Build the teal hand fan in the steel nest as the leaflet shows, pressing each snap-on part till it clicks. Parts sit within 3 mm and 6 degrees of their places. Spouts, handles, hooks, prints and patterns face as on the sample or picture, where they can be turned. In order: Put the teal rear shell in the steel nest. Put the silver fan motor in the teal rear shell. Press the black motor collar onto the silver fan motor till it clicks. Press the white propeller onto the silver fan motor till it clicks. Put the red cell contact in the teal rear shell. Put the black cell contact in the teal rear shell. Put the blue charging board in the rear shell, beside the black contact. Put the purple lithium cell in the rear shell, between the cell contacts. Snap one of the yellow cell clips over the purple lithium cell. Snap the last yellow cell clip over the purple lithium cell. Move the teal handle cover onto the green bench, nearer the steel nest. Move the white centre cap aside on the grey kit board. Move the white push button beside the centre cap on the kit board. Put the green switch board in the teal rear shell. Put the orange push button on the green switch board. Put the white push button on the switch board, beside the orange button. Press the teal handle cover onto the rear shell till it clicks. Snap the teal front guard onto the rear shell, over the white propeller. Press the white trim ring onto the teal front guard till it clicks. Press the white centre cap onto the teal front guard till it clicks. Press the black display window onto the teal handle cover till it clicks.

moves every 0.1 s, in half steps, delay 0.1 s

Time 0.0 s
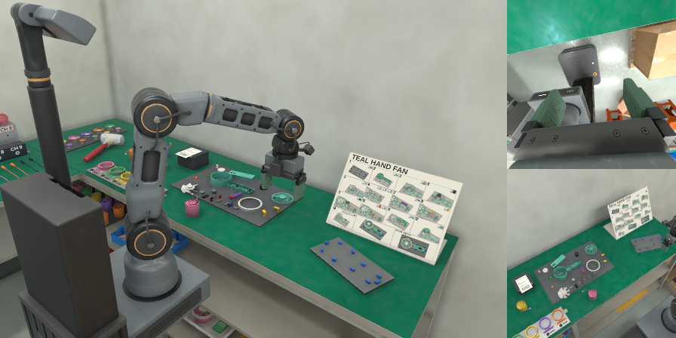C525 R525629490500600500580500439094e446564462

hold
B500500504
B500500515
B500500531
R499500502 B500500546
B500500556
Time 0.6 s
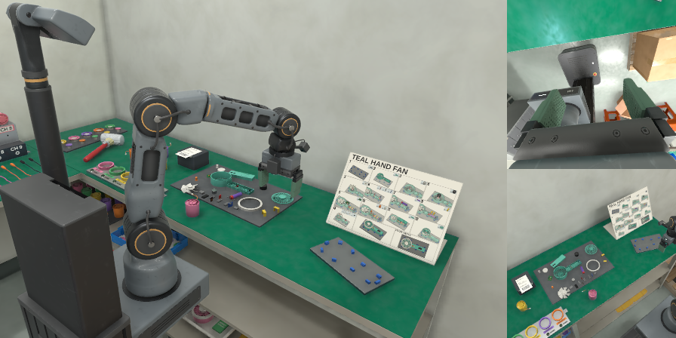C525 R522629496500600501583500445094e446564463

B500500564
B500500569
B500500571
R499500502 B500500569
B500500565
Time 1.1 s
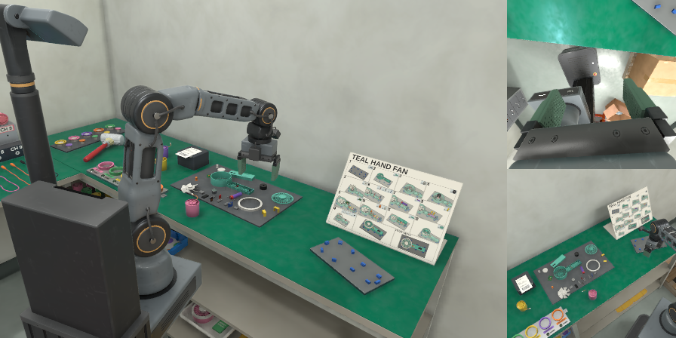C525 R507629519500600501595500467094e441564467

B500500556
R501500498 B500500545
B500500532
B500500518
B502500503
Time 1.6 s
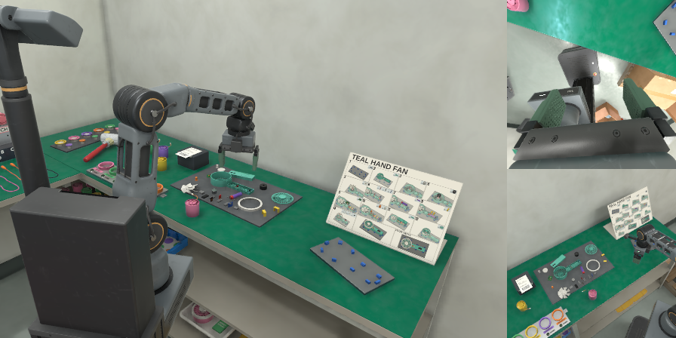C525 R492629531500600501599500485094e437564469

R503500499 B507500487
B515500471
B522499456
R502500501 B529498445
B534498437
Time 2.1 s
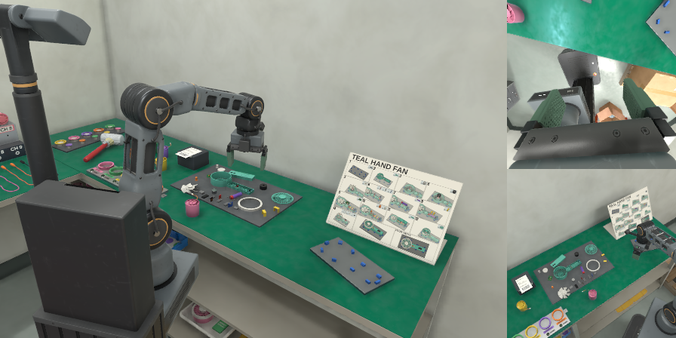C525 R502629532500600501597500475094e440564474

B537498433
B538497430
B538497431
B536498437
B532498445
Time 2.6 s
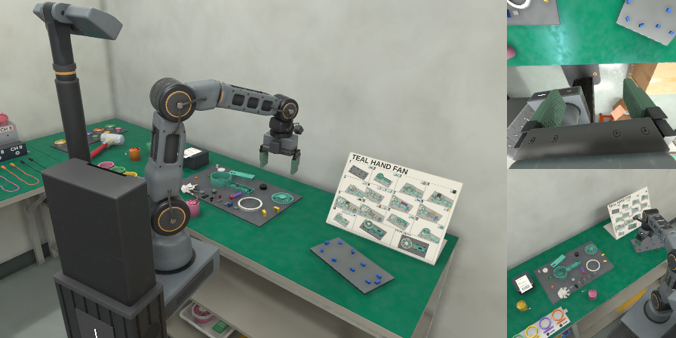C525 R527629530500600500587500451094e452564490

B526499453
B518499467
B510499481
R498500499
R497500501
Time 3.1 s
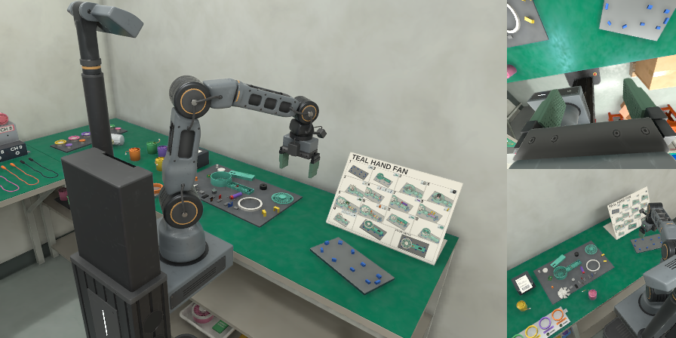C525 R540629526500600500580500440094e461564498

hold
hold
hold
hold
R493508516500494500500 B500500500
R484518535500486500460
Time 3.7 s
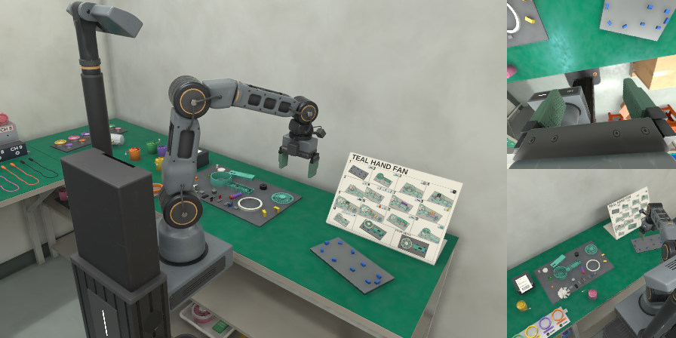C525 R539629526500600500580500440094e461564498

R473530556500478500460
R463538574500472500460
R458544583500468500463
R456546589500466500500
R458546589502468501500
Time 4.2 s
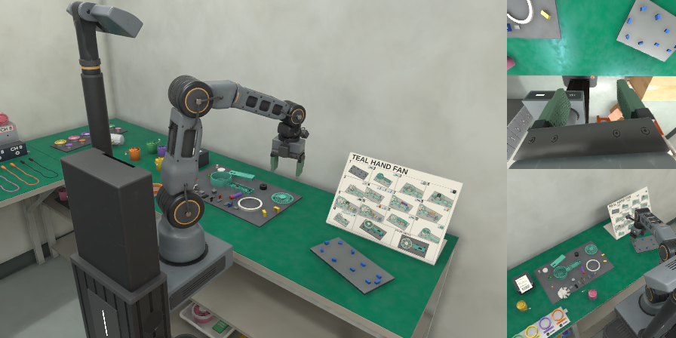C525 R531637543501600500591499459072e462565501

R457548591502466501500
R456546589500466500500
R456546589500466500500
R457546591502466501500
R458546589502466501500
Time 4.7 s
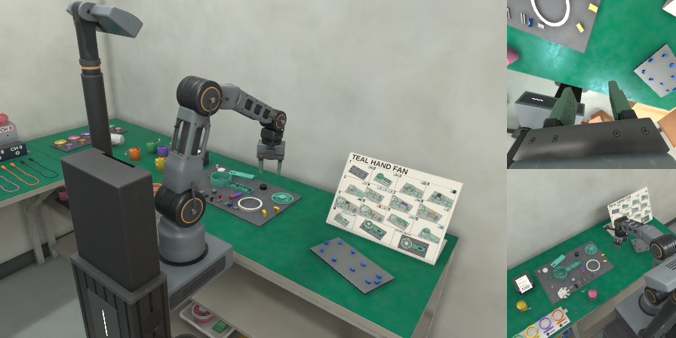C525 R519650568501600500600499490053e467567511

R457548591502466501500
R457548591502466501500
R457546591502466501500
R458546589502466501500
R456548589500466500500
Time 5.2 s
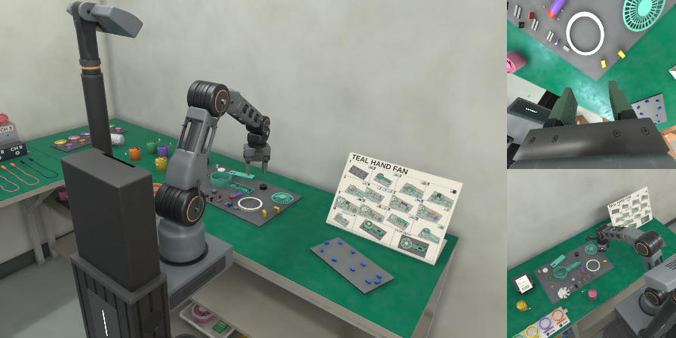C525 R507663593500600500597500523053e470574528

R458548589500466500500
R457546591502466501500
R458546589502466501500
R458548589502466501500
R457548591502466501500
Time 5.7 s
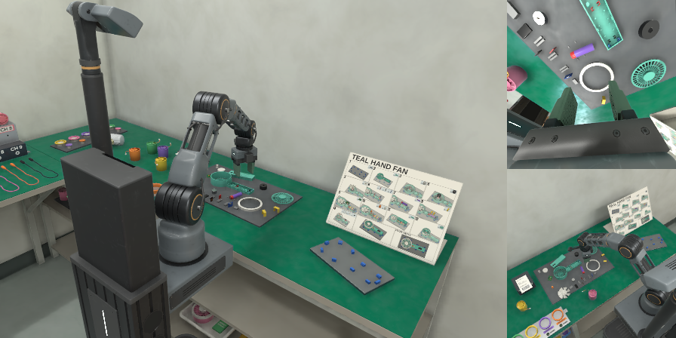C525 R495676618500600500585500553053e470587547

R458550589502466501500
R461552586502468501500
R468552574502472501500
R475546557502476501500
R484534535503484499500
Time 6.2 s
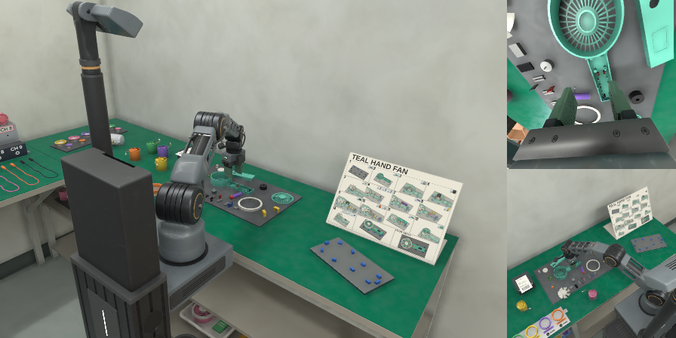C525 R484690641499600500565500576053e467609564

R493524516501490498500
R499516508500494500500
R501510503
hold
hold
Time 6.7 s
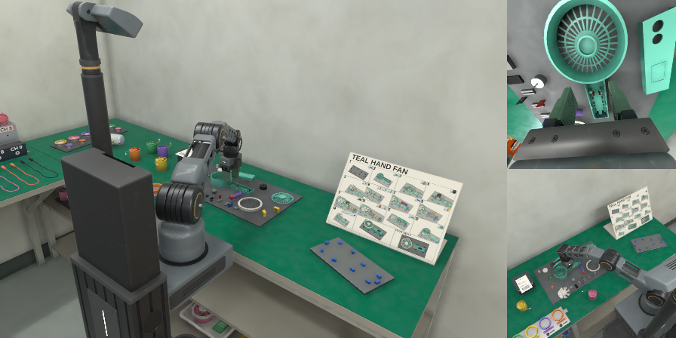C525 R482697646500600501557500582053e466618568

hold
hold
R506502502
R510508503
R508516501
R503524499
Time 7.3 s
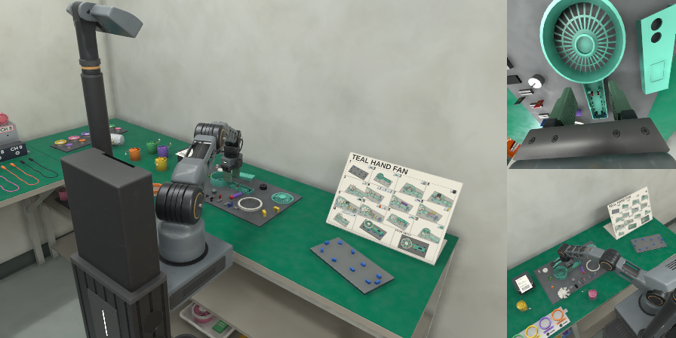C525 R483697647500600501557499582053e466619568

R500530500
R500534500
R500526500
R500514500
hold
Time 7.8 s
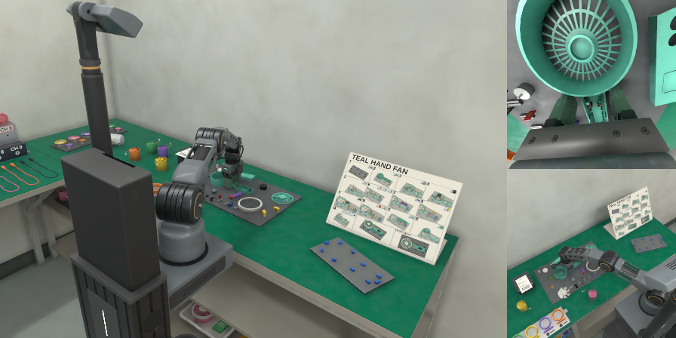C525 R483705647500600501557500582053e467623569

R500502500
R500500500500500500480
hold
hold
hold
hold
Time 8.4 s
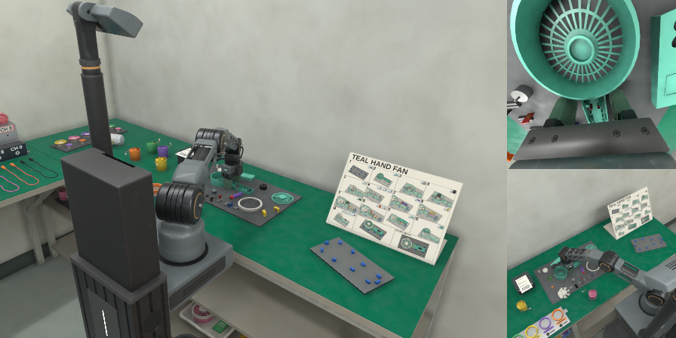C525 R483706646500600501557499582051e467624570

hold
hold
hold
R500500500500500500493
R500500500500500500504
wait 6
R500482500
R503464497
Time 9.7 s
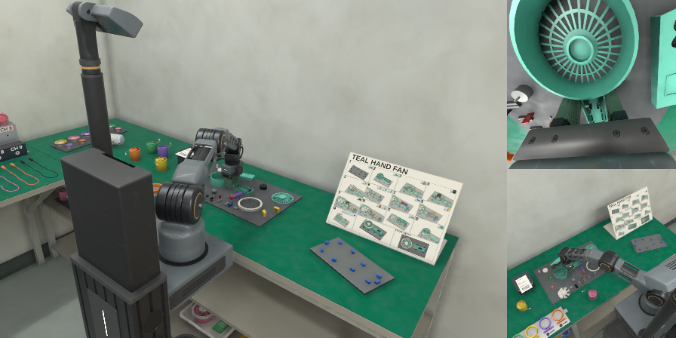C525 R483705646500600501557500582038e467624570

R521454475500504500500
R541456452500506500500
R556468432500506500500
R563484422500506500500
R567494419500506500500
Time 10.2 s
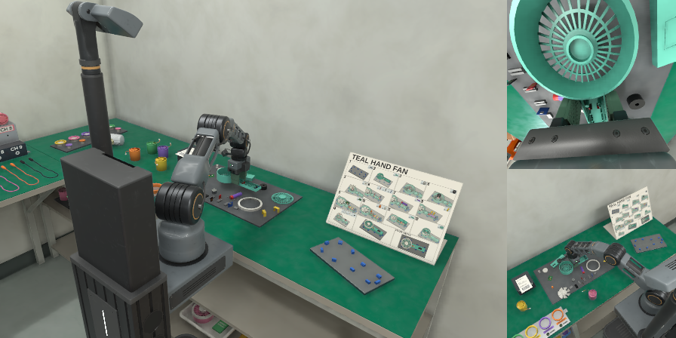C525 R493696635500600501561499579038e470609563

R567496419500508500500
R565498418498508499500
R567500419498506499500
R567500419500506500500
R567498417500506500500
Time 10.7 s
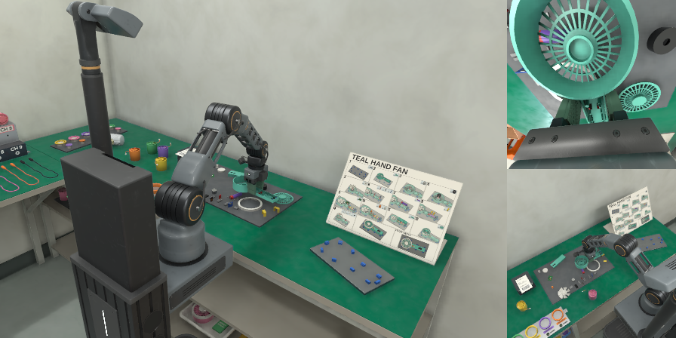C525 R511695612500600501566499575038e479596552

R567498419498506499500
R566500421498508499500
R567500419500508500500
R567498419500506500500
R567498419500506500500
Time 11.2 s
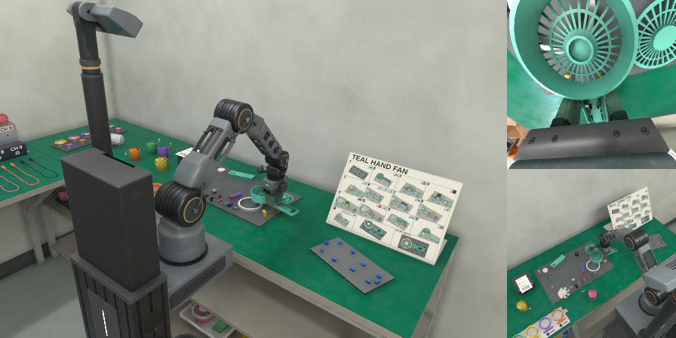C525 R530695589500600501571499571038e488590541

R566500421500506500500
R567500419498508499500
R567500419498508499500
R565500418500506500500
R567500419500506500500
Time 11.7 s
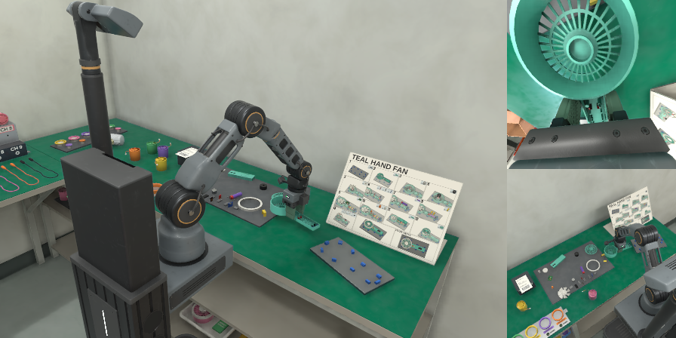C525 R548695566500600501575499566038e497588530

R567498419498508499500
R566500421498508499500
R567500419501506498500
R567500419501506498500
R567500419500506500500
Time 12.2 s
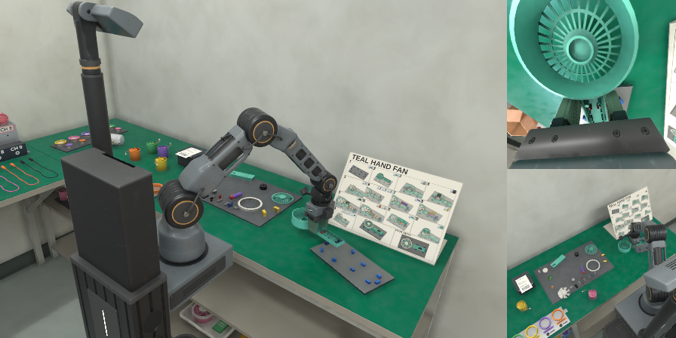C525 R567695543501600501579499561038e506591519

R567500419498506499500
R567502419498508499500
R563506424500508500500
R555514434500506500500
R542516449501504498500
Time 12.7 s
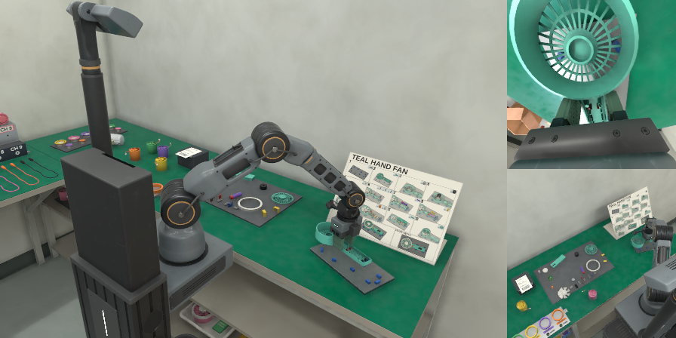C525 R585696521500600501583499555038e515598508

R525516468
R512516483498502499500
R506512494
R503508499
hold
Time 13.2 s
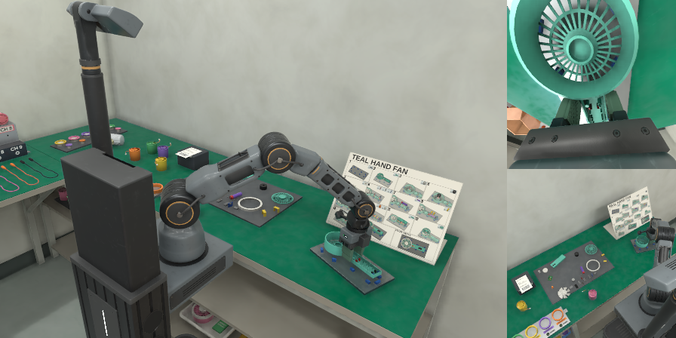C525 R590700514501600500584499554038e520604505

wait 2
R499502502
R498506499
R498508499
R500508500
R500508500
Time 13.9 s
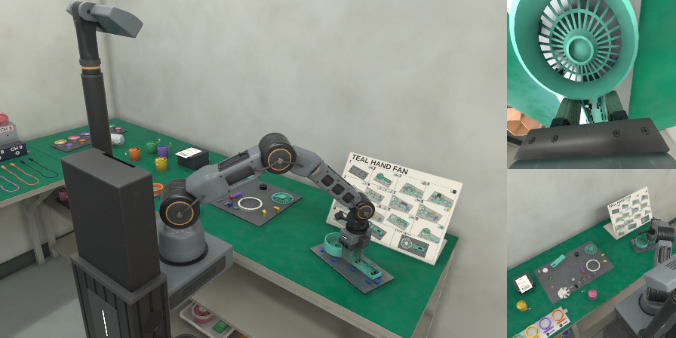C525 R590702514501600500584499554038e520605505

R500510500
R500510500
R500508500
R500508500
R500508500
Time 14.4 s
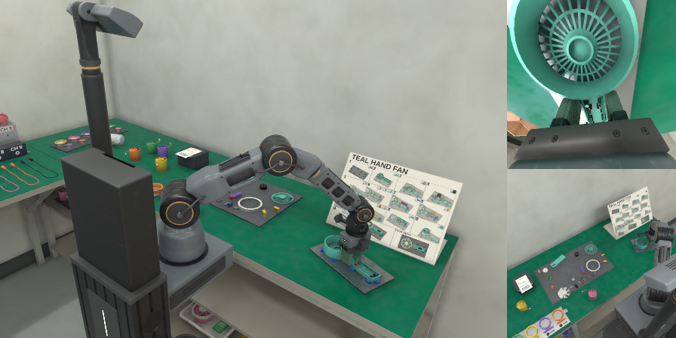C525 R590704514501600500584499554038e521606505

R500508500
R500510500
hold
R500500500
hold
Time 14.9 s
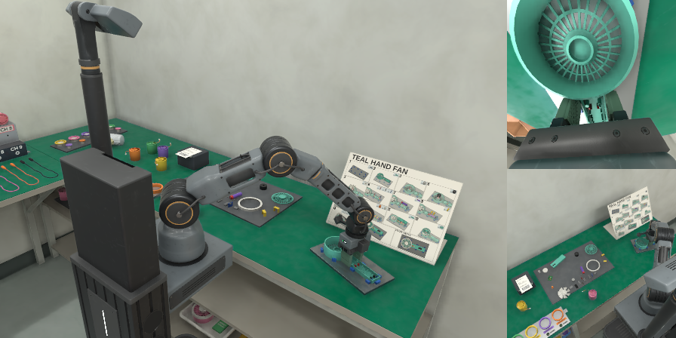C525 R590705514501600500584499554038e521607505

hold
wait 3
R500500500500500500510
R499500502500500500507
hold
R500500500
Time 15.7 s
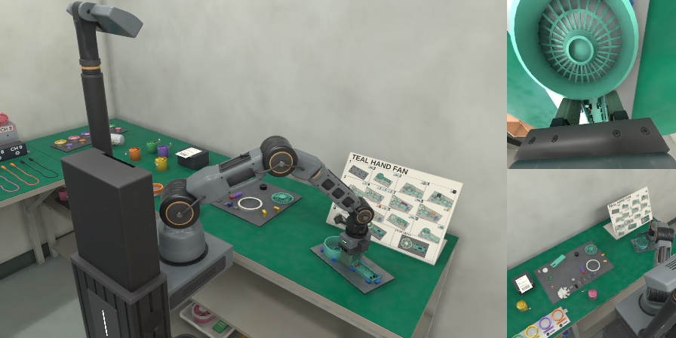C525 R590705514501600500584499554044e521607505

hold
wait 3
R500482500
R500460500
R499434502
R491422508500502500486
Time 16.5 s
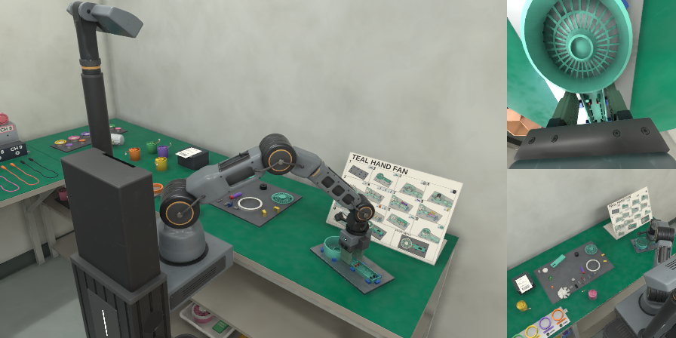C525 R590701514501600500584499554045e520604505

R467438531500506500500
R440462556500510500500
R427484569500512500500
R424496572502512501500
R424502572501512503500
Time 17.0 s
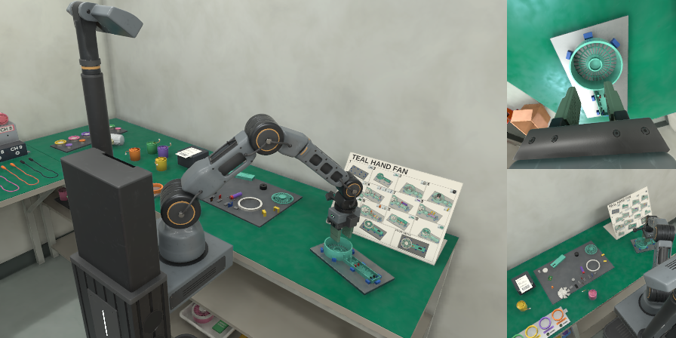C525 R579687525501600500588499548036e510591509

R422502571499512502500
R424504570500512500500
R424504570500512500500
R424504570501512503500
R422504571501512503500
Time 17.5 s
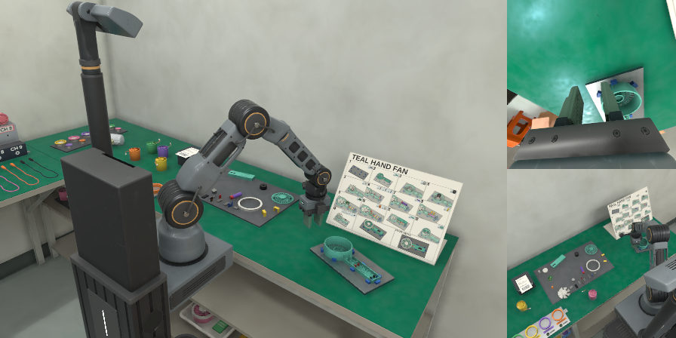C525 R558688545501600500593499537031e499583517

R422504571500512500500
R424504570500510500500
R424504570502510501500
R424504570502512501500
R424504572499512502500
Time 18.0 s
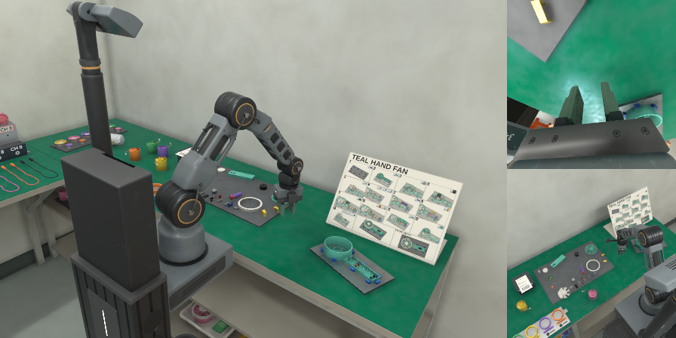C525 R536689565501600501596499527031e489580526

R424506572499512502500
R424506570502512501500
R424504572502512501500
R424504572500512500500
R424504570500512500500
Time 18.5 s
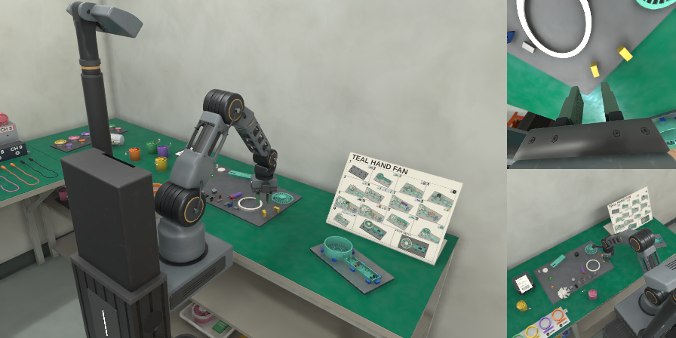C525 R514691585501600501599499515031e480581535

R424504570502512501500
R424504572501512503500
R426504571499510502500
R424506570500510500500
R424506572502512501500
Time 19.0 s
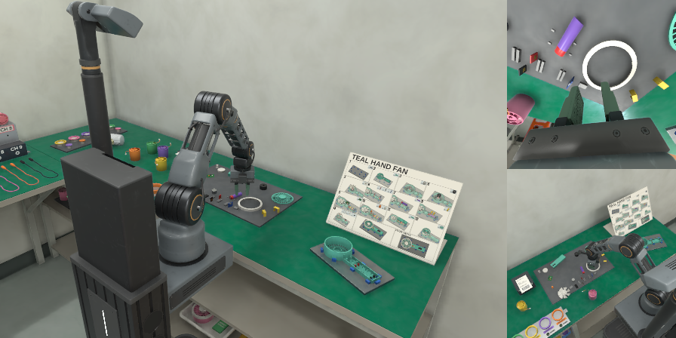C525 R493692604500600500600500504031e471586546

R424504572502512501500
R424508570502512501500
R428512567500512500500
R439516558500510500500
R454520544502508501500
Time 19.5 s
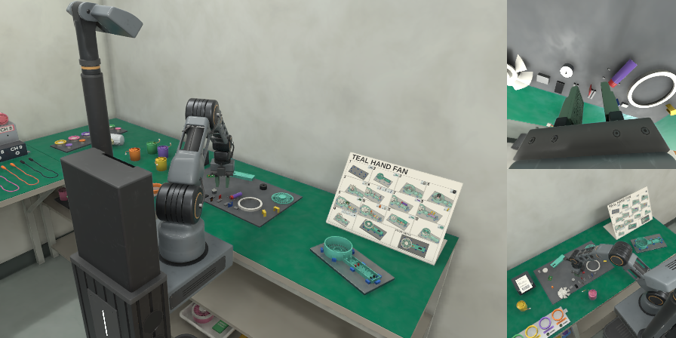C525 R472694624500600500600500492031e461595556

R472518527
R485516514501502503500
R494512506
R499508502500500500500
hold
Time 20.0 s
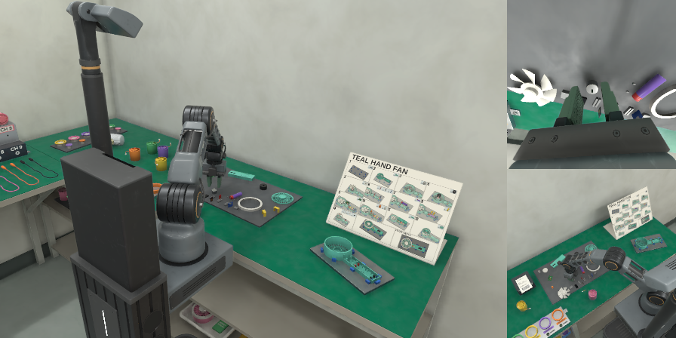C525 R465699631499600501599501488031e458601561

hold
hold
R500514500
R500528500
R500526500
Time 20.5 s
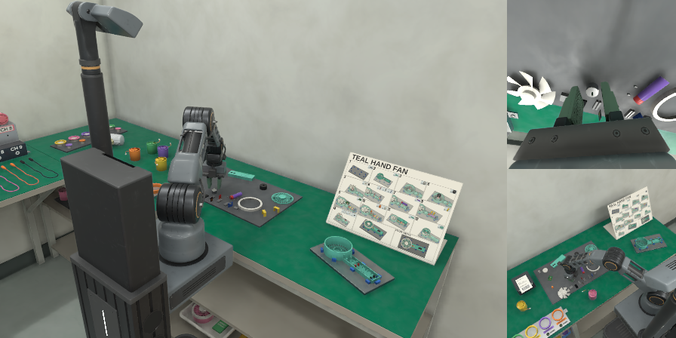C525 R465701631500600501599500488031e458602562

R501518498
hold
R500504500
R500500500500500500485
hold
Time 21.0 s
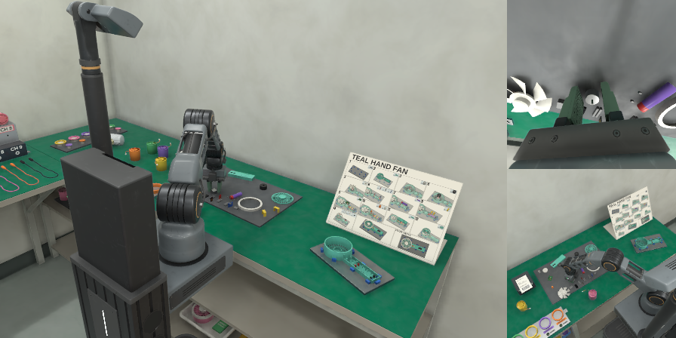C525 R465705631500600501599500488031e458604563

hold
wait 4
R500500500500500500495
hold
hold
R500482500500502500500
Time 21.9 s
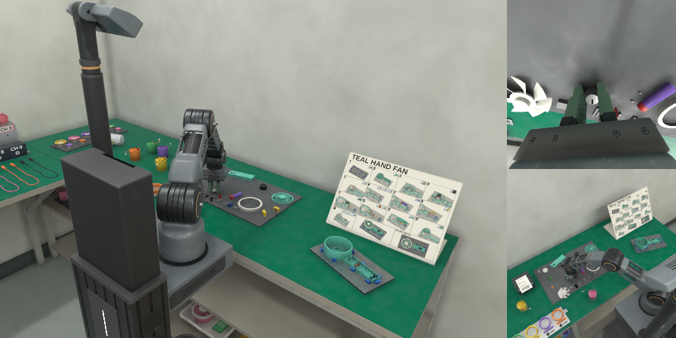C525 R465705631500600501599500488021e458604563

R506462496500504500500
R526450477500506500500
R550452455500510500500
R570462441500512500500
R578478435498514499500
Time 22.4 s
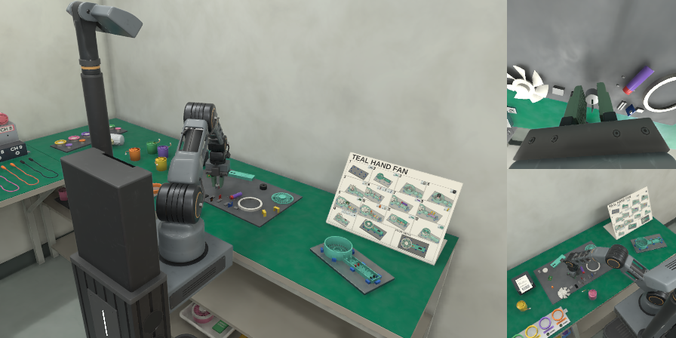C525 R470695626500600501599500483021e460596558

R581490432498514499500
R582496430500514500500
R582496430500514500500
R582496430498512499500
R582498430498512499500
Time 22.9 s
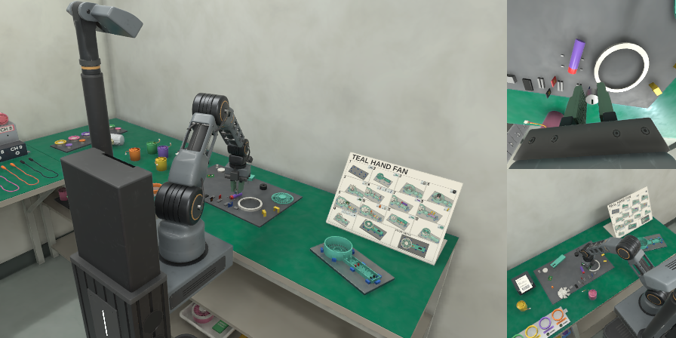C525 R493692607500600501595501470021e471586547

R582498430500514500500
R579498431500514500500
R581498432498514499500
R582498430499514497500
R582496430501514498500
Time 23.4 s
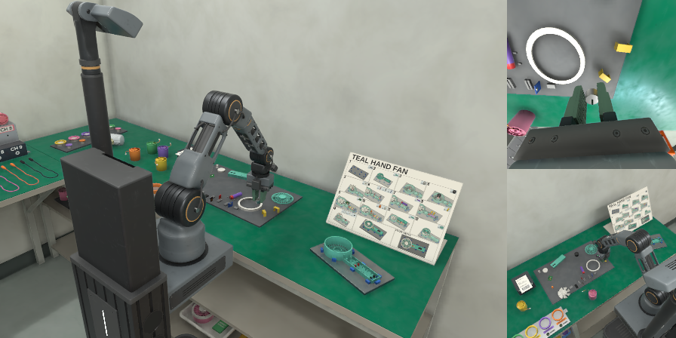C525 R515691587500600501591501458021e481583537

R582496430500514500500
R581498432498512499500
R581498432498512499500
R582498430500514500500
R582496430500514500500
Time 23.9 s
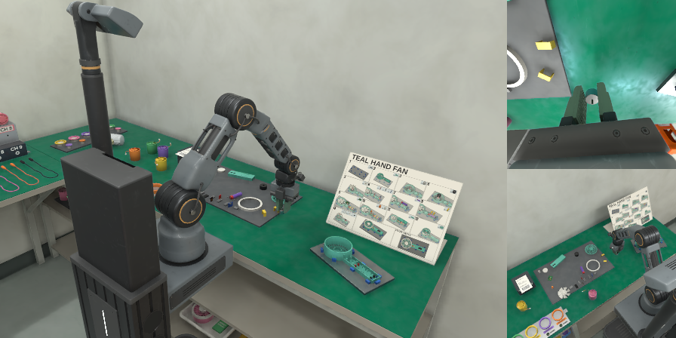C525 R538690568500600501585500447021e491583528

R579498431498514499500
R581498432499514497500
R584498431501514498500
R582498430500514500500
R581500432498512499500
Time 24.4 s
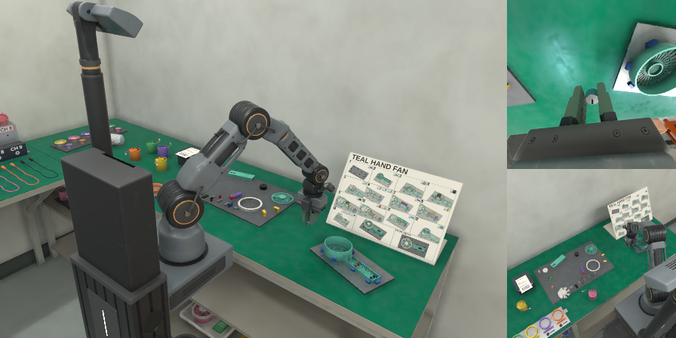C525 R561690548500600501576500436021e501587519

R581506432498512499500
R576514434501514498500
R556530451501510498500
R533542471500506500500
R514538488498504499500
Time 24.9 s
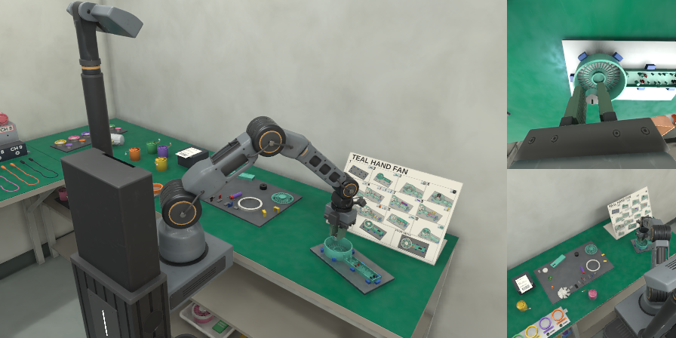C525 R581693530501600501568500427021e513596512

R505528497
R499516502
R499508502
hold
hold
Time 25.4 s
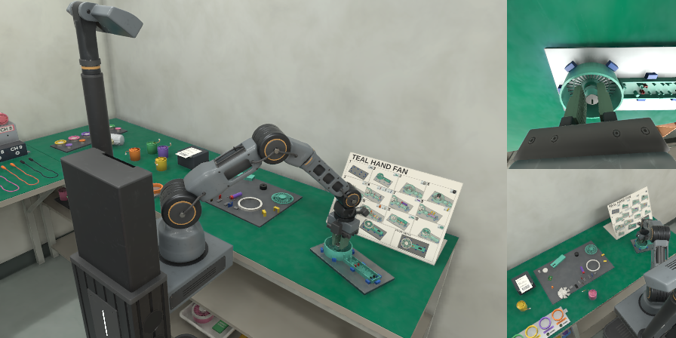C525 R583700529501600500567500426021e516601512

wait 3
R500502500
R499506502
R499510502
R500510500
R500510500
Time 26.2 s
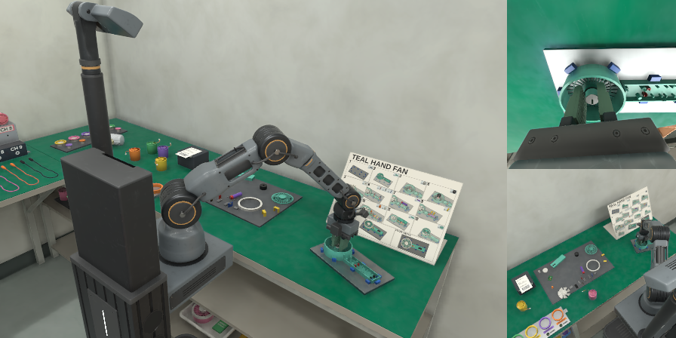C525 R583702529501600500567500426021e517601512

R500510500
R500510500
R498510499
R498510499
R500500500
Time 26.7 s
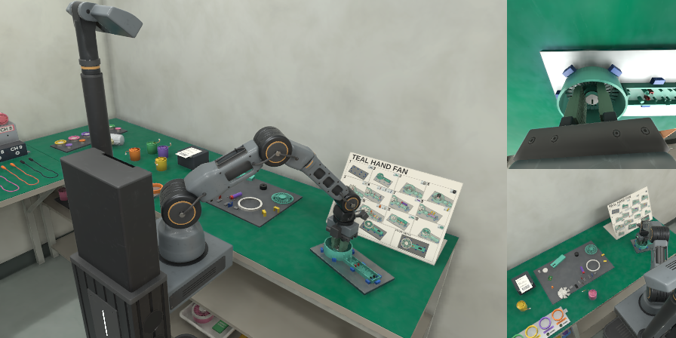C525 R583704529501600500567499426021e517603512

hold
hold
hold
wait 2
R500500500502500501510
R500500500502500501506
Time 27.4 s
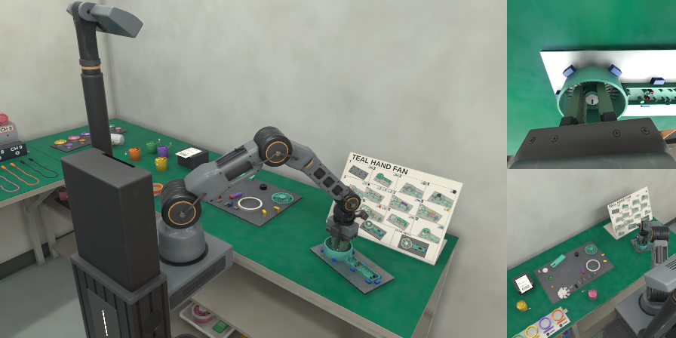C525 R583704529501600500567500426021e517603512

hold
hold
hold
hold
hold
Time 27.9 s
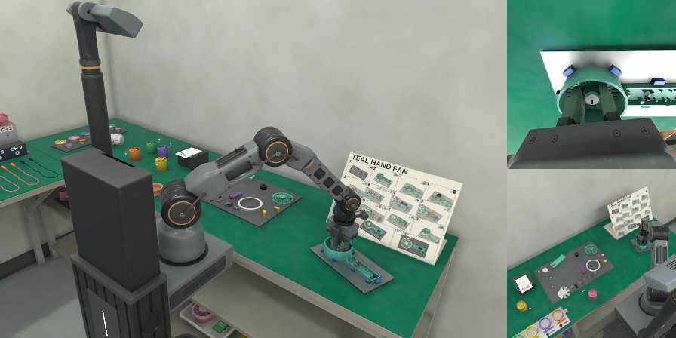C525 R583704529501600501567500426027e517603512

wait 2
R500480500
R500458500
R496434505
R491422516500500500516
R474440546501500498500
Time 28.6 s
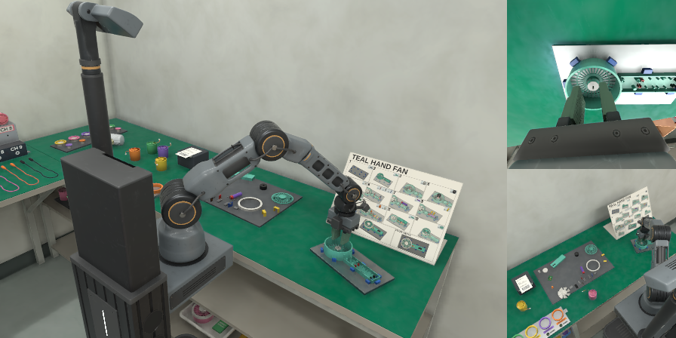C525 R583693530501600501567500426027e514598512

R456470578
R449490593503500499500
R449500593503500497500
R448504595
R446506596503500499500
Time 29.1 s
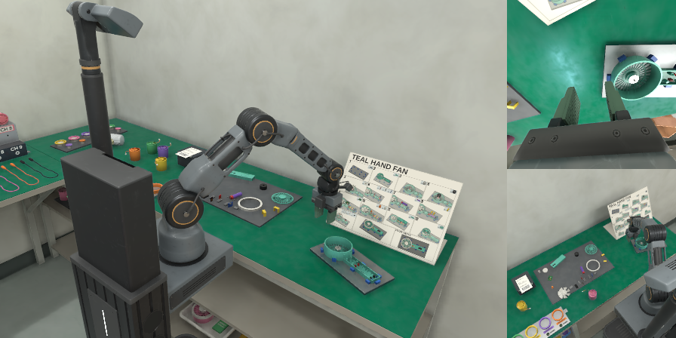C525 R570687552503600502567500426043e506591520

R447508592503498499500
R449508593503498497500
R449508593
R447506592503500499500
R448506595504500499500
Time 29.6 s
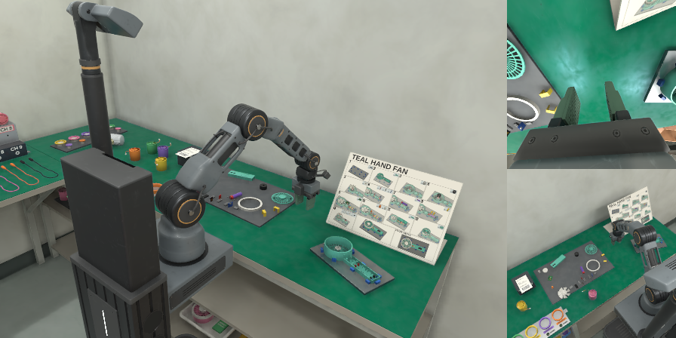C525 R555689578505600504568500426043e499591532

R448506595505500497500
R448508595
R446506594503500499500
R446506594503500497500
R449506593
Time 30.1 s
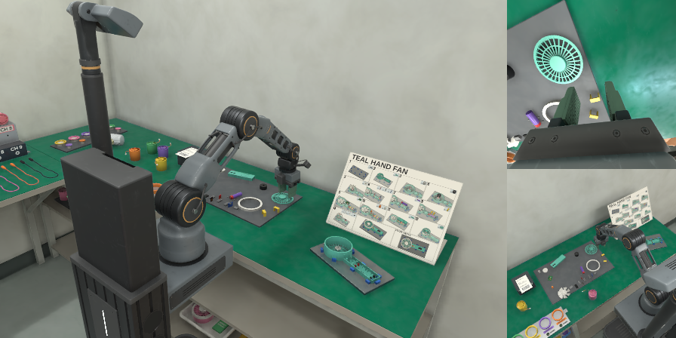C525 R541690605507600507568500426043e492596544

R449508593503500499500
R449508593503500499500
R449510593503498497500
R449514591503498497500
R456518578503500499500
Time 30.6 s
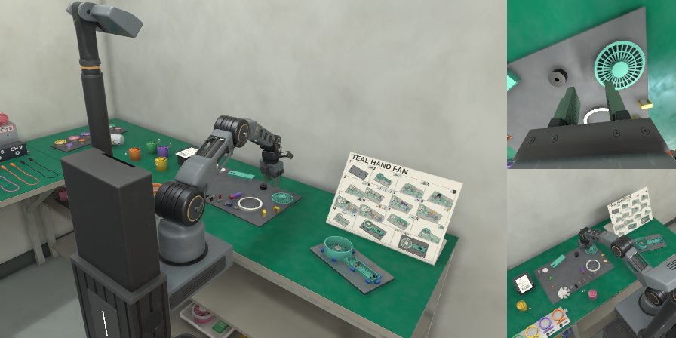C525 R526693631509599509568500427043e486608557

R466520560503500499500
R479520537503500499500
R489518520
R497512510
R499508504
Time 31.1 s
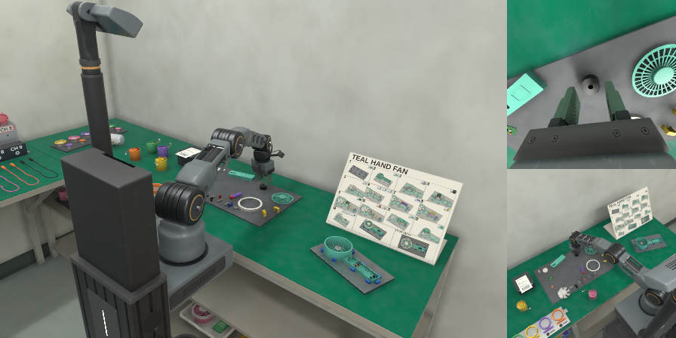C525 R519698643510599510568500427043e482622565

hold
hold
hold
R500516500
R500532500
R500534500
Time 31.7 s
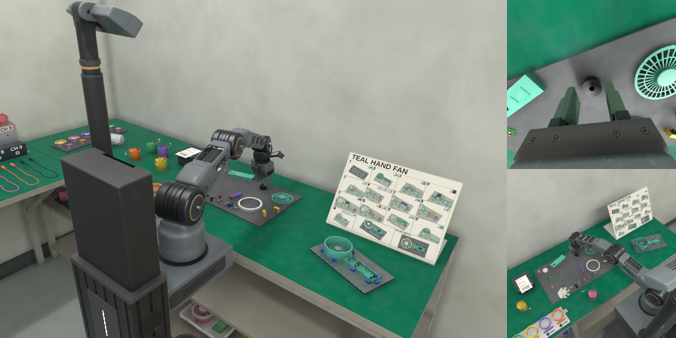C525 R519700643510599510568500427043e482624565

R502520501
R500510500
hold
R500500500
R500498500502500501476
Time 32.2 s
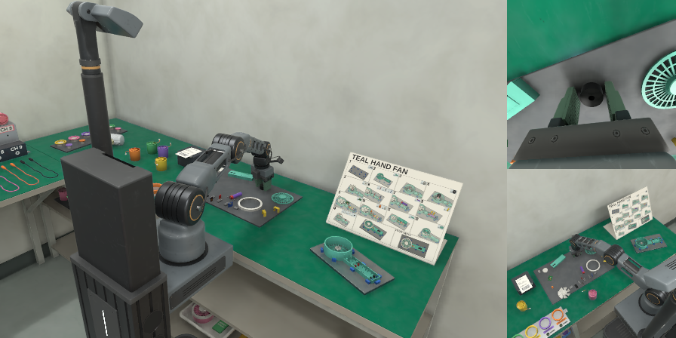C525 R519705643510599510568500427043e482627566

R501500498
hold
R500500500
hold
R500500500
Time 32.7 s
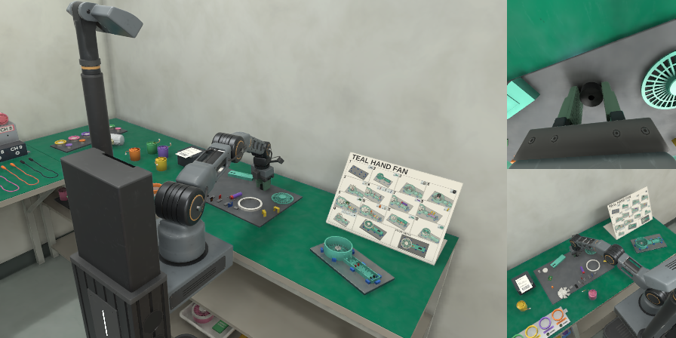C525 R519705643510599511568501427033e482626566

hold
hold
R501482498
R504464495
R516452471498502499500
R530452447498504499500
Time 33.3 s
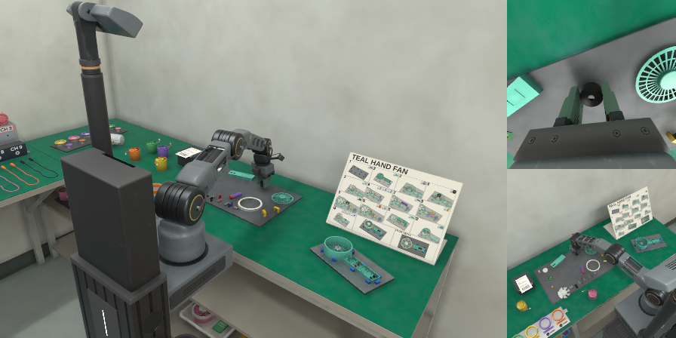C525 R520700642510599511568501427032e482624565

R541462425500504500500
R547478414500504500500
R548488411500504500500
R549494409500504500500
R549496409500504500500
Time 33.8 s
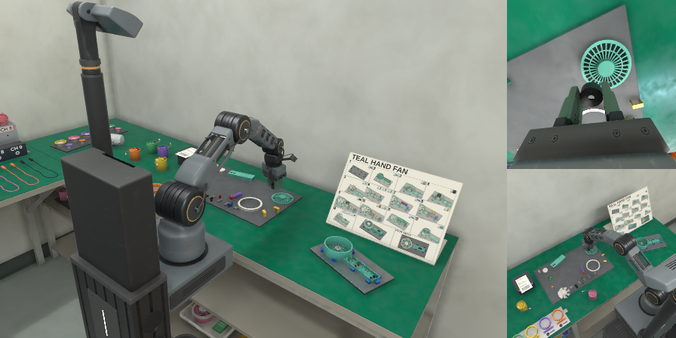C525 R532693620511599511565501424032e487604554

R549496409498504499500
R549496409498504499500
R551498409500504500500
R551498409500504500500
R549496409500504500500
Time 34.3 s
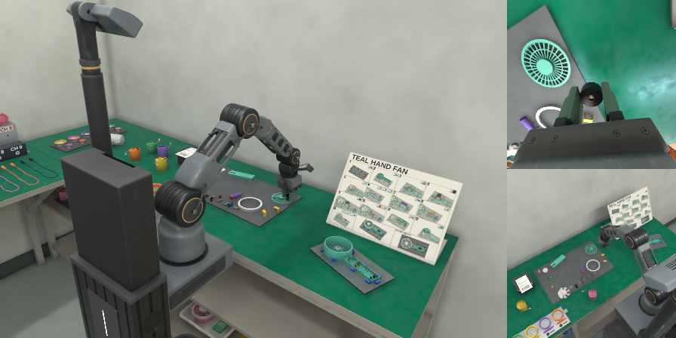C525 R546692594511599510562501422032e493593541

R549496409498504499500
R550496411498504499500
R548498411499504502500
R549496409500506500500
R549498409
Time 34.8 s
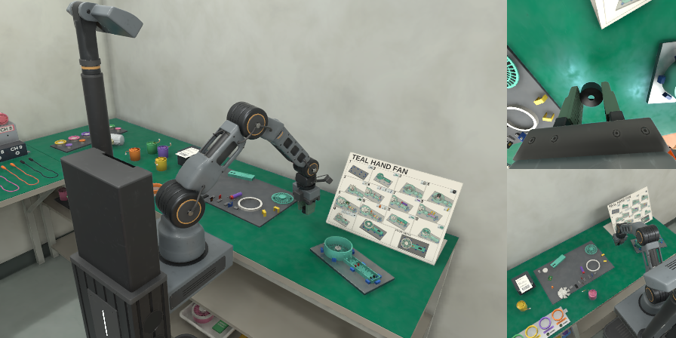C525 R559691569511599510559501419032e499589529

R551498409500504500500
R551498409500504500500
R549498409498504499500
R549500409498504499500
R547506414500504500500
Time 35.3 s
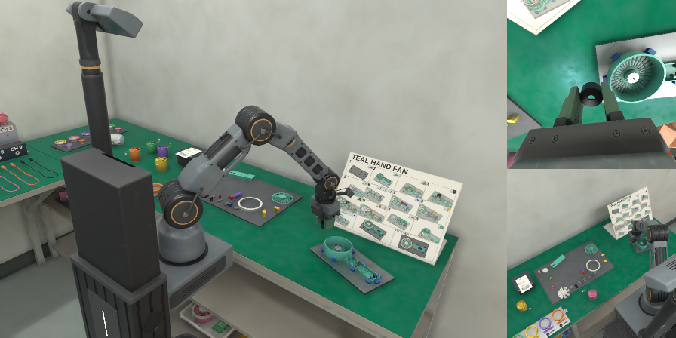C525 R573690543512599509556501417032e505588517

R541514427500504500500
R531520445
R516522470498502499500
R506520489
R501514498
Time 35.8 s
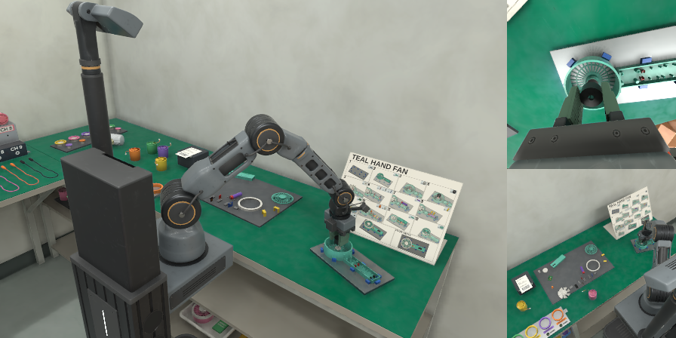C525 R581695528512599508553501415032e511592509

R500508500
hold
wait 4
R500502500
R500506500
R500510500
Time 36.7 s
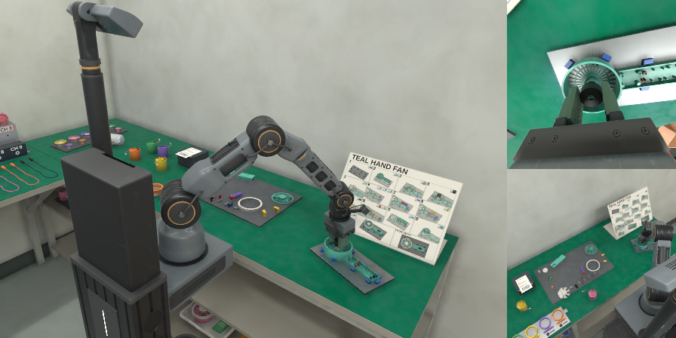C525 R581697528512599508553500415032e512594509

R500510500
R500510500
R500510500
R500510500
R500510500
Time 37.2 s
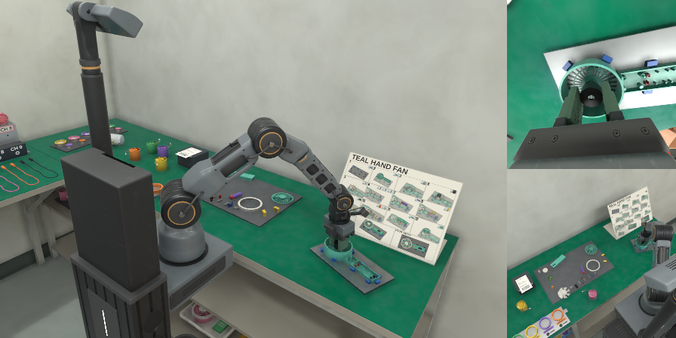C525 R582699528512599508553500415032e513595510

R500510500
R500510500
R500510500
R500510500
R500510500
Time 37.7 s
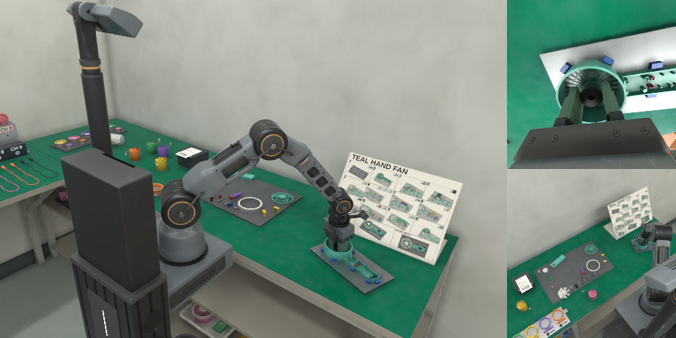C525 R582702528512599508553500415032e514597510

R500500500
hold
hold
hold
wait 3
R500498500503500499500
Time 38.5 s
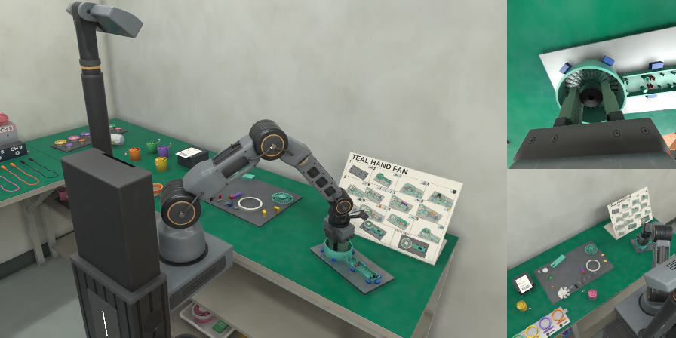C525 R582702528512599508553500415032e514597510

hold
R498500499
R499506502
R499508502
R500508500
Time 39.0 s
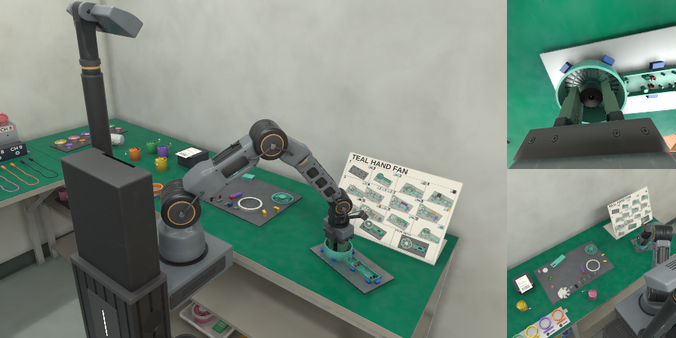C525 R581703528513599509553501415032e514597510

R500508500
R500508500
R500508500
R500500500
hold
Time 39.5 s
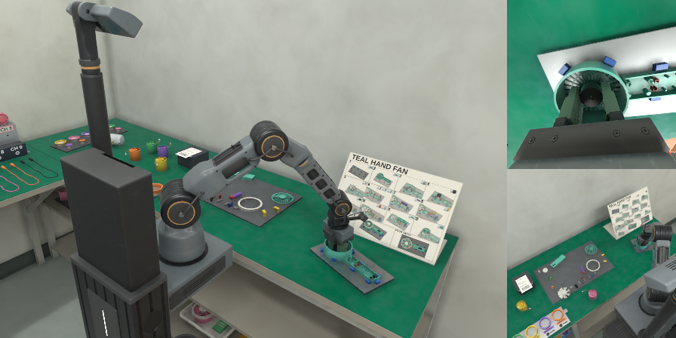C525 R581704528513599509553501415032e515597510

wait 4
R500502500
R500508500
R500512500
R500516500
R498522499
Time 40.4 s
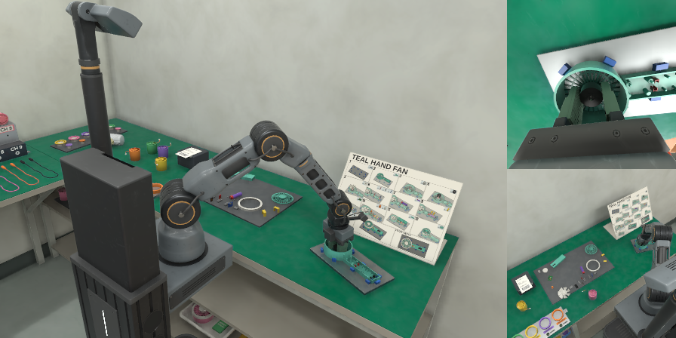C525 R582704528513599509553501415032e515597510

R498526499
R498530499
R498534499
R498536499
R504504501500500500500
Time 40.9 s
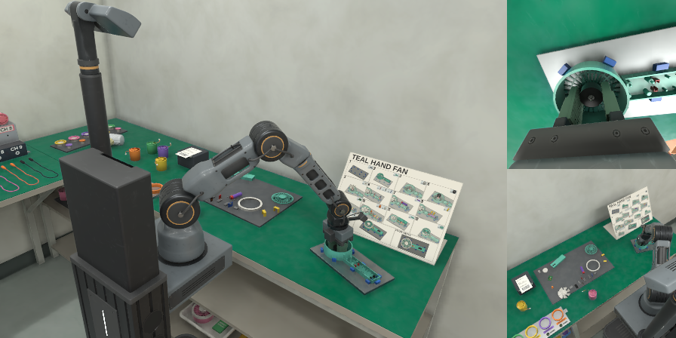C525 R581704528514598510553501415032e515598510

R502502501499500502500
R502502501499500502500
R500502500
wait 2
R500502500499500502510
R498502499499500504506
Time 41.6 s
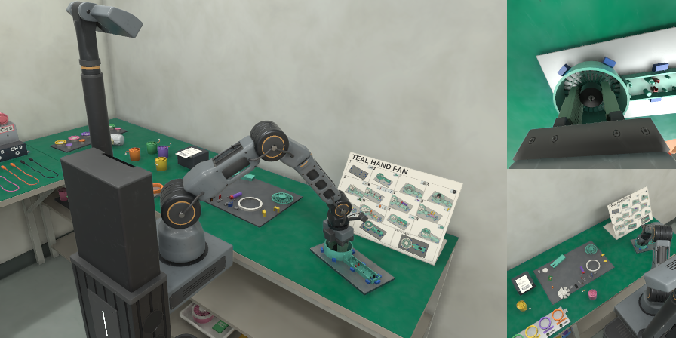C525 R582704528514599509553500415032e515597510

hold
hold
hold
R500488500
R500470500
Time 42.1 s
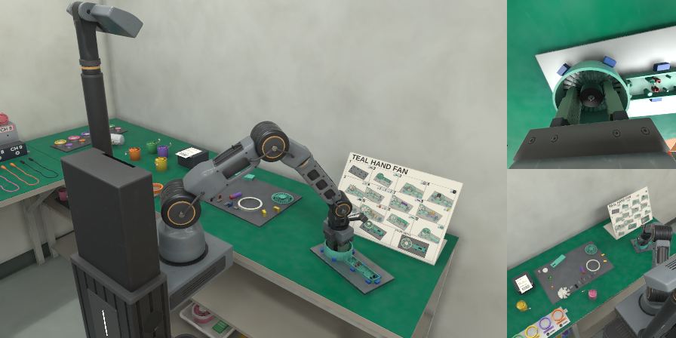C525 R581705528512599509553501415038e515598510

R499444502
R497422503500500500494
R475428519500498500500
R442452542497496501500
R424476557497496501500
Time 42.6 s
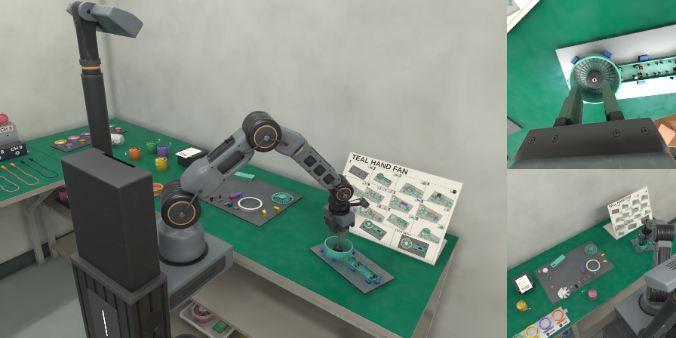C525 R579689530513599509554501416032e508589509

R417492561499496502500
R417500561499496504500
R416502563497496503500
R416502563497496501500
R417504561499496502500
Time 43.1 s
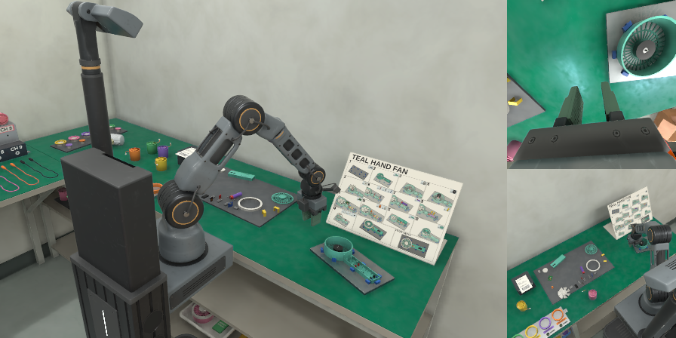C525 R557686547511599507557500418032e495580516

R417504559499494504500
R417504561
R416502563499496502500
R417502561499494504500
R417504561
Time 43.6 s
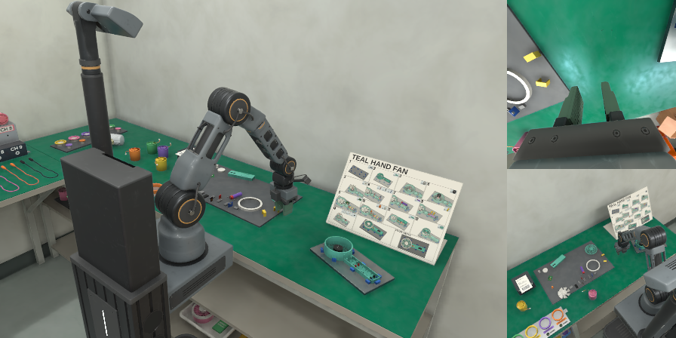C525 R533687564509599506560499420032e484577523

R416504563499496502500
R416504563497496503500
R417504561497496503500
R417504561499494502500
R416502563499494502500
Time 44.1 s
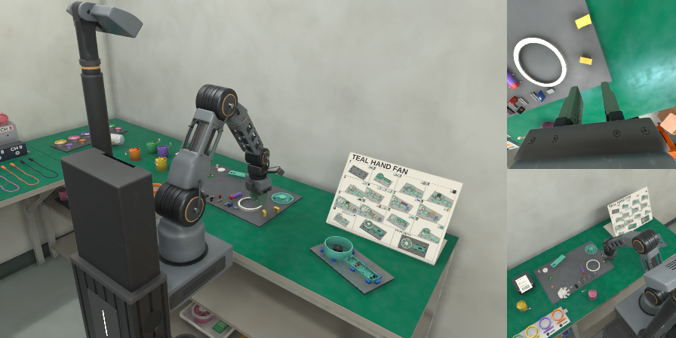C525 R510688581507600504564499423032e475577531

R418502564499496504500
R416504563499496504500
R416504563499496502500
R416504563499496502500
R418504564499496504500
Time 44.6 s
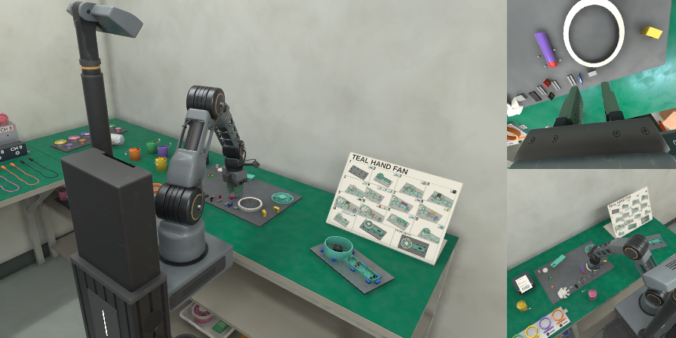C525 R486689599505600503567499426032e466580540

R416504563499496504500
R416502563501496504500
R416502563501494503500
R419504562499494502500
R419506562499496504500
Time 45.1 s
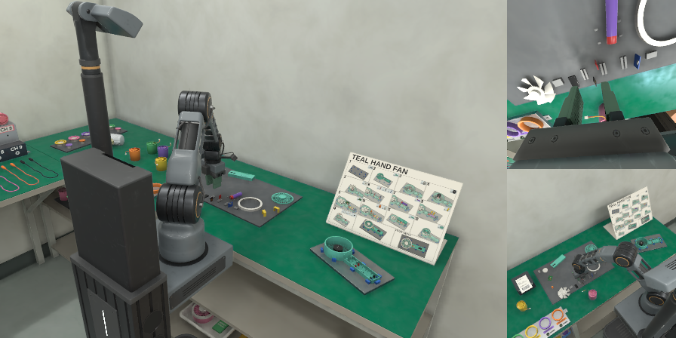C525 R463690616502600502570500429032e456587550

R419510560499496504500
R420516558499496502500
R431526549499496502500
R450534538
R471530524501498503500
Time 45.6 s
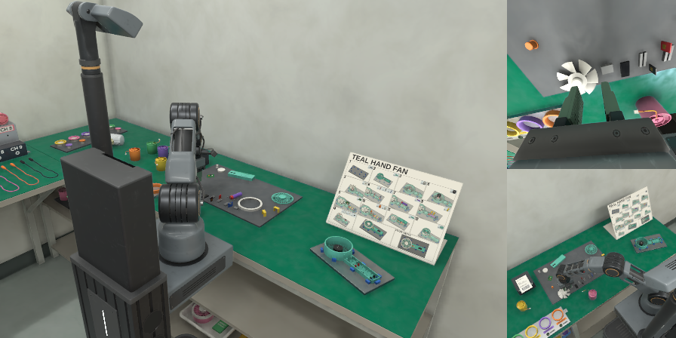C525 R441694632500600500573500432032e446600560

R488524511
R495516503
R497510501
R500504500
hold
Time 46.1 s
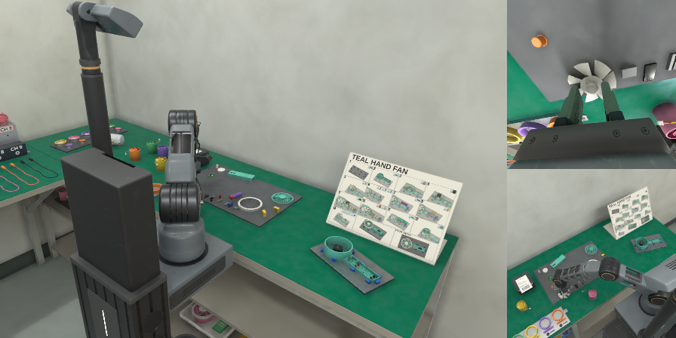C525 R437700636499600501574501432032e444606564

hold
hold
R502510501
R502520501
R500520500
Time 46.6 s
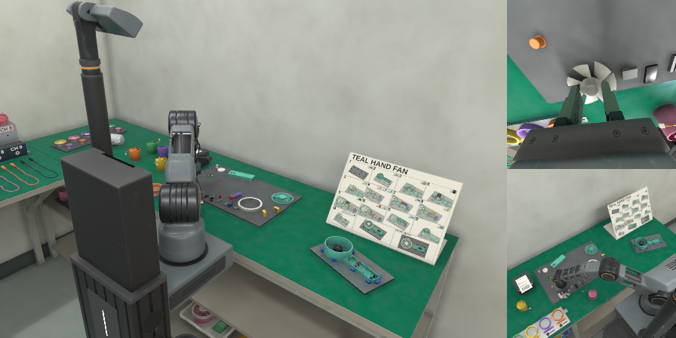C525 R437701636499600501574501432032e444606564

R500514500
hold
hold
R500500500500498500476
hold
hold
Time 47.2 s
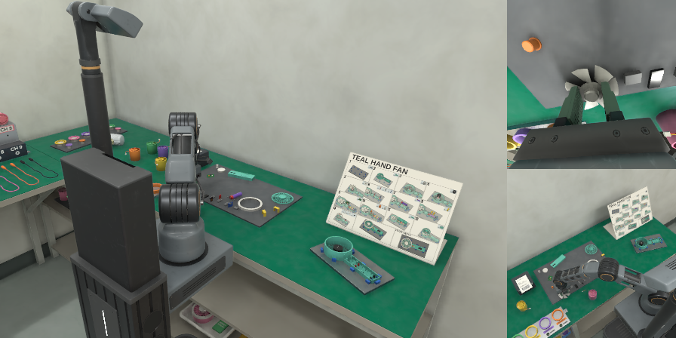C525 R437704636499600501574501433032e444608565

hold
hold
hold
hold
hold
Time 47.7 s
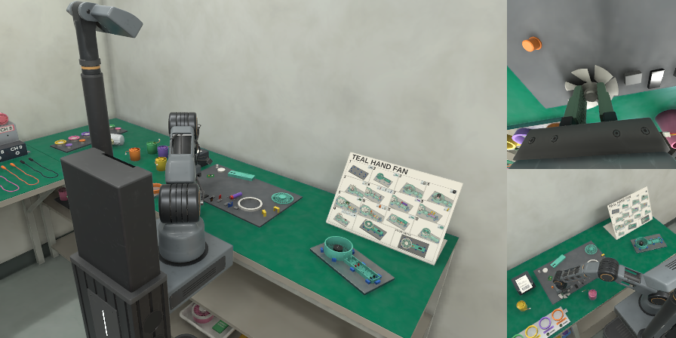C525 R437704636499600501574501433021e444608565

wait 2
R500482500
R505462497
R520442485
R539434471498498499500
R561446455
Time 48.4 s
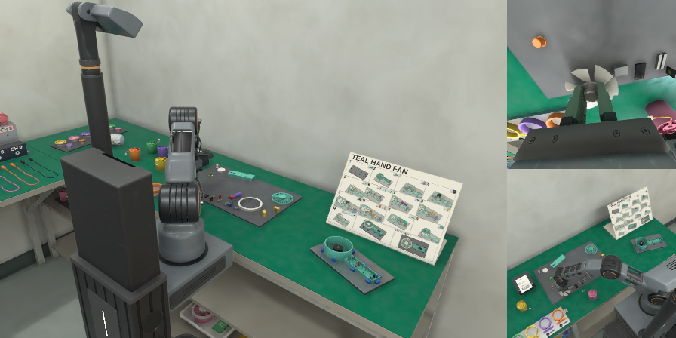C525 R440694634499600501574501433021e445602562

R577468443500498500500
R586484438500498500500
R586492438498498499500
R586498438498498499500
R584500437
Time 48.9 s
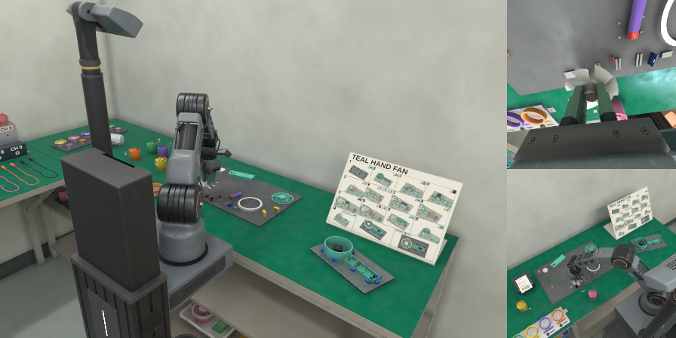C525 R461688618499600501576501435021e455588551

R586500436500498500500
R586500438500496500500
R586500438
R584500437499498497500
R586500438
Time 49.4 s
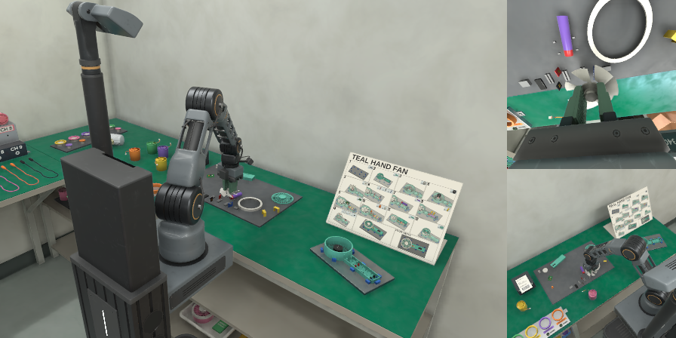C525 R485688600499600501577501436021e465581542

R586500438498498499500
R586500438500498500500
R584500437500498500500
R586500438498498499500
R586500438498496499500
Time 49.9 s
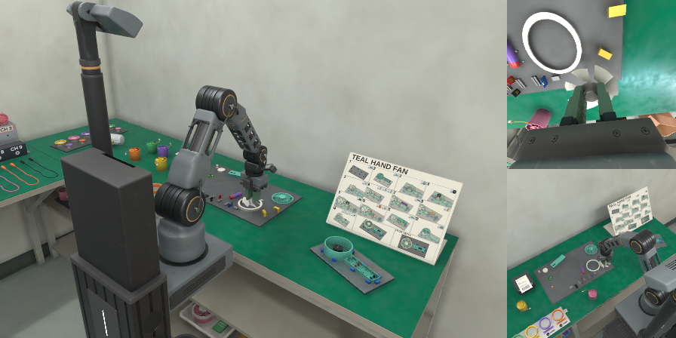C525 R509688582499600501579501438021e475578533

R586500438
R586500438501498498500
R586500438
R588500438498498499500
R588500438498498499500
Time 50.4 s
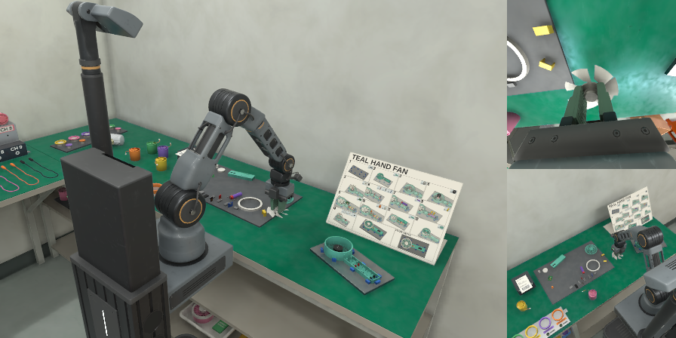C525 R533688564500600501580501440021e486578526

R585500439501498498500
R586500438501498498500
R586500438498498499500
R585500439498498499500
R586502438500498500500
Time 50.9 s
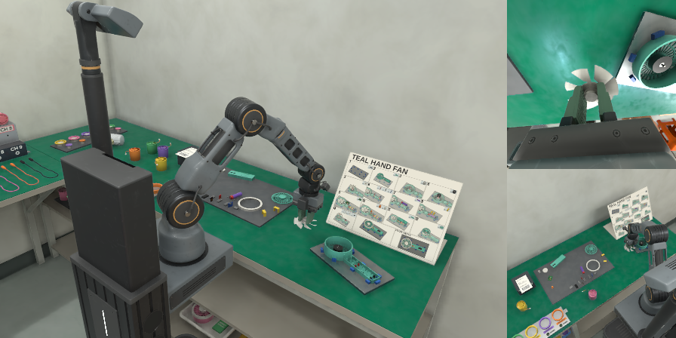C525 R556688546500600500581500442021e497583519

R586504438500498500500
R583508441501498498500
R569514449501498498500
R555518459
R533520475498498499500
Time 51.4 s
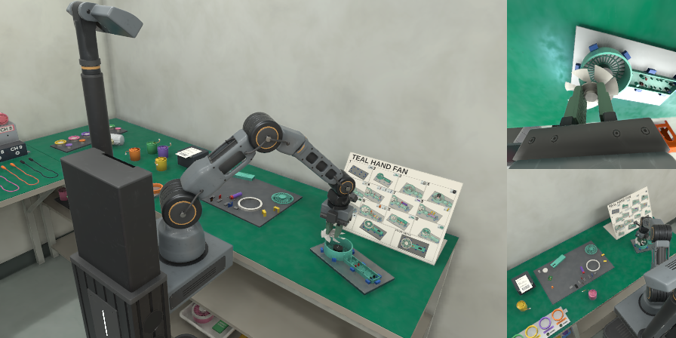C525 R578690530500600501583501444021e510592512

R516518489
R505512497
R503508499
R500504500
hold
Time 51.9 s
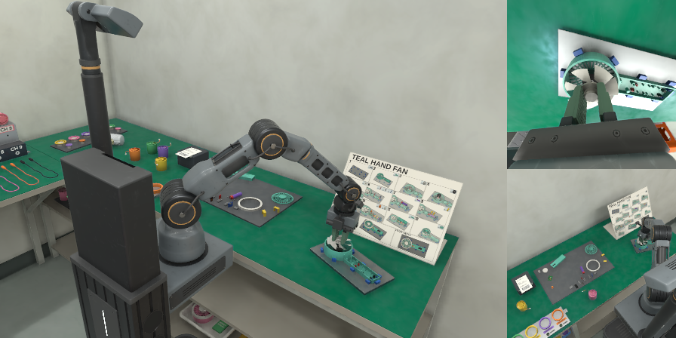C525 R582694528500600500583500444021e514597511

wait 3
R500502500
R500506500
R500510500
R500510500
R500510500
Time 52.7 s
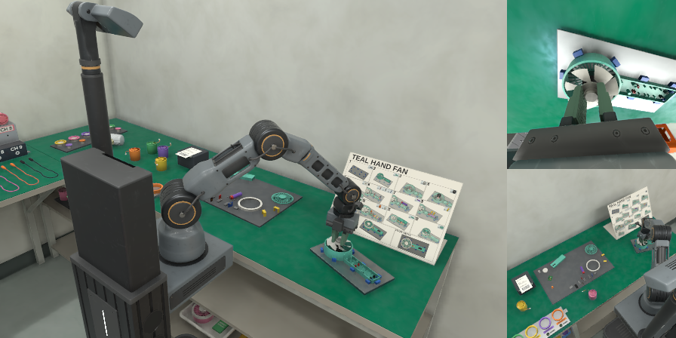C525 R581696528500600500583500444021e514597511

R500510500
R500510500
R500510500
R500510500
R500510500
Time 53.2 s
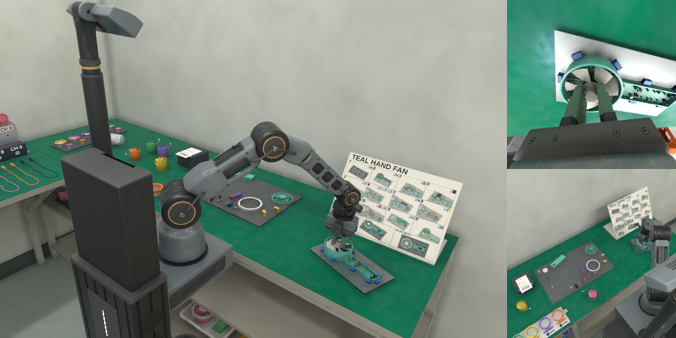C525 R582698528500600500583500444021e515599511

R500510500
R500510500
R500510500
R500510500
R500500500
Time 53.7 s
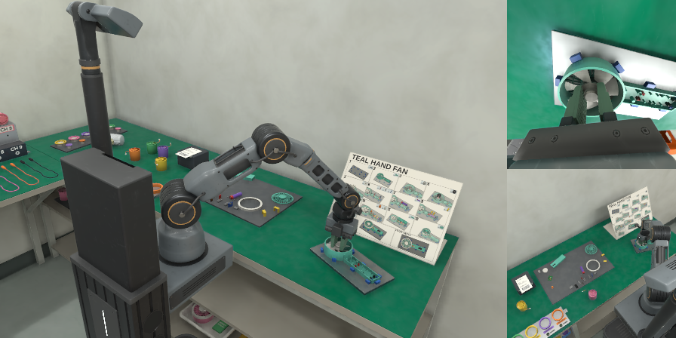C525 R582700528500600500583500444021e516600512

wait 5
R500502500
R500506500
R500512500
R498516499
R498520499
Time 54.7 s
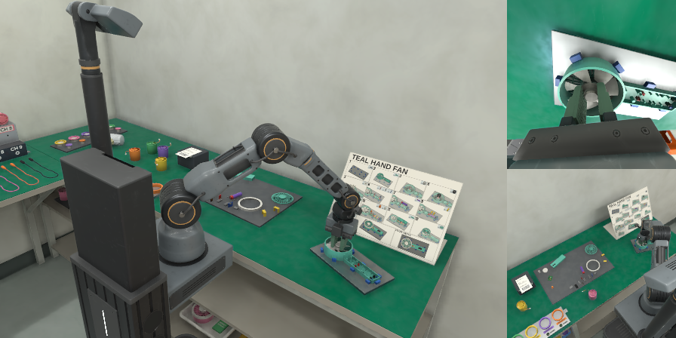C525 R582700528500600500583500444021e516600512

R498526499
R498530499
R496534499
R496536499
R496536499
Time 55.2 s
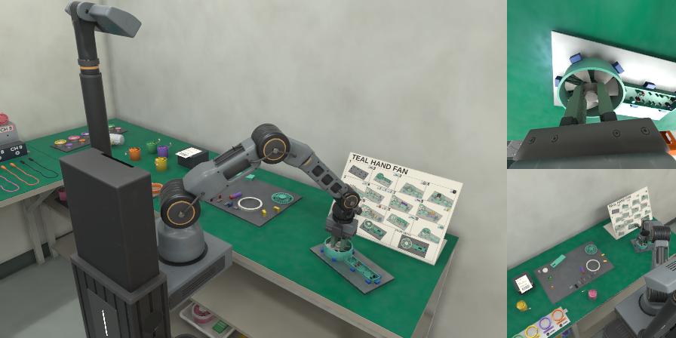C525 R582701528501600500583499444021e516600512

R502502501500500500500
hold
hold
R500502500500500500500
hold
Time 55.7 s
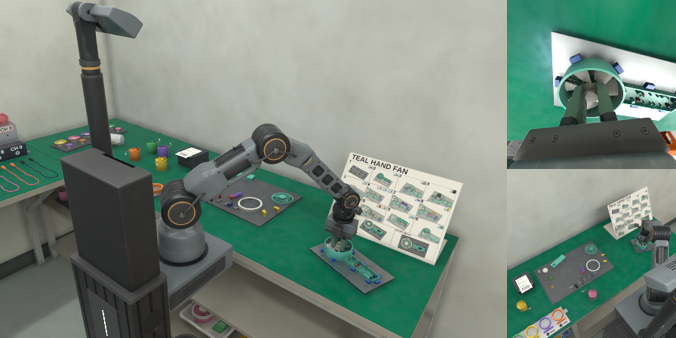C525 R582701528501600500583499444021e516600512

hold
R498502499500500500510
R498502499499500502506
hold
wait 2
R500486500
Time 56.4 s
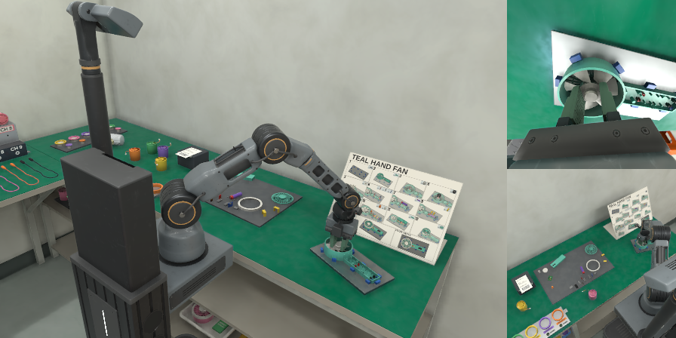C525 R582701528500600500583500444027e516600512

R497468503
R475458519499488497500
R446460541499474497500
R428474559497466495497
R423488563497464495500
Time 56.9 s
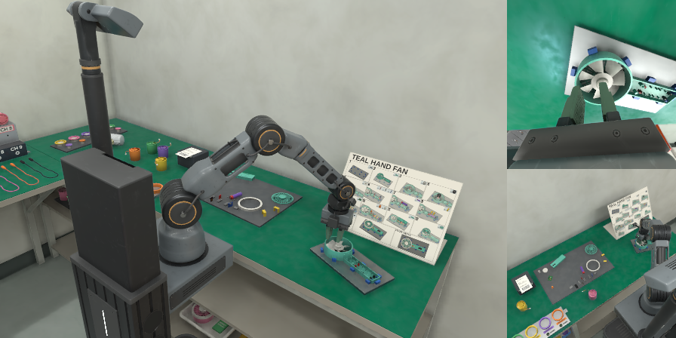C525 R576693532501600500588499452027e510593513

R418496566497464497500
R417500568494466498500
R418502566494466498500
R418502566497464497500
R418502566497464497500
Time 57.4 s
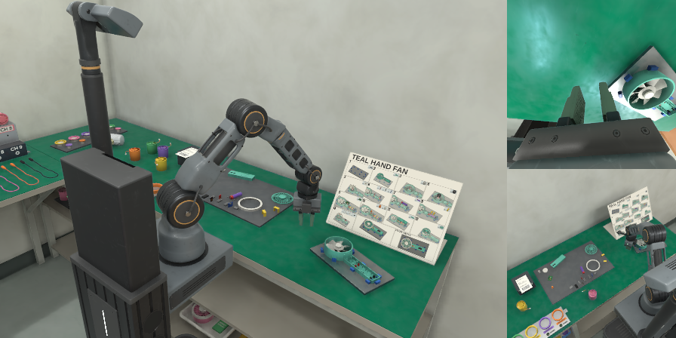C525 R553692551506600496599494485027e497584522

R418502566494464498500
R418502566494466498500
R419502566494466498500
R419502566494466498500
R418502566494466500500
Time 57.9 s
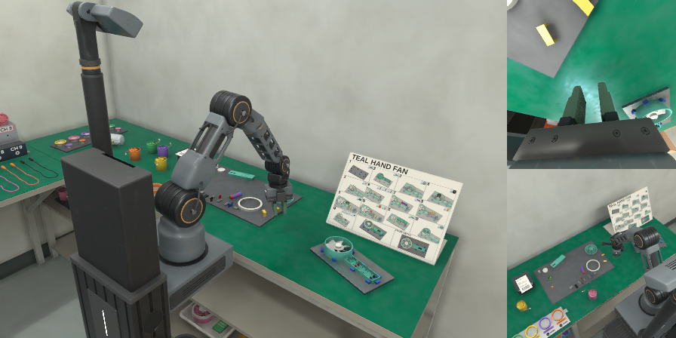C525 R530692569511599494598491520024e485581531

R416502565494464500500
R418502566494464498500
R419502566494466500500
R419502566492466499500
R418504566492466499500
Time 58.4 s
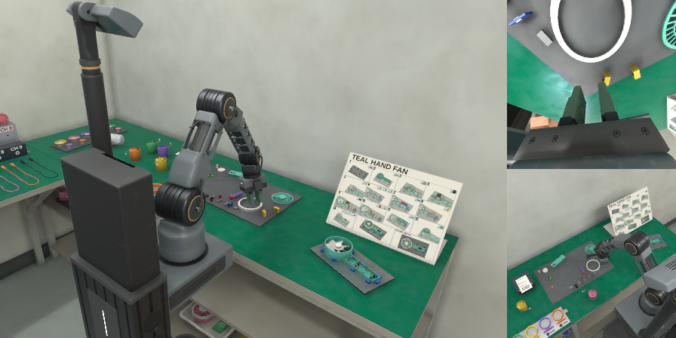C525 R507693588515599492585492551024e474582540

R417504568492466499500
R418504566492466499500
R420508564494466500500
R431514555494470500500
R446518543494476500500
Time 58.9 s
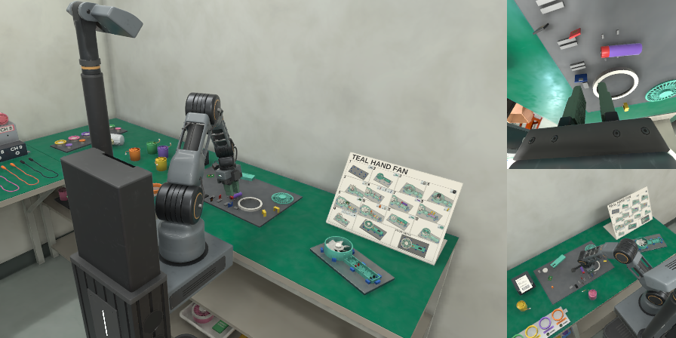C525 R484694606519598489563496577024e462588551

R465518529496484501500
R482516515497490501500
R492514506
R497508501
R500504500
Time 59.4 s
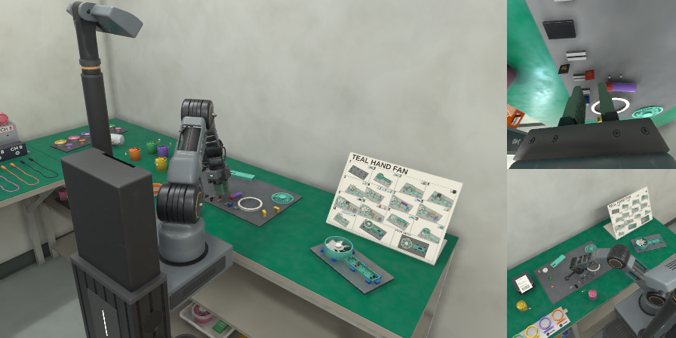C525 R475698614521597488552500586024e458594557

hold
hold
hold
R502510501500498500500
R502520501500496500500
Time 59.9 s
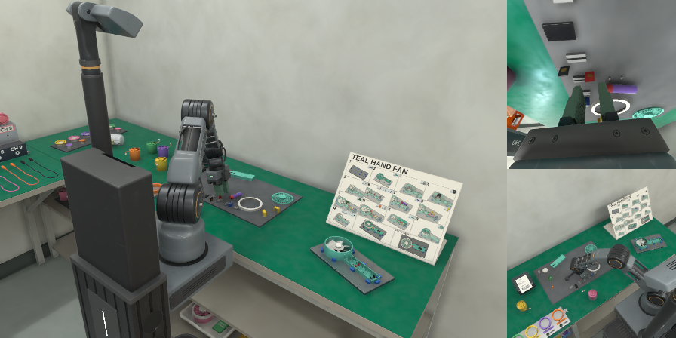C525 R475699614520597488552500586024e458594557

R502520501500496500500
R502512501
R500506500
hold
hold
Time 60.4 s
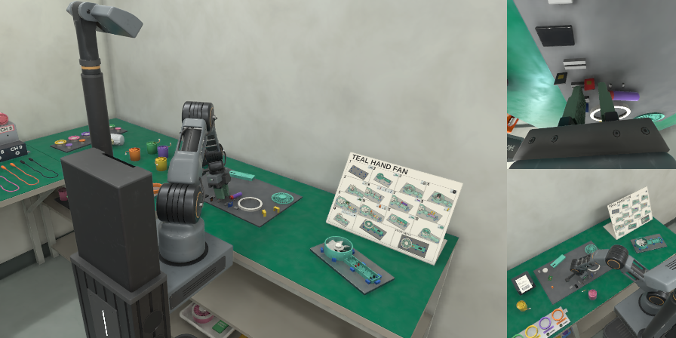C525 R475703614521597488550500587024e458597558

R500500500500500500486
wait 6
R500500500500500500495
hold
hold
R500480500
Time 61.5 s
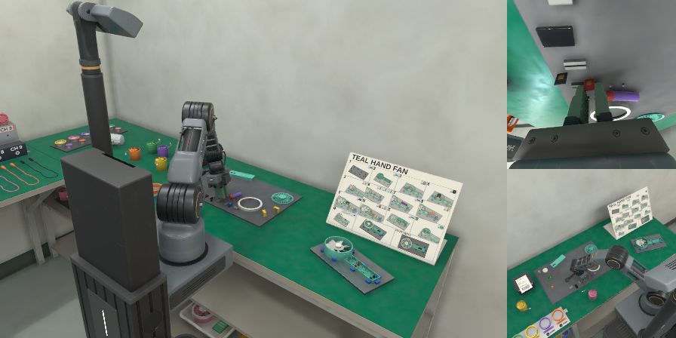C525 R475703614521597488550500587014e458597558

R506462496
R524452478500504500500
R545452460500506500500
R565466443500508500500
R577482431500510500500
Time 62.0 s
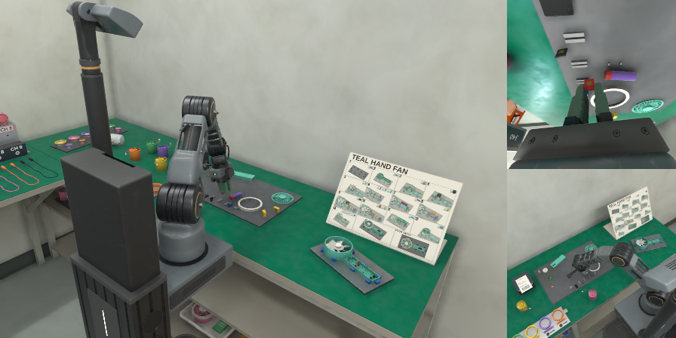C525 R480693609520597488552499585014e460589552

R581494427500510500500
R580498429500508500500
R580498429500508500500
R581500427498510499500
R579500427498510499500
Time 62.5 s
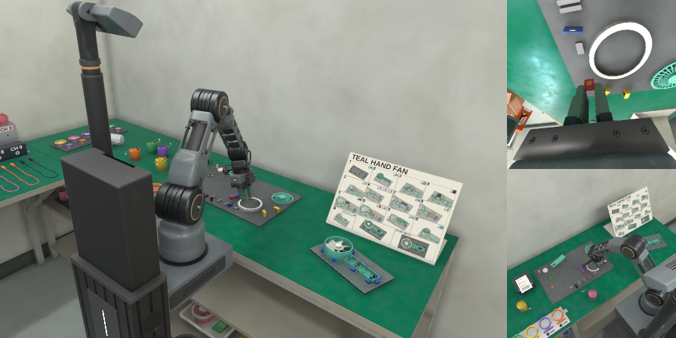C525 R502691590519597487559499581014e470582541

R580500429500510500500
R580498429500508500500
R581500427498508499500
R580500429498510499500
R581500427500510500500
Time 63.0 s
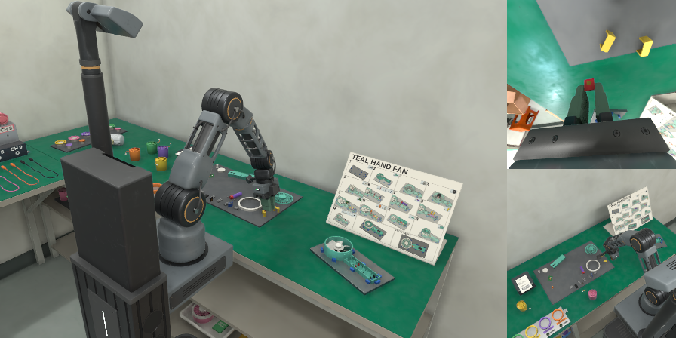C525 R524691569517597485566500575014e481580532

R580500429501508498500
R580500429499508497500
R582500428498510499500
R582500430500510500500
R580500429500510500500
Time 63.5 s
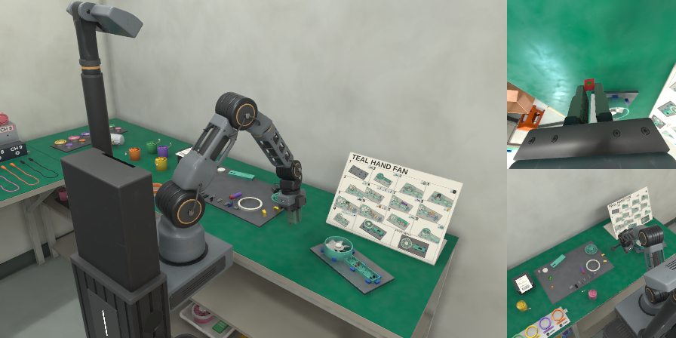C525 R547691549516597483573500569014e492581524

R580498429499508497500
R582500430499508497500
R580500429498510499500
R580500429498510499500
R582500428501508498500
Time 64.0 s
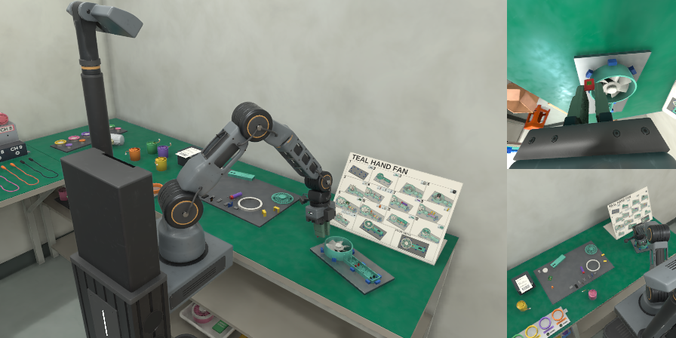C525 R569691529514597482579500562014e503586515

R582504428501510498500
R579506431498510499500
R567512442498508499500
R553516454
R535518469501504498500
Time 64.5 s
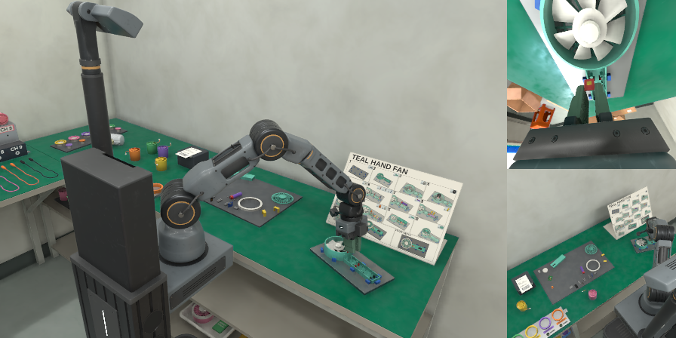C525 R591693509513597480584500555014e515597507

R517516487
R506512496
R503508499
hold
hold
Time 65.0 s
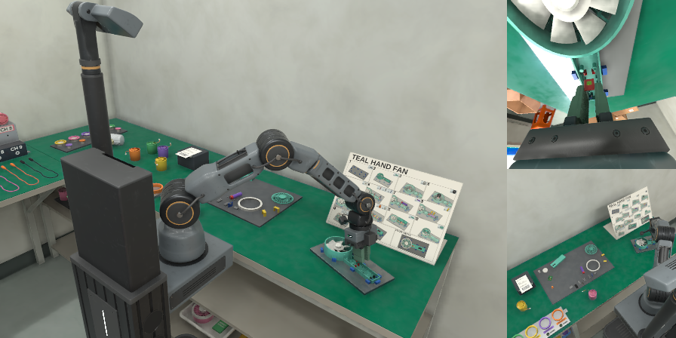C525 R596696505513597480585499553014e519602505

hold
hold
R500500500
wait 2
R500502500
R500506500
R500508500
R500510500
R500510500
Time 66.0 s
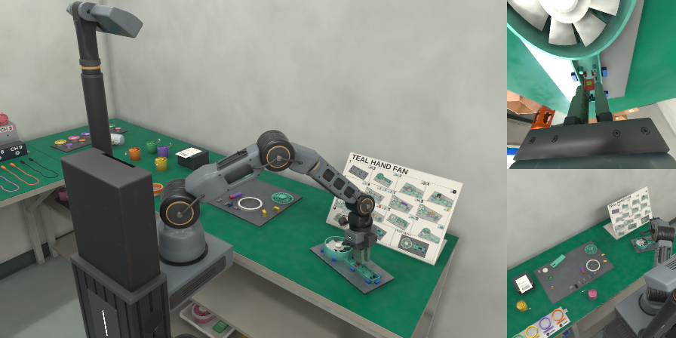C525 R596698505513597480585499553014e519603505

R500508500
R500508500
R500510500
R500510500
R500510500
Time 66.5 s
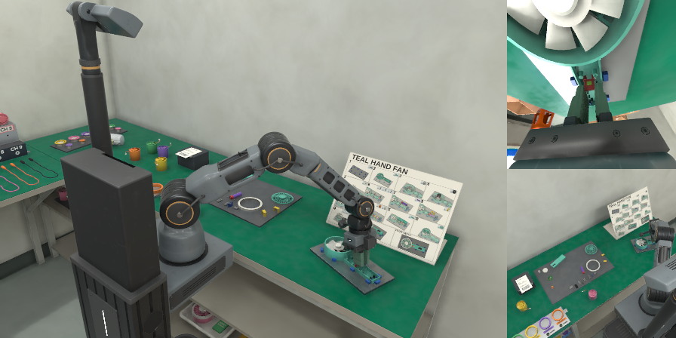C525 R596700505514597480585499553014e520604505

R500510500
R498512499
R498514499
R498514499
R500500500
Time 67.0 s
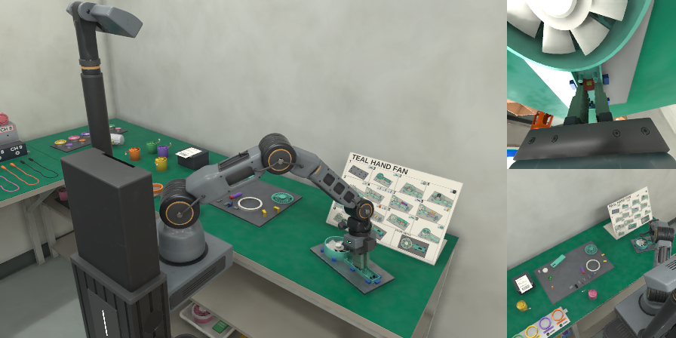C525 R596702505514597480585499553014e520605505

hold
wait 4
R500500500500500500510
R500500500500500500505
hold
hold
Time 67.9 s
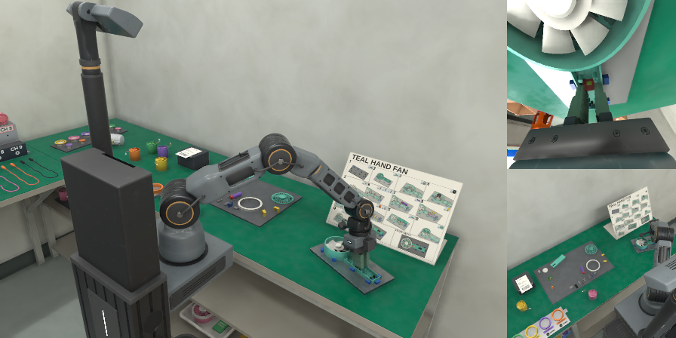C525 R596702505514597480585499553014e520605505

hold
hold
R498482499
R494462504499498502506
R472452522499496502500
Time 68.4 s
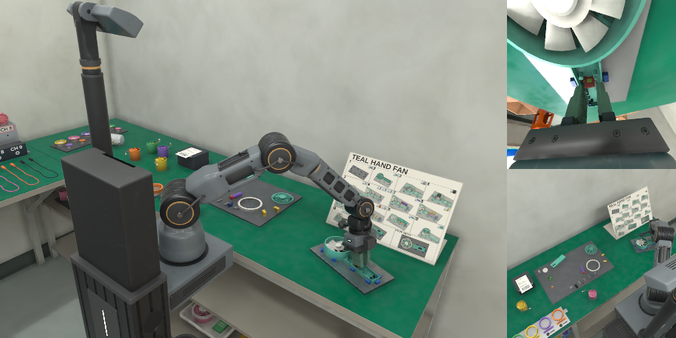C525 R596699505513597480584499553019e520604505

R448454544501494503500
R428464559503492503500
R418480566503492505500
R414492569503492505500
R412498568503492505500
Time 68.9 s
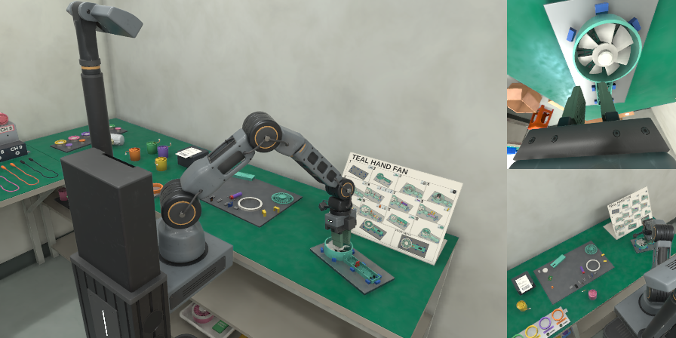C525 R578690519512598482581501559025e509591510

R412498568503492505500
R414498569505492504500
R414498571505492504500
R412498568503492505500
R412498568503492505500
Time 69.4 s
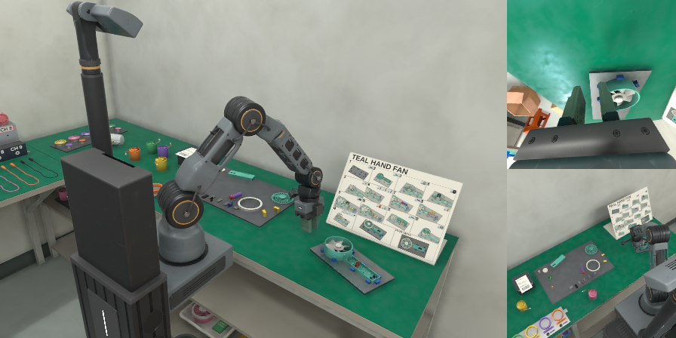C525 R554689538510599486576501565025e497582517

R414498569503492505500
R414498571504492506500
R414498571505492504500
R414498569503492503500
R414500569503492505500
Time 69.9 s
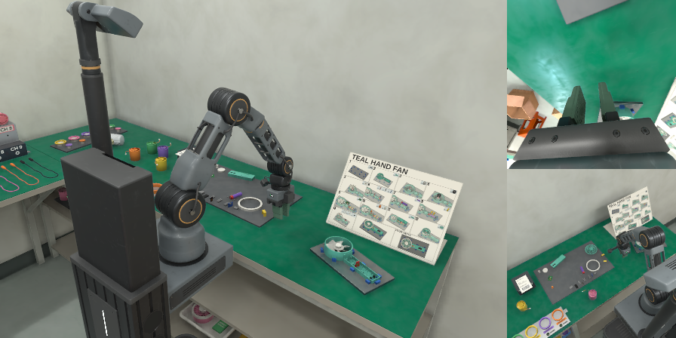C525 R530689557508599490570502571025e485577524

R414498571505492504500
R414498569505492504500
R414498569505492504500
R414498571505492504500
R414498571503492503500
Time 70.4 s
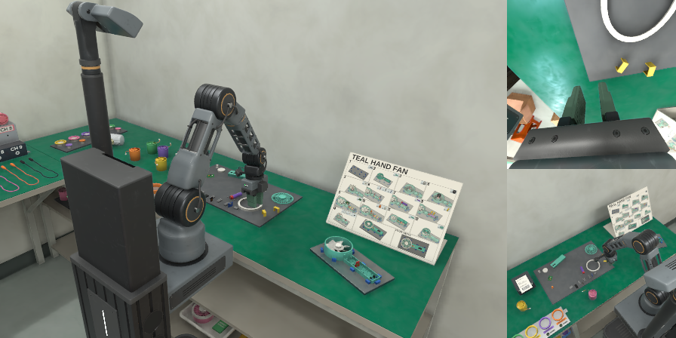C525 R506688576505600493565502576025e475576530

R414500571503492505500
R414500571504492506500
R414498571505492504500
R414498571505492504500
R414502571505492504500
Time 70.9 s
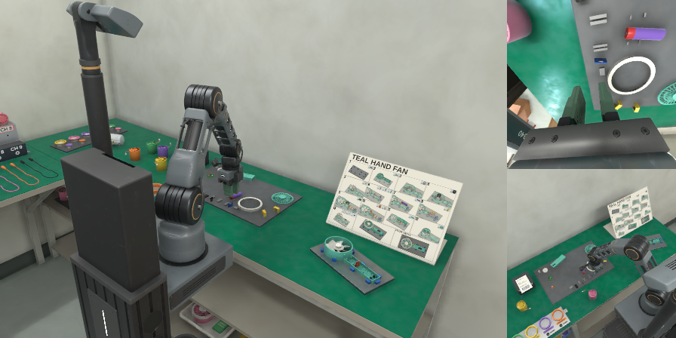C525 R482688595503600497559501581025e465578538

R414508571505492504500
R418516566503492503500
R443536546503494503500
R468550527
R487544513
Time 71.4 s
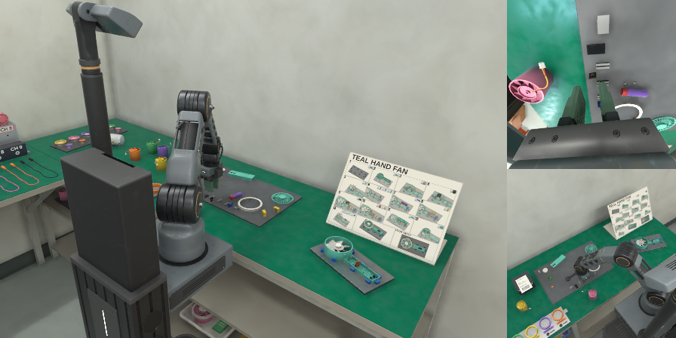C525 R463693611500600500553500585025e457585548

R497530503
R500518500
R502510501
R500504500
hold
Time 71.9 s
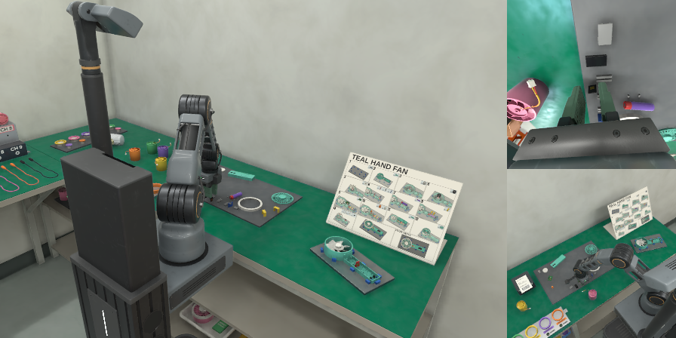C525 R462700612500600500553500585025e456590553

R500500500
hold
R502502501
R500510500500498500500
R500518500
R500518500
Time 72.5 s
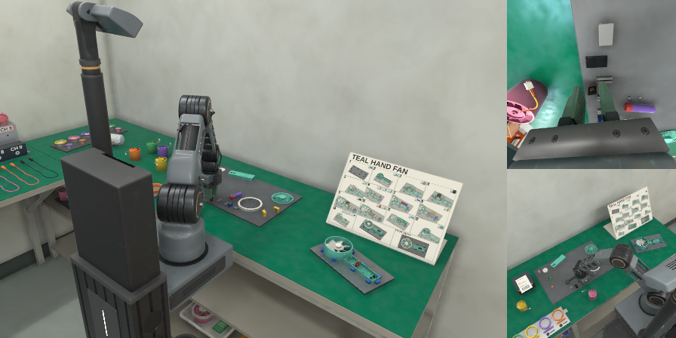C525 R462701612500600500552500585025e456590553

R501514498
R500508500
hold
hold
R500498500500500500485
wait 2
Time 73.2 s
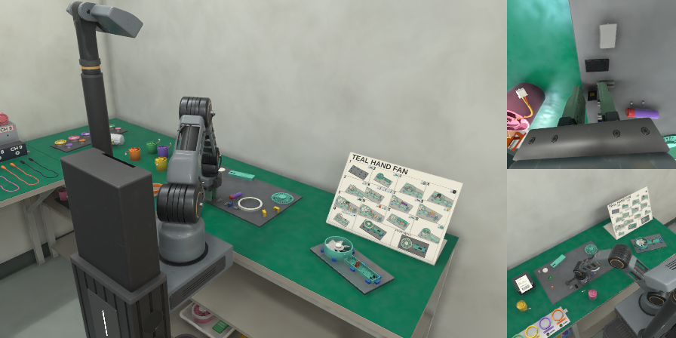C525 R462704612500600500552500585025e457592555

hold
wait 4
R501500498500500500495
hold
hold
hold
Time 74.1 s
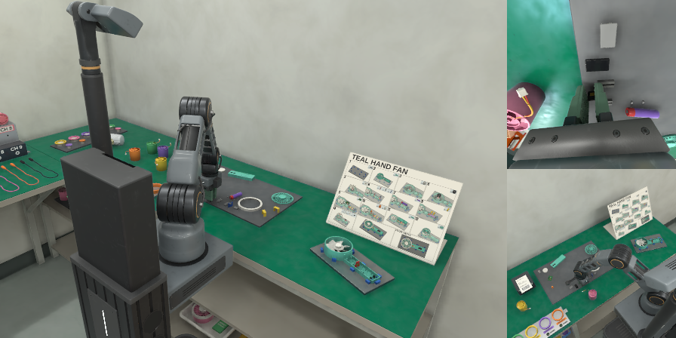C525 R462704612500600500552500585014e457592555

R500482500
R503462499
R520448483500502500500
R543446466500504500500
R564460447500506500500
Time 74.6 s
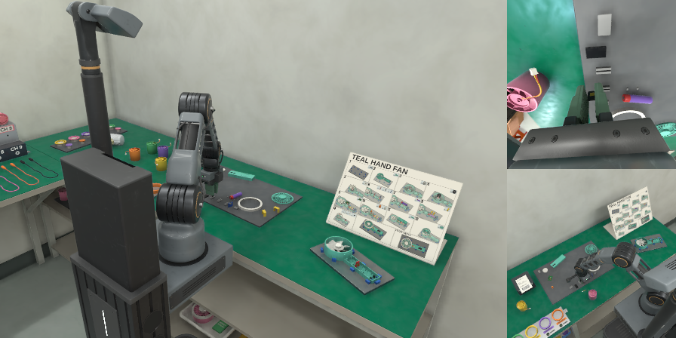C525 R465695609500600501553499585014e457587550

R577480437500508500500
R583492432500508500500
R583496432498508499500
R584500431498508499500
R584502431498508499500
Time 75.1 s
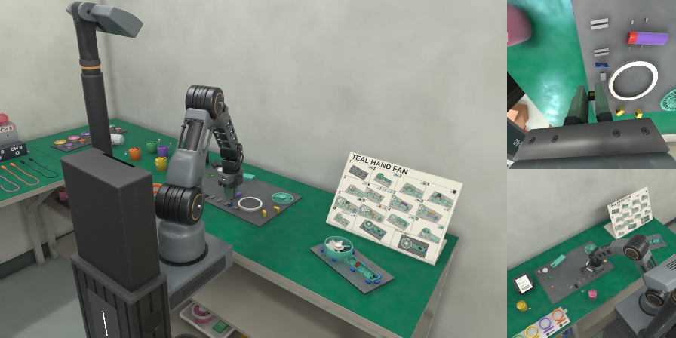C525 R486691591500600501559500580014e466579538

R584500431500508500500
R584500431501508498500
R583500432499508497500
R583500432498506499500
R584500431498506499500
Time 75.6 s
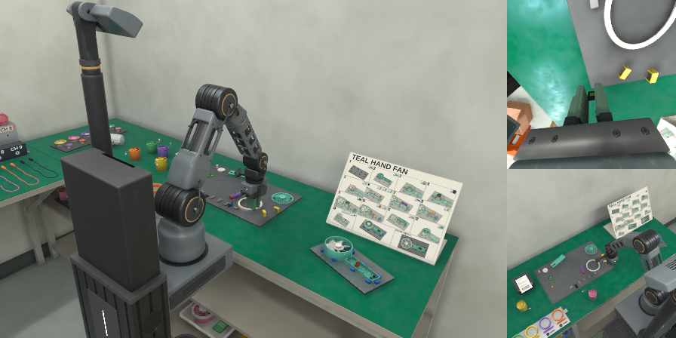C525 R509691572500600501565500576014e476576529

R584502431498508499500
R586502431500508500500
R585500433500508500500
R584500431499508497500
R584500431499508497500
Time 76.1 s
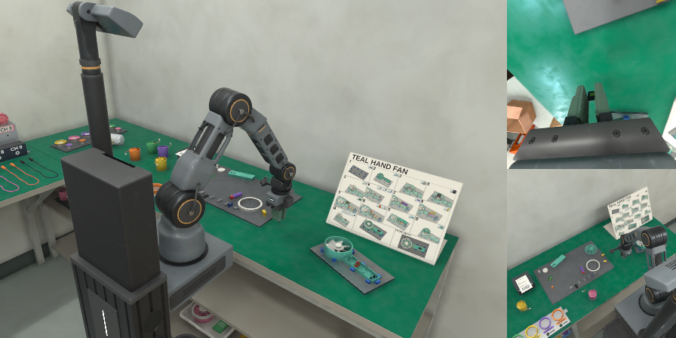C525 R532691553499600501571500571014e486577521

R585500433498508499500
R586502431498508499500
R586502431500506500500
R583500432501506498500
R583500432499508497500
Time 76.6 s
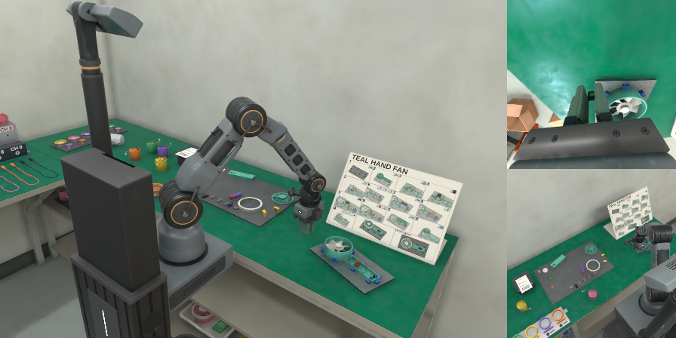C525 R556691533500600501575500566014e498581513

R586500431498508499500
R583502432500508500500
R583502432500508500500
R583500432498508499500
R583502432499508497500
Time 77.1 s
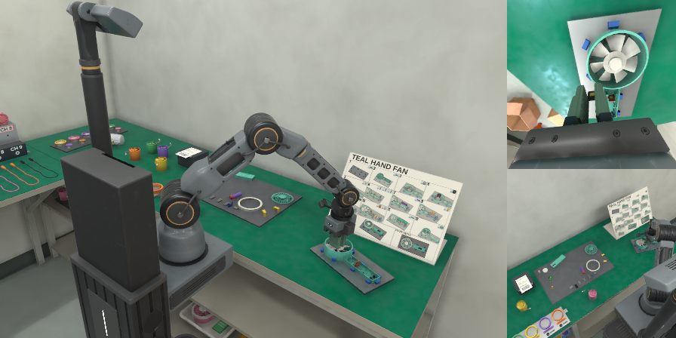C525 R579691514500600500580500560014e510590505

R582506434501508498500
R578512435500508500500
R566522446498506499500
R551530460499504497500
R528530478501504498500
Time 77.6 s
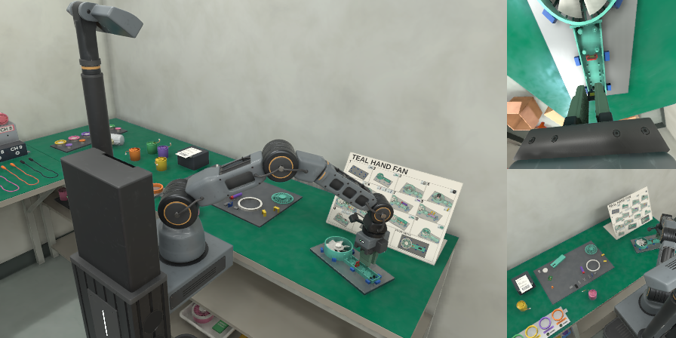C525 R599694497500600500584500554014e522607497

R511524491
R503514499
R499508502
R499504502
hold
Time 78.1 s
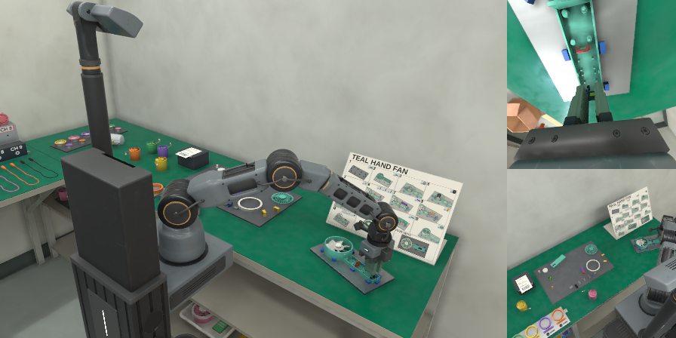C525 R602699495501600500585499553014e525613495

hold
R500500500
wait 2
R500502500
R500506500
R500510500
R500510500
R500508500
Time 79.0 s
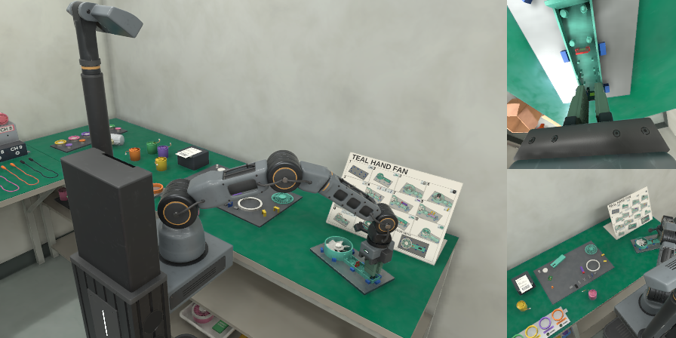C525 R602700495500600500585500553014e525614495

R500510500
R500512500
R500512500
R500512500
R498512499
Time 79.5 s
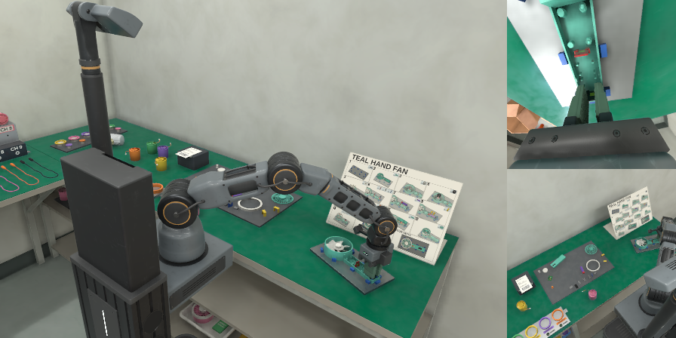C525 R602703495501600500585499553014e526616495

R498514499
R500500500
hold
hold
hold
hold
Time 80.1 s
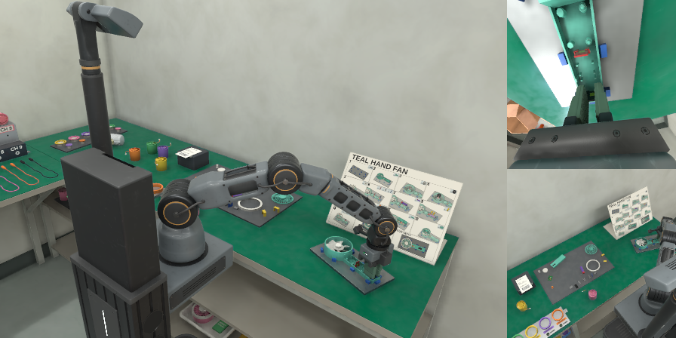C525 R602703495501600500585499553014e526616495

hold
R500500500500502500510
R500500500500502500505
hold
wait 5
R500482500
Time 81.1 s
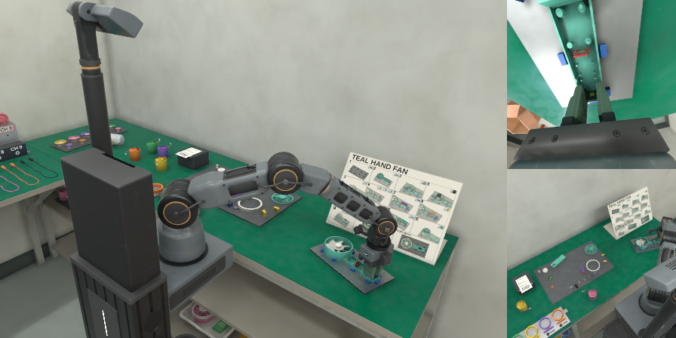C525 R602703495501600500585499552019e526616495

R494464504500500500515
R474456523500498500500
R449462546500496500500
R431474562500496500500
R423488567499496502500
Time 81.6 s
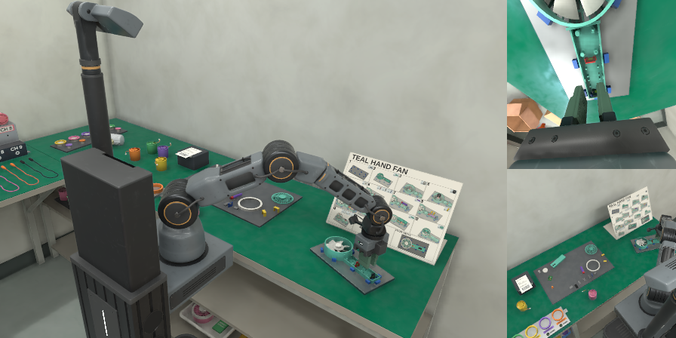C525 R596694500501600500585499553024e521605498

R420496571499496502500
R420500571
R420500571500498500500
R422500571500496500500
R422502571
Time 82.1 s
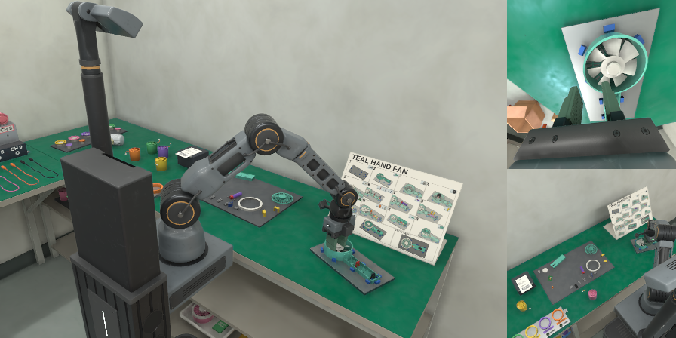C525 R574693520501600500583500556034e509590507

R420502571501496503500
R420502571501496503500
R420500571500496500500
R422500571500496500500
R422500571502496501500
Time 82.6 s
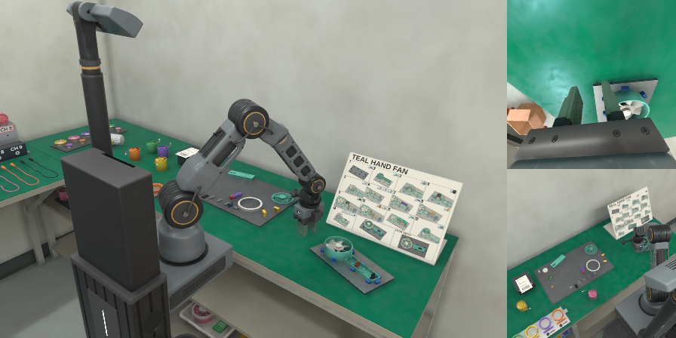C525 R552693540501600500581500559034e498583516

R420502571502496501500
R420502571499496502500
R420502571499496502500
R421500573
R422500571502496501500
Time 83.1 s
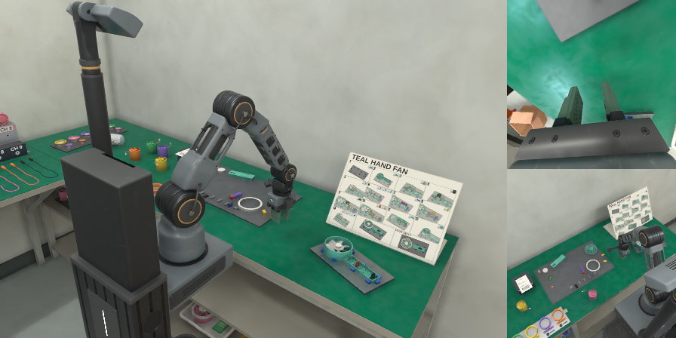C525 R530694560500600500578500562034e488579525

R420502571
R420502571500496500500
R422502571
R421502573501496503500
R421502573501496503500
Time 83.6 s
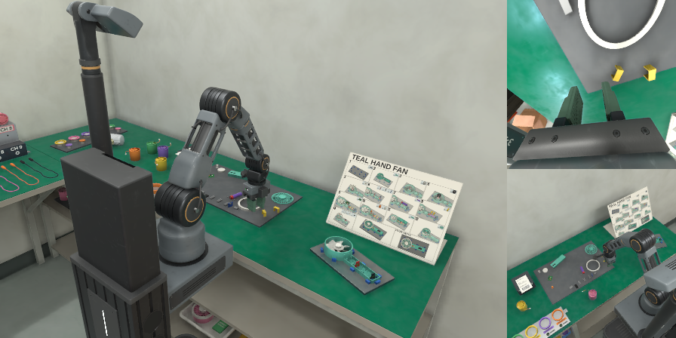C525 R508694579501600500577500564034e477579534

R422504571500496500500
R424508570
R436512561502498501500
R448518548502498501500
R467518529502498501500
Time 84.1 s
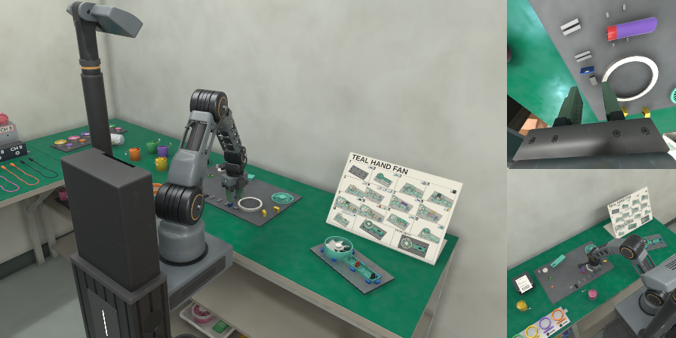C525 R487696598501600500574500567034e468584544

R484516516
R494512506
R497508501
R500504500
hold
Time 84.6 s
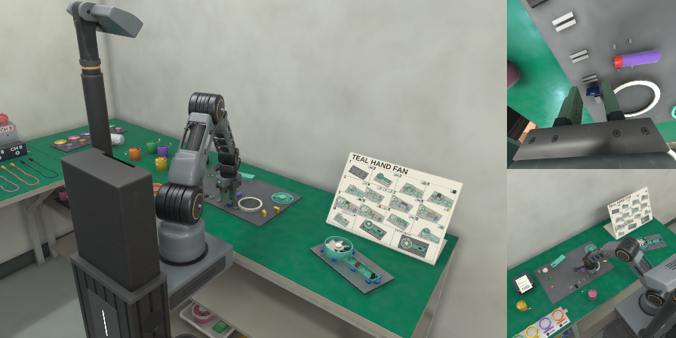C525 R482700603500600501574499567034e466587548

hold
hold
R500510500
R500520500
R502520501
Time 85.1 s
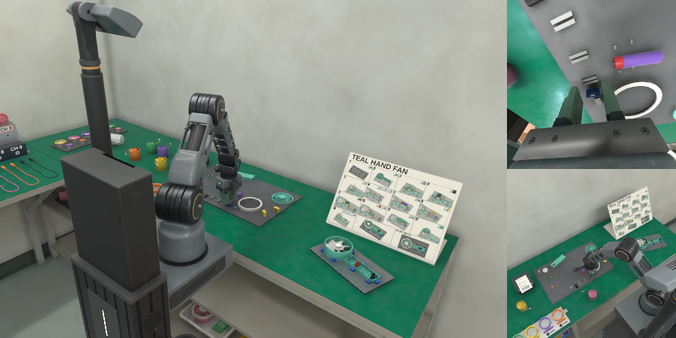C525 R482701603500600501574499567034e466587549

R502512501
R500506500
hold
hold
R500500500500500500484
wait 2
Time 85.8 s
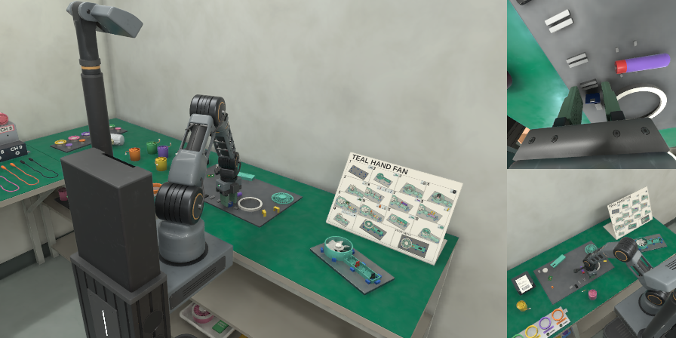C525 R482704603500600501574499567034e467589551

hold
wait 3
R500500500500500500494
hold
hold
R501482498
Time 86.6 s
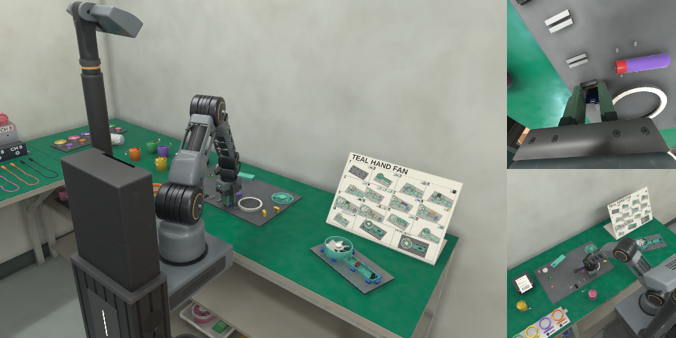C525 R482704603500600501574499567023e467589551

R506462496500502500500
R526452477
R548452457499502502500
R566464440499504502500
R577480431498504499500
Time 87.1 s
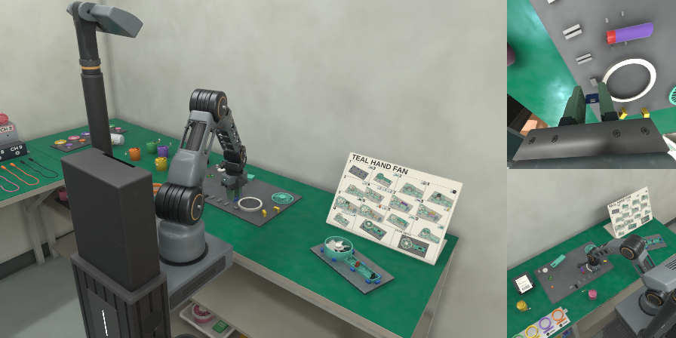C525 R489693596499600501575500566023e468583543

R580492429
R580498429498504499500
R580500429
R580500429501504498500
R581500427
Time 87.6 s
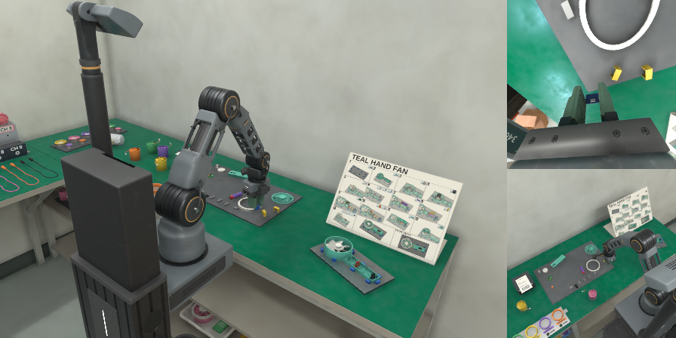C525 R511692576500600500577500564023e478578532

R582500428500502500500
R581500427498504499500
R580500429
R582500428498502499500
R582500428500504500500
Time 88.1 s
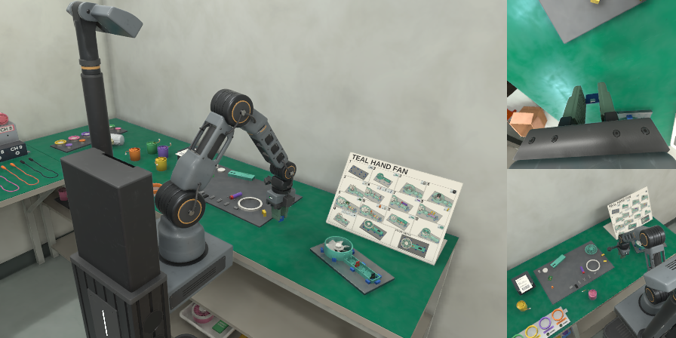C525 R534691556500600500579500561023e487578523

R580500429
R581500427499504497500
R582500430
R582500430498504499500
R581500427
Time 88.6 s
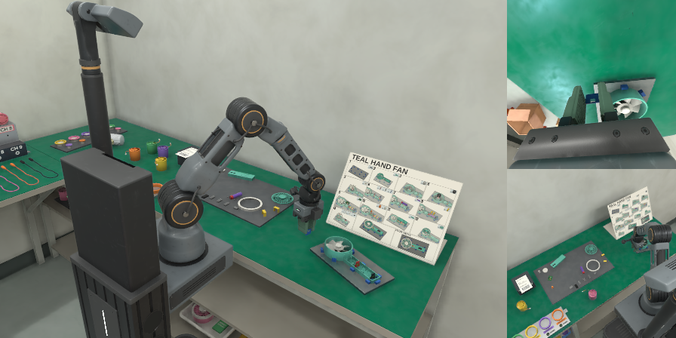C525 R556691536500600500581500559023e498582515

R581500427500504500500
R580500429
R580500429501502498500
R580500429499504497500
R580500429498504499500
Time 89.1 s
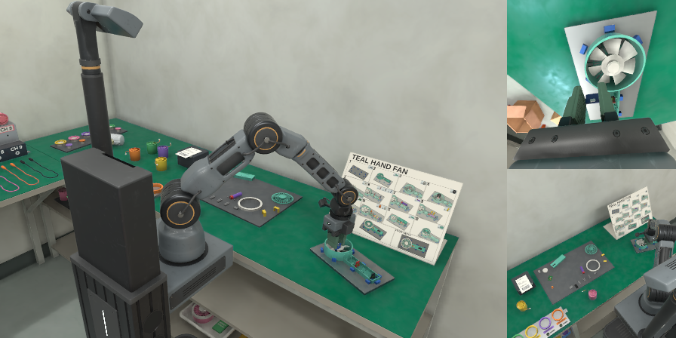C525 R578691516500600501583499556023e510590506

R580502429500504500500
R579506431
R567512442499502497500
R553518454499502497500
R533518471500502500500
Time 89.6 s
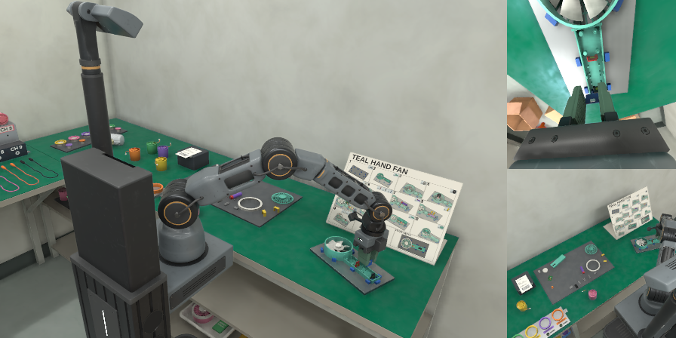C525 R599693497501600500584500554023e521605497

R518516485500502500500
R508512496
R503508499
hold
hold
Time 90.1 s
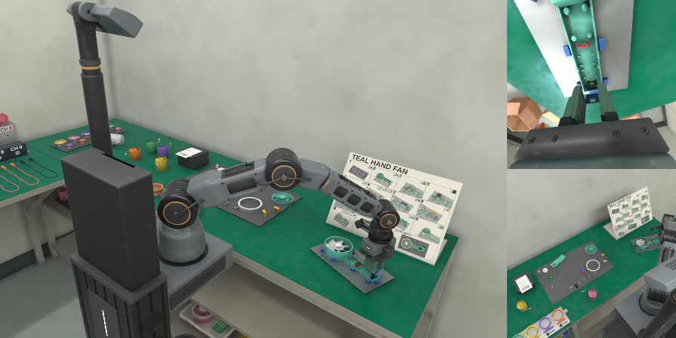C525 R602696494501600500585500553023e525612495

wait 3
R500502500
R500506500
R500510500
R499510502
R499510502
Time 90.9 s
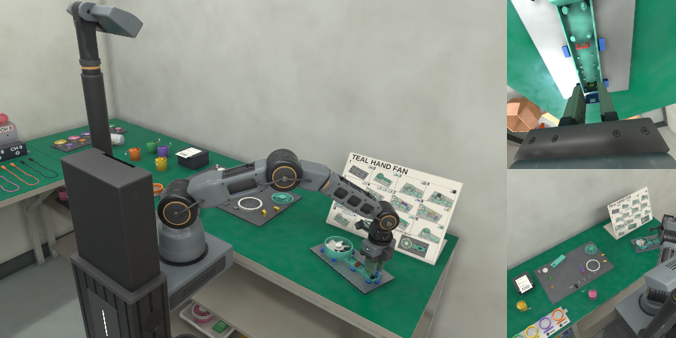C525 R602698494501600500585499553023e525613495

R500510500
R500510500
R500508500
R500508500
R500508500
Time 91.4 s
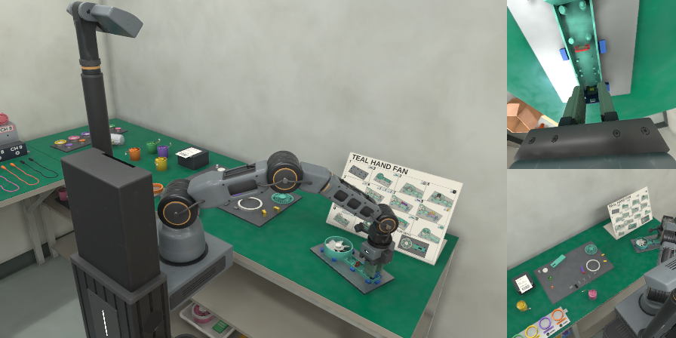C525 R602700494501600500585499553023e525615495

R500510500
R500510500
R500510500
R498510499
R498508499
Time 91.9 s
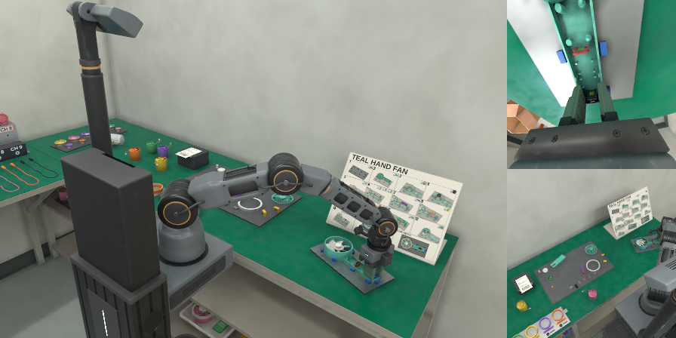C525 R602703494501600500585499553023e526616495

R498512499
R498514499
R500500500500500500500
hold
hold
hold
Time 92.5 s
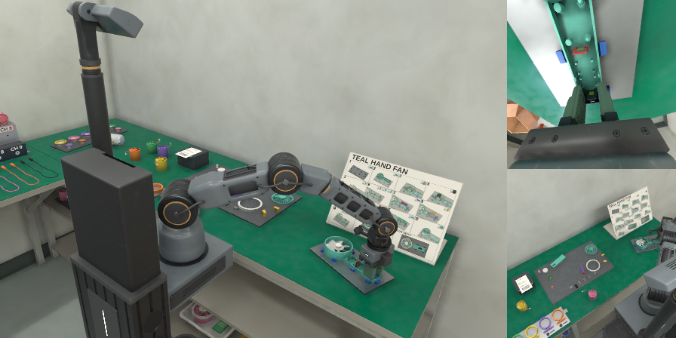C525 R603703494501600500585499553023e526616495

hold
hold
R500500500500500500510
R498500499500500500505
hold
R500500500
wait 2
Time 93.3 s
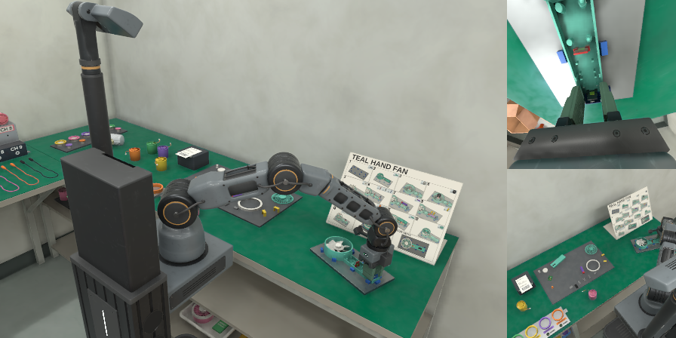C525 R602703494501600500585499553028e526616495

hold
hold
hold
hold
R500482500
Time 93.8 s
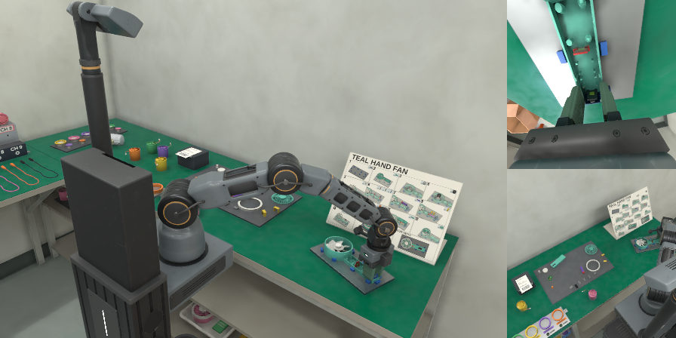C525 R602703494501600500585499553028e526616495

R497462503500498500500
R484446518500492500500
R467444536499484502500
R450460555499476502500
R437482572500470500500
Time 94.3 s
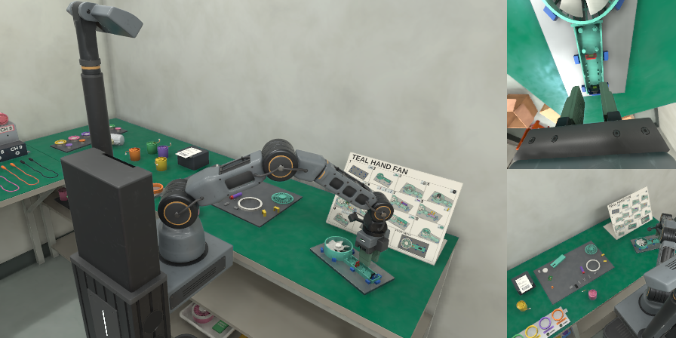C525 R597691500501600500580500560028e522606497

R430494578500468500500
R428500579500470500500
R428502579501470503500
R428502579501468503500
R428502579500470500500
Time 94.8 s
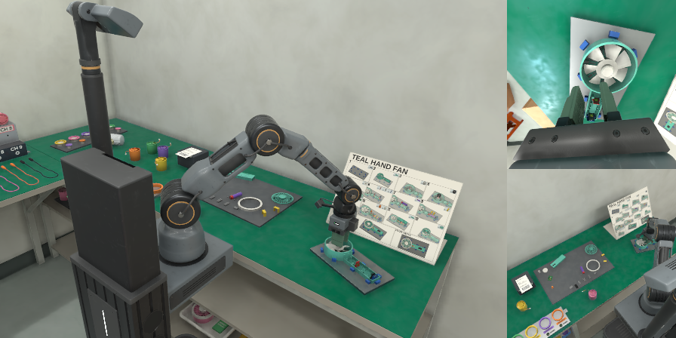C525 R578690522501600500558500581028e511592507

R428504578500470500500
R430504578499470502500
R430502578501470503500
R428502579502468501500
R428502578500468500500
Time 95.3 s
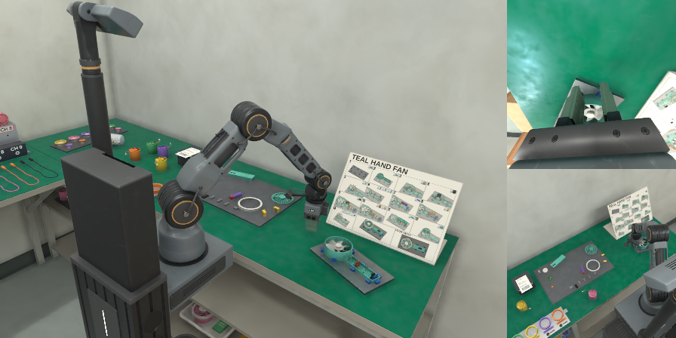C525 R558691544501600500532500595028e501585517

R430502578500470500500
R430504580502470501500
R428504578501470503500
R428502578499470502500
R430502578500470500500
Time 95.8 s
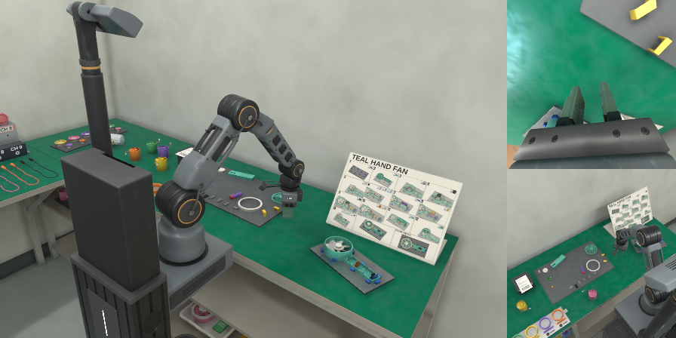C525 R538692566500600500503500600028e492583527

R430502580502470501500
R430504578502470501500
R428504578500470500500
R428504579499470502500
R430502580501468503500
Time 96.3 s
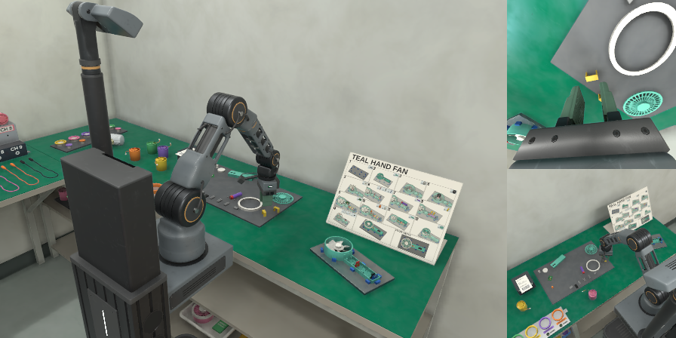C525 R518693588501600500473500596028e483584537

R430502578502468501500
R428504579500470500500
R430508580500470500500
R433510577502470501500
R442514563502474501500
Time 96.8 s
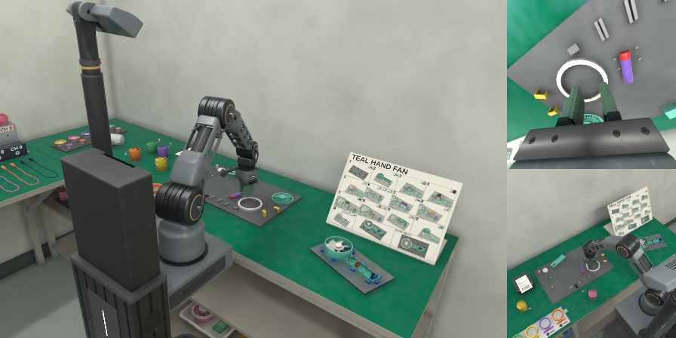C525 R498694610501600500446501584028e474590549

R454518550502480501500
R472520533502486501500
R486516517499492502500
R496510507
R497508501
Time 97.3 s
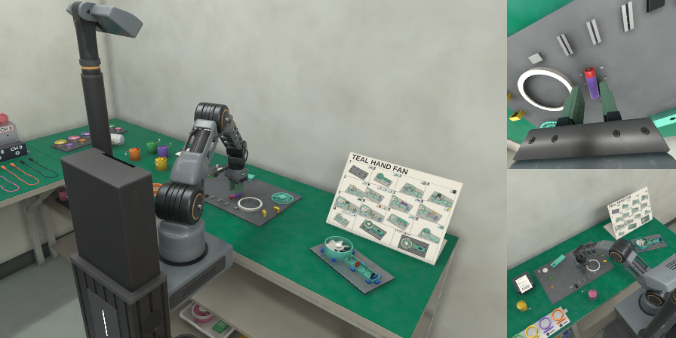C525 R489699621500600500434500575028e469597556

R500504500
hold
hold
hold
R500512500
R500524500503500499500
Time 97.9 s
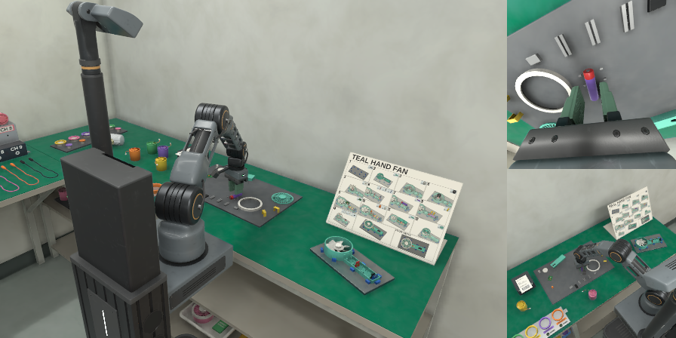C525 R489700621500600500434500575028e470598557

R500524500
R501516498500500500500
hold
hold
R500500500500500500484
hold
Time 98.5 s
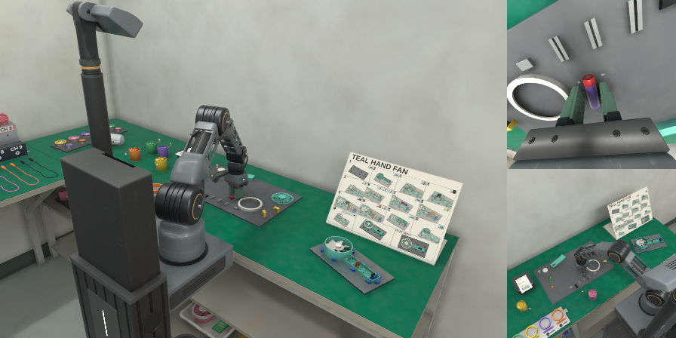C525 R489704621500600501434499575028e470600558

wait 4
R500500500500500500496
hold
hold
R500480500
R504462495500504500500
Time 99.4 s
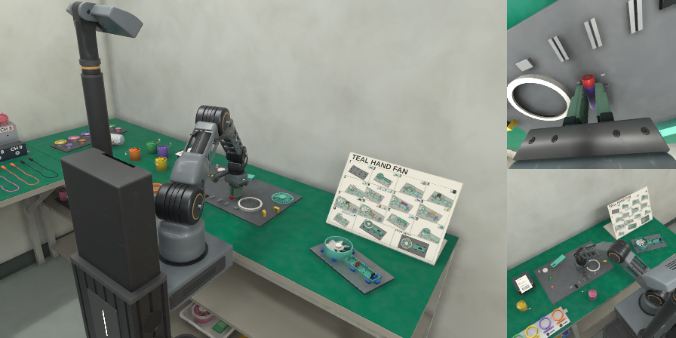C525 R489705621500600501434500575015e470600558

R523450476500516500500
R545452452500526500500
R562464434500530500500
R569480426498532499500
R572492422498532499500
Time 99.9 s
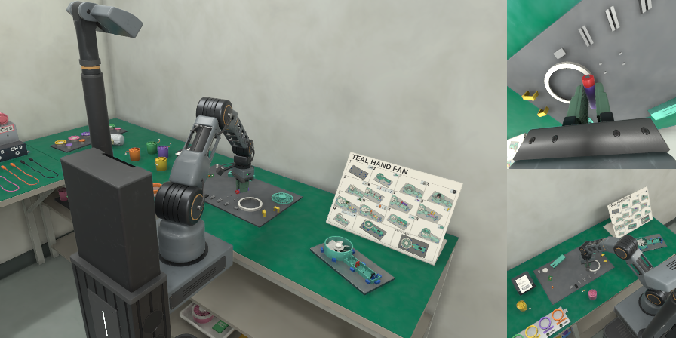C525 R497693611500600501448499585015e473590550

R572498421500530500500
R572498421500532500500
R574498423498532499500
R574500423498532499500
R574500421500532500500
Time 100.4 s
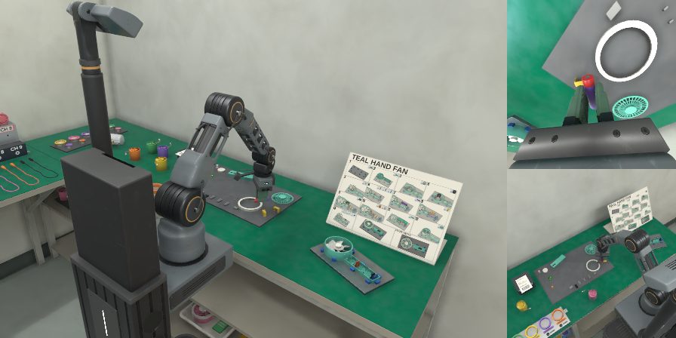C525 R517692589500600501477499597015e482584538

R572498421500532500500
R572498422498532499500
R572500422498532499500
R572500421500532500500
R575498419500532500500
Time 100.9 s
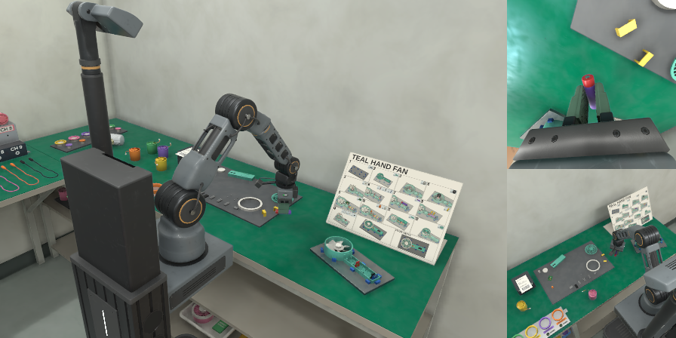C525 R538692567500600500508500600015e491583528

R574498423498532499500
R574500423498532499500
R572500421499532497500
R572498421501532498500
R574498423500532500500
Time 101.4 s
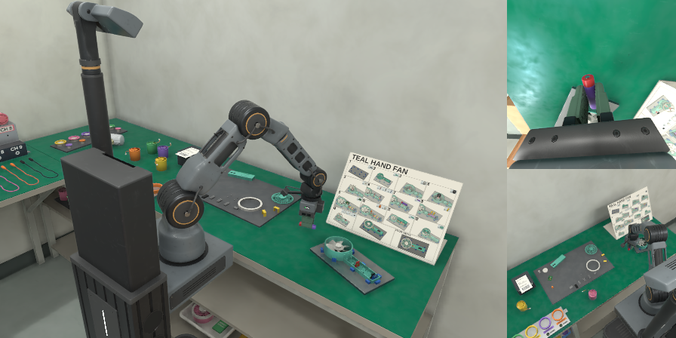C525 R558692545500600500538500592015e501585518

R574500423498532499500
R574500421498532499500
R572500421500532500500
R572500421500532500500
R572502422499530497500
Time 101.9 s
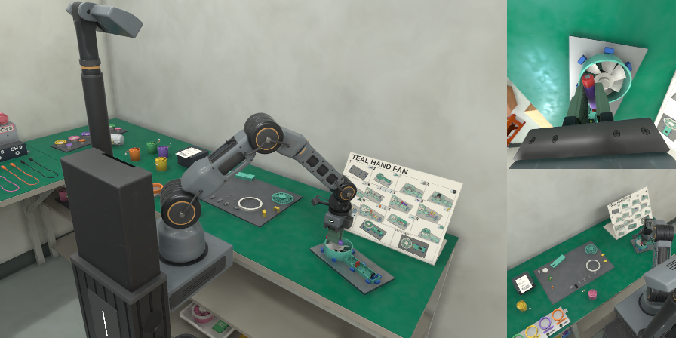C525 R579691522500600500565500576015e511593508

R570506426499530497500
R561512436500528500500
R548516449500522500500
R530516466499514497500
R516516482499510497500
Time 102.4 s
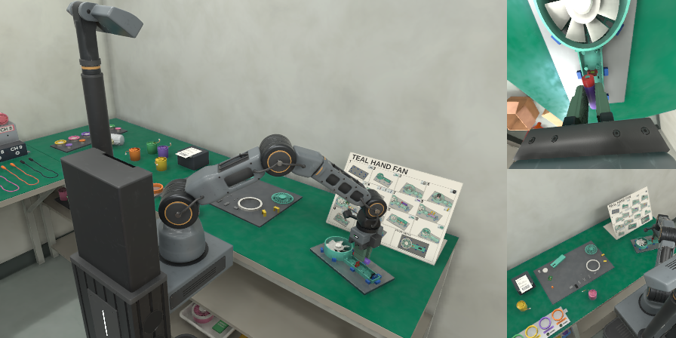C525 R596694503500600500583500556015e521605499

R506512494
R503508499
hold
R499500502
hold
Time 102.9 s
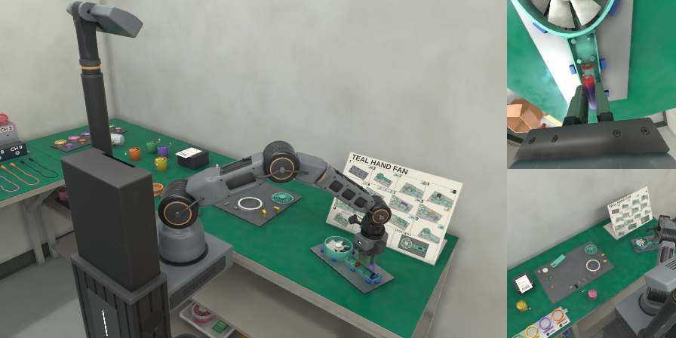C525 R598697501501600500585499552015e523608498

hold
R500500500
R500504500
R500508500
R500510500
R500510500
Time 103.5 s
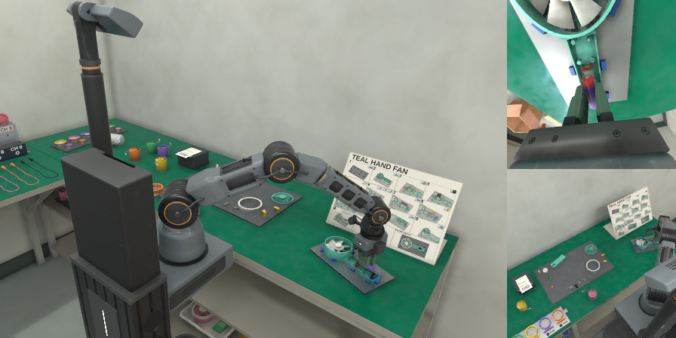C525 R598698501501600500585499552015e523609498

R500510500
R500510500
R498510499
R498510499
R500510500
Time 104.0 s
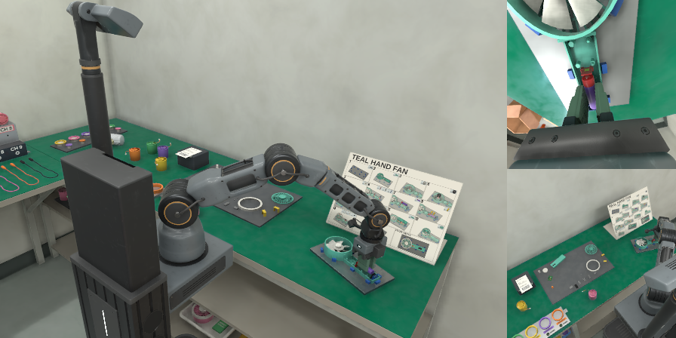C525 R598701501501600500585499552015e524610498

R502510501
R500508500
R500510500
R498512499
R500500500
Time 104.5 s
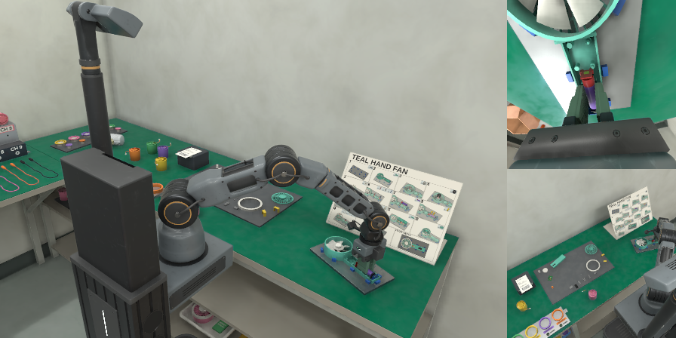C525 R598702501501600500585499552015e524612498

hold
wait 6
R500500500500500500510
R500500500500500500506
hold
hold
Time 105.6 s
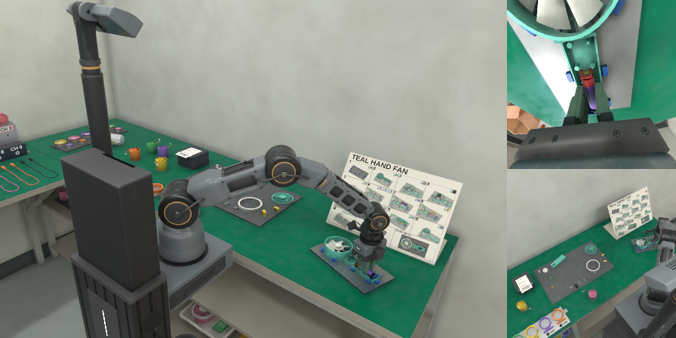C525 R598702501501600500585499552015e524611498

hold
hold
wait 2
R499482502
R496464507500504500512
R477460530500516500500
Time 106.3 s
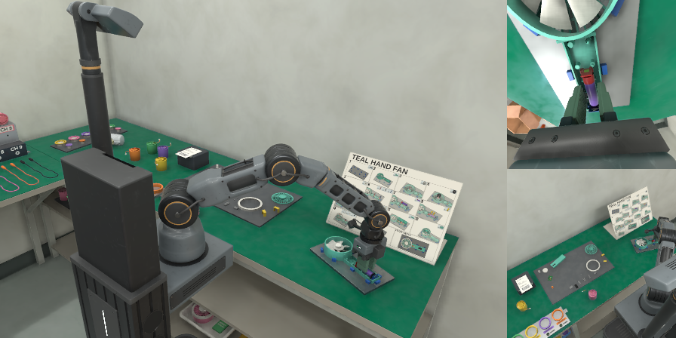C525 R598700501501600500585499552021e524611499

R457466560500526500500
R445476579500530500500
R441488584501532503500
R438496585501532503500
R438500587500532500500
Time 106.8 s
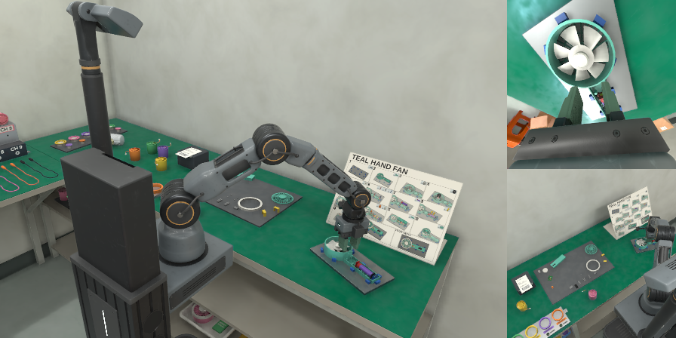C525 R585693520500600500596500528033e516598506

R437500589500534500500
R440500588502534501500
R438502587502532501500
R438500587500532500500
R438500587500534500500
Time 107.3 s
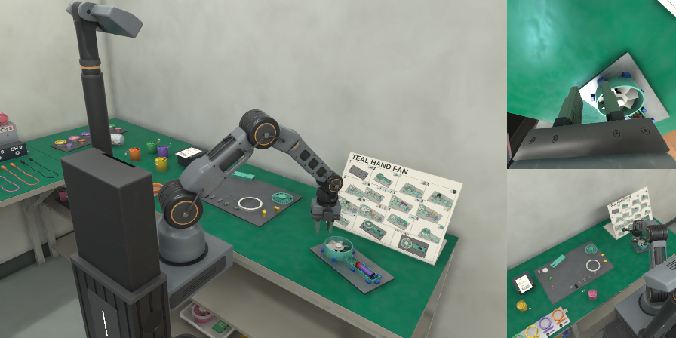C525 R568694544501600500600499497033e507592517

R438502585502534501500
R440500586502532501500
R440500588502532501500
R438500587499534502500
R438502585499534502500
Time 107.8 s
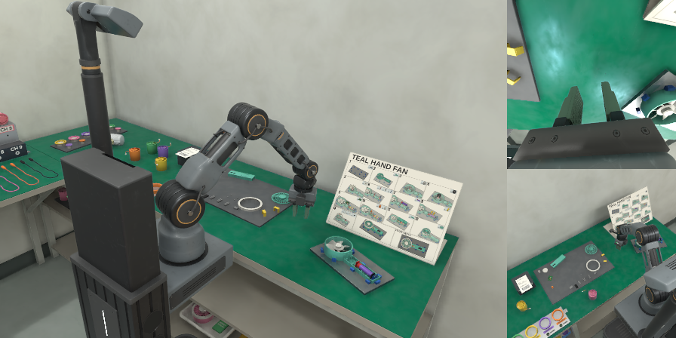C525 R551694569501600501594499466033e499589529

R440504588502532501500
R441508584502532501500
R449514572502528501500
R460516557500522500500
R474516536500516500500
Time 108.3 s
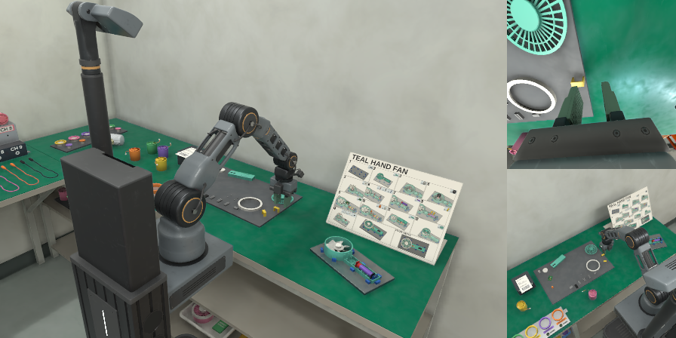C525 R535696591500600501580500440033e492592540

R486516518502510501500
R496512507
R499508502
R500504500
hold
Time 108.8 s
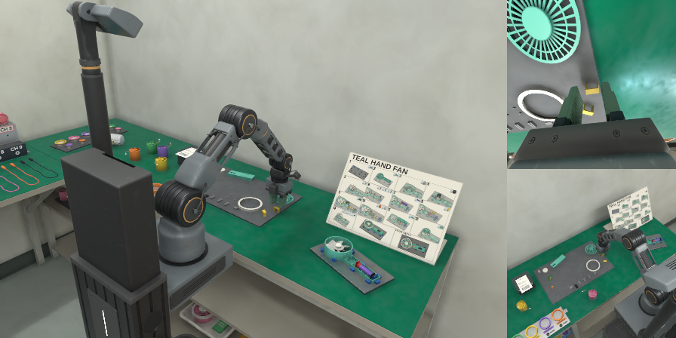C525 R532699595500600501576501435033e491595544

hold
R502510501500502500500
R502520501500504500500
R500520500
R500512500500502500500
R500506500
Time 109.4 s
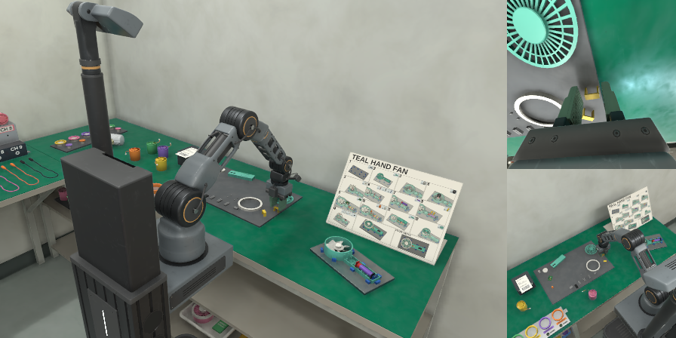C525 R533703595500600501575501434033e492597545

hold
hold
R500500500500500500476
hold
hold
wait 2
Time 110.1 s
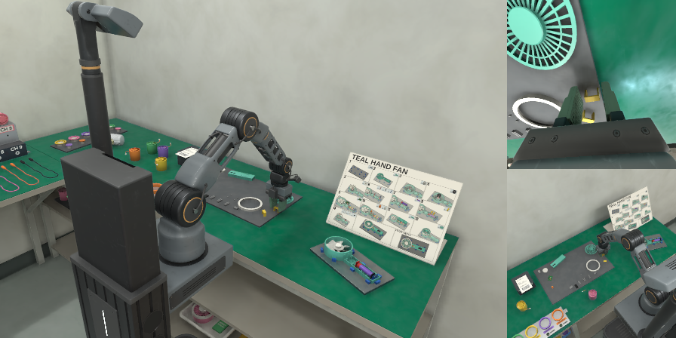C525 R533703595500600501574501433030e492598545

hold
hold
hold
R500482500500502500500
R503464497500506500500
R513456479500518500500
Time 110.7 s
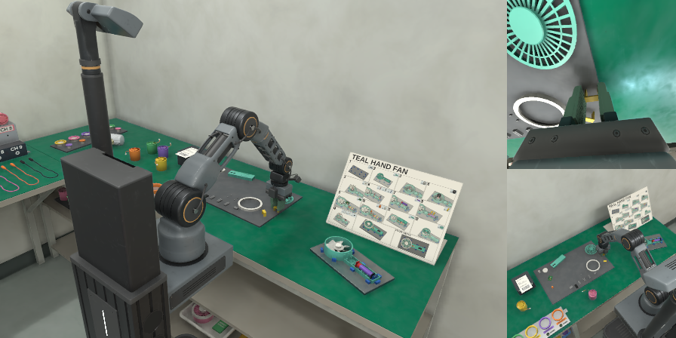C525 R533702595500600501574501433022e492597545

R525456462498530499500
R538466447498534499500
R543480438499536502500
R547488433499538502500
R548492431500538500500
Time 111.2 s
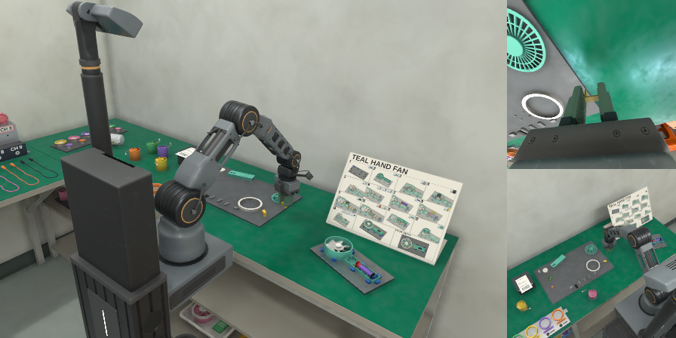C525 R540692584500600501554501416022e493590537

R547496433501536498500
R547500433500536500500
R547500433498538499500
R547500433498538499500
R547498433500536500500
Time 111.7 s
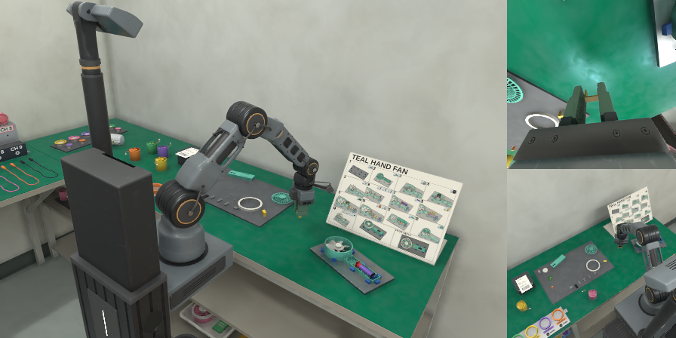C525 R554691565500600501520501402022e499588527

R547498433500536500500
R549500434500538500500
R549500434498538499500
R547500433498536499500
R547498433500536500500
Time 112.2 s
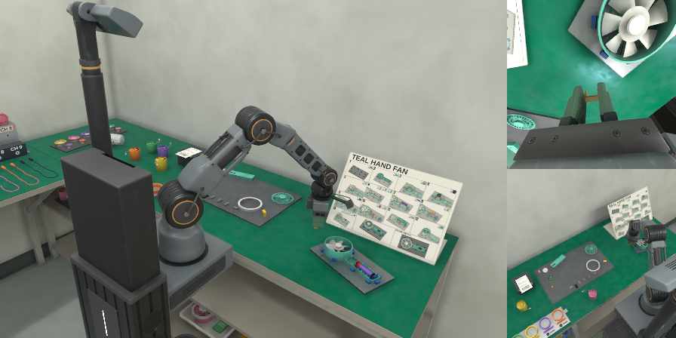C525 R567691546500600501484501401022e505590519

R547498433501536498500
R547500433501536498500
R547500433500538500500
R547500433500538500500
R547500433498536499500
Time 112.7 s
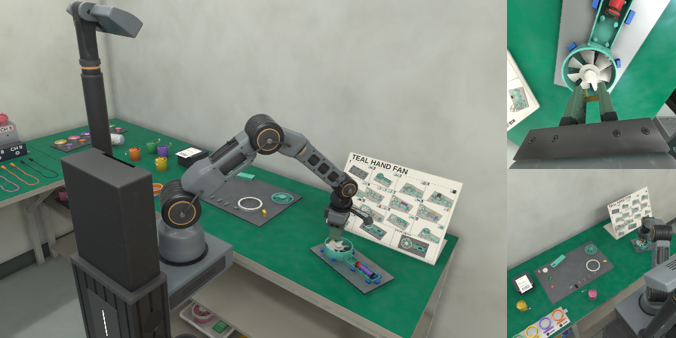C525 R580691527501600501450501413022e512594510

R547502433498536499500
R547504433500536500500
R545508435500536500500
R539514445501532498500
R530518459501526498500
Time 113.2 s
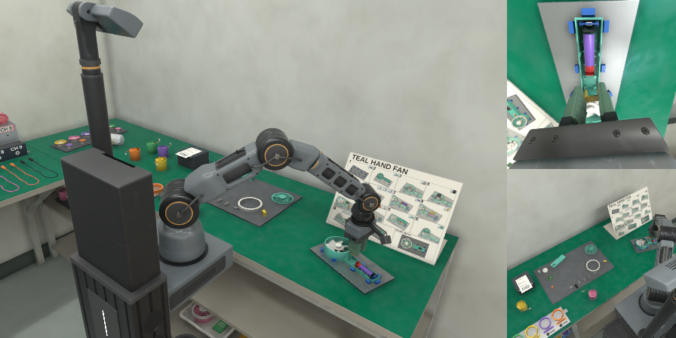C525 R593692508501600500423501436022e519601502

R519518475498516499500
R508516488498508499500
R503512497
R500508500
R500504500500500500500
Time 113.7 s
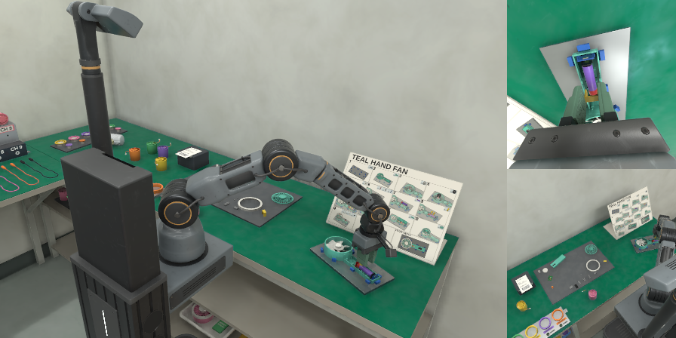C525 R598696502501600500415501448022e522607499

hold
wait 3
R499502502
R499506502
R500508500
R500508500
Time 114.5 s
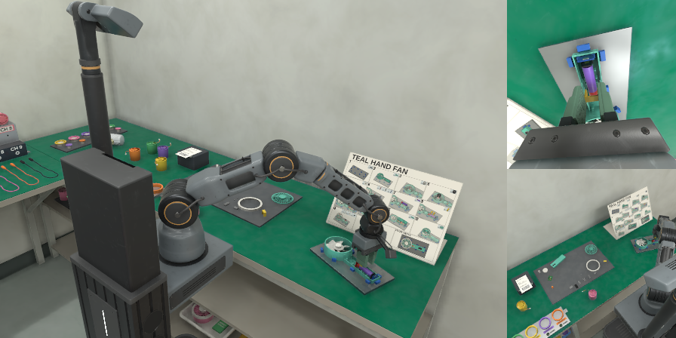C525 R598697502501600500415501448022e522608499

R500508500
R500510500
R500510500
R500508500
R500508500
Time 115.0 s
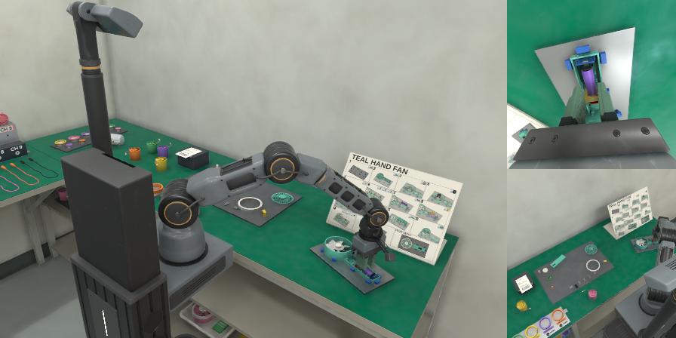C525 R598700502501600500415501448022e523609499

R500510500
R500510500
R500508500
R500508500
R498510499
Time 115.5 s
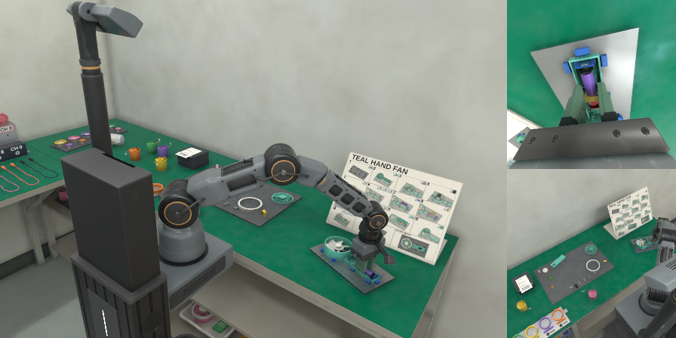C525 R598702502501600500415501448022e524610499

R500500500
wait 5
R500502500
R500504500
R498508499
R498512499
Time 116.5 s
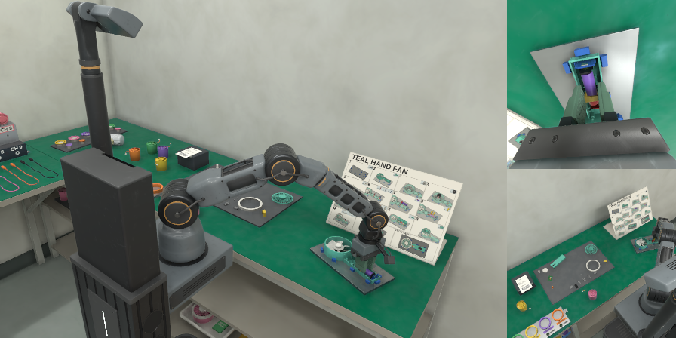C525 R598702502501600500415501448022e524610499

R498516499
R498520499
R498524499
R498528499
R498532499
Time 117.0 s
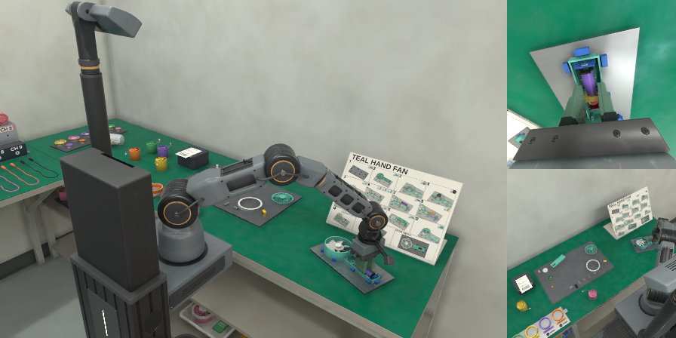C525 R598702502502600500415502448022e524611499

R496536499
R496538499
hold
R502502501
hold
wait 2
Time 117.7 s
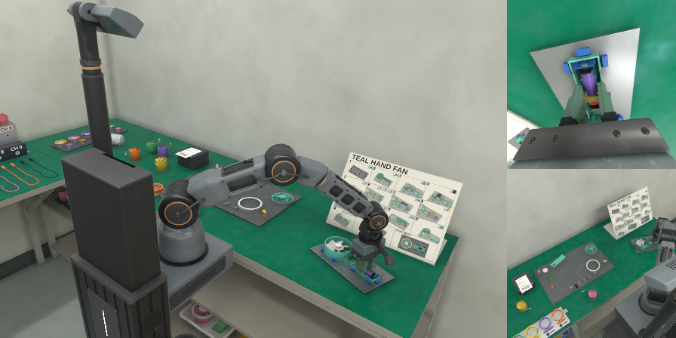C525 R598702502501600500415501447022e524611499

hold
hold
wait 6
R498502499500502500510
R498502499500502500506
hold
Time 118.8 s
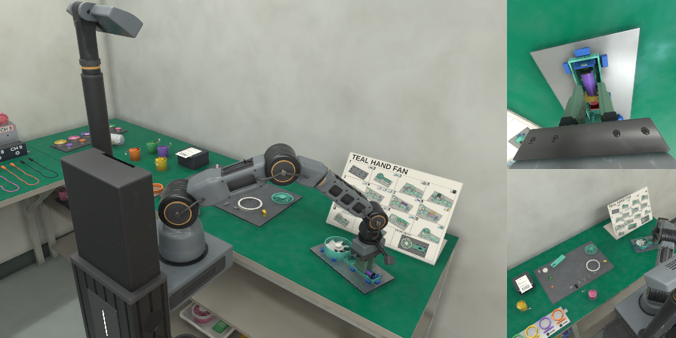C525 R598702502502600500415502448022e524611499

hold
hold
hold
R498498499
R498482499500498500500
R494466506500494500505
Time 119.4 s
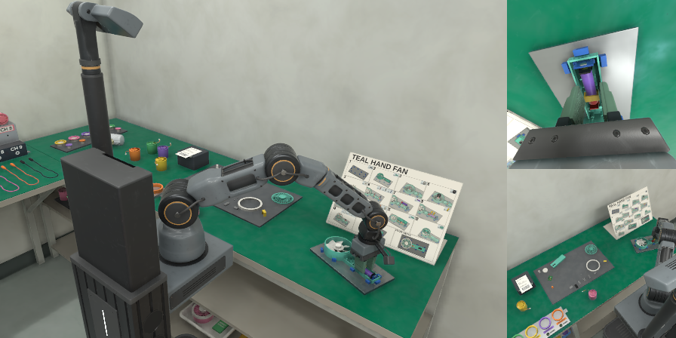C525 R597702502501600500415501448028e524610499

R473460531500484500500
R450466557500474500500
R435478571500468500500
R429490576499466502500
R428498578499466502500
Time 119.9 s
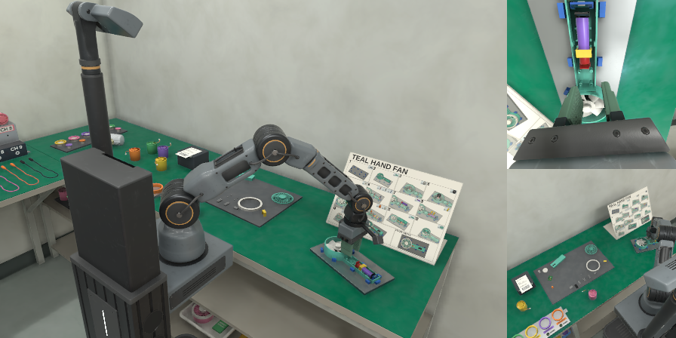C525 R585694515502600500428501431033e516598504

R428500579500466500500
R428500579500466500500
R428500578501466503500
R428502578501466503500
R428500578500466500500
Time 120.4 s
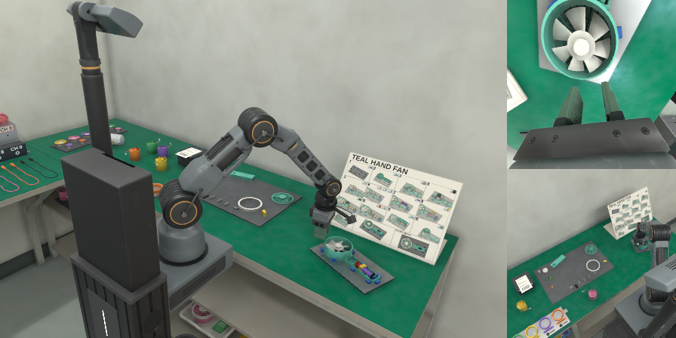C525 R565694537501600500455501411033e506589514

R428500579500466500500
R426502577499468502500
R428500578501468503500
R428500578502466501500
R428502579500466500500
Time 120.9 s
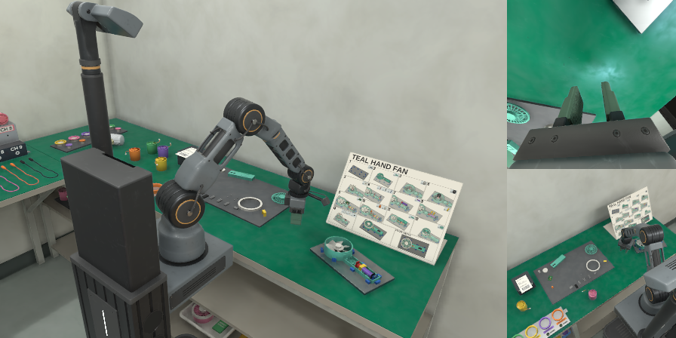C525 R545694559501600500485500401033e496585524

R428502578500466500500
R429504576501466503500
R431508574501468503500
R441514565500472500500
R454518550500478500500
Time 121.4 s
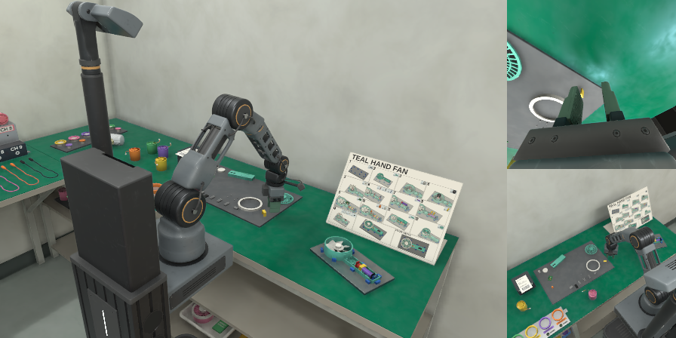C525 R525695580500600500518500402033e487585535

R474518529502486501500
R487516515502492501500
R494510506
R499508502500498500500
hold
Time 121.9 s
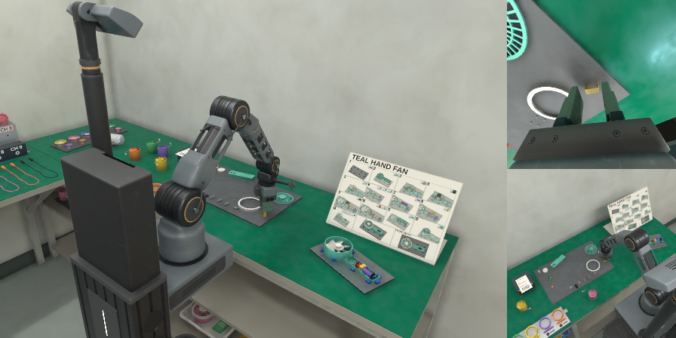C525 R520699586500600501527500404033e485587540

hold
R500498500
hold
R500502500
R500512500
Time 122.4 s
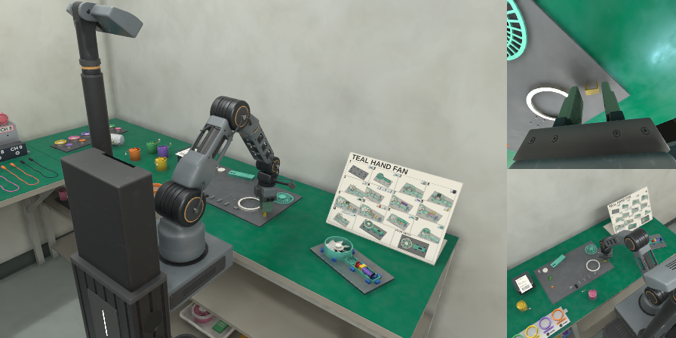C525 R520700586500600501528500404033e485588540

R500520500
R500518500
R500512500
hold
hold
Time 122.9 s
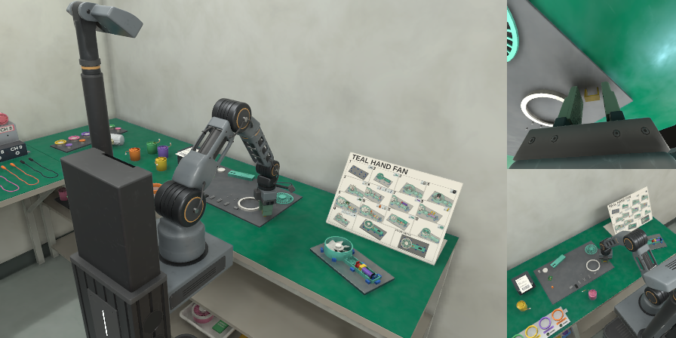C525 R520704586500600500528500404033e486590542

R500500500500500500476
hold
hold
hold
hold
hold
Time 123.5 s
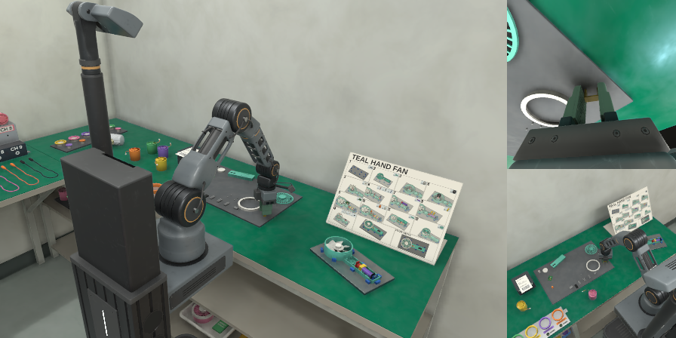C525 R520704586500600500528500404022e486590542

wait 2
R501482498500502500500
R506464496500506500500
R523452476500514500500
R542452455499524502500
R556464438499528502500
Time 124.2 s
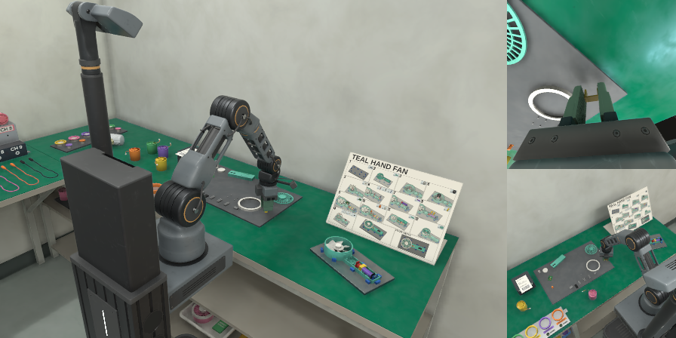C525 R522697584501600501523501403022e485586538

R565480429500530500500
R569492424500530500500
R570498422498530499500
R570500422498532499500
R571498424500532500500
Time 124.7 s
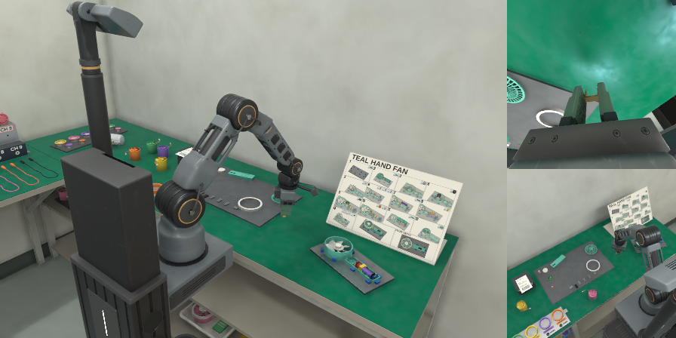C525 R540691564500600501494501400022e492583527

R571498424501530498500
R569500424498530499500
R569500424498530499500
R571498424498530499500
R569498424500532500500
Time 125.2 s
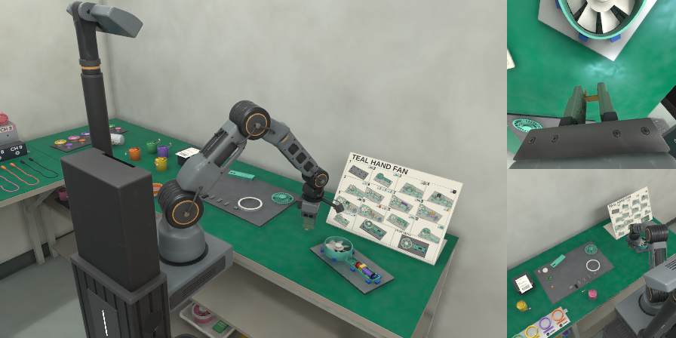C525 R559691543500600501465501406022e501585517

R571500424501532498500
R572500422498530499500
R569500424498530499500
R569500424501530498500
R569500424501530498500
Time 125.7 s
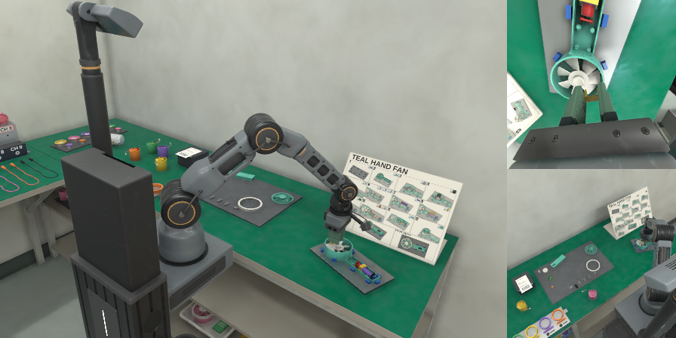C525 R579691521500600500438500421022e511592508

R569502426498530499500
R568508428498530499500
R558514439500526500500
R543518453500520500500
R526520473500512500500
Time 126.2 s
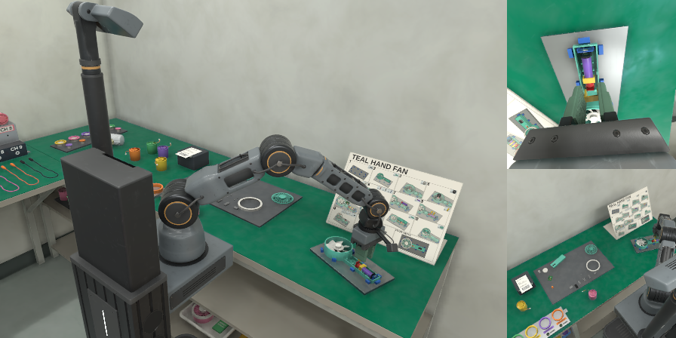C525 R597692501500600501419500441022e521605498

R510520489501506498500
R503514497499504497500
R500506500
hold
R500502500
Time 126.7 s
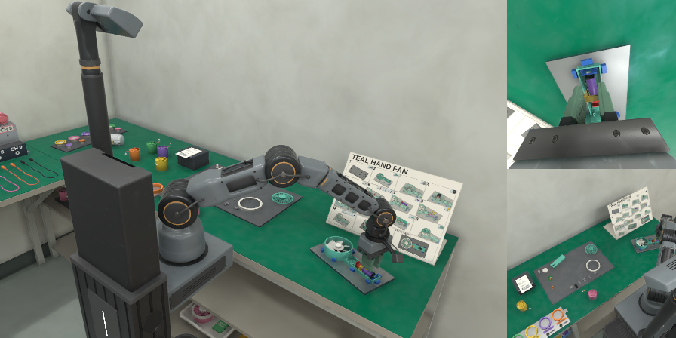C525 R601697497501600500415501447022e524611496

R500500500
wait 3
R500502500
R498506499
R498508499
R500510500
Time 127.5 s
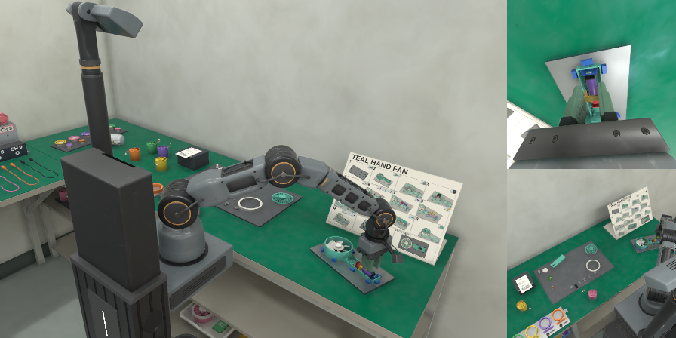C525 R600697497501600500415501447022e524611496

R500510500
R500510500
R500508500
R500508500
R500508500
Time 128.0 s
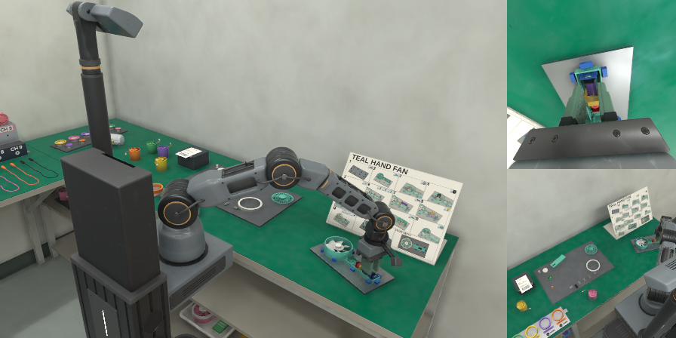C525 R601700497501600500415501447022e525612496

R500510500
R500508500
R500508500
R500510500
R500500500
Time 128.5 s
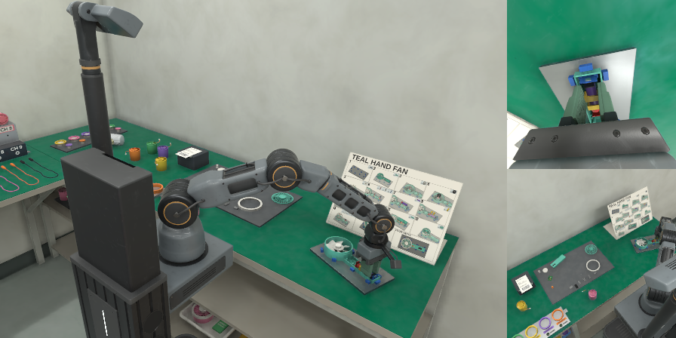C525 R600702497501600500415501447022e525614496

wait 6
R500502500
R500506500
R500510500
R498514499
R498518499
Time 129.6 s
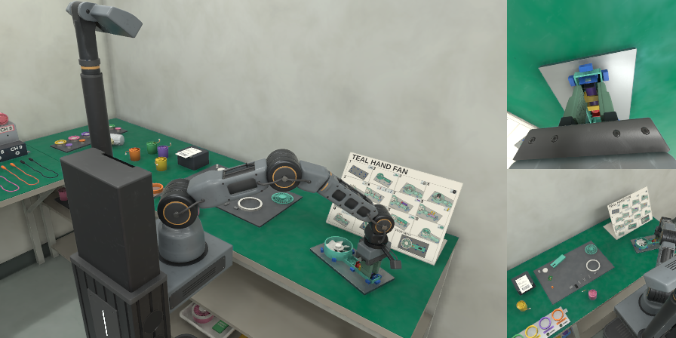C525 R601702497501600500415501447022e525614496

R498522499
R497526501
R497530501
R496534501
R496538501
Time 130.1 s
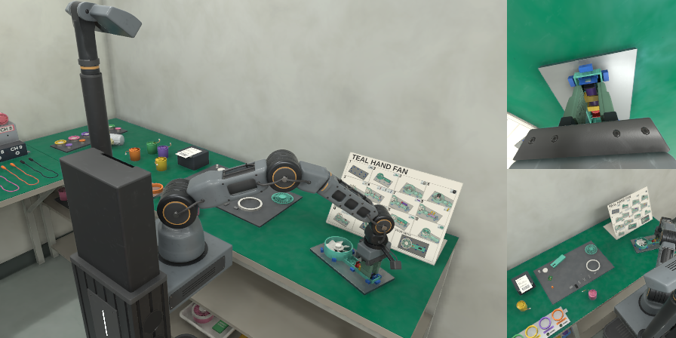C525 R601703497501600501415501447022e525614496

hold
R502502501
hold
hold
hold
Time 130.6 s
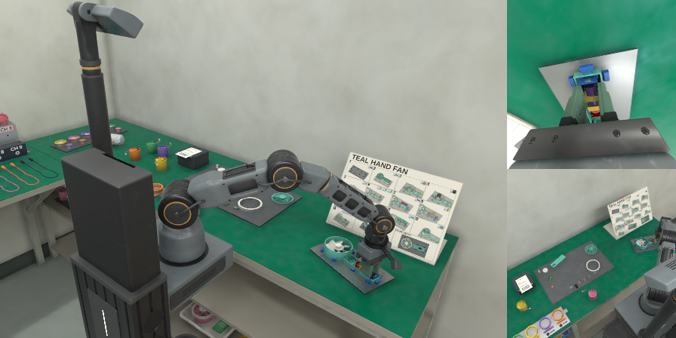C525 R601703497500600500415501447022e525614496

hold
hold
R498502499500500500510
R498502499500500500506
hold
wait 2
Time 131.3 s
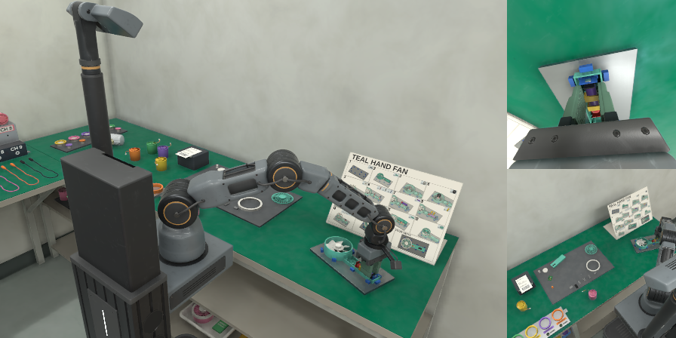C525 R601702497500600501415501447025e525614496

hold
R500500500
R500488500
R500470500
R500446500
R500434500
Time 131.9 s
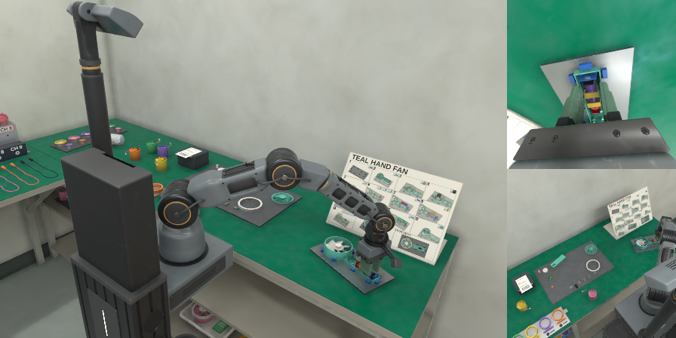C525 R600699497500600500415501447028e524612496

R502440501
R500456500
R500470500
R500480500
R500490500
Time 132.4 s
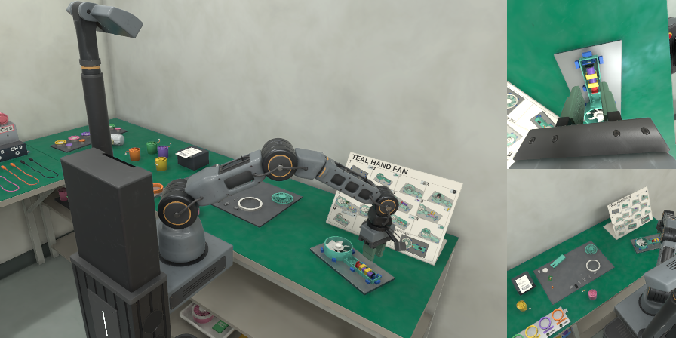C525 R600686497500600500415501447028e521605496

R500496500
hold
hold
hold
B499500502
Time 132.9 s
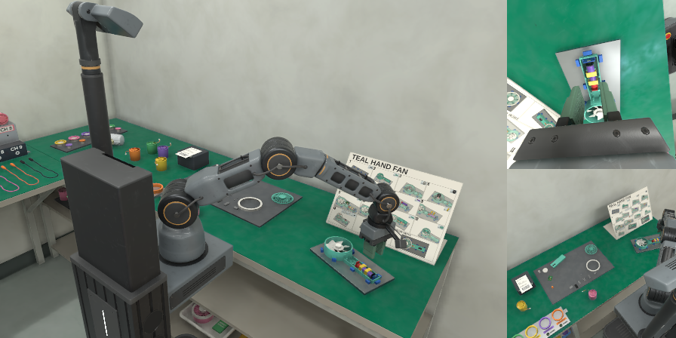C525 R600684497500600500415501447028e521605496

B496500509
B493500518
R500498500 B489500527
R499498504 B486500535
B482499543
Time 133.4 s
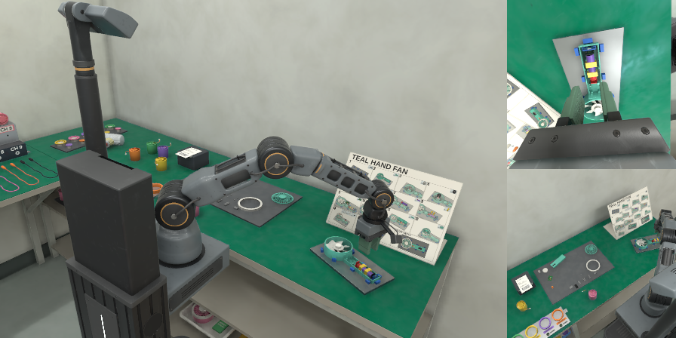C525 R597684504500600500419501442028e518605498

R499500502 B479499550
B477499555
B474499561
B472498567
R500500500 B470498572
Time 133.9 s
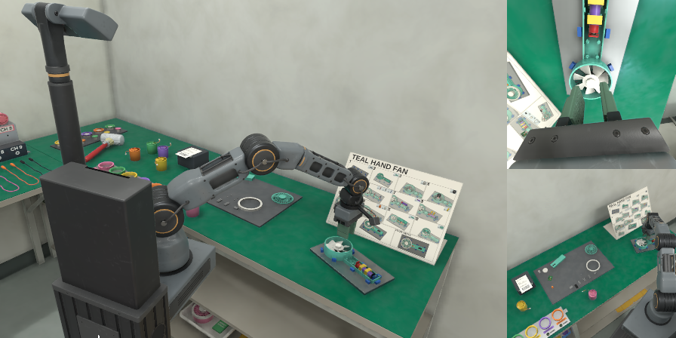C525 R582684525500600500433500426028e508605502

R499500502 B468498576
B467497578
B467497580
B466497579
B466497578
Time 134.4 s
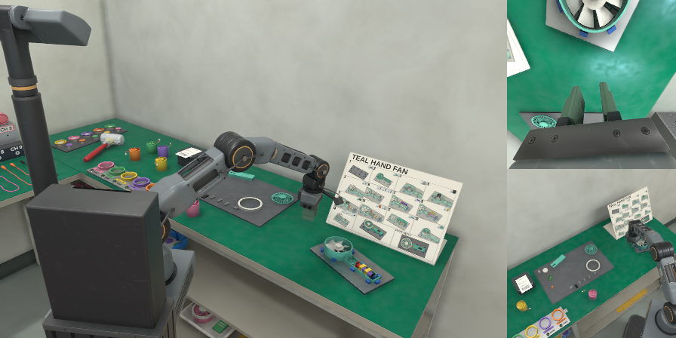C525 R555684549500600501458501409028e491605505

B467497578
B468497575
B469497571
B471498567
B473498563
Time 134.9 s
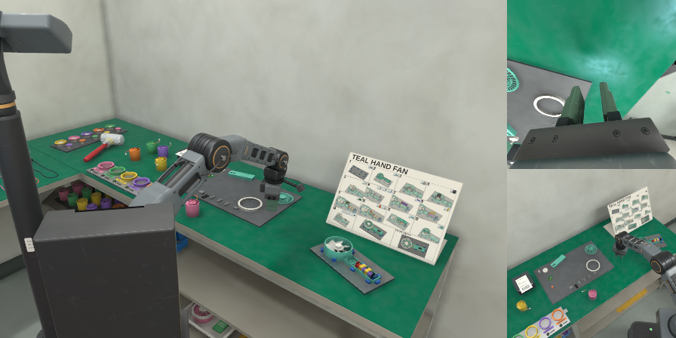C525 R522684563500600501486501401028e473605502

B475498559
B477498554
R502500501 B481498545
B484499537
B487499531
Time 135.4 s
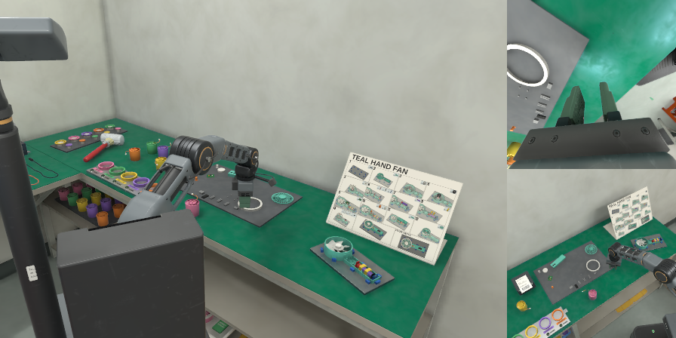C525 R497684567500600501507501400028e462605496

R501500498 B490499524
B494499516
R503500499 B498499507
B505499509
B516499520
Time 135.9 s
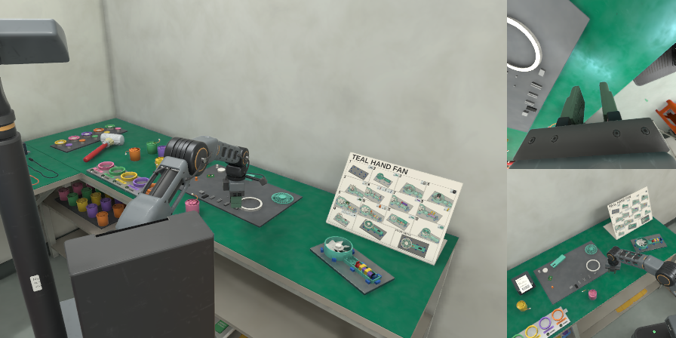C525 R491684566500600501513501401028e458605494

R497500503 B529500536
R494502504 B540501553
B548503564
B555504570
R497500501 B560505574
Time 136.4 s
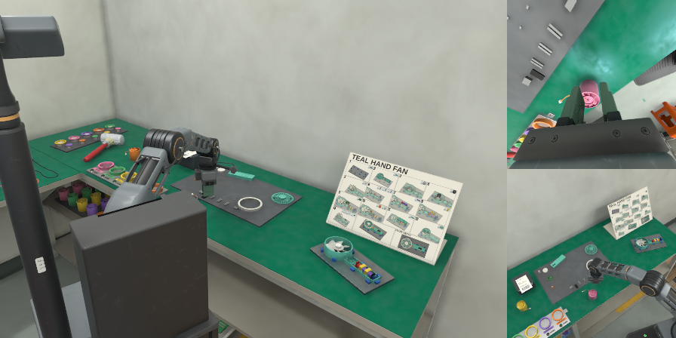C525 R456684590499600501528501404028e440605510

B563505575
B562505573
B560505569
B555505564
B549504554
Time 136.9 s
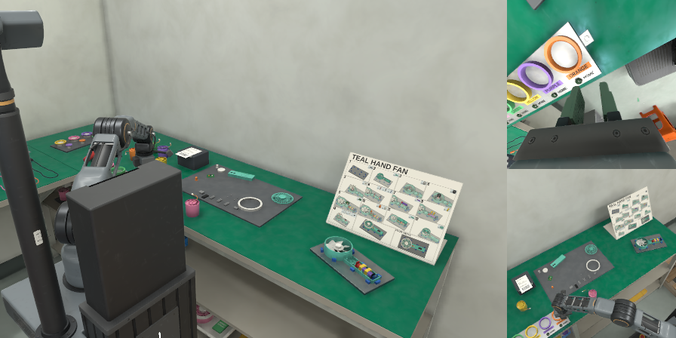C525 R389684616500600500553500415028e394605535

B539503542
R504498499 B528502528
B516502516
R504500499 B506502503
B502502495
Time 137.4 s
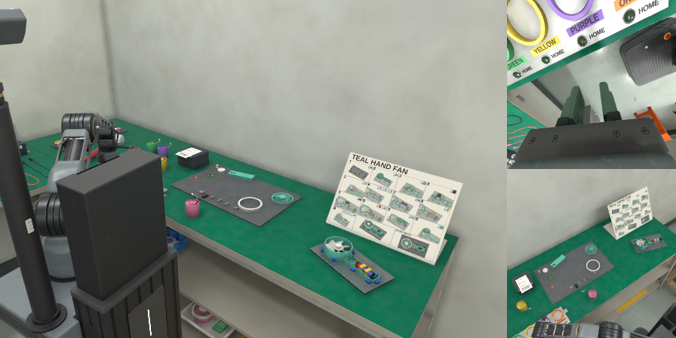C525 R356684622500600500563500422028e367605543

B502502488
B505501482
B507501476
B509501470
R502500501 B511501463
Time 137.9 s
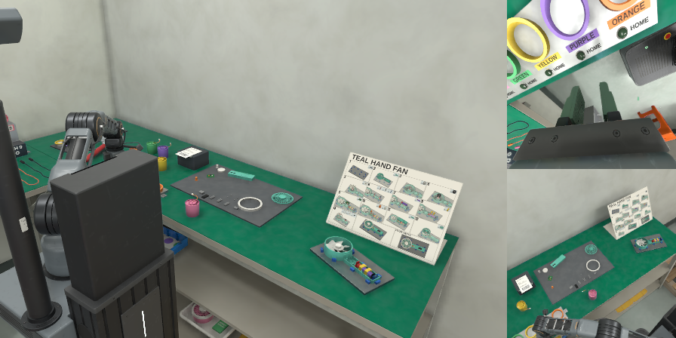C525 R364684625500600500558501419028e369605545

B513501457
B515501450
R500500500500502500500 B517501444
B518500438
R502500501 B519500431
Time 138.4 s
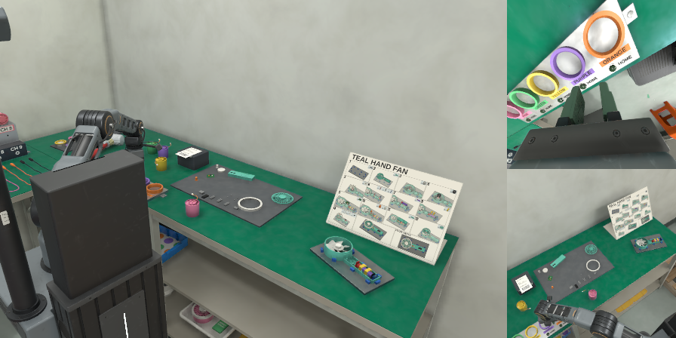C525 R383684631500600500543501410028e375605552

B521500427
B522499423
B523499417
B525499414
B526498411
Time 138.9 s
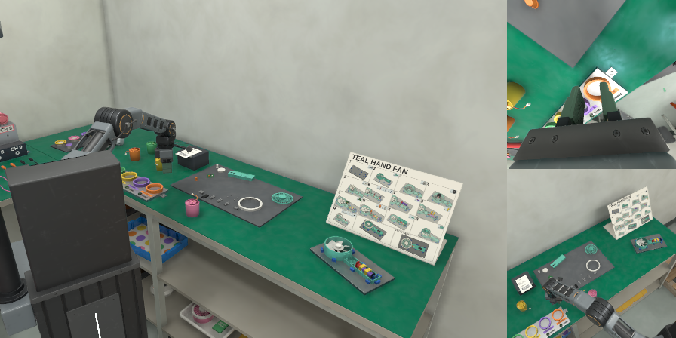C525 R416684634500600501519501402028e387605559

R500500500 B526498407
B526498407
B527497408
B528497406
B528497407
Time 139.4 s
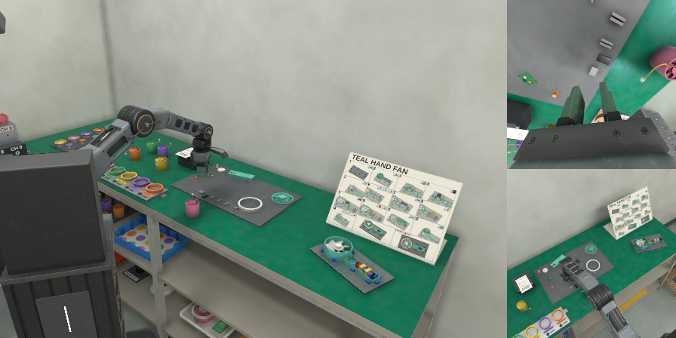C525 R456684626500600501487501401028e405605564

B527497409
B527497410
B527497413
B526497415
B525497418
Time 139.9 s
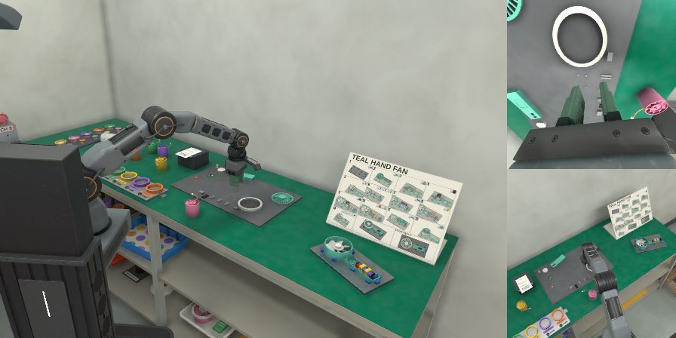C525 R492684606500600501456501410028e424605563

R500500500 B525497422
B524497427
B522497430
B520497436
B519497441
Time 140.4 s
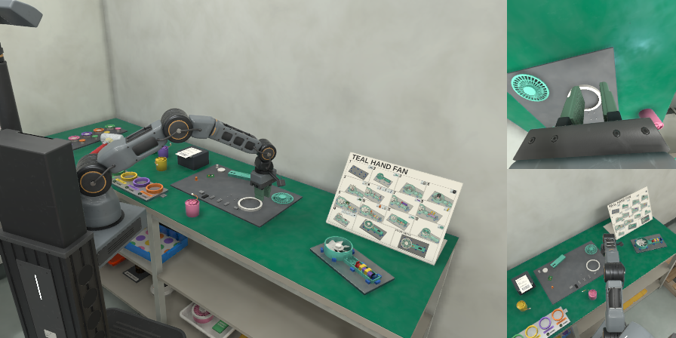C525 R517684579500600501432501427028e440605557

R499500502 B518497446
B517498452
B515498458
B513498462
B511498466
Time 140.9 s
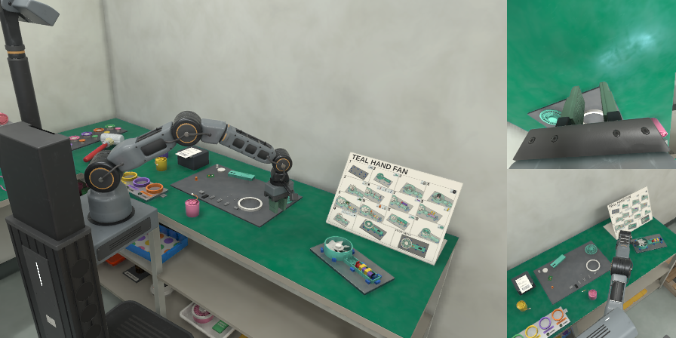C525 R530684557500600500419501442028e450605551

R499500502 B509498472
B507498478
B505498483
R499498502 B503498489
hold
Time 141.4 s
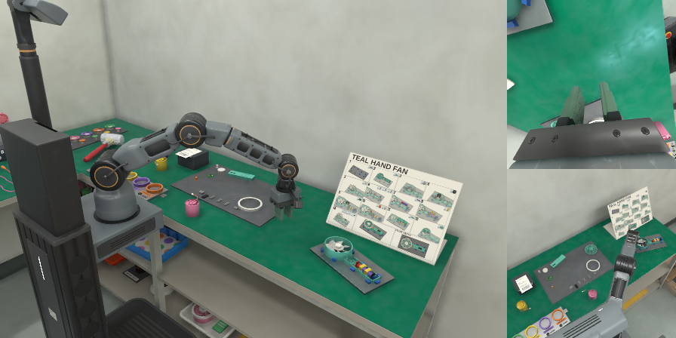C525 R534684547500600500414501449028e454605547

hold
hold
hold
R493502516500498500500 B500500500
R484502537500494500523
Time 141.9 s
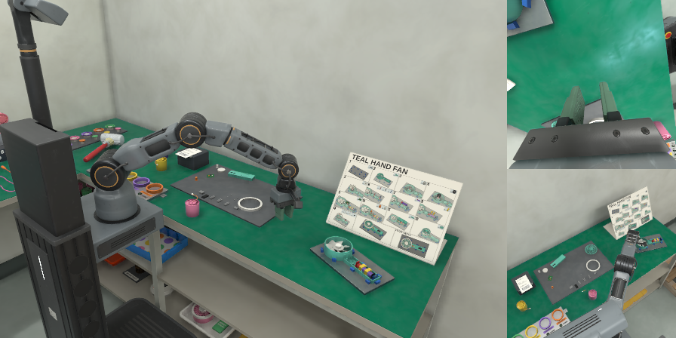C525 R534684547500600500414501449028e454605547

R476502560500492500500
R468504578500490500500
R462508591500488500500
R460508596500486500500
R460506596500486500500
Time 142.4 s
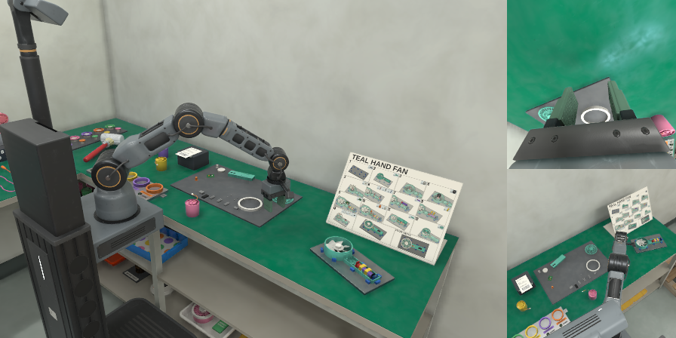C525 R525686567501600500419501441051e450599555

R460506596500486500500
R460506596500486500500
R461508594502486501500
R461508594502486501500
R461508594500486500500
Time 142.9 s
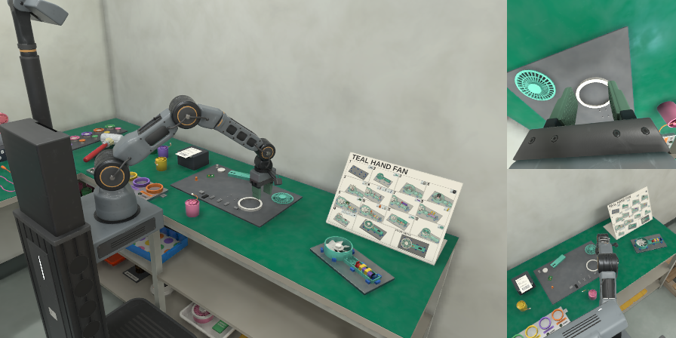C525 R514688594501600500428501431051e445596568

R460508596500486500500
R460506596502486501500
R460506596502486501500
R461508594500488500500
R461508594500488500500
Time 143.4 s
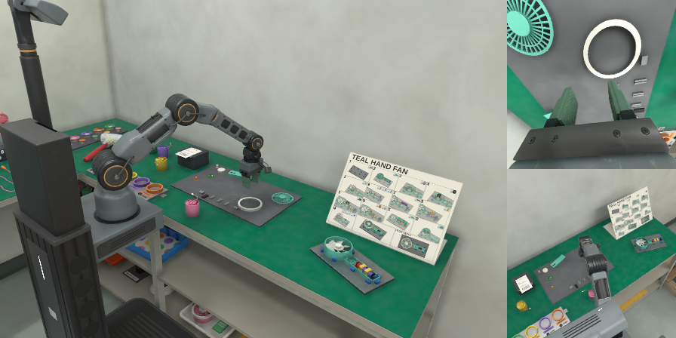C525 R503689621500600501438501422051e441598581

R460508596500486500500
R460506596500486500500
R460508596502486501500
R461508594502486501500
R461508594500486500500
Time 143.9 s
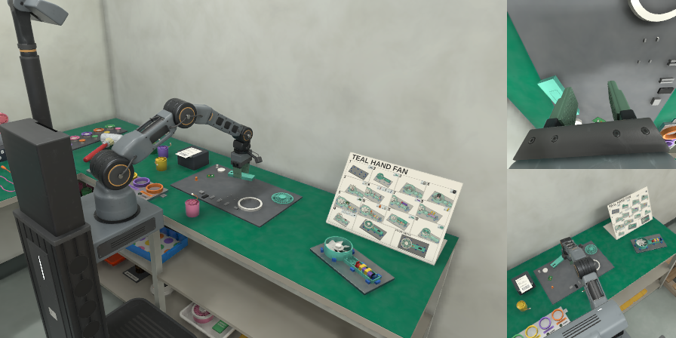C525 R492692648500600501449501414051e436606594

R461512594500486500500
R462516591502488501500
R469520576502490501500
R474522559500490500500
R486520537
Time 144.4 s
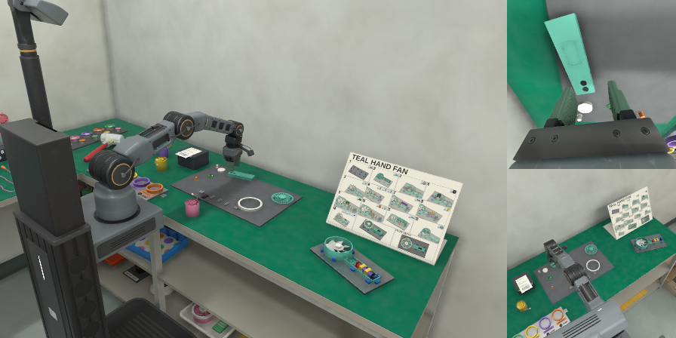C525 R482696672500600500459500409051e432622606

R494516519502496501500
R498512508
R499508502
hold
hold
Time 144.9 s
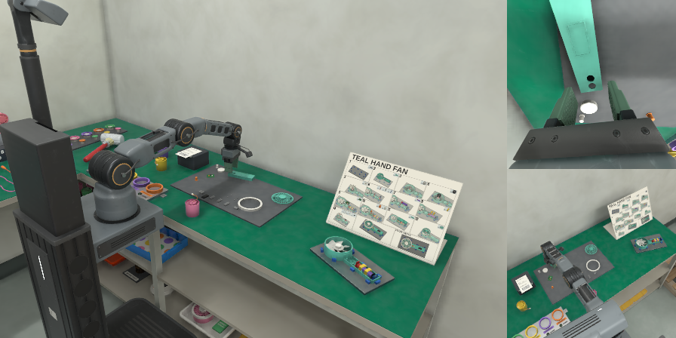C525 R481699676500600501462501408051e431630609

hold
hold
R502516501
R504530501499502497500
R502532501
R500520500500500500500
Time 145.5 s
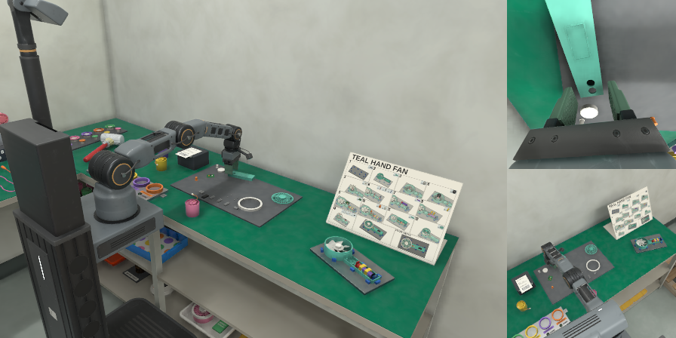C525 R481703676500600500461501408051e431633610

R500510500
hold
hold
R500500500500500500473
hold
hold
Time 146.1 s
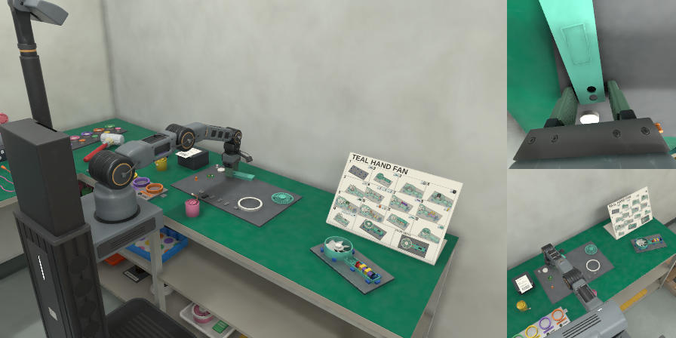C525 R481706676500600500461501408051e432636610

hold
hold
hold
hold
hold
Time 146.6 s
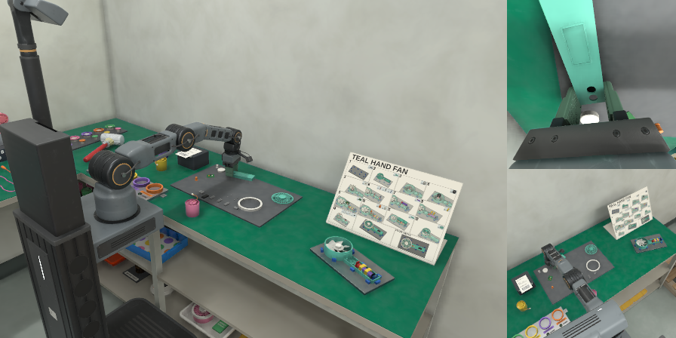C525 R481706676500600500461501408038e432636610

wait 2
R501480498
R504460493
R519448468
R536450442500502500500
R549462421
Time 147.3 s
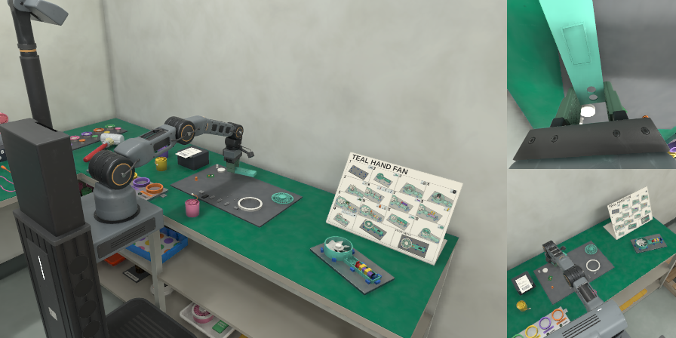C525 R484697671501600501461501408038e432628608

R555480411
R558490407500502500500
R558494407
R558496407
R558496407498502499500
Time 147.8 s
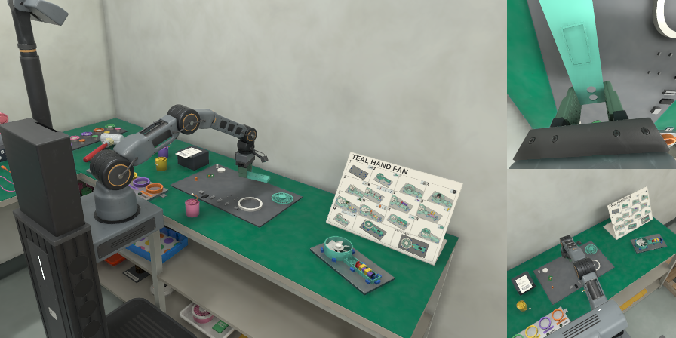C525 R499693646500600501459501409038e439612596

R558496405
R558496407500502500500
R558498407500502500500
R558498407
R558496407498502499500
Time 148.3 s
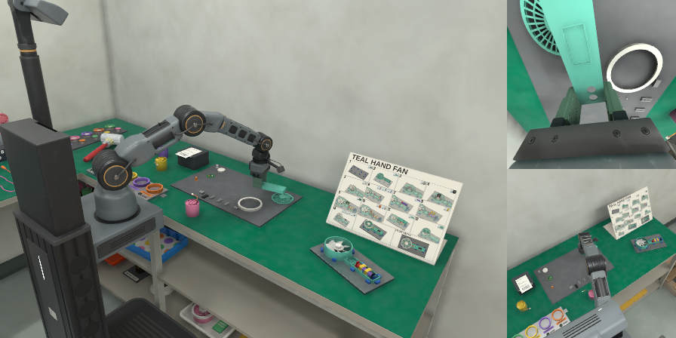C525 R516692620501600501458501409038e446609583

R558496407
R558496407500502500500
R558496407
R557498409500502500500
R557498409
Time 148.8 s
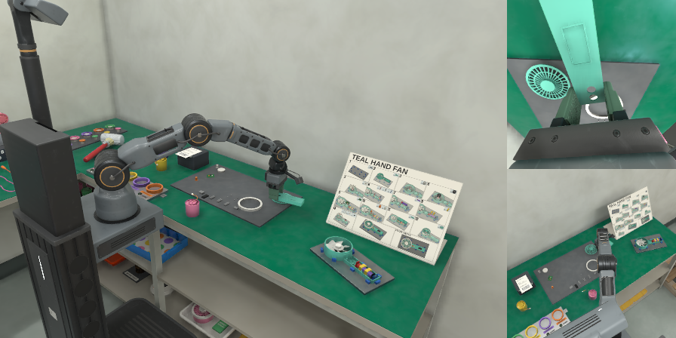C525 R532691594500600501456501410038e454613571

R558500407498502499500
R558502407
R553514416500502500500
R539520433
R518512466501502498500
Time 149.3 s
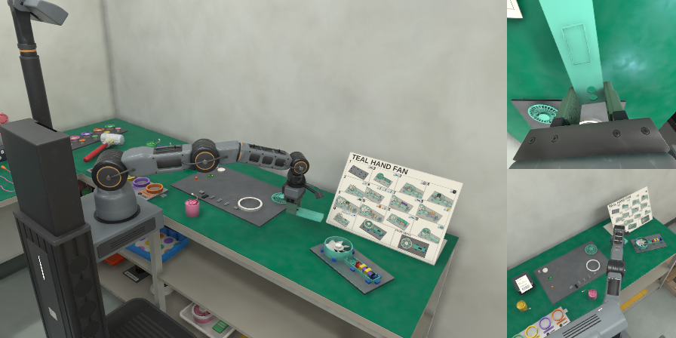C525 R546692569500600501455501411038e462632559

R502502492
hold
hold
hold
hold
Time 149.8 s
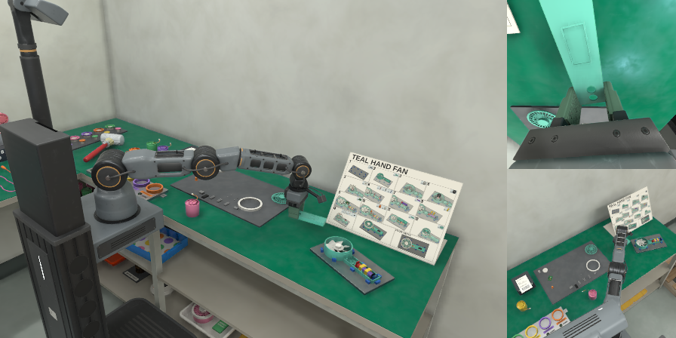C525 R548693567501600501454501411038e463637557

hold
hold
R499498502
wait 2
R496516499
R488534498
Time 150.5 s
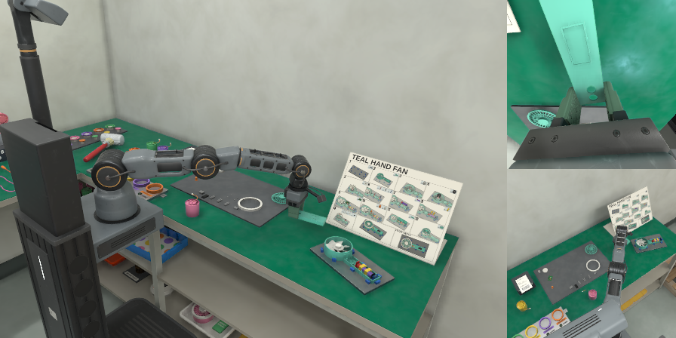C525 R547694567501600501454501411038e463637557

R484544497
R482546498498500499500
R486538498
R492524499
R496514499
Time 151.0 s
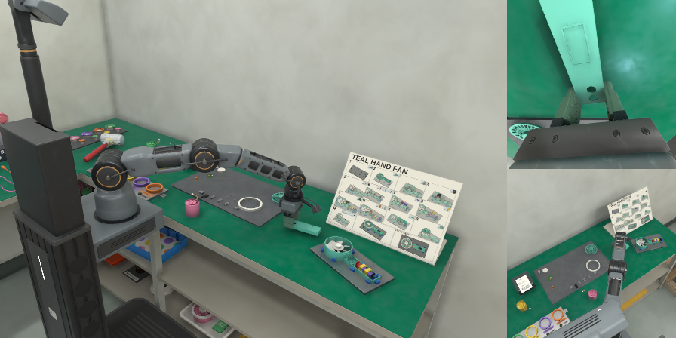C525 R543705566501600500454500411038e462631557

R500508500
hold
R500500500
hold
hold
R500500500
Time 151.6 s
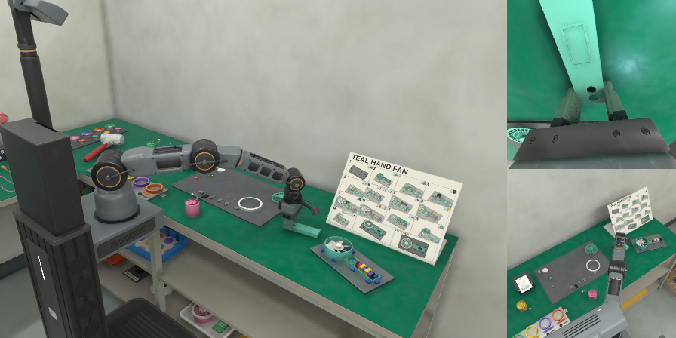C525 R543706566501600500454500411038e462631557

R500502500
R500506500
R500508500
R500506500
R497506501
R497508501
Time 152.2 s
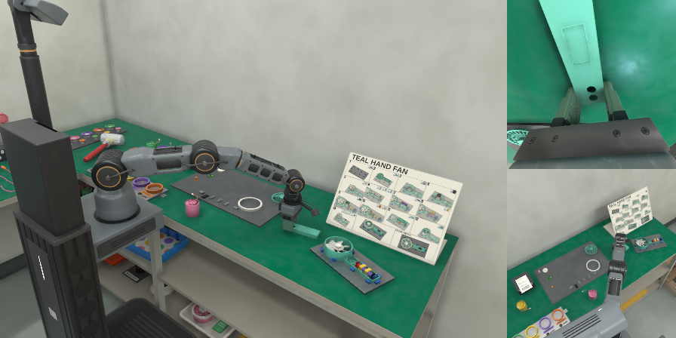C525 R543708566501600500454500411038e463632557

R500500500
hold
R500500500
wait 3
R500500500502500501513
hold
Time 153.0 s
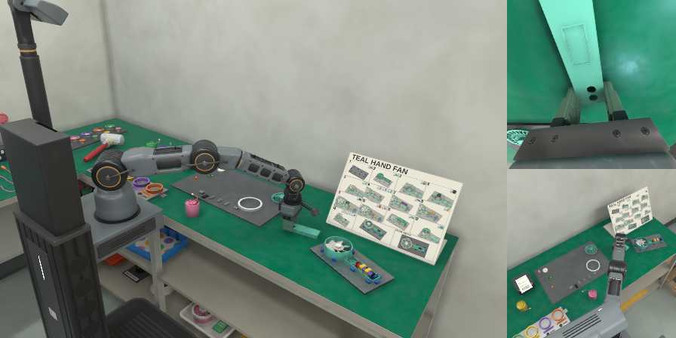C525 R543708566501600500454500411038e463632557

hold
hold
hold
hold
R499492502
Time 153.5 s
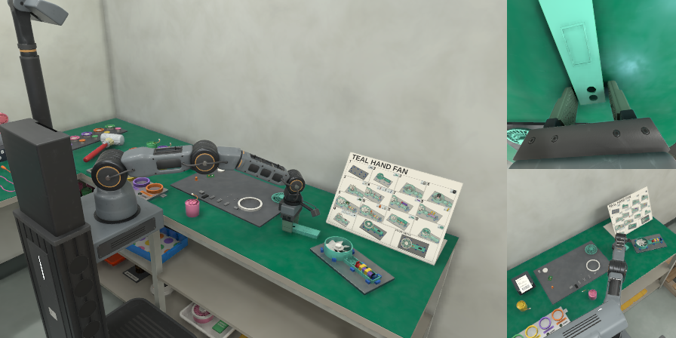C525 R543708566501600501454501411051e463632557

R499476502
R496458507500498500496
R487444519500490500500
R474444540500480500500
R458462564499470502500
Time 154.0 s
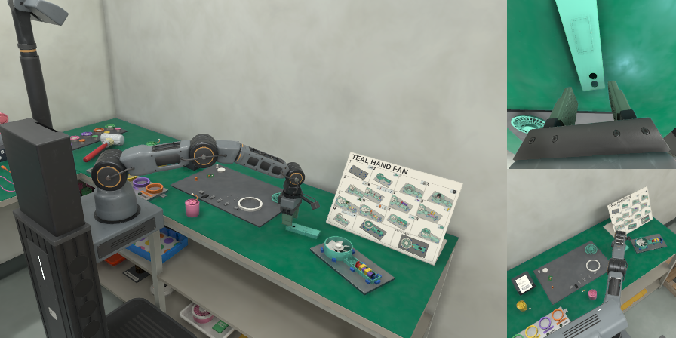C525 R542699568501600501457501410051e461625558

R448482582497464501500
R444494587500464500500
R444496587500464500500
R445498585500464500500
R444500587500464500500
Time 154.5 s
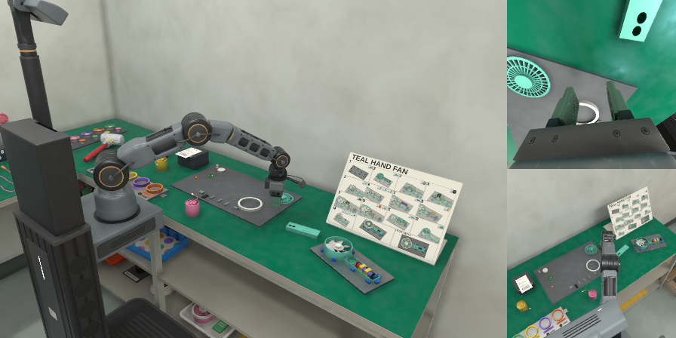C525 R528694590501600500488500401047e454610568

R442500586499464502500
R444500587501464503500
R444500587502464501500
R444500587500464500500
R444500587500464500500
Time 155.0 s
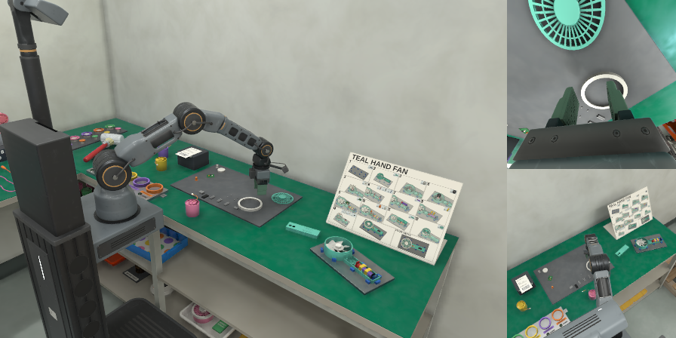C525 R513694614500600500523500403047e446605579

R444500587500464500500
R442500586500464500500
R445500585502464501500
R444500587502464501500
R444500587500464500500
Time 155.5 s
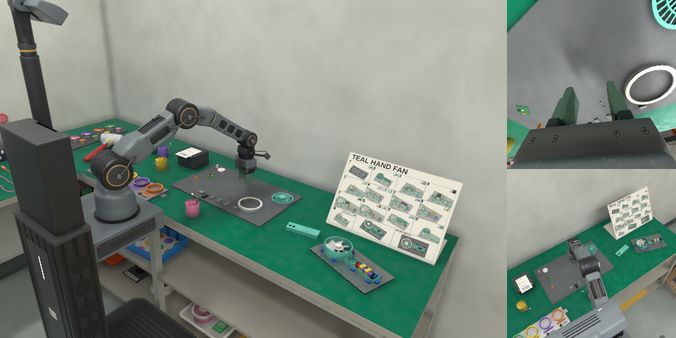C525 R497694638501600500556500417047e438605591

R444500587500464500500
R445502585500464500500
R444502587500464500500
R444502587500464500500
R444504587501464503500
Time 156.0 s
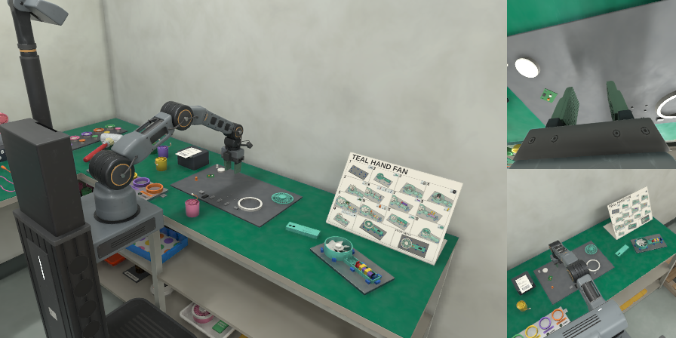C525 R481694663501600500581499441047e431612603

R449510580501466503500
R457516566500472500500
R468518546501480498500
R481516527502486501500
R491514514502492501500
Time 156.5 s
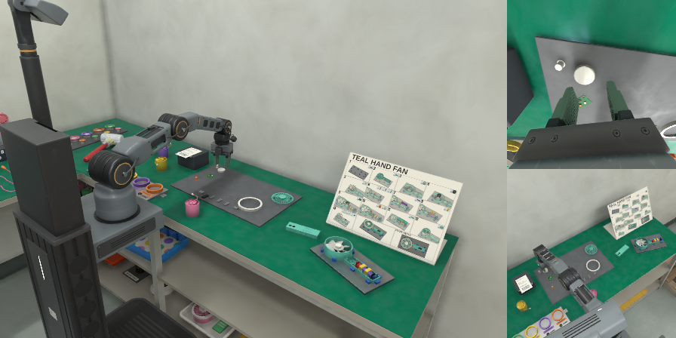C525 R468697682501600500594499467047e425626613

R498510506
R499506502
R502502501500500500500
hold
hold
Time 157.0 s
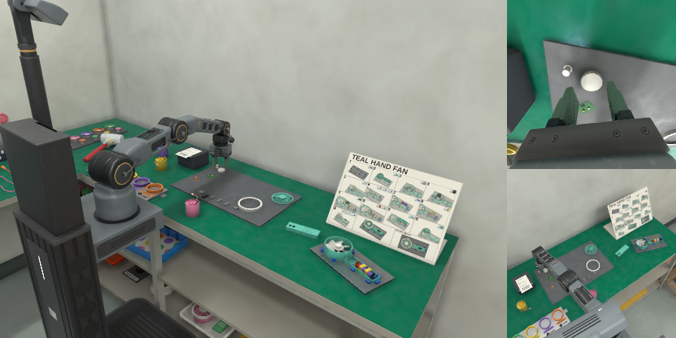C525 R467699684500600501595500470047e425630614

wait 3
R501500498
hold
hold
R500500500
hold
R500502500
R498514499
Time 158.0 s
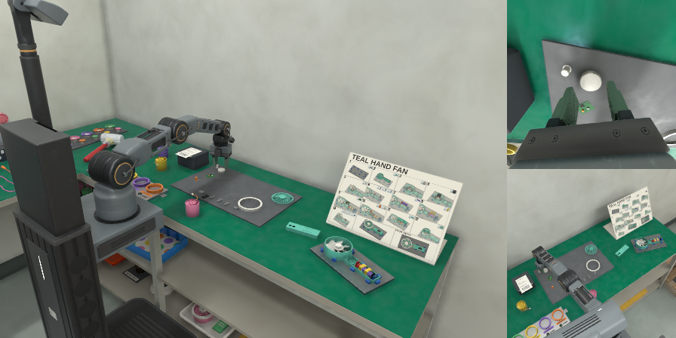C525 R468699684500600501595500470047e425630614

R498528499
R500532500
R502524501
R501514498
hold
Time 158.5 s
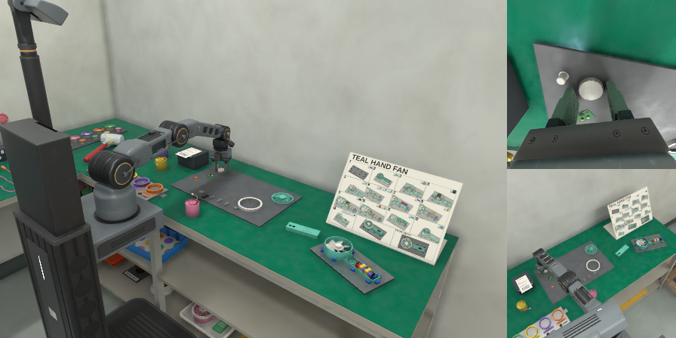C525 R468705684500600500595500470047e425634614

hold
R500498500500500500475
hold
hold
hold
hold
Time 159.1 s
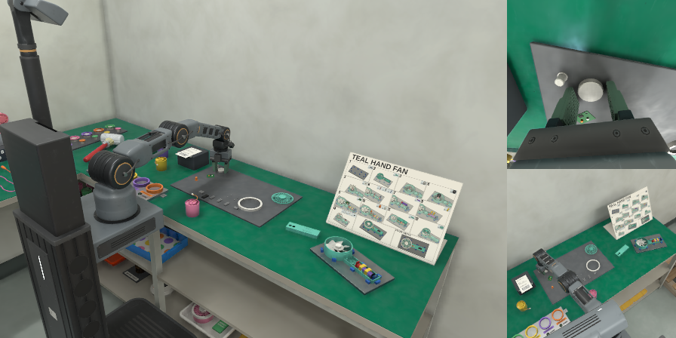C525 R467706684500600501595500470044e425634614

hold
hold
hold
R500482500
R503464497
R514458471500504500500
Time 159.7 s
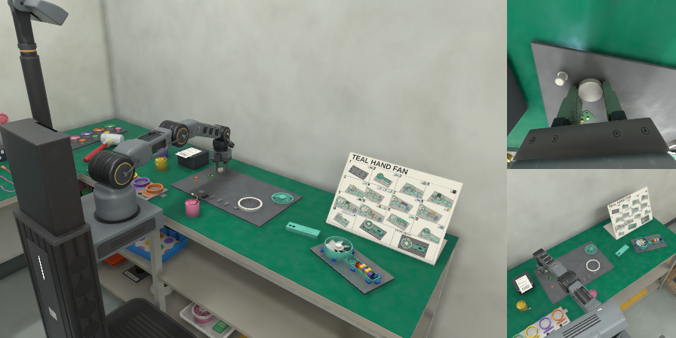C525 R467705684500600501595500470036e425633614

R528464440500510500500
R539478418500512500500
R545496407499512502500
R546508406499512502500
R544514411500510500500
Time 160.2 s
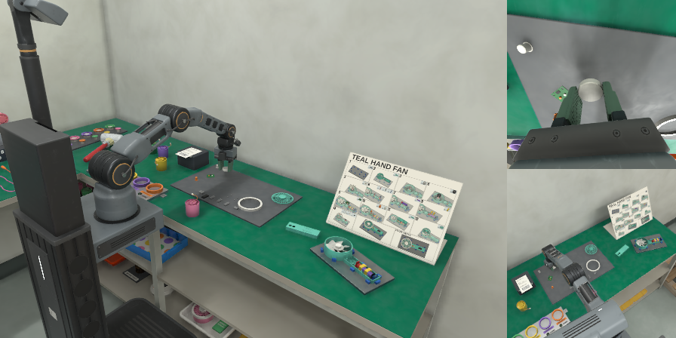C525 R476698667500600501593500462036e429613605

R536520423498510499500
R528524440498508499500
R518522464500504500500
R508518482500504500500
R502514494
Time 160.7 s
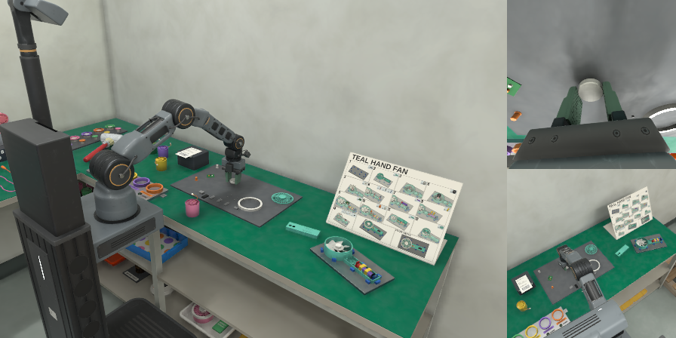C525 R485703648500600501589500455036e434608597

R501508498
hold
hold
hold
R500502500
R500506500
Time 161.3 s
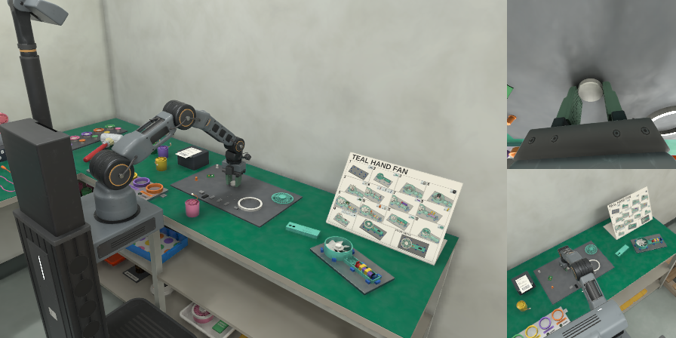C525 R485705647500600501589500454036e435608597

R500510500
R500512500
R500508500
R500500500
hold
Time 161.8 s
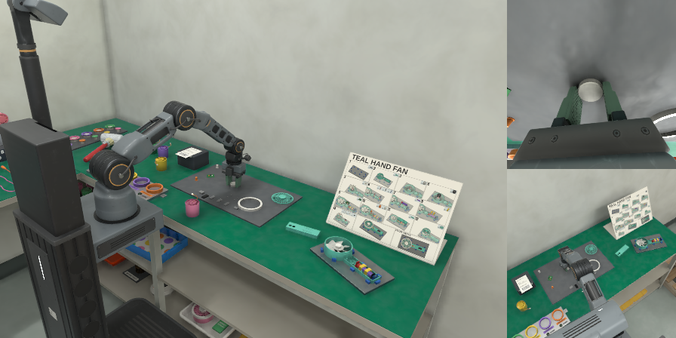C525 R485706647500600501589500454036e435609598

hold
hold
hold
hold
R500500500500500500511
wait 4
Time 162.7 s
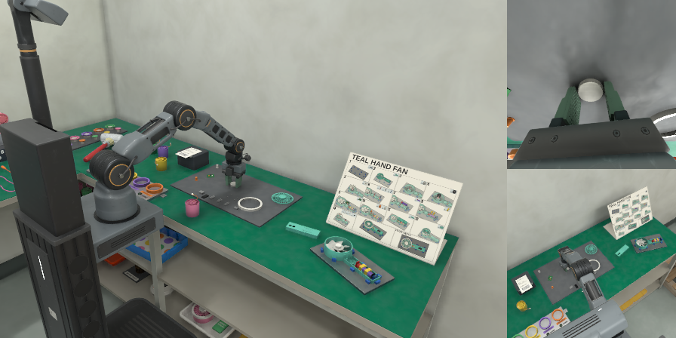C525 R485706647500600501589500454045e435609598

hold
R502490501
R501472503501500498500
R497450510503502497474
R491428522506504496500
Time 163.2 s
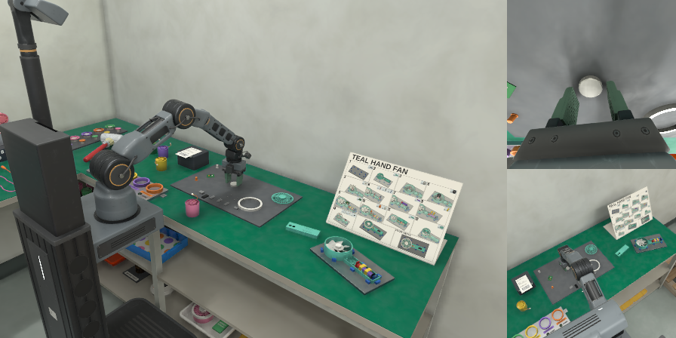C525 R485702648501600501589500454047e434608597

R482426542508506496500
R471438568508508494500
R464458585508508494500
R461476594510508495500
R460492596510508495500
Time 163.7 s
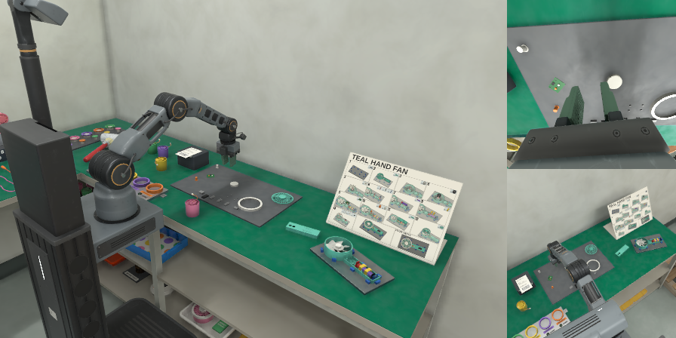C525 R478686665506599508585499448026e427602599

R458500596508506494500
R458510596510506495500
R461524593510508495500
R468536578510508495500
R477548558508506494500
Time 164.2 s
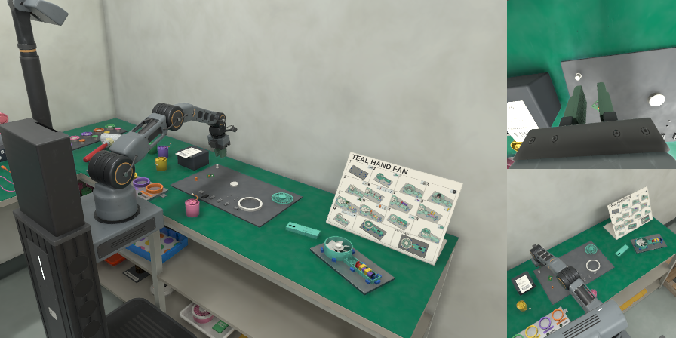C525 R467689691512598516581500442021e421615611

R488544532508504496500
R496534513
R499520504
R499512502
R500506500
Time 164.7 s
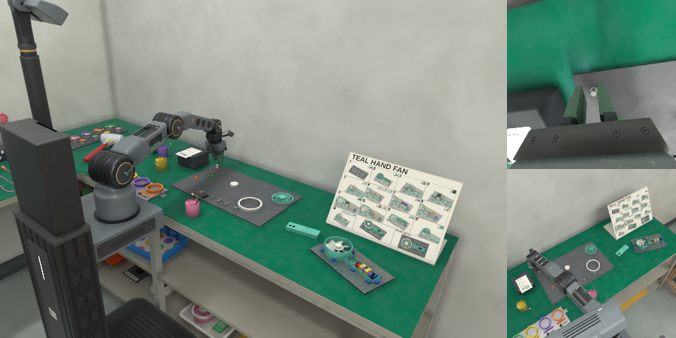C525 R464698698514597520580500440021e419626615

R503502499
hold
hold
hold
R501514498
R501528498
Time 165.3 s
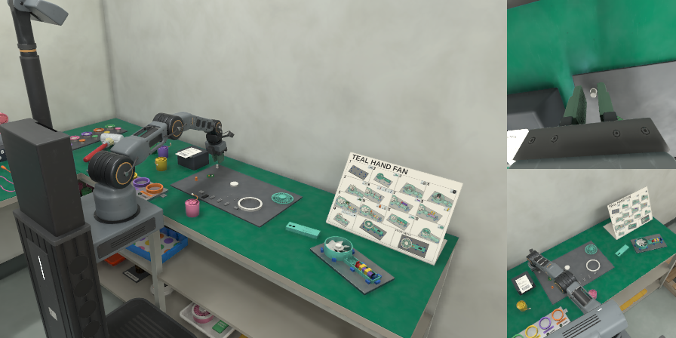C525 R464698698514597520580500440021e420626616

R501528498
R502518501
R500510500
hold
hold
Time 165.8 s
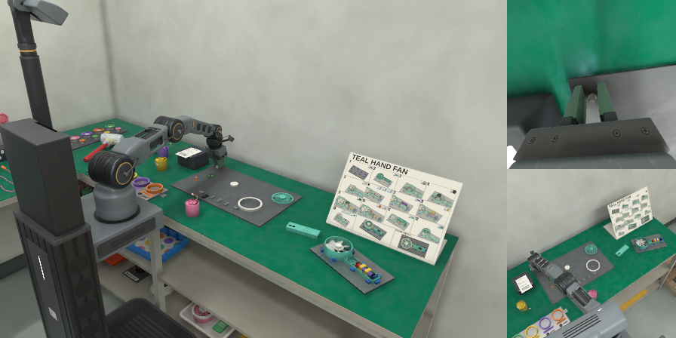C525 R464704697514597520580500440021e420630616

R500500500500500500487
hold
hold
hold
hold
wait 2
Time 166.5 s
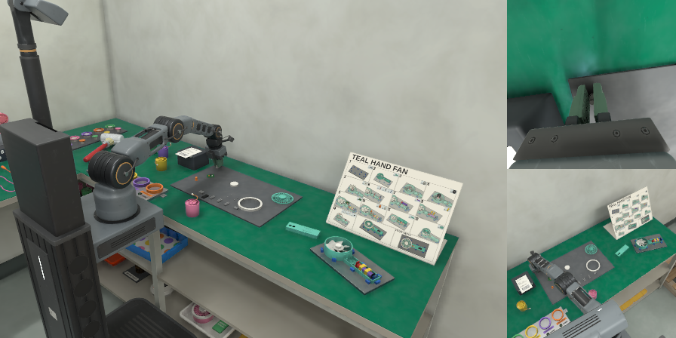C525 R464704697514597520580500440010e420630616

hold
R501480498500502500500
R502464488500506500500
R508462456500512500500
R511474422500518500500
R511484401500520500500
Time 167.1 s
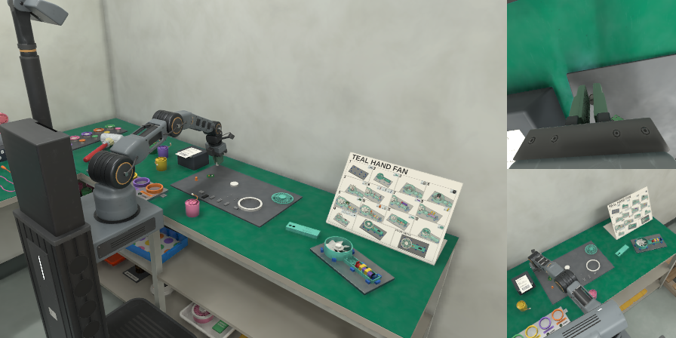C525 R465698693515597519577500436010e420620614

R513496391500522500500
R515506391500522500500
R513510395498522499500
R512516407497520501500
R509520427499516502500
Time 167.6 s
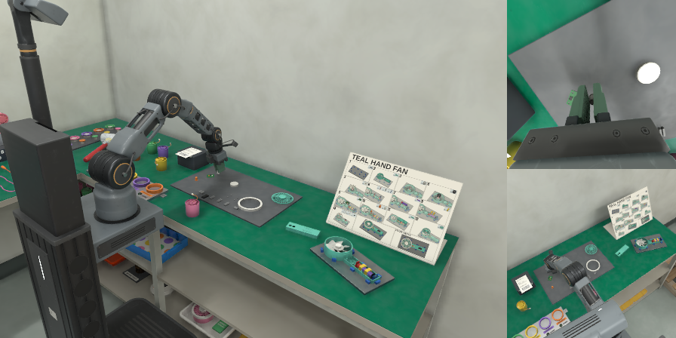C525 R469697664520597516562500421010e421598601

R506522456500510500500
R503518478498506499500
R501514490498504499500
R501510496
hold
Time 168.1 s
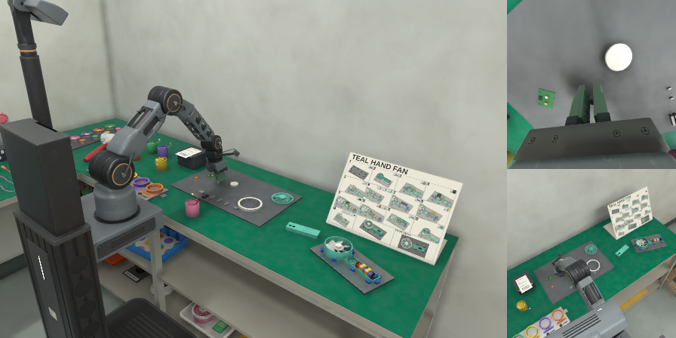C525 R470702653521597514554500416010e423595597

hold
hold
hold
R500504500
R500508500
R500510500
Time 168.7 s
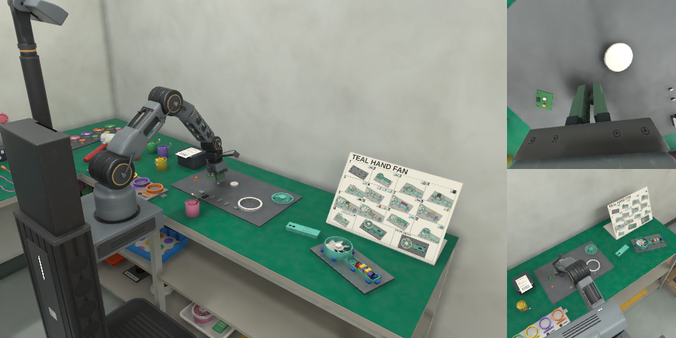C525 R470704652521597514554500416010e423596598

R500510500
R500500500
hold
hold
hold
hold
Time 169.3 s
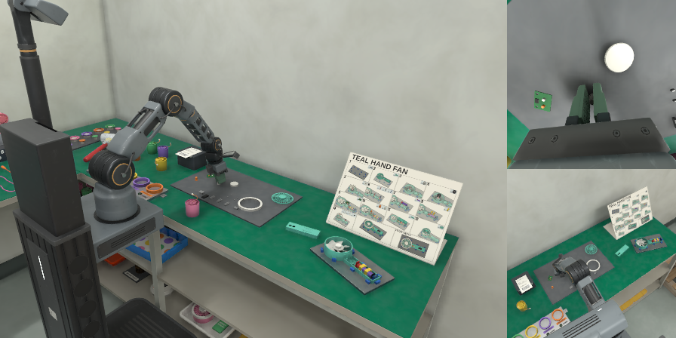C525 R470704652521597514554500416010e423596598

hold
R500500500500500500511
hold
hold
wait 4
R500486500
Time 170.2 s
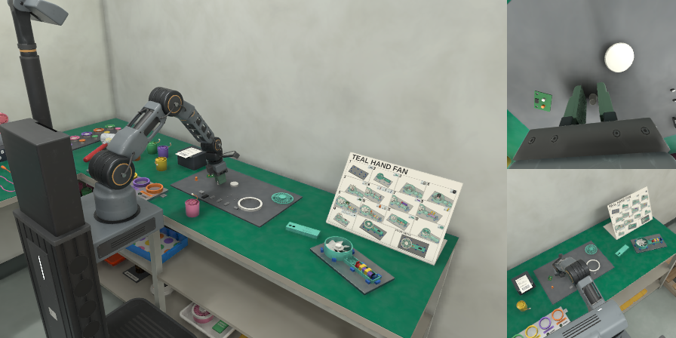C525 R470704652521597514554500416021e423596598

R500468500500500500519
R493458508500508506500
R485458520498520512500
R476470534495528515500
R468482546494530517500
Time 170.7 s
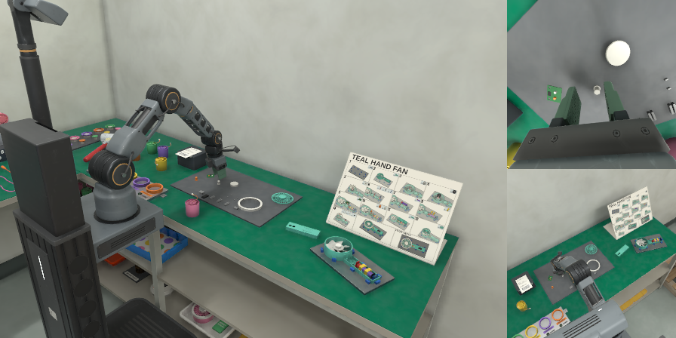C525 R468696655517598512548502412040e421593597

R464496553494530517500
R464504553495532515500
R469512544494528513500
R477520532494522511500
R487520521497516510500
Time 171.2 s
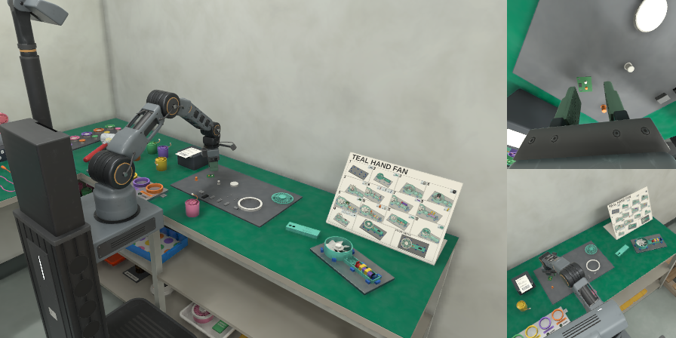C525 R459695668505600503520502402040e419602605

R495516509498510506500
R497512501499506502500
R498508499
R500504500
hold
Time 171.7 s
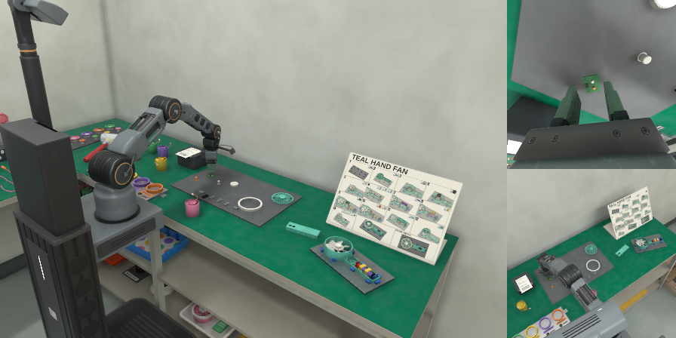C525 R457699671500600501511501401040e420607608

hold
R500510500
R500522500
R500530500
R500530500
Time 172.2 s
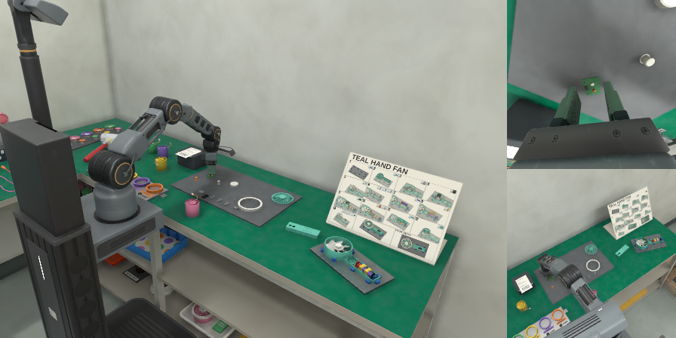C525 R457702671500600501511501401040e420608608

R500522500
R502512501
R502504501
hold
R500500500500500500486
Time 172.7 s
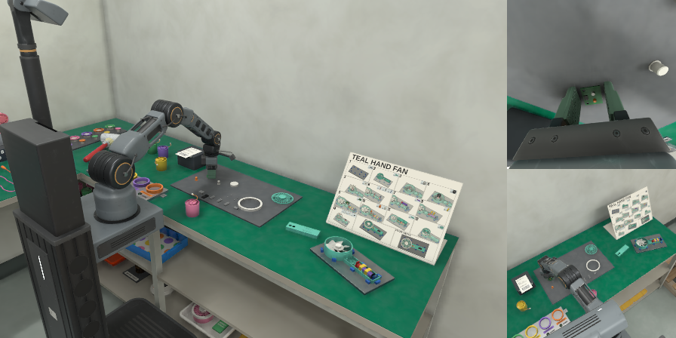C525 R457707671500600501511501401040e421611609

hold
hold
hold
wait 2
R500484500500500500496
R500464500
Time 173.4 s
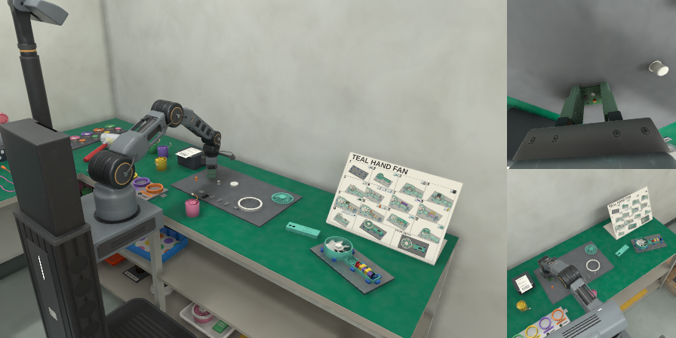C525 R457707671500600501511501401029e421611609

R500438500
R500424500
R500426500
R500440500
R500458500
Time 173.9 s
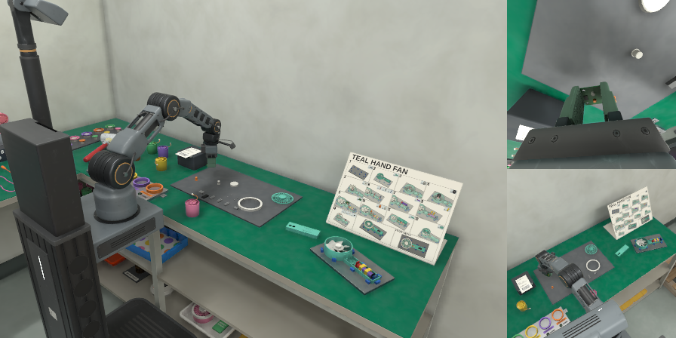C525 R457691671500600501511501401029e419603606

R500474500
R500486500
R500494500
R500496500
hold
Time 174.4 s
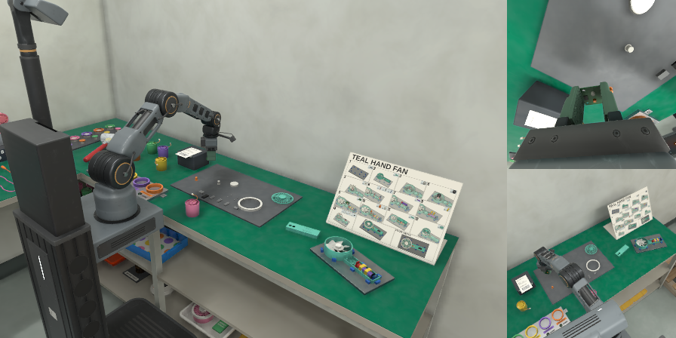C525 R457684671500600501511501401029e418600604

hold
hold
B499500498
B497500492
B493500483
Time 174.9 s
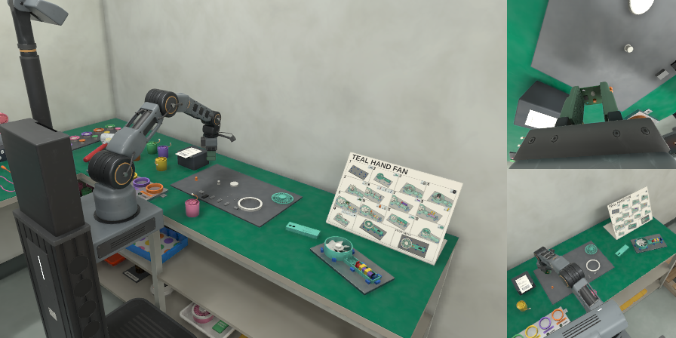C525 R457684670500600501511501401029e418599604

B489500474
R501500498 B486500465
R503500499500502500500 B483501458
B480501450
B477501445
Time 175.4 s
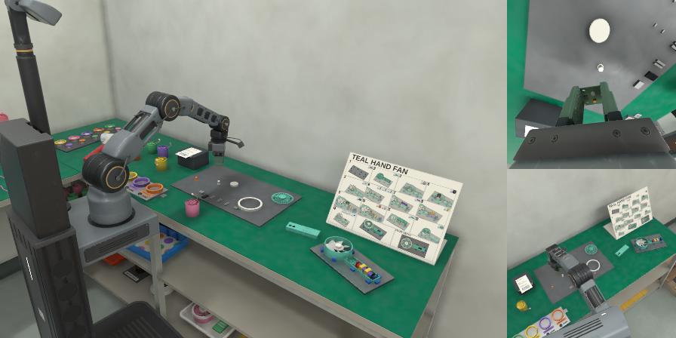C525 R469684653500600501497501400029e421600594

R501500498 B475501440
B472502434
B471502429
B469502425
B468502424
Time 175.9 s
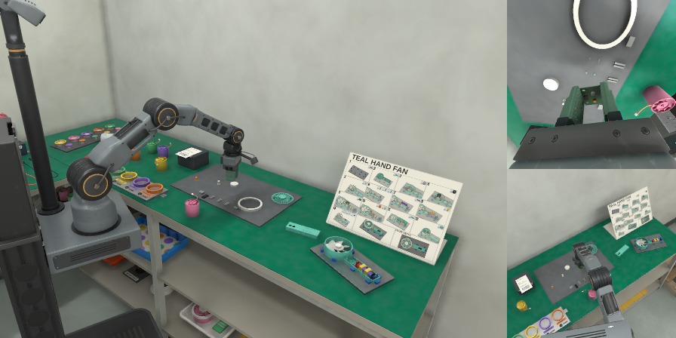C525 R486684615500600501472501404029e424600571

B467503421
R501498498 B466503419
B467503421
B468503423
R499500502 B468503425
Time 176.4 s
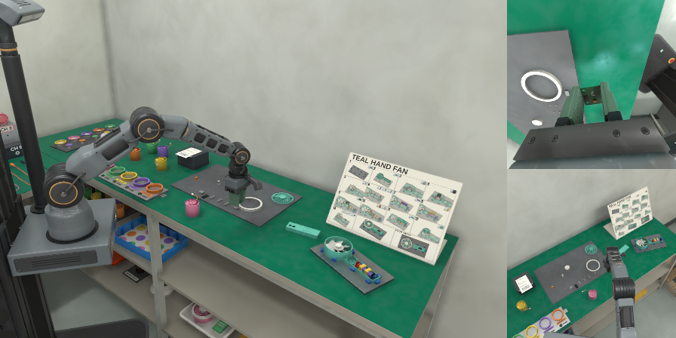C525 R492684565501600501444501417029e420600542

B469503428
B471502432
B473502436
B475502441
B477502446
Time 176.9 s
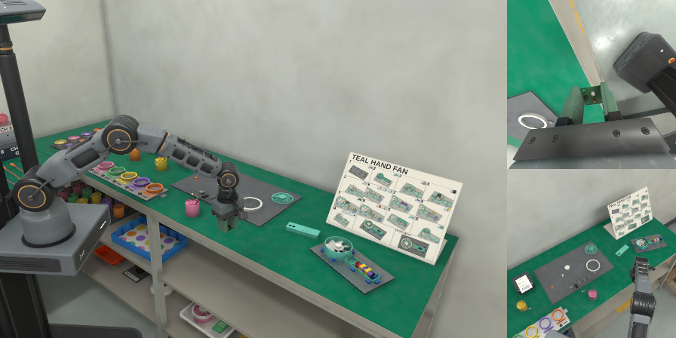C525 R484684521501600500424501435029e408599518

B480501454
R501500503 B483501461
B487501467
B490501474
B493501483
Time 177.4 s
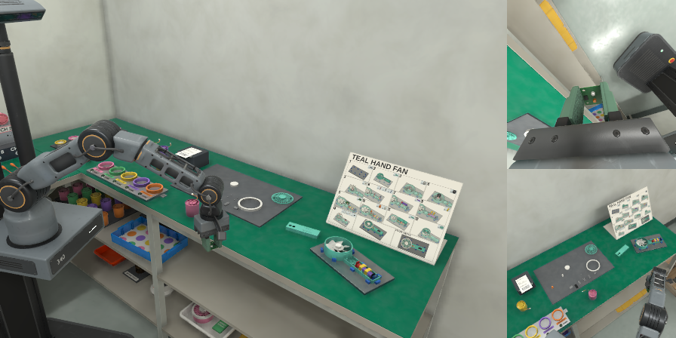C525 R474683498501600500415501448029e397600505

R499500504 B497501491
B504501493
B514501482
R503502497 B525500465
B535499447
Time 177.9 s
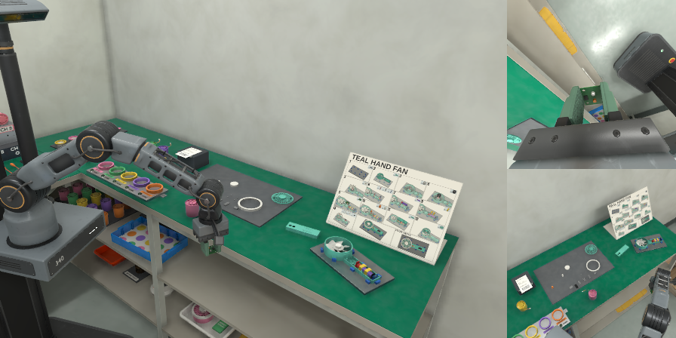C525 R475683491501600500413501451029e397599502

R500502494 B543498435
B550497428
B554496424
B556495423
B554495426
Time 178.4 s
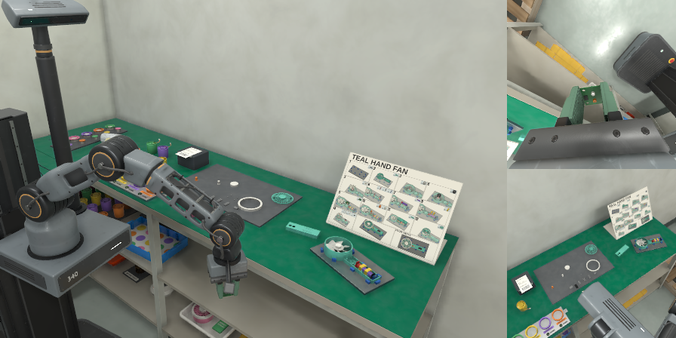C525 R490684444501600500403501474029e416599476

B550496433
B543497443
B535497454
R499498502 B526498468
B514498486
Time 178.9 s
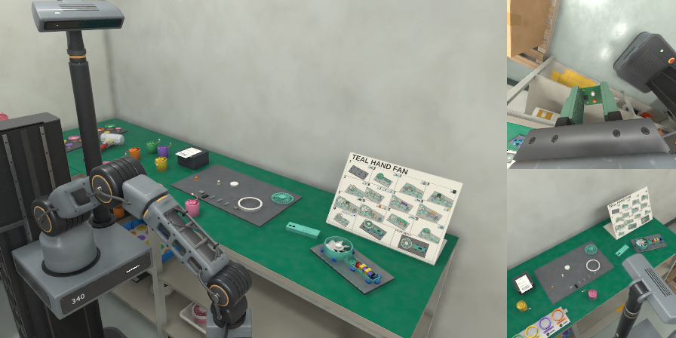C525 R493684398501600500400501497029e428599444

R502498507 B504499500
B501499507
R500498500 B503499514
B506499520
B508499526
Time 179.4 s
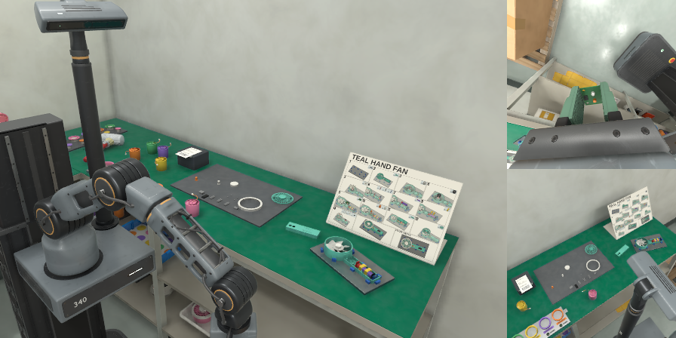C525 R496684398501600500400501495029e431599441

R499500502500498500500 B509499532
B511499538
R502500501 B513499544
B515499550
B516500556
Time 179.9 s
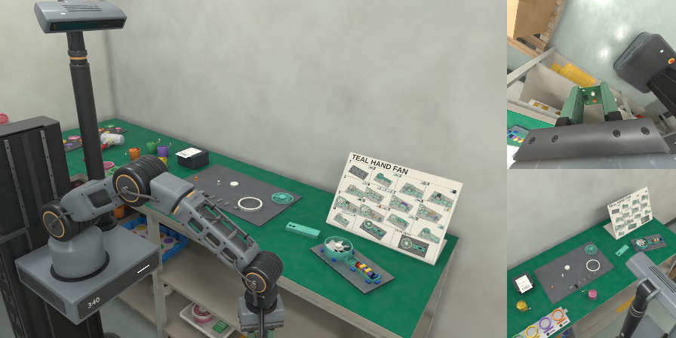C525 R512684413501600500402501481029e441599446

R499500502 B518500562
B519500567
B521500572
B522501577
R501500503 B523501581
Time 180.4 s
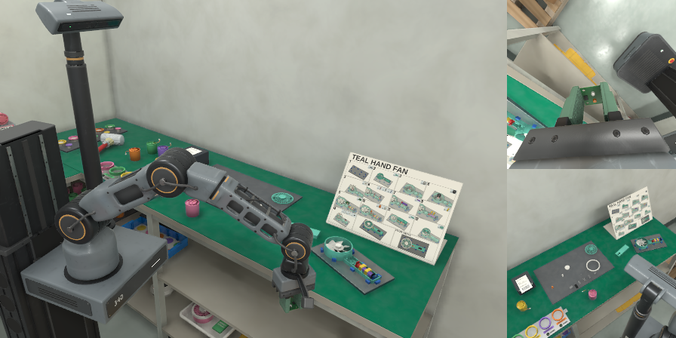C525 R533684442501600500409501459029e456599458

B524501585
B525502587
B525502590
B526502590
B526502589
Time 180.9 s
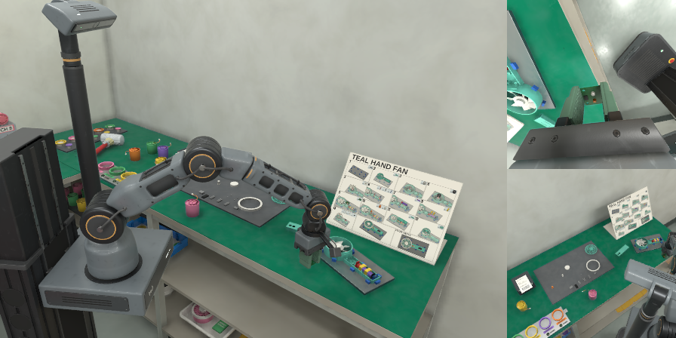C525 R550684488501600500425501434029e472599479

B526503591
B526503592
B526503588
B526503585
B526503584
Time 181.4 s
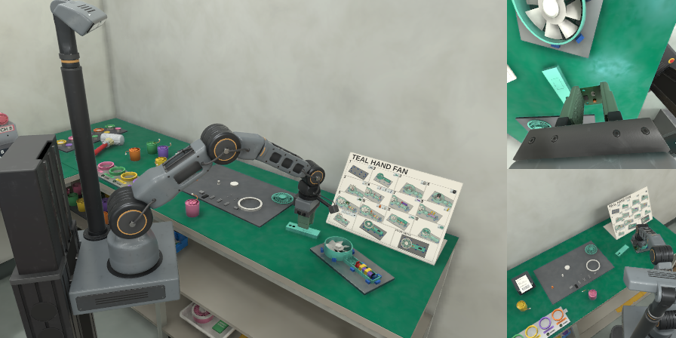C525 R552684540500600500450501413029e480599506

B525503582
B523503577
B523503574
B522502569
B521502565
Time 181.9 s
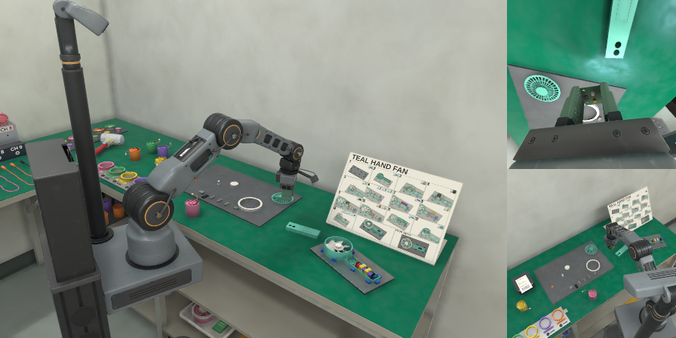C525 R538684586500600501479501402029e480599533

R501500498 B519502561
B518502557
B516502551
B515502546
R501498498 B513502540
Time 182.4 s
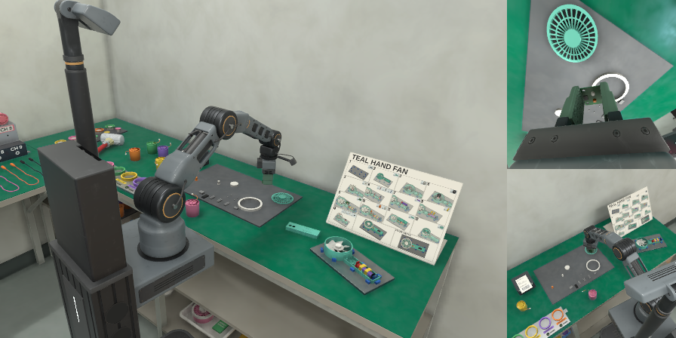C525 R520684617500600501501501400029e475600552

B511502534
B509501529
B507501524
R502500501 B505501518
R503500499 B504501513
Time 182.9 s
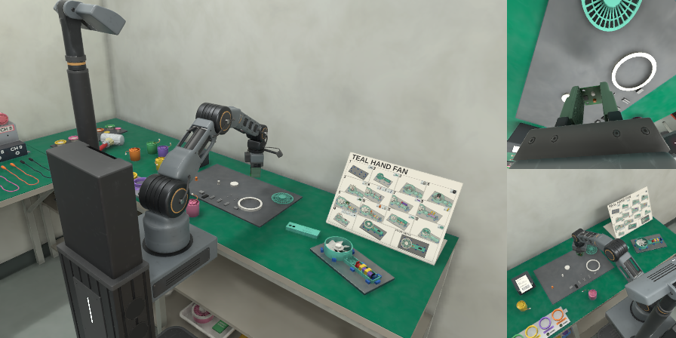C525 R508684631500600501513501401029e471599563

hold
hold
hold
hold
R511502485500504500500 B500500500
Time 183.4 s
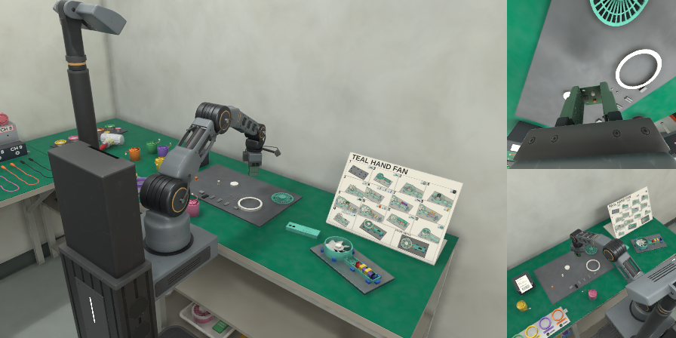C525 R507684632500600501514501401029e470600564

R524502466500510500500
R540502442500516500500
R551504426500520500500
R559504416500522500500
R563506411500524500500
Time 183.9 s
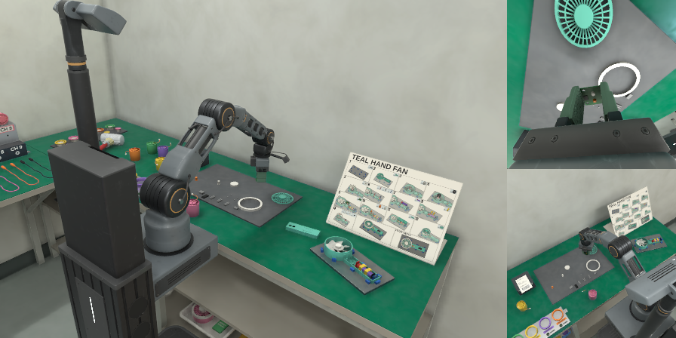C525 R517684618500600501501501400029e473595558

R563506409498524499500
R563506411498524499500
R563504411500524500500
R561504410500524500500
R561504410498524499500
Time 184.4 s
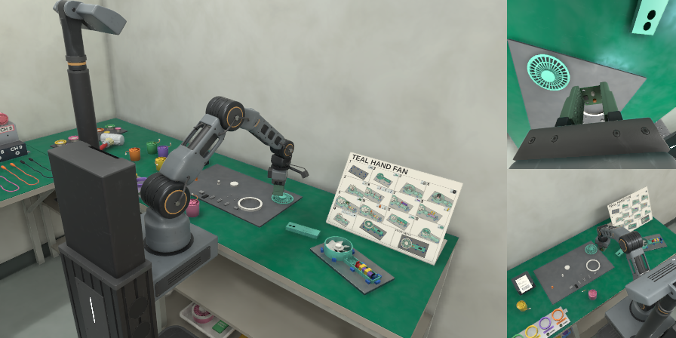C525 R534686593500600501477501403029e481590547

R562506413498524499500
R562506413500524500500
R563506411500524500500
R563506411500524500500
R563506411498524499500
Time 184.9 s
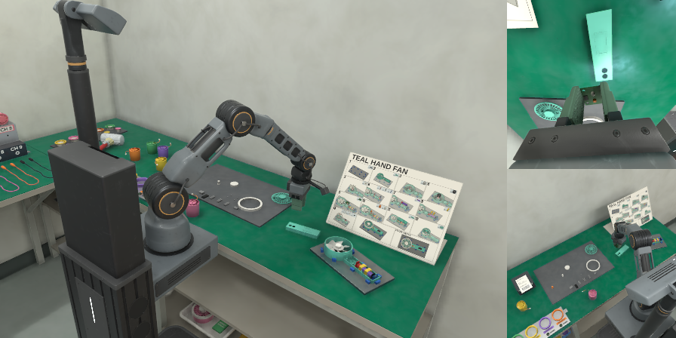C525 R552688568500600501455501411029e489590536

R563506411498524499500
R563504411500524500500
R562504413500524500500
R560506412498524499500
R560506412499524497500
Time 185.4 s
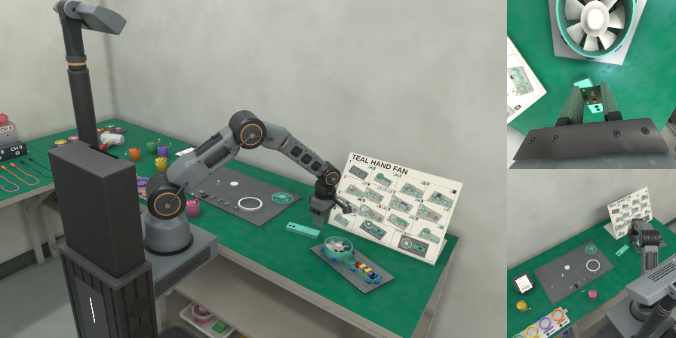C525 R569689543500600501436500423029e499595525

R563506411501524498500
R563510411500524500500
R562512415500524500500
R551516426498520499500
R540520442498516499500
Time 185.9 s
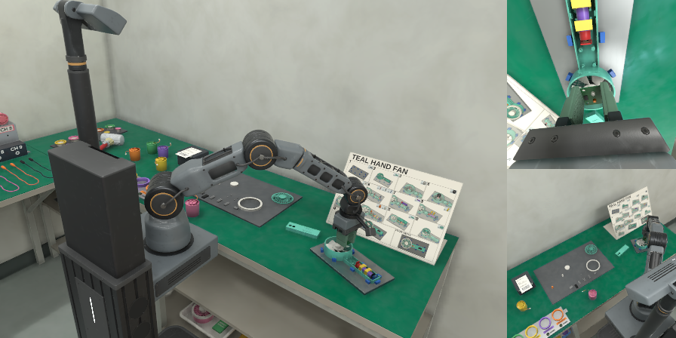C525 R586692519500600501420501440029e508606513

R526520464501512498500
R514518482501508498500
R507512492
R501510496
hold
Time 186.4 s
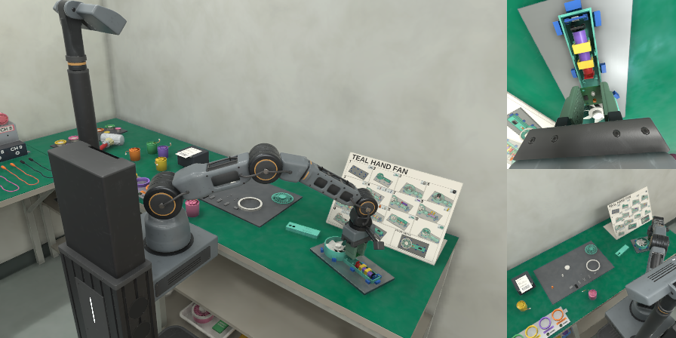C525 R591696511501600501415501447029e512615509

hold
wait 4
R501500503
R501502503
R499506502
R500508500
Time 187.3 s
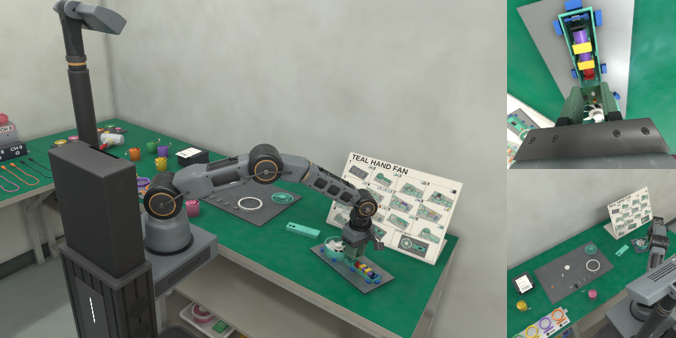C525 R591697512501600501415501447029e513615509

R500510500
R500510500
R500510500
R500508500
R500508500
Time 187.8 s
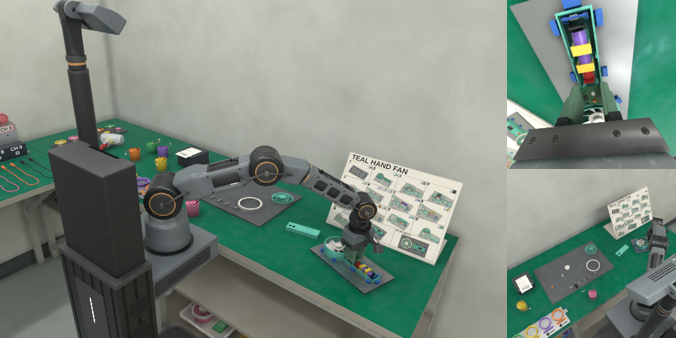C525 R591700512501600501415501447029e513617509

R500510500
R500510500
R500508500
R500500500
hold
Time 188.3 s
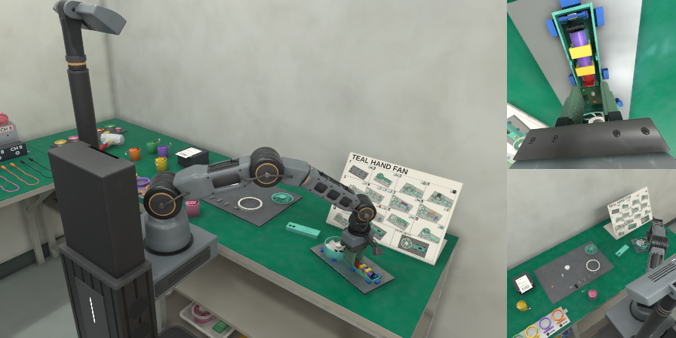C525 R591702512501600501415501447029e514618509

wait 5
R500498500
R500496500
R499500502
R501504503
R500508500
R500510500
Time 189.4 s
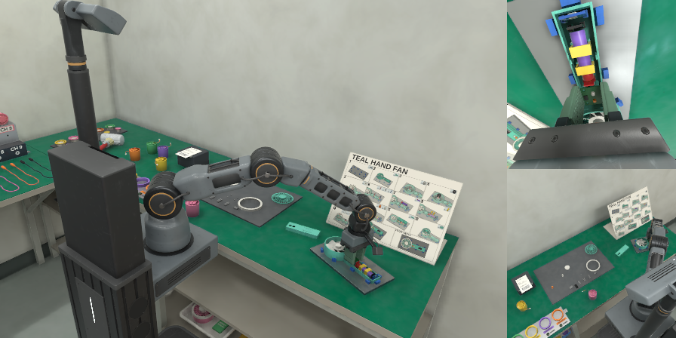C525 R591702512501600501415501447029e514618509

R500510500
R500508500
R500500500
hold
hold
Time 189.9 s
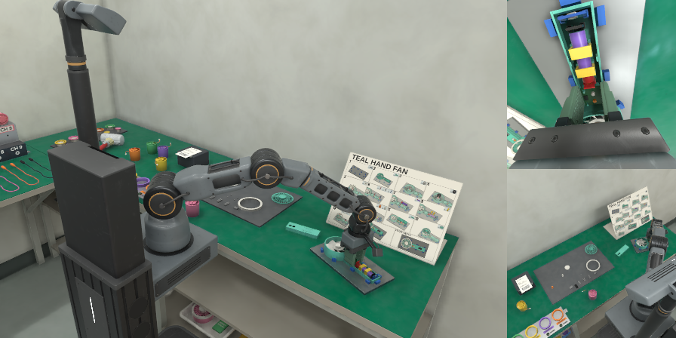C525 R592703512501600501415501447029e514619509

hold
hold
hold
R500500500500500500510
R500500500499500502505
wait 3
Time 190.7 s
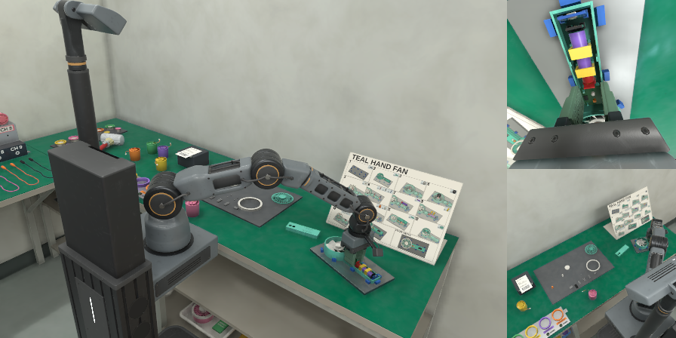C525 R591703512500600500415500447035e514619509

hold
hold
hold
R500482500
R498460499
R497434503
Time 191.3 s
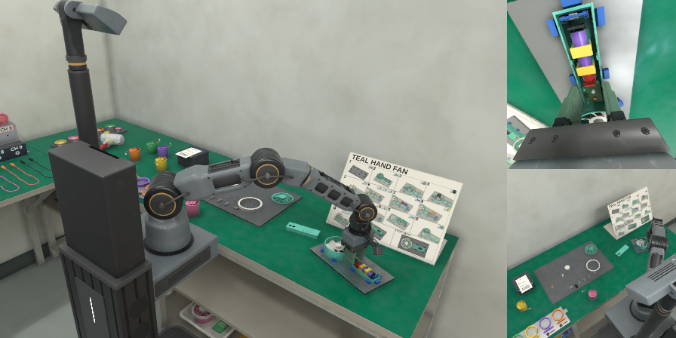C525 R592700512500600500415500447034e514618509

R491422510500500500487
R466438533
R439464558
R426484573
R423496574
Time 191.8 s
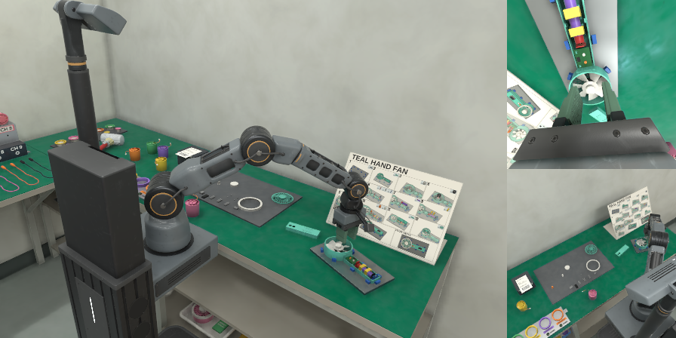C525 R582685521501600500415501447031e506603513

R423502574
R426504573
R426506573
R426504573
R423504574
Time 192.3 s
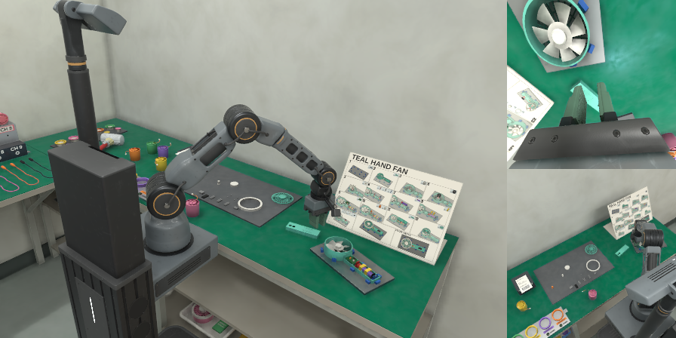C525 R561686541501600500415500447021e495589522

R423504574
R424506572
R426506573
R426504573
R426504573
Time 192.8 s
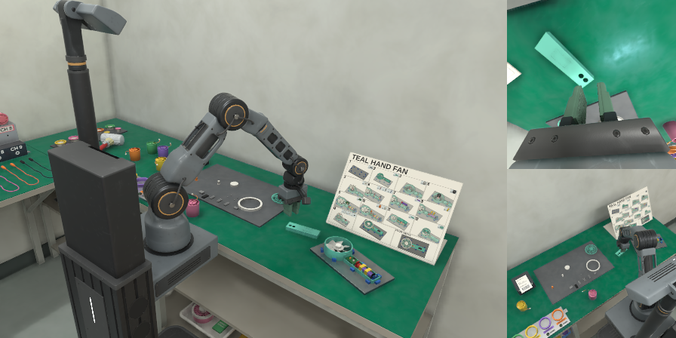C525 R540688562500600500415500447021e484583530

R424504572
R426504573
R426504573
R426506573
R425506574
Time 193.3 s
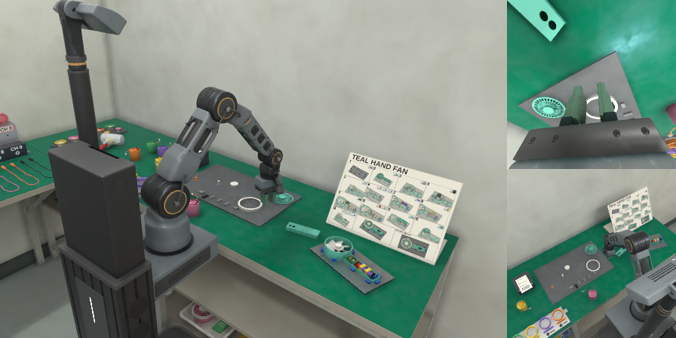C525 R519689582500600500415500447021e475581539

R426504573500498500500
R426504573
R426504573
R426506573
R423506574
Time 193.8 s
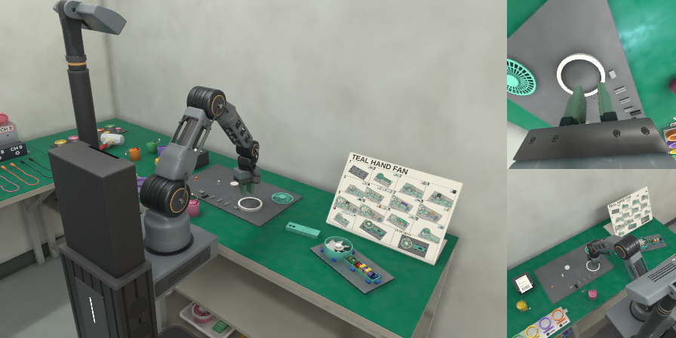C525 R498690603500600500416500446021e466582549

R424506572
R426506573
R426504573
R424504572
R424504572
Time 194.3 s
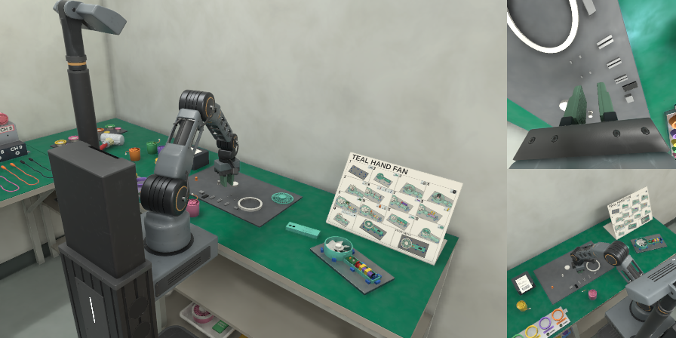C525 R477692623500600500416500446021e457588560

R426506573
R426506573
R426506573
R426508571
R429512569
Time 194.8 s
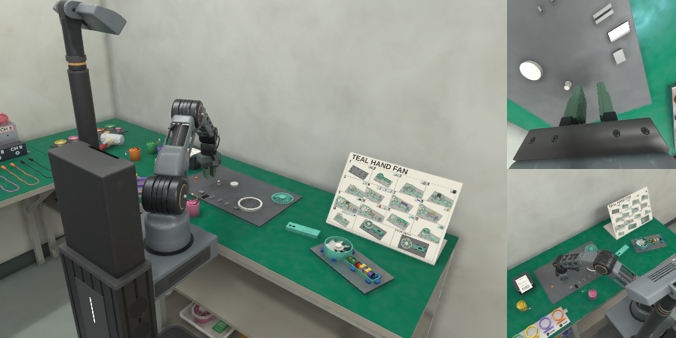C525 R456693644500600500416500446021e447599571

R441518559
R454520544
R472520529
R485516514
R496512507
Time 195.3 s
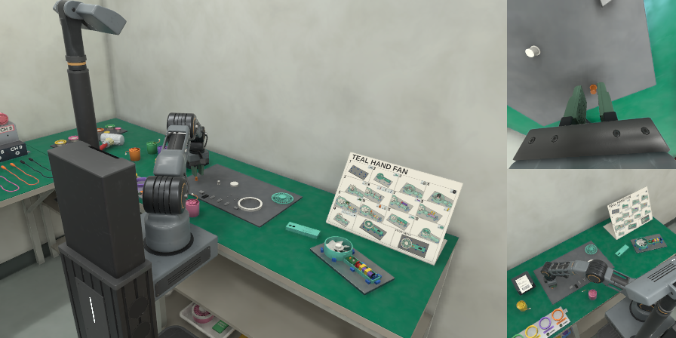C525 R443698656500600500416500446021e440613579

R499508502
R500504500
hold
hold
R500512500
R500524500
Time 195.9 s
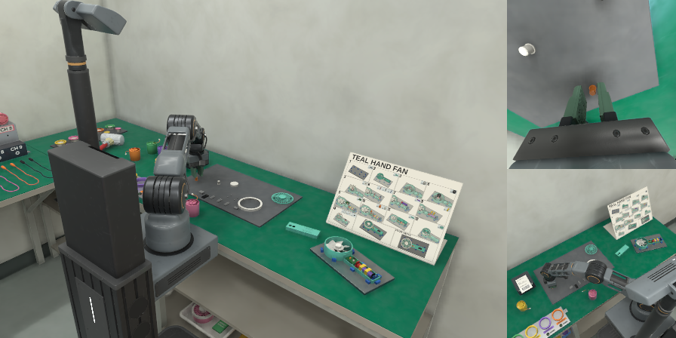C525 R442700657500600500416500446021e440615580

R502524501
R503516499
R500508500502500501500
hold
R500500500
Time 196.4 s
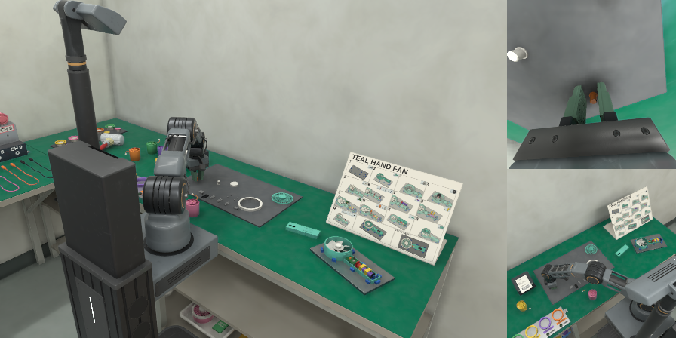C525 R442705657500600501416500446021e440618581

R501500498500500500487
hold
hold
hold
hold
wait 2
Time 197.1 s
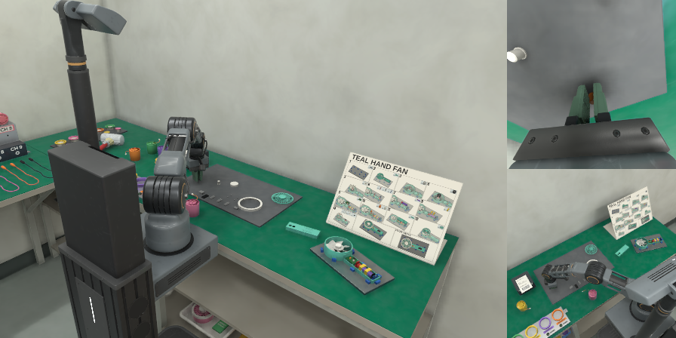C525 R442705657500600501416500446010e440617581

hold
R500480500
R506462496
R525452476
R548452457
R564462439
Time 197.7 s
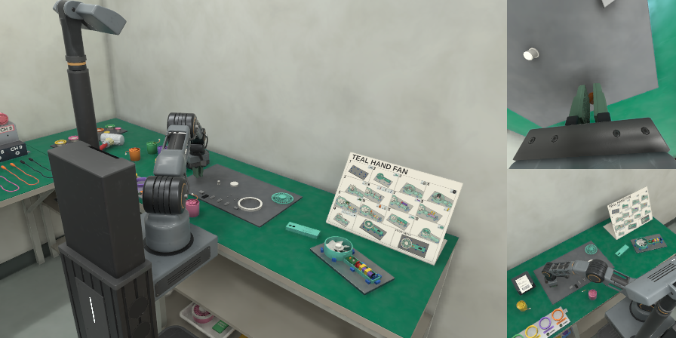C525 R444698655500600501416500446010e441611578

R572478429
R574490427
R577496426
R577498426
R577498426
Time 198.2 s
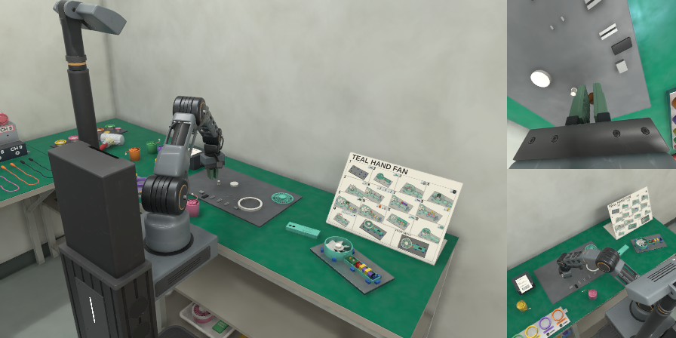C525 R464692636499600501416500446010e450594567

R577498426
R577498426
R577498426
R574498427
R577496426
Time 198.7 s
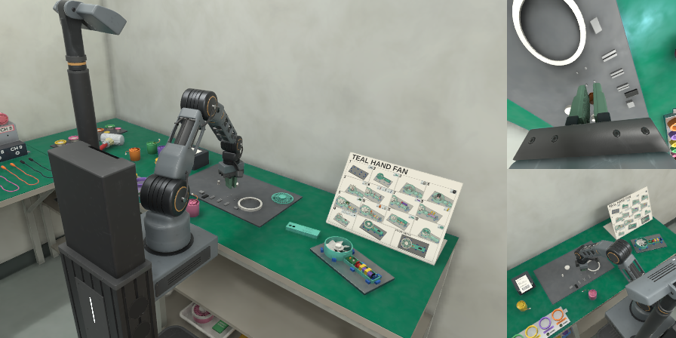C525 R485692615500600501416500446010e460586556

R577498424
R576498428
R576498428
R577498426
R575498426
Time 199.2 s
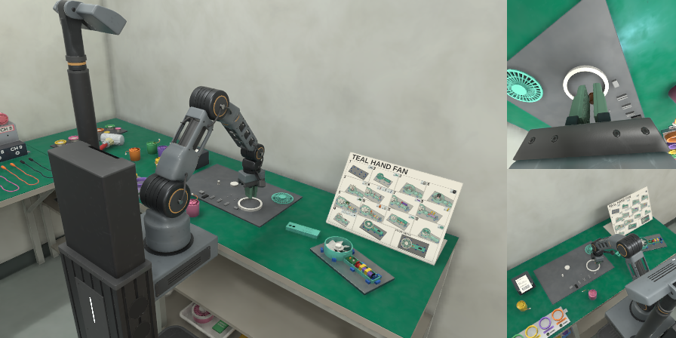C525 R507691594500600501416500446010e469582546

R575498426
R577498426
R576498428
R576498428
R576498428
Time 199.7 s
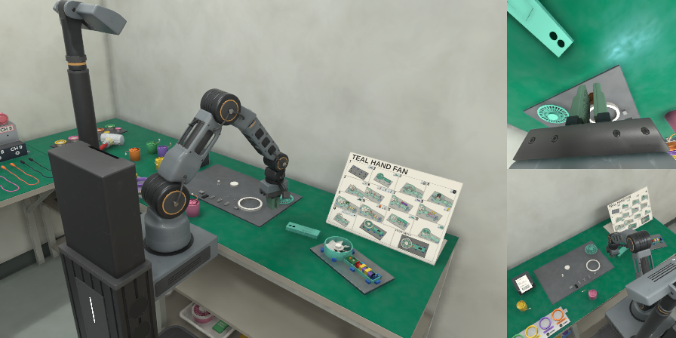C525 R528690573500600501416500446010e479582536

R577498426
R576498428
R577498426
R577498426498502499500
R574498427
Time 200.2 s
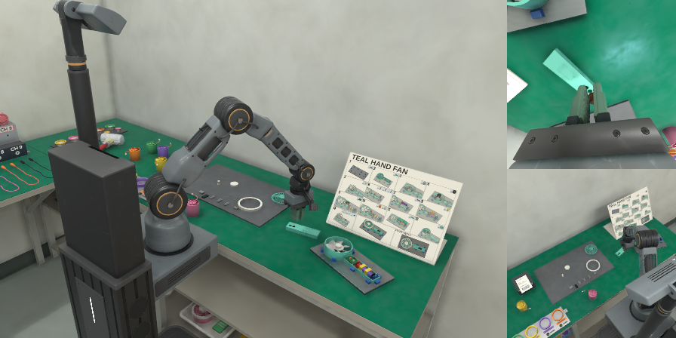C525 R549690552500600501416500446010e489586527

R577498426
R577498426
R576500428
R576500428
R575502426
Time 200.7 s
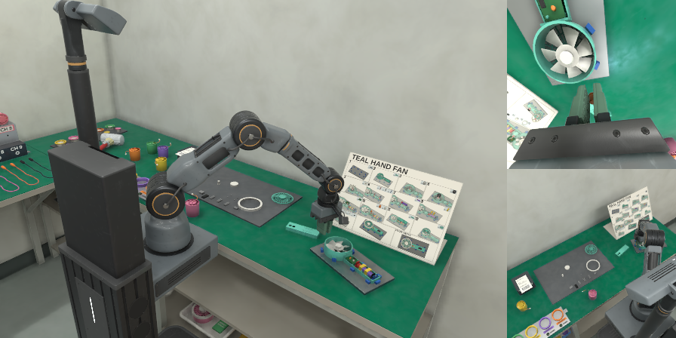C525 R570689532500600500415500447010e500595518

R572506429
R562510440
R549514453
R531516470
R518516485
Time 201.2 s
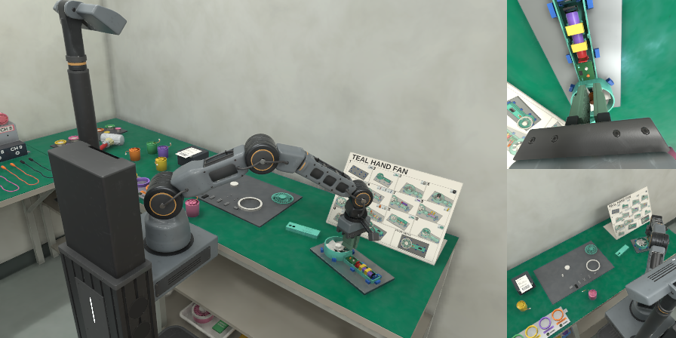C525 R588691514500600500415500447010e510609510

R508512496
R503508499
R500504500
hold
hold
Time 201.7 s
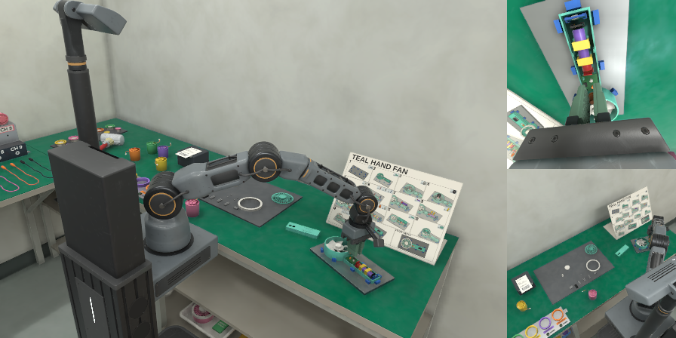C525 R591694512500600500415500447010e512614509

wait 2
R500502500
R500506500
R500508500
R500510500
R500510500
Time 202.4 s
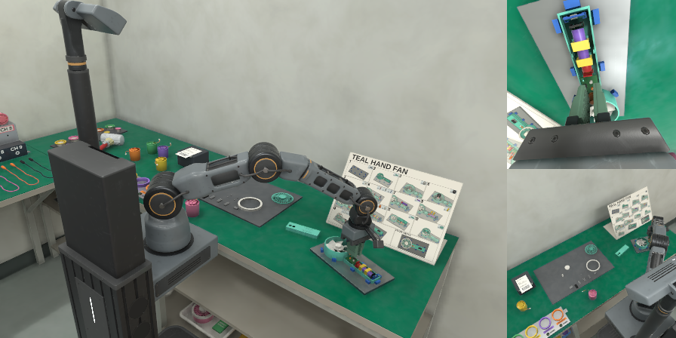C525 R591696512500600500415500447010e512614509

R500508500
R500508500
R500508500
R500508500
R500508500
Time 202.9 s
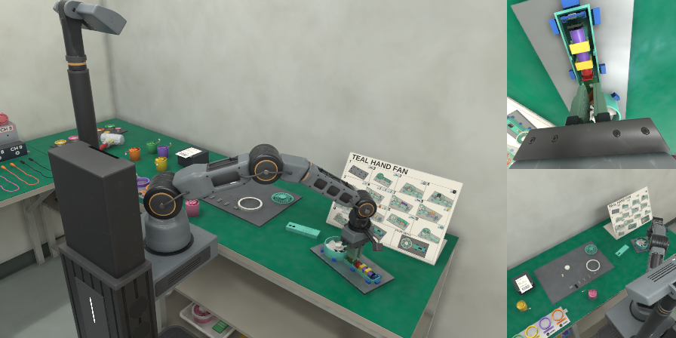C525 R591698512500600500415500447010e513615509

R500510500
R500510500
R498510499
R498508499
R498508499
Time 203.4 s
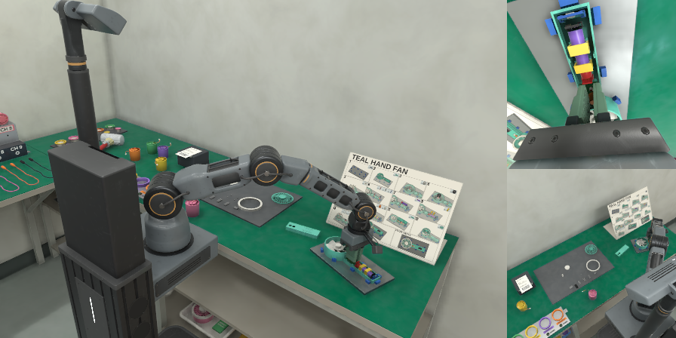C525 R591700512500600500415500447010e513617509

R500500500
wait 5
R500500500500500500506
hold
hold
hold
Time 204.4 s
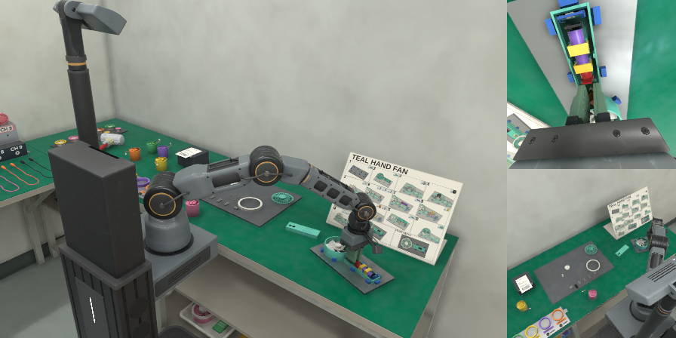C525 R591700512500600500415500447011e513617509

hold
hold
R500480500
R497460503500500500505
R484448518
R469446536
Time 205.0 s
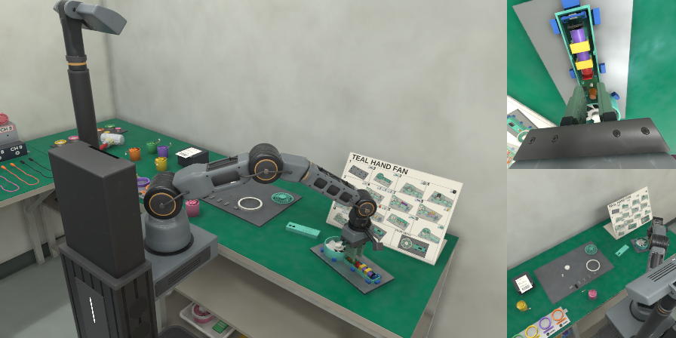C525 R590696512500600500415500447021e512614509

R450460557
R434482573
R430496580
R429502582
R428504579
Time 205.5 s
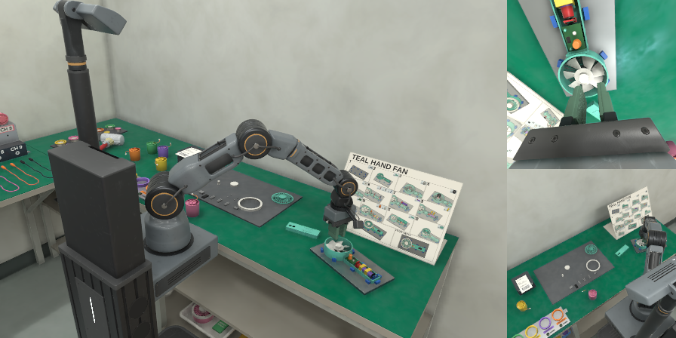C525 R576688528501600500415500447021e503597517

R428504579
R430504580
R427504581
R427504581
R430504578
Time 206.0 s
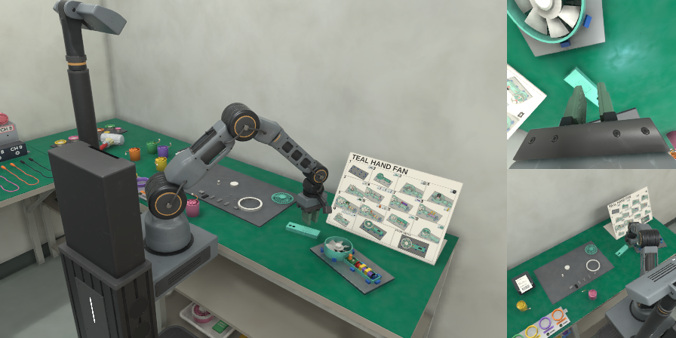C525 R556689551500600500415500447021e492589527

R430506578
R430506580
R430504580
R430504580
R428504579
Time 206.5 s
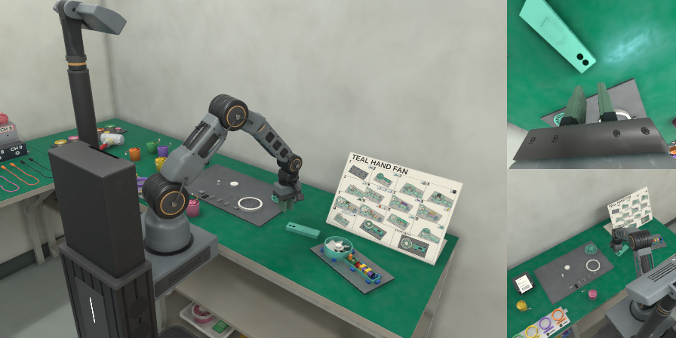C525 R536691573500600500415500447021e483585537

R428504579
R430506580
R430506580
R430504580
R430504580
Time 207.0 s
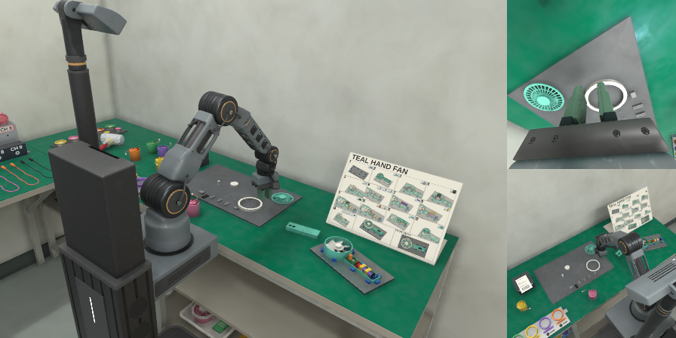C525 R516692596500600500415500447021e474586548

R428506579502498501500
R428504579
R430504580
R430506580
R430506580
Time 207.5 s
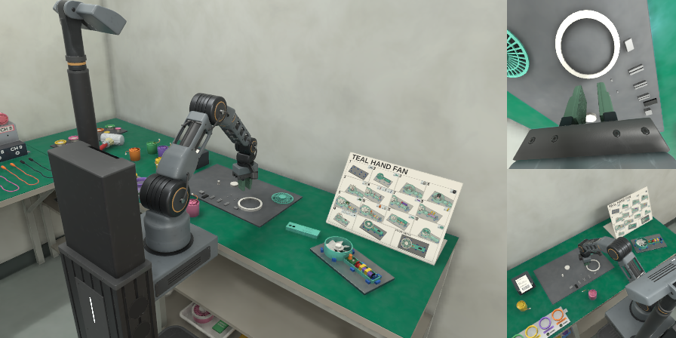C525 R496693618500600501416500446021e466591559

R430504580
R430508580
R431512576
R441516565
R453520552
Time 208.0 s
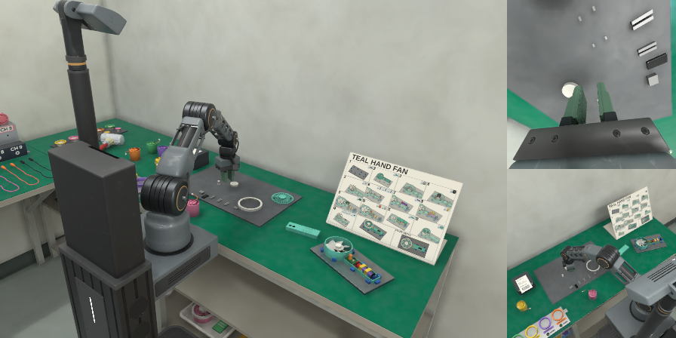C525 R477695640500600501416500446021e457602571

R472520533
R486518518
R496512507
R499508502
hold
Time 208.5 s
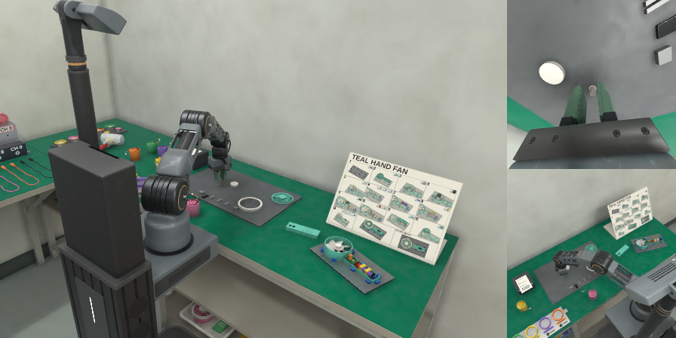C525 R469700649500600501416500446021e453610576

R500500500
hold
hold
R501510498
R501520498
R500520500
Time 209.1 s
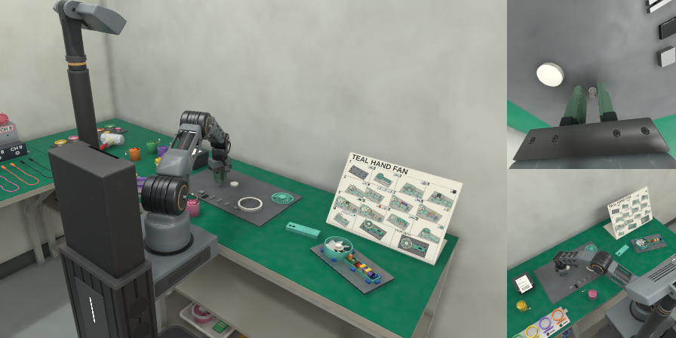C525 R469702649500600501416500446021e453610576

R500512500
R500506500
hold
hold
R501500498500500500487
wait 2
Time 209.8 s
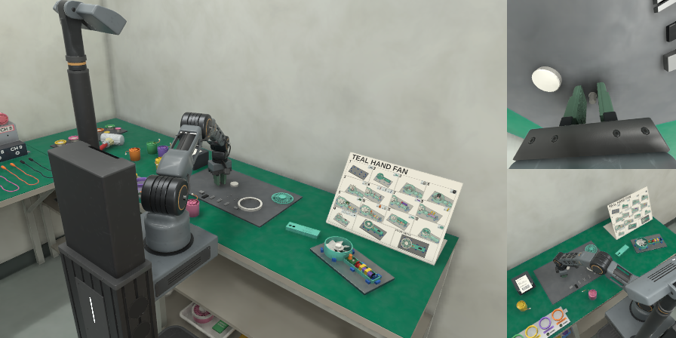C525 R469705649500600501416500446021e454612577

hold
hold
hold
hold
hold
R502480501
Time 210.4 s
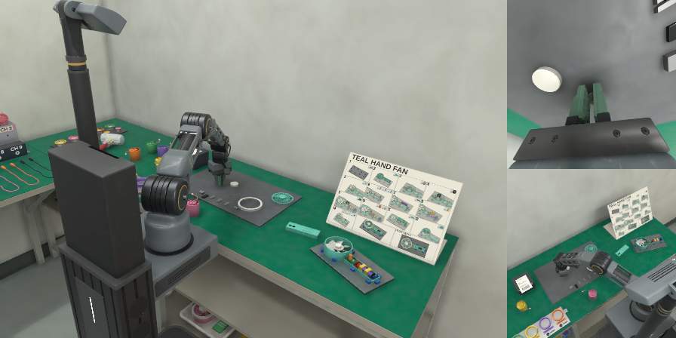C525 R469705649500600501416500446010e454612577

R506462496
R524452472
R544452449
R560462431
R567480423
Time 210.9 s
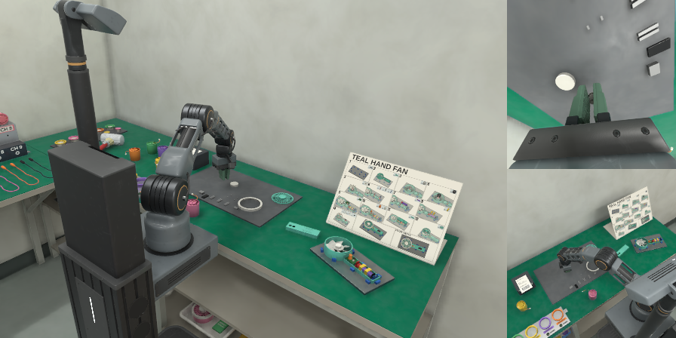C525 R476694641500600501416500446010e456603572

R572490421
R572494421
R570498420
R570498420
R573498419
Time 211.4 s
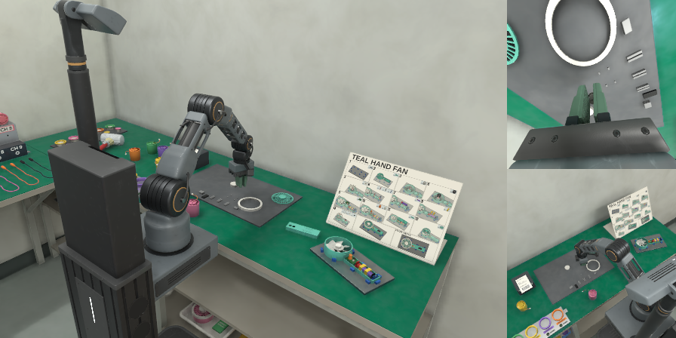C525 R496692619500600501416500446010e464591560

R573498419
R573498419
R572496421
R570498420
R570498420
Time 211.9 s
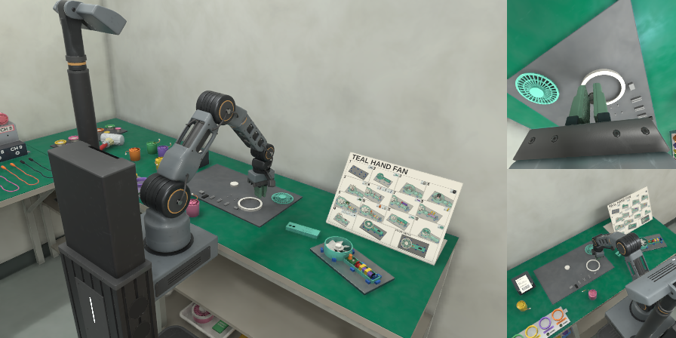C525 R516691596500600501416500446010e473586549

R570498420
R570498420
R572498421
R572498421
R570498420498502499500
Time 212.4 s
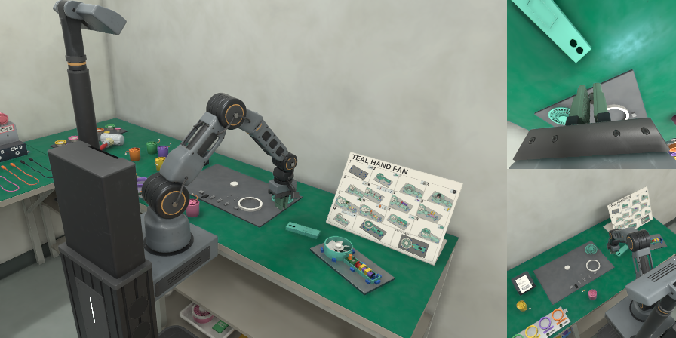C525 R536691573500600501416501446010e482585538

R570498420
R572498421
R572496421
R571498418
R570498420
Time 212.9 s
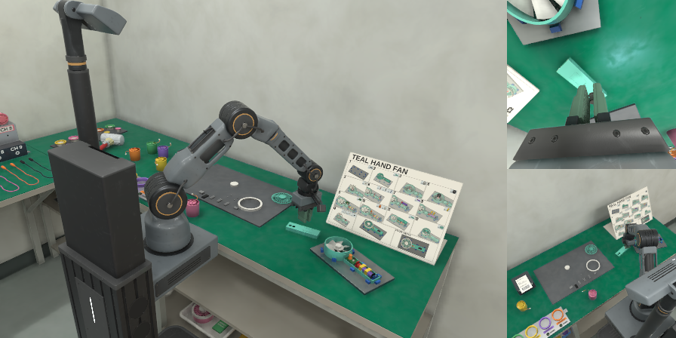C525 R556690550500600501415500447010e492588528

R572498421
R572498421
R570498420
R570498420
R570502420
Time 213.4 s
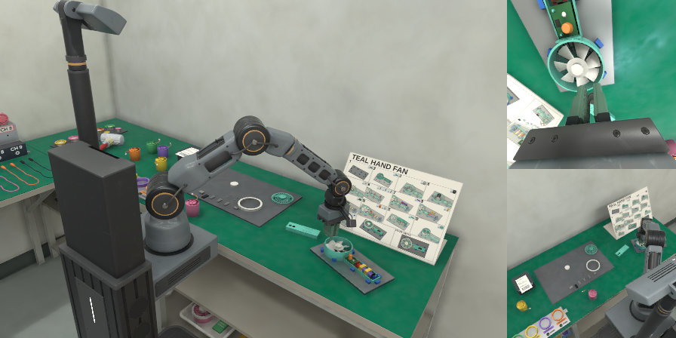C525 R576689528500600500415500447010e502597518

R570506422
R560512433
R547518448
R530520468
R514520483
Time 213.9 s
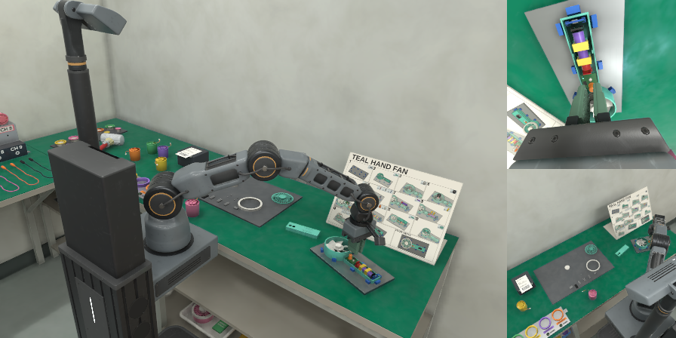C525 R591692509500600500415500447010e512612509

R505514497
R502508501
hold
hold
hold
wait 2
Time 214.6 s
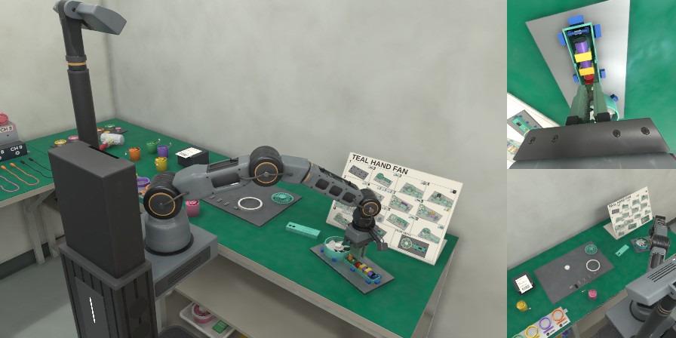C525 R593695508500600500415500447010e513616508

R500502500
R500506500
R500508500
R500510500
R500510500
R500510500
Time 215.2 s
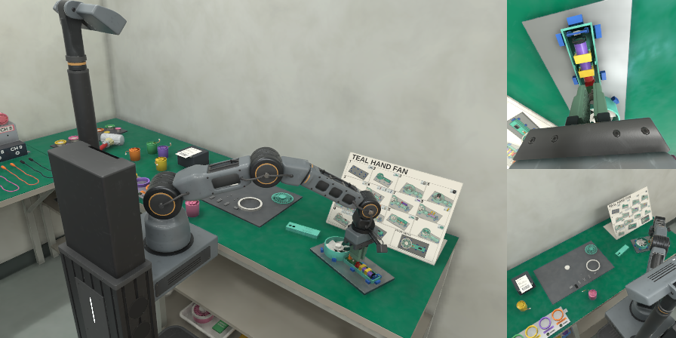C525 R593697508500600500415500447010e513617508

R500508500
R499508502
R499510502
R498510499
R500510500
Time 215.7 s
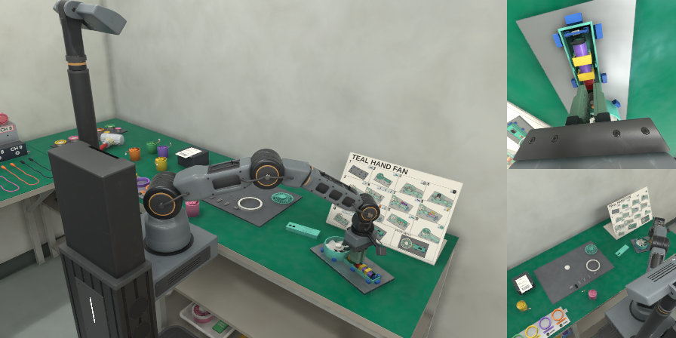C525 R593700509500600500415500447010e514619508

R500510500
R500500500
hold
hold
hold
hold
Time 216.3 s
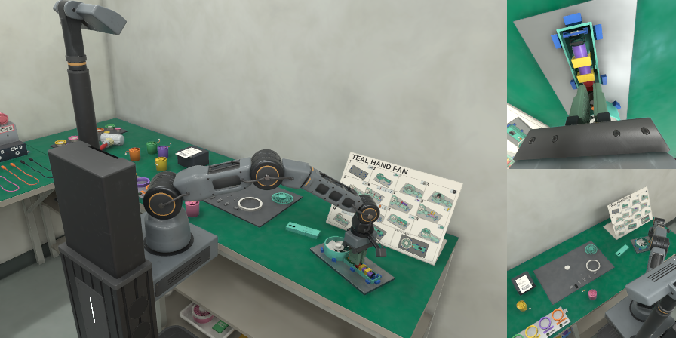C525 R593700508500600500415500447010e514619508

hold
R500500500500500500506
hold
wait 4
R500480500
R496462505500500500535
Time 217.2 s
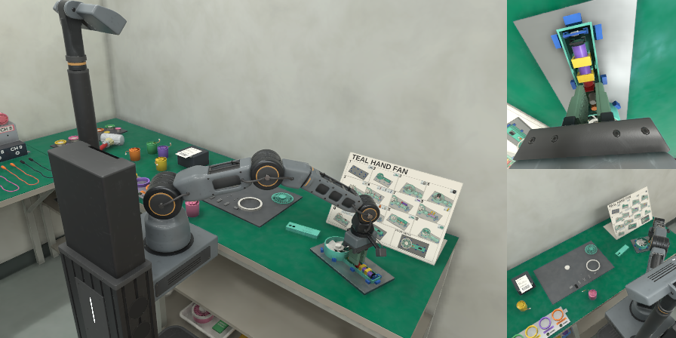C525 R593700508500600500415500447016e514619508

R478458529500492500500
R460466557500482500500
R446478575500476500500
R439494583500476500500
R438504587500476500500
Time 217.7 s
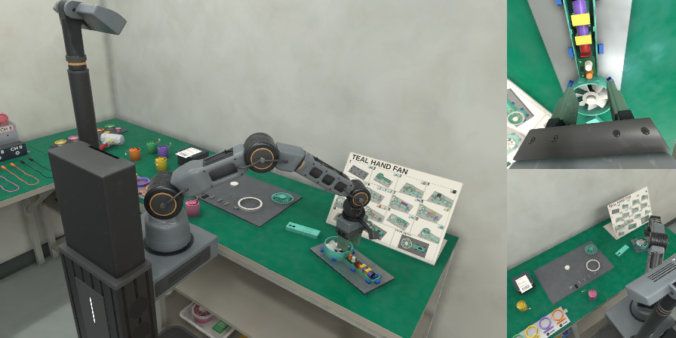C525 R585692519501600500422501437051e508606513

R438506587500476500500
R438508587502476501500
R436510586502476501500
R438516585500478500500
R442520582500478500500
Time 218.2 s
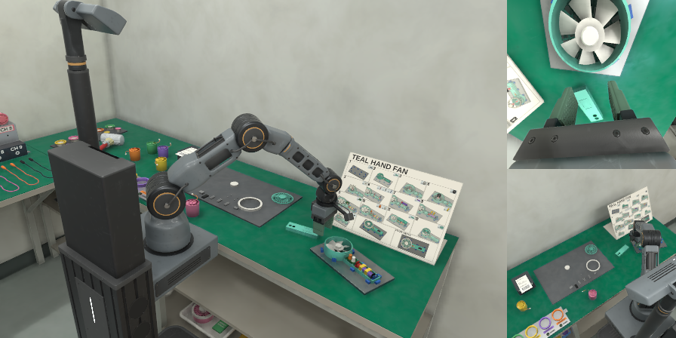C525 R567694544501600501439501421051e500596524

R450528568500480500500
R463534549500484500500
R478532529501488503500
R491524514502492501500
R497514503
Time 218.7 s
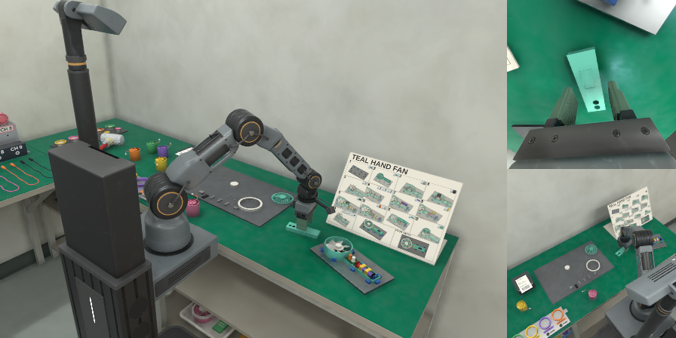C525 R555701560501600500453501412051e497596533

R500508500
hold
hold
hold
R500510500
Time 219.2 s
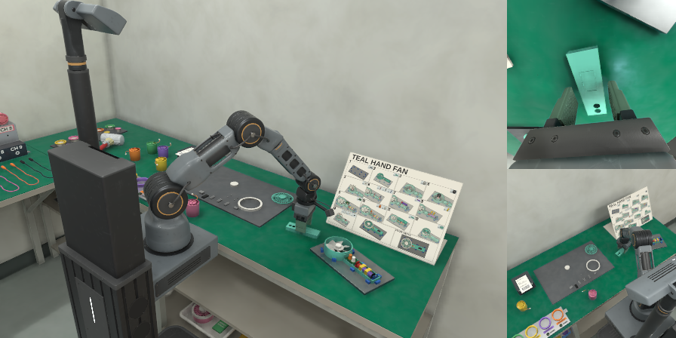C525 R555704561501600501454501411051e497598534

R502520501
R502520501499500502500
R500514500
hold
R500502500
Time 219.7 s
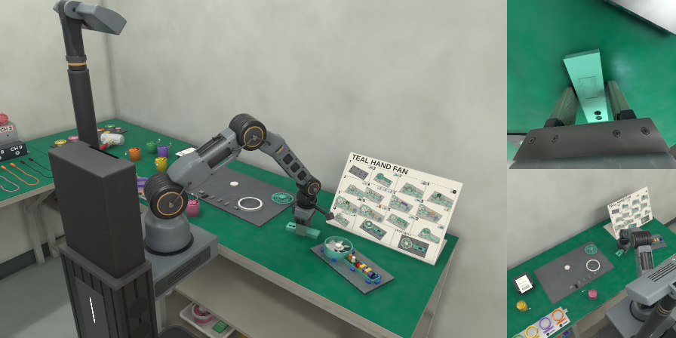C525 R555707561500600501454501411051e499600535

R500500500500500500473
hold
hold
hold
hold
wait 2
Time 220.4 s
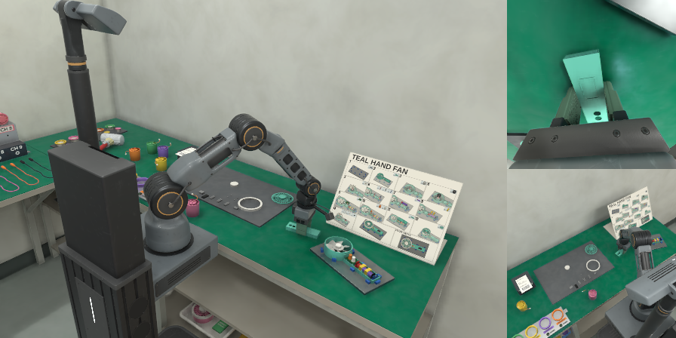C525 R555707561500600501454501411038e499600535

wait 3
R500484500500502500500
R501464496500504500500
R515448480500508500500
R530442459500516500500
R545452439500520500500
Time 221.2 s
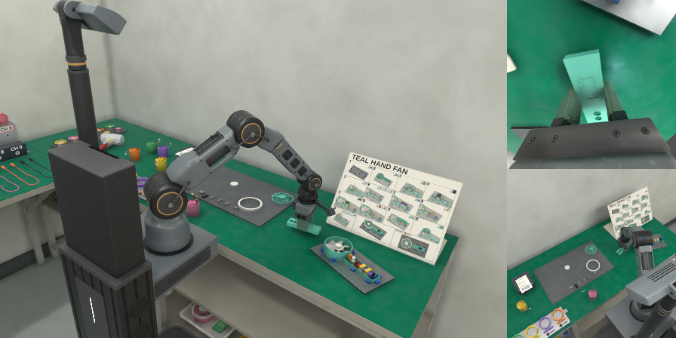C525 R557701559500600501451501413038e497597533

R554468425500520500500
R558482420500520500500
R560490419498520499500
R560494419498520499500
R561496417500520500500
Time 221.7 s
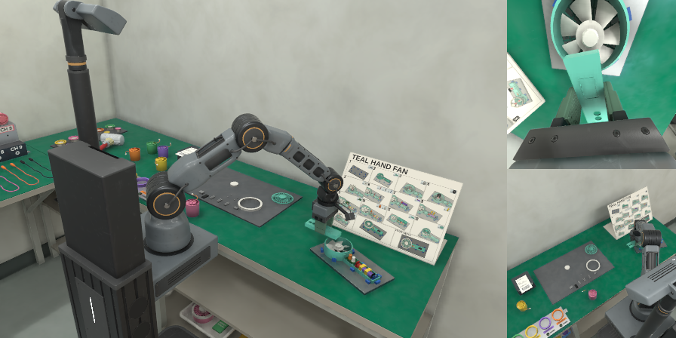C525 R571692539500600501435501424038e501597522

R559496416500520500500
R558496418501520498500
R558500420501520498500
R557504422498518499500
R549508434498516499500
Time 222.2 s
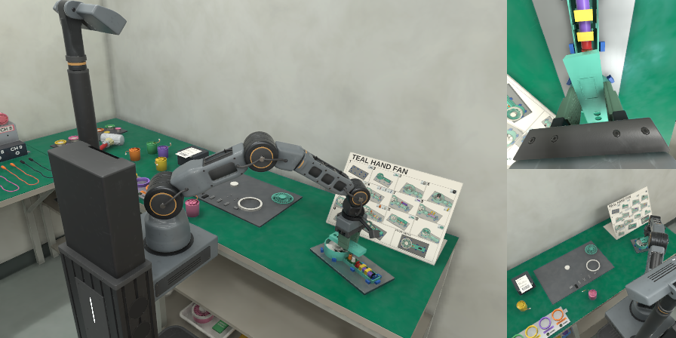C525 R588691516501600501422501438038e510608511

R535512450500514500500
R523514470500508500500
R511516485500504500500
R504512495
R503506499
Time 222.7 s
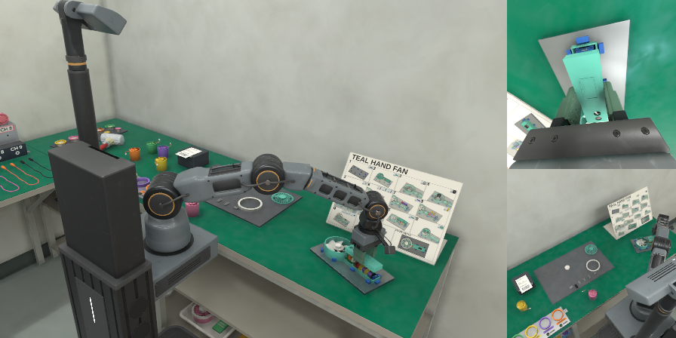C525 R596695503500600501416501447038e515622505

hold
hold
hold
R500502500
R500508500
R500510500
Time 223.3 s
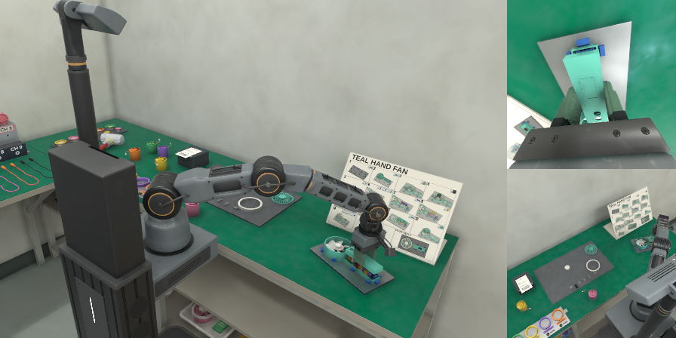C525 R597696503500600501415501447038e515623505

R500510500
R500510500501502498500
R500510500
R500508500
R500510500
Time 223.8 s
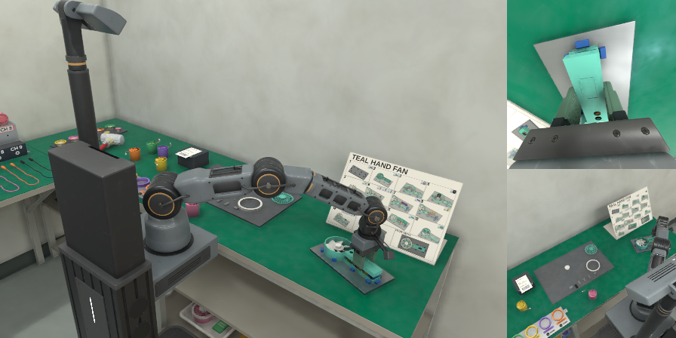C525 R597699503501600501415502447038e515624505

R500510500
R500510500
R500510500
R500510500
R498510499
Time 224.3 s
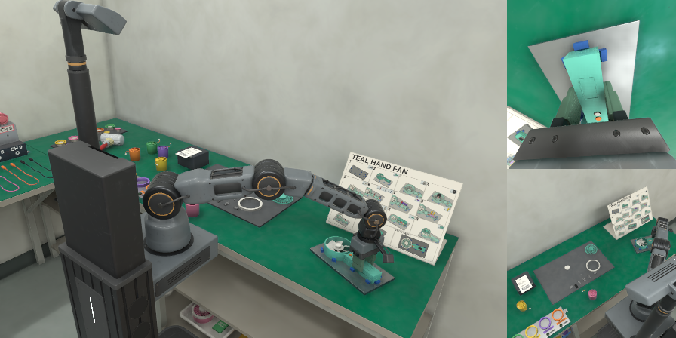C525 R597702503501600501415501447038e516626505

R498514499
R500500500
hold
hold
hold
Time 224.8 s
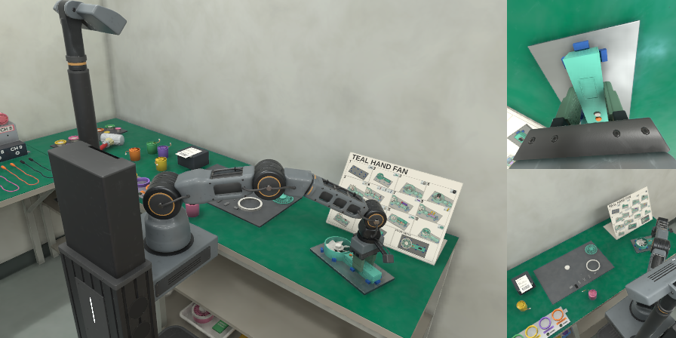C525 R597702503501600501415501447038e516626505

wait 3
R500504500
R500508500
R498512499
R498516499
R498520499
R498524499
R498526499
R498532499
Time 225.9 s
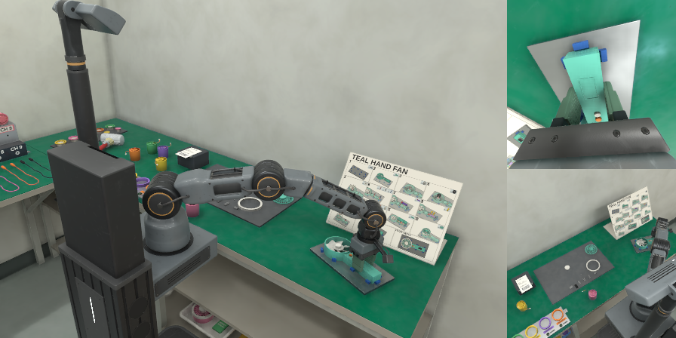C525 R597702503501600501415502447038e516626505

R498536499
R496540499
hold
R504504499
R503502499
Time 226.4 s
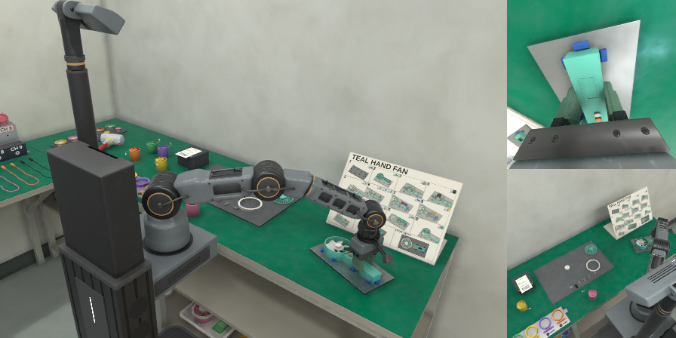C525 R597702503501600501415502447038e516627505

hold
hold
hold
hold
R500500500
hold
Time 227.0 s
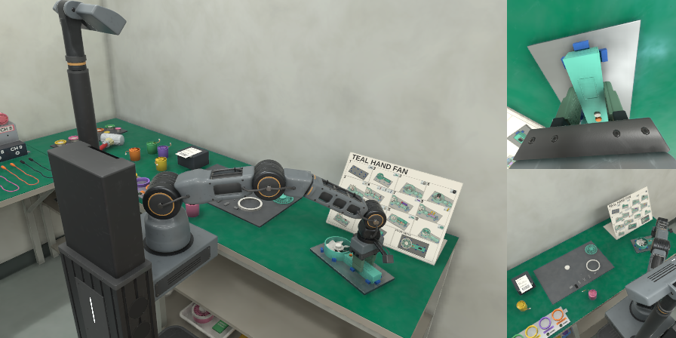C525 R597702503501600501415502447038e516626505

hold
hold
R500500500500500500510
R500500500500500500506
hold
hold
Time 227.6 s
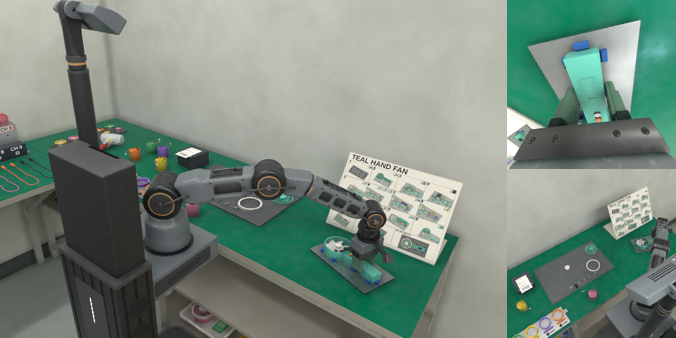C525 R597702503501600501415502447047e516626505

hold
R500490500
R501474498500500500497
R495454509500494500500
R486440525500486500500
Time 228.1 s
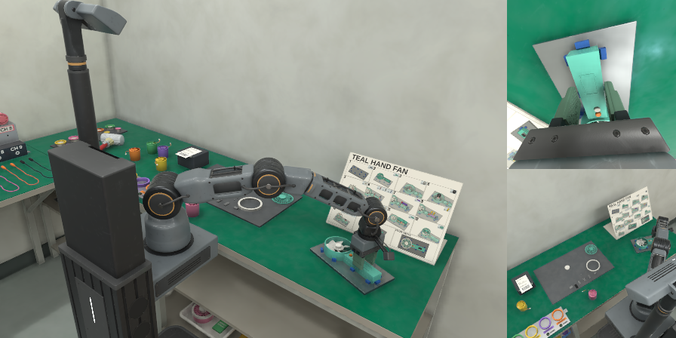C525 R597698503501600501415502447041e515624505

R475448551500476500500
R462472576499470502500
R456492591499466502500
R454498594500464500500
R452502594500464500500
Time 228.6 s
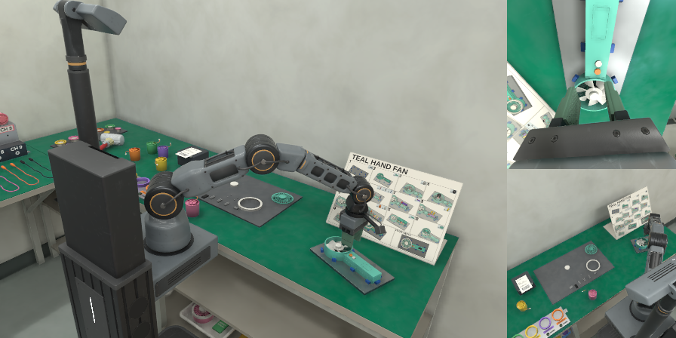C525 R588689522501600501432501426041e510609513

R452504594500464500500
R454506594500464500500
R454504594500466500500
R452506594500464500500
R454504594500464500500
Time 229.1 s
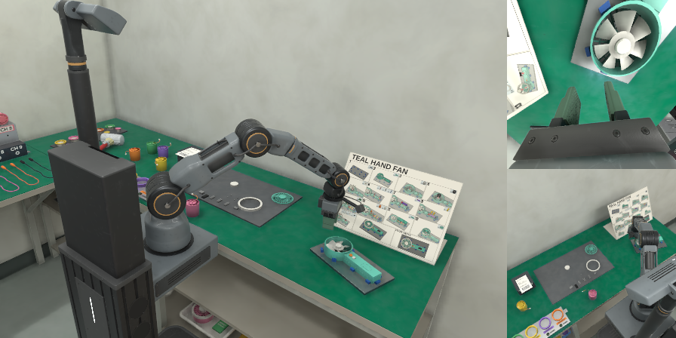C525 R575690548501600501462501408041e503601525

R454506594500464500500
R455506593500464500500
R453504592502466501500
R453504592502466501500
R454506594500464500500
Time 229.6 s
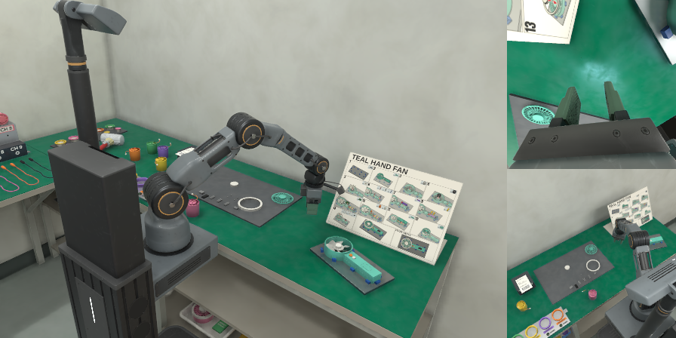C525 R562692574501600501495501400041e497600538

R454506594500464500500
R452506594499464502500
R454504594500464500500
R454508594500464500500
R456512591500466500500
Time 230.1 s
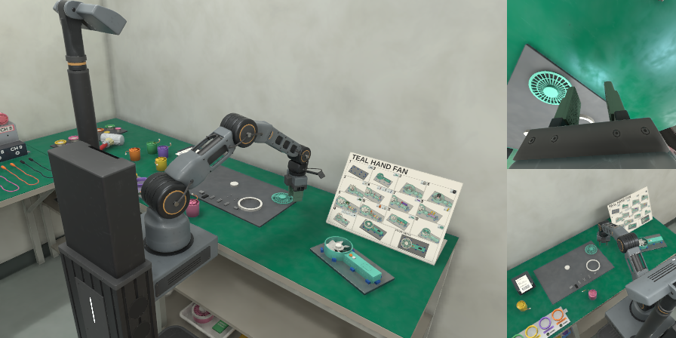C525 R549693601501600500530500405041e492605551

R459516579500470500500
R467520567502474501500
R479520544502480501500
R488518523500488500500
R494514511500494500500
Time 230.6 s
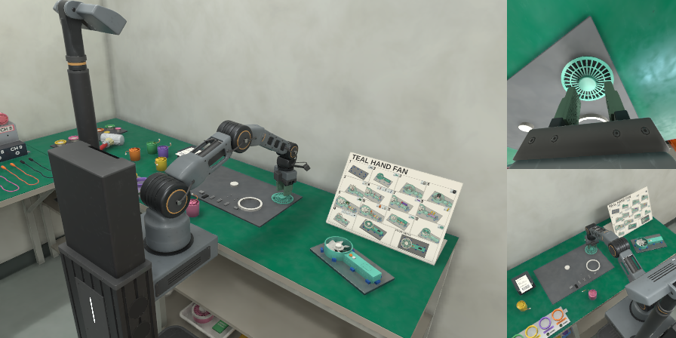C525 R540698619501600500553500415041e488614561

R498508506
R500504500
hold
hold
R500502500
R500514500
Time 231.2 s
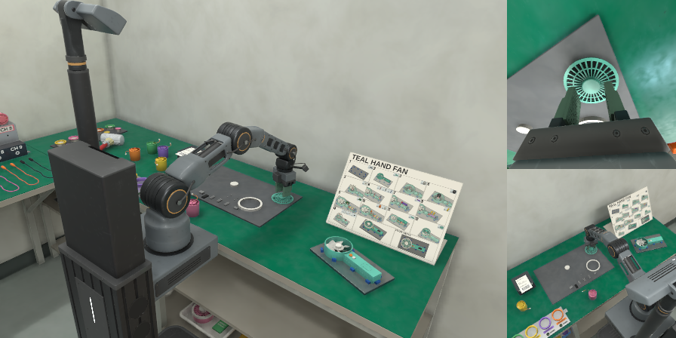C525 R540700620501600501554500416041e488616562

R500526500
R500526500
R500518500
hold
R500502500
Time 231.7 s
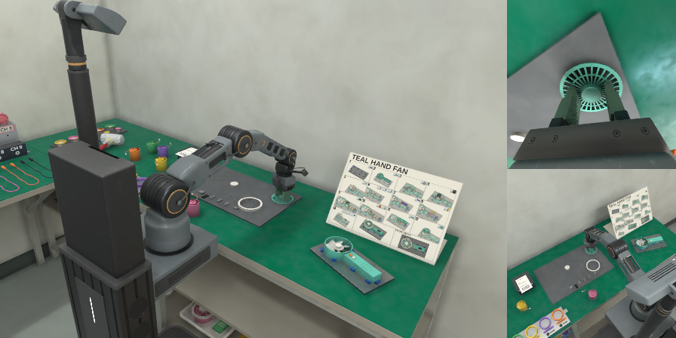C525 R539705620500600500554500416041e488619563

R500500500500500500475
hold
hold
hold
hold
hold
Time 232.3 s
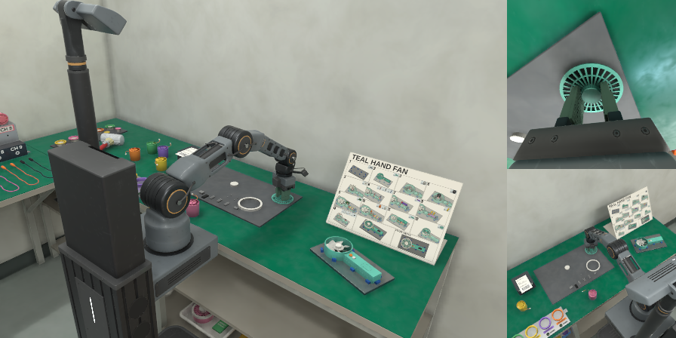C525 R539705620500600500554500416029e488619563

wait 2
R501480498
R504462493
R515452467
R526452439
R537460419
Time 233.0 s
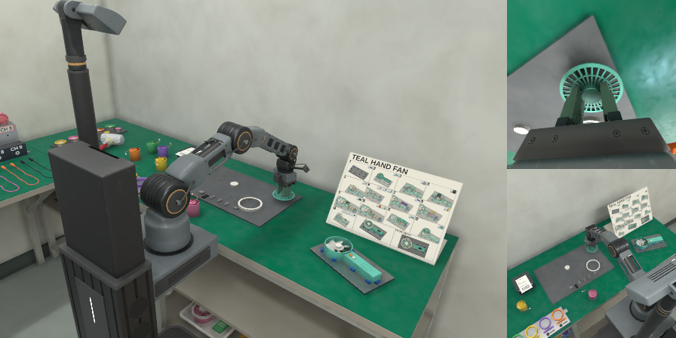C525 R541699617501600501554500416029e488614560

R543476409
R544490405
R544494403
R544496403
R544496403500502500500
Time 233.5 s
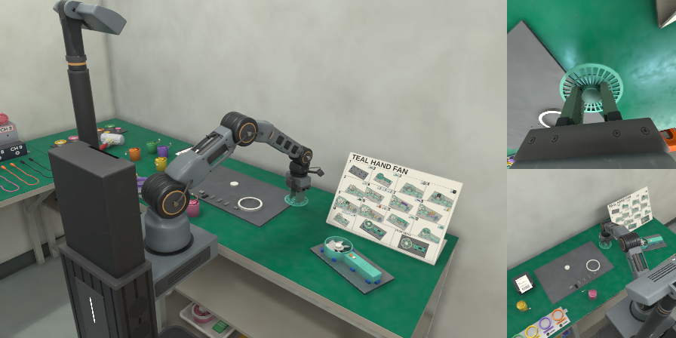C525 R552692592501600501554500416029e492602547

R544496405
R544496403
R544496403
R544496403
R544496403
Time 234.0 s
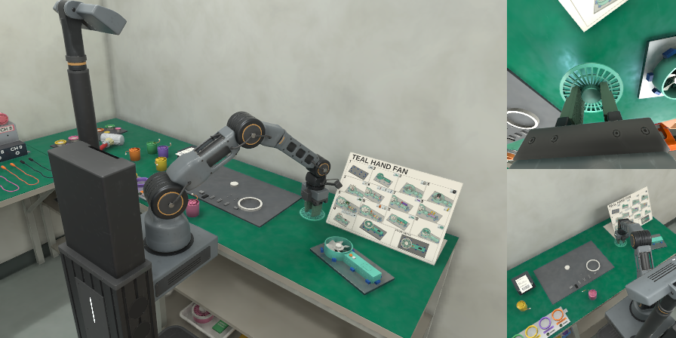C525 R565691565501600501553501415029e498599534

R546496406
R544500405
R544504405
R537508419
R529514438
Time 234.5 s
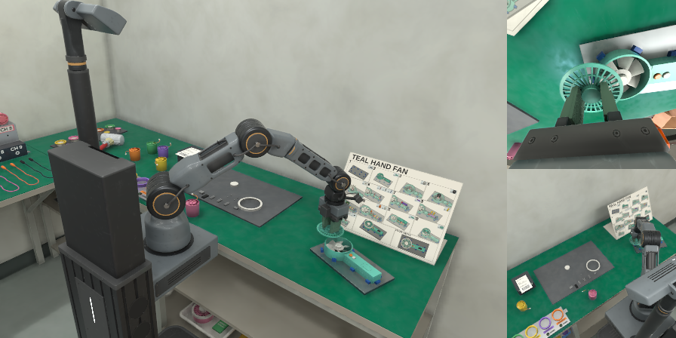C525 R577691538501600501553500415029e504601521

R519516460
R509516480
R503510490
R501506498
R500504500
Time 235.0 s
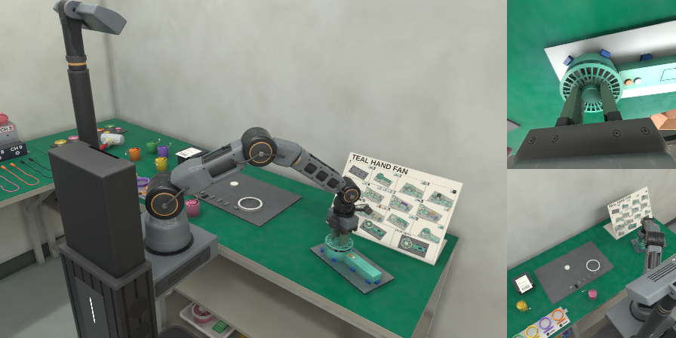C525 R581695527501600501553500415029e507605517

hold
hold
hold
R499504502
R499508502
R499510502
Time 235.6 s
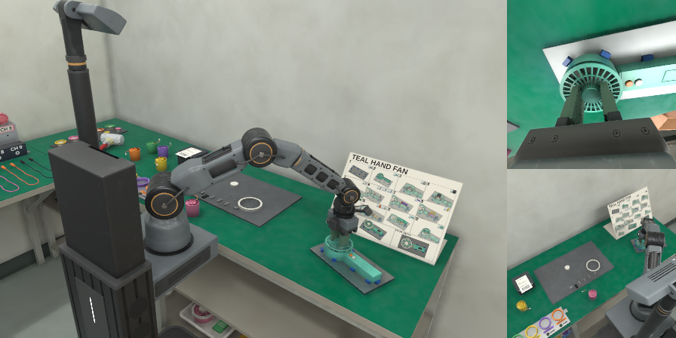C525 R581696527501600500553500415029e508606517

R500510500
R500510500
R500514500
R500518500
R498522499
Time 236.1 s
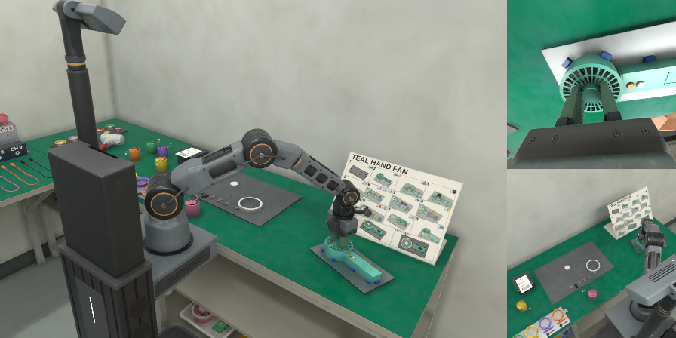C525 R581697528501600500553500415029e508606517

R498528499
R498532499499502502500
R498536499
R497538501
R497540501
R502504501499500502500
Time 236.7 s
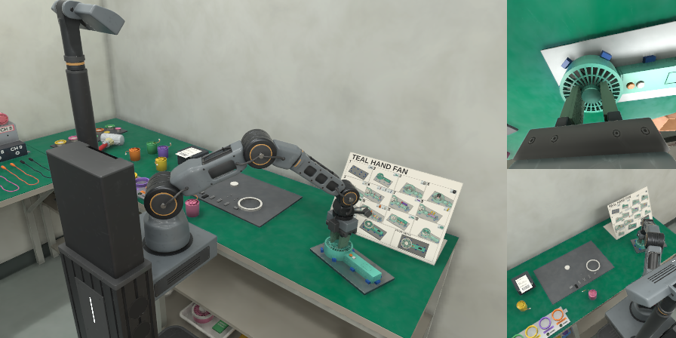C525 R581697527502600501553500415029e508607517

hold
R502504501
hold
hold
hold
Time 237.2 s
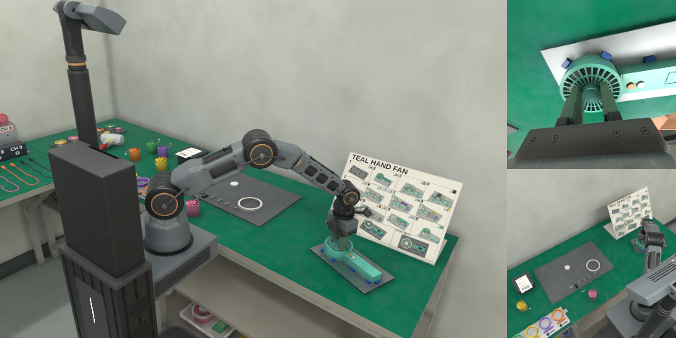C525 R582697527501600500553500415029e508607517

R500500500
hold
hold
hold
R500500500500500500510
R500500500500500500507
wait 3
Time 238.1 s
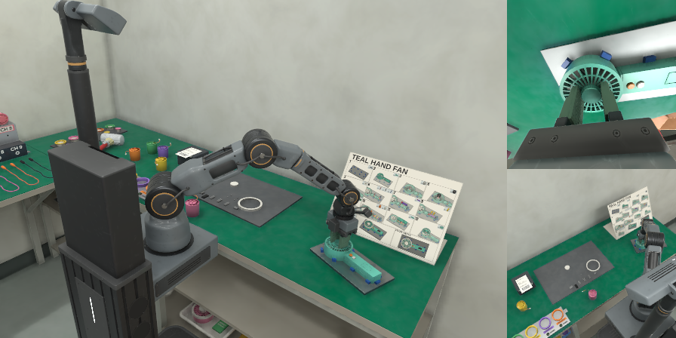C525 R582697527501600500553500415035e508606517

hold
R500496500
R500480500
R493468508500500500513
R469464530
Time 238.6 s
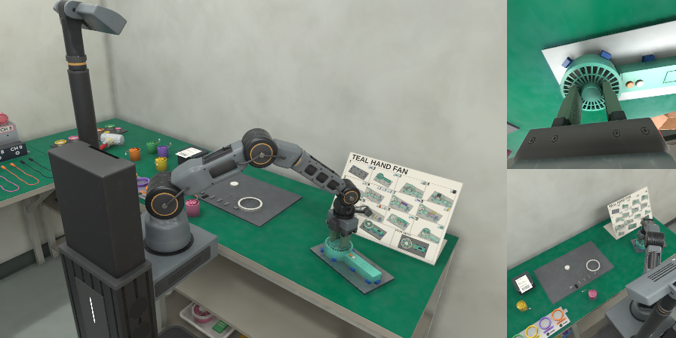C525 R582695527501600500553500415036e507605517

R447470552
R434480567
R428494571
R426502573
R426504573
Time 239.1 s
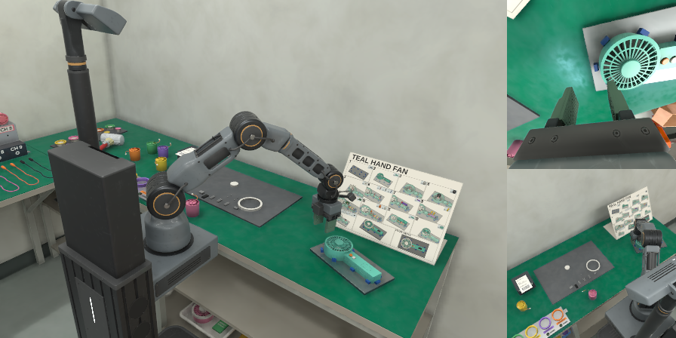C525 R567689542501600500553499415049e498594523

R425504574
R426504573
R428504573
R428506573502498501500
R426506573
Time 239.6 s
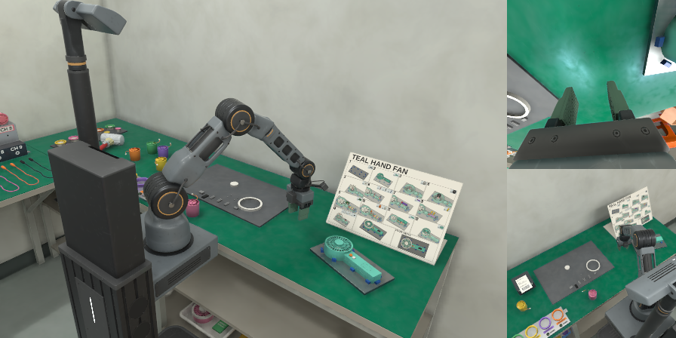C525 R547690562501600500553499415049e488587532

R428504573
R428504573
R426506573
R426506571
R428506573
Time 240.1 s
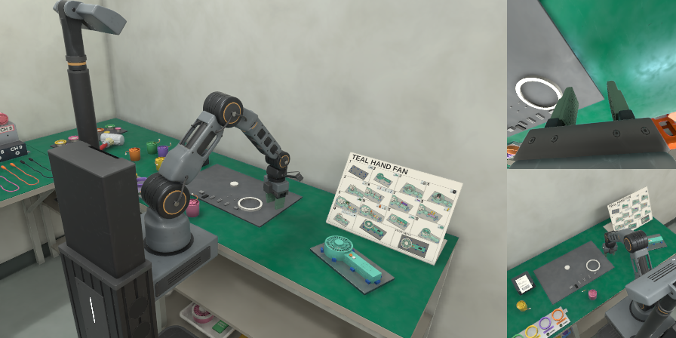C525 R526692583501600501553500415049e479585542

R428510571
R432516566
R447524554
R462526540
R478524522
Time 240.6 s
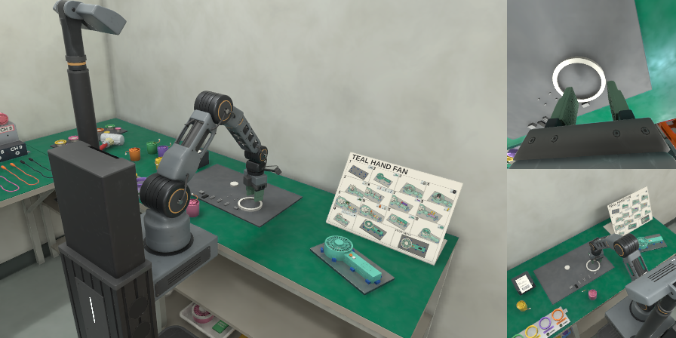C525 R507696602501600501553500415049e471587552

R491518510
R497512503
R499506502
hold
hold
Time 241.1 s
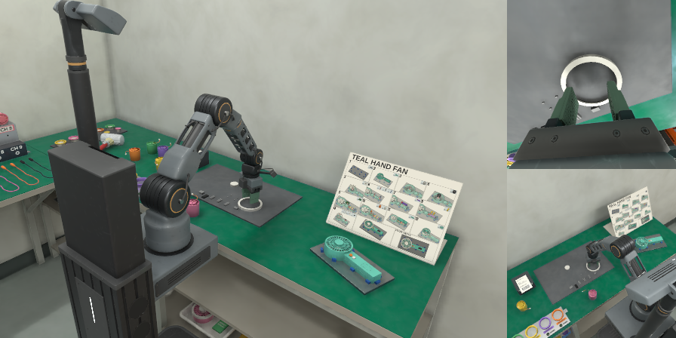C525 R504700605500600501553500415049e471590555

R500512500500498500500
R500524500
R500524500
R500516500500500500516
R500508500
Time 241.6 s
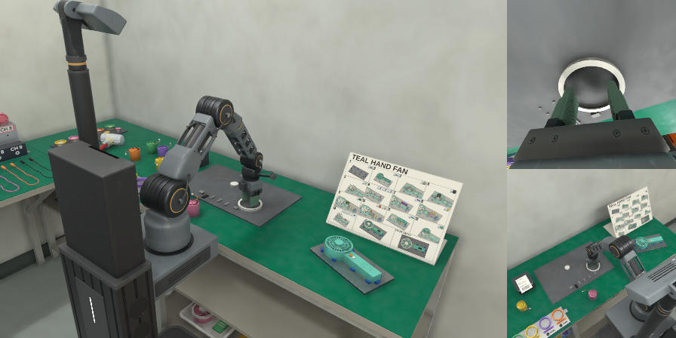C525 R504704605500600501554500416049e472592557

hold
hold
hold
hold
hold
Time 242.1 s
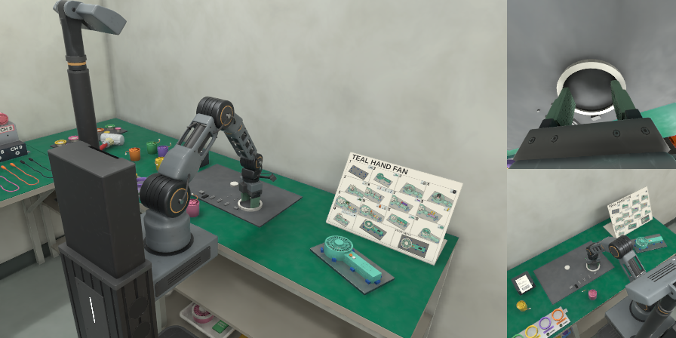C525 R504705605500600501554500416060e472593557

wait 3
R501482498
R504462495
R521446480
R540440462
R558450445
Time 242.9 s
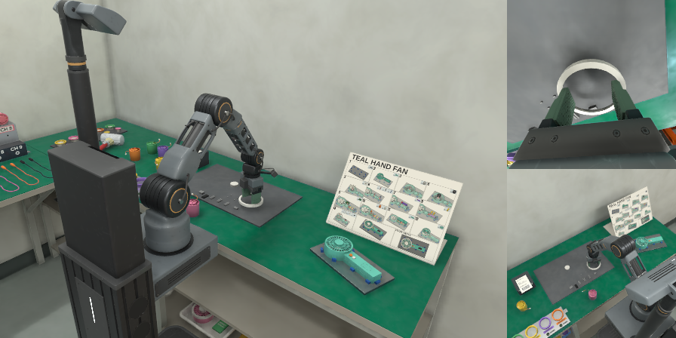C525 R506698603501600501554500416061e471589553

R569468432
R575484426
R577492424
R575496426
R575498426500502500500
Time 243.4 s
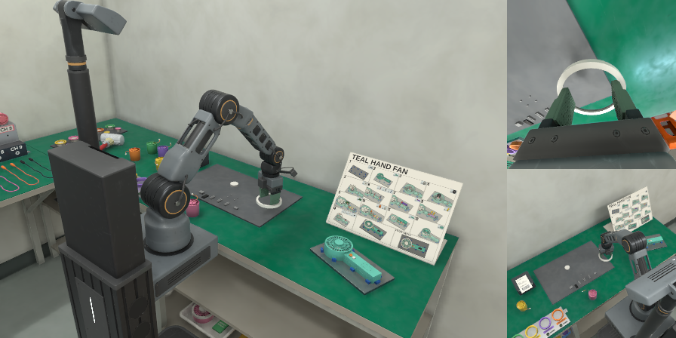C525 R525689584500600501554501416061e477584542

R575498426
R575496426
R575496426
R577498424
R577498426
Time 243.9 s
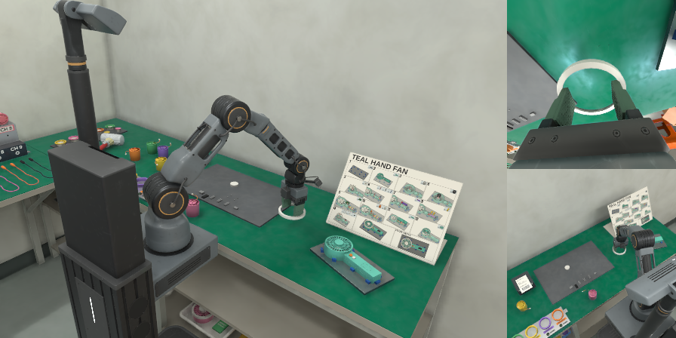C525 R546688563500600501554501416061e487586532

R575496426
R575496426
R575498426
R575502426
R572506427
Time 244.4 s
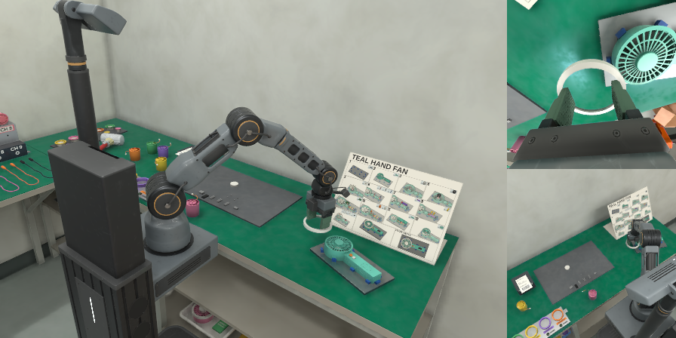C525 R567688542500600501554501416061e498593523

R562514440499502497500
R547520454
R525522475
R509520490500500500500
R502516501
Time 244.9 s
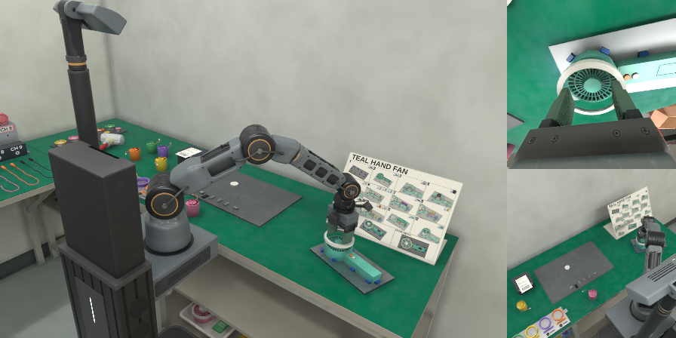C525 R581692527501600501553500415061e506603517

R502510501
hold
hold
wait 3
R499502502
R499506502
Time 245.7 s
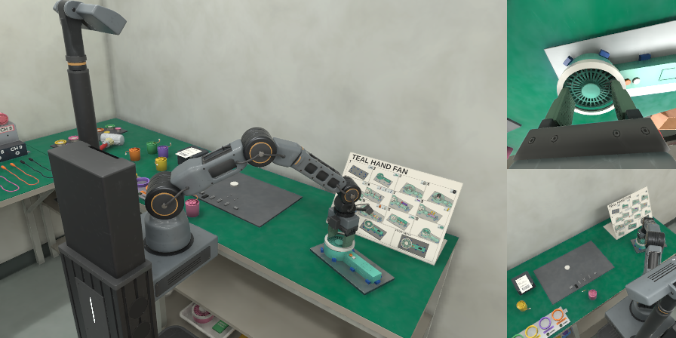C525 R582694527501600501553500415061e507605517

R500510500
R500510500
R498510499
R498514499
R498518499
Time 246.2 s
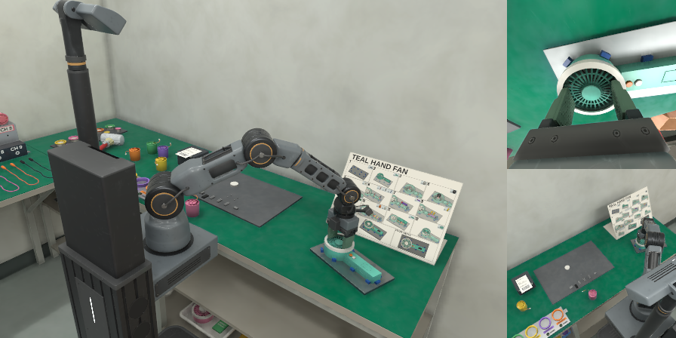C525 R582695528501600501553500415061e508606517

R498524499
R498528499
R498530499
R498532499
R496536499
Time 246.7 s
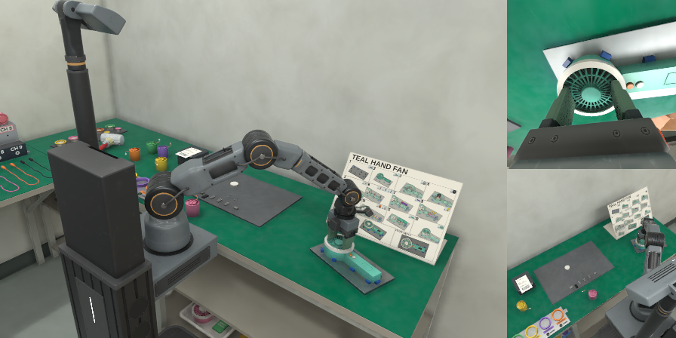C525 R582696528499600502553502415060e508607517

R496538499
R494542500
R500502500
R500502500497500501500
hold
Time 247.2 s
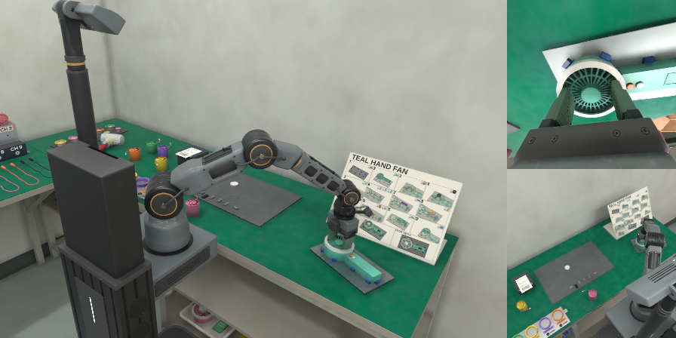C525 R582696528500600502553501415061e508607517

hold
hold
hold
R497502501
R497500501
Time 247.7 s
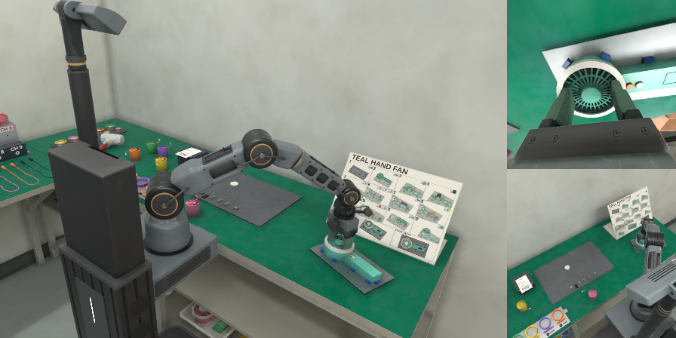C525 R582697528501600501553500415061e508606517

R498502499
R498506499
R498510499
R498512499
R500500500
R500500500499500502500
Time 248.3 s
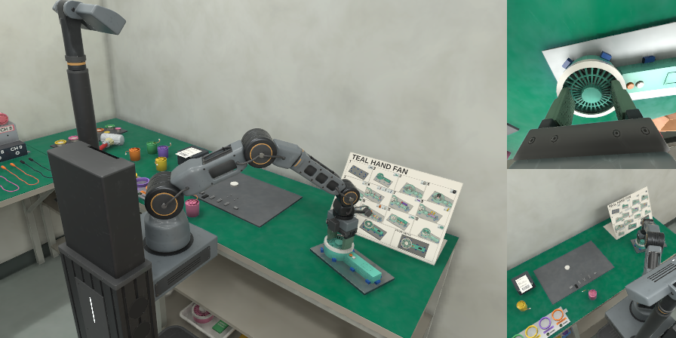C525 R582697528502600501553500415061e508606517

hold
hold
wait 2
R500502500500500500500
R498502499502500492500
R498502499502500486500
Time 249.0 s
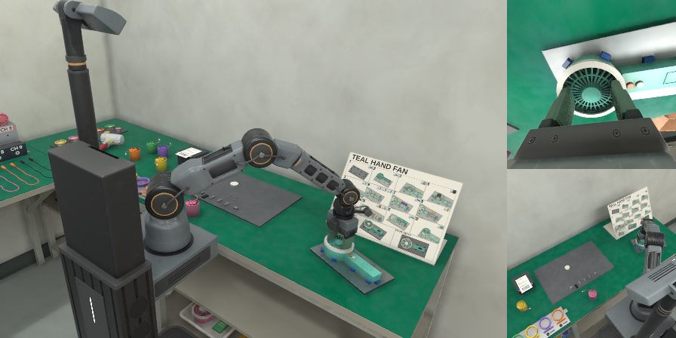C525 R582697528502600501553500415061e508606517

R500502500501500490500
R500506500
R500510500
R500514500
R500500500
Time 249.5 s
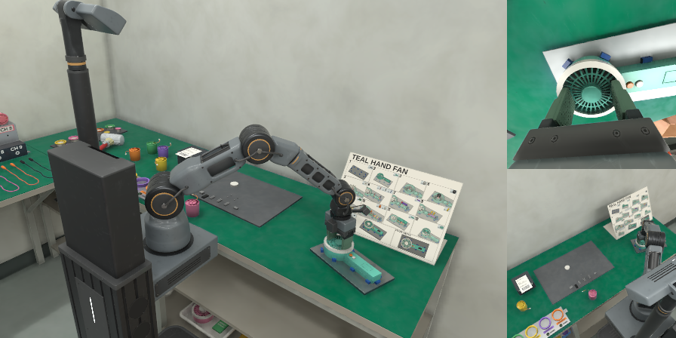C525 R582697527509600502553497415061e506603517

hold
hold
hold
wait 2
R502500501500500500490
R502500501500500500490
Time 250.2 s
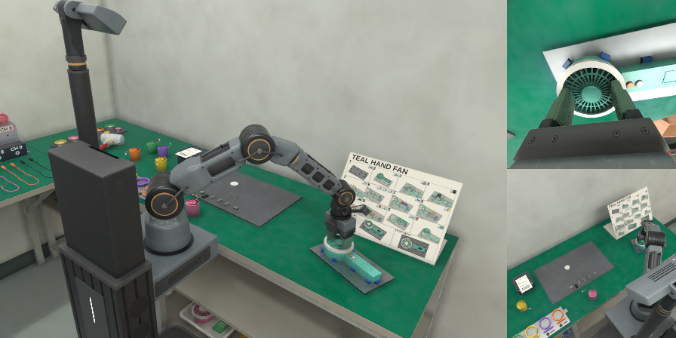C525 R581697527508600502553497415061e506603517

R502500501501500498490
hold
R500502500500500500497
hold
R500500500499500502500
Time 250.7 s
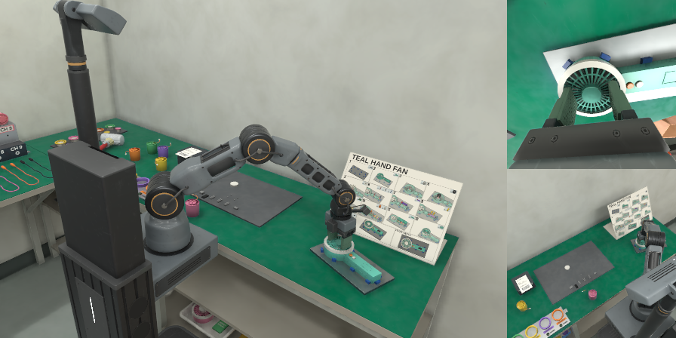C525 R582697528509600502553497415053e506603517

R500496500498500508500
R498494499496500511500
R500494500497500510500
R500496500500500506527
R500498500501500504500
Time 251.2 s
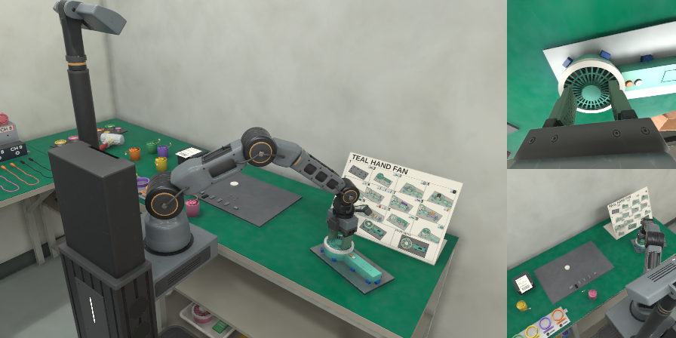C525 R582696528502600500553499415053e507605517

hold
hold
hold
hold
hold
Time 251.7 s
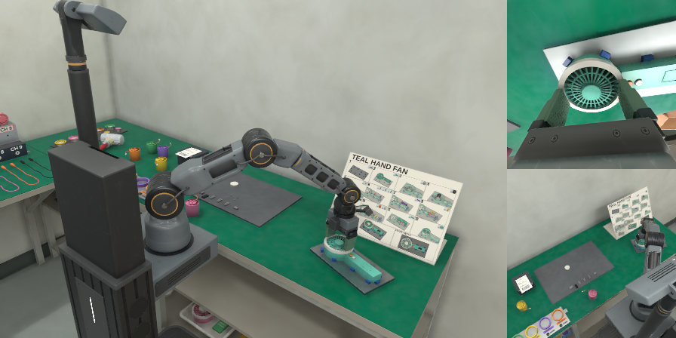C525 R582695528500600501553500415080e508606517

hold
R500504500
R500508500
R498512499
R498514499
R498520499
R498528499
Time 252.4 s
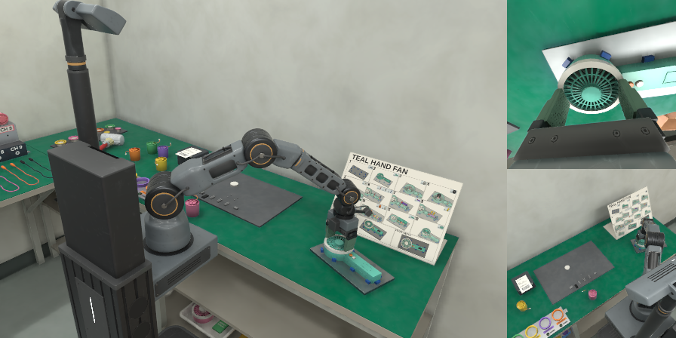C525 R582696528501600501553500415080e508606517

R496534499
R496538499
R496544499499500502500
R496548499
hold
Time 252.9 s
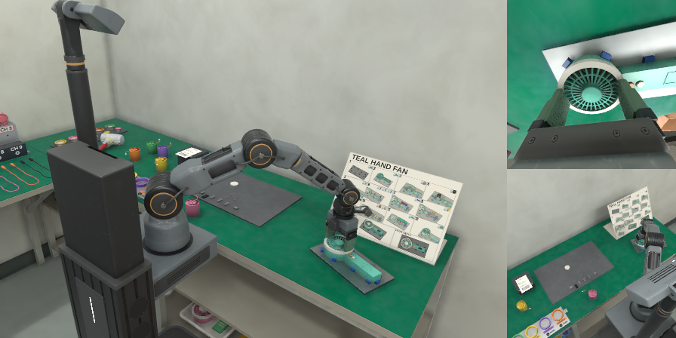C525 R582697528501600501553500415080e508607517

R496546499
R496538499
R496526499
R498510499
R500496500
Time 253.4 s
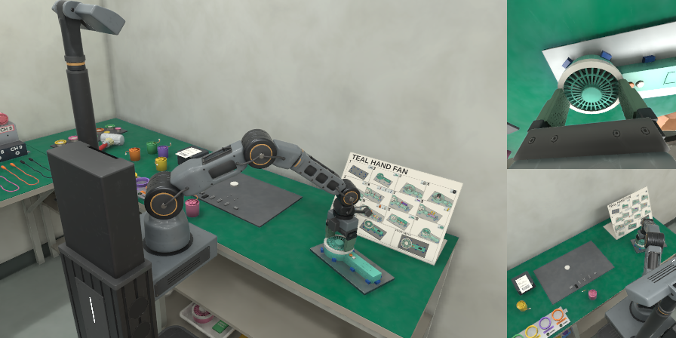C525 R582697528501600501553500415080e508607517

R500494500
R500494500
hold
hold
R494484506
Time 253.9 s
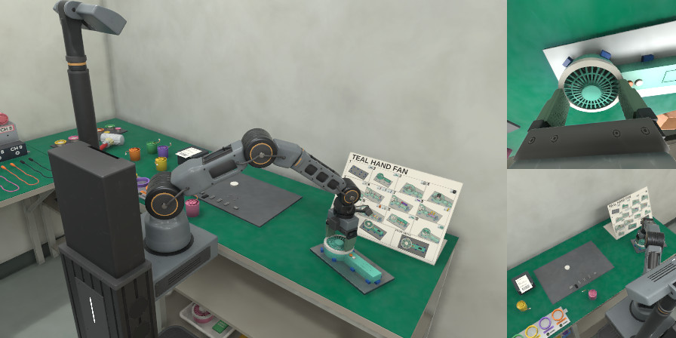C525 R582696528500600500553500415080e508606517

R486470518500500500467
R467472542
R447482565
R436490580
R432496585
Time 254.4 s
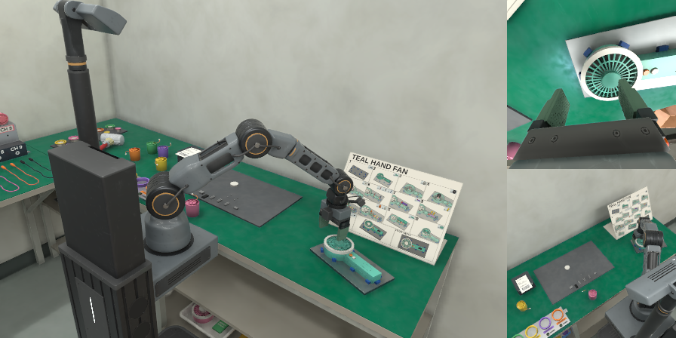C525 R574690537501600500553500415080e502598521

R434500586
R432502585
R432502585
R432502585
R432502585
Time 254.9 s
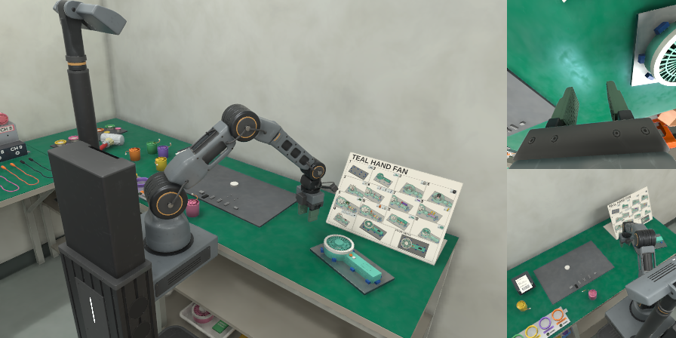C525 R556690561501600500553500415047e493591532

R432504585
R435502584500498500500
R433502583
R432502585
R434504586
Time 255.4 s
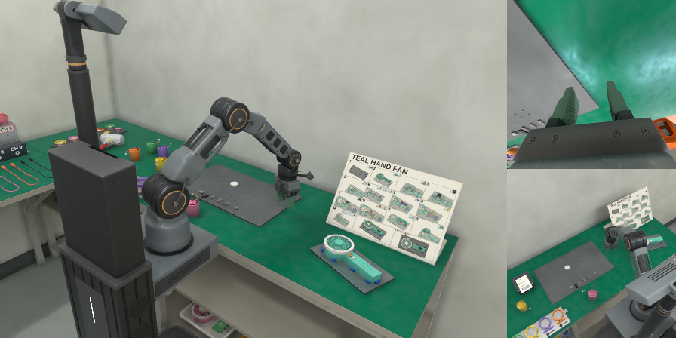C525 R537691584501600500554500416047e484589543

R434504586
R432502585
R432502585
R432504585
R432502585
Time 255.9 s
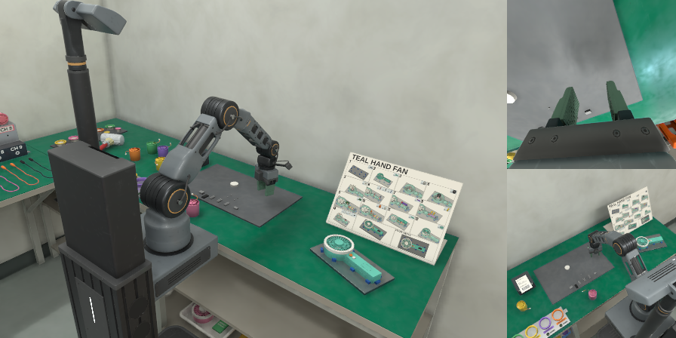C525 R518691608501600500554500416047e475592554

R433502583
R432504585
R434506586
R435510584
R436516580
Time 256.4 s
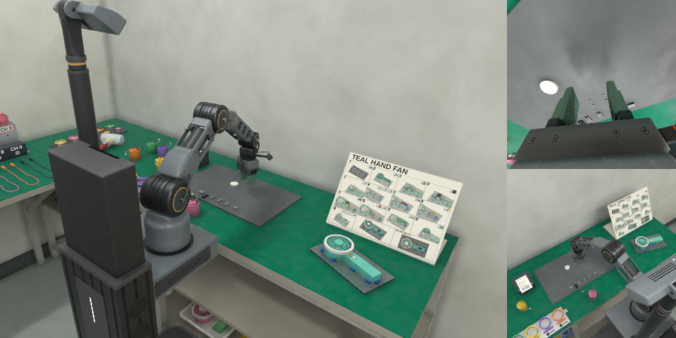C525 R499692633500600500554500416047e467601567

R447528567502498501500
R460536550
R477532530
R489526513
R497516503
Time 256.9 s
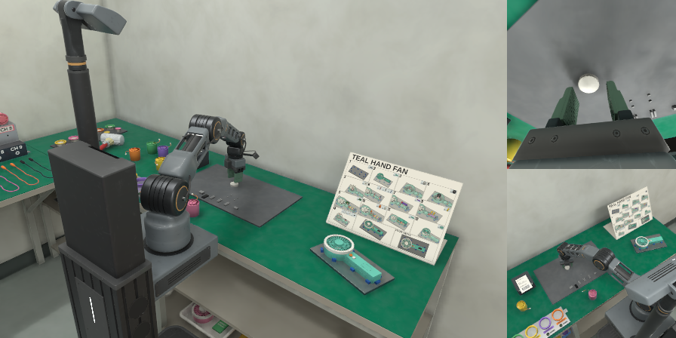C525 R486700649500600500554500416047e461614576

R500508500
hold
hold
hold
R502512501
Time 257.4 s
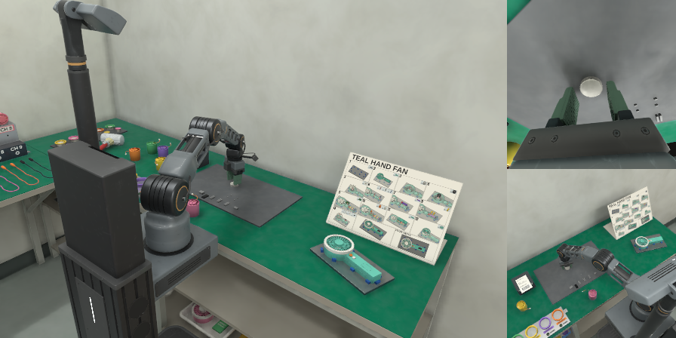C525 R486702649500600501554501416047e461616577

R503520499
R501520498
R500512500
R500506500
hold
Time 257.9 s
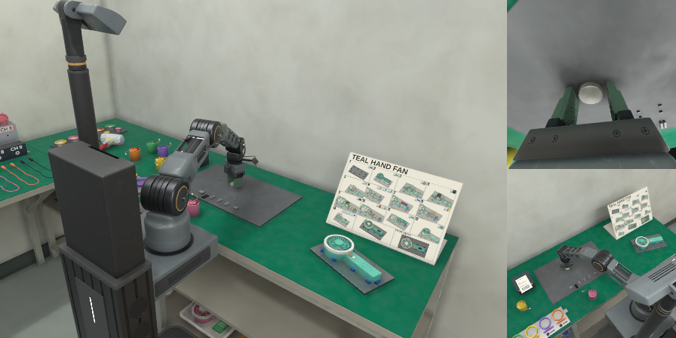C525 R486706649500600501554501416047e462618577

hold
R500500500500500500475
hold
hold
hold
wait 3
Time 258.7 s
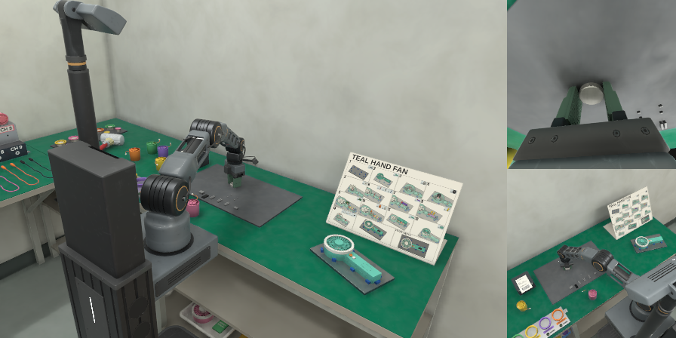C525 R486706649500600501554501416037e462618577

hold
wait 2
R500482500
R504462495
R516446478
R533442458
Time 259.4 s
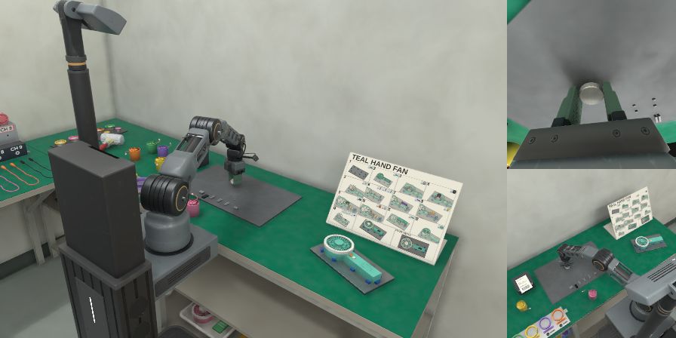C525 R487701648500600501554501416036e462615576

R550452438
R560470427
R563484422
R565492418498502499500
R565496416
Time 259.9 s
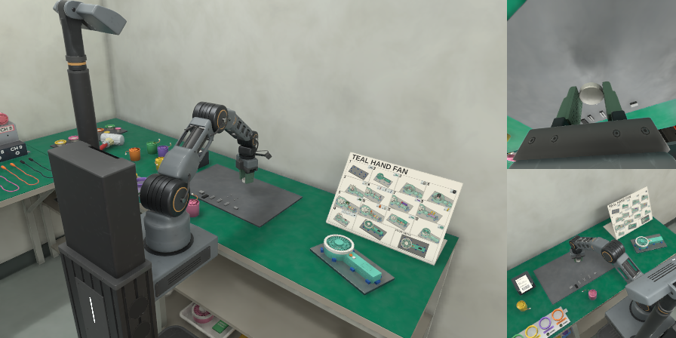C525 R501691629500600501554501416036e467599566

R565498418
R565498418
R564498420
R566496421
R567496419
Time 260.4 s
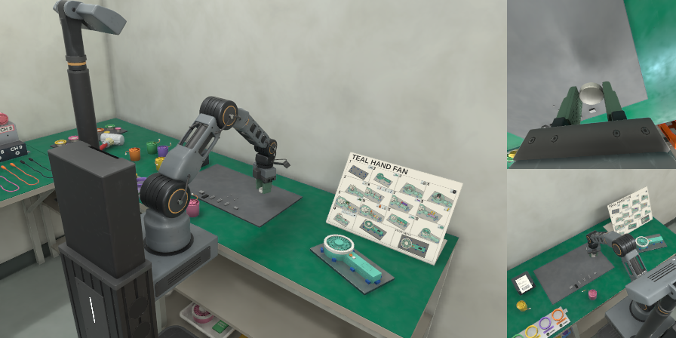C525 R519691606500600501554500416036e475592554

R565498418
R565498418
R564496420
R564498420
R565498418500502500500
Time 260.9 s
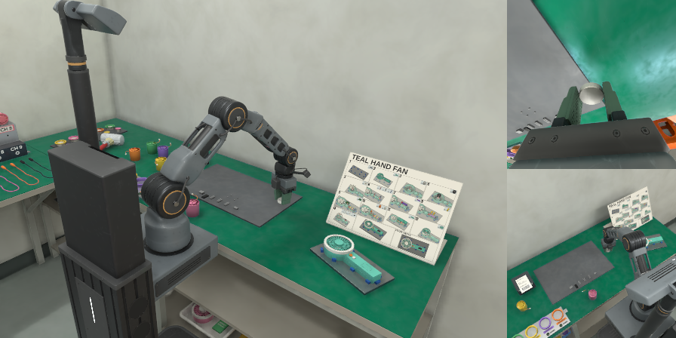C525 R538690584500600501554500416036e483589543

R564498420
R564498420
R565498418
R565496418
R565498418
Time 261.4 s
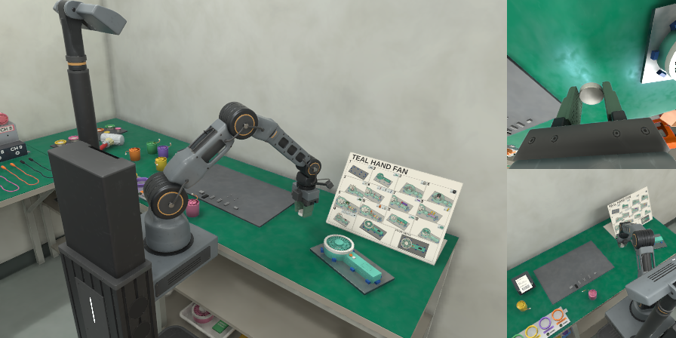C525 R556689561500600501553501415036e492590533

R564498420
R564498420
R565502418
R561506423
R553510435
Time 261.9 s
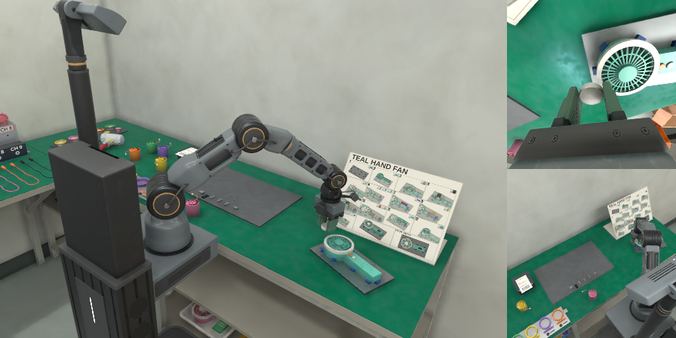C525 R574689538500600501553501415036e501597522

R542514449
R525516468
R513516485
R506512494
R503506499
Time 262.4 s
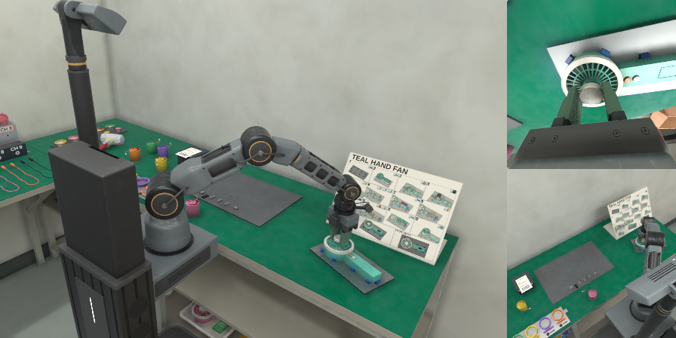C525 R582693528500600500553500415036e507604517

R500504500
hold
hold
hold
R497502501
R499506502
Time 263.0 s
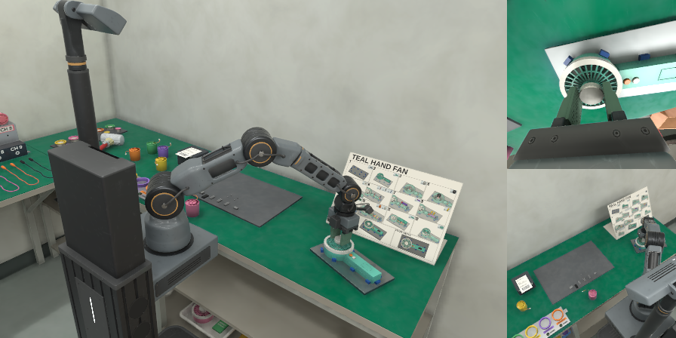C525 R582694527501600500553500415036e507605517

R500508500
R500510500
R500510500
R500510500
R500510500
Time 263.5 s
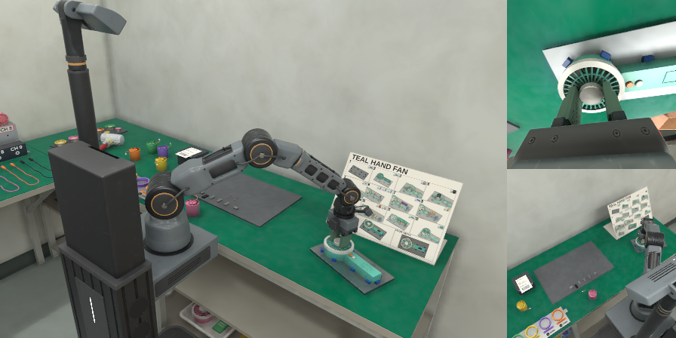C525 R582696528500600500553500415036e508606517

R500512500
R498518499
R498522499
R498526499
R498530499
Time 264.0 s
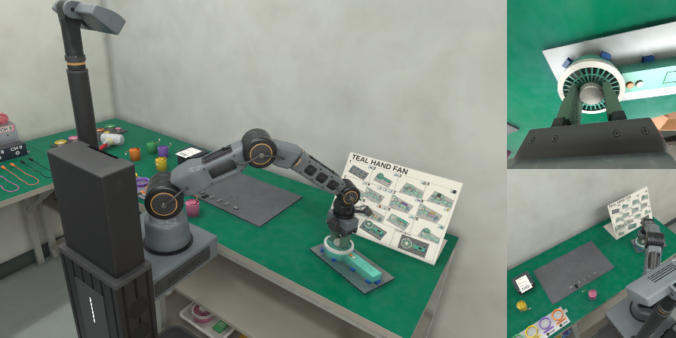C525 R582697528501600501553500415036e508606517

R498534499
R498538499
R498540499
R502502501499500502500
hold
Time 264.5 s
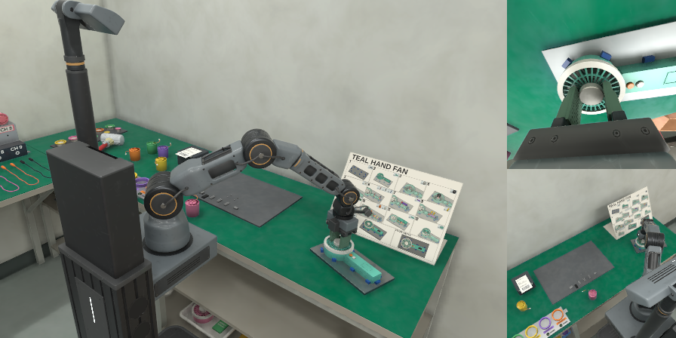C525 R582697528502600501553500415036e508607517

hold
hold
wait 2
R500502500499500502510
R500502500499500502506
hold
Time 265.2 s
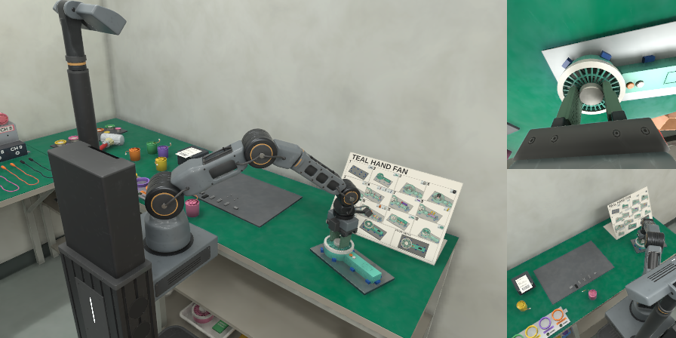C525 R582697528501600500553500415036e508606517

hold
R500492500
R500474500500502500500
R486460510500506500496
R457460530500514500500
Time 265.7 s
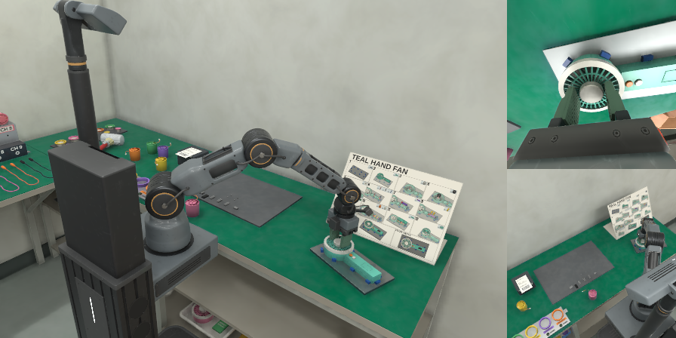C525 R582694528500600500552500415042e507605517

R434468548500520500500
R420480558500522500500
R414490562500524500500
R412496564500524500500
R412500564499524502500
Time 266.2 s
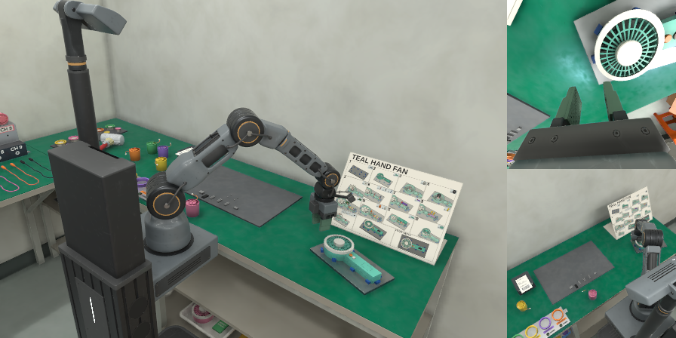C525 R564687541501600500536500407038e496590522

R412502562499524502500
R412500562502524501500
R414500562502524501500
R414500562499524502500
R414500564499524502500
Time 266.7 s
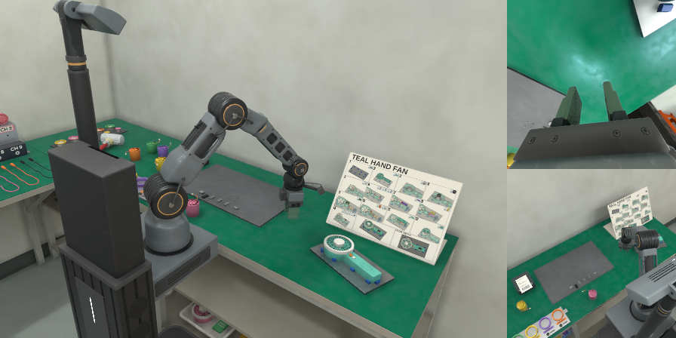C525 R539687558501600500513500401038e483581529

R414500564502524501500
R414500564502524501500
R414500562500522500500
R414500562500524500500
R414500562501524503500
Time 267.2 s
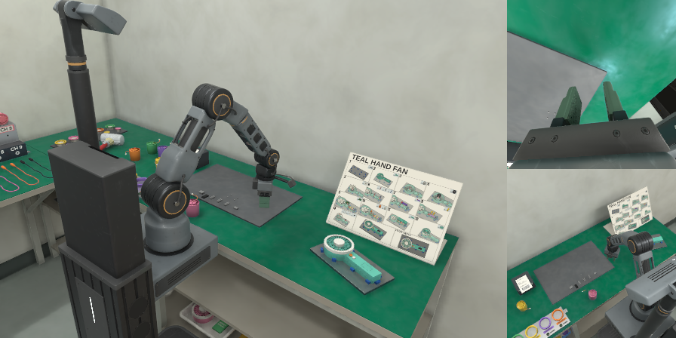C525 R515687576501600500490500400038e471577536

R414500564501524503500
R414500564500524500500
R414500564500524500500
R411500566502524501500
R414500564502524501500
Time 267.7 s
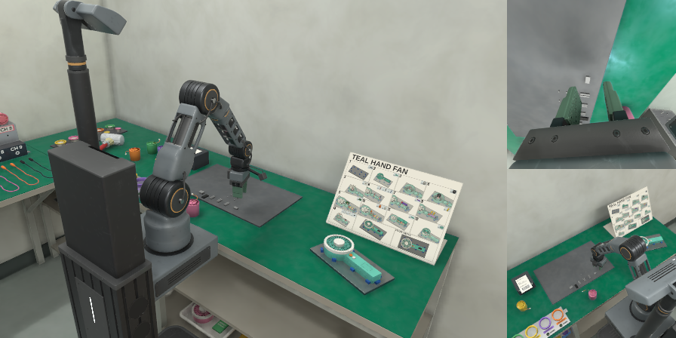C525 R491687594500600500467500406038e461577543

R414502564501524503500
R414502564501524503500
R414506564500524500500
R414512564500524500500
R428526554502520501500
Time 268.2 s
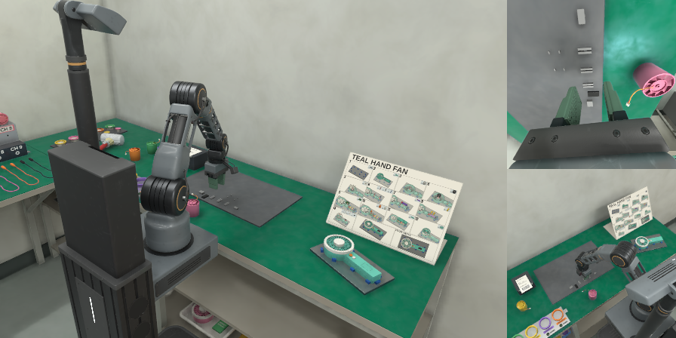C525 R467688611500600501446501416038e451580552

R455544534502514501500
R480548517499508502500
R494538506
R499524502502500501500
R502514501
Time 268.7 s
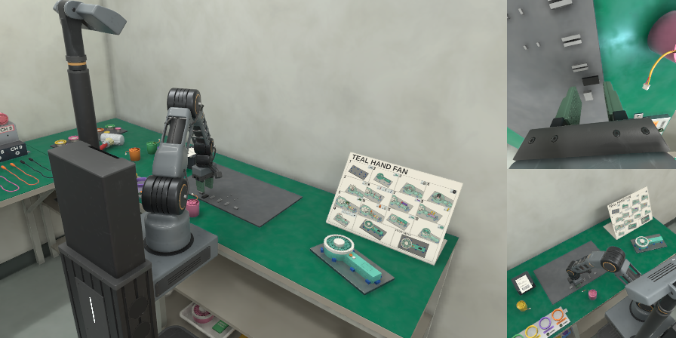C525 R455698620500600500437500423038e446587562

R502508501
hold
hold
hold
R502516501
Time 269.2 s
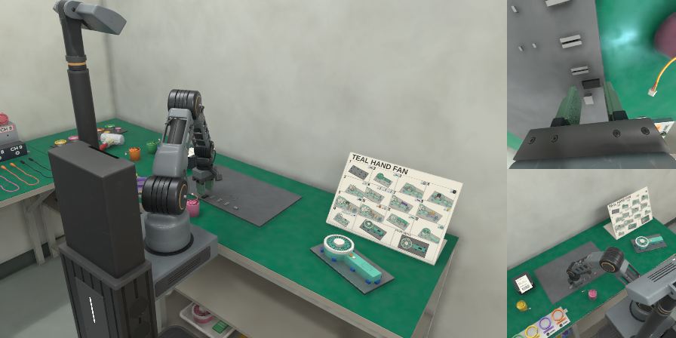C525 R455700620500600501437501422038e447588563

R502534501
R502534501
R500522500
R500512500
hold
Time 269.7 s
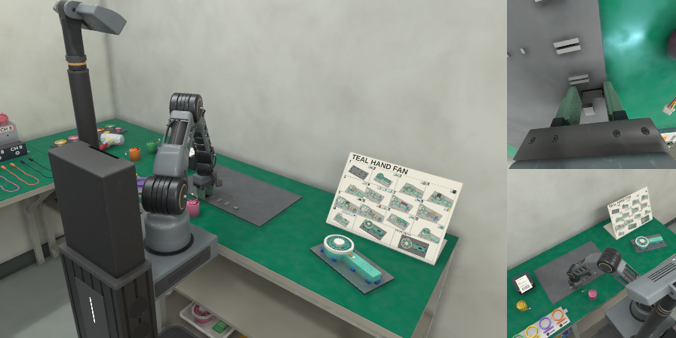C525 R455707620500600501437501422038e447592566

R500500500
R500498500500500500478
R500500500
hold
hold
hold
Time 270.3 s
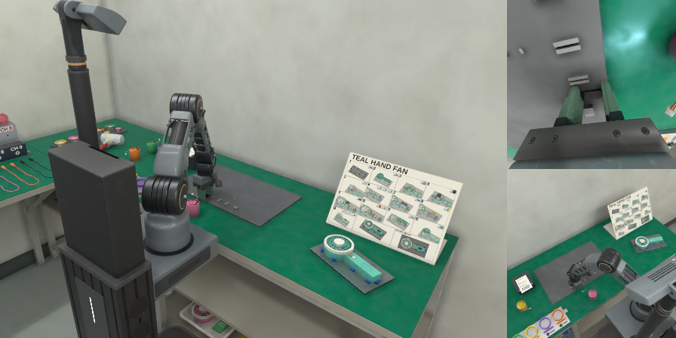C525 R455707620500600501437501422031e447592566

hold
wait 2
R500480500
R500458500
R503432497500498500500
R509420490500496500500
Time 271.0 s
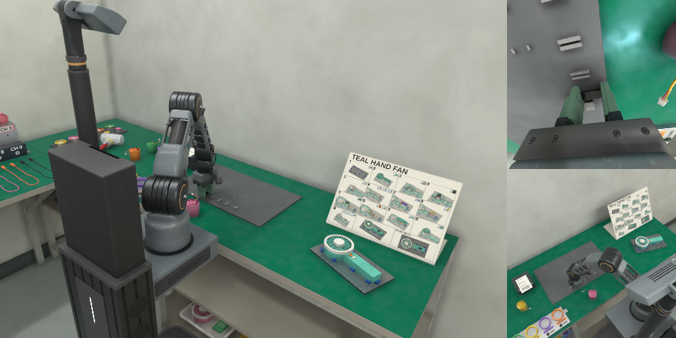C525 R455702620500600501437501422030e447590564

R537434470498490499500
R565462448498484499500
R580482436500480500500
R581494432500480500500
R582500430498480499500
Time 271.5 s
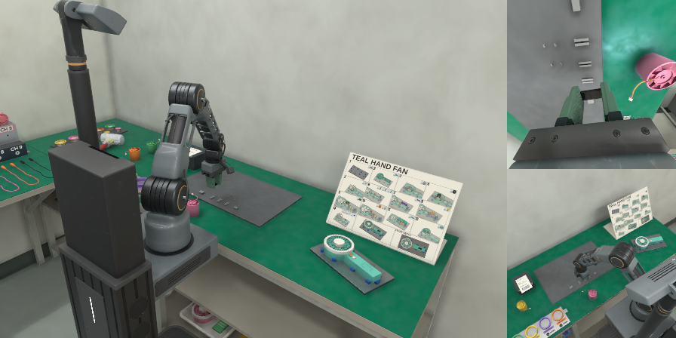C525 R468688610500600501446501416030e451579551

R584502431498480499500
R584502431500480500500
R581502432500480500500
R584502431499480497500
R584502431499480497500
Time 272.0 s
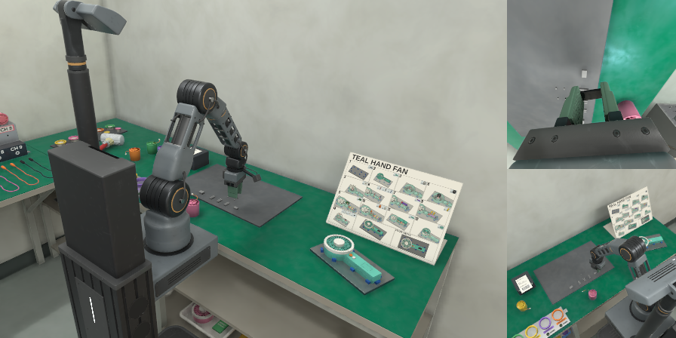C525 R491688590499600501464501407030e461576542

R584502431500480500500
R583504432500480500500
R583504432498480499500
R583502432498480499500
R584502431499480497500
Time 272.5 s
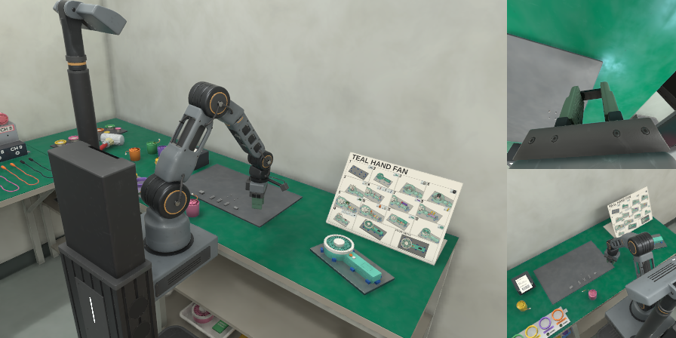C525 R513689571499600501482501402030e471576534

R584504431499480497500
R585502433500480500500
R586502431500482500500
R586502431499482497500
R583504432499480497500
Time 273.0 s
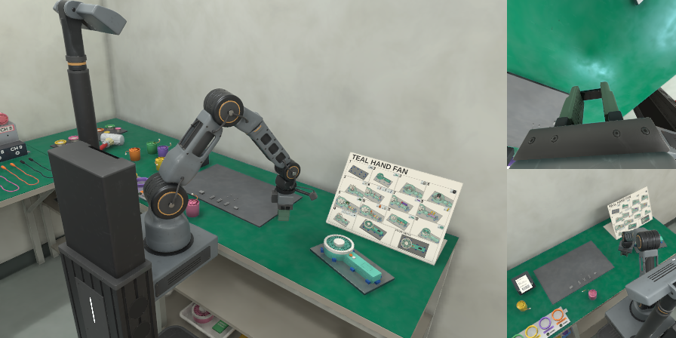C525 R537689552500600501501501400030e482580527

R583504432500480500500
R584504431500480500500
R584502431498480499500
R583502432498480499500
R583502432501480498500
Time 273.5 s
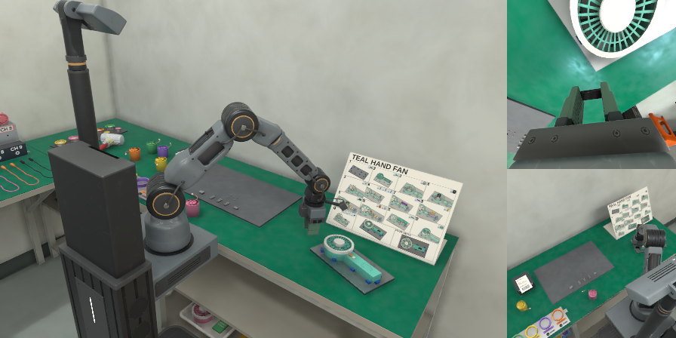C525 R560690533500600500520500402030e494588519

R581504432501480498500
R581504432498482499500
R583504432498482499500
R582508434501480498500
R580512436501480498500
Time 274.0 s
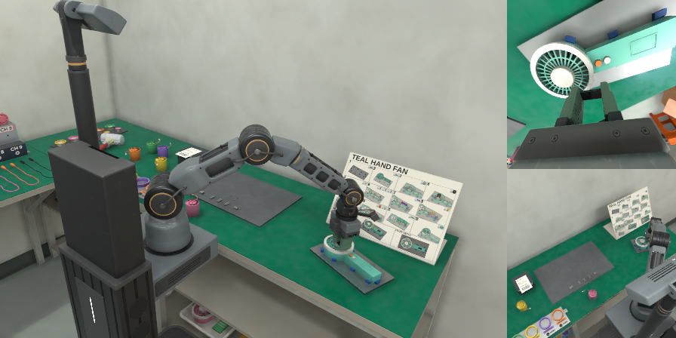C525 R582690513500600500538500408030e507603510

R567520444498484499500
R552526458498488499500
R531526476501492498500
R514522490501494498500
R505514497
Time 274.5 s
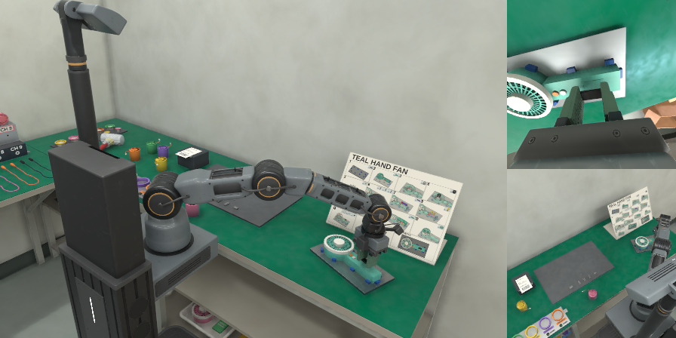C525 R598696500500600500551500414030e516627504

R502508501
R499504502
hold
hold
hold
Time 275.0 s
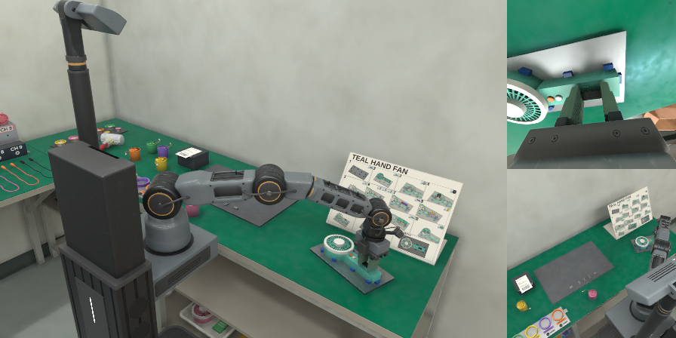C525 R599698500501600500552500415030e516629504

hold
R500504500
R500508500
R500510500
R498510499
R498514499
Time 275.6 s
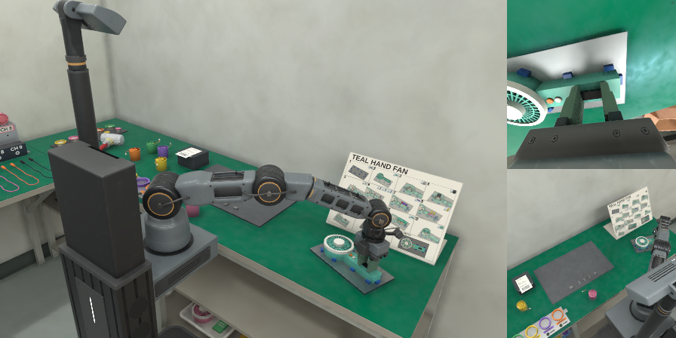C525 R599699500501600500552500415030e516630504

R498518499499500502500
R498522499
R497528501
R496532501
R496536501
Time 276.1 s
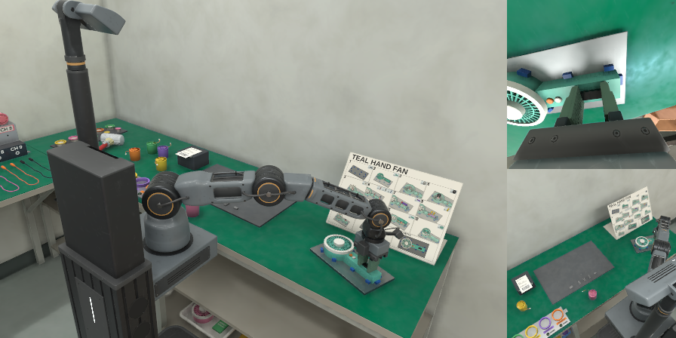C525 R599699500501600500552500415030e517630504

R496540501
R496544501
R504504501500500500500
R502504501499500502500
R500504500
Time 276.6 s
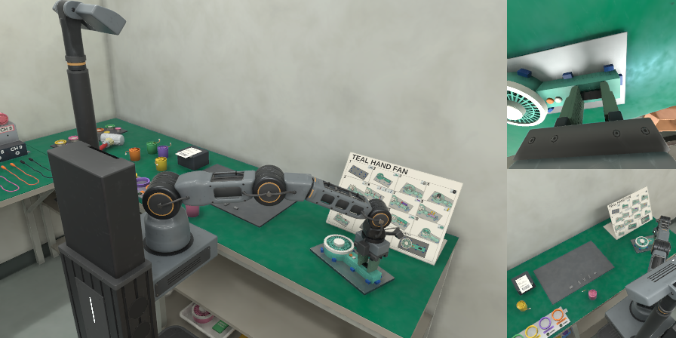C525 R599699500501600500552500415030e516630503

hold
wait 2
R500504500500500500510
R498504499499500502506
hold
hold
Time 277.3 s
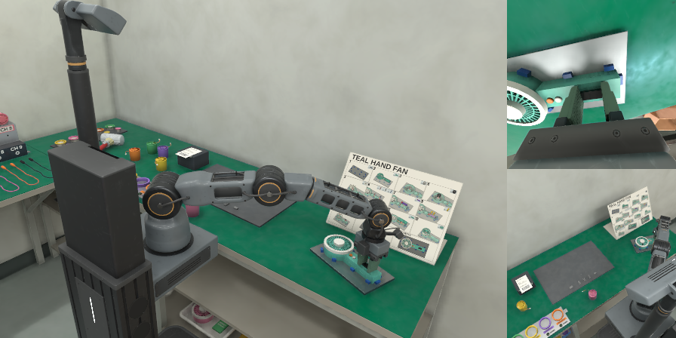C525 R599699499500600500552500415036e517630504

hold
hold
hold
R500496500
R500488500500500500471
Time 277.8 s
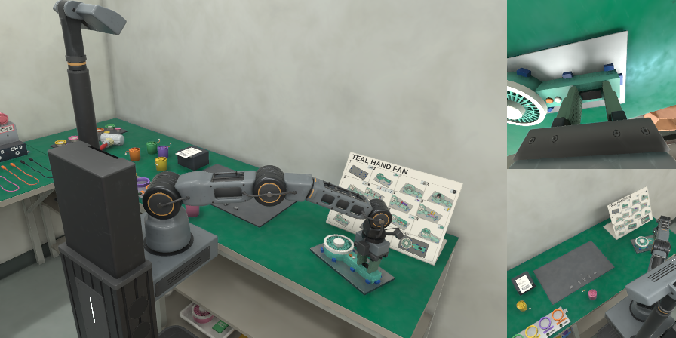C525 R599699499500600500552500415036e517630504

hold
hold
R500500500
hold
hold
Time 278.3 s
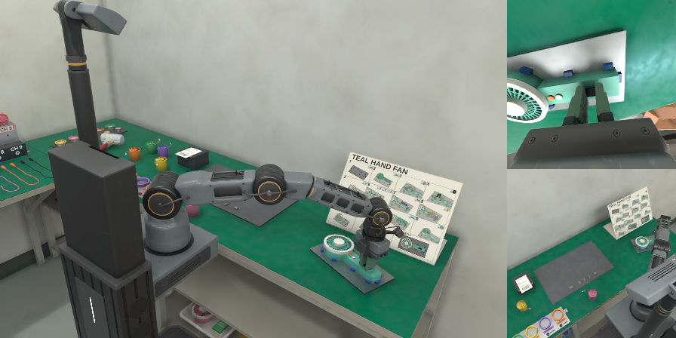C525 R599698499500600500552500415011e516629504

hold
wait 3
R500504500
R500508500
R500512500
R497518501
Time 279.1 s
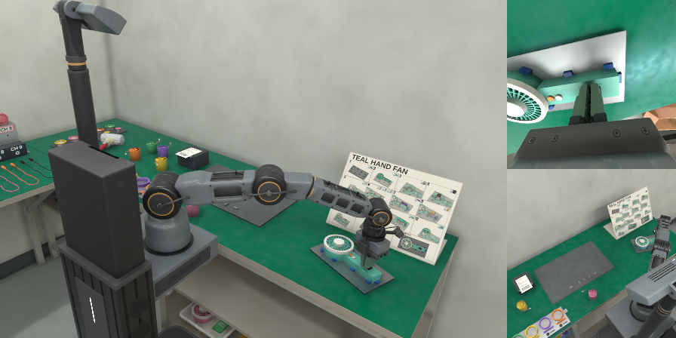C525 R599698499500600500552500415004e516629504

R497526501
R497534501
R497540501
R496546501
R496552501
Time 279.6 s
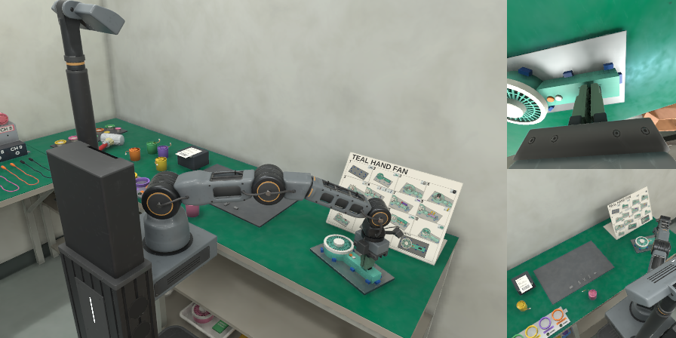C525 R599698500502600500552499415004e516629504

R496556501
hold
hold
R496546501
R498532499
R500516500
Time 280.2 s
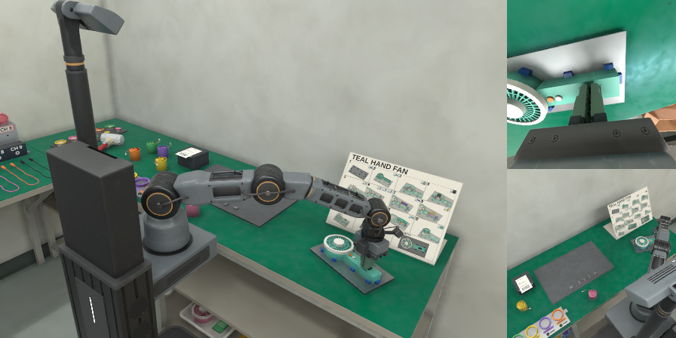C525 R599698500502600500552499415004e516629504

R500500500
R500496500
hold
hold
hold
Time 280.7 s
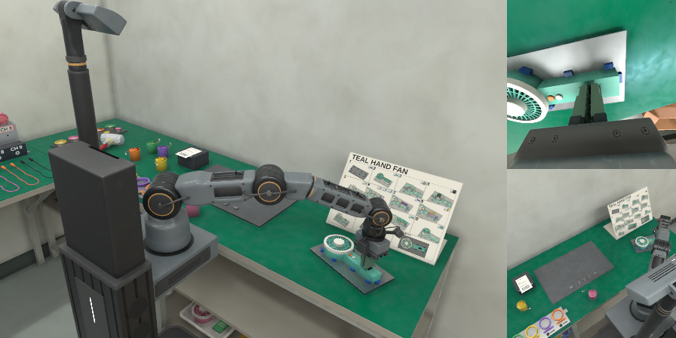C525 R599698500500600500552500415004e516629504

R500482500500500500540
R500462500500500500540
R496438501500500500540
R487422500500500500540
R477428501500500500540
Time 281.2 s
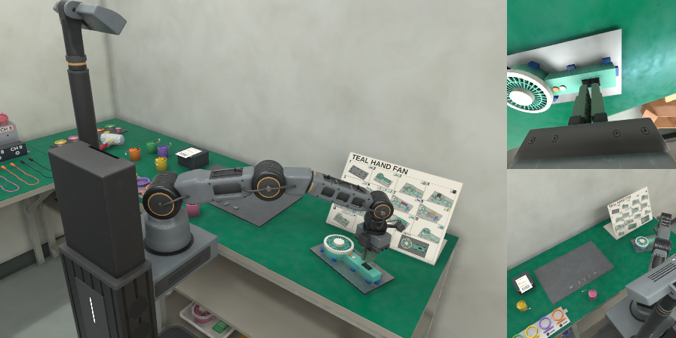C525 R599690500500600500552500415009e515624504

R470444501500500500540
R474466502500500500533
R481480500
R489490501
R496494501
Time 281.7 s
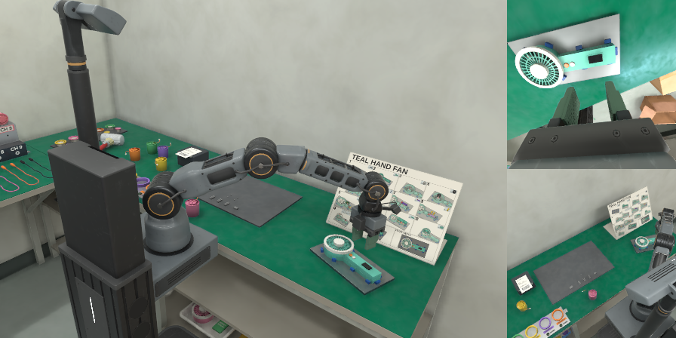C525 R592676500501600500552500415044e509608504

hold
hold
R500500500
hold
hold
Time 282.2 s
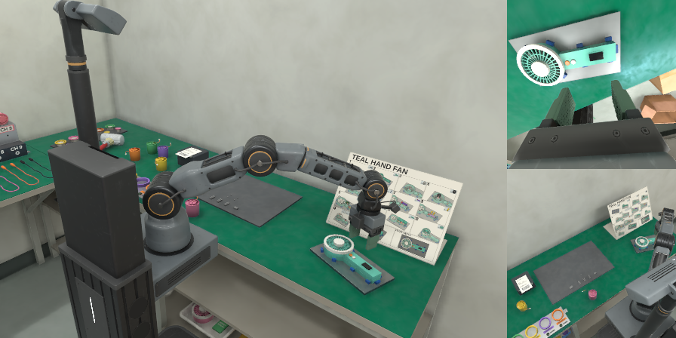C525 R591675500501600500552500415060e509607504

hold
hold
hold
hold
hold
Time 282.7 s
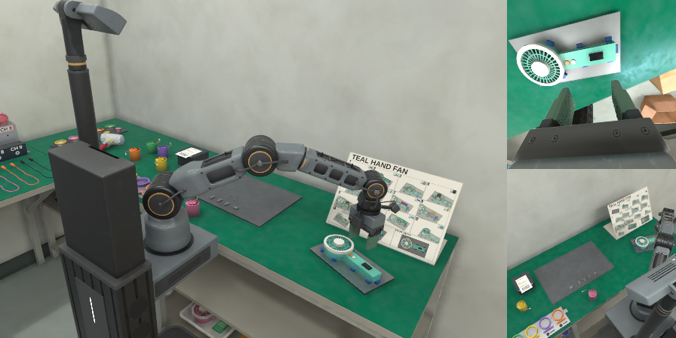C525 R591675500501600500552500415060e509607504

done
